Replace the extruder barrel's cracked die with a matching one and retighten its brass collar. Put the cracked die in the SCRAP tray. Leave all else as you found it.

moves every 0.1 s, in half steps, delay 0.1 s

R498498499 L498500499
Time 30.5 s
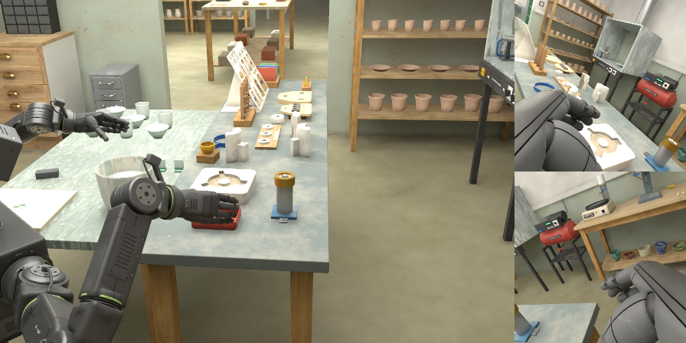C523 R473622496513550586599503483081t513490603i518589604m503590605r489590602l476588586e425647406 L399618602586542470463510408081t513510603i518411604m503411605r489410602l476412586e293642619

R498496499 L498496499
R498488499e500490500 L498488499e500490500
R498478499e498478499 L498476499e500478500
R498464499e498464499 L496466498e500466500
R496454498e502458501 L496454498e500456500
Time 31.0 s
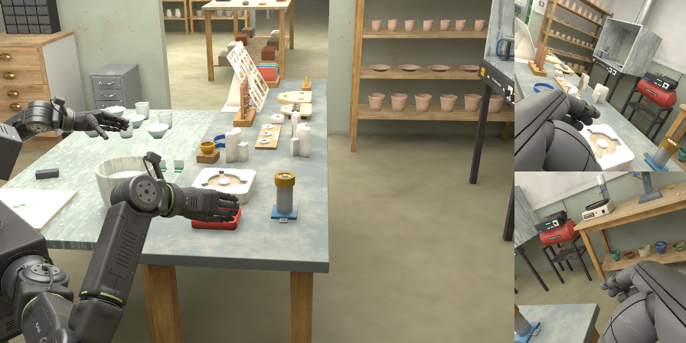C523 R474620496513550586599503483081t513490603i518589604m503590605r489590602l476588586e425646406 L399617602586542470463510408081t513510603i518411604m503411605r489410602l476412586e293641619

R498442499e509454504 L498444499e502450501
R498438499e512452508 L498440499e504446500
R498446499e507452503 L498446499e502450501
R497448501e502450501 L497446501e500450500
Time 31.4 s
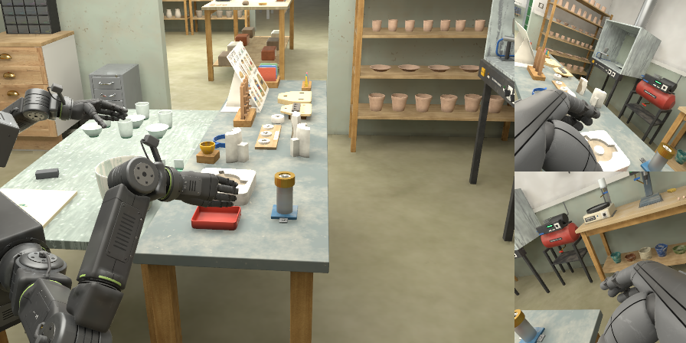C523 R474611496513550586599503483081t513490603i518589604m503590605r489590602l476588586e426638407 L399608602586542470463510408081t513510603i518411604m503411605r489410602l476412586e294632619

R497450501e498450499 L497450501e500452500
R496452498e498452499 L498452499e500454500
R498454499e498454499 L498456499e500456500
R498454499e502456501 L498454499e500456500
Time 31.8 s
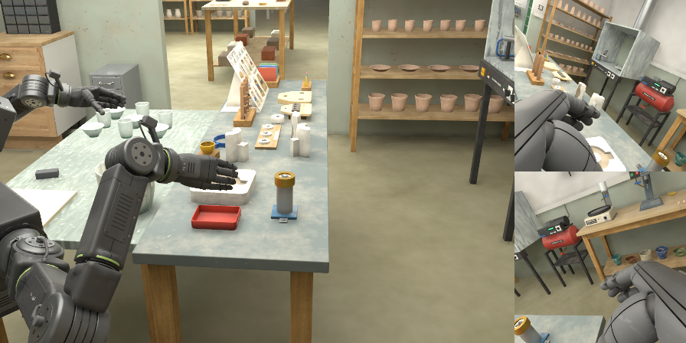C523 R473602496513550586599503483081t513490603i518589604m503590605r489590602l476588586e426629407 L399599602586542470463510408081t513510603i518411604m503411605r489410602l476412586e294624619

R498454499e502456501 L496454498e500456500
R496454498e502456501 L496454498e500454500
R496454498e498454499 L496454498e500454500
R498454499e500454500 L498454499e500454500
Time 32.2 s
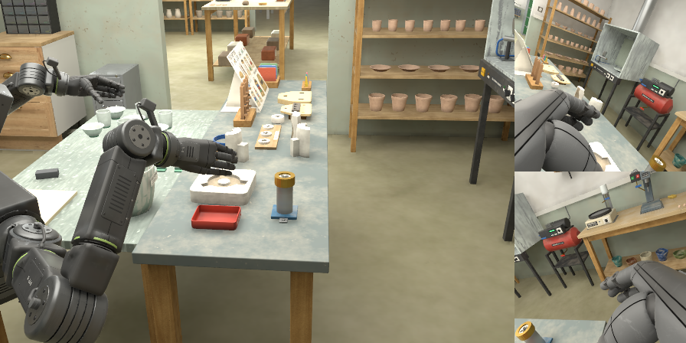C523 R473595496513550586598503483081t513490603i518589604m503590605r489590602l476588586e427621407 L399591602586542470463510408081t513510603i518411604m503411605r489410602l476412586e294616619

R498452499e500454500 L498454499e500454500
R498454499e500454500 L498454499e500454500
R498452499e502454501 L498452499e500454500
R498454499e500454500 L498454499e500456500
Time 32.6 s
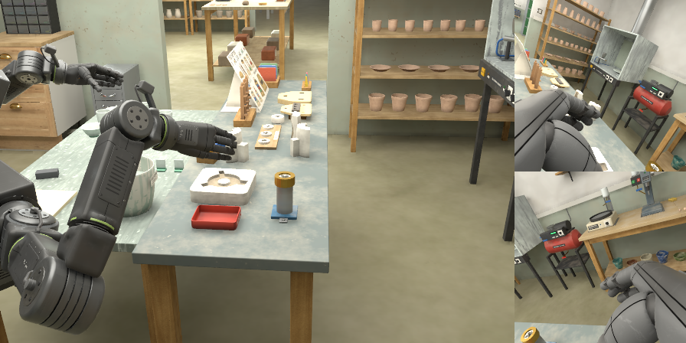C523 R474587496513550586599503483081t513490603i518589604m503590605r489590602l476588586e427613407 L399583602586542470463510408081t513510603i518411604m503411605r489410602l476412586e294608619

R496454500e500456500 L498456499e500458500
R496458500e500458500 L496458498e500460500
R496458498e500460500 L496458500e500460500
R498458499e500460500 L496458498e499458502
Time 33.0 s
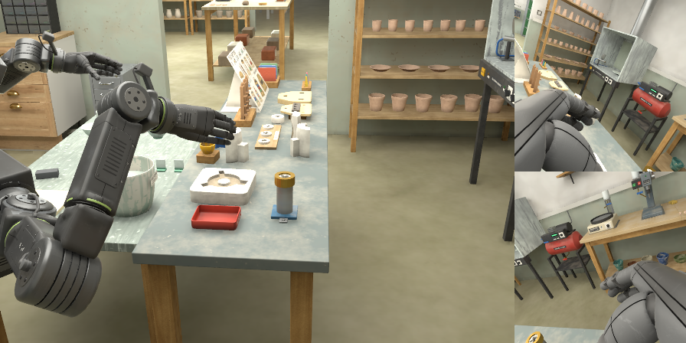C523 R473579496513550586599503483081t513490603i518589604m503590605r489590602l476588586e426605407 L399575602586542470463510408081t513510603i518411604m503411605r489410602l476412586e294600619

R498454499e500454500 L498454499e500454500
R498454499e500454500 L498454499e500454500
R498456499e498454499 L498456499e500456500
R498464499e494456495 L496464498e497460501
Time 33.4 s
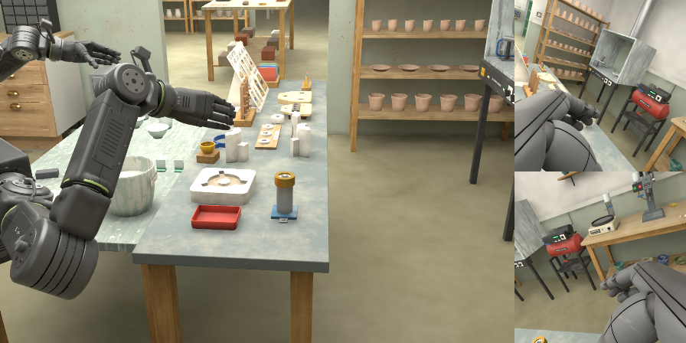C523 R473571496513550586599503483081t513490603i518589604m503590605r489590602l476588586e426598407 L399568602586542470463510408081t513510603i518411604m503411605r489410602l476412586e294592619

R496474498e490464493 L496474498e496468500
hold
R496494498
hold
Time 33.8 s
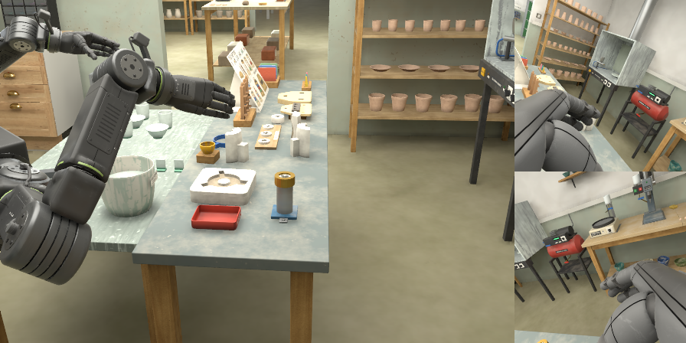C523 R473566496513550586599503483081t513490603i518589604m503590605r489590602l476588586e425591406 L399563602586542470463510408081t513510603i518411604m503411605r489410602l476412586e293586619

hold
L498498499
B500497502
B501491504
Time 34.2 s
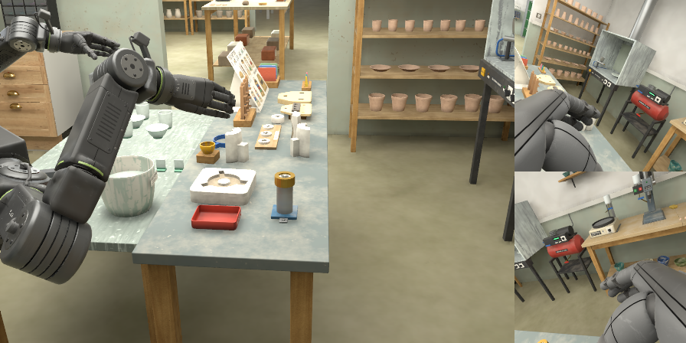C523 R474566496513550586599503483081t513490603i518589604m503590605r489590602l476588586e425591406 L399563602586542470463510408081t513510603i518411604m503411605r489410602l476412586e293586619

B501485507
B502479510
B502473514
B503468517
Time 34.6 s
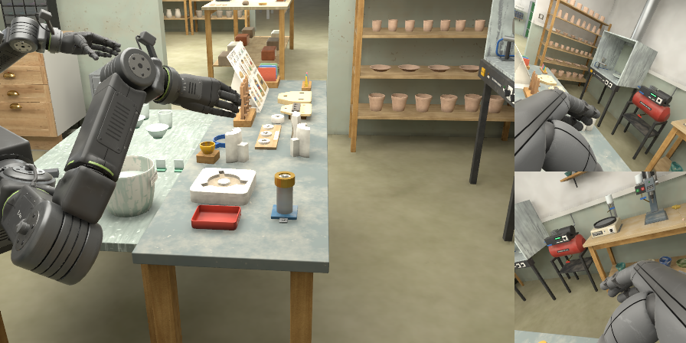C523 R477566496512550586599503485081t513490603i518589604m503590605r489590602l476588586e431591404 L400563599586542472465510407081t513510603i518411604m503411605r489410602l476412586e295586614

B504463519
B504459521
L501498498 B504454523
B505449525
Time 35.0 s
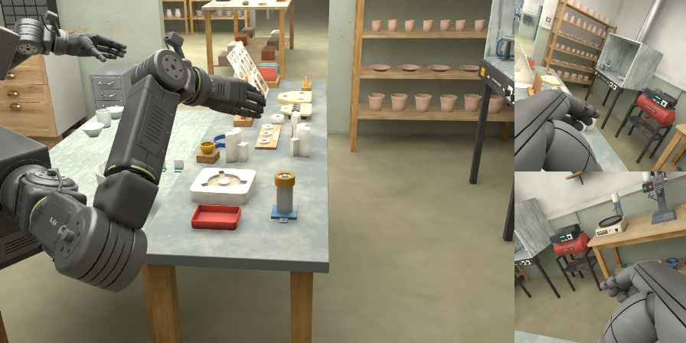C523 R489566493507550587600503491081t513490603i518589604m503590605r489590602l476588586e449591399 L407563593588542477470510405081t513510603i518411604m503411605r489410602l476412586e300586602

B506445528
B506442530
B506439531
B507436532
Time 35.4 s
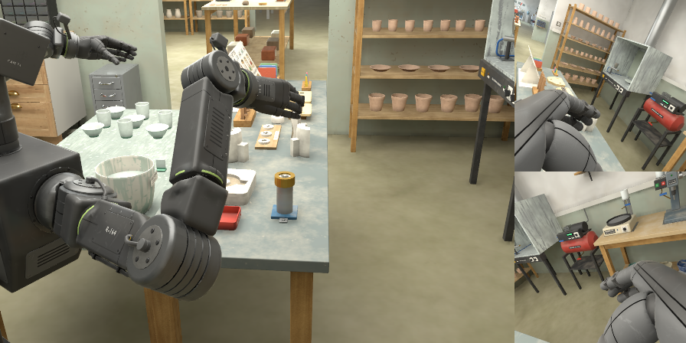C523 R508566490500550587600503499081t513490603i518589604m503590605r489590602l476588586e475591394 L417563583589542484478510403081t513510603i518411604m503411605r489410602l476412586e310586583

B508434533
B508433534
B507432535
B507431536
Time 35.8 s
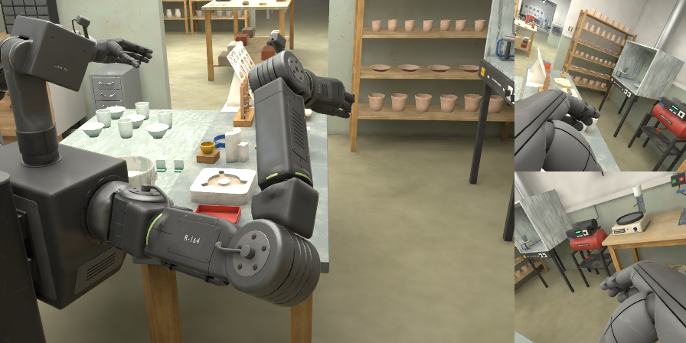C523 R530566489491550586600503509081t513490603i518589604m503590605r489590602l476588586e507591390 L431563572591542493488510401081t513510603i518411604m503411605r489410602l476412586e324586562

B508430535
B508431535
B507432535
B507433534
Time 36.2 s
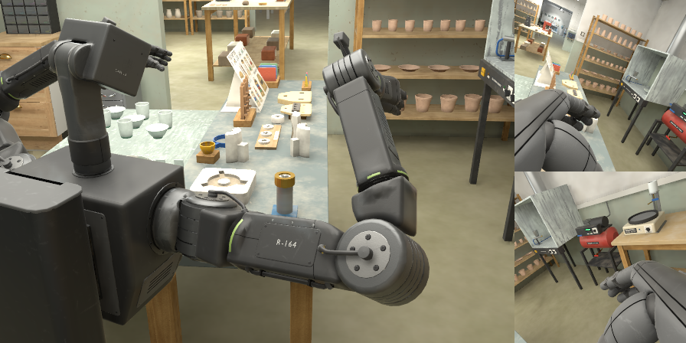C523 R553566491482550585598503520081t513490603i518589604m503590605r489590602l476588586e541591390 L446563563591542503499510400081t513510603i518411604m503411605r489410602l476412586e341586541

B507434533
B507437532
B507440531
B506443529
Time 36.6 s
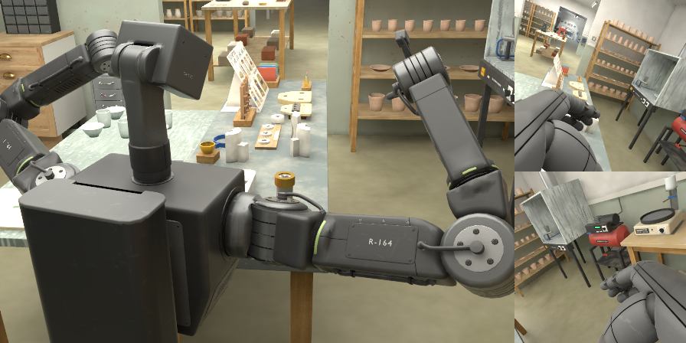C523 R576566495473550583596503529081t513490603i518589604m503590605r489590602l476588586e573591393 L461563555590542512509510401081t513510603i518411604m503411605r489410602l476412586e359586523

B505447527
B505451525
B505455523
B504460520
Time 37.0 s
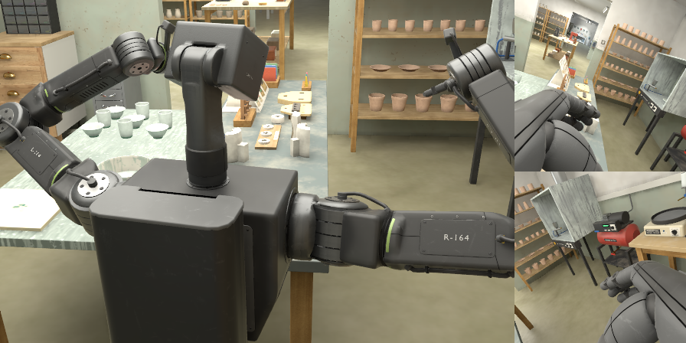C523 R593566500466550580593503537081t513490603i518589604m503590605r489590602l476588586e599591398 L474563550589542520517510402081t513510603i518411604m503411605r489410602l476412586e375586510

B503465518
B502470515
B502475512
B502481509
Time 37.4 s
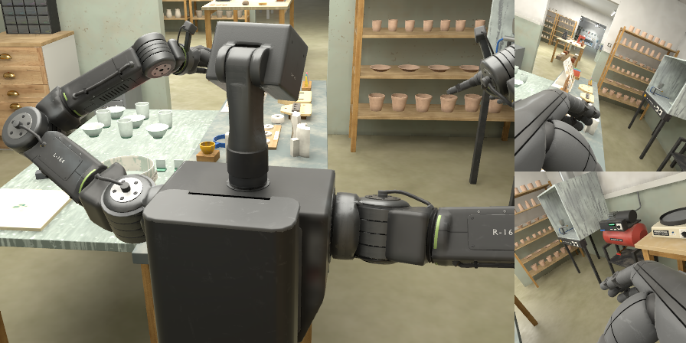C523 R605566504462550578590503542081t513490603i518589604m503590605r489590602l476588586e616591402 L483563548587542524522510403081t513510603i518411604m503411605r489410602l476412586e386586501

B501487507
B500493504
B500497502
B501497503
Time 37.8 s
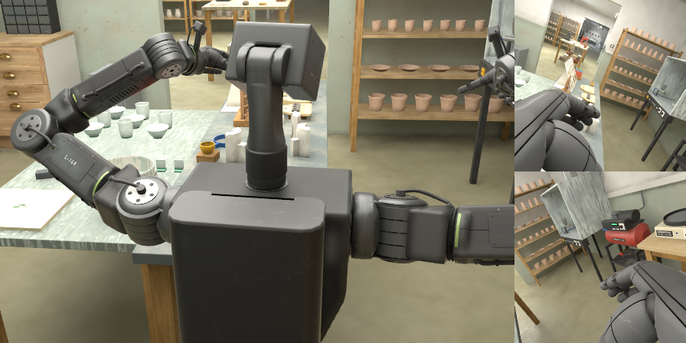C523 R609566506460550577590503544081t513490603i518589604m503590605r489590602l476588586e623591404 L487563547587542526525510404081t513510603i518411604m503411605r489410602l476412586e390586498

B502493507
B502488512
B502484516
B503480520
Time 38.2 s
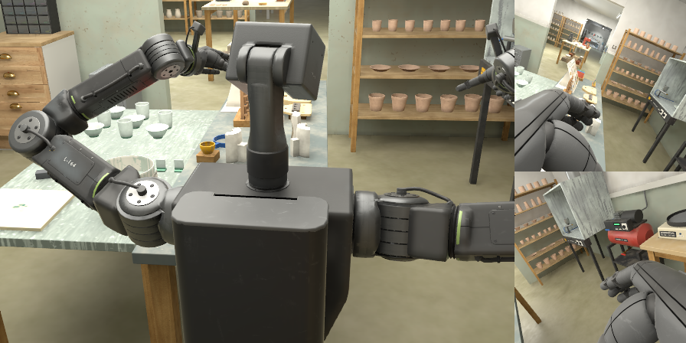C523 R609566508459550576589503546081t513490603i518589604m503590605r489590602l476588586e626591407 L486563547586542528527510404081t513510603i518411604m503411605r489410602l476412586e392586496

B505476524
B506472529
B506468533
B506465536
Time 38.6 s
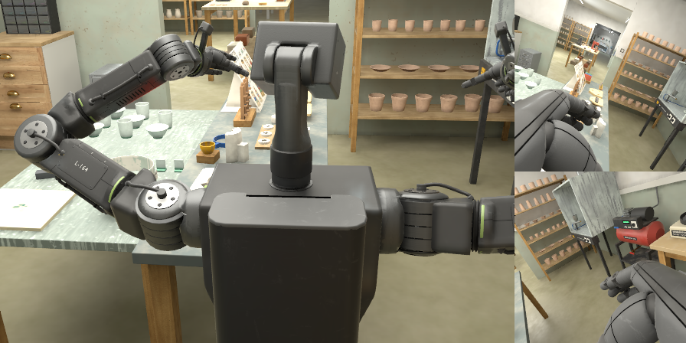C523 R614566516453550573585503552081t513490603i518589604m503590605r489590602l476588586e638591416 L488563545584542534533510406081t513510603i518411604m503411605r489410602l476412586e398586489

B507461539
B508458543
B509455546
B510452549
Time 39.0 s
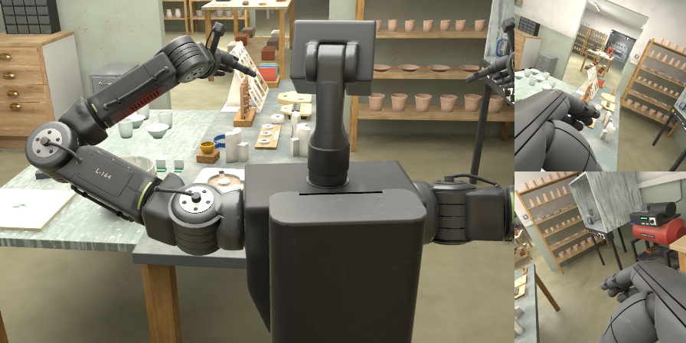C523 R620566529445550567578503562081t513490603i518589604m503590605r489590602l476588586e655591433 L491563544579542544544510411081t513510603i518411604m503411605r489410602l476412586e408586477

B511448552
B512446556
B512443558
B513441560
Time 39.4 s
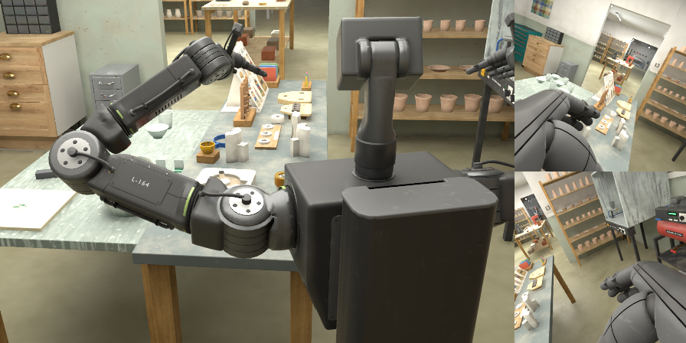C523 R625566548435550558568503574081t513490603i518589604m503590605r489590602l476588586e675591459 L495563542572542556558510419081t513510603i518411604m503411605r489410602l476412586e424586463

B513439563
B514437565
B514435567
B515434568
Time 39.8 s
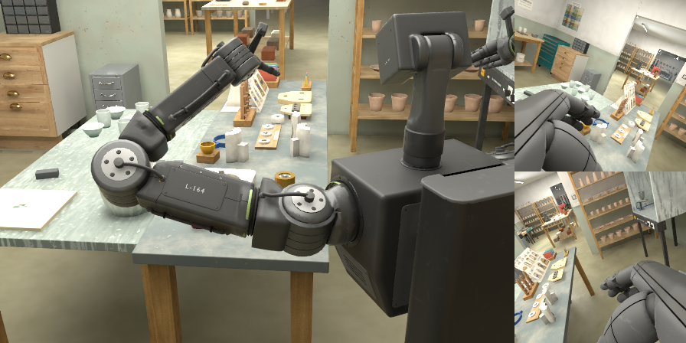C523 R626566572425550544552503585081t513490603i518589604m503590605r489590602l476588586e692591494 L501563542560542568572510431081t513510603i518411604m503411605r489410602l476412586e445586450

B515432569
B515431570
B516430572
B516430572
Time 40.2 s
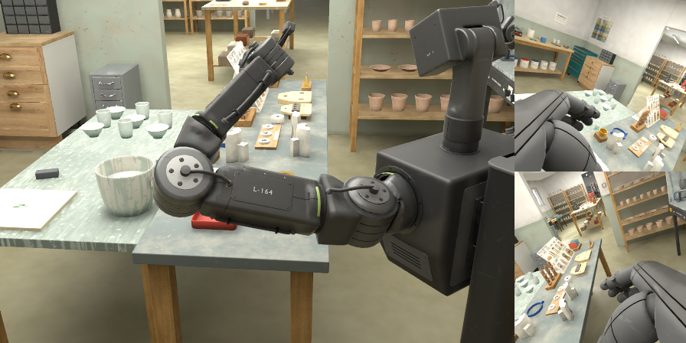C523 R623566598418550528534503594081t513490603i518589604m503590605r489590602l476588586e704591535 L507563542544542579585510448081t513510603i518411604m503411605r489410602l476412586e471586441

B516430572
B516430572
B516430573
B516430572
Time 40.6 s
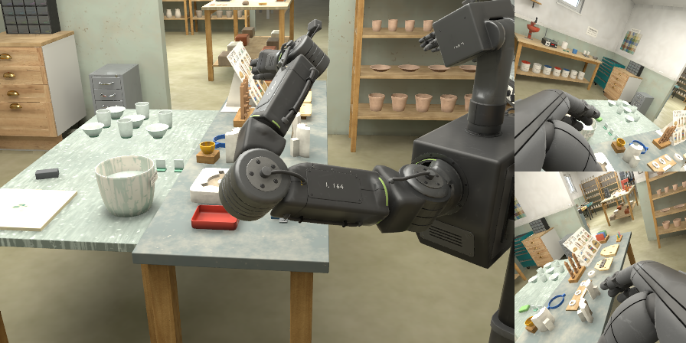C523 R614566624414550509512503599081t513490603i518589604m503590605r489590602l476588586e706591580 L512563544526542587594510468081t513510603i518411604m503411605r489410602l476412586e500586438

B516430571
B515431570
B515433569
B515434568
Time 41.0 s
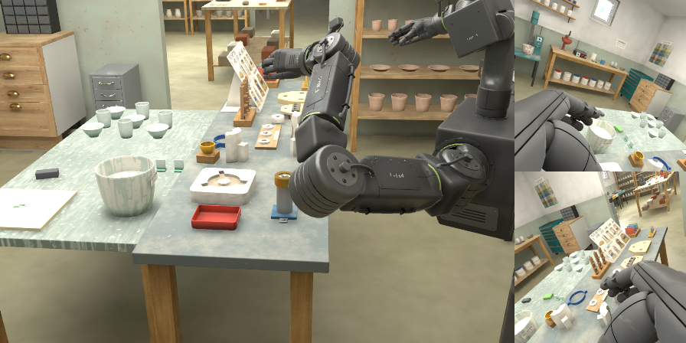C523 R600566647414550490490503599081t513490603i518589604m503590605r489590602l476588586e699591624 L518563547506542591599510489081t513510603i518411604m503411605r489410602l476412586e528586441

B514436566
B513437564
B513439562
B513441560
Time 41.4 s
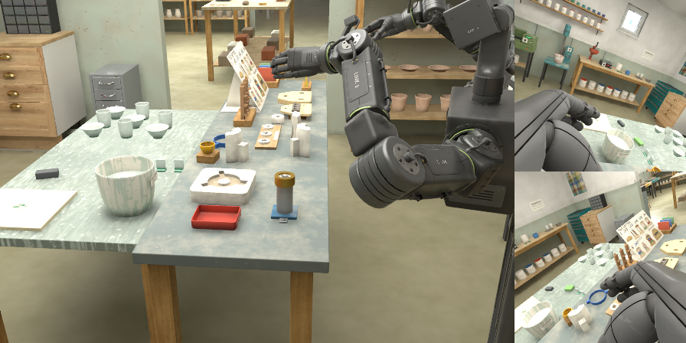C523 R582566665417550473471503596081t513490603i518589604m503590605r489590602l476588586e684591663 L522563551488542590599510509081t513510603i518411604m503411605r489410602l476412586e554586449

B512444558
B511447555
B511449552
B510452549
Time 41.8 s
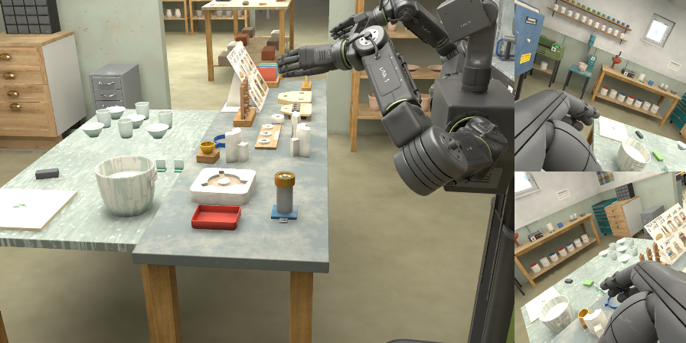C523 R564566678423550459454503589081t513490603i518589604m503590605r489590602l476588586e665591693 L525563555472542586596510526081t513510603i518411604m503411605r489410602l476412586e574586460

B509455546
B508459542
B507462539
B507466535
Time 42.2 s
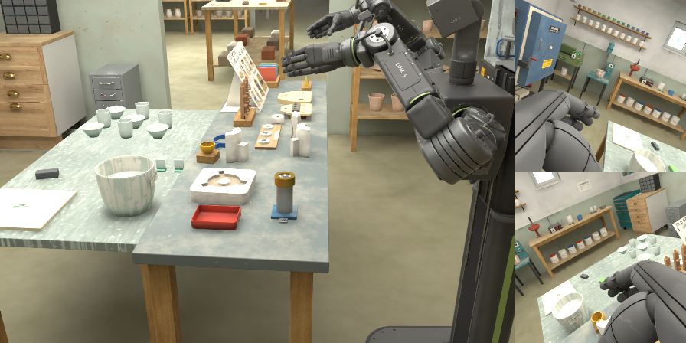C523 R548566686430550449442503582081t513490603i518589604m503590605r489590602l476588586e646591715 L526563558460542582591510539081t513510603i518411604m503411605r489410602l476412586e589586471

B506469531
B505473527
B504477524
B503481519
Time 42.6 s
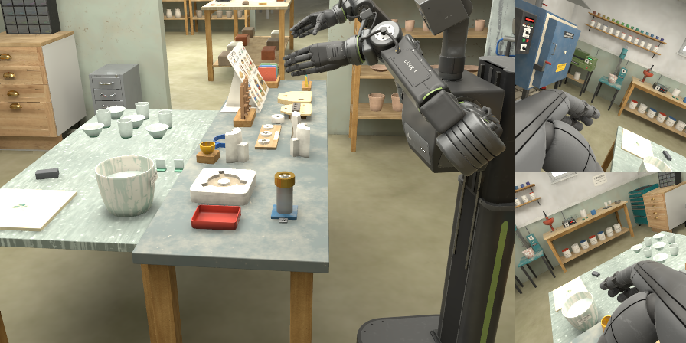C523 R536566690435550442435503576081t513490603i518589604m503590605r489590602l476588586e631591729 L527563561453542577587510548081t513510603i518411604m503411605r489410602l476412586e598586480

B502485515
B502489511
B501493507
hold
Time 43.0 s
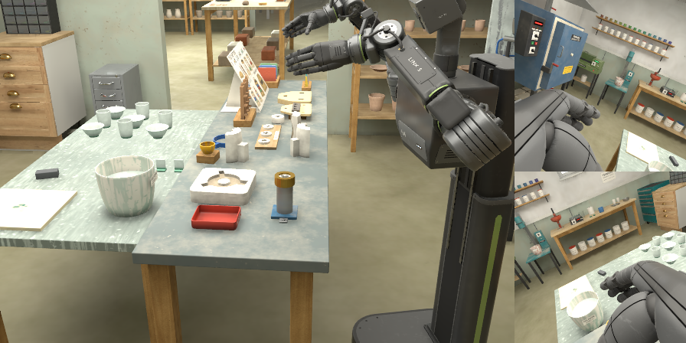C523 R531566691438550439431503572081t513490603i518589604m503590605r489590602l476588586e623591735 L528563562449542575585510552081t513510603i518411604m503411605r489410602l476412586e602586485

hold
hold
hold
hold
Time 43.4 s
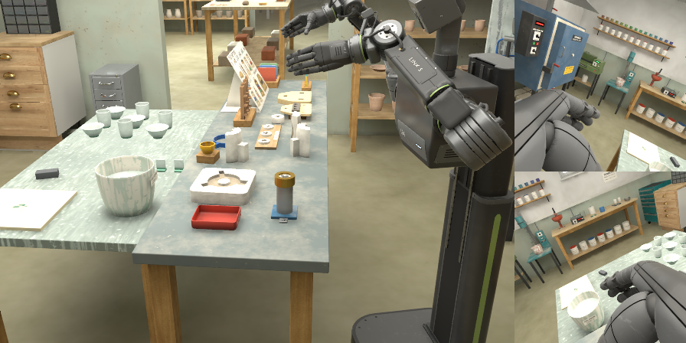C523 R530566691438550439431503572081t513490603i518589604m503590605r489590602l476588586e622591735 L528563562449542575584510553081t513510603i518411604m503411605r489410602l476412586e603586485

hold
R503498499498500499500
R502498490491498500500
R502498477478496499500e503496499
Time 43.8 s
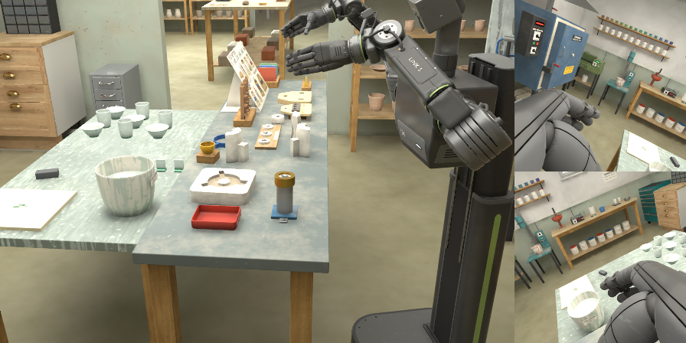C523 R530566691439550439431503572081t513490603i518589604m503590605r489590602l476588586e622591735 L528563562449542575585510553081t513510603i518411604m503411605r489410602l476412586e603586485

R501500461461494495500e510490498
R501498445439492489500e509484495
R501494432417490483500e509482495
R501486423397490476500e510476494
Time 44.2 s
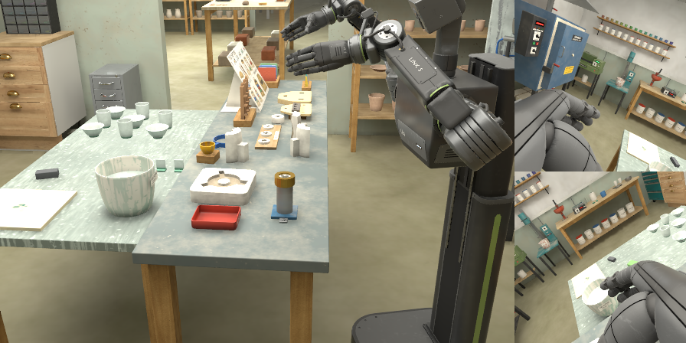C523 R530566685442537428429520567081t513490603i518589604m503590605r489590602l476588586e623590735 L528563562449542575584510553081t513510603i518411604m503411605r489410602l476412586e603586485

R501478423377494466500e511472492
R497470426358498453500e511466490
R491462438342502441500e508462488
R481458456327508427500e504458486
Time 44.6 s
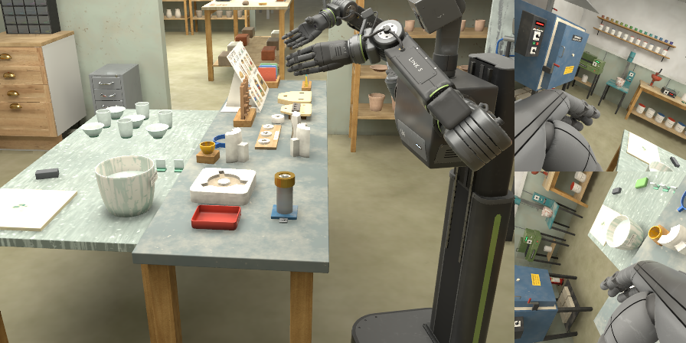C523 R529561671447491415436569532081t513490603i518589604m503590605r489590602l476588586e625585734 L528563562449542575584510553081t513510603i518411604m503411605r489410602l476412586e603586485

R468462478315514415500e502456486
R452476504305520403500e500450482
R439494526296526397500
R429520548293534396500
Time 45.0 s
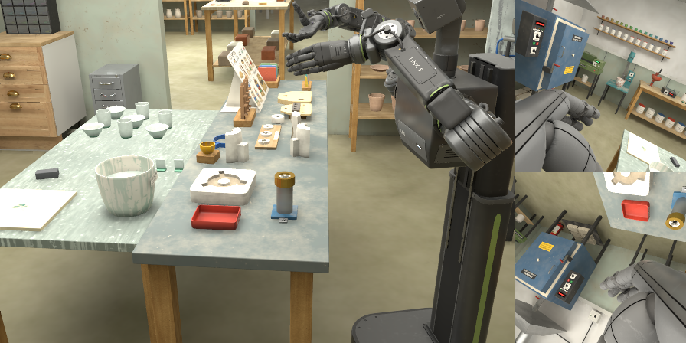C523 R523553667425448460475579444081t513490603i518589604m503590605r489590602l476588586e626577731 L528563562449542575584510553081t513510603i518411604m503411605r489410602l476412586e603586485

R425550566292544397500e481446475
R429582579293556405500e477444474
R444606586299568414500e472444471
R464626587311580426500e469446472
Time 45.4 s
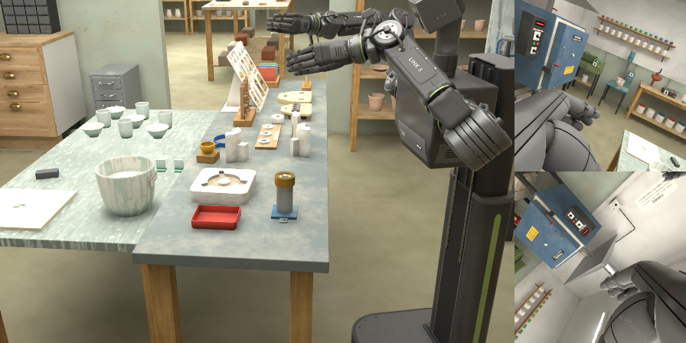C523 R509562680403499525476482405081t513490603i518589604m503590605r489590602l476588586e623568727 L528563562449542575584510553081t513510603i518411604m503411605r489410602l476412586e603586485

R488638587330592439500e465450470
R510644582349604451500e462454469
R533638575373610460500e462458469
R549628565395610468500e461462470
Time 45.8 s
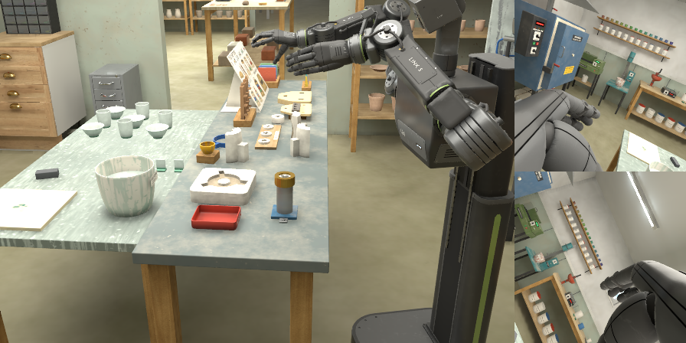C523 R506587695434569530426435485081t513490603i518589604m503590605r489590602l476588586e617559722 L528563562449542575584510553081t513510603i518411604m503411605r489410602l476412586e603586485

R562612556419604475500e463466471
R567592545441596481500e465472475
R564572537458582485500e469476477
R556554526472566489500e474482481
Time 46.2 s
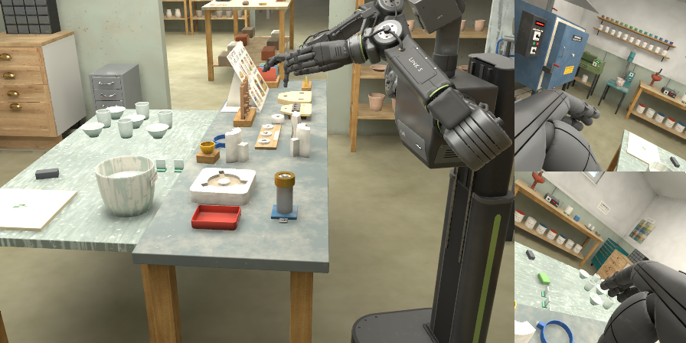C523 R516609705462591517433461563081t513490603i518589604m503590605r489590602l476588586e611554718 L528563562449542575584510553081t513510603i518411604m503411605r489410602l476412586e603586485

R542536518482548491500
R529520509492530494500
hold
hold
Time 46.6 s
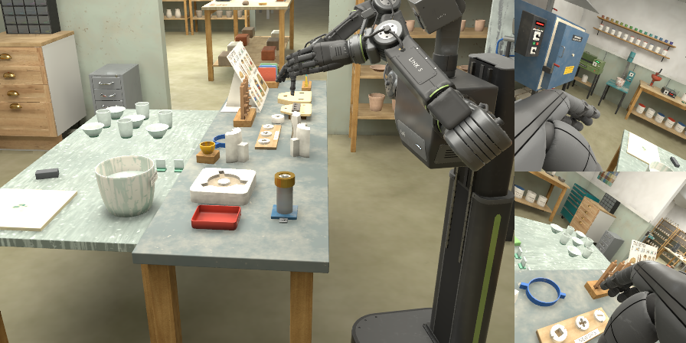C523 R524617708472595514456474586081t513490603i518589604m503590605r489590602l476588586e608552716 L528563562449542575584510553081t513510603i518411604m503411605r489410602l476412586e603586485

hold
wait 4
R504498500
hold
hold
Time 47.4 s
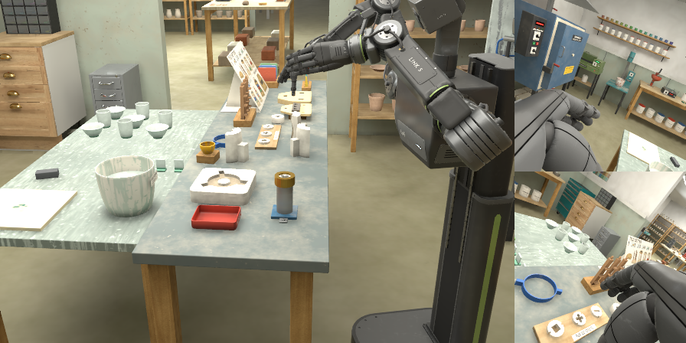C523 R524617708473595515458474587081t513490603i518589604m503590605r489590602l476588586e608552715 L528563562449542575585510553081t513510603i518411604m503411605r489410602l476412586e603586485

hold
L504502502497502501500
L503508504494506504500
L502518510488514507500
L500528513483522512500
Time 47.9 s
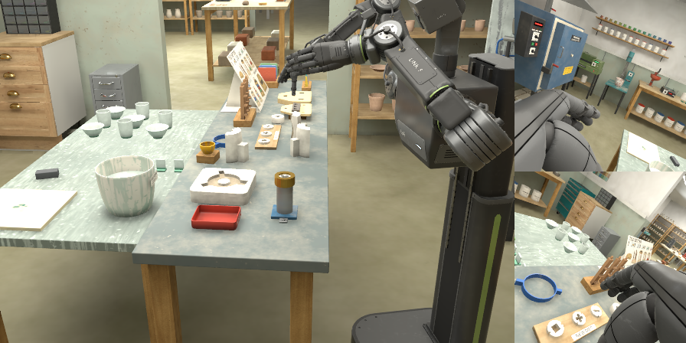C523 R525617708473595515458474587081t513490603i518589604m503590605r489590602l476588586e608552715 L528563562449543575585511551081t513510603i518411604m503411605r489410602l476412586e603587485

L499536517477526516500
L498542519474530517500
L496544522472532518500
L498544523472532518500
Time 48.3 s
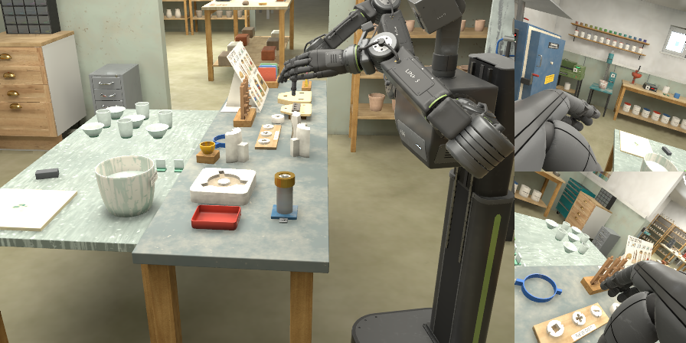C523 R525617708473595515458474587081t513490603i518589604m503590605r489590602l476588586e608552715 L528569565457548576590524536081t513510603i518411604m503411605r489410602l476412586e604590484

L498544523474532518500
L498544523474532518500
L498544523474532518500
L498544523472532518500
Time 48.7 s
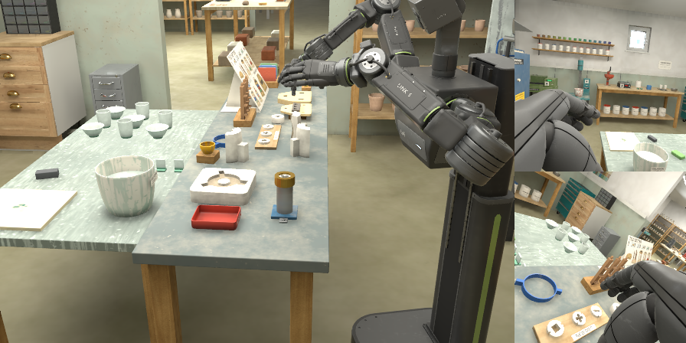C523 R525617708473595515458474587081t513490603i518589604m503590605r489590602l476588586e608552715 L527578569466557575592538513081t513510603i518411604m503411605r489410602l476412586e604594483

L498544523472532518500
L498544523472532518500
L498544523472532518500
L498544523472532518500
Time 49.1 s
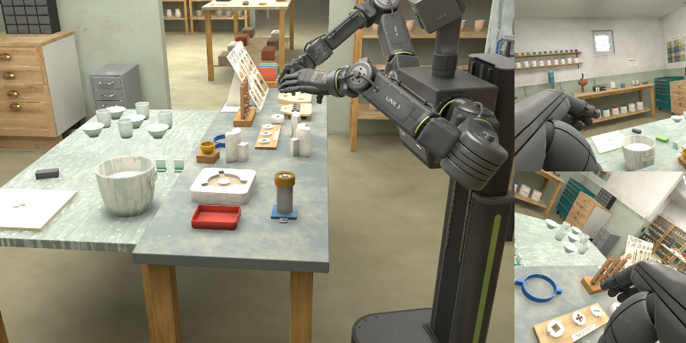C523 R525617708473595515458474587081t513490603i518589604m503590605r489590602l476588586e608552715 L526586573473566570587548488081t513510603i518411604m503411605r489410602l476412586e601596484

L498544523472532518500e475506510
L497544525472532518500e473506511
L499544526472532518500e470510512
L500544524472532518500e470514512
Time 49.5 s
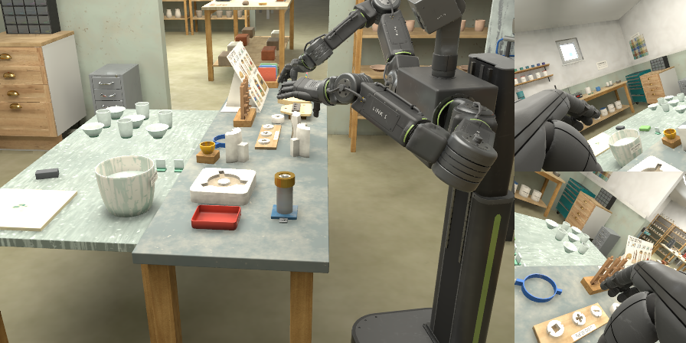C523 R525617708473595515458474587081t513490603i518589604m503590605r489590602l476588586e608552715 L526594577479575563577552463081t513510603i518411604m503411605r489410602l476412586e597598485

L500544524472534518500e466516515
L500544524474534518500e465512519
L499544526472532518500
L499544526472532518500
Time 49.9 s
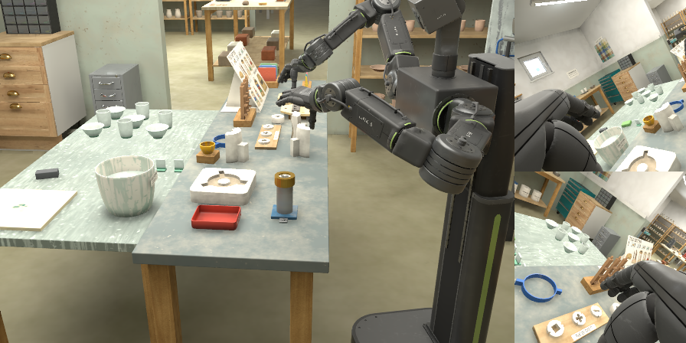C523 R525617708473595515458474587081t513490603i518589604m503590605r489590602l476588586e608551715 L525603581482583553561552440081t513510603i518411604m503411605r489410602l476412586e592600488

L499544526472532518500
L500544524474532518500
L500544524474532518500
L500546524472532518500
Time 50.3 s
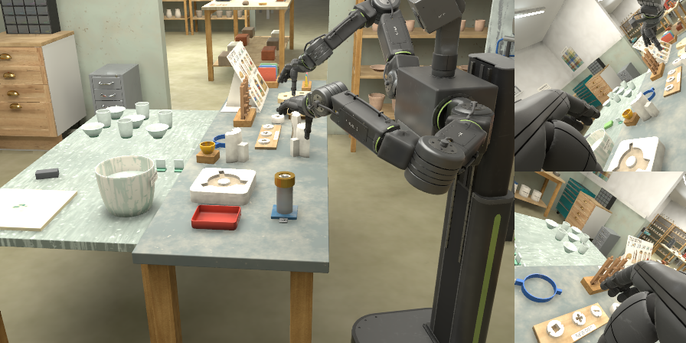C523 R525617709473595515458474587081t513490603i518589604m503590605r489590602l476588586e608551715 L525611585482589542543546422081t513510603i518411604m503411605r489410602l476412586e585602492

L501546525471532519500
L501546525471532519500
L501546525472532518500
L500544524472532518500
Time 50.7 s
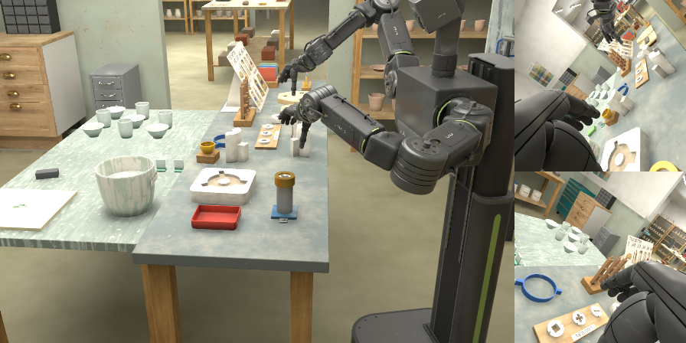C523 R525617709473595515458474587081t513490603i518589604m503590605r489590602l476588586e608551715 L524619589479593530521535409081t513510603i518411604m503411605r489410602l476412586e579604497

L500544524472532518500
L500544524474530518500
L501540521477528516500e471496528
L503532517481524513500
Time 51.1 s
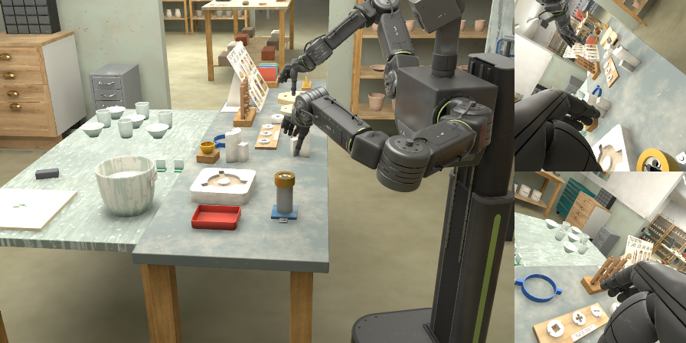C523 R525617709473595515458474587081t513490603i518589604m503590605r489590602l476588586e608551715 L524628594474595519500519402081t513510603i518411604m503411605r489410602l476412586e573605502

L503522512484516510500
L503514508490510506500
L501508503
hold
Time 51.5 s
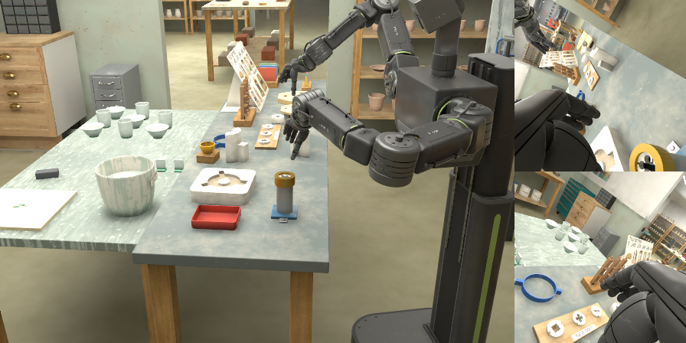C523 R525617709473595515458474587081t513490603i518589604m503590605r489590602l476588586e608551715 L523632596469594512487509401081t513510603i518411604m503411605r489410602l476412586e570604506

hold
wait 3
L504498500
L505498498
hold
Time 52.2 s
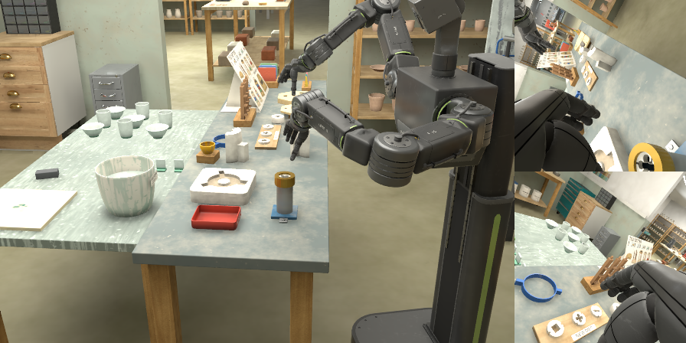C523 R525617709473595515458474587081t513490603i518589604m503590605r489590602l476588586e608551715 L523633596469594512486508401081t513510603i518411604m503411605r489410602l476412586e569604506

hold
L503498499
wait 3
Ri501500500r500493501l500499501
Rm501500500r500468497l501483506
Ri502500500m502500500r501447475l505456499
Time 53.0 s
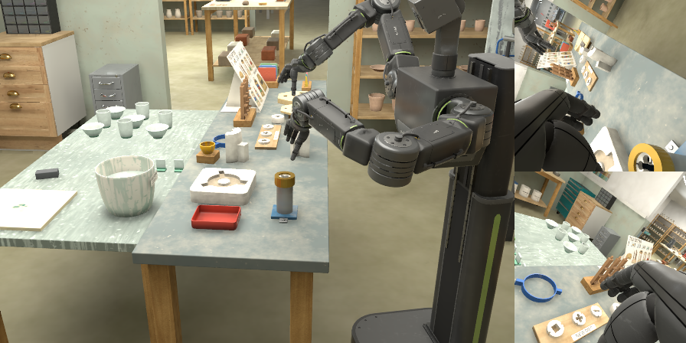C523 R525617709473595515458474587081t513490603i518589604m503590605r490588602l476588586e608551715 L524633596469594512486508401081t513510603i518411604m503411605r489410602l476412586e570604506

Rr502456458l506448476
Rr501478462l504466460
Rr501496480l501489469
Rl500501486
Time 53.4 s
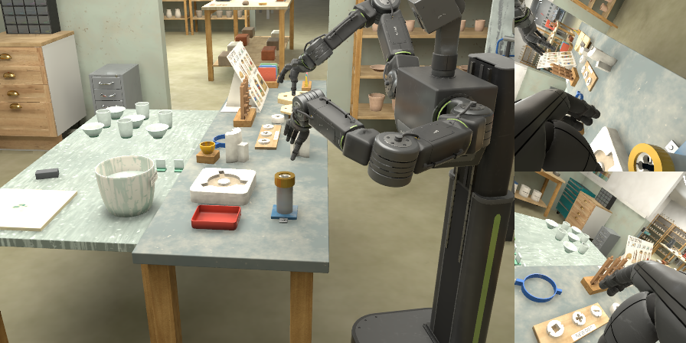C523 R525617709473595515458474587081t513490603i520589604m505590605r491534565l482532566e608551715 L524633596469594512486508401081t513510603i518411604m503411605r489410602l476412586e570604506

Rl500501496
Rr500500497l500500497 L501502498498504499500i500502501m500501500r500504500l500503502
L498508499495510496500t500488503i500506502m500503501
L493514501494516490500t500498501i500502501m500502500r500502500l500501501
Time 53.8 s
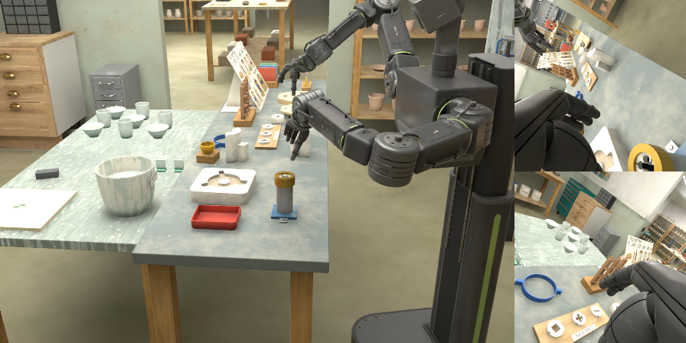C523 R525617709473595515458474587081t513489603i520589604m505590605r492533558l482533551e608551715 L524633596470594512486508401081t513510603i518411604m503411605r489411602l476413586e569604506

L489522504489522486500t500492502i500506501m500504500r500501500l500501500
L487528505488528483500t500478502i500513502m500508500
L484532506487532481500t500499500i500498499m500500499
L484532506485532480500t500508498i500492498m500499500e464504558
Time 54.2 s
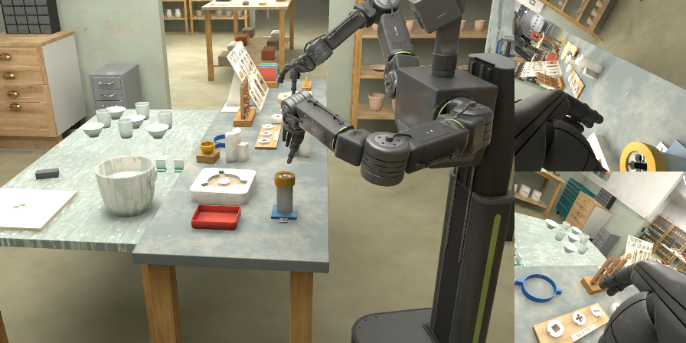C523 R525617709473595515458474587081t513489603i520589604m505590605r492533556l482532550e608551715 L522637597478597510474504403066t513498606i518423607m503416606r490414602l477417588e565606511

L486532507485532480500m500497500e464492563
L487532505487532481500e466484563
L487534505487530481500e467484564
L489538504490524484500e474488556
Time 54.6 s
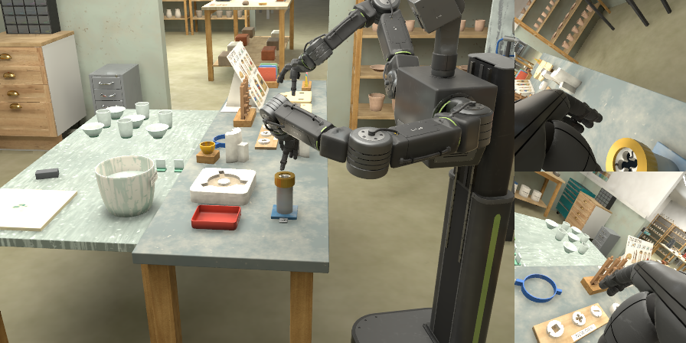C523 R524617709473595515458474587081t513489603i520589604m505590605r492533556l482532550e608551715 L519643598492600505456501410077t513505605i518417606m503415605r490414602l477418589e559606522

Re497500496 L495544502494516490500e483492541
L497546501495508496500e493494525
L501548498e495496515
L501540498t500496500i500501499m500505500r500505500l500501500e498496508
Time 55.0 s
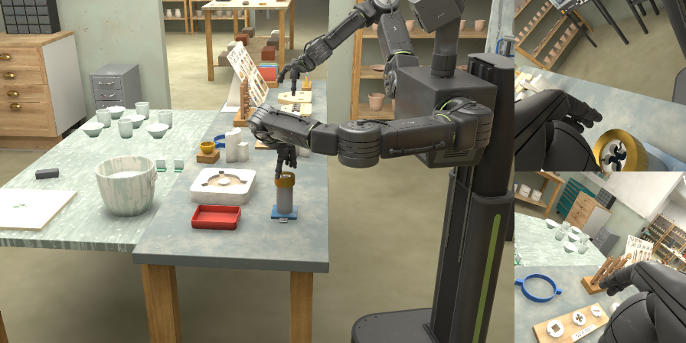C523 R524617709473595515458474587081t513489603i520589604m505590605r492533556l482532550e608551715 L518650598500600500446501416078t512506604i518416606m503415605r490414602l477418589e556604529

L502526496i500501499e497496505
L501512498t500495500i500500499m500505500r500505500l500504502e501492503
L503504499t500495500i500498499m500505500r500505500l499506502
Lt500495500i500497498m500505500r500505500l499506501
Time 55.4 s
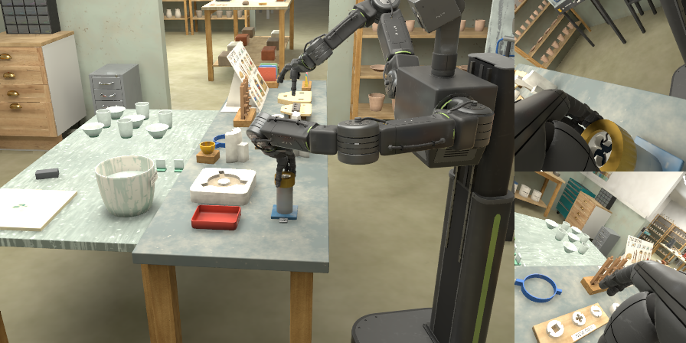C523 R525617709473595515458474587081t513489603i520589604m505590605r492533556l482532550e608551715 L518656598501600500445500416069t513502604i517420607m503419605r490419602l478422590e556603530

L504500497500498500500t500495500m500505500r500505500l500505501
Lt500495500i500492498m500505500r500505500l500505500
Lt500495500m500505500r500505500l500505500
L503498499t500495500m500505500r500505500
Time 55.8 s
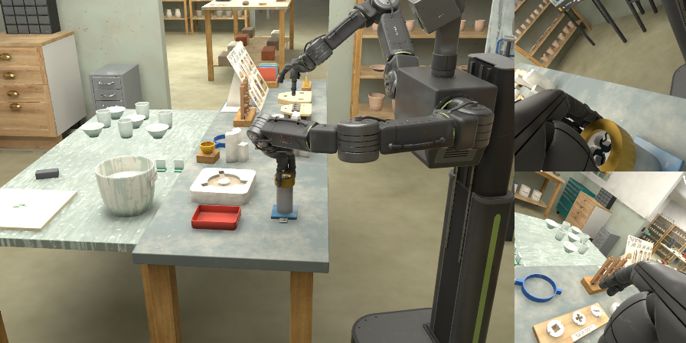C523 R525617709473595515458474587081t513489603i520589604m505590605r492533556l482532550e608551715 L518656598500600500446500416061t513496604i517419607m503426605r490425602l477429592e556602530

Lt500493500i500501500m500502499r500498500l500497500
Lt501475497i500513503m500507499l500491499
Lt503459489i500522503m500511498
L504498500502494501500t504455486i500523502m500514498
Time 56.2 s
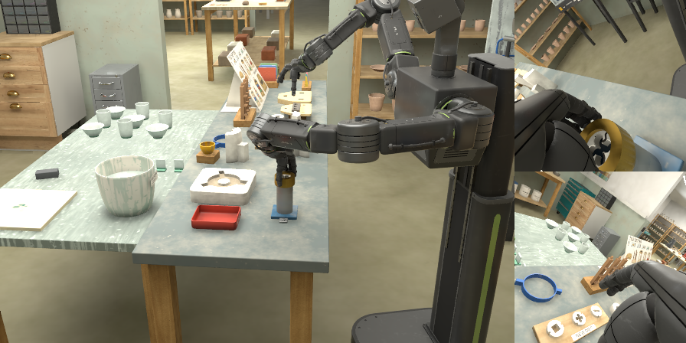C523 R524617709473595515458474587081t513489603i520589604m505590605r492533556l482532550e608551715 L518656598500600500446500416058t513493605i517418606m503426605r490426602l477428592e556602530

L505500503502484501500t504456484i499518500m500519497l500499500
L506500505500474500500m501520496r500502500l500502501
L505500504500470500500
L505500504500472500500t508455483
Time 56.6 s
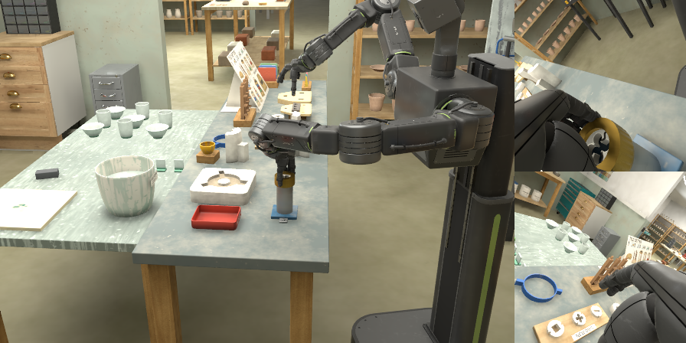C523 R525617708473595515458474587081t513489603i520589604m505590605r492533556l482532550e608551715 L518656598500600500453500412052t510490605i518426608m503426605r490426602l477424591e557602528

hold
hold
Lt512455483m499520496
hold
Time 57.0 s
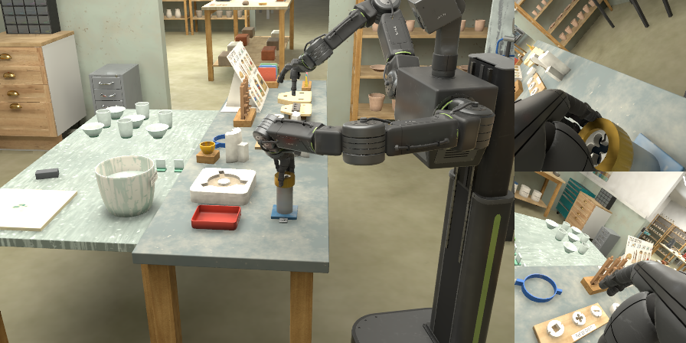C523 R525617708473595515458474587081t513489603i520589604m505590605r492533556l482532550e608551715 L518656598500600500463500407052t508490604i519427608m504426605r490427602l477426592e558602525

hold
L502500505502482501500
L505500504502464501500e510484478
L505500504500444500500
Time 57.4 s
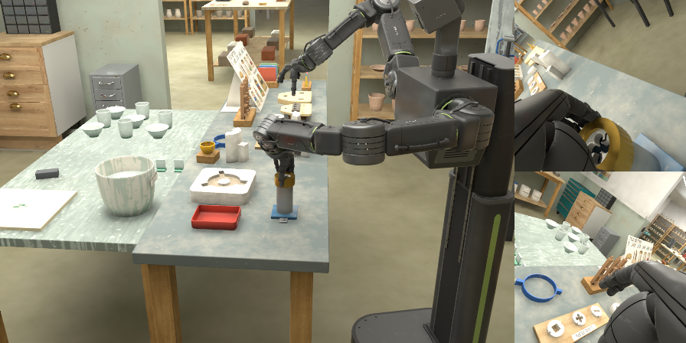C523 R524617708473595515458474587081t513489603i520589604m505590605r492533556l482532550e608551715 L518656598500600500465499406052t511490605i518426608m503426605r490427602l477426592e558601525

L505500504501426498500
L504500506500404500500e524432472
L504500506502390501500
L506500505504402502500e519378525
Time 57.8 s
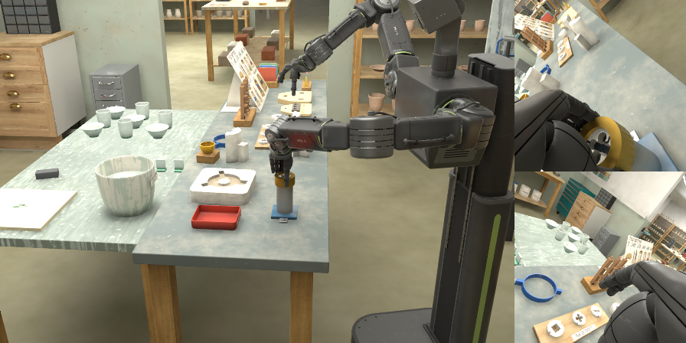C523 R525617708473595515458474587081t513489603i520589604m505590605r492533556l482532550e608551715 L517656598500600498505498400051t516490605i517425607m502426605r490427602l477426592e561594519

L506500505504424500500e516374556
L504500506504440500500t502456483i499517499m502518497e515376585
L505500504503448499500e517390596
L505500503500450500500e512428572
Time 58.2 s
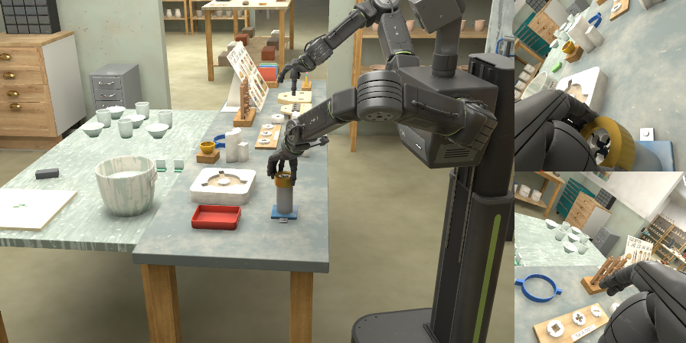C523 R525617708473595515458474587081t513489603i520589604m505590605r492533556l482532550e608551715 L518656599500600499554500416051t517490605i516426607m502427605r490427602l477426592e564573526

L506502505501436498500t501457484i500516500e497500507
L502500505500408500500e480558468
L498498504503384504500t503458484i501518500m502521496
L496498503502370505500
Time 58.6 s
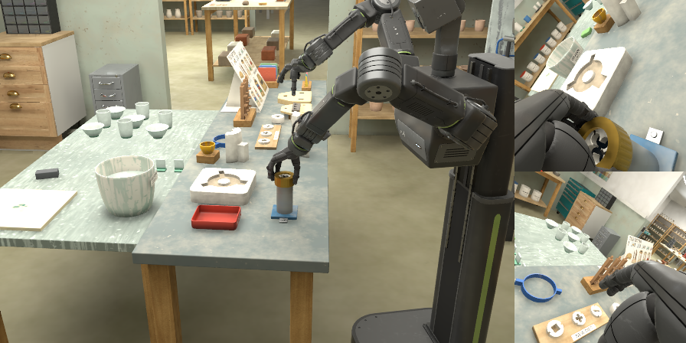C523 R525617709473595515458474587081t513489603i520589604m505590605r492533556l482532550e608551715 L518656599502600499582498442052t513488604i516424607m502424605r490427602l477426592e565568532

L496498503500366504500e462538562
L497498501501364503500e468520591
L498500499499366502500e482492618
L498500499499366502500e489488625
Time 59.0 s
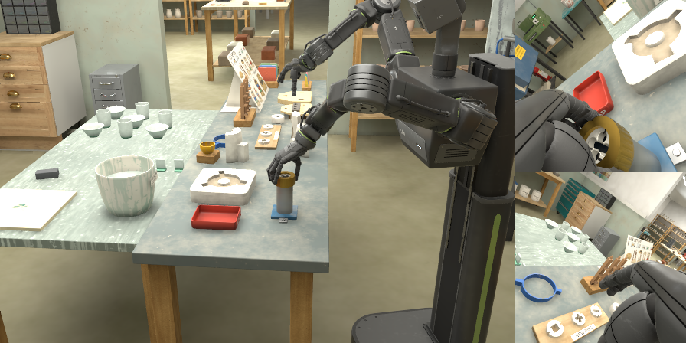C523 R525617709473595515458474587081t513489603i520589604m505590605r492533556l482532550e608551715 L518656600501600500598499518051t514489605i518425607m503425605r490427602l477426592e559575539

L499498497499384502500t501477495i499509500m501511499e497492609
L501498498499416502500t499500500i500501500m500501500e500498580
L502498496499450502500t500501500i500499500m500499500r500499500l500499500
Lt500501500i500498501m500498500r500498500l500498499
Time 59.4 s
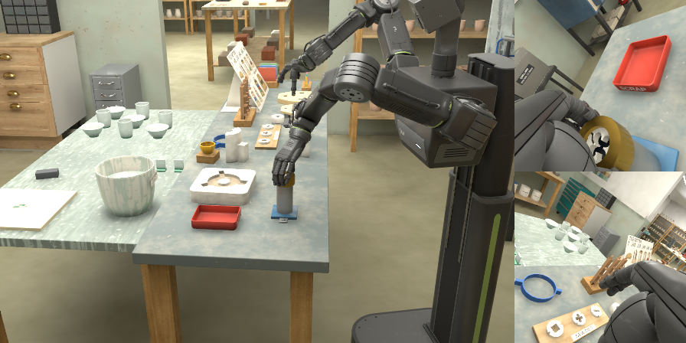C523 R524617709473595515458474587081t513489603i520589604m505590605r492533556l482532550e608551715 L517656600501600500564499577053t514490605i518424607m503424605r490427602l477426592e558573558

Lt500501499i500498500m500498500r500497500l500497499e502498514
Lt500501500i500498500m500497500r500496500l500497499
Lt500508499i500494498m500493500r500492500l500493497
Lt500512500i499491498m500495500r500495500l500494498
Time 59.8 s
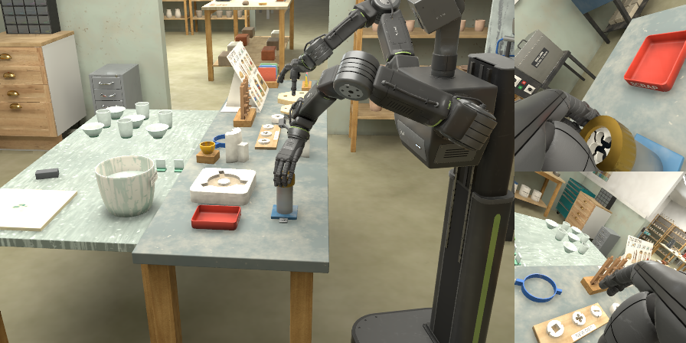C523 R525617709473595515458474587081t513489603i520589604m505590605r492533556l482532550e608551715 L517656599500600500556500583059t513493604i518421607m503422605r490424602l477424591e558573561

Lt500508500i500492498m500498500r500498500l500497499
L502500496500506500500t499502500m500502500r500501500
L503500495500516500500m500504500e496506480
L503498495500544500500e496504456
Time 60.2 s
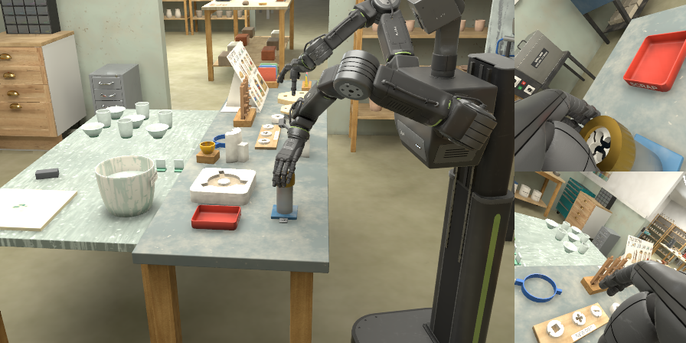C523 R525617709473595515458474587081t513489603i520589604m505590605r492533556l482532550e608551715 L517656600500600500557500583075t513502604i518411604m503418605r490420602l477419589e559573561

L503498495500584500500i500501500e506488436
L504500495500616500500i500503501
L507500499500632500500i500503501e507516377
L509498500502638501500i500504501
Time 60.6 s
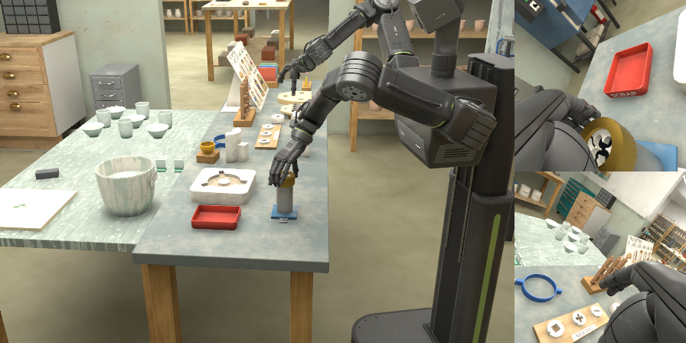C523 R524617709473595515458474587081t513489603i520589604m505590605r492533556l482532550e608551715 L517656599500600500585500552072t512501604i518413605m503421605r490420602l477419589e559571551

L505498498502638501500i500504500
L504498495502634501500i500504500
L506500496500628500500i500504500e526500435
L506500496503618499500
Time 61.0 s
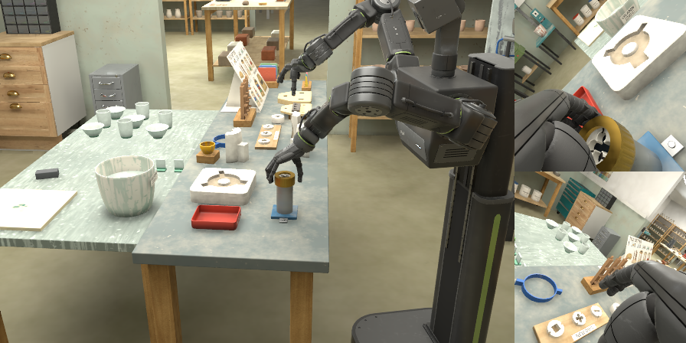C523 R524617708473595515458474587081t513489603i520589604m505590605r492533556l482532550e608551715 L518656599501600499596499473069t512501604i518418605m503421605r490420602l477419589e562575530

L501496498504604502500e511506472
L497494501505592503500e498564453
L496494500504586502500t500496501m501502500r500501500l500501501e491616438
L498498495502596501500t500493501i500504500m500505500r500505500l500504502
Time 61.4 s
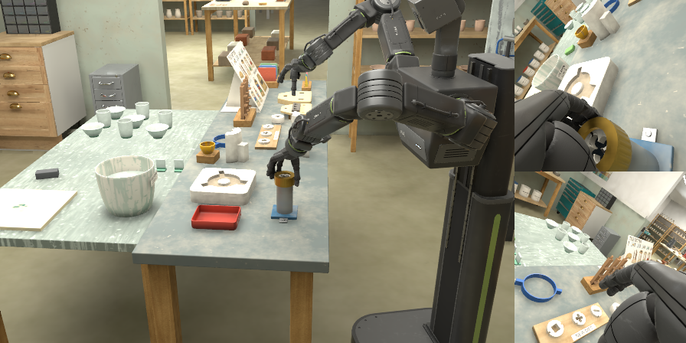C523 R525617709473595515458474587081t513489603i520589604m505590605r492533556l482532550e608551715 L518656599500600499559499419068t512501604i518421606m503421605r490420602l477419589e564577523

L502500492500614500500t500494500m500505500
L503500495502628501500m500505500r500505500l500503501
L503498499503636499500t500497500i500503500m501500500r500505500l500505501
L502498501504614500500t500496500i500499500r500505500l500505500e462544575
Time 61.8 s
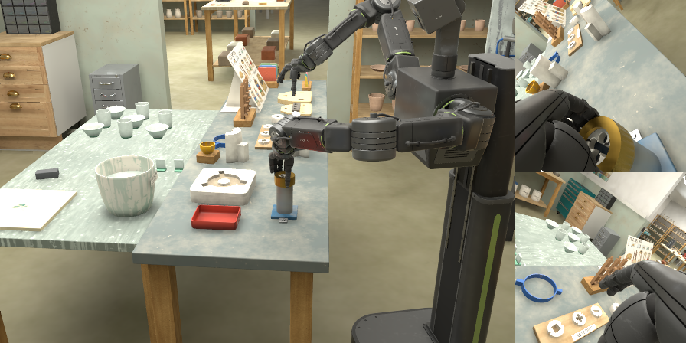C523 R524617708473595515458474587081t513489603i520589604m505590605r492533556l482532550e608551715 L518656598500600498499498400058t512495605i518424606m503425605r490425602l477424591e561599519

L504498500503580499500t500499500r500505500l499503500
L504498500500534500500t500493500i500502500m500502500r500501500l499499499e487496532
L503498499499498502500t500484499i500508500m499505500l499497498
Re495498497 L503500499497454501500t500475497i499512500m499507499l499496498e514480467
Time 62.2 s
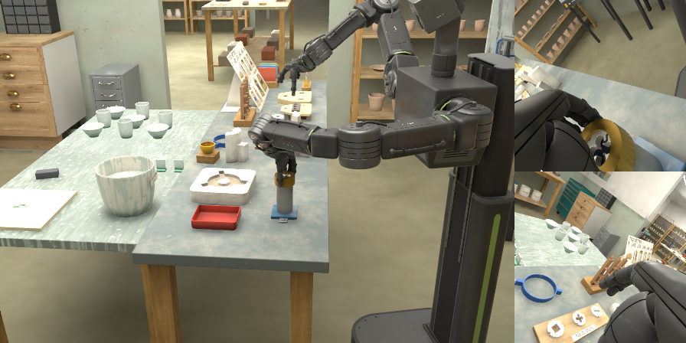C523 R524617709473595515458474587081t513489603i520589604m505590605r492533556l482532550e608551715 L518656598501600501448501414058t514495605i518424606m504425605r490430602l478432593e556605529

L504500500497410501500l499496498
L504498500497378501500t501475496i499511499m500507499r500502500l499499498e537440431
L504498502499366502500t501476496m501508499
L504498502503376504500t501477496e528384487
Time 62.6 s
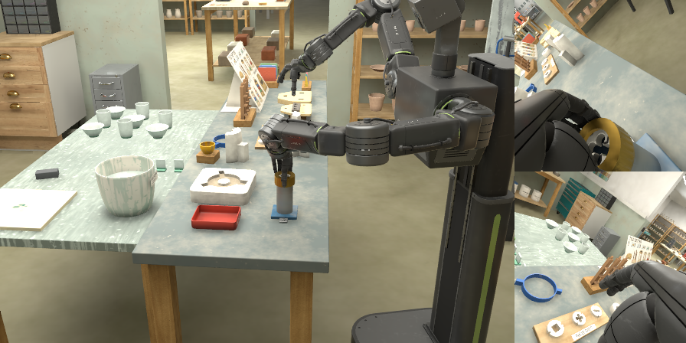C523 R525617708473595515458474587081t513489603i520589604m505590605r492533556l482532550e608551715 L518656598500600498490498401052t513492605i518427606m503426605r490430602l477430593e560599521

L502498501504394502500i499512499r500503500
L502498501504410500500
L504500500501410498500e503440535
L504500500501398498500e493502514
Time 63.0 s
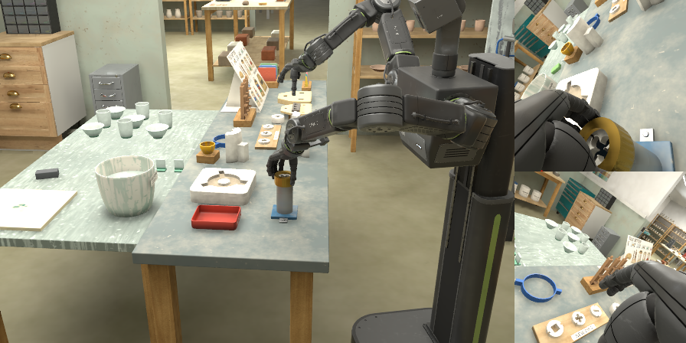C523 R525617709473595515458474587081t513489603i520589604m505590605r492533556l482532550e608551715 L518656599500600499555500416052t514491605i518427605m504426605r489431602l477430591e564579522

L500498500502380501500
L498498499503368504500
R504496497499500502500 L498498499501362503500i499514499m500511499e466504581
L499498497499360502500e468490606
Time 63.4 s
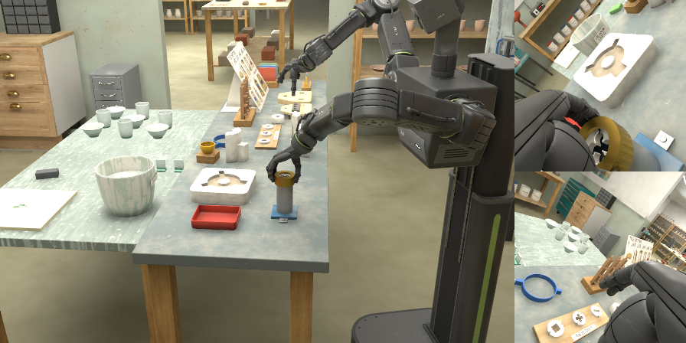C523 R525617709473595515458474587081t513489603i520589604m505590605r492533556l482532550e608551715 L518656599501600500595499468052t514490604i518426605m504425605r489431602l477430591e562579526

L499498497499360502500e480466632
L500498496499362502500e493458642
L501496494499372502500t499486498i499509500m500506499e498470630
L503496495499404502500t499496500i500502500m500501500r501500500e503484597
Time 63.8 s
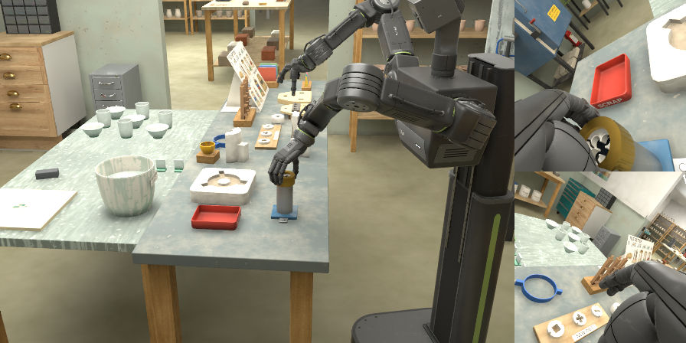C523 R524617709473595515458475587081t513489603i520589604m505590605r492533556l482532550e608551715 L517656599500600501587499549052t515491604i518427605m503426605r489432602l477430591e558575547

L503498495500444500500t499500500i500499500m500499500r500499500l500499500
L504498495500486500500t499500500i500498500m500498500r500497500l500498500
R504496497500500500500 L504498497500524500500t499500500i500497500m500497500r499497500l500497500e498504481
R503498499 L503498499500570500500t499501500i500497500m500496500r500496500l500497500e505488456
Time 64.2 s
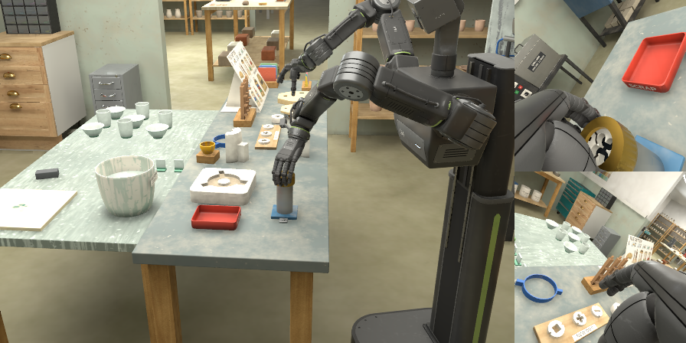C523 R524617709473595515458475587081t513489603i520589604m505590605r492533556l482532550e608551715 L517656599500600500559500581056t516494604i519425605m503425605r490431602l477429591e558573558

L504500500500606500500t499507500i500494500m500493500r500491500l500493499
L506500501500628500500t498509500i499496500m500495500r500491500l501493499e508506389
L507498499500638500500t498506500i499499500m500498500l501496499e509532365
L507498499500640500500t498501500m500502500l500498499
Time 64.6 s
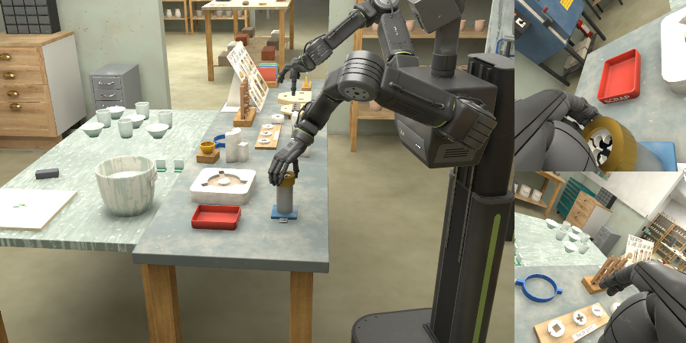C523 R524617709473595514458475587081t513489603i520589604m505590605r492533556l482532550e608551715 L517656599500600500592500540068t514500605i518420605m503419605r489422603l477421590e559571547

L505498498502638501500e525520390
L505498498502630501500
L506498496503622499500t500499500
L504496497502610501500
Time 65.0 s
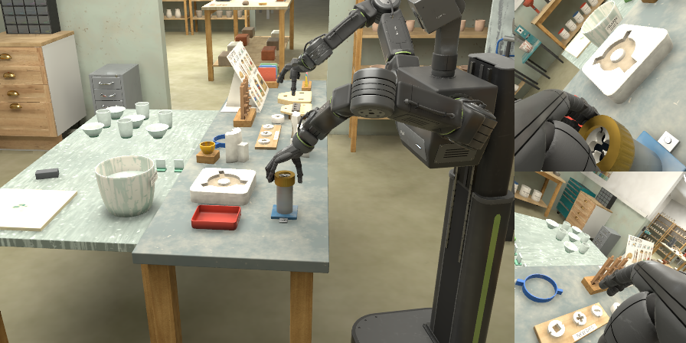C523 R524617709473595514458475587081t513489603i520589604m505590605r492533556l482532550e608551715 L518656599501600499592498460069t513502605i518420605m503420605r489420602l477421590e563575528

L498494499504596502500e503546457
L497494501505588503500e492606443
L499498497504594502500t500496500i500506500m500505500r500504500l500506501
L501500494502610501500
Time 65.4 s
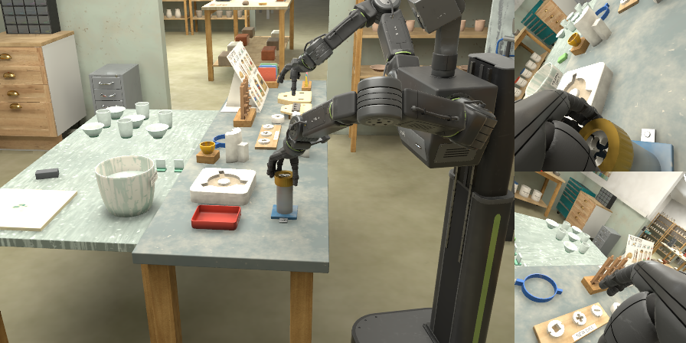C523 R525617709473595514458475587081t513489603i520589604m505590605r492533556l482532550e608551715 L518656599501600498552498415068t513501605i518421605m503420605r489420602l477421590e564581521

L501500494503624499500t500496500i500506500m500505500r500504500l500505501
L503498499503634499500t500496500i500501500m500505500r500504500l499501499
L503498499504622500500t500496500m500500501r500504500l499499499
L504498500503590499500t500496500m500499500r500505500l499498498e472524564
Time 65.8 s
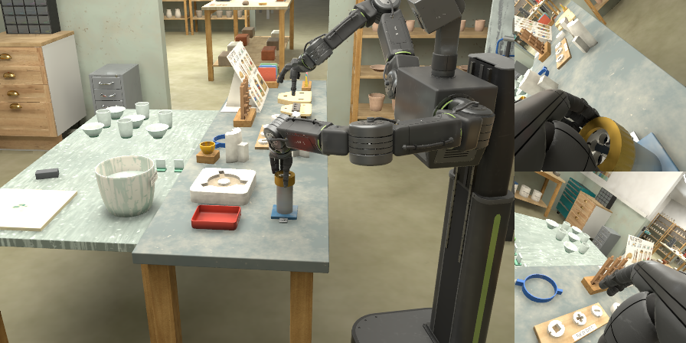C523 R524617709473595515458475587081t513489603i520589604m505590605r492533556l482532550e608551715 L518656598500600499485499401058t513496605i518425605m503426605r489425602l478431593e560601521

L504498497502548501500t500498500i500502500m500501500r500506500l499499498
L503498499500510500500t500489499i500507500m500504499e494490513
Re496504505 L503498499499468502500t500480498i500511500m500507499e508482477
L503500499497422501500t500476497i500512499m500507499
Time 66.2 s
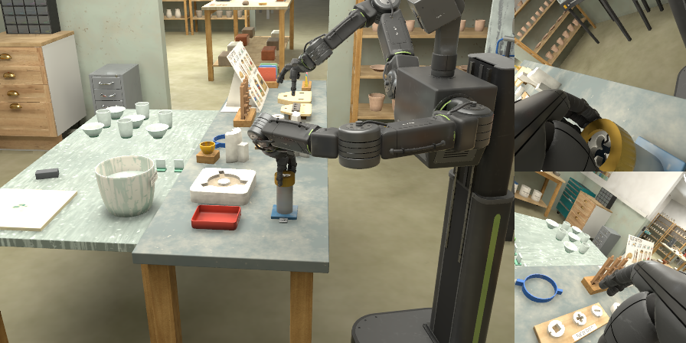C523 R524617709473595515458475587081t513489603i520589604m505590605r492533556l482532550e608551715 L518656598500600501449501414055t514494605i518428605m503427605r489431602l477431592e556604529

L504498500497386501500t501475496i499513499m500508499e535450430
L504498500499368502500r500502500l500502500
L504498500502372501500i499514499e532390475
L504498500504388502500t502477497m501509499r500503499
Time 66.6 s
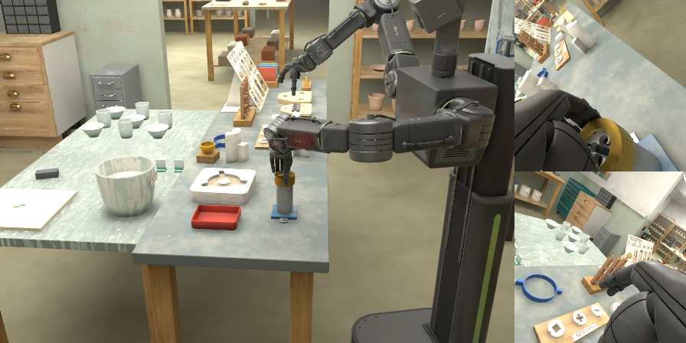C523 R525617709473595515458475587081t513489603i520589604m505590605r492533556l482532550e608552716 L518656599500600498504498400052t513492604i518428605m503427605r489432602l477431591e561596519

L504498500502404501500e517376543
L505500498500408500500e507426537
L505500498500400500500e495492515
L504498497501384503500
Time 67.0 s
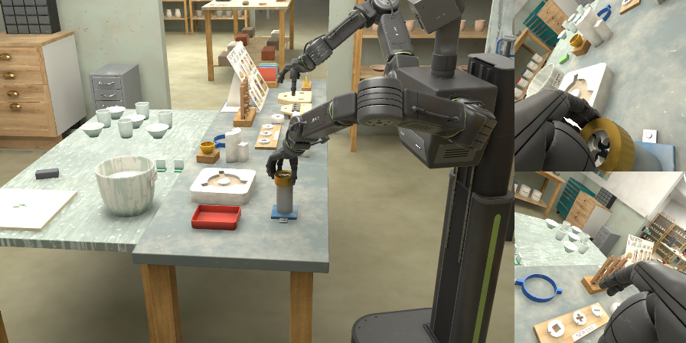C523 R524617709473595514458475587081t513489603i520589604m505590605r492533556l482532550e608552716 L518656599501600499563499422052t512492604i518428605m503427605r489432602l477433591e564577523

L501498498501372503500
L501498498501364503500e466506577
L501498498499362502500e468486606
L501498498497362501500e479458638
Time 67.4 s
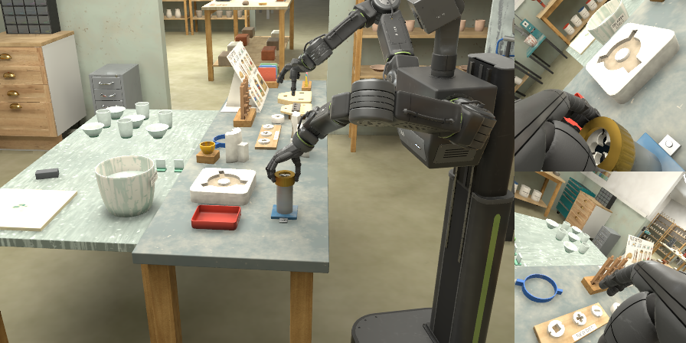C523 R524617709473595515458475587081t513489603i520589604m505590605r492533556l482532550e608552715 L518656599501600501599499484052t514491605i519427605m503426605r489432602l477433591e561580528

L502498496496362500500e493448656
L500498496497366501500t501483498i498512499m500508499r501502500e498468641
L502498496497396501500t500494500i499504500m500503500r500501500e500490604
L502498496497432501500t499500500i500499500m500499500r500499500l500499500e502498567
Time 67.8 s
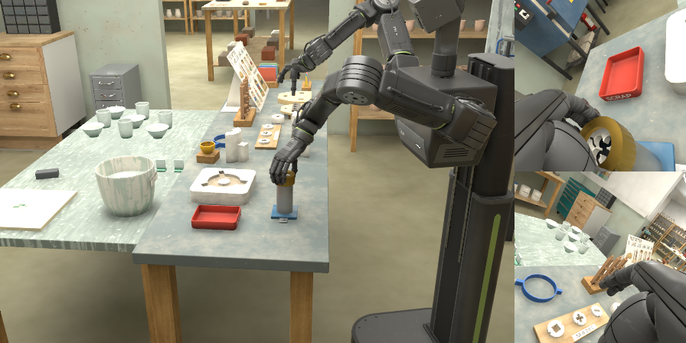C523 R524617709473595515458475587081t513489603i520589604m505590605r492533556l482532550e608551715 L517655599501600501578499562052t515492605i519427605m504427605r489433602l477433591e558573552

L504498497497466501500t499501500i500498500m500498500r500498500l500498500
Lt499501500i500498500m500497500r500497500l500497500
Lt500501500i500497500m500497500r500496500l500497500
Lt500506500i500495500m500494500r500492500l500494500
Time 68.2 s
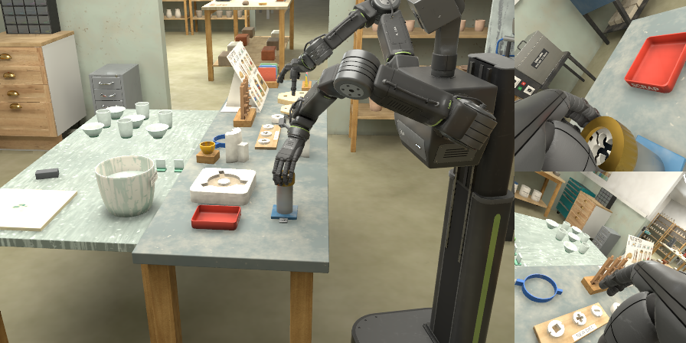C523 R525617709473595515458475587081t513489603i520589604m505590605r492533556l482532550e608551715 L517655599500600500556500583057t514495605i519425605m503425605r489431602l477431591e559572560

Lt499507500i500495500r500490500l500490498
Li499498500m500498500
L504498497500502500500m500501500
L504498497500512500500t499500500
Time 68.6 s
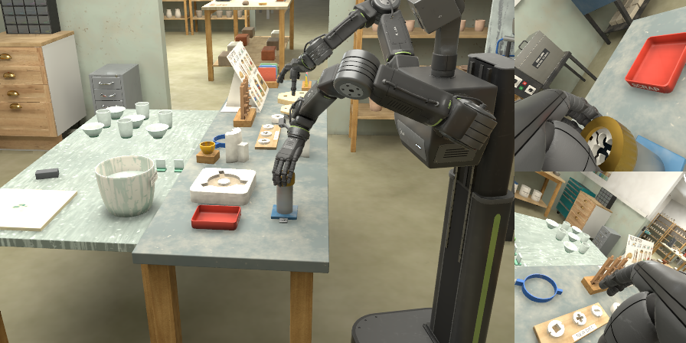C523 R524617709473595515458475587081t513489603i520589604m505590605r492533556l482532550e608552715 L517655599500600500556500583069t514501605i518420605m503419605r489421602l477421590e559572560

L503498499500528500500r501500500e494510471
L503500499500564500500e500498449
L503500499500600500500e509484429
L505500498501626498500e510498394
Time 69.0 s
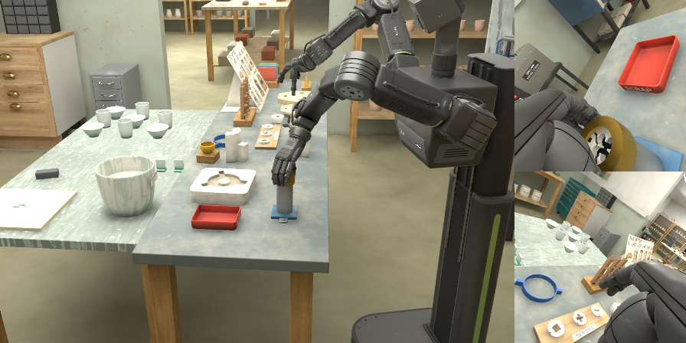C523 R524617709473595514458475587081t513489603i520589604m505590605r492533556l482532550e608551715 L517655599500600500569500573068t513501605i518420605m503420605r490420602l477420590e558572556

L508498497501636498500e510526366
L508498497502638501500
L506498496502636501500
L504498497502630501500e526508417
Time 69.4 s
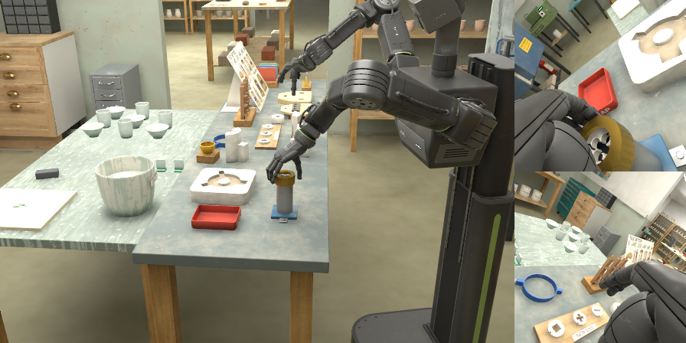C523 R525617709473595514458475587081t513489603i520589604m505590605r492533556l482532550e608552715 L518656599501600499600499503068t513501605i518420605m503421605r490420602l477420590e560574536

L505500498500624500500
L504498497502612501500
L499496497504600502500e504540458
L496494498505590503500e494598442
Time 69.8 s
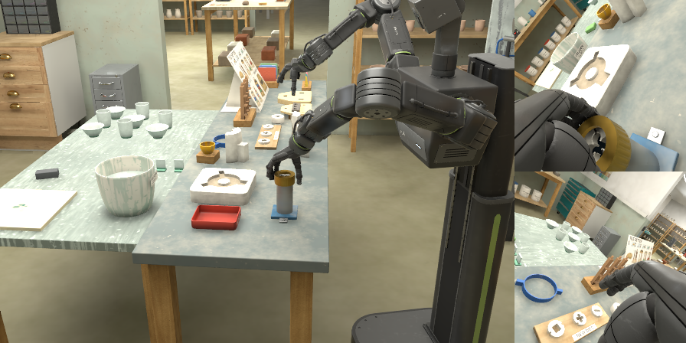C523 R524617709473595514458475587081t513489603i520589604m505590605r492533556l482532550e608551716 L519656599501600498574497433068t513501605i518420605m503420605r490420602l477420590e564574525

L497498496504594500500t500496500i500506500m500505500r500506500l500511502e485640447
L499498493503608499500
L501500494503624499500i500506500m500505500r500506500l500509501
L503498499503634499500t500497500i500501500m500505500r500506500l500506500
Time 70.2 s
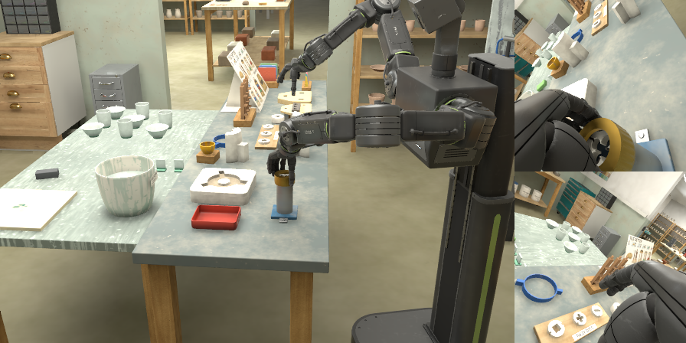C523 R524617709473595515458475587081t513489603i520589604m505590605r492533556l482532550e608552716 L518655599500600498526498403061t513498605i518425605m503424605r490425602l477428591e563593517

L504498500503624499500t500497500m500501500r500505500l500506500e461554574
L504498500503594499500t500497500m500499500r500505500l500506500
L504498497502554501500t500497500r500505500l500506500e482500542
L504500497499514502500t500498500i500502500m500501500r500501500l500494500
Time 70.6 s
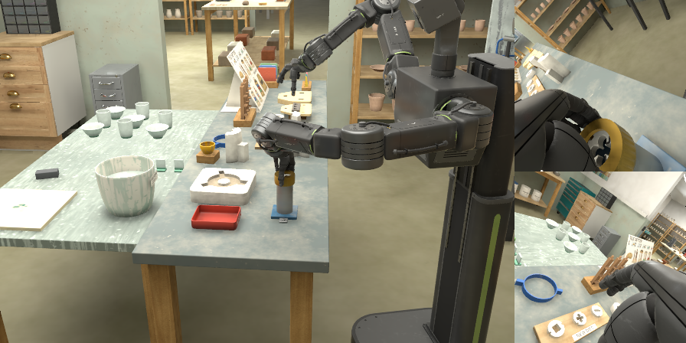C523 R524617709473595514458475587081t513489603i520589604m505590605r492533556l482532550e608552715 L518655599501600500456500410058t513496605i518426605m503426605r490431602l477436591e557605527

L503498499499472502500t499489500i500507500m500504500
L503500499497426501500t500480499i500511500m500507500r500501500e522476448
L503498499499390502500t501477497i500511499m500506499r500502500
L503498499499370502500t502476497i499512499m500507499r500503500e537424440
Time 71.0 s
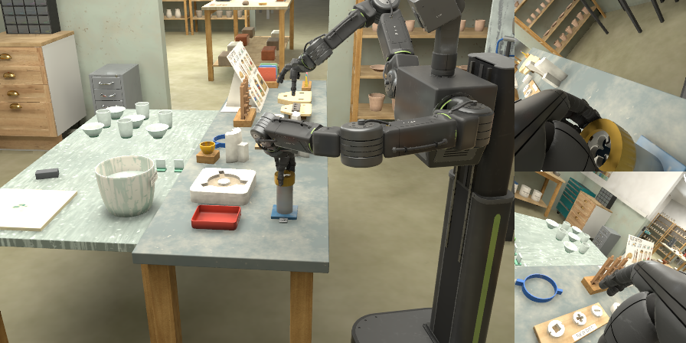C523 R524617709473595514458475587081t513489603i520589604m505590605r492533556l482532550e608551716 L518655599500600499464500407054t512494605i518428605m503427605r490432602l477431592e558603525

L504498500502368501500i499514499m500508499l500502500
L504498500504384502500t502478497m500509499e524374509
L504498500504400502500r500503500e520372538
L505498498502406501500e510420536
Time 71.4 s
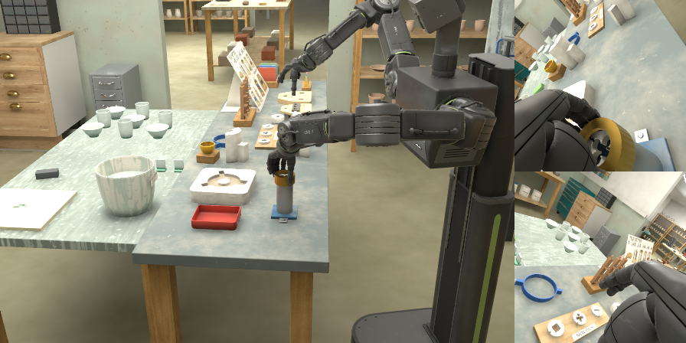C523 R525617709473595515458475587081t513489603i520589604m505590605r492533556l482532550e608552715 L518655599500600499539499408052t513493605i518428605m503427605r490433602l477432591e563587519

L505500498500398500500e495486520
L503498499502384501500
L501498498501372503500
L501498498500364504500e467500579
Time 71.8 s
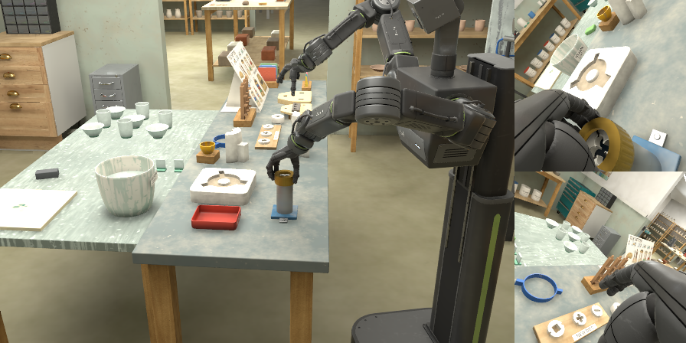C523 R524617709473595514458475587081t513489603i520589604m505590605r492533556l482532550e608552715 L518655599502600499584498446052t512492605i518427605m503426605r489432602l477432591e563579523

L501498498498362504500e468486606
L503498499497360501500e479460638
L502498496497362501500e493450651
L502496496497366501500t500484498i499512499m500507499e497470638
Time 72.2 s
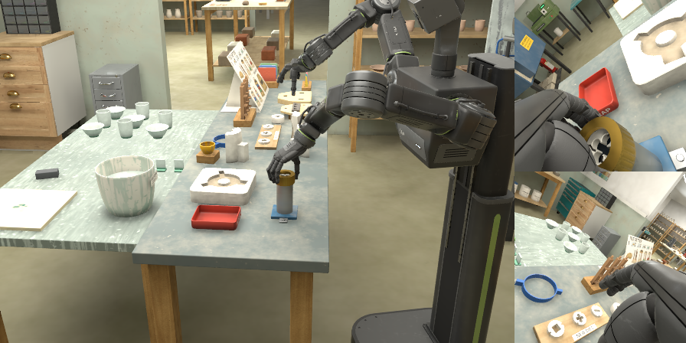C523 R524617709473595515458475587081t513489603i520589604m505590605r492533556l482532550e608551715 L517655599501600501597499526052t514492605i518427605m503427605r489433602l477432591e558577539

R504498497 L502496496496396503500t500495500i500504500m500502500r500501500e501488602
L504498497497434501500t499500500i500499500m500499500r500499500l500499500e502496565
L504498497497478501500t499501500i500498500m500498500r500498500l500498500
L504498497500514500500t500501500i500498500m500498500r500497500l500497500e496506489
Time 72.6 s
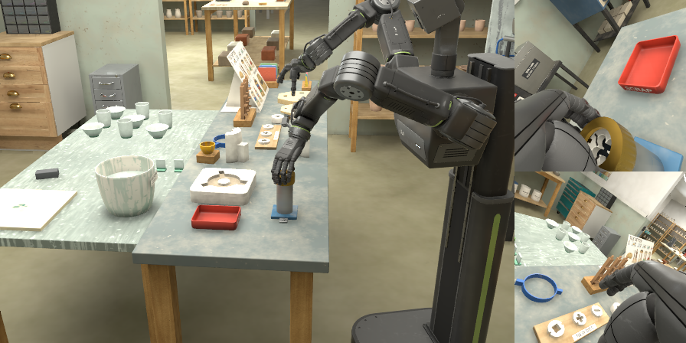C523 R524617709473595515458475587081t513489603i520589604m505590605r492533556l482532550e608551715 L517655599500600500561500579055t514493605i519426605m503426605r489433602l477432591e558572558

L503498499500560500500t500502500i500498500m500497500r500497500l500497500
L504498497500600500500t500506500i500495500m500494500r500492500l500494500e509484429
L505500498500626500500t499506500m500496500r500489500l500490498e511498397
L507498499500636500500i499498500e510526366
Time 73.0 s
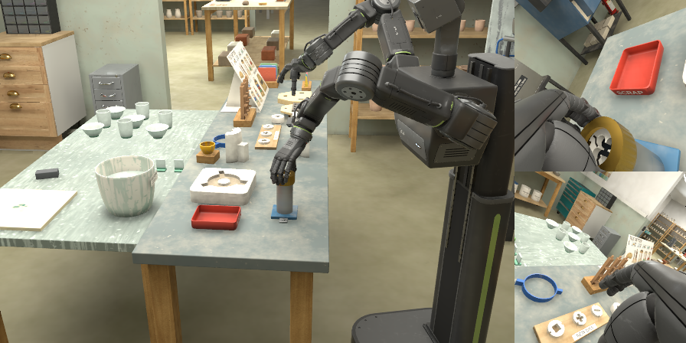C523 R524617709473595514458475587081t513489603i520589604m505590605r492533556l482532550e608551715 L517655599500600500580500561061t514497605i519423605m503422605r489428602l476427592e559571553

L507498499500638500500t499502500r500496500
L505498498502638501500e523524385
L506498496502632501500
L506500496502624501500
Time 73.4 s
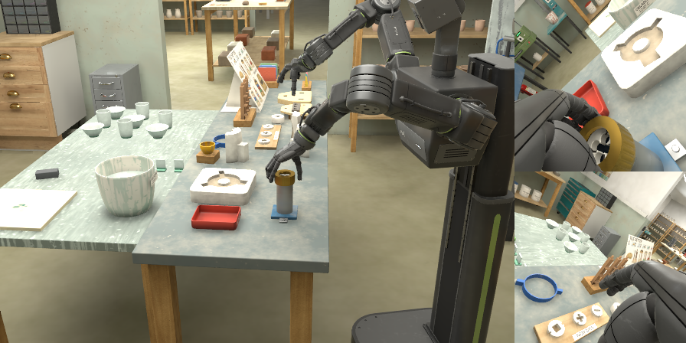C523 R524617708473595514458475587081t513489603i520589604m505590605r492533556l482532550e608551715 L518655599501600499599499483068t513501605i518421605m503420605r489420602l477419590e561575532

L504496497502612501500
L498496499504600502500e504540460
L496494500504590502500e496594443
L497498496504594502500t499497499i500505500m500505500r500504500l500504502
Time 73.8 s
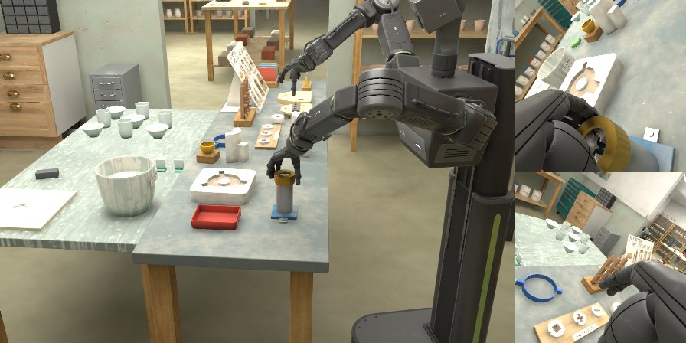C523 R525617709473595514458475587081t513489603i520589604m505590605r492533556l482532550e608551715 L519655599501600498564498423068t513501605i518421605m503420605r489420602l477419590e564576523

L499498493502608501500
L501498494503624499500t499497500i500505500m500505500r500504500
L504498497503634499500t500494500i500505500m500505500r500504500l500504501
L504498500503626499500t500494500i500501500m501500500r500504500l500507501e462554575
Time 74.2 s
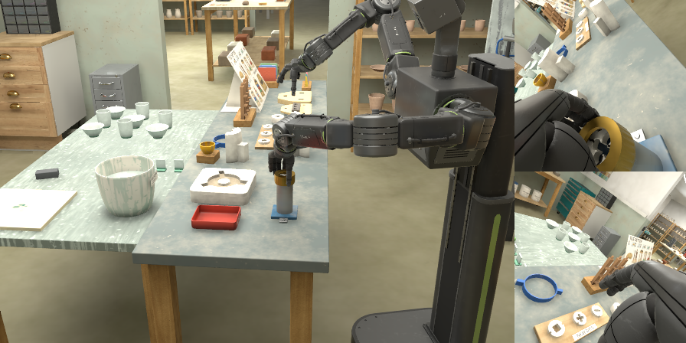C523 R524617708473595515458475587081t513489603i520589604m505590605r492533556l482532550e608552715 L518655598500600498508498400061t513498604i518425605m503424605r489424602l476423591e561597518

L504498500503594499500m500499500r500505500e469516571
L503498499502554501500t500498500i500502500m500501500r500505500
L503498499502512501500t500489500i500507500m500504500
L503500499499472502500t500480499i500511500m500507500
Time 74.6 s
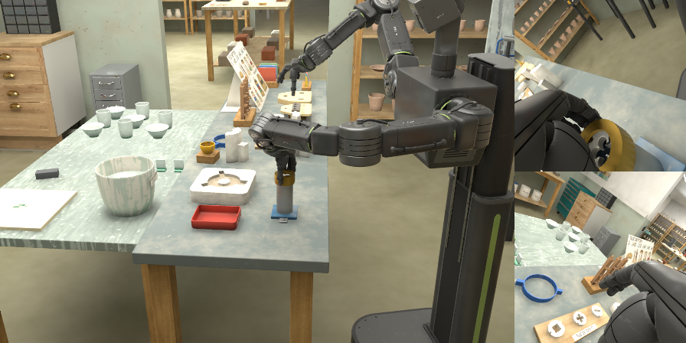C523 R524617709473595515458475587081t513489603i520589604m505590605r492533556l482532550e608551715 L518655598501600500449501414057t514495604i518426605m503425605r489430602l477430592e556603529

L503500499497426501500t500475497i500512499m500506499
L504500500497390501500t501476497e535456430
L504500500499370502500t502476496i499513499m500507499r500502500l500502500
L504498500502370501500
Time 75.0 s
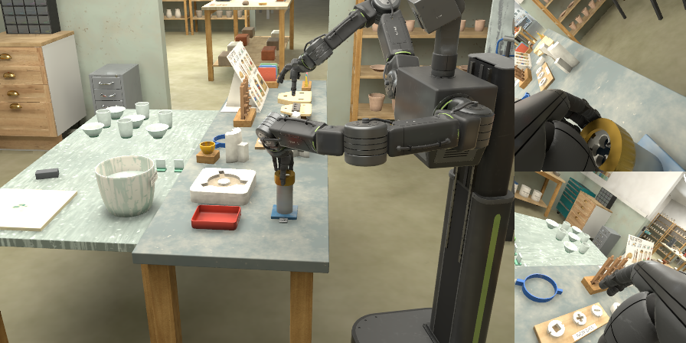C523 R525617709473595515458475587081t513489603i520589604m505590605r492533556l482532550e608551715 L518655598500600499482499402053t513493605i519428605m503427605r489431602l477430592e559600522

L504498502504384502500m500508499r500503499e525376507
L504498500504400502500
L505500498501406498500e508418539
L505500498501398498500e495492515
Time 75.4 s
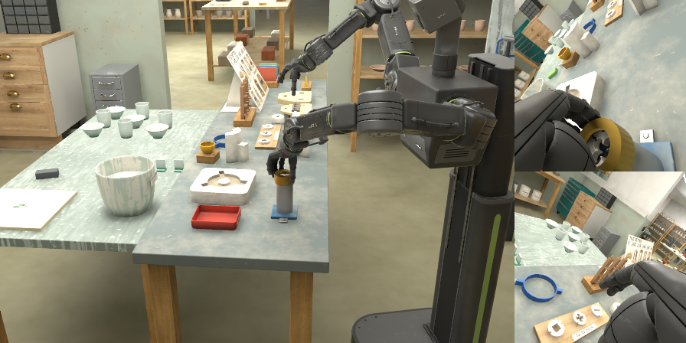C523 R525617709473595515458475587081t513489603i520589604m505590605r492533556l482532550e608551715 L518655599500600499551500414052t513492604i518428605m503427605r489432602l477432592e564581520

L503498499500384500500
L499498497501370503500
L499498497500364504500t503479497i499516499m501511499e466502581
L500498500499360502500e467486608
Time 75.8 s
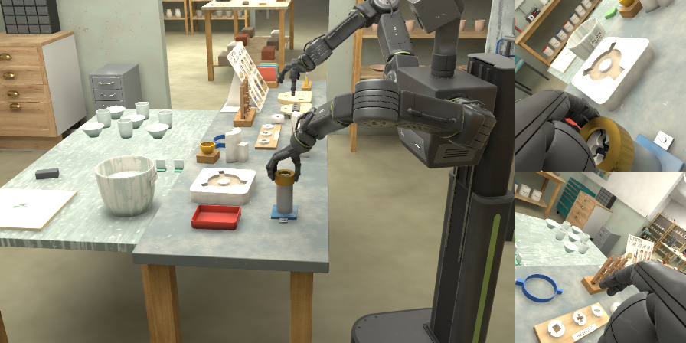C523 R524617709473595515458475587081t513489603i520589604m505590605r492533556l482532550e608551715 L518655599501600500593499464052t514491604i518426605m503425605r489431602l477432592e562580525

L501498498497360501500e480458636
L501498498497360501500e494448654
L500498496497366501500t500484498i499512499m500507499r501502500e499466639
L502498496497396501500t499494500i499504500m500502500r500501500e500488604
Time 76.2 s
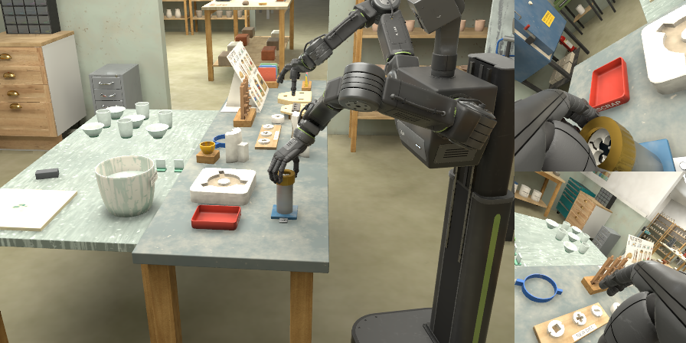C523 R524617709473595515458475587081t513489603i520589604m505590605r492533556l482532550e608551715 L517655599501600501589499545052t515492604i518427605m503427605r489433602l477432592e558574546

L502498496499432502500t499500500i500499500m500499500r500499500e501498564
L504498497500466500500t499500500i500498500m500498500r500498500l500498500
Lt500501500i500497500m500497500r500497500l500497500
Lt500501500i500497500m500497500r500496500l500497500
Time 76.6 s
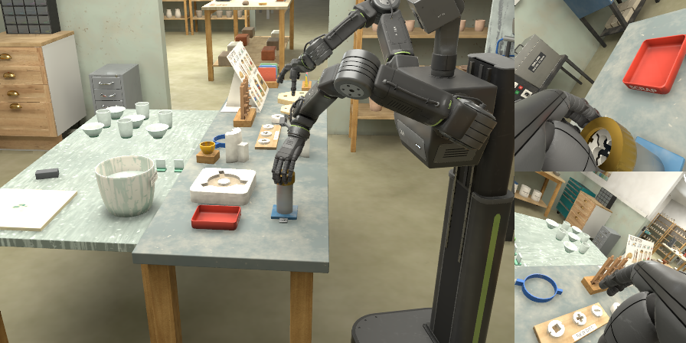C523 R524617709473595515458475587081t513489603i520589604m505590605r492533556l482532550e608551715 L517655599500600500557500582056t515494604i519426605m503426605r489432602l476432592e559572559

Lt500505500i500495500m500494500r500492500l500496500
Lt499508500i499495500r500490500l500493498
Lt499506500i499498500m500498500l501494498
L504498497500502500500t499502500l501495498
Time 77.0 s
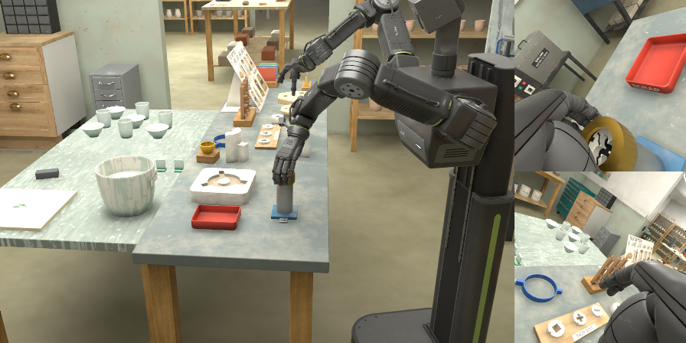C523 R524617709473595515458475587081t513489603i520589604m505590605r492533556l482532550e608551715 L517655599500600500556500583066t514499605i518420605m503420605r489424602l476426592e559572560

L504498497500510500500
L504500497500528500500t499499500l500499500e496506476
L503500499500564500500
L503500499500600500500l500499500e511482430
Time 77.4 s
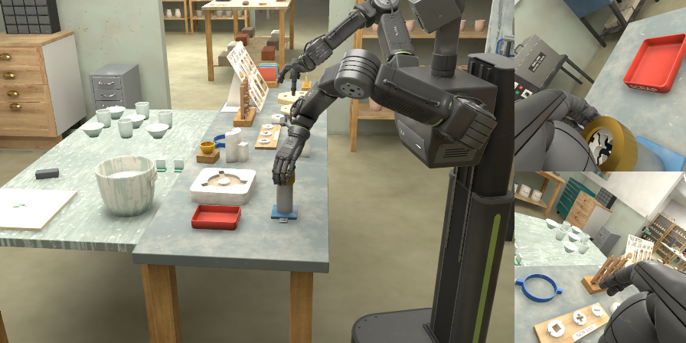C523 R525617709473595514458475587081t513489603i520589604m505590605r492533556l482532550e608551715 L517655599500600500561500579069t513501605i518420605m503420605r489420602l477421590e559572558

L505498498500626500500e509500396
L507498499500636500500e509528367
L508498497502638501500
L504498495502636501500e523526385
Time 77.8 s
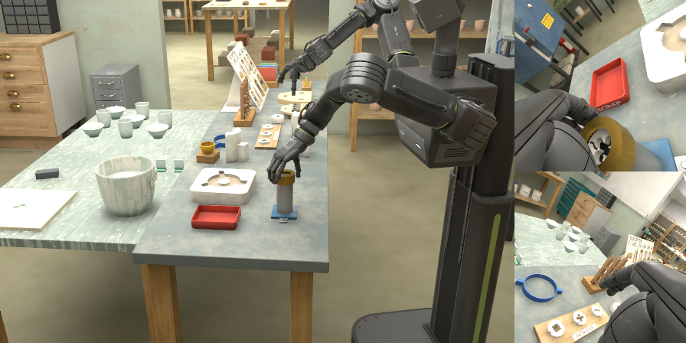C523 R525617709473595514458475587081t513489603i520589604m505590605r492533556l482532550e608551715 L517655599501600499597499524068t513501605i518420605m503420605r489420602l477420590e560572542

L504498495502630501500
L506500496502624501500e524494449
L504498497502612501500e515500467
L498496499504600502500e503546457
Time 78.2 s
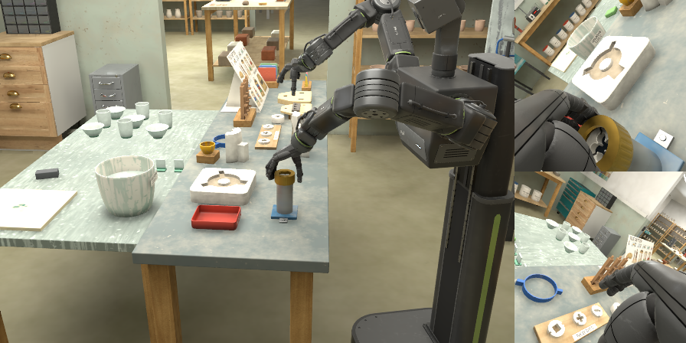C523 R524617709473595514458475587081t513489603i520589604m505590605r492533556l482532550e608551715 L518655599501600498585498447068t513501605i518420605m503420605r489420602l477420590e564575526

L496494500504592502500e492606443
L497498496502598501500t500495500i500505500m500505500r501506500l500504502
L499500493503614499500
L503500495503630499500t500495500i500505500m500505500r500506500l500504502
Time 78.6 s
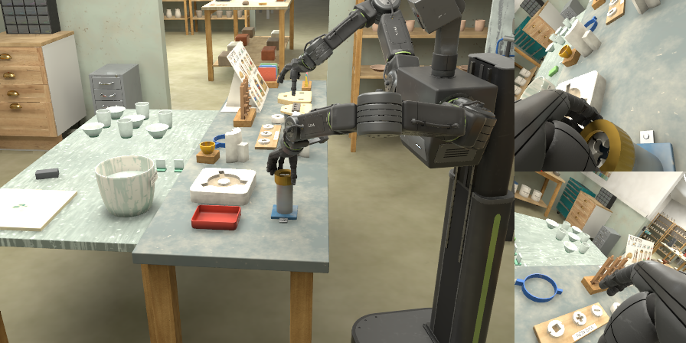C523 R524617709473595514458475587081t513489603i520589604m505590605r492533556l482532550e608551715 L518655599500600498540498408066t513500605i518422605m503421605r489421602l477421590e563587518

L504498497503638499500t500495500i500505500m500505500r500506500l500504501
Re496502500 L504498500504622500500t500495500i500501500m501500500r500505500l500505500e462546575
L504498500503588499500t500496500m500499500r500505500l500503500e474510565
L503498499502544501500t499496500i500503500m500501500r500502500l499501499
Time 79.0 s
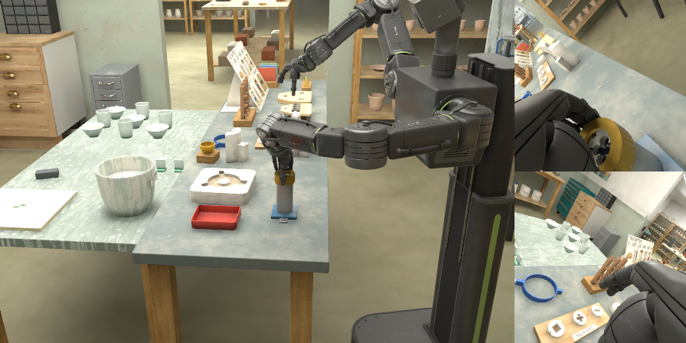C523 R524617709473595515458475587081t513489603i520589604m505590605r492533556l482532550e608551715 L518655598500600499465499406056t513495605i518426605m503426605r490430602l478429593e558604525

L503498499499506502500t500487499i500508500m500504500l499499499
L503498499497462501500t500478498i500512500m500507500l499498498
L503498499497418501500t500476497i500511499m500506499
L503498499499384502500t500475496i499513499m500507499r500502500l499500498e535454430
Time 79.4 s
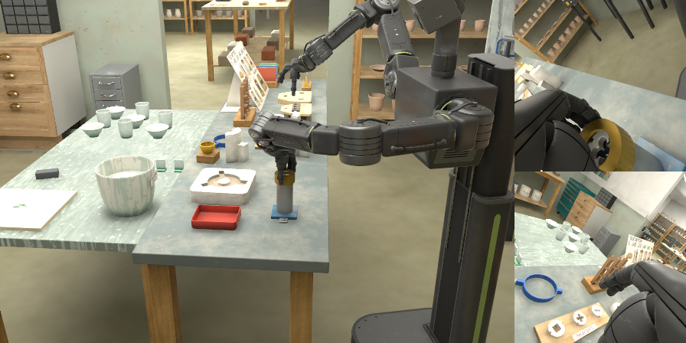C523 R524617709473595515458475587081t513489603i520589604m505590605r492533556l482532550e608552715 L518655598500600500454500411053t514493605i518428605m503427605r490432602l478431593e557603527

L503498499501368503500t501476496
L504498502502372501500i499514499m500508499r500503500l500501500e531392477
L502498501504386502500
L503498499502400501500e516382541
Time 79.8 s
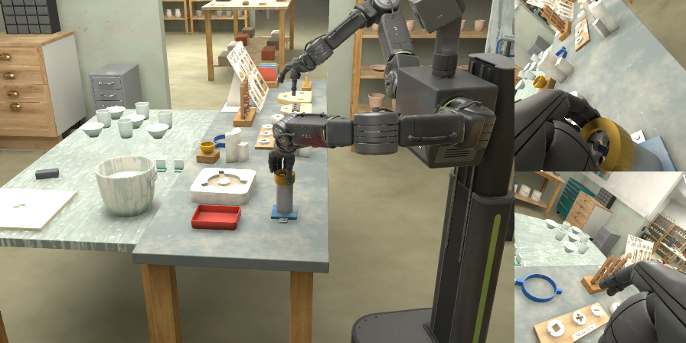C523 R525617709473595515458475587081t513489603i520589604m505590605r492533556l482532550e608552716 L518655599500600498526499403052t514492605i518428605m503427605r489432602l477431591e563591518

L505500498501402498500e506440529
L504498500501392498500e491498518
L501498498502378501500
L499498497503366504500
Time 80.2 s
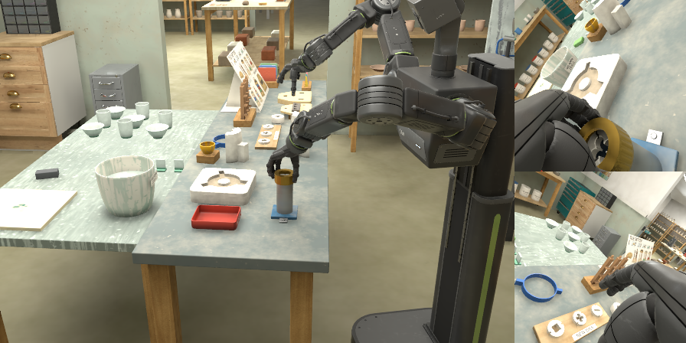C523 R524617709473595514458475587081t513489603i520589604m505590605r492533556l482532550e608552716 L518655599501600499577498436052t513491604i518427605m503426605r489431602l477432592e564578522

L499498497501362503500e466496590
L501498498499360502500e470476616
L501498498497360501500e485448645
L500498496497360501500e494454650
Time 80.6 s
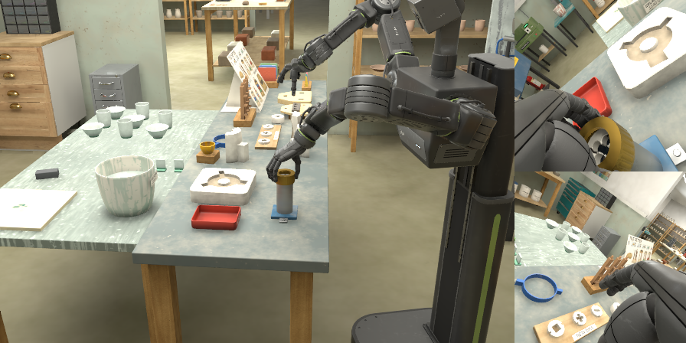C523 R525617709473595515458475587081t513489603i520589604m505590605r492533556l482532550e608552715 L517655599501600501599499511052t515491605i519427605m503426605r489432602l477432592e559578535

L501496494497374501500t499487499i499510500m500506500e499472628
L503496495499406502500t500497500i500501500m500501500r500501500e504486590
L503498495500448500500t499500500i500499500m500499500r500499500l500499500
L504498495500488500500t499500500i500498500m500498500r500497500l500498500
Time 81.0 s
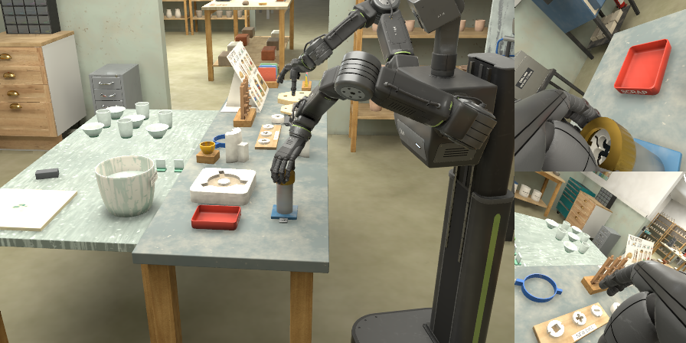C523 R524617709473595514458475587081t513489603i520589604m505590605r492533556l482532550e608551715 L517654599500600500565500576053t516493605i519427605m503426605r489433602l477432592e558572557

L504498497500528500500t499501500i500498500m500497500r500496500l500497500e498506477
L503498499500574500500t499501500i500497500m500496500r500496500l500497500e506488450
L504500500500610500500t498508500i500493500m500493500r500490500l500491498
L507498499500632500500t497509500i499495500m500495500l500491498e508510384
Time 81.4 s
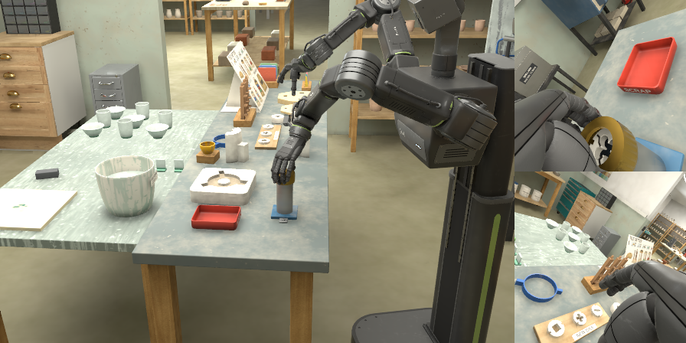C523 R525617709473595514458475587081t513489603i520589604m505590605r492533556l482532550e608552715 L517654599500600500571500570059t516495605i519424605m503423605r489429602l477429592e559571555

L509498500500638500500t498506500i499498500m500499500e509534363
L507498499502640501500t499500500i499501500e516536368
L504498497502636501500t499498500
L506500496502630501500e527506424
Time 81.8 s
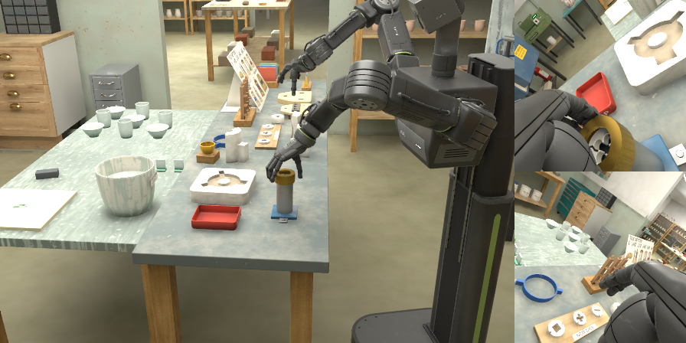C523 R525617709473595514458475587081t513489603i520589604m505590605r492533556l482532550e608552715 L518654599501600499600499497070t513503605i518420605m503420605r489420602l477419590e561574535

L506500496502622501500
L503496499504610502500e512516461
L497494501504598502500e500564449
L496494500504592502500t500499500i500502500m500502500r500502500l500501501e490618442
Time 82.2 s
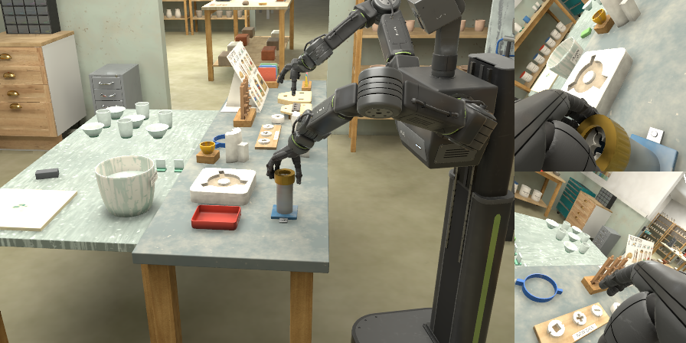C523 R525617709473595514458475587081t513489603i520589604m505590605r492533556l482532550e608552716 L519655599501600498571498430068t513501605i518420605m503420605r489420602l477420590e565574524

L498498495502604501500t500496500i500505500m500505500r500505500l500504502
L501498494503620499500r500505500
L503498495503634499500t500496500i500505500m500505500r500505500l500504501
L504498500504636500500t500496500i499500500m500505500r500505500l500505501e461570568
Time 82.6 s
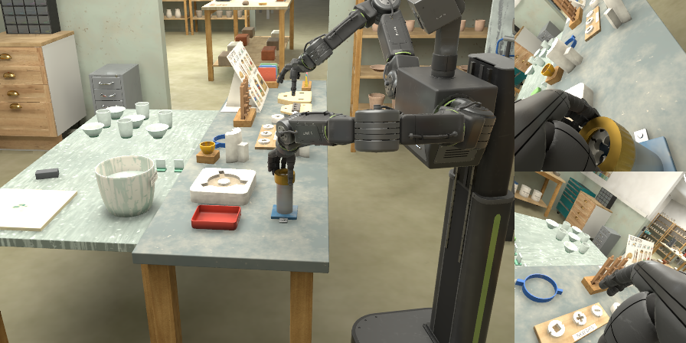C523 R524617708473595515458475587081t513489603i520589604m505590605r492533556l482532550e608552715 L518654598500600498518498402061t513498605i518424605m503424605r489425602l477423591e562595518

L504498500504612500500m501500500r500505500l500504500
L504498500503576499500t500496500i500499500m500499500r500505500l500502499e475504561
L503498499500532500500t500498500i500502500m500501500r500502500
L503498499499494502500t500489499i500507500m500504499
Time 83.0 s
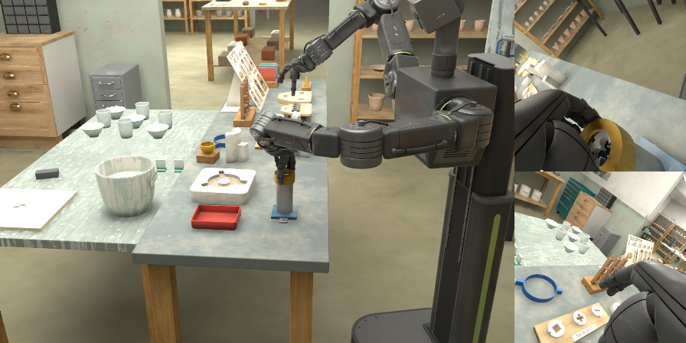C523 R524617709473595514458475587081t513489603i520589604m505590605r492533556l482532550e608552715 L518654599500600500451501413058t513496605i517424605m503425605r489431602l478430593e557604528

L503500499499448502500t500480498i500511500m500507499
L503500499499406502500t500477497i500511499m500506499
L503498499499376502500t501475496i500512499m500508499e537448431
L504498500499366502500i499513499m500509499r500503500l500503500
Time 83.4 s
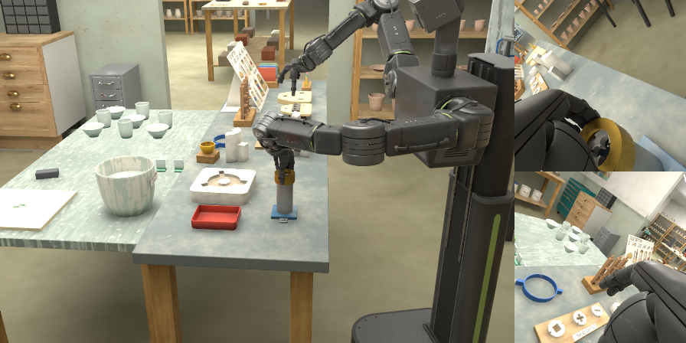C523 R524617709473595514458475587081t513489603i520589604m505590605r492533556l482532550e608551716 L518654598500600499472499404053t513493604i518428605m503427605r489431602l477430591e558601523

L504498500502376501500e530384488
L504498500504390500500t502477497
L505498498503402499500e513398537
L505500498501400498500e501464522
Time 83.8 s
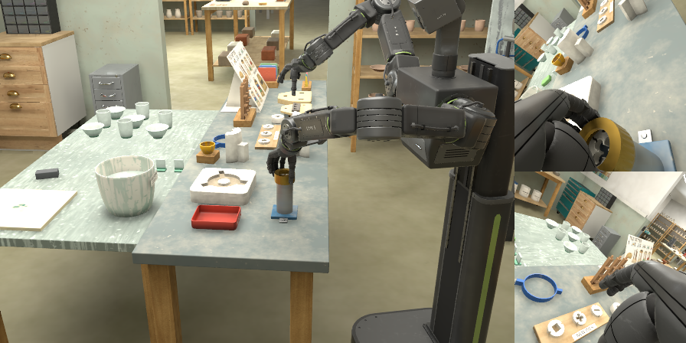C523 R525617709473595515458475587081t513489603i520589604m505590605r492533556l482532550e608552715 L518654599500600499546499411052t513492604i518428605m503427605r489432602l477432591e564584519

L503498499500388500500e486512516
L501498498501376503500
L501498498500366504500t503479497i500516499m501512499e468506569
L501498498500362504500e466490599
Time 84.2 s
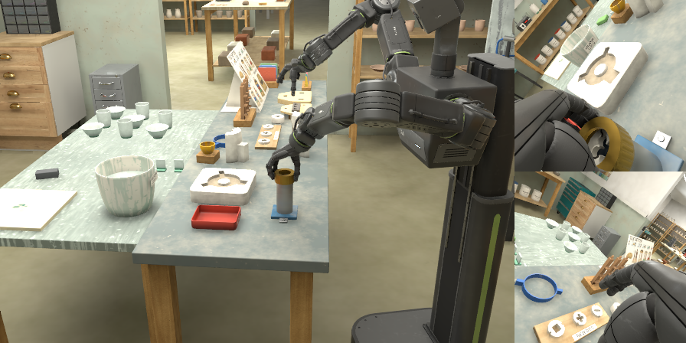C523 R524617709473595515458475587081t513489603i520589604m505590605r492533556l482532550e608551715 L518654599502600500590498457052t513491605i518426605m503426605r489431602l477432591e563580523

L500498500499360502500e473466627
L501498498497360501500e489446650
L500498496497360501500i498515499m500510499r501503500e496458649
L502496496497382501500t500490499i499507500m500505500r500501500e500478622
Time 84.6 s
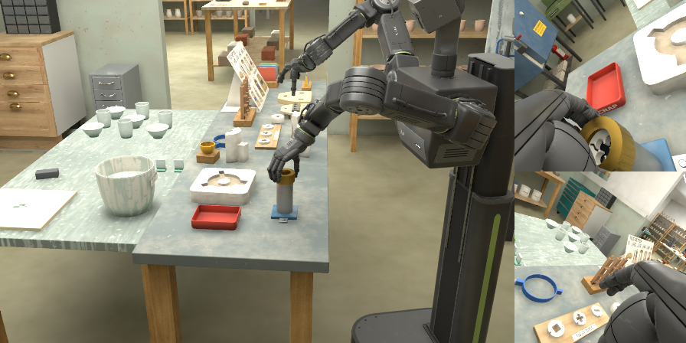C523 R524617709473595515458475587081t513489603i520589604m505590605r492533556l482532550e608551715 L517654599501600501593499537052t514492605i518427605m503427605r489432602l477433591e558575542

L502496496497416501500t499499500i500499500m500499500r500499500e503490583
L502498496498454499500t499500500i501498500m500498500r500498500l500499500
L504498497t499501500i500498500m500498500r500497500l500498500
L504498497500494500500t500501500i500498500m500497500r500497500l500497500
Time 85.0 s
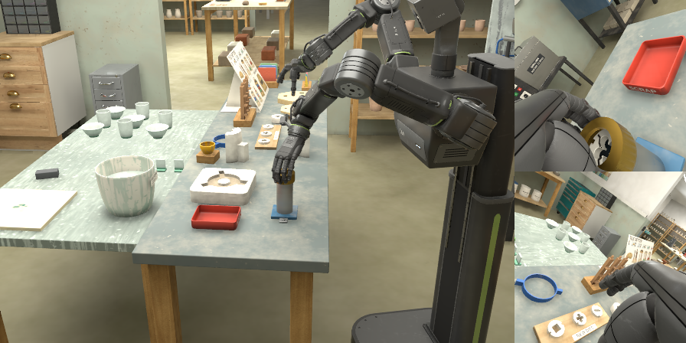C523 R524617709473595515458475587081t513489603i520589604m505590605r492533556l482532550e608551715 L517654599500600500558500582056t514494605i518426605m503426605r489432602l477432591e559571559

Lt500502500i500497500m500496500r500496500l500496500
Lt500508500i500494500m500494500r500490500l500489498
Lt499507500i499497500m500497500
Lt499504500
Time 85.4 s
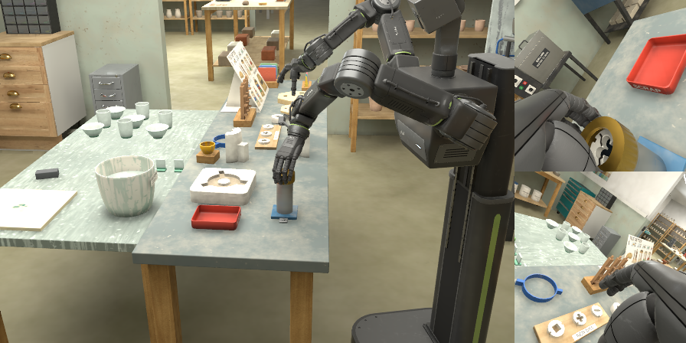C523 R524617709473595515458475587081t513489603i520589604m505590605r492533556l482532550e608551715 L517654599500600500556500583064t514498605i519422605m503421605r489426602l477426591e559572560

L503498499500508500500t499500500
L503500499500518500500e498502486
L503500499500546500500
L504500497500580500500
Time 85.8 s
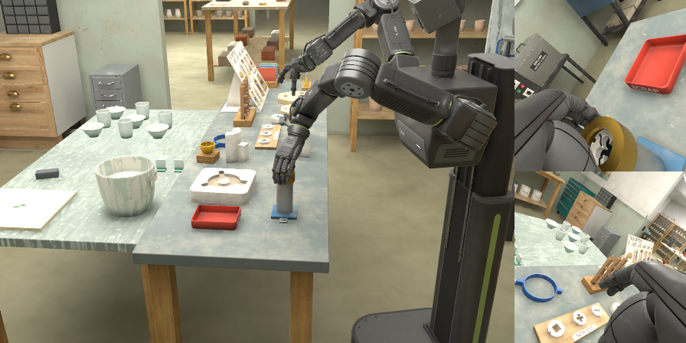C523 R525617709473595514458475587081t513489603i520589604m505590605r492533556l482532550e608551715 L517654599500600500559500581069t513502605i518421605m503420605r489420602l477420590e559571559

L505498498500608500500
L507498499500620500500e506514388
L507498499502624501500e507536373
L505498498502626501500
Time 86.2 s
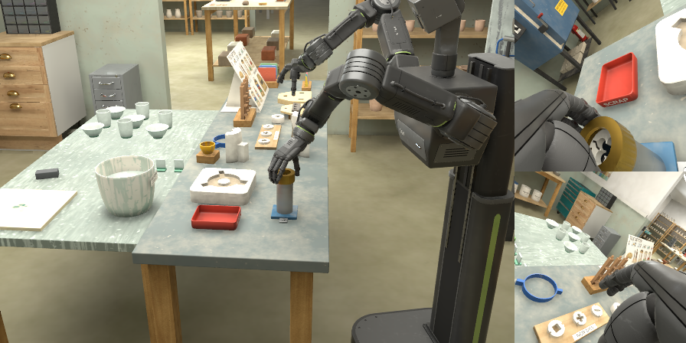C523 R525617709473595514458475587081t513489603i520589604m505590605r492533556l482532550e608551715 L517654599501600499593500536069t513502605i517421605m503420605r489420602l477420590e560570546

L504498495502626501500
L506498496502626501500l500502501e527506424
L504500495502618501500t500496500i500505500m500505500r500505500l500511502
L502498496502606501500l500505502e515500469
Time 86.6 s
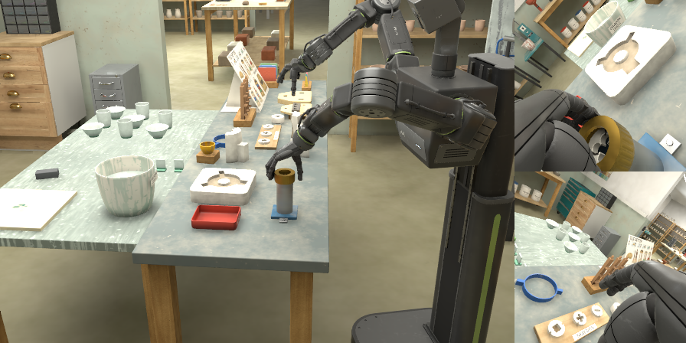C523 R524617709473595514458475587081t513489603i520589604m505590605r492533556l482532550e608551715 L518654599501600499592499462069t513502605i517421605m503420605r489420602l477420590e563575527

L498496499504598502500t500496500i500501500m500505500r500505500l500503501e501552456
L498496499504598502500t499496500i500499500m501499500r500505500l500505500e493610439
L500496496503602499500t499496500r500505500l500504500
L501498494503592499500t500496500r500505500l500503500
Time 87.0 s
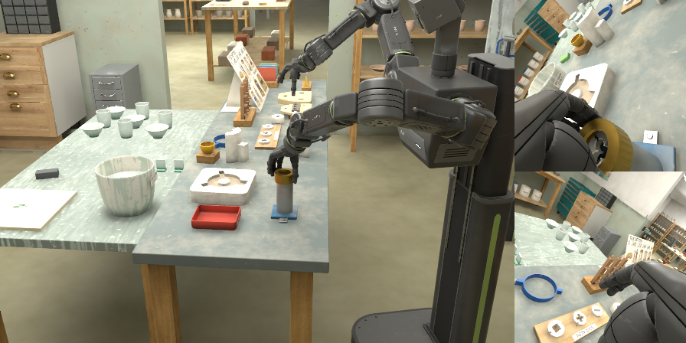C523 R525617709473595514458475587081t513489603i520589604m505590605r492533556l482532550e608552715 L518654599500600499552499415061t513497605i517423605m503424605r489427602l477428592e564581520

L502498496504570500500t500496500m500499500r500505500l500503500
L503498499504536502500r500505500
L504498500502502501500t500495500i500503500m500502500r500496500l500494500
L503498499500464500500t500484499i500509501m500505500
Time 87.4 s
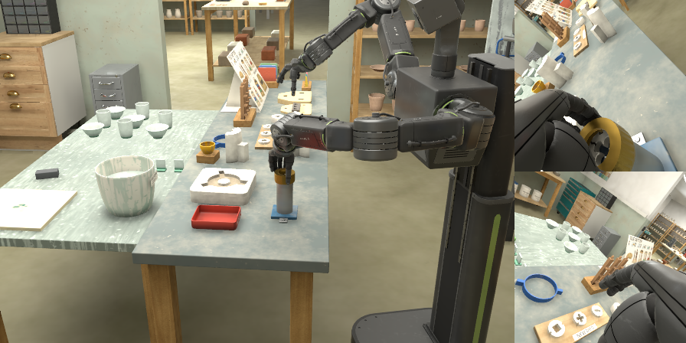C523 R524617709473595515458475587081t513489603i520589604m505590605r492533556l482532550e608552715 L518654599500600500511500401059t513494605i517422605m504421605r489432602l477433592e562597517

L503500499498428499500t501474496i500514500m500507499e512428503
L502498501500406500500t502473495i500513500m500506499r501500500
L504498502500400500500t503473494i499516499m500508499r501504500l500502500e509416524
L503498504500400500500i499517498m500510499l500504500e499470517
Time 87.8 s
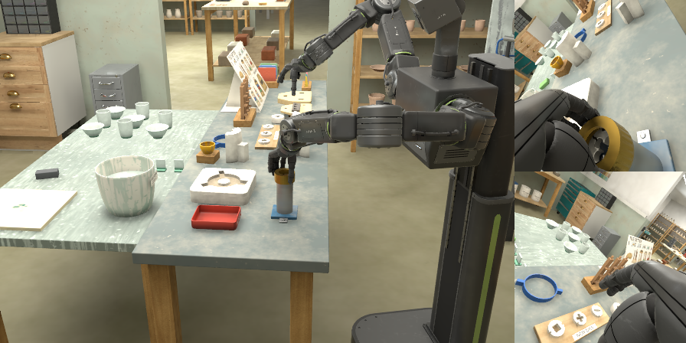C523 R525617708473595515458475587081t513489603i520589604m505590605r492533556l482532550e608552715 L518654598500600499543499410053t512490605i518425606m504424605r489428602l477426592e564587517

L501498503502392501500
L499498502501382503500r500503500
L500498500501376503500e470500563
L499498502501374503500e470476592
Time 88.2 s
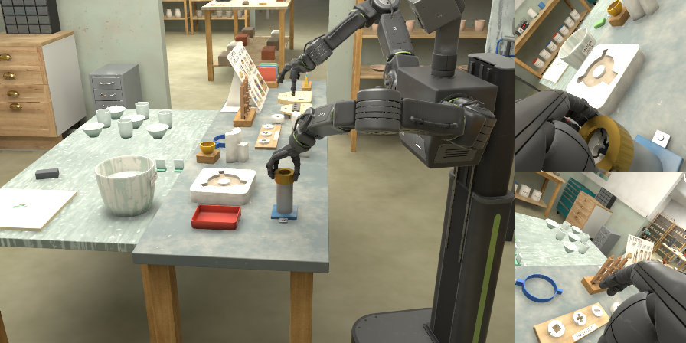C523 R524617709473595515458475587081t513489603i520589604m505590605r492533556l482532550e608551715 L518654599501600499588499453052t513490605i518425605m503424605r490430602l477430592e563583521

L500498500499374502500e476452617
L498498499499374502500e488430643
L499496497497372501500e501430653
L498494495497374501500
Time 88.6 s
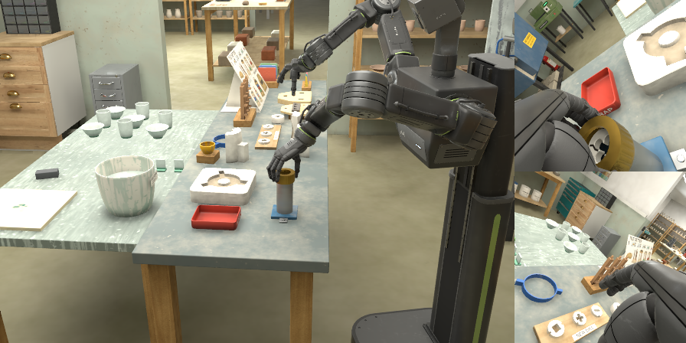C523 R524617709473595515458475587081t513489603i520589604m505590605r492533556l482532550e608551715 L518654599501600501596499527052t513490605i518426605m503425605r489430602l477430592e559576539

L500492496497398501500t500472494m500508500r500503499e501488596
L501490494499430502500e504492566
L503490495500462500500e505490540
Li499515499m501507499r501500500e503494521
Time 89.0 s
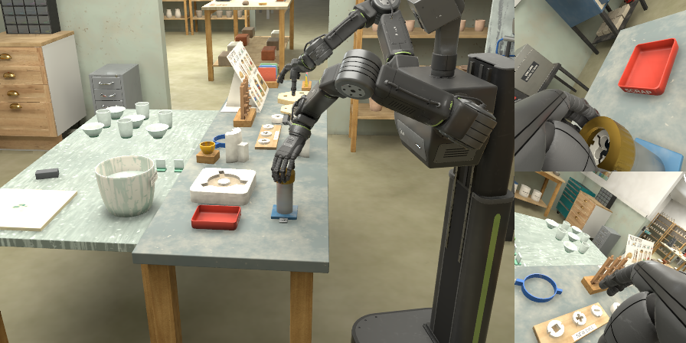C523 R524617709473595514458475587081t513489603i520589604m505590605r492533556l482532550e608551715 L517653599500600500562500578052t514491605i518427605m503426605r489432602l477430592e559571558

hold
hold
Lt500472494r500502500
Rt500502500i500496501m500498500
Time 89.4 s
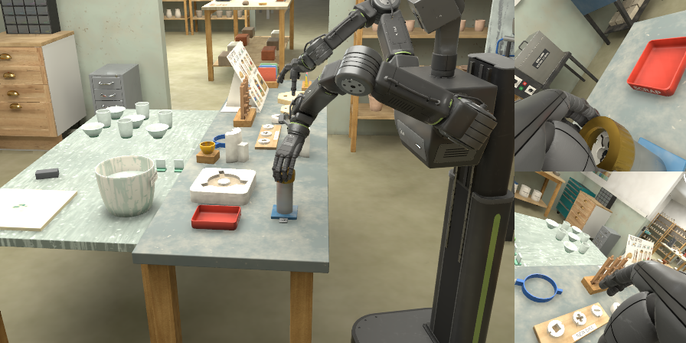C523 R525617709473595515458475587081t513489603i520589604m505590605r492533556l482532550e608551715 L517653599500600500556500583052t513491605i518426605m504425605r490431602l477430592e560570560

Rt500507501i500492501m500493500
Rt500509501m500488500 L505496498
Rt500508501i500495500m500495500 L505486498
Rt500506500i500496500m500495500 L505476498
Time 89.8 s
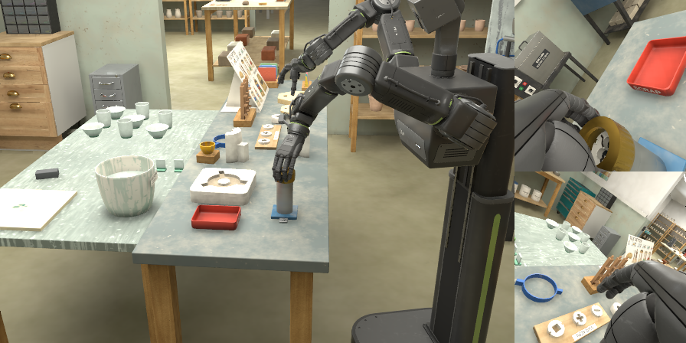C523 R524617709473595514458475587074t513496604i520582605m505583605r492533556l482532550e608551715 L517653599500600500556500583052t513491605i518426605m504425605r489431602l477430592e560570560

Rt500509501i500496501m500496500r500501499 L503464499500502500500e513478502
Rt500501500i500499500m500499500 L503458499500506500500
Rt500499500i500499500m500499500 L503448495499516502500
L504440486497526501500
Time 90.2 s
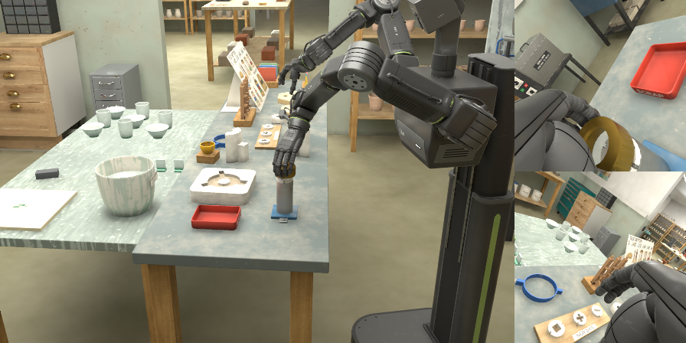C523 R524617709473595515458475587061t513504605i520577606m505577605r492534555l482532550e608552715 L517648599500600500557500582052t512490605i518426605m504425605r489431602l477430592e561567560

R503500488500496500500 L505448471496534505500e528456460
R503502475502490501500 L507470457494540508500e528460454
R502506453504480500500 L508488446495542511500e527466447
R501510432504470500500 L509496443493542510500
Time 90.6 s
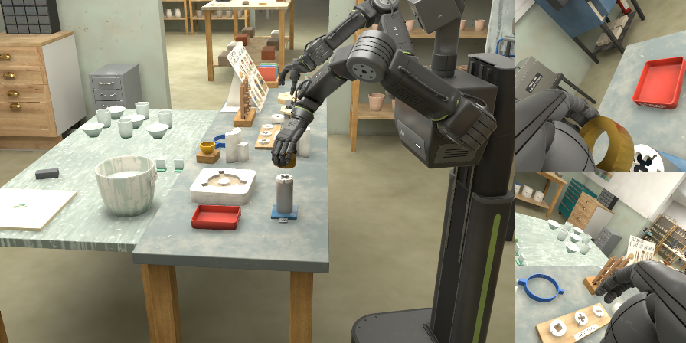C523 R524617707473595514456475586063t513502605i520577606m505577605r492534555l482532550e608551715 L517640595497600498571503570052t512490605i518426605m504425605r489431602l477430592e566559553

R493512417506460501500 L508498442493542510500
R483516410506456501500 L508498442493542510500e522494426
R473516408506454501500 L509498443493542510500e519508412
R466516404504454500500 L509498443493542510500e521512408
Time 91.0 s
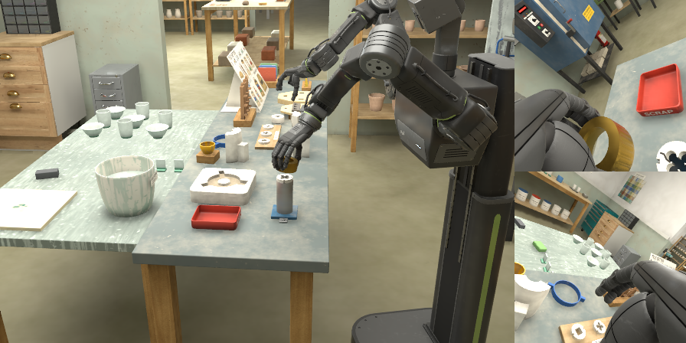C523 R523619694470595512439471574063t513502605i520577606m505577605r492534555l482532550e604551715 L518639585490599496586511549052t512490604i518426605m504425605r489431602l477430592e570556542

R465516400504454502500 L509498443493542510500e526520404
R468516399505454503500e435518493 L508498442492542512500e529530396
R476516396505452503500e435520492 L509498443492542512500e534542390
R481516394506452501500e434528495 L509498443495542511500t502472494i498516499m500509499r501503500e542550387
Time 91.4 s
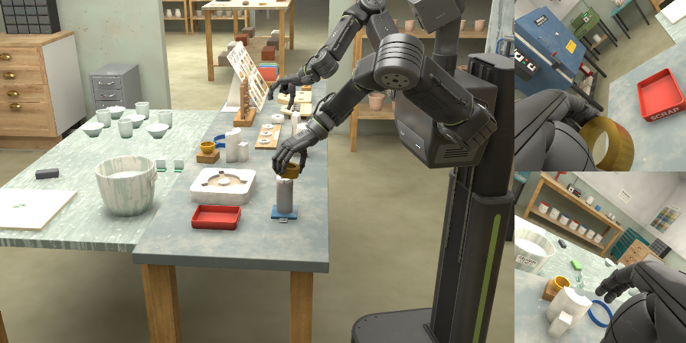C523 R517622677467594507421469554063t513502605i520577606m505577605r492534555l482532550e594552712 L519639575482598495595518525052t512490604i518426605m504425605r489431602l477430592e575559525

R487516392504452500500e437522488 L509500443495542511500e550556389
R493516393504454502500e436528490 L508500442495542511500e559562393
R499516394504454502500e440524483 L508498442493542510500e566564403
R506516394505454503500e440528483 L508498446493540510500e568564413
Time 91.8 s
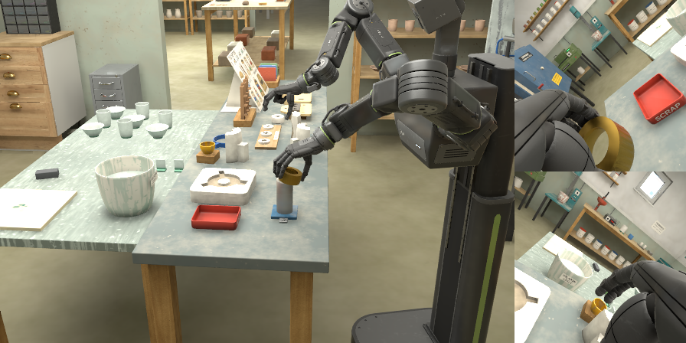C523 R513625659466594501410467528063t513502605i520577606m505577605r492534555l482532550e582555710 L520639565475597497597525499052t512490605i518426605m503425605r490431602l477430592e583568505

R511516397506452501500e443526480 L507498457494532508500e560556433
R515516399506452501500e445530481 L506498468497522507500
R520516401504452502500e448528478 L504498482497514505500
R525518405504454502500e449532481
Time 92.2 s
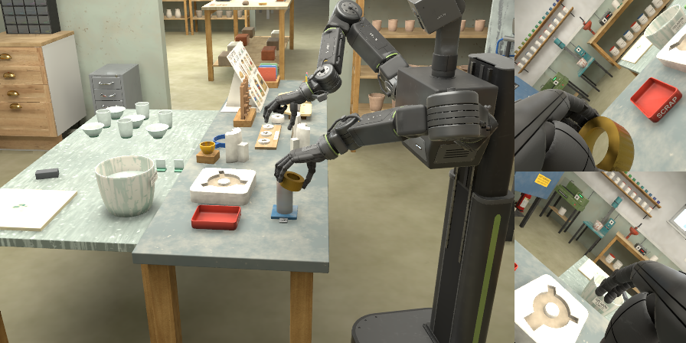C523 R515628640466594496406466501063t513502605i520577606m505577605r492534555l482532550e572559706 L520639557469595499593530478052t512490605i517426605m503425605r490431602l477430592e594578492

R529516410504454502500e454526476
R533516412504452500500e461516470
R532516413504452500500e461520470
R530516413506454501500e458524467
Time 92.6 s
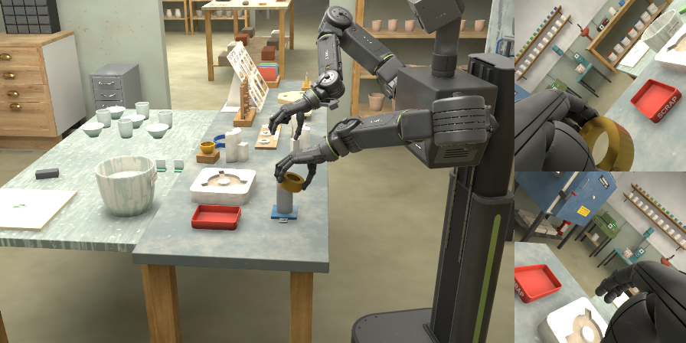C523 R519632623468594489410466474063t513502605i520577606m505577605r492534555l482532550e564563701 L520639556468595500592531475052t512490605i517426605m503425605r490431602l477430592e595579491

R520516415506456501500
R511514421504460500500
R504510435502468501500
R502506454502476501500
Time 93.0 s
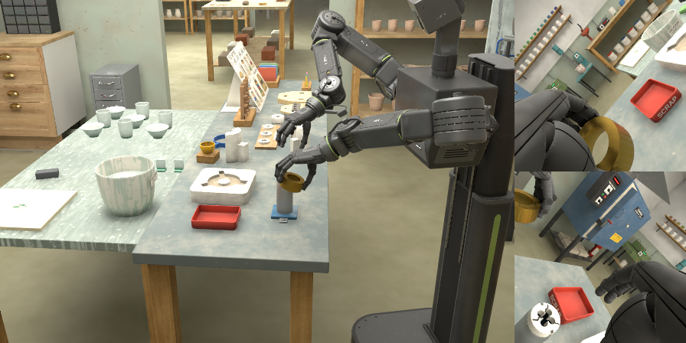C523 R523635608471595485420468450063t513502605i520577606m505577605r492534555l482532550e558566694 L520639556468595500592531475052t512490605i517426605m503425605r490431602l477430592e595579491

R500504476
hold
R501498498
R502498501
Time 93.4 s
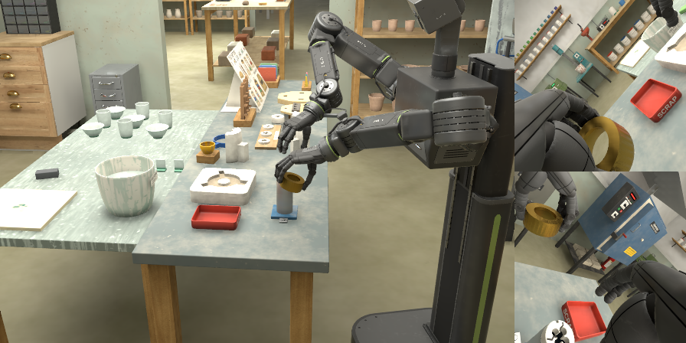C523 R523636602473595483426468441063t513502605i520577606m505577605r492534555l482532550e555566690 L520639556468595500592531475052t512490605i517426605m503425605r490431602l477430592e595579491

hold
hold
hold
hold
L503498504
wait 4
R499496506
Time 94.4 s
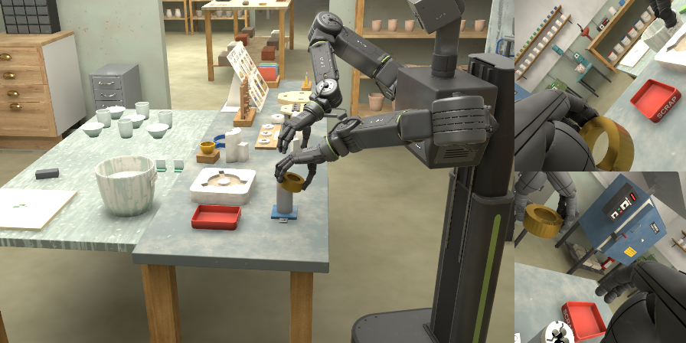C523 R523636602473595483426468441063t513502605i520577606m505577605r492534555l482532550e555566690 L520639556468595500592531475052t512490605i517426605m503425605r490431602l477430592e595579491

R491492520501506503500
R475482544501514507500
R459472573502522510500e534486540
R447460603502532514500e550480554
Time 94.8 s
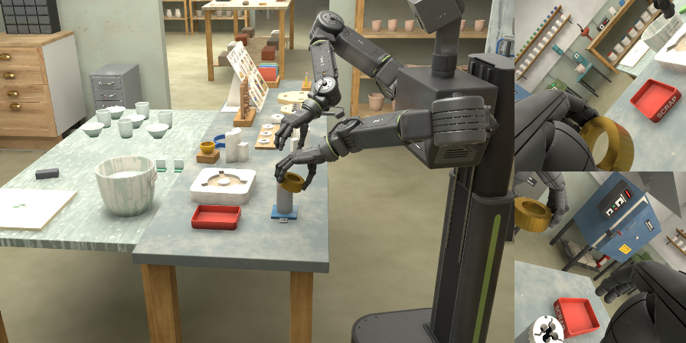C523 R520634606470594485424467445063t513502605i520577606m505577605r492534555l482532550e557566692 L520639556468595500592531475052t512490605i517426605m503425605r490431602l477430592e595579491

R440448633503540517500e567480569
R443440659500548518500e581488582
R450436680499554517500e596498592
R466438694493560514500e605514596
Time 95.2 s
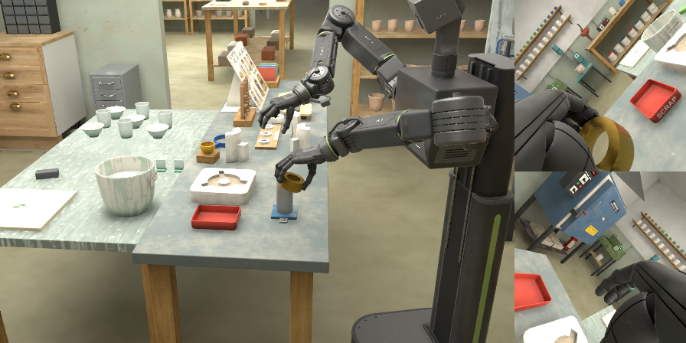C523 R509625630459591494416459464063t513502605i520577606m505577605r492534555l482532550e568563704 L520639556468595500592531475052t512490605i517426605m503425605r490431602l477430592e595579491

R484448698486562511500e611536597
R502464689479560508500e610562596
R519488666472554502500e601590590
R528512633468546498500e583612577
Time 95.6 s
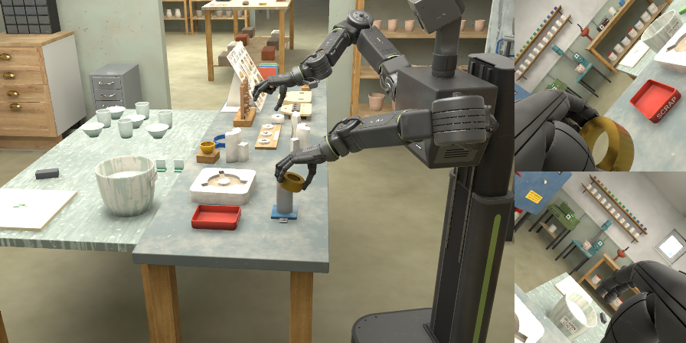C523 R506617664452588501412452499063t513502605i520577606m505577605r492534555l482532550e587569722 L520639556468595500592531475052t512490605i517426605m503425605r490431602l477430592e595579491

R531532590470532493500e558620556
R527546550482514487500e532612535
R521552517497494483500e514598522 L501498498
R516554490506478483500e497588512
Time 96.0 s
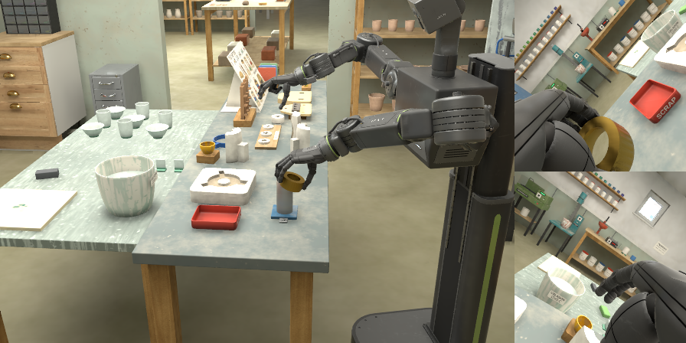C523 R510622679456590494412458521063t513502605i520577606m505577605r492534555l482532550e600589734 L520639557468595500592531475052t512490605i517426605m503425605r490431602l477430592e595579491

R512550466509468485500
R507544443511460485500e465578495 Le499500502
R505536427514456489500e451572490
R503526418514452493500e444556482
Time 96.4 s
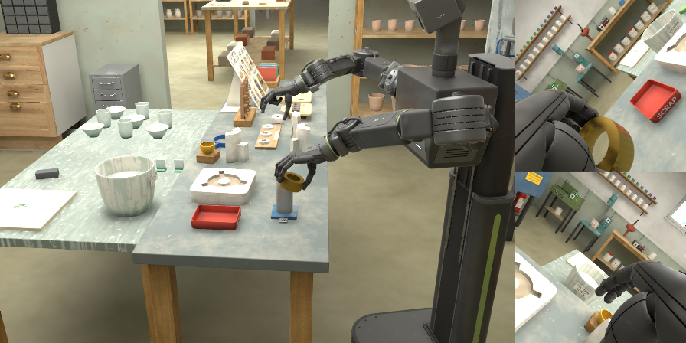C523 R512631673467594492406467501063t513502605i520577606m505577605r492534555l482532550e598603735 L520639556468595500592531475052t512490605i517426605m503425605r490431602l477430592e595579491

R507518415517452497500e443538480
R507512419518456500500e445522481
R508508426517458501500e449512481
R508504435516464503500e454508480
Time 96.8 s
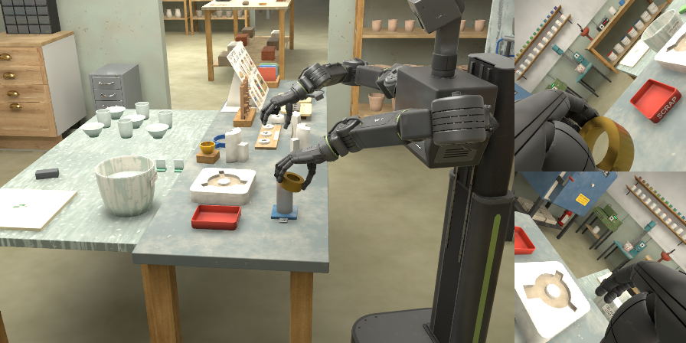C523 R513635658471595493409470472063t513502605i520577606m505577605r492534555l482532550e589611732 L520639556468595500592531475052t512490605i517426605m503425605r490431602l477430592e595579491

R507502448514470502500e461500484
R507500461513476502500
R506500474508484502500
R505498485
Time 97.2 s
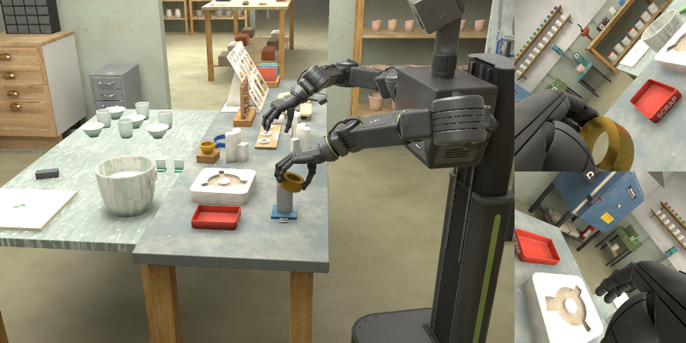C523 R513636650470595497416472453063t513502605i520577606m505577605r492534555l482532550e581611729 L520639556468595500592531475052t512490605i517426605m503425605r490431602l477430592e595579491

hold
R503498499500498500500
hold
hold
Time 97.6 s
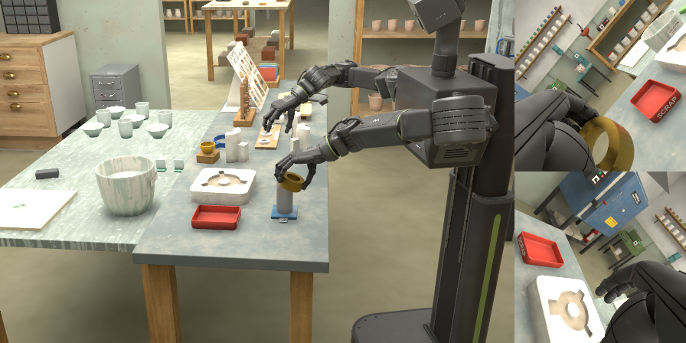C523 R514635648470595497418472451063t513502605i520577606m505577605r492534555l482532550e580612728 L520639556468595500592531475052t512490605i517426605m503425605r490431602l477430592e595579491

hold
R506500483
R510500465497498501500
R515500436496496500500
R519498414494494499500
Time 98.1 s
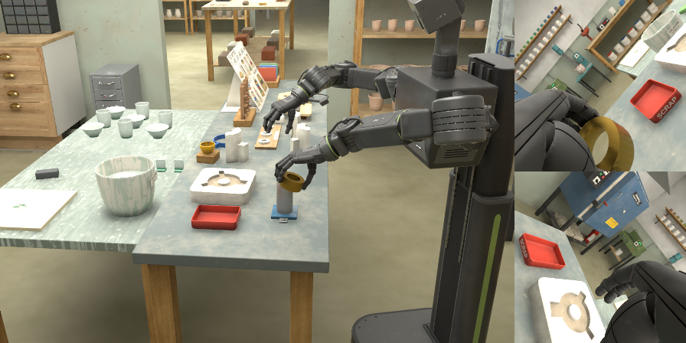C523 R514636646470595496418472450063t513502605i520577606m505577605r492534555l482532550e578613727 L520639556468595500592531475052t512490605i517426605m503425605r490431602l477430592e595579491

R522498398492492498500
R523498389492492498500e418528430 Lt501472494i498517499m502509499
R525498386491492500500e419514424
R527498387491492500500e422492421
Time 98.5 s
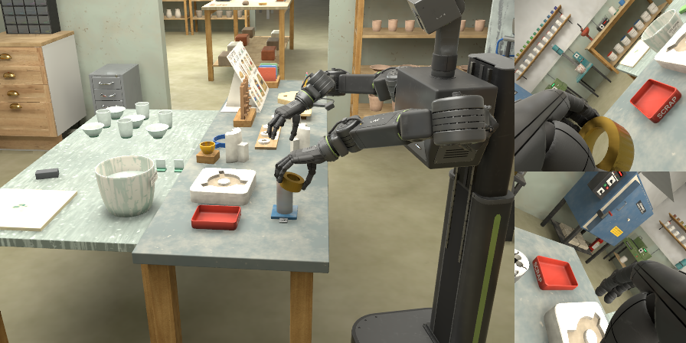C523 R517636629471595491420471448063t513502605i520577606m505577605r492534555l482532550e566618718 L520639556468595500592531475052t512490605i517426605m504425605r490431602l477430592e595579491

R525498390491492500500e428476422
R523498400491492500500e439466432
R520498421494494499500e453464445
R515498445496494500500e470468461
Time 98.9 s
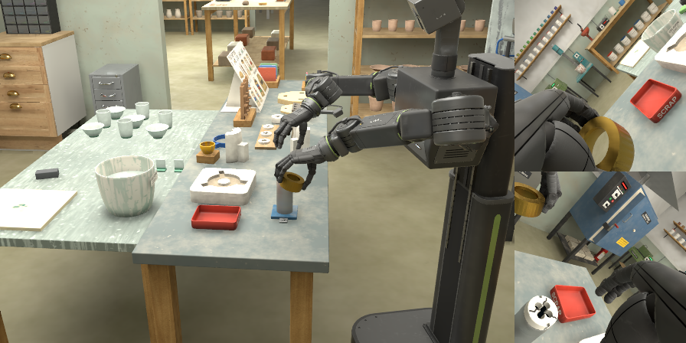C523 R521636610472595485422468446063t513502605i520577606m505577605r492534555l482532550e553615704 L520639556468595500592531475052t512490605i517426605m504425605r490431602l477430592e595579491

R510498469e482478476
hold
hold
hold
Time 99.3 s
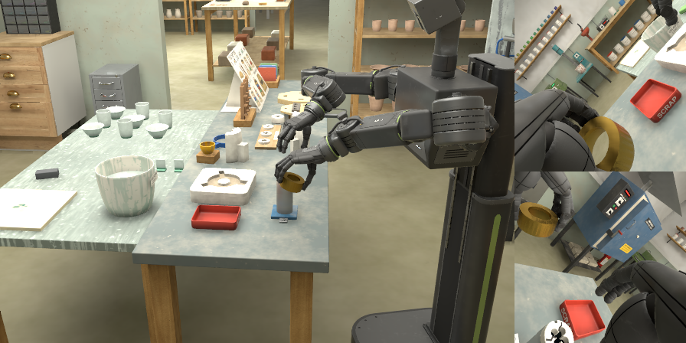C523 R523636602472595483423467445063t513502605i520577606m505577605r492534555l482532550e548611698 L520639556468595500592531475052t512490605i517426605m504425605r490431602l477430592e595579491

hold
hold
R495508497503500493500t500501500i500499500m500499500
R490520493509500486500t500504500m500497500e491488487
R481534489516500476500t500501500m500499500e484476477
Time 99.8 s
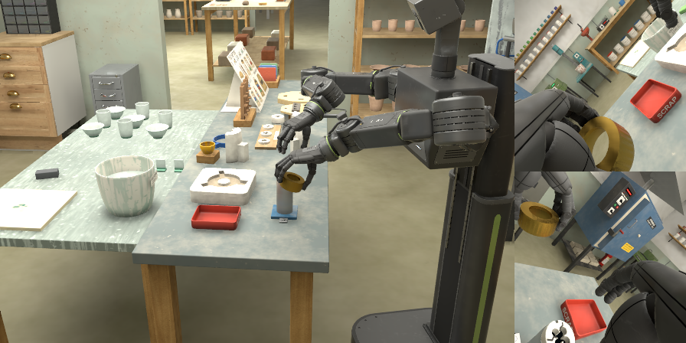C523 R522636602474595484423470444062t513502605i520577606m505577605r492534555l482532550e548610698 L520639556468595500592531475052t512490605i517426605m504425605r490431602l477430592e595579491

R477544487518500471500e481478465
R476548484519500469500e479486459
R478546485518498471500t500499500
R485544491514498480500
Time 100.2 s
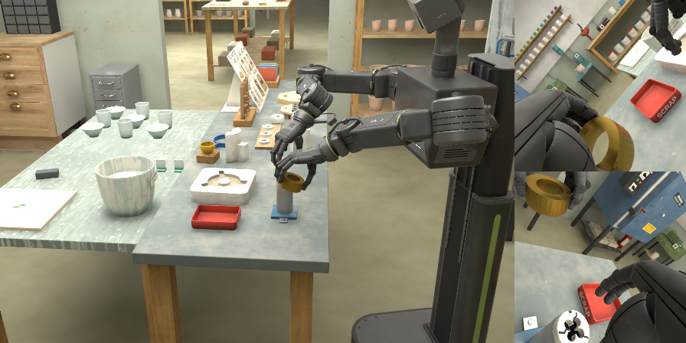C523 R519645600491599494419489442061t513503605i520576606m505576605r492534555l482532550e545607693 L520639556468595500592531475052t512490605i517426605m504425605r490431602l477430592e595579491

R492540494508500488500
R498540499
R500536500501500498500t500502500i500499500m500497500
R502526501t500504500i500496500m500495500
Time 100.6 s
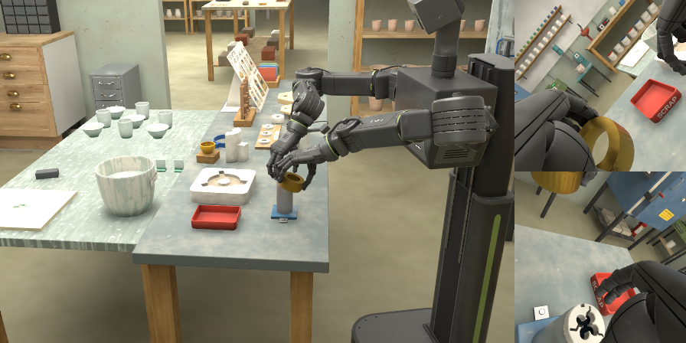C523 R517652599499600499419499441061t513503605i520576606m505576605r492534555l482532550e543609689 L520639556468595500592531475052t512490605i517426605m504425605r490431602l477430592e595579491

R502514501m500495500
Rt500504500i500496500m500495500
Rt500504500i500496500m500495500
Rt500504500i500496500m500495500
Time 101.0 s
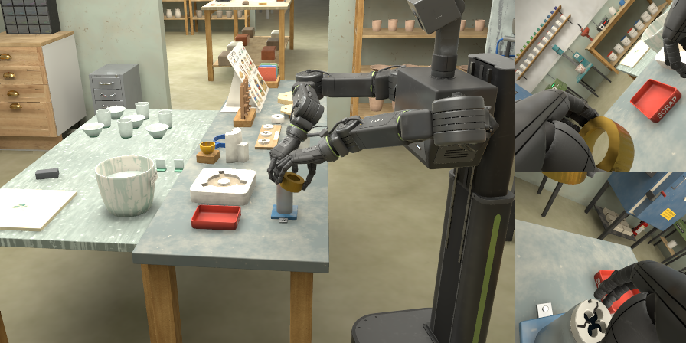C523 R517655598499600499419499441051t513507605i520572606m505570605r492534555l482532550e544611689 L520639556468595500592531475052t512490605i517426605m504425605r490431602l477430592e595579491

Rt500504500i500496500m500495500
Rt500504500i500496500m500495500
Rt500499500i500495500m501500500
Ri500495500 Lt502472494i499517499m500508499
R504496502t500500499i500500499m500499500
R504488502t500508499i500497499m499495499
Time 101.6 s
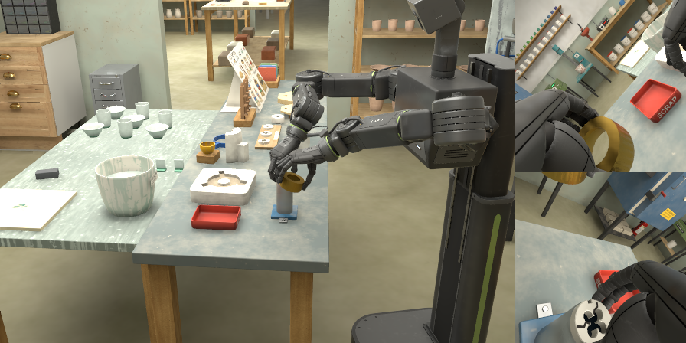C523 R517655598499600499419499441044t513509605i520565606m506566606r492534555l482532550e544611689 L520639556468595500592531475052t512490605i517426605m504425605r490431602l477430592e595579491

R504476502t501515498i500494499m499492498r500500497l501500498
R501458503t501519497i499491499m500490497
R497448501499502502500l501501498e497462496
R470448497493506510500t501519497i499490498m500489497r500500498l501500498e498466499
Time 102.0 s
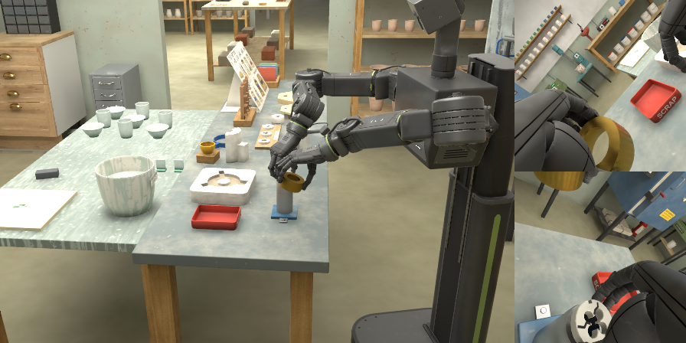C523 R517651599499600499419499441041t513511604i520564605m505565605r492534553l482532548e544609689 L520639556468595500592531475052t512490605i517426605m504425605r490431602l477430592e595579491

R443460493486510520500r500500498l501500498e501480498
R419478488482512529500m500490498r500500498l500500498
R407494487479514534500
R399512485479516534500i499491499r500500498l500500498
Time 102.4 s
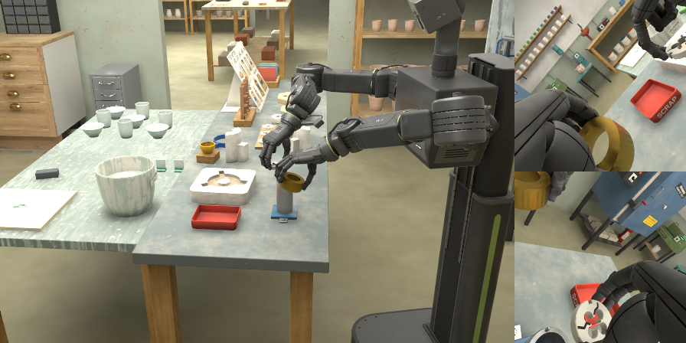C523 R508644597489599493417487446040t513511604i520564605m505564605r492534551l483533546e543605688 L520639556468595500592531475052t512490605i517426605m504425605r490431602l477430592e595579491

R396528486481518531500
R399548485484516524500
R408562488488514516500r500501498l500501499e493550459
R428562488493512510500
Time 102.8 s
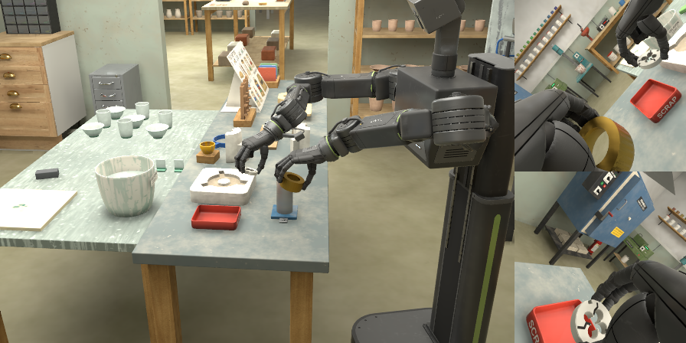C523 R489648594471595485416467456040t513511604i520564605m505564605r492534549l482533544e542613685 L520639556468595500592531475052t512490605i517426605m504425605r490431602l477430592e595579491

R448552493
R471532495498506504500
hold
hold
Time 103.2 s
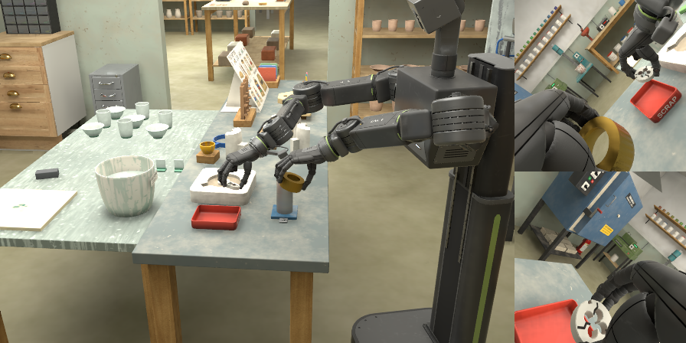C523 R478657592467593484415463462040t513511604i520564605m505564605r492535548l482534543e542619679 L520639556468595500592531475052t512490605i517426605m504425605r490431602l477430592e595579491

R502500501
hold
hold
R496508498503500495500
R489520495507500486500
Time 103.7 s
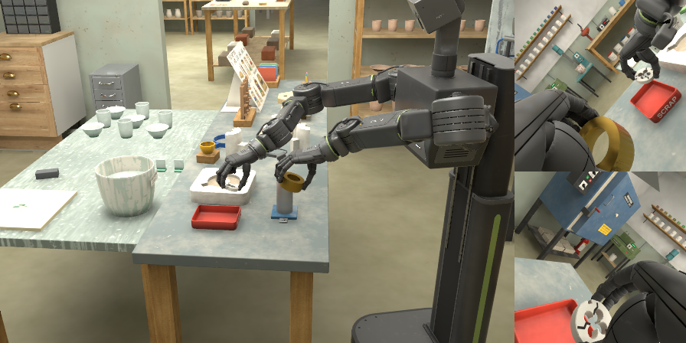C523 R478658592466593484415462463040t513511604i520564605m505564605r492535548l482534543e542619679 L520639556468595500592531475052t512490605i517426605m504425605r490431602l477430592e595579491

R478534490511500476500
R471544486515500469500
R468550483516500466500
R469552481517500464500
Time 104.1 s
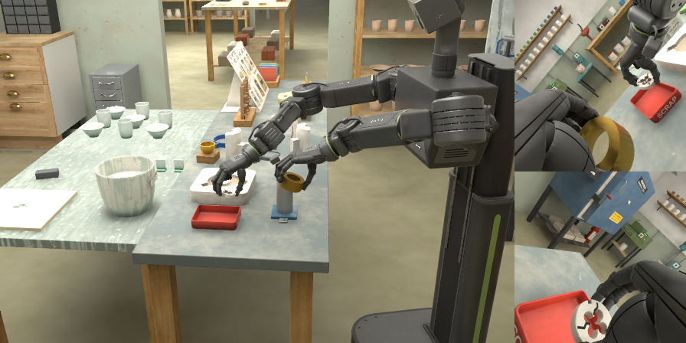C523 R475664591478597489411475461040t513511604i520564605m505564605r492535548l482534543e540618672 L520639556468595500592531475052t512490605i517426605m504425605r490431602l477430592e595579491

R476552484514500471500
R485554491510500478500
R493552497
R497548501
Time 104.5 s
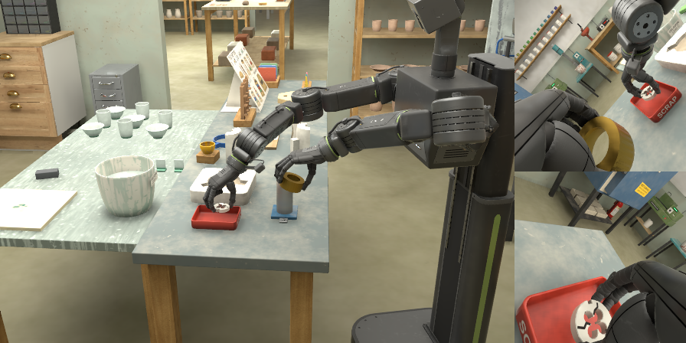C523 R470673588497600498409496459040t513511604i520564605m505564605r492535548l482534543e539619658 L520639556468595500592531475052t512490605i517426605m504425605r490431602l477430592e595579491

R501536503e502514481
R502526501t501515498i499493499m500493498r500501500l500501500
R502512501500500500500t500505500i500498500m500497500
Rt500499500i500501500m500501500r500499500l500499500
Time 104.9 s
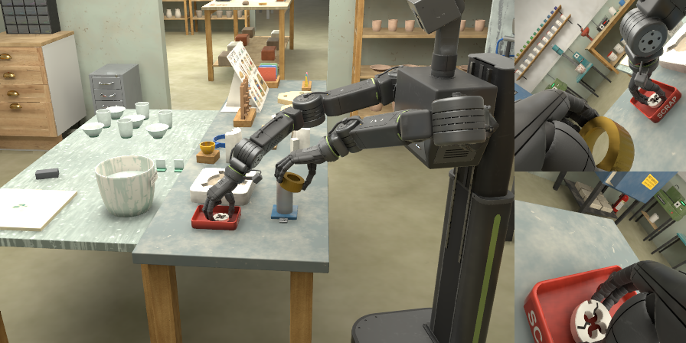C523 R470681588499600499409498460041t513511604i520564605m505564605r492535548l482534543e540622655 L520639556468595500592531475052t512490605i517426605m504425605r490431602l477430592e595579491

Ri500501500m500501500r500499500l500499500
Rt500498500i500502500m500502500
Rt500498500i500502500m500503500 Lt500472494i500517499
Rt500495500i500507500m500508500r500500501l500500501
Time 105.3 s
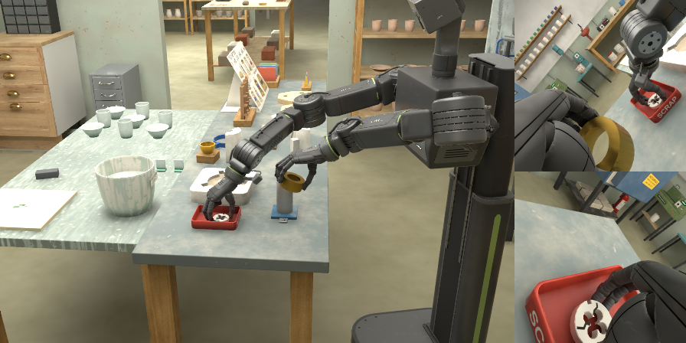C523 R470681587499600499409499459044t512509604i520565605m505565605r492534548l482534543e540622654 L520639556468595500592531475052t512490605i517426605m504425605r490431602l477430592e595579491

Rt500494500m500509500r500499502l501499502
Rt500494500m500508500r500499505l501499504
Rt501494500m500506500r500500504
Rr500500503
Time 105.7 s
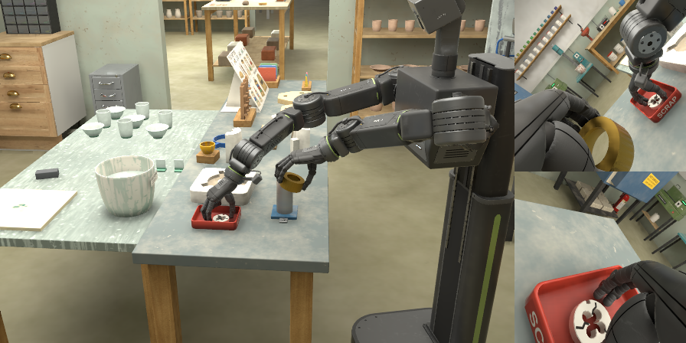C523 R470681587499600499409499459054t512506604i520572605m505573605r492533550l482533546e540622654 L520639556468595500592531475052t511490604i518426605m504425605r490431602l477430592e595579491

Rm500502500l500500501
Rr500500502l500500501 Lt502472494i498516499
Rt500500501m500502501r499500503l500500503
R503490504t500505501i499499500m500499501l500500502
R503468504t500512500i499496500m500495500r500501500l500501500
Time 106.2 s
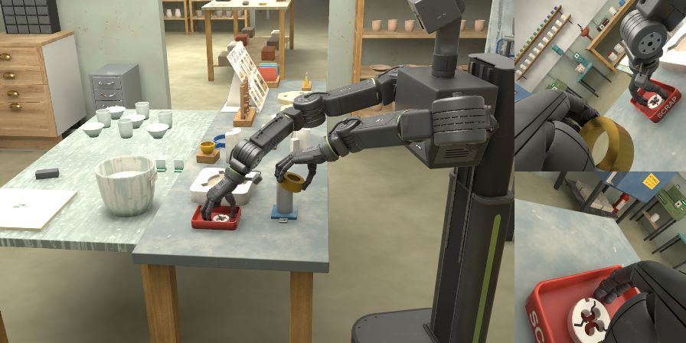C523 R470681587499600499409499459060t513502604i520572605m505576605r492533555l482532549e540622654 L520639556468595500592531475052t511490604i518426605m504425605r490431602l477430592e595579491

R502440505t500509500i499497500m500495500
R506418507499500502500t500501500i500502500m500499500r500500499
R513414533499506506500t500492500i500507500m500504500r500500501l500500501
R524426571496516514500t500490500i500507500m500505500
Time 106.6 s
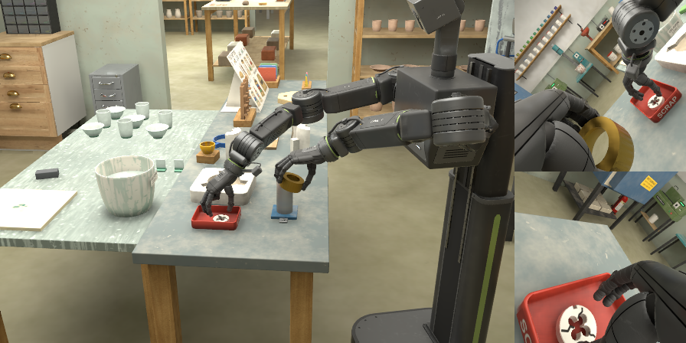C523 R470673588499600499409498459048t513511605i519570605m505572605r492534555l482533549e539618657 L520639556468595500592531475052t511490604i518426605m504425605r490431602l477430592e595579491

R531440603491524518500i500504500r500500501e508472628 Lt503472494
R538450622490528522500e521482638
R540456625489530524500e534486635
R542460626489530524500e542494626
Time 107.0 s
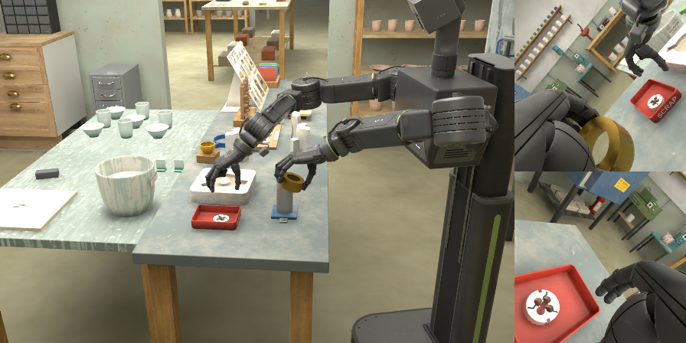C523 R474661602488599496405488471063t513502605i520577605m505577605r492534556l482533550e540613676 L520639556468595500592531475052t512490605i518426605m504425605r490431602l477430592e595579491

R540462625490530522500e549498616
R540466627491532518500e552498604
R540470627495532515500e558496598
R539474629496532514500e560494588
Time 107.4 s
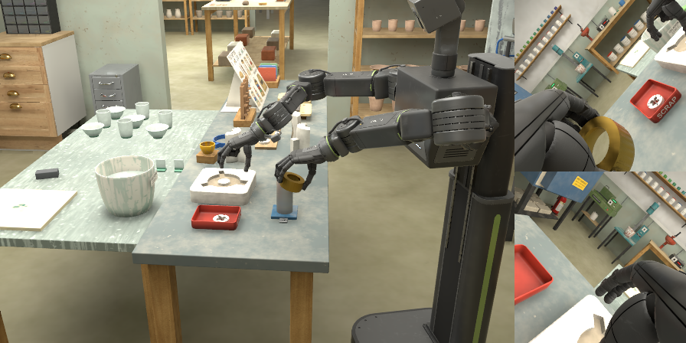C523 R480655624474596493404473490063t513501605i520577605m505577605r492534556l482533550e548612698 L520639556468595500592531475052t513490605i518426605m504425605r490431602l477430592e595579491

R539480629498532510500
R539488629497532505500
R539492629499532502500
R538496631500532500500
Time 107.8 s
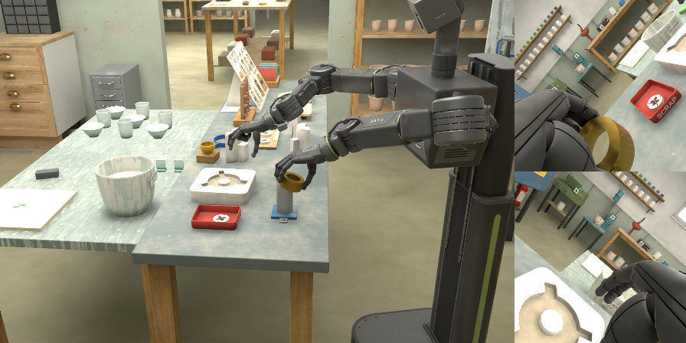C523 R486651646466594497406466508063t513501605i520577605m505577605r492534556l482533550e559611713 L520639556468595500592531475052t513490605i518426605m504425605r490431602l477430592e595579491

R538496631500532500500
R538498631500532500500
R539498629501532498500
R537498628501532498500
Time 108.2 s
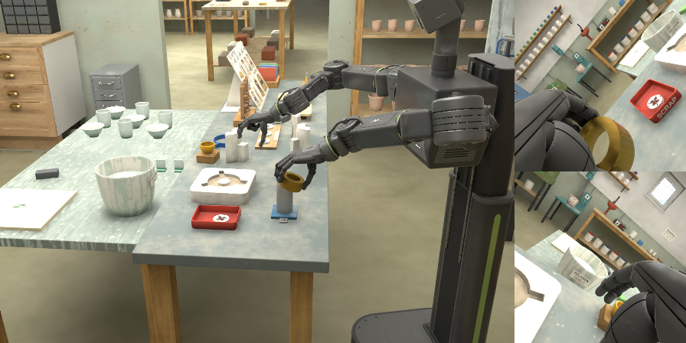C523 R493650669466594502410466526063t513501605i520577605m505577605r492534556l482533550e573610724 L520639556468595500592531475052t513490605i518426605m504425605r490431602l477430592e595579491

R537498628501532498500
R537498628500532500500
R537500628500534500500
R535502627499538502500
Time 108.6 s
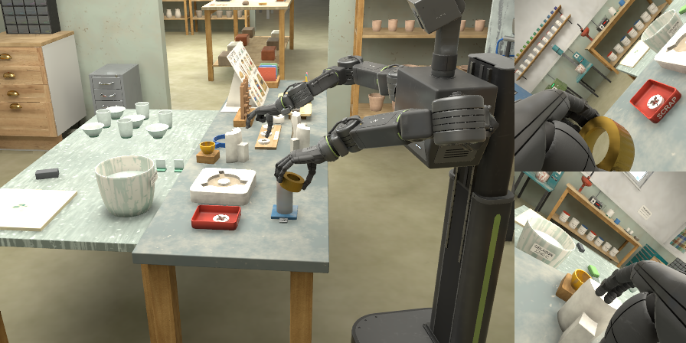C523 R499650692467594509416467543063t513501605i520577605m505577605r492534556l482533550e587608732 L520639556468595500592531475052t513490605i518426605m504425605r490431602l477430592e595579491

R530506625497540501500
R526510623496544503500
R521514614496544505500
R519518606495546506500
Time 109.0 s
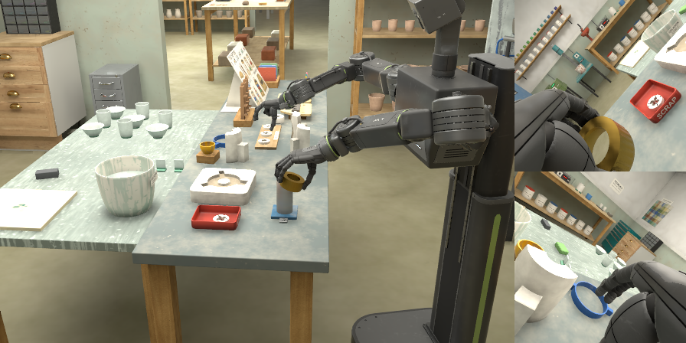C523 R504651714469594514429467562063t513501605i520577605m505577605r492534556l482533550e598606735 L520639557468595500592531475052t513490605i518426605m504425605r490431602l477430592e595579491

R517520601495546506500
R515520595495546506500
R512520592495546506500 Lt500472494i499517499
R513520590494546508500
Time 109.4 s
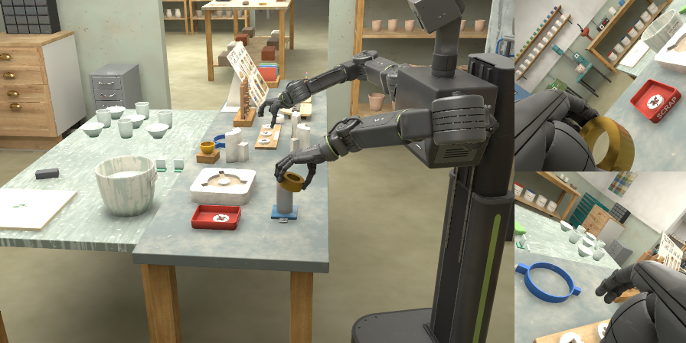C523 R507655733471594519450468580063t513501605i520577605m505577605r492534556l482533550e600605735 L520639557468595500592531475052t513490605i518426605m504425605r490431602l477430592e595579491

R513520590494544508500
R511520589494544508500
R510518578495538506500
R509514562496532505500
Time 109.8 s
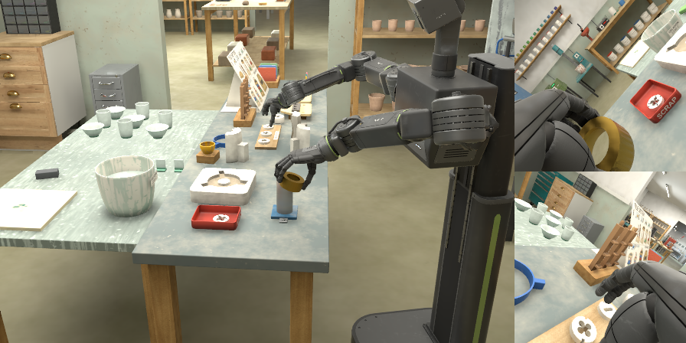C523 R509659749472593523475470592063t513501605i520577605m505577605r492534556l482533550e599606735 L520639557468595500592531475052t512490604i518426605m504425605r490431602l477430592e595579491

R507506541498520504500
hold
R504498506502504501500
R503498499
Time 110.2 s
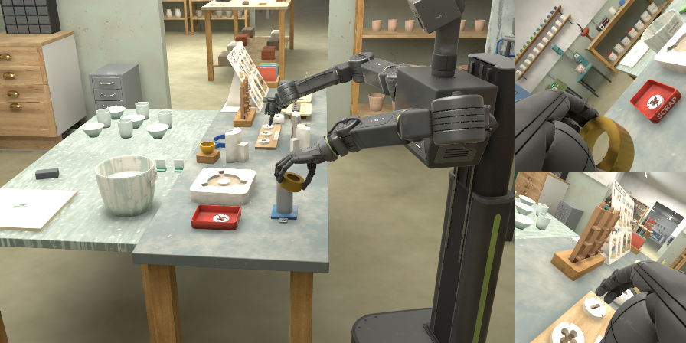C523 R510661758474593525489471595063t513501605i520577605m505577605r492534556l482533550e597607735 L520639557468595500592531475052t512490604i518426605m504425605r490431602l477430592e595579491

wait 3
Lt502472494
hold
R502496496
hold
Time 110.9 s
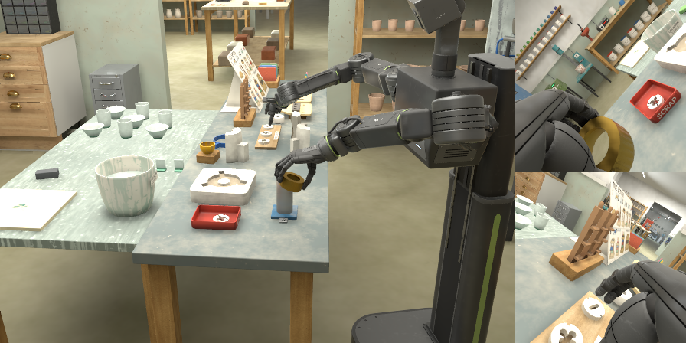C523 R510661758474593526490471595063t513501605i520577605m505577605r492534556l482533550e597607735 L520639557468595500592531475052t512490605i518426605m504425605r490431602l477430592e595579491

hold
R503498499
hold
R503500499498502499500t500501500m500499500
R501504503495506497500t500504500i500498500m500497500r500500499
R497508505492512494500t500501500i500499500m500499500r500499500
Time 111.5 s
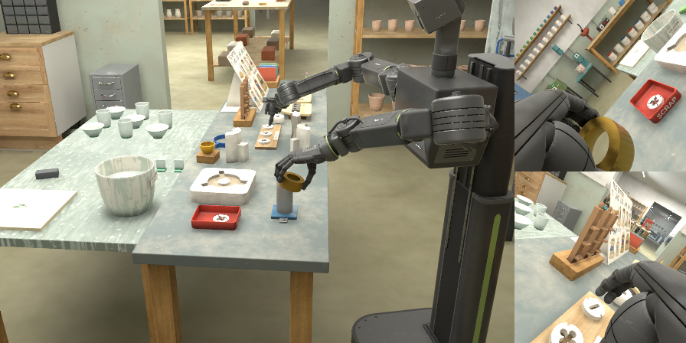C523 R510661758474593526490471595063t513501605i520577605m505577605r492534556l482533550e597607735 L520639557468595500592531475052t512490605i518426605m504425605r490431602l477430592e595579491

R496514509486520491500t500505500i500497500m500497500r500500499
R495520511483526490500t499499500i500501500m500501500r500500501e454502485 Le499498502
R494524513480530486500r500501500e442488482 Le499496502
R494520517480532486500r500500501e435480478
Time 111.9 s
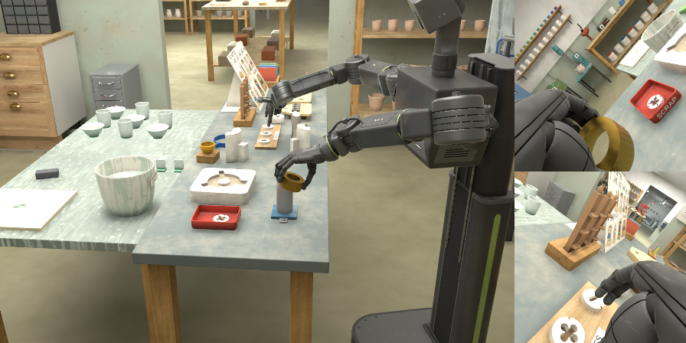C523 R509664759481596521499479598057t513505605i520575605m505575605r492534555l482533550e592608733 L520639557468595500592531475052t512490605i518426605m504425605r490431602l477430592e595579491

R495518520480534486500r500499500e431480472
R495520520480534486500r500499500e429488469
R494522517480532486500e429496464
R493522514482530487500e428506460
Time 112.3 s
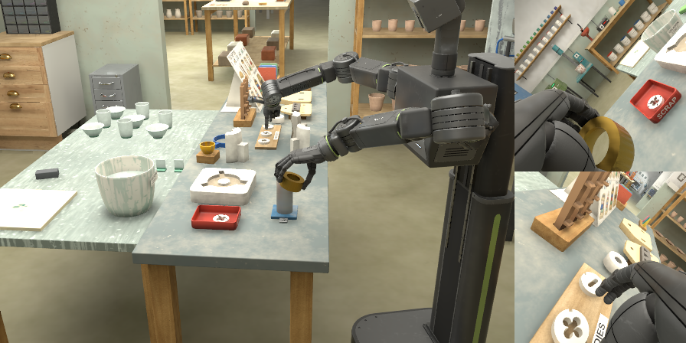C523 R508668762493599511517491598061t512503605i520577606m505576605r492533556l482533550e581605729 L520639557468595500592531475052t512490605i518426605m504425605r490431602l477430592e595578491

R495526511486522491500r500501500
R499532506492514494500
R501536503
R503536499498504499500i500499500m500498500
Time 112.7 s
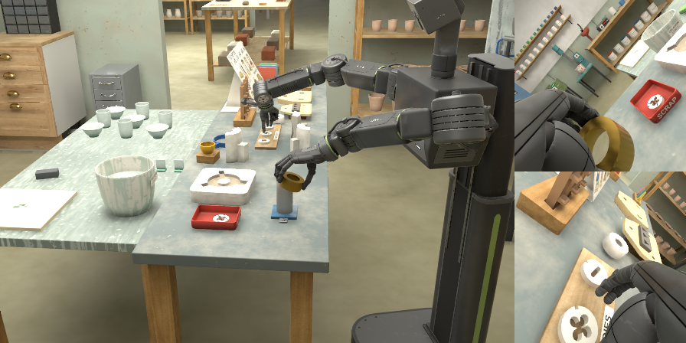C523 R507674765500600502531498595061t512502605i520577605m505576605r492534556l482533550e571607723 L520639557468595500592531475052t512490605i518426605m504425605r490431602l477430592e595579491

R503526499t500503500i500496500m500495500
R503512499500500500500
Ri500496500m500495500
Rt500503500i500496500m500495500
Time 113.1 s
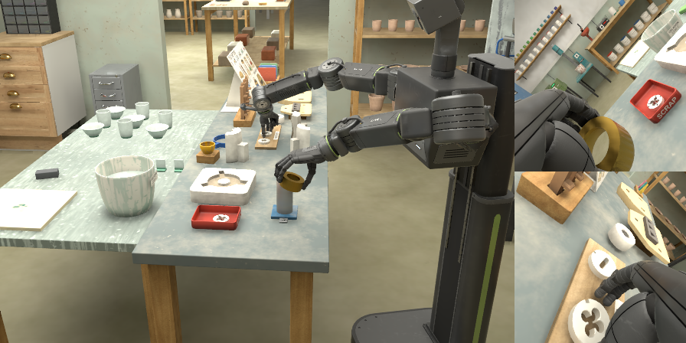C523 R507679765501600501533499594056t512504605i520573605m505572605r492534556l482533550e568609721 L520639557468595500592531475052t512490605i518426605m504425605r490431602l477430592e595579491

Ri500496500m500495500
R503500499t500503500i500496500m500495500
Rt500503500i500495500m500495500 Lt503472494
Rt500504500i500495500m500495500
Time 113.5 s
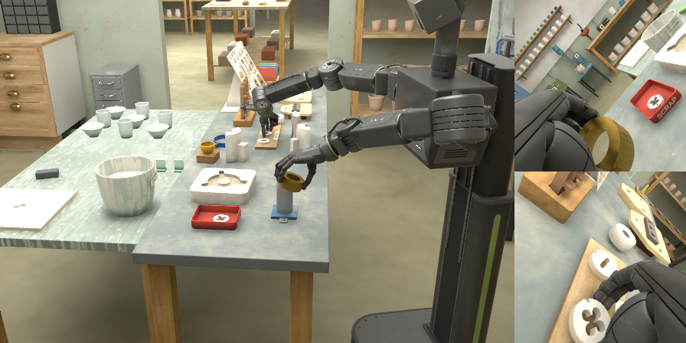C523 R507679765501600501533499595049t512506605i519569605m505566605r492534556l482533550e568609721 L520639557468595500592531475052t512490605i518426605m504425605r490431602l477430592e595579491

Ri500495500m500495500
Rt500504500i500495500m500495500
Rt500499500i500495500m500499500
R503498499t500503500i500498500m500498500
R502480496t501511499i500496499m500495498r500500498l501500499
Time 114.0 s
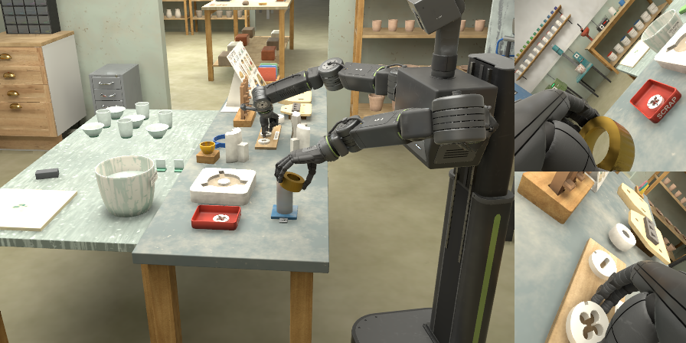C523 R507679765501600501533499595043t512506605i520562606m505562606r492534556l482533550e568609721 L520639557468595500592531475052t513490605i518426605m504425605r490431602l477430592e595579491

R502460496500496500500t501518498i500494498m500493497l501500498
R504442497499486502500t501520498i499492498m500492497r500500497
R504436497499472502500t501520497i499489498m500490497l500500498
R504438486501462503500r500500498l500500498
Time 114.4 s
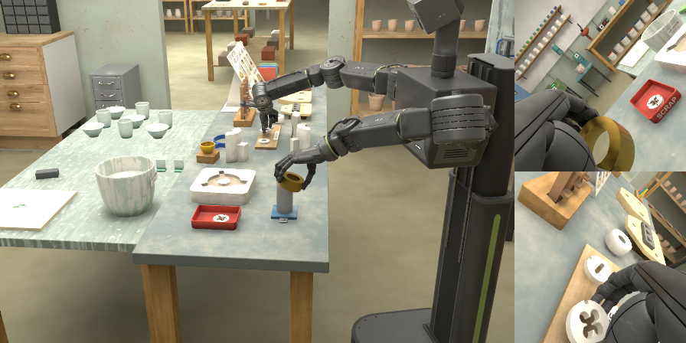C523 R507674765500600501530499595040t513508604i520562605m505561605r492534554l483533548e571607723 L520639557468595500592531475052t513490605i518426605m504425605r490431602l477430592e595579491

R502444472503458504500r500500498l500500498
R502454453506456505500r500500498l500500498 Lt500472494
R500462438510456507500
R501468428512456508500r500500498l500501498
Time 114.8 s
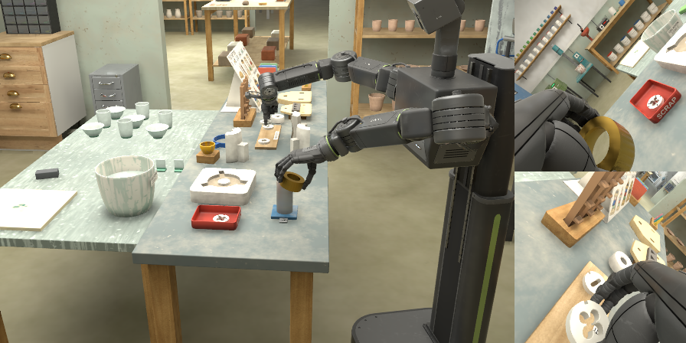C523 R507664761498600502506498600040t513508604i520561605m505560605r492534551l482533546e581604729 L520639557468595500592531475052t513490605i518426605m504425605r490431602l477430592e595579491

R502470426512456508500
R502470426512456508500r500500498l500501498
R502470426512456508500
R502472426512456508500
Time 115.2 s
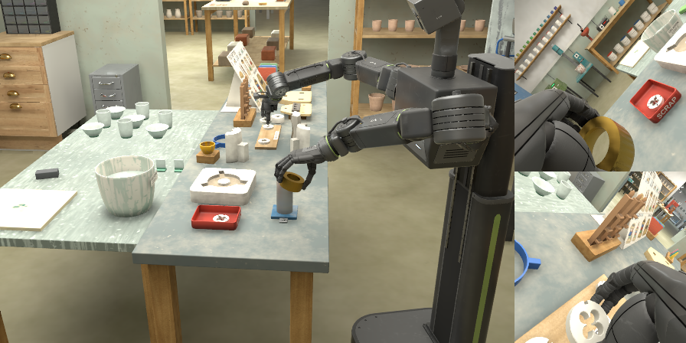C523 R506659748492599509479490597040t513508604i520561605m505560605r492534549l482534544e590604733 L520639557468595500592531475052t512490605i518426605m504425605r490431602l477430592e595578491

R502472426512456508500r500501499
R502472426512456508500
R501470428510456507500
R502472426510456507500
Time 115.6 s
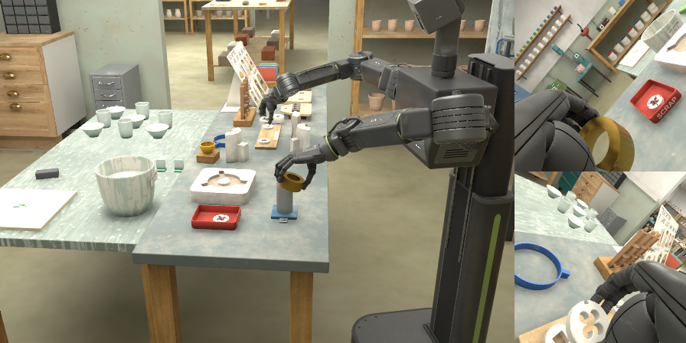C523 R506654736484598514455481587040t513508604i520561605m505560605r492535548l482535543e595605734 L520639557468595500592531475052t512490605i518426605m504425605r490431602l477430592e595578491

R502472426510456507500m500491498r499501499
R503472419510456507500
R505472414511456505500
R508474404507456503500
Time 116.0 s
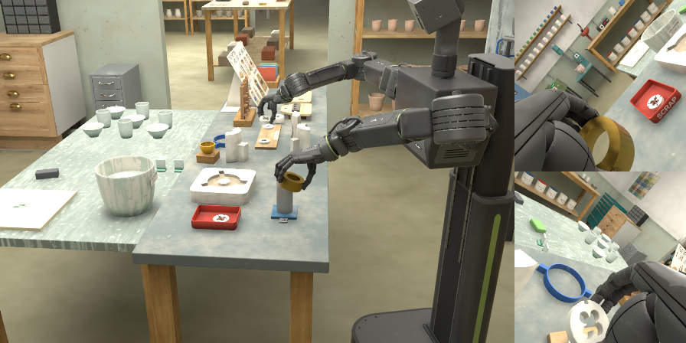C523 R506649723477596515435473571040t513508604i520561605m506560605r491535547l482535543e599606735 L520639557468595500592531475052t512490605i518426605m504425605r490431602l477430592e595578491

R508476393506454501500
R511480383504454495500
R512482375503456493500
R512484371502458490500e451480486
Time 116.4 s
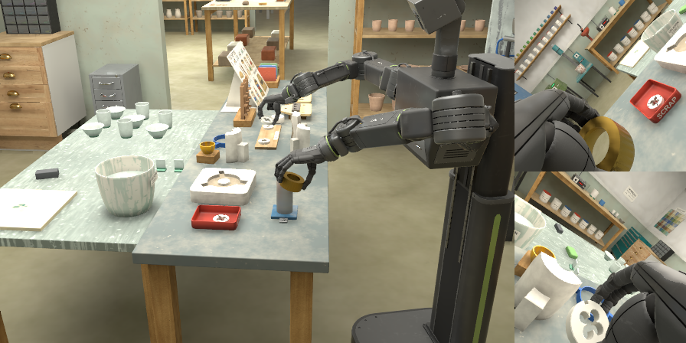C523 R507645705472595513418470549040t513508604i520561605m506560605r491535547l482535543e598605735 L520639557468595500592531475052t512490605i518426605m504425605r490431602l477430592e595578491

R514486367501458489500e442474482 Le497496501
R514486367501458489500e436468476
R516486368501458489500t502520498m499490497r500501500
R515484370502458487500
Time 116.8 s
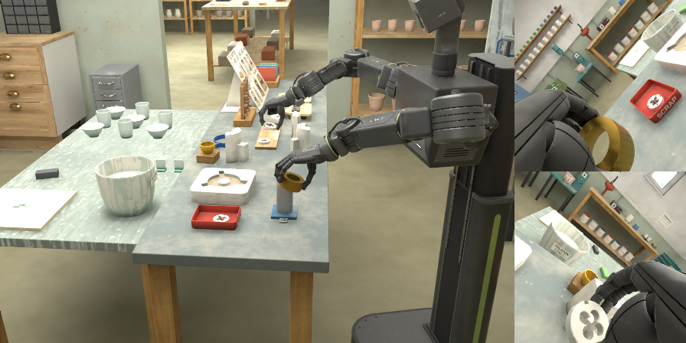C523 R509643681475597507407474526040t513508604i520561605m506560605r491535547l482535543e589602732 L520639556468595500592531475052t512490605i518426605m504425605r490431602l477430592e595578491

R516486368502458487500
R514486367502458487500
R514486367501460489500e419460442
R514486367501460489500e422456436
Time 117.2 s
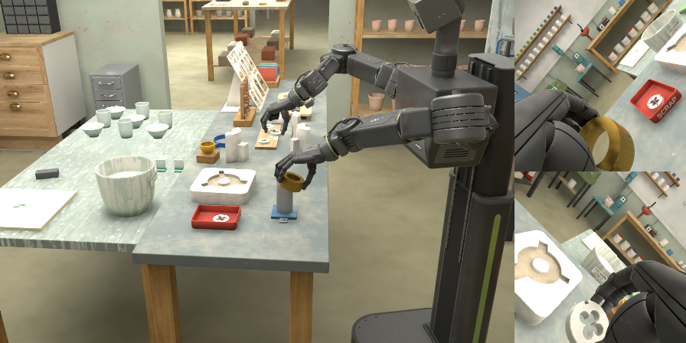C523 R511640658481598503402481501040t513508605i520561605m505560605r491536547l482535543e575596725 L520639556468595500592531475052t512490605i518426605m504425605r490431602l477430592e595578491

R514486367501458489500
R514486367500458487500
R514486367500458487500
R514486367501460489500e435472414
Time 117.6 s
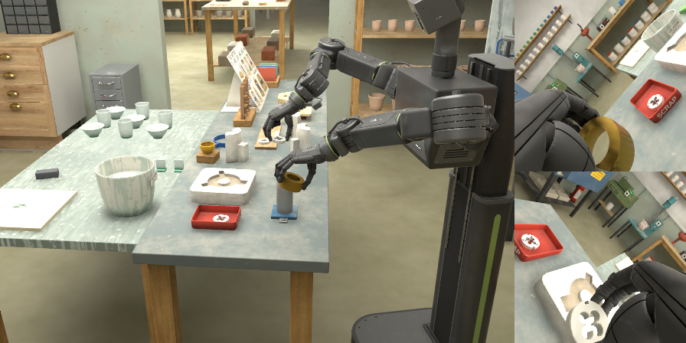C523 R513638635488599501404488477040t513508605i520561605m505560605r491536547l482535543e562589714 L520639556468595500592531475052t512490605i518426605m504425605r490431602l477430592e595578491

R514484367501460489500e439476409
R513484374500462491500e448476409
R513486384500464491500
R510490409499472493500
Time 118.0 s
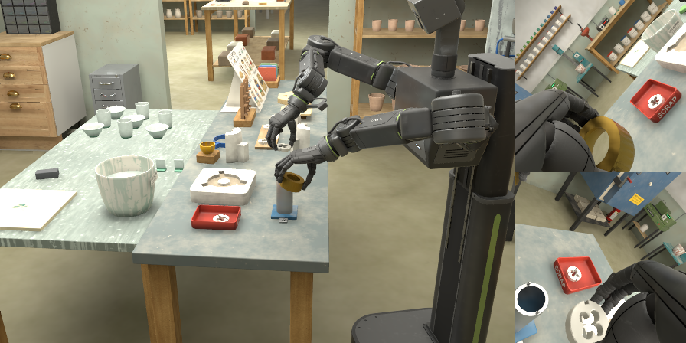C523 R516636612495600500411495454040t513508605i520561605m505560605r491536547l482535543e551584698 L520639556468595500592531475052t512490605i518426605m504425605r490431602l477430592e595578491

R508492437498480495500
R505496467
R503496488498494499500
hold
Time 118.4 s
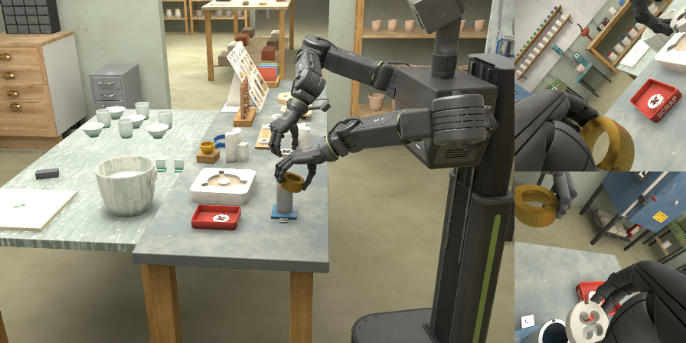C523 R517635599499600500419499442040t513508605i520561605m505560605r491536547l482535543e546583688 L520639556468595500592531475052t512490605i518426605m504425605r490431602l477430592e595578491

hold
hold
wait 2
R501500503
R500500504
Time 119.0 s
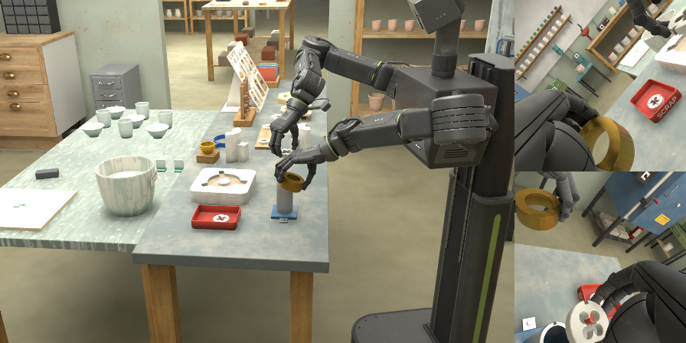C523 R517635598499600499419498441040t513508605i520561605m505560605r491536547l482535543e546583688 L520639556468595500592531475052t512490605i518426605m504425605r490431602l477430592e595578491

hold
hold
hold
R502522501500498500500
R500546500500496500500
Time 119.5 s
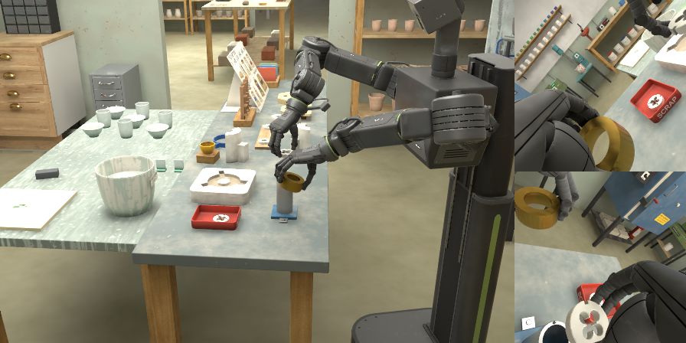C523 R517635599499600499419498441040t513508605i520561605m505560605r491536547l482535543e546583688 L520639556468595500592531475052t512490605i518426605m504425605r490431602l477430592e595578491

R497566501502496501500e489530495
R496570500502496501500
R497564501500496500500t500520497i498490498
R500552500
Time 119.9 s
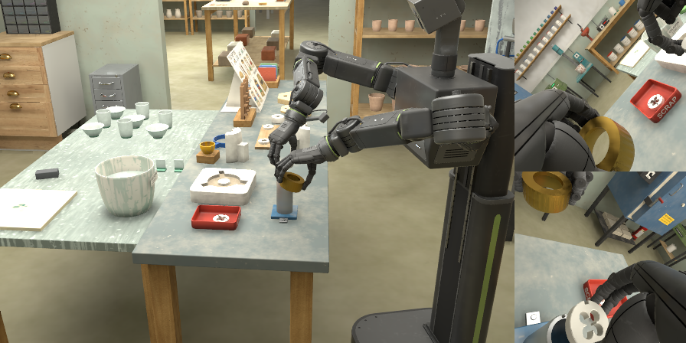C523 R516645599499600500421499439040t513508605i520561605m505560605r491536547l482535543e545588688 L520639556468595500592531475052t512490605i518426605m504425605r490431602l477430592e595578491

R502538501
R504524502
R504518502
R504514502
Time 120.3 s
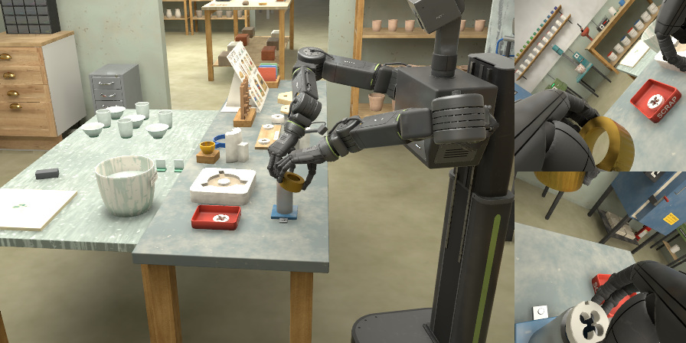C523 R516653598499600500421499438040t512508605i519561605m505560605r491536547l482535543e544593687 L520639556468595500592531475052t512490605i518426605m504425605r490431602l477430592e595578491

R502510501
hold
hold
hold
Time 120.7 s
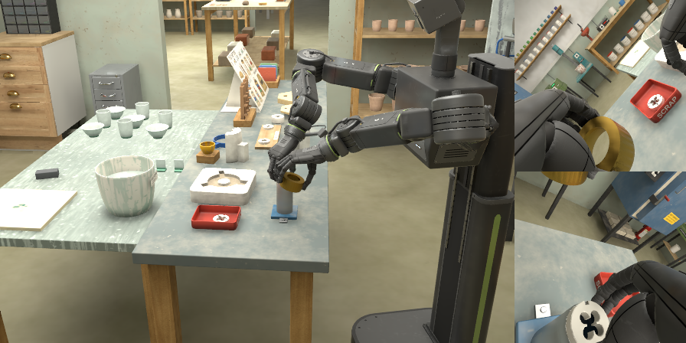C523 R516654598499600499421499438040t512508605i519561605m505560605r491536547l482535543e543594687 L520639556468595500592531475052t512490605i518426605m504425605r490431602l477430592e595578491

R502504501500490500500t501518498i499491498m501492498
R502508501501478498500t500516498i499492498m501493498
R502512501501470498500t500515498
R504516502500466500500t499514499i500493499m500494499e503502508
R504520502500466500500
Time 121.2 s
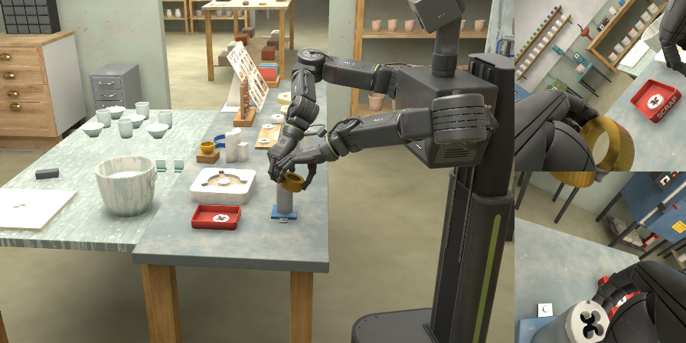C523 R516655598499600500428499431040t514508604i519561605m505560605r491536547l482535543e544594688 L520639556468595500592531475052t512490605i518426605m504425605r490431602l477430592e595578491

R504520500500468500500t497513499m500495499
R504516500500478500500
R504510502498488499500
Rt500513499i499493499
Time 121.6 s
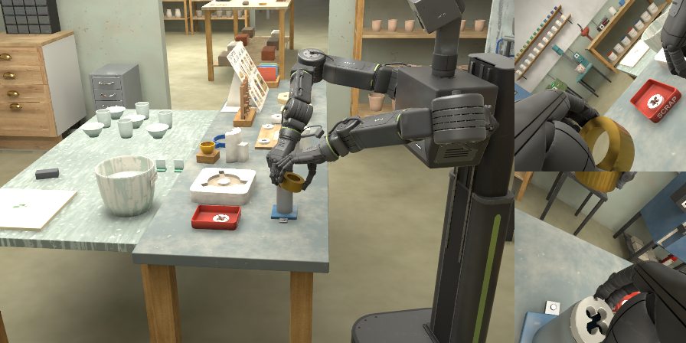C523 R516657598499600500441499419041t512507604i520562605m505560606r491536547l482535543e544594689 L520639556468595500592531475052t512490605i518426605m504425605r490431602l477430592e595578491

R504504502
hold
R502498501500500500500
hold
hold
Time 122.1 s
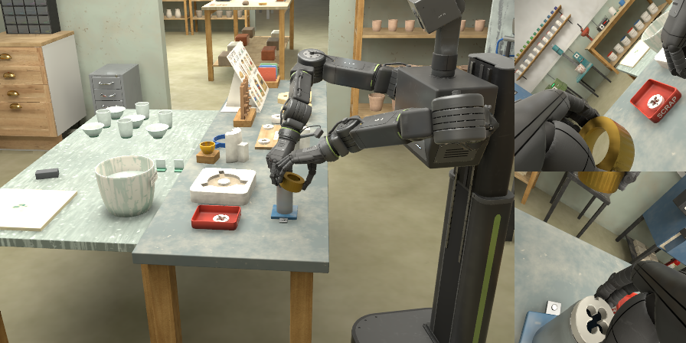C523 R516657598499600499443499418041t512507604i519562605m505560605r491536547l482535543e544594689 L520639556468595500592531475052t512490605i518426605m504425605r490431602l477430592e595578491

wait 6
Rt500506500i500497500m500498500
Rt500499500i500501500m500501500
hold
Rt500499500i500502500m500502500
Rt500498500i500502500m500502500
Rt500497500i500503500m500503500
Rt500493500i500511500m500513500r500500502l500499503
Rt500495500i500511500m500513500r500498505
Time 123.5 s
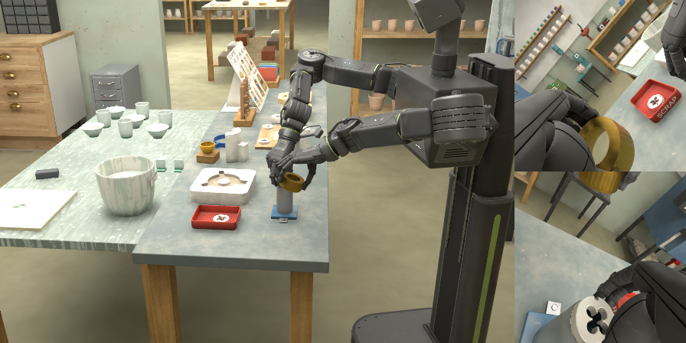C523 R516657598499600499443499418050t512503604i520566606m505565606r491536547l482535543e544594689 L520639556468595500592531475052t512490605i518426605m504425605r490431602l477430592e595578491

Rt500498500r500499503l501498503
Rt500502500r500499505l501499504
R504488502t500503500r500499504
R504474502
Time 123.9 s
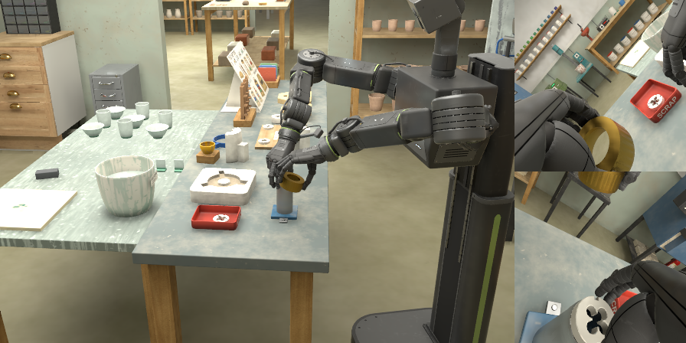C523 R516657598499600499443499418063t512500604i520576606m505576606r491534553l482533548e544594689 L520639556468595500592531475052t512490605i518426605m504425605r490431602l477430592e595578491

R504456502l500500501
R504442502r500500501l500500501
R503428512502500501500
R500418529501502503500
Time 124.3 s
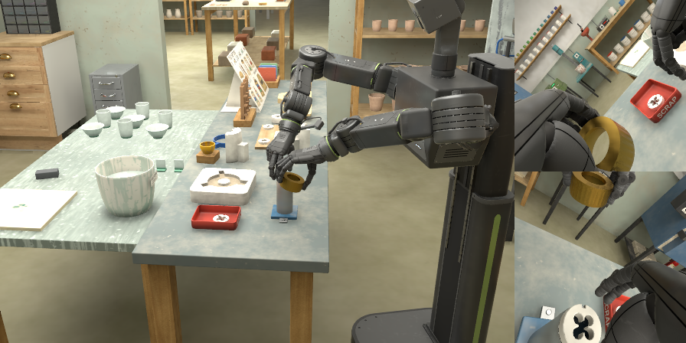C523 R516650598499600499443499418062t512502604i520576606m505576606r492534555l482533550e545591690 L520639556468595500592531475052t512490605i518426605m504425605r490431602l477430592e595578491

R496428560501504507500e534470554
R492452591499506511500e549482578
R492476616500508513500
R492488625501508516500
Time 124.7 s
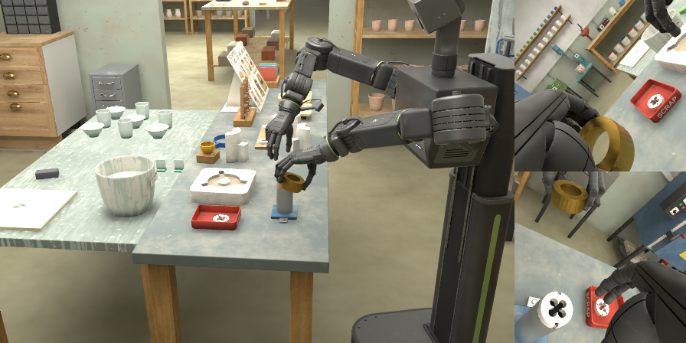C523 R515639609495600499441496420062t512502604i520576606m505576606r492534555l482533550e551586698 L520639556468595500592531475052t512490605i518426605m504425605r490431602l477430592e595578491

R491492626501508516500 L501496507501496498500
R489494625502508514500 L501494516502490496500
R489492625502508514500 L498492528503482495500e460498523
R489492625502508514500 L496490542504474491500e445492538
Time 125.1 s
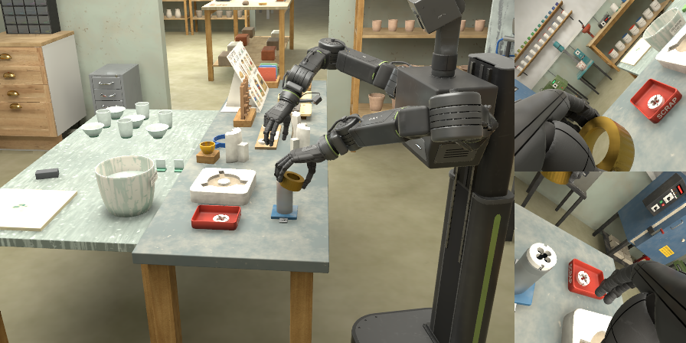C523 R512637631485599500438491422062t512502604i520576606m505576606r492534555l482533550e564590716 L520639558469595500593530478052t512490605i518426605m504425605r490431602l477430592e594577492

R489492625501508516500 L495488553505466489500
R489492625501510516500 L494486559505462489500
R489492621501510516500 L495486562506460487500e430460582
R491492613502508514500 L496486560506460487500e438456588
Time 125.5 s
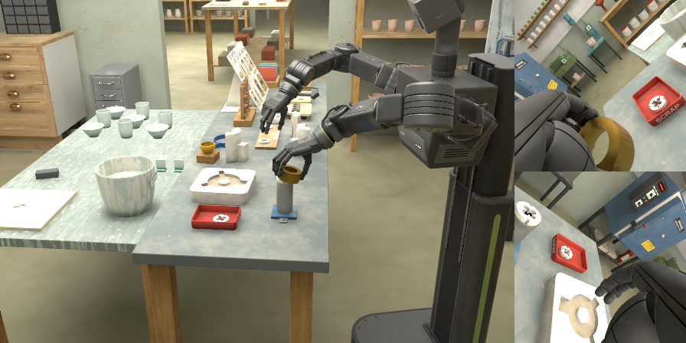C523 R510636654476597501435485426062t512502604i520576606m505576606r492534555l482533550e580596728 L519637567476597497597524499052t512490605i518426605m504425605r490431602l477430592e583575500

R493494594501506512500 L494486559506460487500e447454594
R496494569502504510500 L494484559508460488500e456452599
R498494541502504505500 L495484557508460488500e465452603
R500496520 L495486557506462487500e473454604
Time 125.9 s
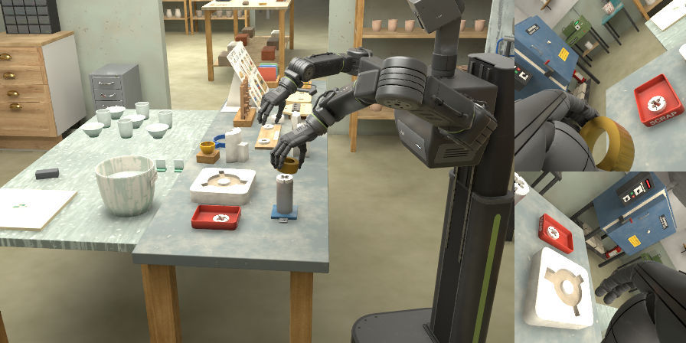C523 R508635669469595503434480428062t512502604i520576606m505576606r492534555l482533550e592601733 L518635578485599496596515524052t512490605i518426605m504425605r490431602l477430592e574567517

L495486557506462487500e480460603
R503498499 L493486557506462487500e484466603
L496486556505462489500e489470599
L495486553507464490500e493476594
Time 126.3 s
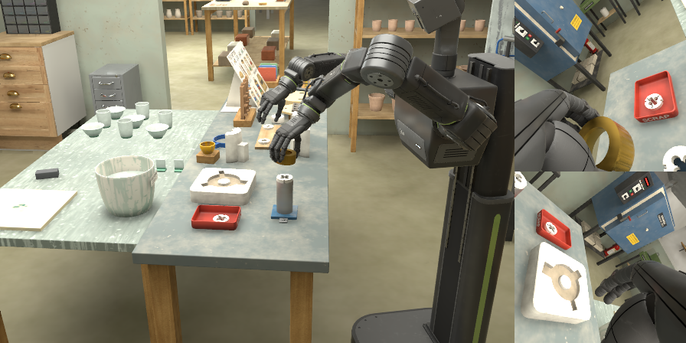C523 R508635671469595503433481428062t512502604i520576606m505576606r492534555l482533550e594602734 L517633588494600497589507546052t512490605i518426605m504425605r490431602l477430592e570559535

L497488545506470492500e498484579
L498490532505476494500e500490560
L500492520e500494538
L501494507501494498500e500498520
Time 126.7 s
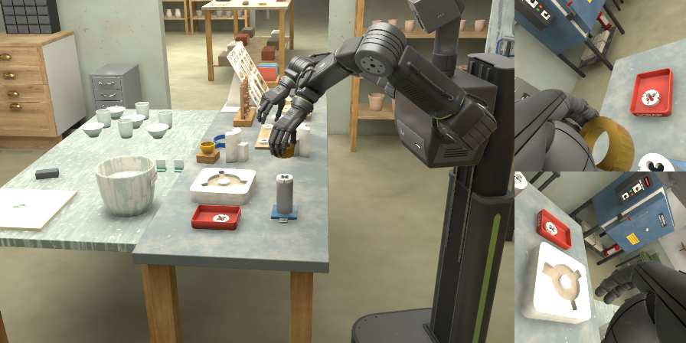C523 R508635671469595503433481428062t512502604i520576606m505576606r492534555l482533550e594602734 L516632596499600500579501561052t512490605i518426605m504425605r490431602l477430592e569556549

L502496501
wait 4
R504498497 L504498497
R503498495 L504498495
hold
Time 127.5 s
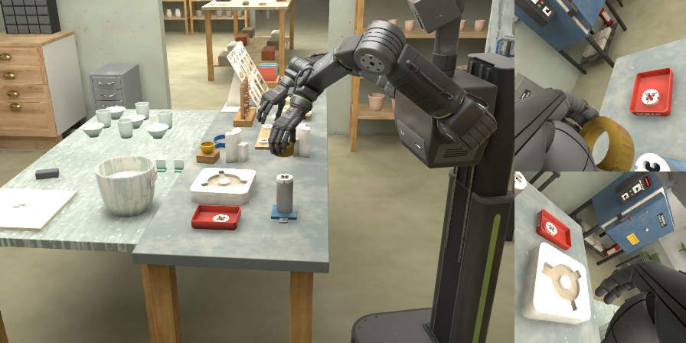C523 R508635671469595503433481428062t512502604i520576606m505576606r492534555l482533550e594602734 L516631597500600500578500562052t512490605i518426605m504425605r490431602l477430592e569555551

L504498497500498500500
hold
hold
L503500499
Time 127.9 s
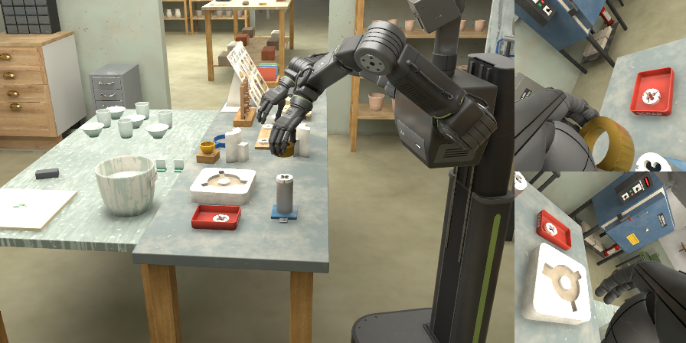C523 R508635671469595503433481428062t512502604i520576606m505576606r492534555l482533550e593602734 L516632596500600500578500563052t512490605i518426605m504425605r490431602l477430592e569555551

L504510500500492500500
L505524504500484500500
L505540509500472500500e473534529
R503498499 L505554513502466501500e464550534
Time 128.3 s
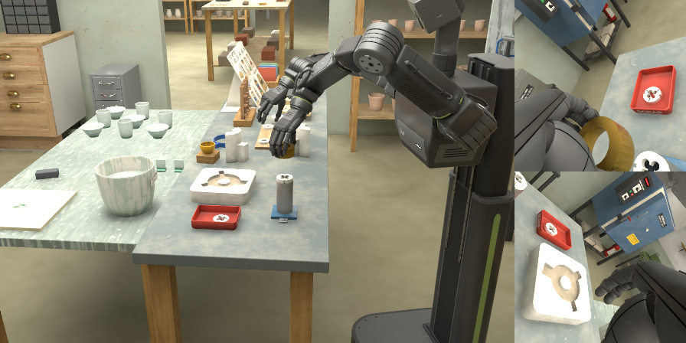C523 R508635671469595503433481428062t512502604i520576606m505576606r492534555l482533550e593602734 L516633597500600500575500566052t512490605i518426605m504425605r490431602l477430592e568556553

L505560513500464500500e466550539
L504560511500468500500e473544543
L504552506500478500500e478536532
L504546502e481534517
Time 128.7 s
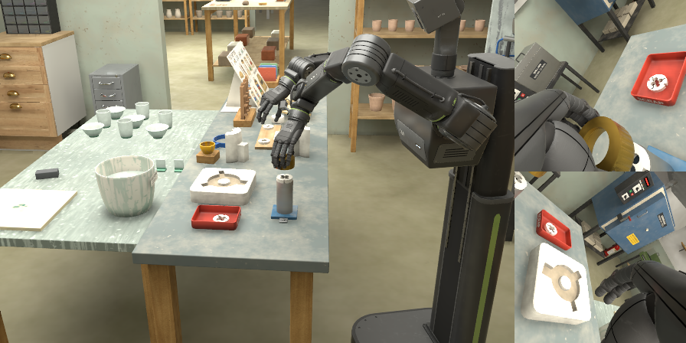C523 R508635671469595503433481428062t512502604i520576606m505576606r492534555l482533550e593602734 L517644599501600500560500580052t512490605i518426605m504425605r490431602l477430592e563564559

L504536500e484530506
L503530499
L503522499
L503520499
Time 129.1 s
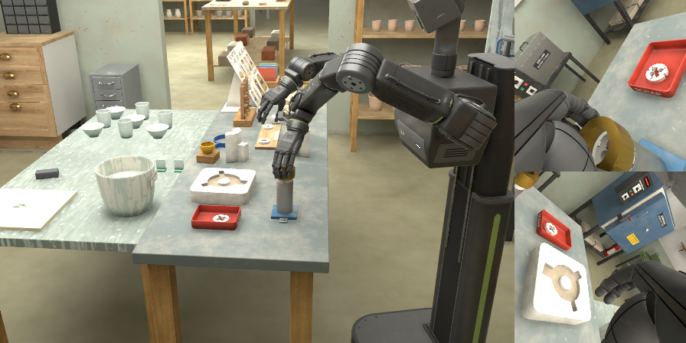C523 R508635671469595503433481428062t512502604i520576606m505576606r492534555l482533550e594602734 L517651600501600500556500583052t512490605i518426605m504425605r490431602l477430592e560569561

L504512497
hold
hold
L504500497500514500500t502473494i498517499m501508499r501503499e494508484
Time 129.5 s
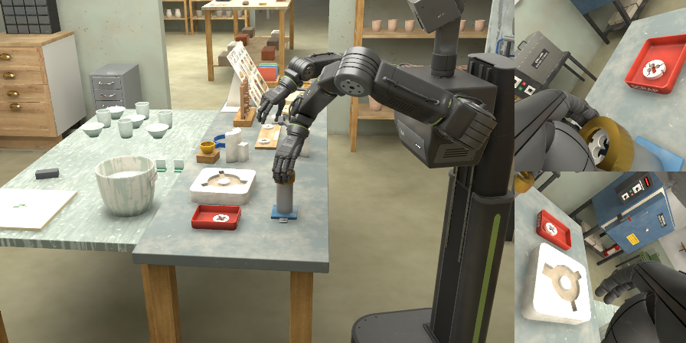C523 R508634671469595503433481428062t512502604i520576606m505576606r492534555l482533550e594602734 L517654600500600500556500583052t512490605i518426605m504425605r490431602l477430592e559571561

L504500497500528500500e493512468
L504500497500540500500t501475495i498516499e492514456
L502498496502550501500i498515499e502496463
L502498496502574501500t500476495m501507499
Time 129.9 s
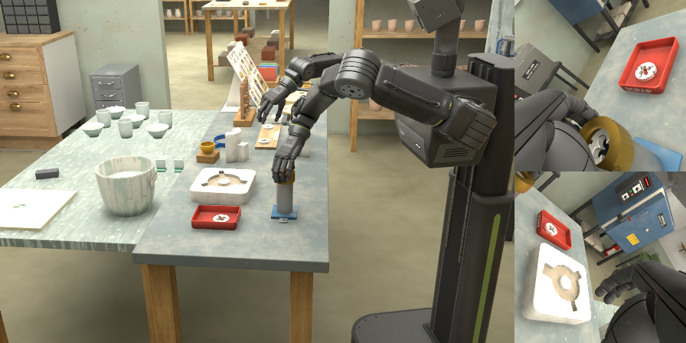C523 R508635671469595503433481428062t512502604i520576606m505576606r492534555l482533550e593602734 L517654600501600500567500575052t513491605i517426605m504425605r490431602l477430592e558572557

L504500497500602500500r501502500e511490421
L506500496500622500500i499514499e505526381
L504500495500628500500
L504498495502630501500t499476496r500502500
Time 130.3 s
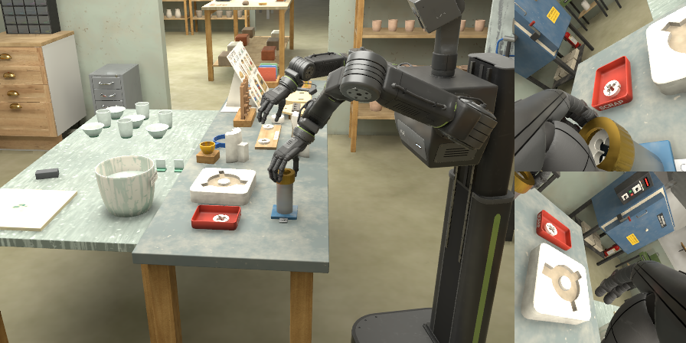C523 R508634671469595503433480428062t512502604i520576606m505576606r492534555l482533550e593602734 L517654600501600500596499530053t513491604i516426605m504425605r490431602l477430592e560571544

L504498495502628501500e526516406
L504500495502620501500
L504500495502608501500
L502498496502600501500
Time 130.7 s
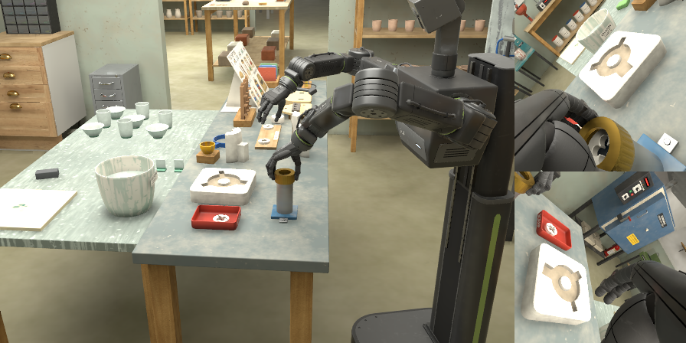C523 R508635671469595503433481428062t512502604i520576606m505576606r492534555l482533550e594602734 L518654599501600499589498455053t513491604i516426605m504425605r490431602l477430592e563575526

L500498496502594501500
L499498497504592502500t498477496i500514500
L499498497504596502500
L499498497503610499500
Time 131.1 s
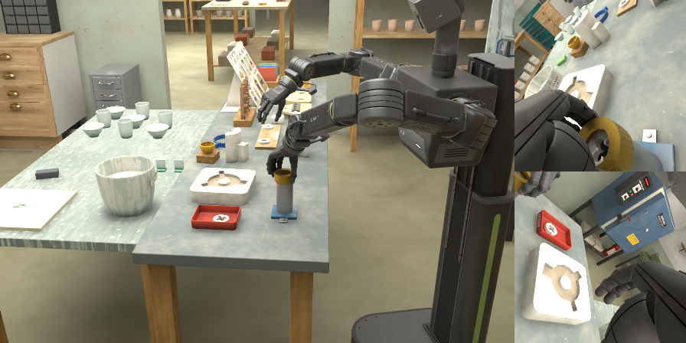C523 R508634671469595503433480428062t512502604i520576606m505576606r492534555l482533550e594602734 L518654599500600498550498413053t513491605i516426605m504425605r490431602l477430592e564581520

L499498497503622499500e468604527
L500498500503628499500
L500498500504616500500t499486499i500508500m501503500r500501500
L502498501503586499500t500499500i500501500m500501500r500501500e471526566
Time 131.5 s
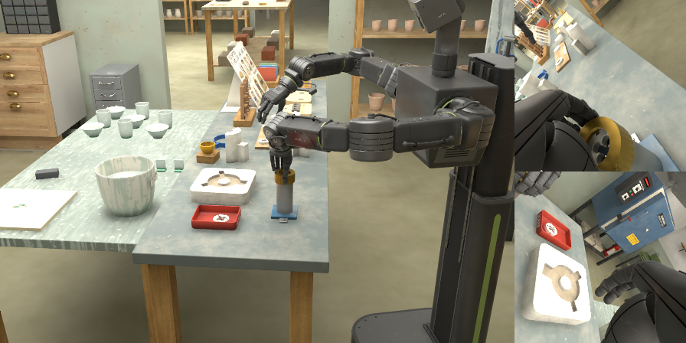C523 R508634671469595503433481428062t512502604i520576606m505576606r492534555l482533550e594602734 L518654598500600499483499401053t512491605i517426606m504425605r490431602l477430592e560599521

Lt500501500i500499500m500499500r500499500l500499500
L504498502501510498500t500501500i499498500m500498500r500498500l500498500e495488515
L503498499500468500500t499501500i500497500m500497500r500497500l500497500
L503498499500422500500t499501500i500497500m500497500r500496500l501499500
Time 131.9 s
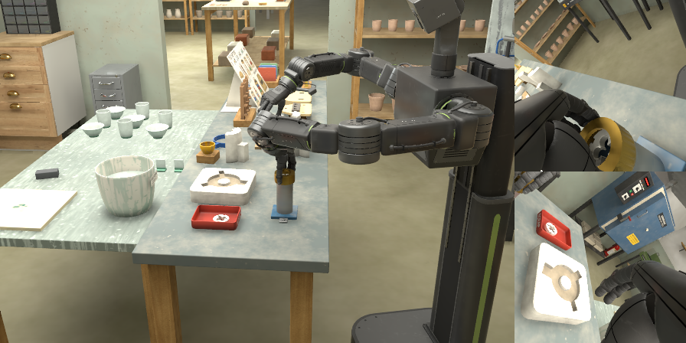C523 R508635671469595503433481428062t512502604i520576606m505576606r492534555l482533550e594602734 L517654598500600500449500414057t513495605i517425606m504424605r490430602l477428592e556602529

L504498500500388500500t499508499i500493500m500494500r500491500l500493498e533454434
L504498500500368500500t500508500i501495500m499496500
L504496500502372501500t500505500i501499500m499499500l499494498e534386479
L505496503504392502500t501500500i501502500m499502500
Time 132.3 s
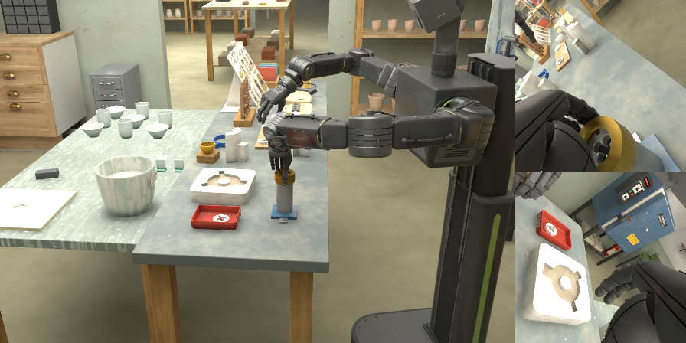C523 R508634671469595503433481428062t512502604i520576606m505576606r492534555l482533550e594602734 L517655598500600498504498400070t512501604i517418606m504419605r490422602l477422590e561594520

L505496503504412502500
L504498500503422499500t500499500m500501500e517384572
L505498498501420498500e508436548
L504498497503412499500e495496515
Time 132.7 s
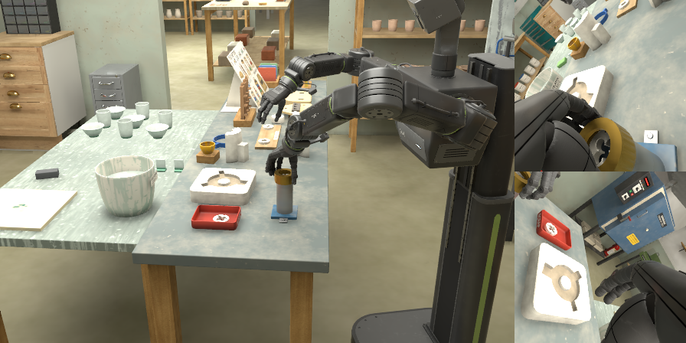C523 R508635671469595503433481428062t512502604i520576606m505576606r492534555l482533550e594602734 L517654599500600499559499420068t513501604i518420606m503421605r490420602l477419590e565572526

L500496500501404503500
L496496500503388504500
L497496501501376503500t500497500i500501500m500503500r500503500l500501500
L497498501501366503500t500495500i500504500m500505500r500506500l500503501e464528576
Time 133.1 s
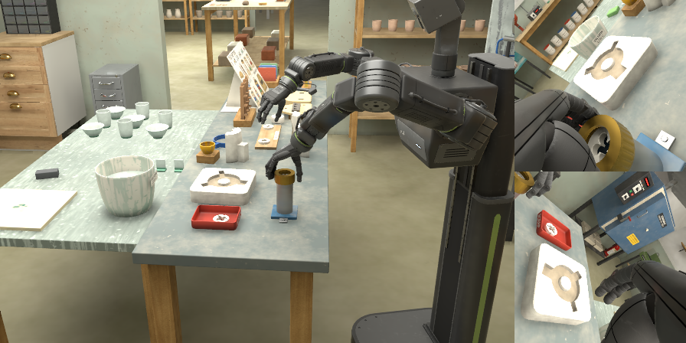C523 R508634670469595504433481428062t512502604i520576606m505576606r492534555l482533550e593602734 L518654599501600500593499464068t513501604i518420606m503421605r490420602l477419590e564572530

L500498500499362502500t500495500m500505500l500502501e467518597
L501500498497360501500t500495500i500503500m500505500r500506500l500506502e482490627
L501498498498364499500t500495500i500503500m500505500r500505500l500509501e490486628
L503496499497392501500t500499500i500504500m500505500r500505500e499490606
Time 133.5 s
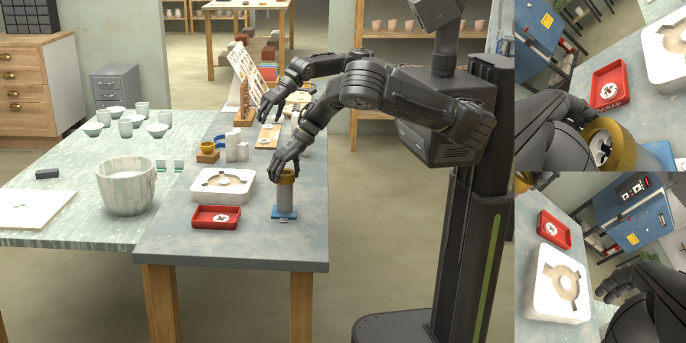C523 R508634671469595504433481428062t512502604i520576606m505576606r492534555l482533550e594602734 L517655599501600501590499543058t513496604i518424606m503426605r490427602l477423591e559574545

L503496499500430500500m500502500r500505500l500505500e502494570
L503498499500474500500i500504500m500500501r500505500l500506500
L504500497500510500500t501495500i500501500m500501500r500501500l500499500e498504495
L504500500500556500500t501485500i500505500m500504500l500498500e501496461
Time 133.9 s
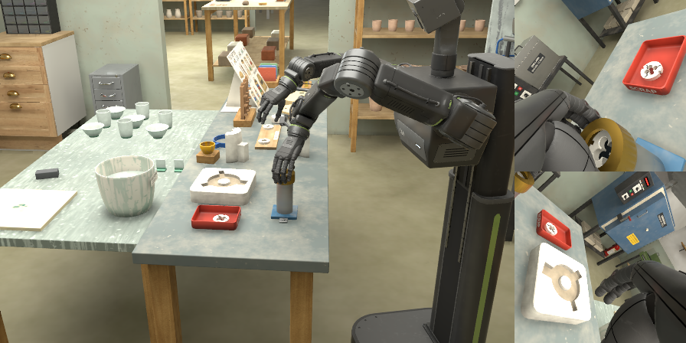C523 R508635671469595503433481428062t512502604i520576606m505576606r492534555l482533550e593602734 L517654599500600500559500581056t512496604i518427606m503427605r490433602l477433592e559571559

L504500500500596500500t501477498i499509500m500507499
L507500499500624500500t500476497i499511499m500508498e508500398
L507500499500636500500i500512499m501509498r500501500l500501500e507530368
L505500498500638500500
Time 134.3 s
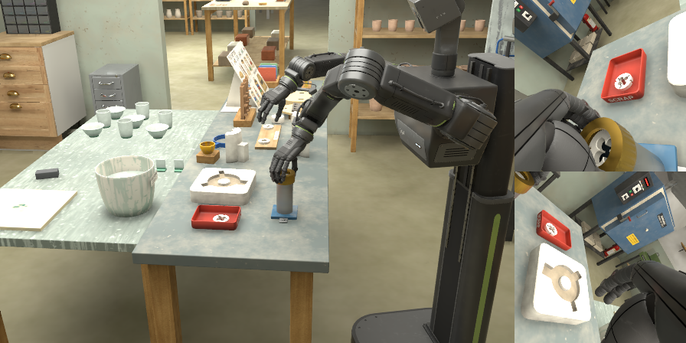C523 R508634671469595503433480428062t512502604i520576606m505576606r492534555l482533550e594602734 L517654599500600500589500546053t514493605i517428606m503428605r490432602l477431592e560570549

L506500496502638501500t499478497i500513499m501510499r500503500
L506500496502630501500e528512413
L506500496500622500500
L506500496500612500500
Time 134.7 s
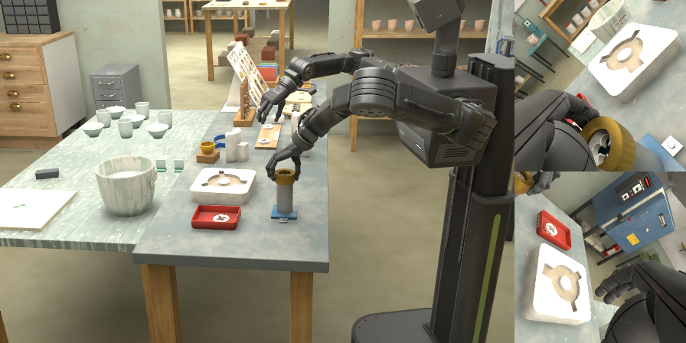C523 R508635671469595503433481428062t512502604i520576606m505576606r492534555l482533550e594602734 L517655599501600500594499466052t513492605i518427605m503427605r489433602l477432592e563575528

L504498497502602501500e505532462
L502498496504592502500
L502500496504596500500
L502500496503610499500
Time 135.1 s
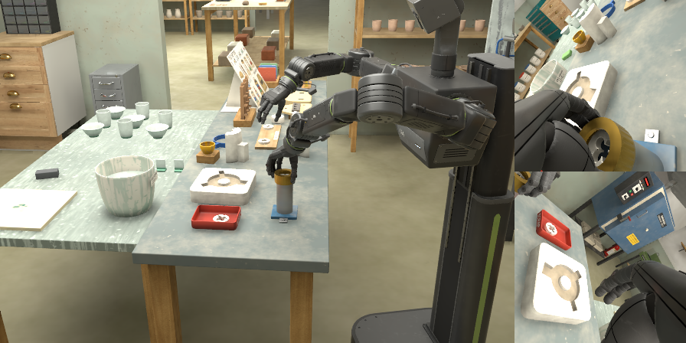C523 R508635671469595503433480428062t512502604i520576606m505576606r492534555l482533550e594602734 L518654599500600498555499417052t512492605i518427605m503427605r489433602l477432592e564579521

L502500496503628499500e469620514
L501500498503636499500
L503500499504626500500t500487499i499508500m501506499e461558574
L503500499503594499500t500498500i500501500m500501500r500501500
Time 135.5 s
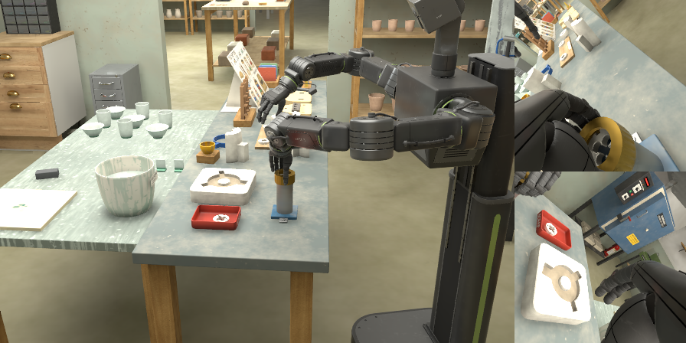C523 R508634671469595503433481428062t512502604i520576606m505576606r492534555l482533550e594602734 L517655598500600499487499401052t513492605i518427605m503427605r489433602l477432592e560599521

L503498499502558501500t499500500i500499500m500499500r500499500l500499500e481504549
L503498499500528500500t500501500i500498500m500498500r500497500l500498500
Lt499501500i500497500m500497500l500497500
Lt499501500i500497500m500497500r500496500l500497500
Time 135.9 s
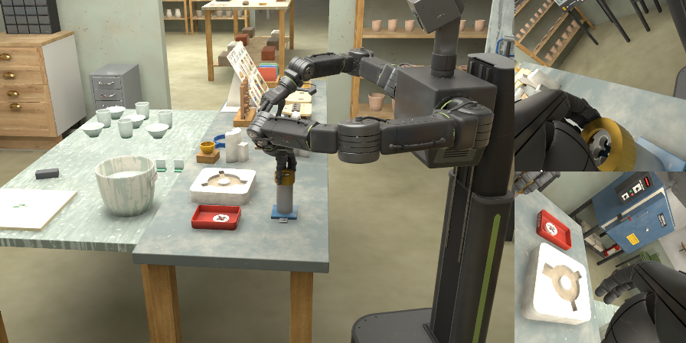C523 R508635671469595503433481428062t512502604i520576606m505576606r492534555l482533550e594602734 L517655599500600501446501416056t513495605i518426605m503426605r489432602l477431592e556602530

Lt499506500i500494500m500494500r500490500l500491499
L503500499499500502500t500506500i500496500m500496500r500490500l500491498
Lt500504500
hold
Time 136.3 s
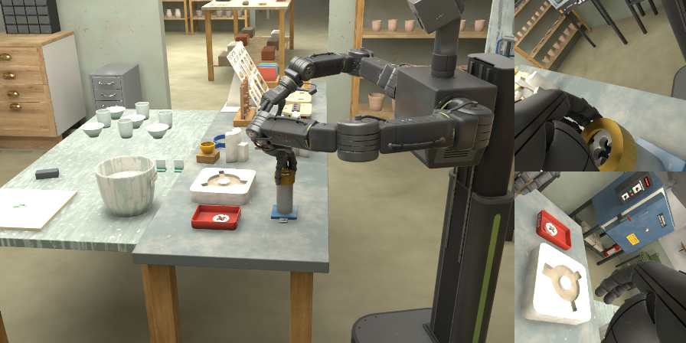C523 R508634671469595503433481428062t512502604i520576606m505576606r492534555l482533550e594602734 L517655599501600500445501416067t512500605i518421605m503421606r489423602l476422590e556602530

L502498496500496500500
L502498496500486500500t500499500
L503498499500462500500i499500500
L503500499500424500500e523476447
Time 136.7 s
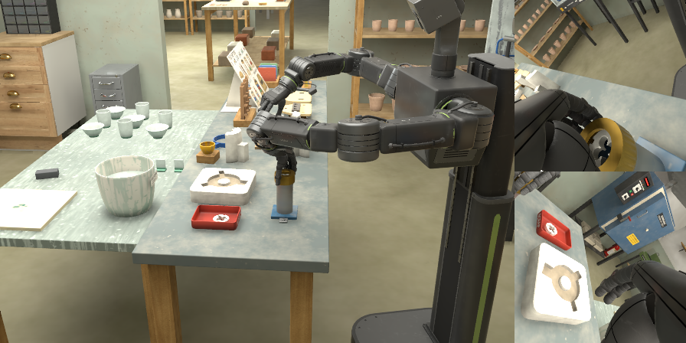C523 R508635671469595503433481428062t512502604i520576606m505576606r492534555l482533550e594602734 L517655599500600500448500415068t512501605i518420605m503420605r489420602l476419590e556602530

L504498500500390500500
L505498498499370502500
L504496500502374501500e532398475
L505496503504402502500e523390507
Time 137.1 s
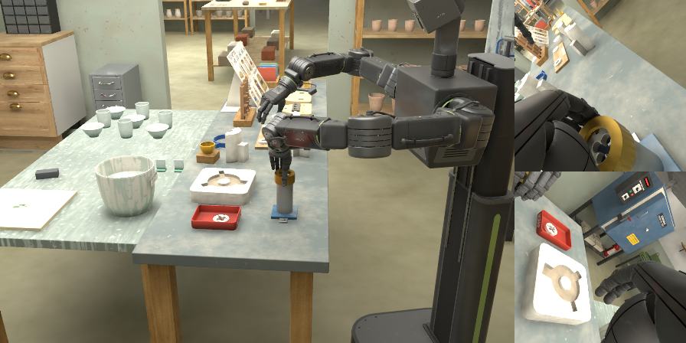C523 R508634671469595503433481428062t512502604i520576606m505576606r492534555l482533550e594602734 L517655598500600498502498400068t512501605i517420605m503420605r489420602l476419590e561595520

L504496502504432500500e517394535
L504498500504448500500
L503498499502452501500
L501498498499454502500e518394602
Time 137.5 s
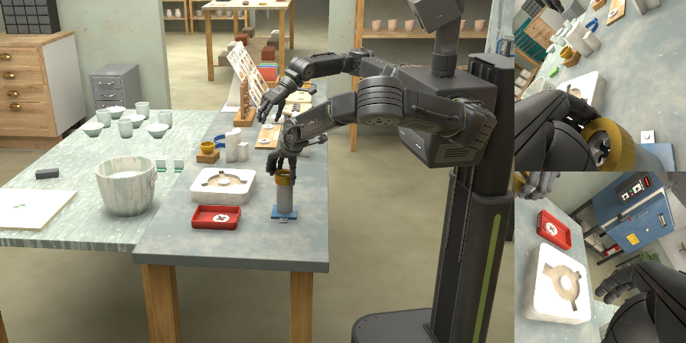C523 R508635671469595503433481428062t512502604i520576606m505576606r492534555l482533550e594602734 L518655599500600500550500413068t512501605i517420605m503420605r489420602l476419590e564576524

L505498498498452499500e516418592
L505500498499442497500
L504500500501430498500e488532474
L499498497503422504500e479554461
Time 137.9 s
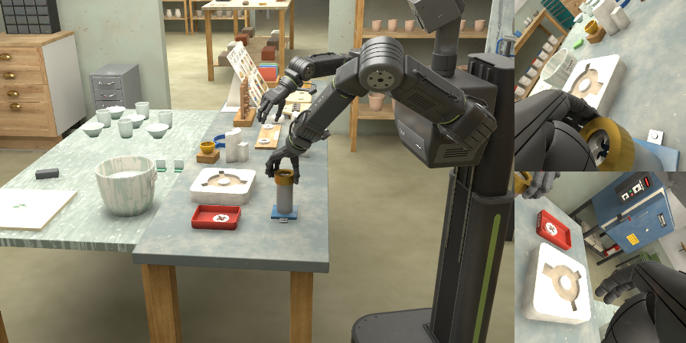C523 R508634671469595503433480428062t512502604i520576606m505576606r492534555l482533550e594602734 L518655599501600499573498432068t512501605i517420605m503420605r489420602l476419590e567561537

L495494496503408504500
L497496501501388503500i500501500m500501500r500501500l500501500e467546524
L498498504500372500500t500496500i500505500m500505500r500505500l500504502e459552549
L501498503500364500500l500503501
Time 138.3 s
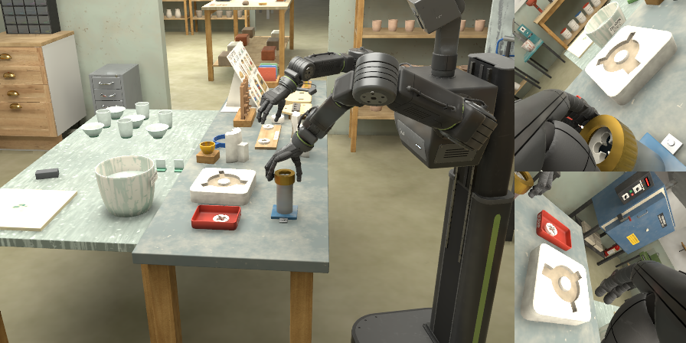C523 R508634670469595504433481428062t512502604i520576606m505576606r492534555l482533550e594602734 L517655599501600500598500479068t512501605i517420605m503420605r489420602l477420590e563569534

L501500498498362499500t500496500i500505500m500505500r500505500l500506502e479500614
L502500496498364499500t500496500i500505500m500505500r500505500l500508501e489490627
L504498497497386501500t500496500i500505500m500505500r500505500e497490609
L504496500499422502500t500501500i500505500m500505500r500505500l500504500e502496576
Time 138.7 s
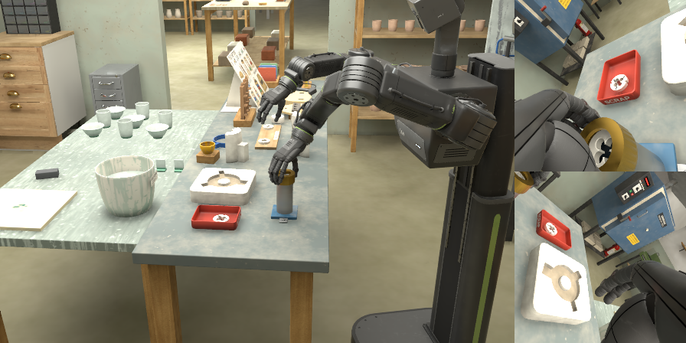C523 R508635671469595504433481428062t512502604i520576606m505576606r492534555l482533550e594602734 L517655599501600501582499558057t512497605i517427605m503427605r489427602l477427592e558573550

L503498499500466500500t501498500i500502500m500501500r500505500
L503500499500502500500t501489500i500506500m500503499e499502502
L504500500500546500500t502480499i500510500m501505499
L504500500500590500500t501477498i500513499m501507499
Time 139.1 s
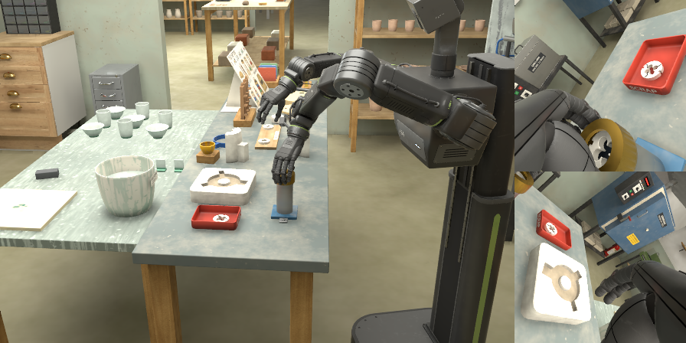C523 R508635671469595503433481428062t512502604i520576606m505576606r492534555l482533550e593602734 L517655599500600500560500580055t512495605i518428605m503428606r489433602l477431592e559572558

L507500499500620500500t501477497i500514499m501508499l500501500e509492405
L507500499500634500500m500509499r500501500l500502500e507524373
L507500499500638500500t500478497
L505500498502638501500
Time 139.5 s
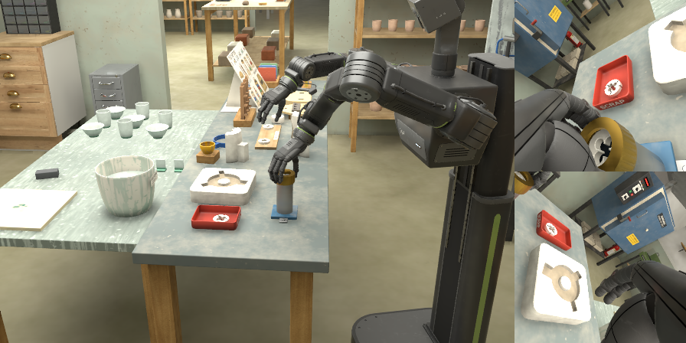C523 R508634671469595503433480428062t512502604i520576606m505576606r492534555l482533550e594602734 L517655599500600500595500530052t513493605i518428605m503428605r489433602l477432592e560571544

L506500496502632501500
L508500497500624500500e525500439
L506500496501614498500i499515498r501503500
L504500497502602501500e506522468
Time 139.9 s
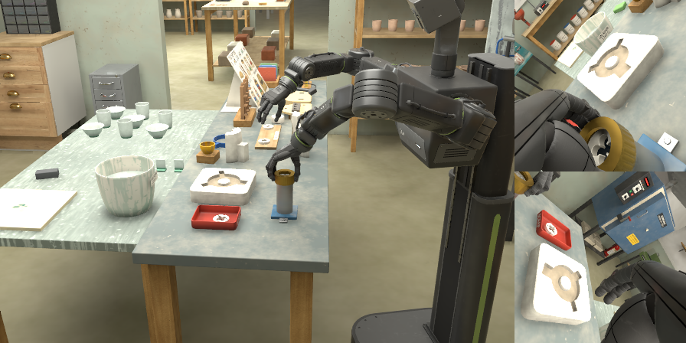C523 R508635671469595503433481428062t512502604i520576606m505576606r492534555l482533550e594602734 L517655599501600499588499452052t513492605i518427605m503427605r489433602l477433592e563575526

L502498496504594502500t501480497i499517498m501511498
L502500496502592501500
L502500496501606498500
L502500496501624498500
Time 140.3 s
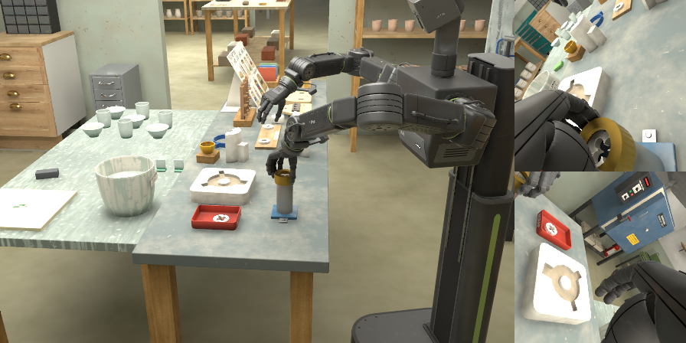C523 R508634671469595503433481428062t512502604i520576606m505576606r492534555l482533550e594602734 L517655599499600499546499411052t512493605i518428605m503428605r490434602l477433592e564583519

L502500496504636497500e463600545
L504498497504632497500t499485499i499510500m501506500
L504498497504600497500t499496500i500503500m500502500r500501500
Re500500500 L504498497504562497500t500501500i500499500m500499500r500499500l500499500e480510552
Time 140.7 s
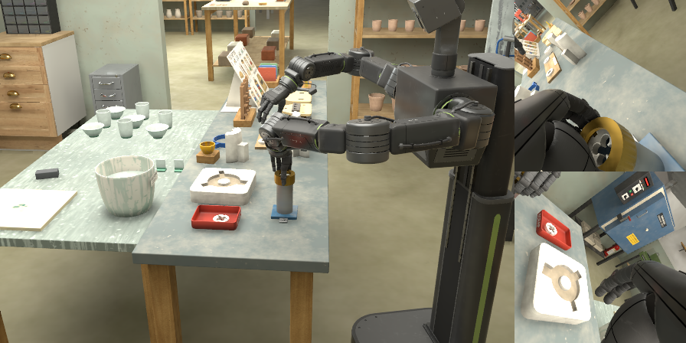C523 R508634671469595503433481428062t512502604i520576606m505576606r492534555l482533550e594602734 L517655599499600499471499404053t513493605i518428605m503428605r490434602l477433592e558601524

L504498497501520498500t500501500i500499500m500499500r500498500l500498500
L504498497500482500500t500501500i500498500m500498500r500497500l500497500
L504498500498434499500t500502500i500498500m500498500r500497500l500497500
L503498499500396500500t500506500i500494500m500494500r500492500l500492499e533456434
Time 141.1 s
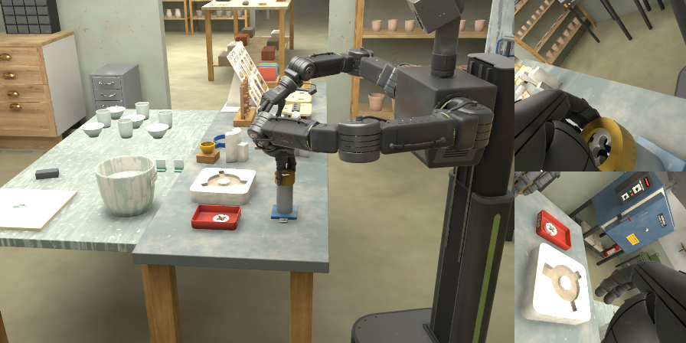C523 R508634671469595503433480428062t512502604i520576606m505576606r492534555l482533550e594602734 L517655598500600500451500413057t513496605i518426605m503426605r489432602l476431592e556602528

L503498499499372502500r500488500l500490498
L504498500502368501500l500492498
L505496503504388502500t499501500m501499500e526380506
L505496503504410500500
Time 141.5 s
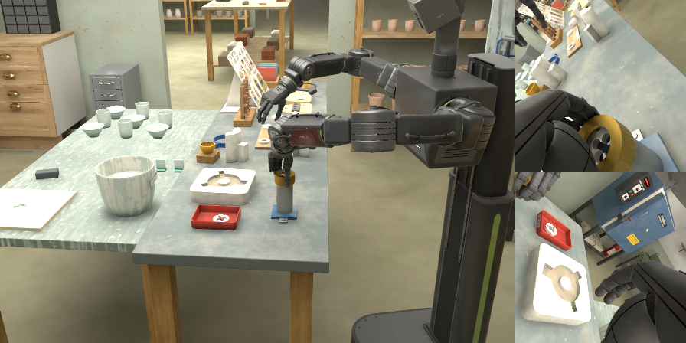C523 R508634670469595503433481428062t512502604i520576606m505576606r492534555l482533550e594602734 L517655598500600498518498402068t513501605i518420605m503421605r489421603l476420590e562591519

L504496500504426502500
L505498498501428498500e514402573
L505498498501420498500e503468532
L503498499500410500500
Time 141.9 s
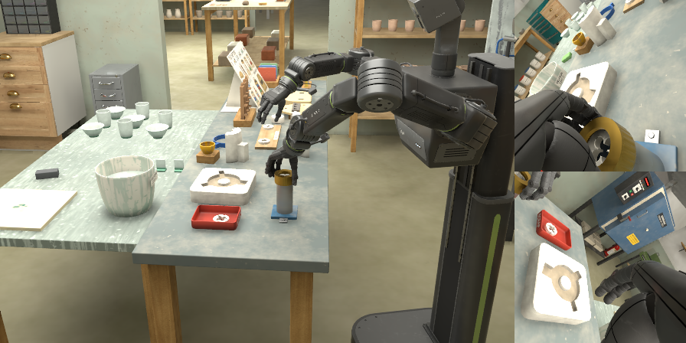C523 R508635671469595503433481428062t512502604i520576606m505576606r492534555l482533550e594602734 L518655599500600499563499423068t512501605i518420605m504421605r489420602l476420590e565569529

L496496498503398504500
L496494500502384505500
L496496503501372503500t500496500i500505500m500504500r500504500l501504501e464540554
L498498504499364502500i500506500m500505500l501504502
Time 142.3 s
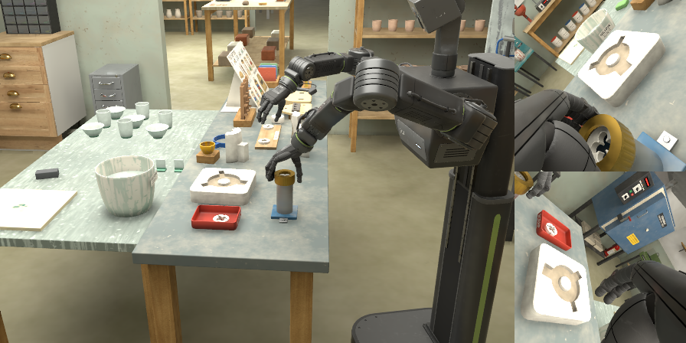C523 R508634670469595504433481428062t512502604i520576606m505576606r492534555l482533550e593602734 L518655598501600500596499471068t512501605i518420605m504421605r489420602l476420590e563571531

L500500500500362500500t500496500i500506500m500505500r500504500e474504612
L502500496500360500500t500496500i500506500m500505500r500504500l500507501e488480634
L502496496497374501500t500496500i500506500m500505500r500504500e496484622
L503496499497406501500t500499500i500501500m500505500r500504500l500505500e499496590
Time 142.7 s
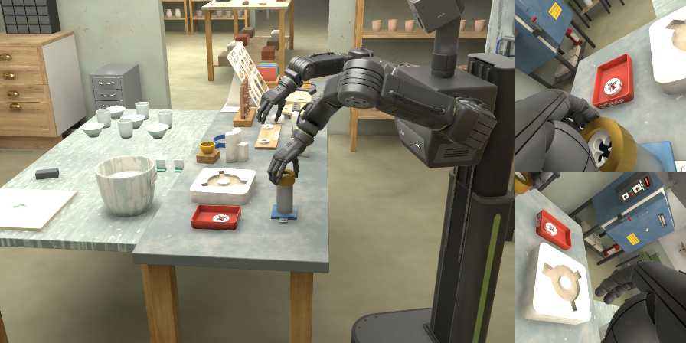C523 R508634671469595504433481428062t512502604i520576606m505576606r492534555l482533550e594602734 L517655599501600501586499551057t513497605i518427605m504426605r489425602l477425592e558573548

L504498500498446499500i499501500m500501500r500505500l500503500
L504500500500488500500t501490500i499506500m500502499r500507500
L505500498500528500500t502481499i499511500m500505499e498504477
L505498498500574500500t502477498i499514499m500507499e506488450
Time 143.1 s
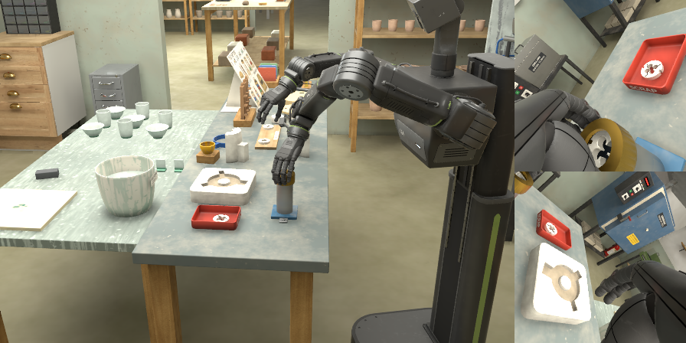C523 R508635671469595503433481428062t512502604i520576606m505576606r492534555l482533550e593602734 L516655599500600500559500581055t512496605i518428605m504428605r489431602l477431592e558572559

L505500498500610500500t500478498
L507500499501630498500t499478497i500515498m500508499r500502500l500502500e508512384
L507500499501638498500e507544359
L507500499500638500500r500504499
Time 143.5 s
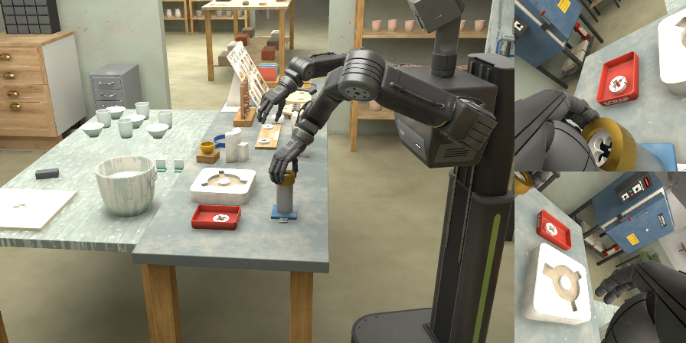C523 R508634671469595503433480428062t512502604i520576606m505576606r492534555l482533550e594602734 L517655599500600500593500538052t514493605i518428605m503428605r489434603l477432592e560571546

L506500496502636501500m501509499
L508500497502630501500e527510424
L509500495502622501500
L506500496502610501500e512512466
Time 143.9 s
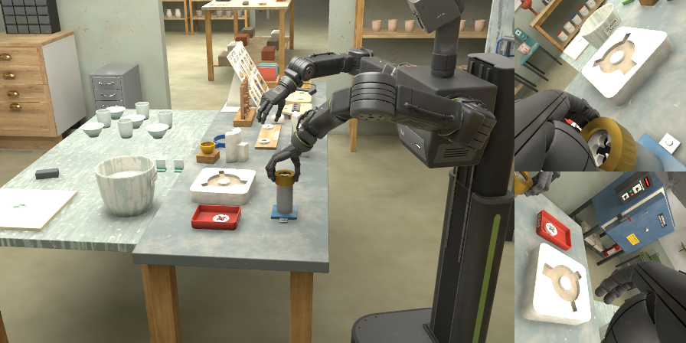C523 R508635671469595503433481428062t512502604i520576606m505576606r492534555l482533550e594602734 L517655599501600499591499458052t513493605i518428605m503428605r489435602l477434592e563577526

L504498497502600501500
L502498496502596501500
L502500496503606499500
L502500496503622499500
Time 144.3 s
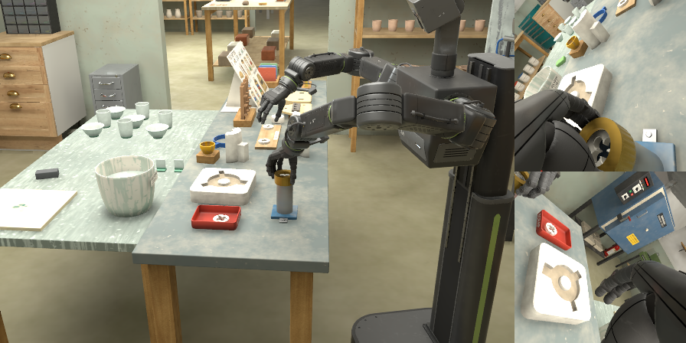C523 R508634671469595503433480428062t512502604i520576606m505576606r492534555l482533550e594602734 L517655599500600498549498413052t513493605i518428605m503428605r489434602l477434592e564583520

L502500496504634497500t498479498i499516499r501503500e468604536
L502500496504636497500t498483498i499513499m500508499r501502500
L504498497504608497500t499493500i500505500m500503500r500501500
Re497500501 L503498499503572499500t501500500i500499500m500499500r500499500e476514560
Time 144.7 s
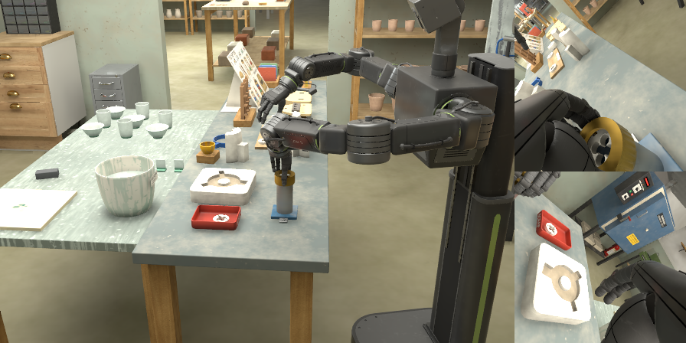C523 R508634671469595503433481428062t512502604i520576606m505576606r492534555l482533550e594602734 L517655599500600499475499403053t513493605i518428605m503428605r489434602l477434592e559601523

L503498499502536501500t500501500i500498500m500498500l500498500
L504498497500516500500t500501500i500498500m500498500r500498500l500497500
Lt499501500i500498500m500497500r500497500l500497500
Lt500505500i500495500m500495500r500493500l500494500
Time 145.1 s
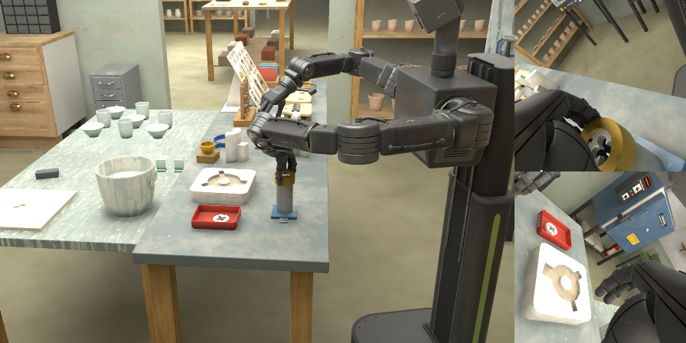C523 R508635671469595503433481428062t512502604i520576606m505576606r492534555l482533550e594602734 L517655599500600501446500416057t514496605i518426605m503426605r489433602l477432592e556603530

Lt500506500i500494500m500495500r500488500l500490498
Lt500504500i500496500l500491498
L501498498500498500500l500494498
L501498498500490500500
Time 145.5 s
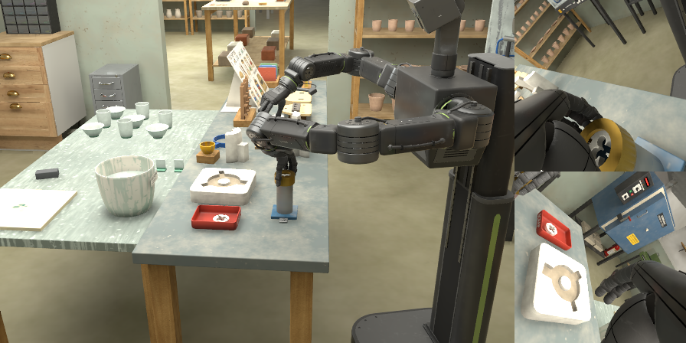C523 R508635671469595503433481428062t512502604i520576606m505576606r492534555l482533550e594602734 L518655599500600500445500416068t513501605i518420605m503421605r489422602l477422590e556603530

L503498499500474500500
L504500497499438502500e520478452
L505500498499402502500
L505498498500376500500
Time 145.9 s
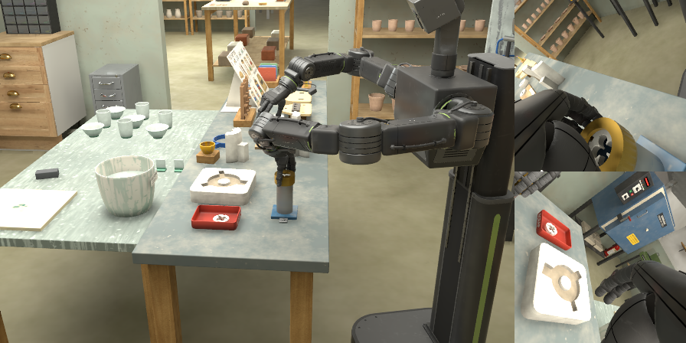C523 R508635671469595503433481428062t512502604i520576606m505576606r492534555l482533550e594602734 L517655599500600500459500409068t513501605i518420605m503421605r489420602l477419590e557602527

L504496500502368501500e537400460
L505496503504386502500
L505496503504412502500e521368536
L504498502504430502500
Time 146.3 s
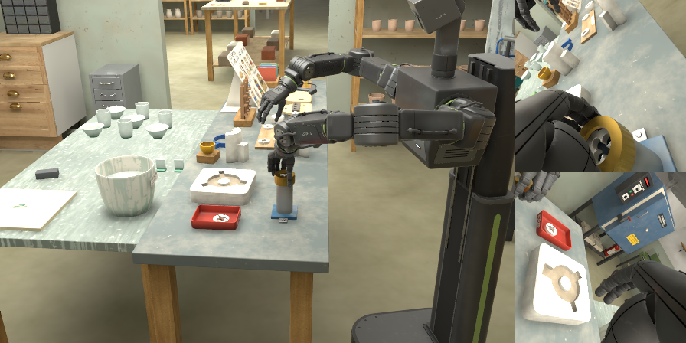C523 R508634670469595504433481428062t512502604i520576606m505576606r492534555l482533550e594602734 L517655599500600498531498405068t513501605i518420605m503421605r489420602l477419590e563587519

L501498498502436501500e516380587
L504498495501434498500e512426563
L506498496501424498500e498494514
L503498499502412501500
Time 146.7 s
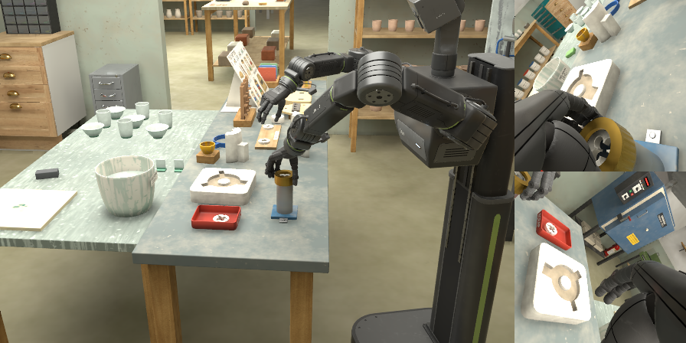C523 R508635671469595503433481428062t512502604i520576606m505576606r492534555l482533550e594602734 L518655599500600499567499425068t513501605i518420605m503420605r489420602l477419590e566567531

L496496500503398504500
L496496500501382503500
L496496503501370503500t500496500i499506500m500505500r501505500l500504502e464538558
L499498502499362502500
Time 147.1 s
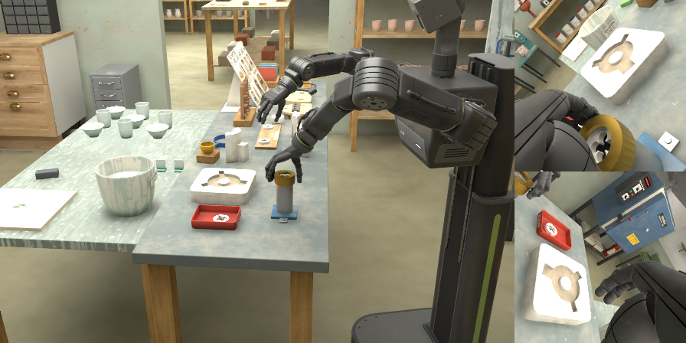C523 R508634670469595504433481428062t512502604i520576606m505576606r492534555l482533550e594602734 L517656599501600500597499475068t513501605i518420605m503420605r489420602l477419590e563571533

L503498499500362500500t499496500i500506500m500505500r500505500l500504502e477506611
L502500496500362500500t499496500i500506500m500505500r500505500l500504501e487490626
L501498498497380501500t500496500i500506500m500505500r500505500l500505501e496488615
L503496499497414501500t500501500i500501500m500505500r500505500l500504500e500496584
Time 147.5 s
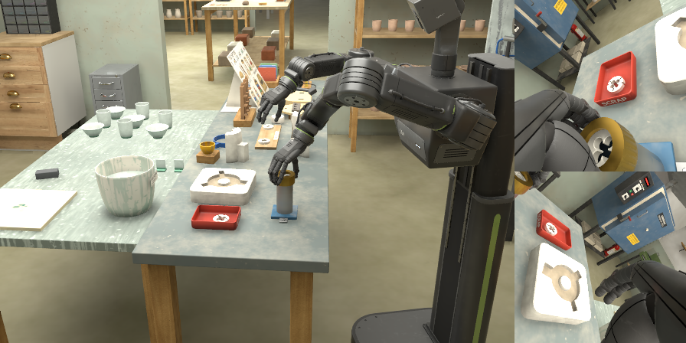C523 R508635671469595504433481428062t512502604i520576606m505576606r492534555l482533550e594602734 L517655599500600501584499554057t512497605i518427605m503427605r489427602l477425592e558573549

L504498500t501500500i500501500m501500500r500505500l499502499
L505498498501494498500t501491500i500506500m500502499l499501499
L505500498501536498500t501481499i499511500m500505499e498502471
L504498500500582500500t501477498i499513499m500507499e506486445
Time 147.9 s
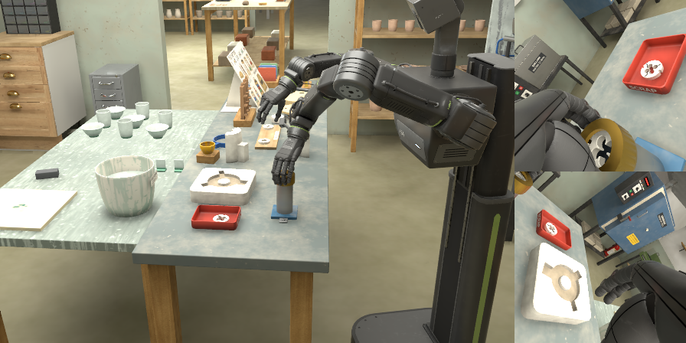C523 R508635671469595503433481428062t512502604i520576606m505576606r492534555l482533550e593602734 L517655599500600500559500580055t513496605i518428605m504428605r490433602l477432593e558572559

L506500501500616500500i499513499
L507500499500634500500t500478497i500515498m501508499r500502500l500502499e507518377
L507500499500638500500
L506500496502638501500t499478497m501509498r500503499l500501500
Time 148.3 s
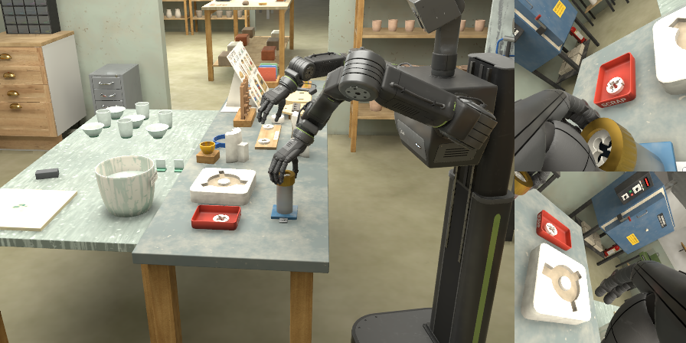C523 R508634671469595503433480428062t512502604i520576606m505576606r492534555l482533550e594602734 L517655599501600500594500534053t514493605i518428605m503428605r489433602l477433592e560571546

L508500497502634501500
L508500497500628500500
L508500497501620498500
L506498496502606501500
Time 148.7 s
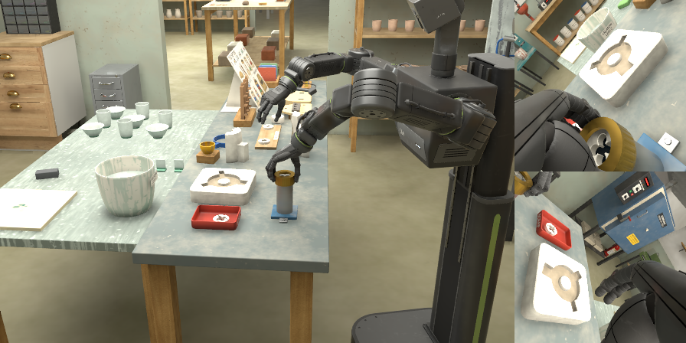C523 R508635671469595503433481428062t512502604i520576606m505576606r492534555l482533550e594602734 L517656599501600499589499455052t513493605i518428605m504428605r489434602l477433592e563575527

L502498496504594502500
L502498496504590502500
L502500496503602499500
L502500496503620499500
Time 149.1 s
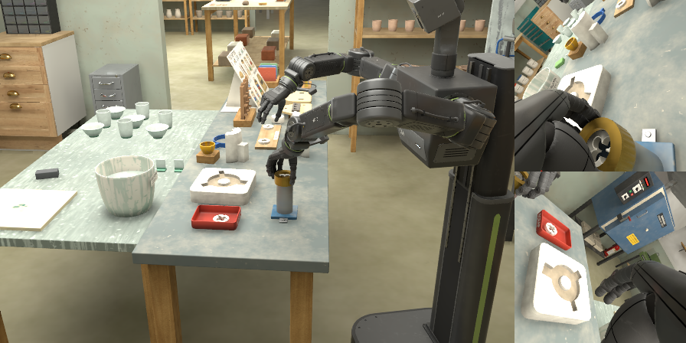C523 R508634671469595503433480428062t512502604i520576606m505576606r492534555l482533550e594602734 L518656599500600499548499412052t512493605i518428605m504428605r489434602l477433592e564581520

L502498496503634499500e465606537
L502498496503636499500t500483498i499513499m500508499
L504498497503608499500t500494500i499505500m500503500r500501500
L503498499503570499500t500501500i500499500m500499500r500499500
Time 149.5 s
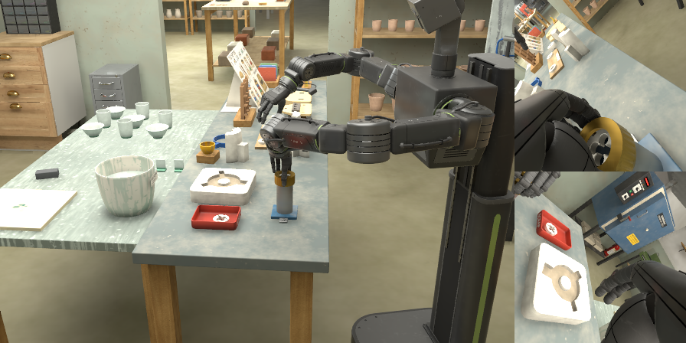C523 R508635671469595503433481428062t512502604i520576606m505576606r492534555l482533550e594602734 L517656599500600499475499403053t513493605i518428605m504428605r489434602l477433592e559601523

L503498499502526501500m500498500r500498500l500498500
L504498497499490502500t499501500i500498500m500498500r500497500l500497500e503494495
L504500497499444502500t499501500i500497500m500497500r500497500l500497500
L503500499497404501500t500504500i500495500m500495500r500494500l500495500e530464437
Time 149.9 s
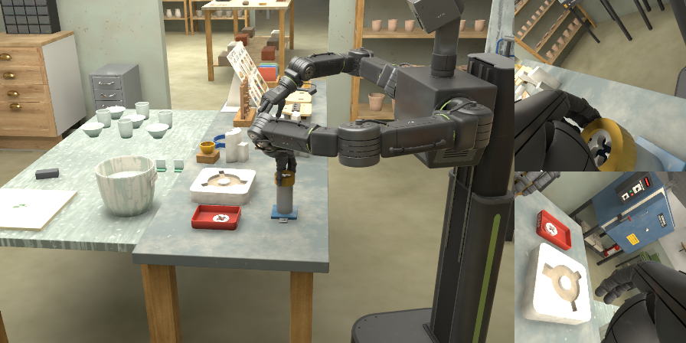C523 R508634671469595503433481428062t512502604i520576606m505576606r492534555l482533550e594602734 L518656599500600500451501413057t513496605i518427605m503426605r489432602l477432592e556604528

L503498499500376500500t500506500i500494500m500495500r500489500l500489498e538434434
L504498500502366501500t500504500i500496500
L504496502504382502500e527374499
L505496503504402502500i499500500l500498499
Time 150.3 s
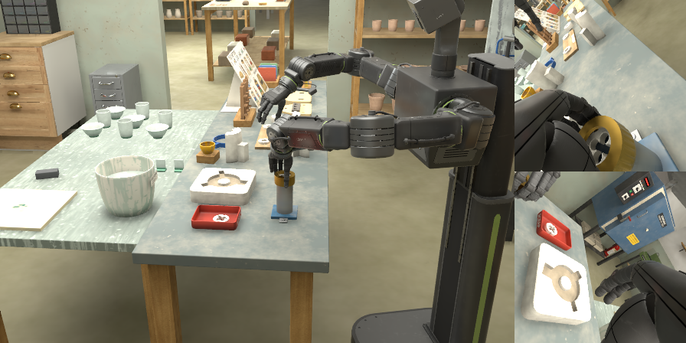C523 R508634671469595503433481428062t512502604i520576606m505576606r492534555l482533550e594602734 L517656598500600498514498401068t512501605i518420605m503421605r489422602l477421590e562593519

L504496500504418502500e517368568
L505498498503422499500e511414556
L505498498501412498500e498484519
L501498498502400501500
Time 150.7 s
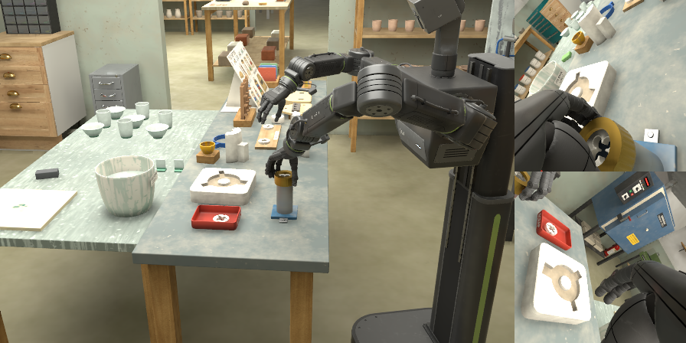C523 R508635671469595503433481428062t512502604i520576606m505576606r492534555l482533550e594602734 L518656599500600499564499423068t512501605i517420605m503420605r489421602l477420589e565572527

L495496497503384504500
L496494500503372504500i500502500m500502500r501503501l500504502e472514560
L496496503501364503500t501496500i500506500m500505500r501506501l500511502
L499498502499362502500i500506500m500505500r500506500
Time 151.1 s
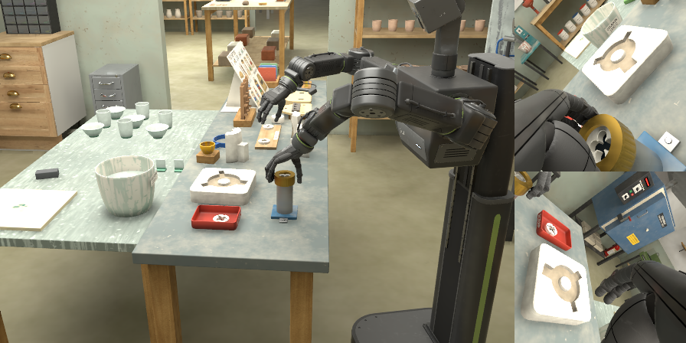C523 R508634670469595504433481428062t512502604i520576606m505576606r492534555l482533550e594602734 L517656599501600500598499478068t512501605i517421605m503421605r489421602l477420590e562575530

L500500500497362501500t500496500i500506500m500505500r500504500e479492625
L502498496498362499500t500496500i500506500m500505500r500505500l500505500e489486632
L502496496497386501500t500496500i500506500m500505500r500505500l500506500e499482615
L504496500498420499500t500501500i500500501m500505500r500505500l500506500e502492580
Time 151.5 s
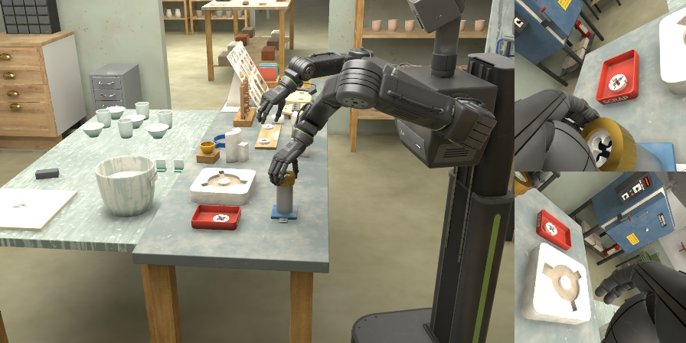C523 R508634671469595504433481428062t512502604i520576606m505576606r492534555l482533550e594602734 L517656599500600501582499557057t512497605i517428605m503427605r490428602l477431592e558574549

L504498500500464500500t501498500i500502500m500501500r500504500l500499500
L504498500500500500500t501489500i500507500m500502500e499504502
L505500498500548500500t501480499i500512499m500505499
L504500500500590500500t501477498i499514499m500507499e508484440
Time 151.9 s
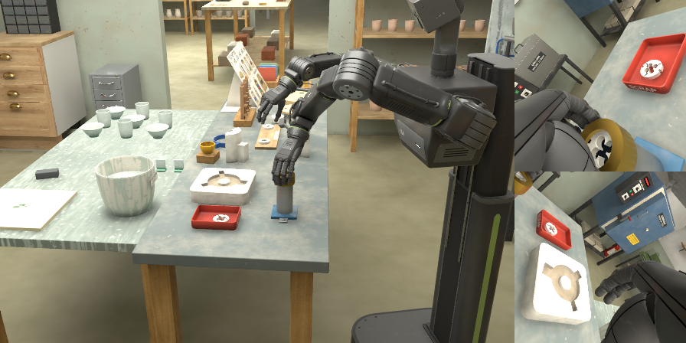C523 R508635671469595503433481428062t512502604i520576606m505576606r492534555l482533550e593602734 L517656599500600500560500580055t513495605i518428605m503428605r490433602l477434592e558573558

L507500499500622500500e510490408
L507500499500634500500t500477497i499515498m501508499r500502500l500501500e507522373
L507500499500638500500m501509499
L508500497500638500500r500503499
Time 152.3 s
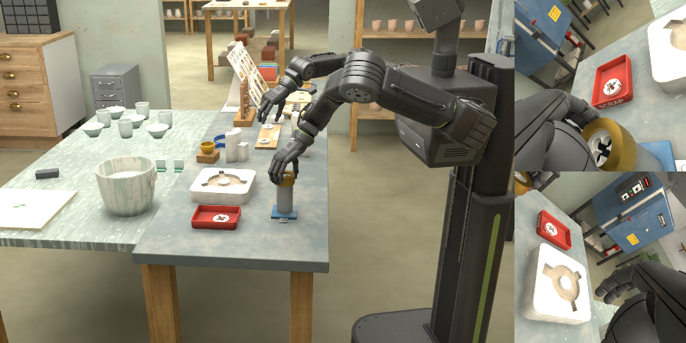C523 R508634671469595503433480428062t512502604i520576606m505576606r492534555l482533550e594602734 L517656599500600500595500530052t513493605i518428605m503428605r489433602l477433592e559572544

L508500497500634500500
L508500497500626500500e526496439
L506500496503616499500
L504500495504602502500t499479497e508516468
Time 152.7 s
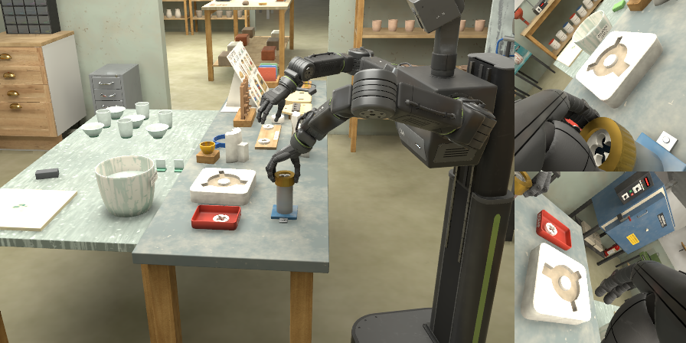C523 R508635671469595503433481428062t512502604i520576606m505576606r492534555l482533550e594602734 L517656599501600499588498452052t513493605i517428605m503428605r489434602l477434592e563575527

L502498496504592502500
L502500496502588501500
L502500496501602498500
L503500495503620499500
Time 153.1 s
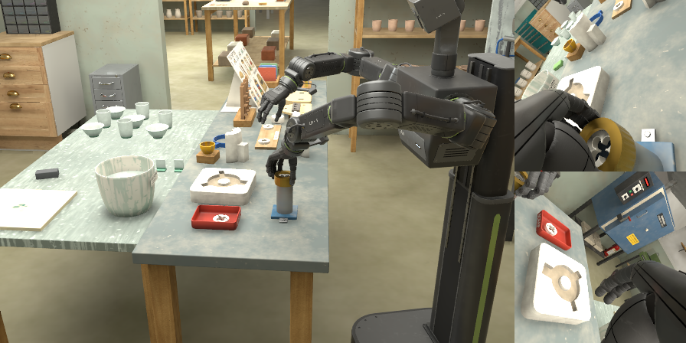C523 R508634671469595503433480428062t512502604i520576606m505576606r492534555l482533550e594602734 L518656599500600499546499411052t512493605i517428605m503428605r489434602l477434592e564582520

L503500495504634497500e468604536
L502500496504634497500t499484498i500512499m500507499
L501498498504604497500t500495500i500504500m500503500r500501500
L503498499503568499500t500501500i500499500m500499500r500499500l500499500
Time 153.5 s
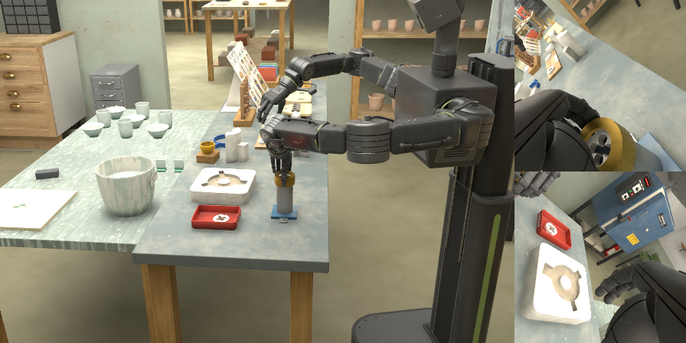C523 R508635671469595503433481428062t512502604i520576606m505576606r492534555l482533550e594602734 L517656599500600499473499404053t513493605i518428605m503428605r489434602l477434592e558601523

L504498497501534498500t500501500i500498500m500498500r500498500l500498500
L504498497500514500500t499501500i500498500m500498500r500497500l500497500
Lt499502500i500498500m500498500r500497500l500497500
Lt499505500i500495500m500495500r500493500l500493500
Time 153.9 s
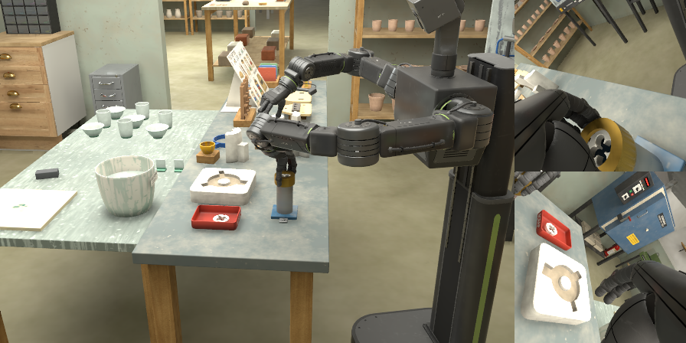C523 R508634671469595503433481428062t512502604i520576606m505576606r492534555l482533550e594602734 L517656598500600500445500416057t513496605i518426605m503426605r489432602l477432592e556604530

Lt500505500i500495500m500495500r500489500l500491499
Ll501493498
L501500498500498500500l500495498
L503500499500488500500
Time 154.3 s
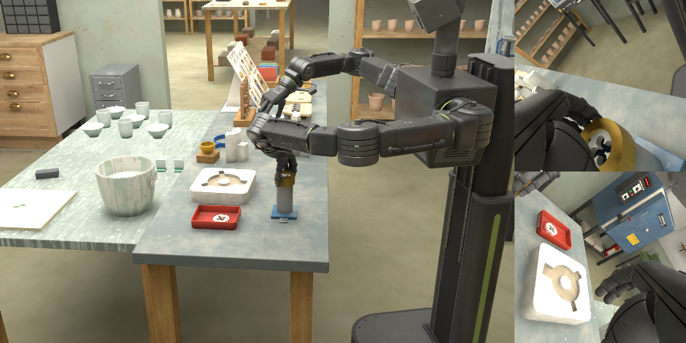C523 R508634671469595503433481428062t512502604i520576606m505576606r492534555l482533550e594602734 L517656599500600500445500416067t513501605i518421605m503421605r489422602l477423591e556604530

L503500499500472500500l500499500e506492483
L504498497500436500500
L504498497499400502500l500499500e532460431
L504498497499374502500
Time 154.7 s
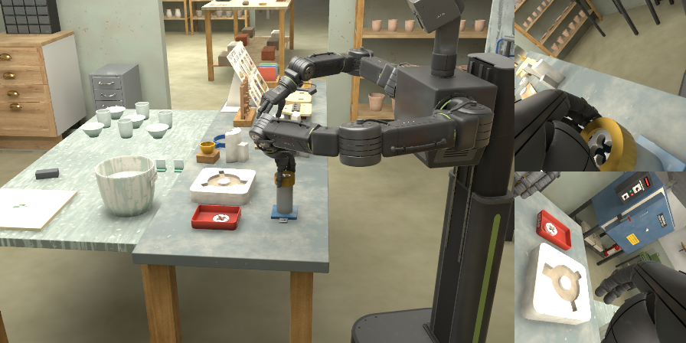C523 R508635671469595503433481428062t512502604i520576606m505576606r492534555l482533550e594602734 L517656599500600500460500408068t513501605i518421605m503421605r489421602l477420590e557603527

L506498501502368501500e532398464
L505496503504384500500e526368506
L505494503505406503500
L504496500504422502500e516370569
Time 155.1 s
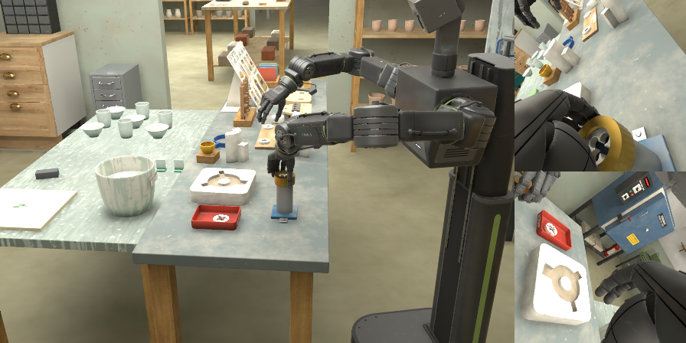C523 R508634670469595503433481428062t512502604i520576606m505576606r492534555l482533550e594602734 L517656599500600498533498406068t513501605i518421605m503421605r489421602l477419589e563587519

L505498498501424498500e509420555
L505500498501414498500e496490518
L501498498502400501500
L496494500503384504500
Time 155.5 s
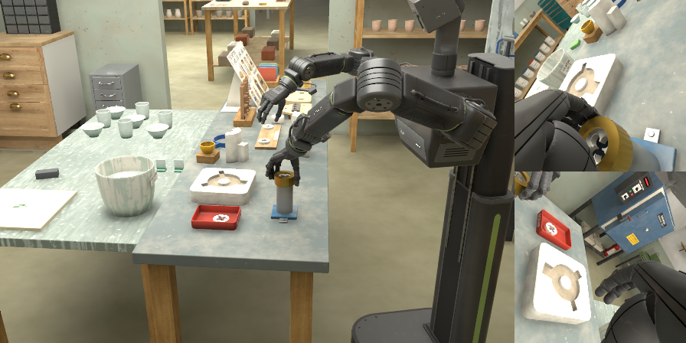C523 R508635671469595503433480428062t512502604i520576606m505576606r492534555l482533550e594602734 L518657599502600499573498432068t513501605i518421605m503421605r489421602l477419589e565571528

L495494502503372504500t500499500i500503500m501501500r501502500l500501500e471518557
L496496503501364503500t500495500i500506500m501505500r501506500l500504502
L497498501499362502500i500506500m500505500l500505502
L501500498497362501500t500495500i500506500m500505500r500506500l500505501e481490626
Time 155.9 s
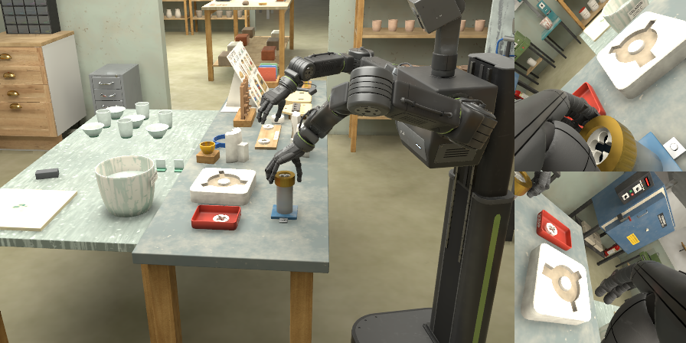C523 R508635671469595504433481428062t512502604i520576606m505576606r492534555l482533550e594602734 L517656599501600501600499499064t513500605i518424605m504422605r490423602l477422591e560575534

L502498496498362499500t500495500i500506500m500505500r500506500l500505501e490484634
L504496497497386501500t500495500i500501500m500505500r500505500l500505500e499484615
L504496500497420501500t500499500m500505500r500505500l500504500e503492579
L503498499500464500500t501495500i499504500m500501500l500504500
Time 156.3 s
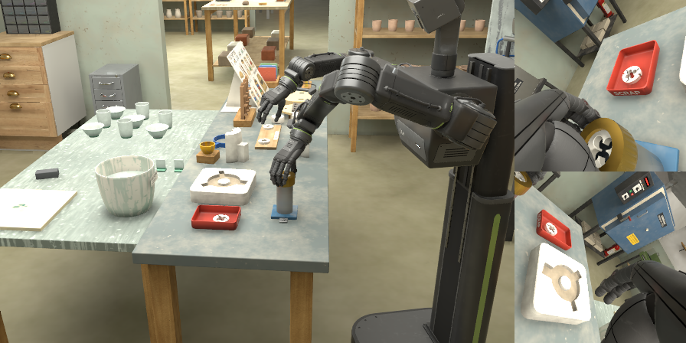C523 R508635671469595503433481428062t512502604i520576606m505576606r492534555l482533550e594602734 L517656599500600501571499571055t512496604i518428605m504428605r490431602l477429592e558574554

L503498499500500500500t501486500i499510500m500504499e499502502
L504498500500548500500t502477498i499514499m500506499e500498467
L504500500500590500500t502477498i500514499m500507499e508484440
L507500499500622500500t501477497i500515499m500508499r500502500l500501500e510492408
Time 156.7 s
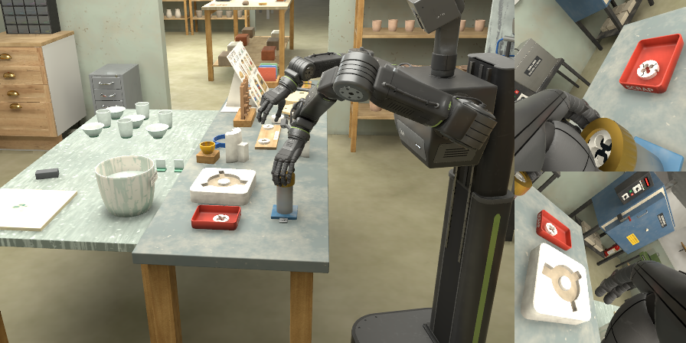C523 R508634671469595503433481428062t512502604i520576606m505576606r492534555l482533550e593602734 L517656599500600500565500576053t513494605i518429605m503428605r490433602l477432592e558573557

L507500499500634500500e507524373
L507500499500638500500r500503500
L505500498500638500500t500478497i499516498
L508500497502632501500e527512411
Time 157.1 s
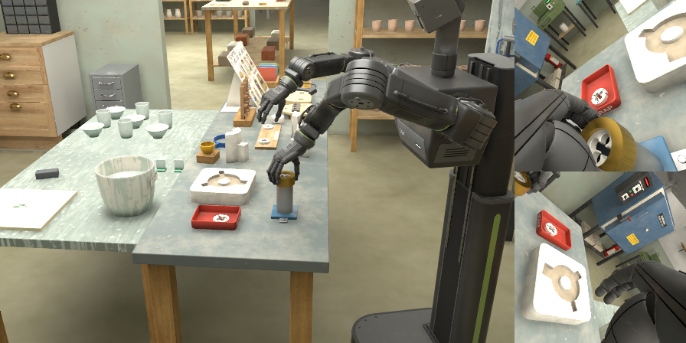C523 R508634671469595503433481428062t512502604i520576606m505576606r492534555l482533550e594602734 L517656599501600500600499509052t513493605i518428605m503428605r490434602l477433592e560574538

L508500497501626498500
L508500497503616499500
L504500497502602501500e507516470
L502500496504590502500t500480497m501510498
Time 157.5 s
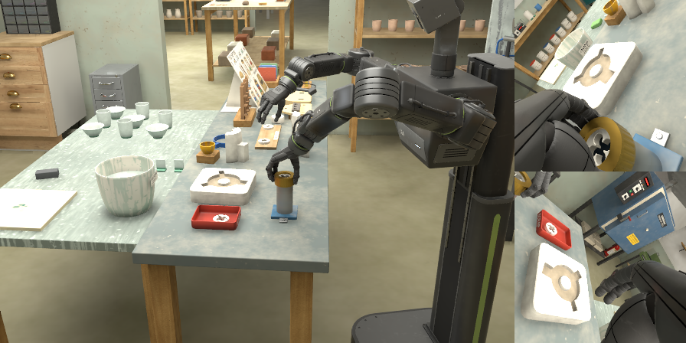C523 R508635671469595503433481428062t512502604i520576606m505576606r492534555l482533550e594602734 L518656599501600499577498437052t512492605i517427605m502427605r489433602l477433592e564574526

L502500496502586501500
L502500496503602499500
L502500496501620498500e473624501
L502500496503634499500
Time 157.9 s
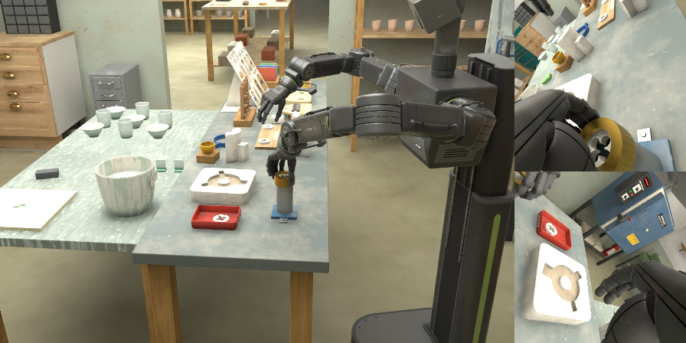C523 R508634671469595503433481428062t512502604i520576606m505576606r492534555l482533550e594602734 L517656599500600498532499405052t512493604i518428605m503428605r489434602l477433592e563588519

L502500496503632499500t500483498i500512499m501506499
L504498497504604497500t500494500i500504500m500502500r500501500e469542570
L504498497503566499500t499500500i500499500m500499500r500499500l500499500
L503498499500524500500t500501500i500498500m500499500r500498500l500498500
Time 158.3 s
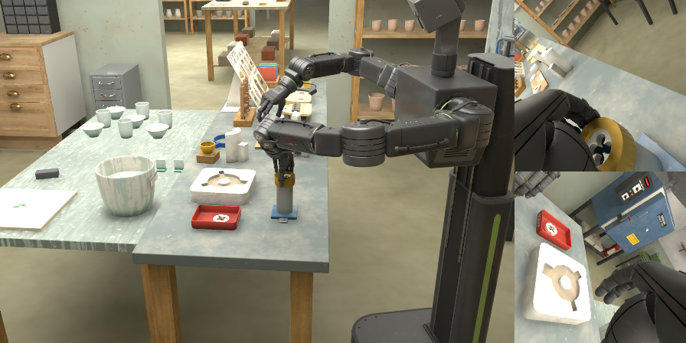C523 R508635671469595503433481428062t512502604i520576606m505576606r492534555l482533550e594602734 L517656599500600500459500409053t513494604i518428605m503428605r489434602l477433592e557603527

L503498499500488500500t500501500i500498500m500498500r500497500l500497500
L503498499498442499500t500502500i500498500m500497500r500497500l500497500
L504498497500402500500t500505500i500495500m500494500r500493500l500494500e532464433
L504498497499376502500t500506500i500495500r500489500l500491498
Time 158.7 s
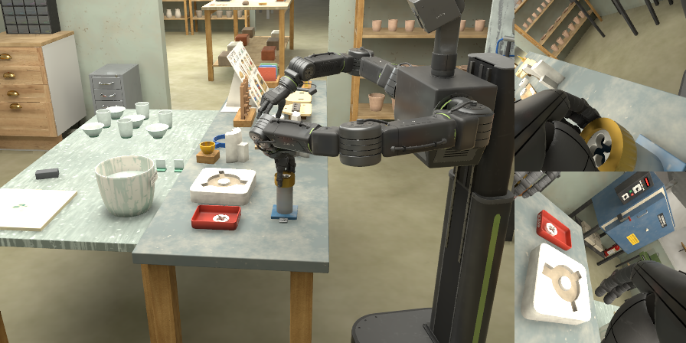C523 R508635671469595503433481428062t512502604i520576606m505576606r492534555l482533550e594602734 L517656599500600500459500409058t513496604i518426605m503426605r489431602l477430592e557603527

L504498500502370501500t500504500e536402457
L505496503504386502500t500501500l500495498e525380499
L505496503504406502500e517368539
L504496500502420501500e516370565
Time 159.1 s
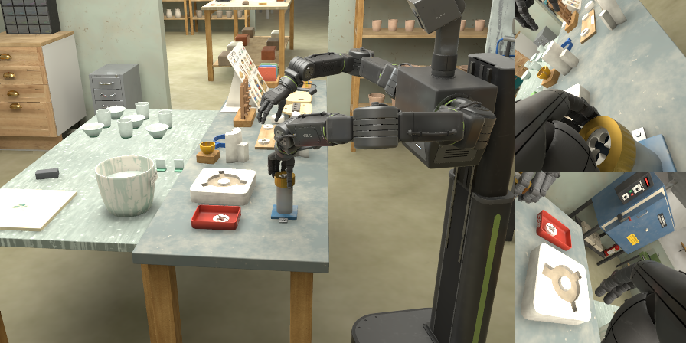C523 R508634671469595504433481428062t512502604i520576606m505576606r492534555l482533550e594602734 L517657599500600499531499405068t513502604i518421605m503421605r489421602l477423591e563588519

L505498498501422498500e509416555
L505500498501416498500e500482520
L503498499502408501500i500502500m501501500r500501500l500501500
L496496498503396504500t500495500i500507500m501505500r500505500l500505502
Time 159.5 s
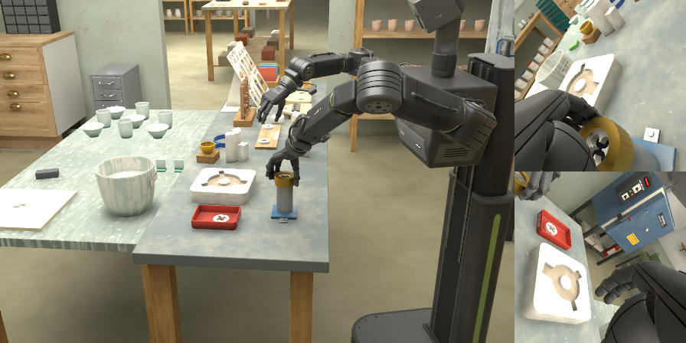C523 R508635671469595503433481428062t512502604i520576606m505576606r492534555l482533550e594602734 L518657599502600498572498431068t513501604i518421605m503421605r489421602l477420590e564572527

L496494500503382504500l500505502e473516547
L497496501501372503500t500495500i500501500m500505500r500505500l500505501
L499498502499368502500t500495500m499500500r500505500l500504500
L500498500499386502500t500495500m500499500r500505500l500503500e476506588
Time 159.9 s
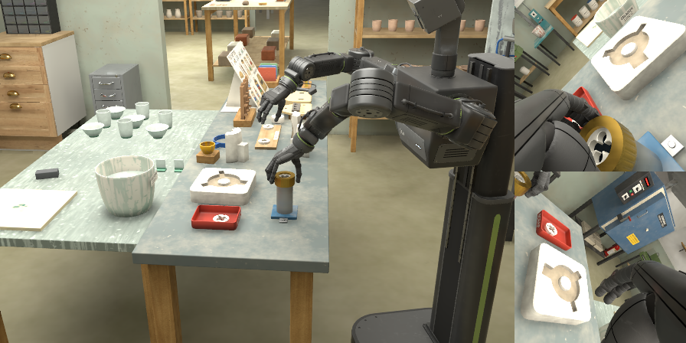C523 R508634671469595504433481428062t512502604i520576606m505576606r492534555l482533550e594602734 L517656599501600500600499491059t513497604i518425605m504425605r489426602l477426592e561576533

L503500499499420502500t500499500m500498500r500505500l500503500e487496574
Lt501492500i500507500m500503500r500503500l500501500
L504500497498498499500t501483499i499511500m500506500
L504498497498534499500t502477497i499513500m500508500e507490481
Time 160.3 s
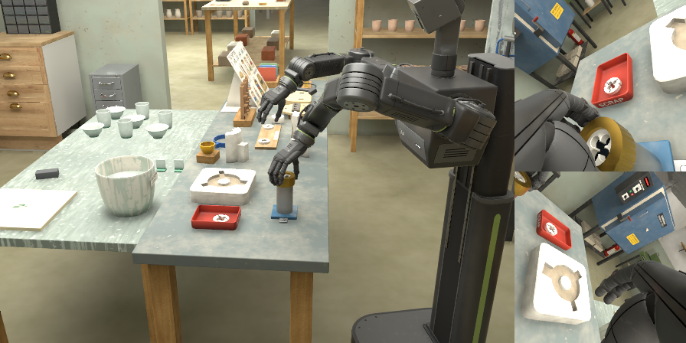C523 R508635671469595503433481428062t512502604i520576606m505576606r492534555l482533550e593602734 L517656599500600501590500543056t512494604i518426605m503425605r489431602l477431592e558576545

L504498497500564500500e508504446
L504500497500584500500t500477496i500515499m500508499r500502500l500502500e509528416
L504500497500594500500
L504500497502590501500
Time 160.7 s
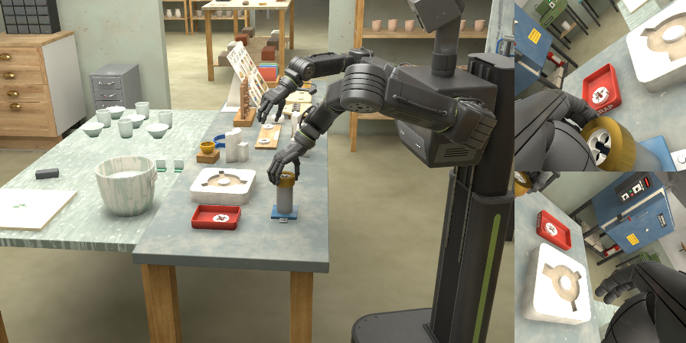C523 R508634671469595503433480428062t512502604i520576606m505576606r492534555l482533550e593602734 L517656599500600500599500515053t513492605i517427605m503426605r489432602l477431592e559576538

L504498497502580501500m501508499
L503498499502558501500
L503498499500534500500r501503500
hold
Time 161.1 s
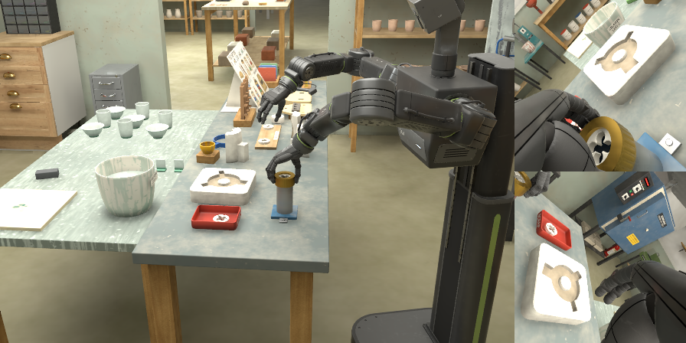C523 R508635671469595503433481428062t512502604i520576606m505576606r492534555l482533550e594602734 L517656599500600500594500466052t513492604i518427605m503427605r489433602l477432592e562580526

hold
hold
hold
L503498499500512500500t501465491i499520497m501511498r500504499
L503498499500524500500t503456485i499526495m501514497r500506499e505494494
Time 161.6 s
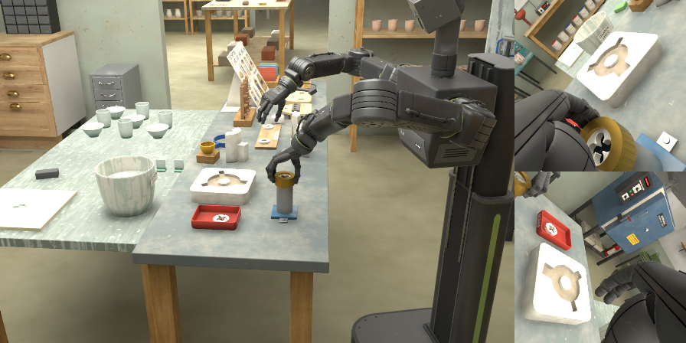C523 R508635671469595503433481428062t512502604i520576606m505576606r492534555l482533550e594602734 L517656599500600500592500461053t513492604i518427605m503427605r490433602l477432592e562580525

L504498497500534500500t503455484
L504498497500538500500t503454483i499528495m500516497l500502500
L504498497500538500500
L504500497500538500500
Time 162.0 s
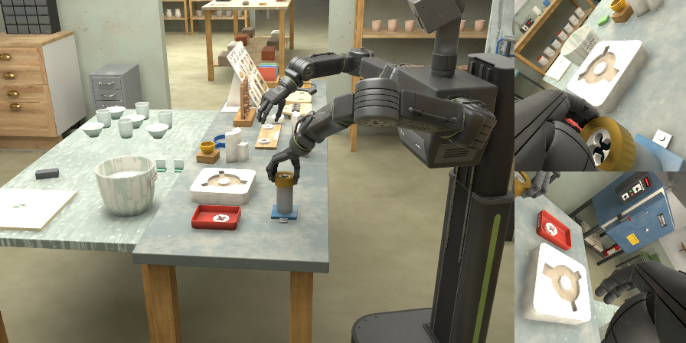C523 R508635671469595503433481428062t512502604i520576606m505576606r492534555l482533550e594602734 L518656599500600500584500446051t513491604i518428605m503427605r489434602l477433592e563579523

L503500499500538500500
L503498499502538501500e502494501
L503498499502538501500
L503498499502538501500
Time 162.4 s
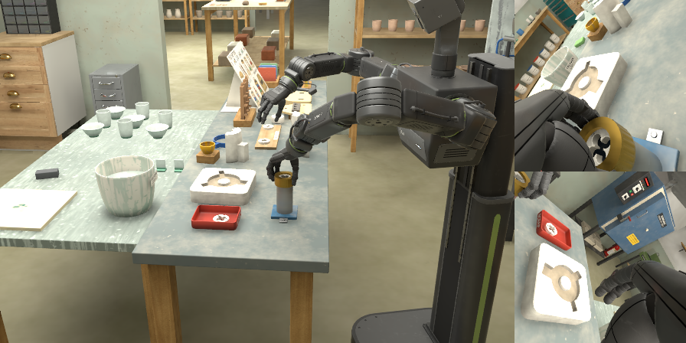C523 R508634671469595503433481428062t512502604i520576606m505576606r492534555l482533550e594602734 L518657599500600500569500428051t513491605i517427605m503427605r489434602l477434592e564578522

L503498499500538500500
L503498499500538500500
L503498499500538500500
L504498500502540501500
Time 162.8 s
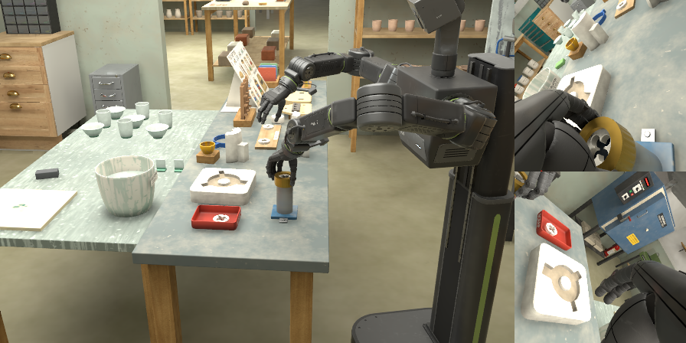C523 R508635671469595503433481428062t512502604i520576606m505576606r492534555l482533550e594602734 L518656599500600500551500414051t514491605i517427605m502427605r489434602l477434592e564582520

L504498500502540501500
L504498500502540501500t499454483m502516497r501505499
L504498500499540502500
L504498500499540502500
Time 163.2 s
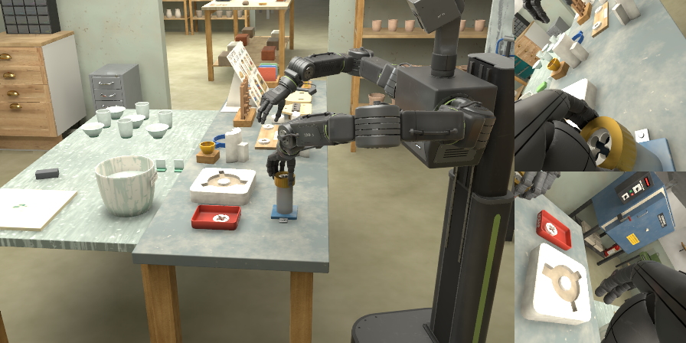C523 R508635671469595503433481428062t512502604i520576606m505576606r492534555l482533550e594602734 L517656599501600500531500405051t515491605i517427605m502428605r489435602l477434592e563591517

L504498500500540500500e492530507
L504498500500538500500t496454482i501529494
L503498499500496500500
Lt491454482r501503500
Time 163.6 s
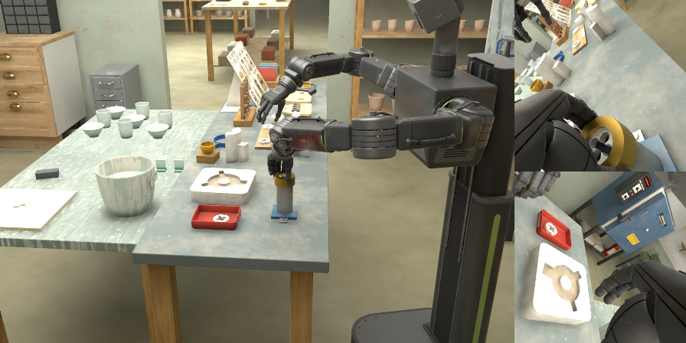C523 R508635671469595503433481428062t512502604i520576606m505576606r492534555l482533550e594602734 L517656599501600500509500400050t520491605i516427605m502428605r489436602l477434592e562596518

hold
hold
Lt493454483i500528495r502506499
hold
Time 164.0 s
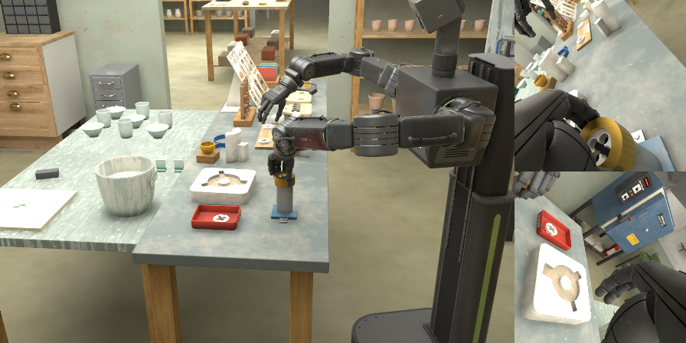C523 R508634671469595503433480428062t512502604i520576606m505576606r492534555l482533550e594602734 L517656599500600500517500402051t516491605i518428605m503428605r488435602l477434592e562595518

L501498498499510502500
L503498499500516500500t492454482
hold
L503498499500510500500
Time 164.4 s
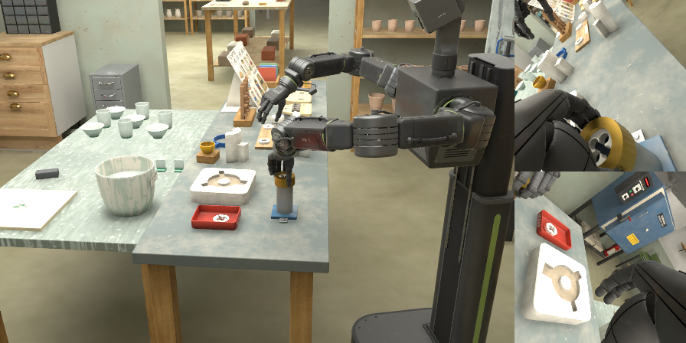C523 R508634671469595503433481428062t512502604i520576606m505576606r492534555l482533550e594602734 L517656599500600500515500401051t517491605i519428605m503428605r489435602l477434592e562596518

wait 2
Lt493462489i499521497m502512498r501504499
L501498498500502500500t495487499i500507500m501504500r500501500
Lt500501500i500499500m500499500r500499500l500499500
L503496499t499501500i500499500m500499500r500498500l500498500
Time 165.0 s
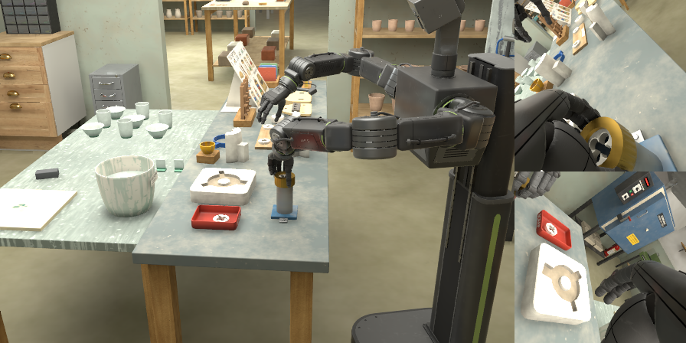C523 R508635671469595503433481428062t512502604i520576606m505576606r492534555l482533550e594602734 L517656599500600500513500401051t518492605i518428605m502428605r488436602l477434592e562596518

L504478497t499501500i500498500m500498500r500497500l500497500
L504454497499504502500t499501500i500498500m500498500r500497500l500497500
L505428498501502503500t499504499i500495500m500495500r500493500l500494500
L511412496501498503500t497510499i500490500m501490500r501488500l500492499
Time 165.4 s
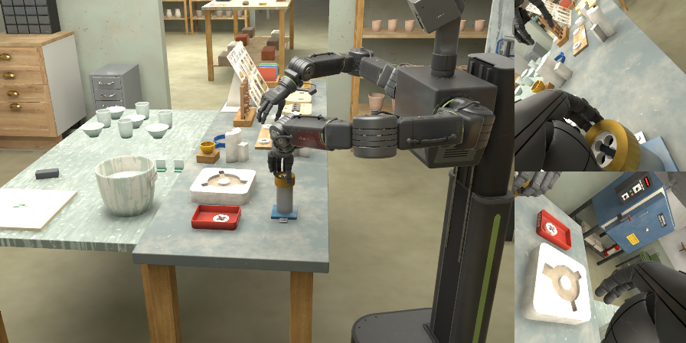C523 R508635671469595503433481428062t512502604i520576606m505576606r492534555l482533550e594602734 L517653598500600500512500401057t518495605i519425605m502425606r488433602l477431592e562595517

L519418492506484507500t496512499i499488499m501488499r501487500l500490497e528448473
L532432484509472513500t497507500i499494499m501492499r501490500l500491496
L542448482512464517500t498502500i499500500m500498500
L544456481514462518500i500503501m500502501
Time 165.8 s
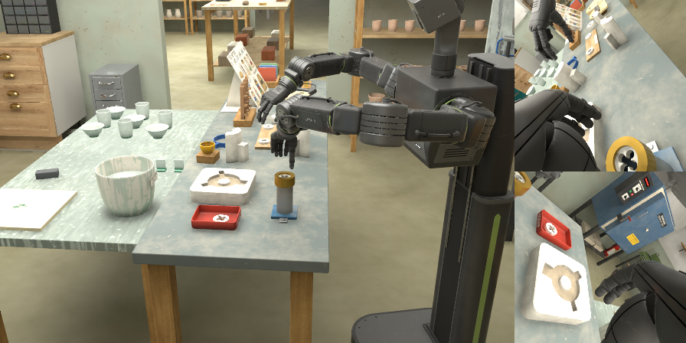C523 R508635671469595503433481428062t512502604i520576606m505576606r492534555l482533550e594602734 L520640598496600502519503402080t514506604i518413605m503414605r489418602l477421590e567586513

L546460482514462518500i500503500m500504500
L546460482514462518500t499499501
L547460485515464516500i500501500
L544462486515466516500e551462476
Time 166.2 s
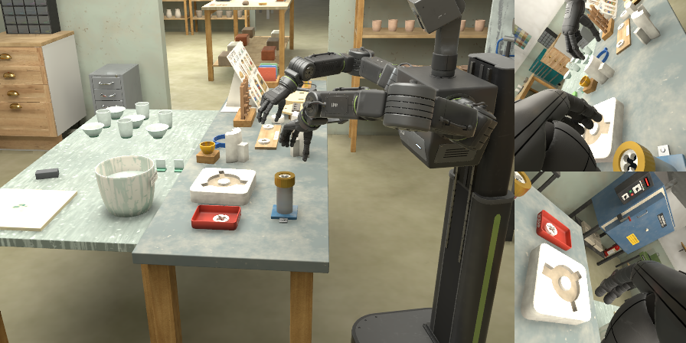C523 R508634671469595503433481428062t512502604i520576606m505576606r492534555l482533550e594602734 L527632594483598507540514410076t513505604i518417605m503417605r490417602l477419589e577575506

L537470487512470512500e537482478
L527478489508476511500e525496481
L516486494506486505500
hold
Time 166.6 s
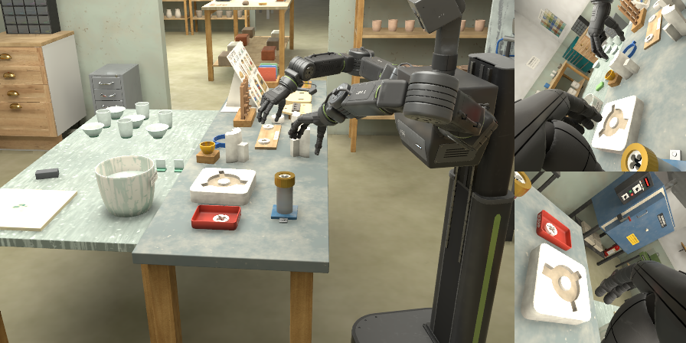C523 R508634671469595503433481428062t512502604i520576606m505576606r492534555l482533550e594602734 L533626592473596510555524420075t513504605i518417605m503417605r490417602l477419589e585571502

hold
hold
hold
hold
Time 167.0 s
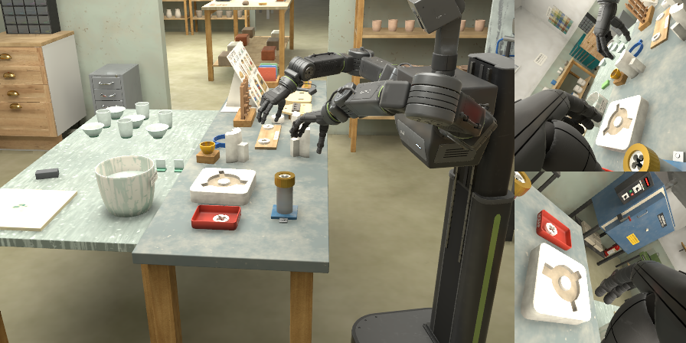C523 R508635671469595503433481428062t512502604i520576606m505576606r492534555l482533550e594602734 L533626592472595511557526422075t513504605i518417605m503417605r490417602l477419589e585571501

hold
hold
hold
hold
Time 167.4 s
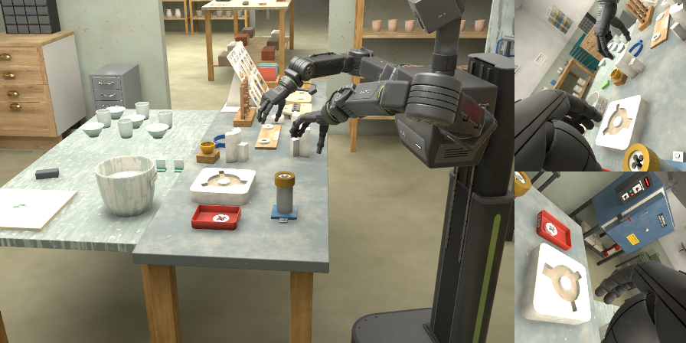C523 R508634671469595503433481428062t512502604i520576606m505576606r492534555l482533550e594602734 L533626592472595511557526422075t513504605i518417605m503417605r490417602l477418589e585571501

hold
hold
hold
hold
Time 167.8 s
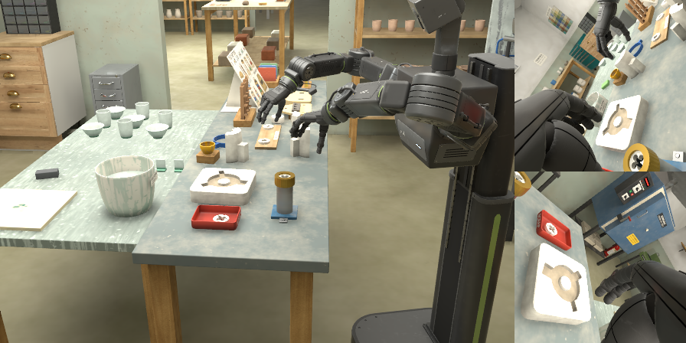C523 R508634671469595503433481428062t512502604i520576606m505576606r492534555l482533550e594602734 L533626592472595511557526422075t513504605i518417605m503417605r490417602l477418589e585571501

done
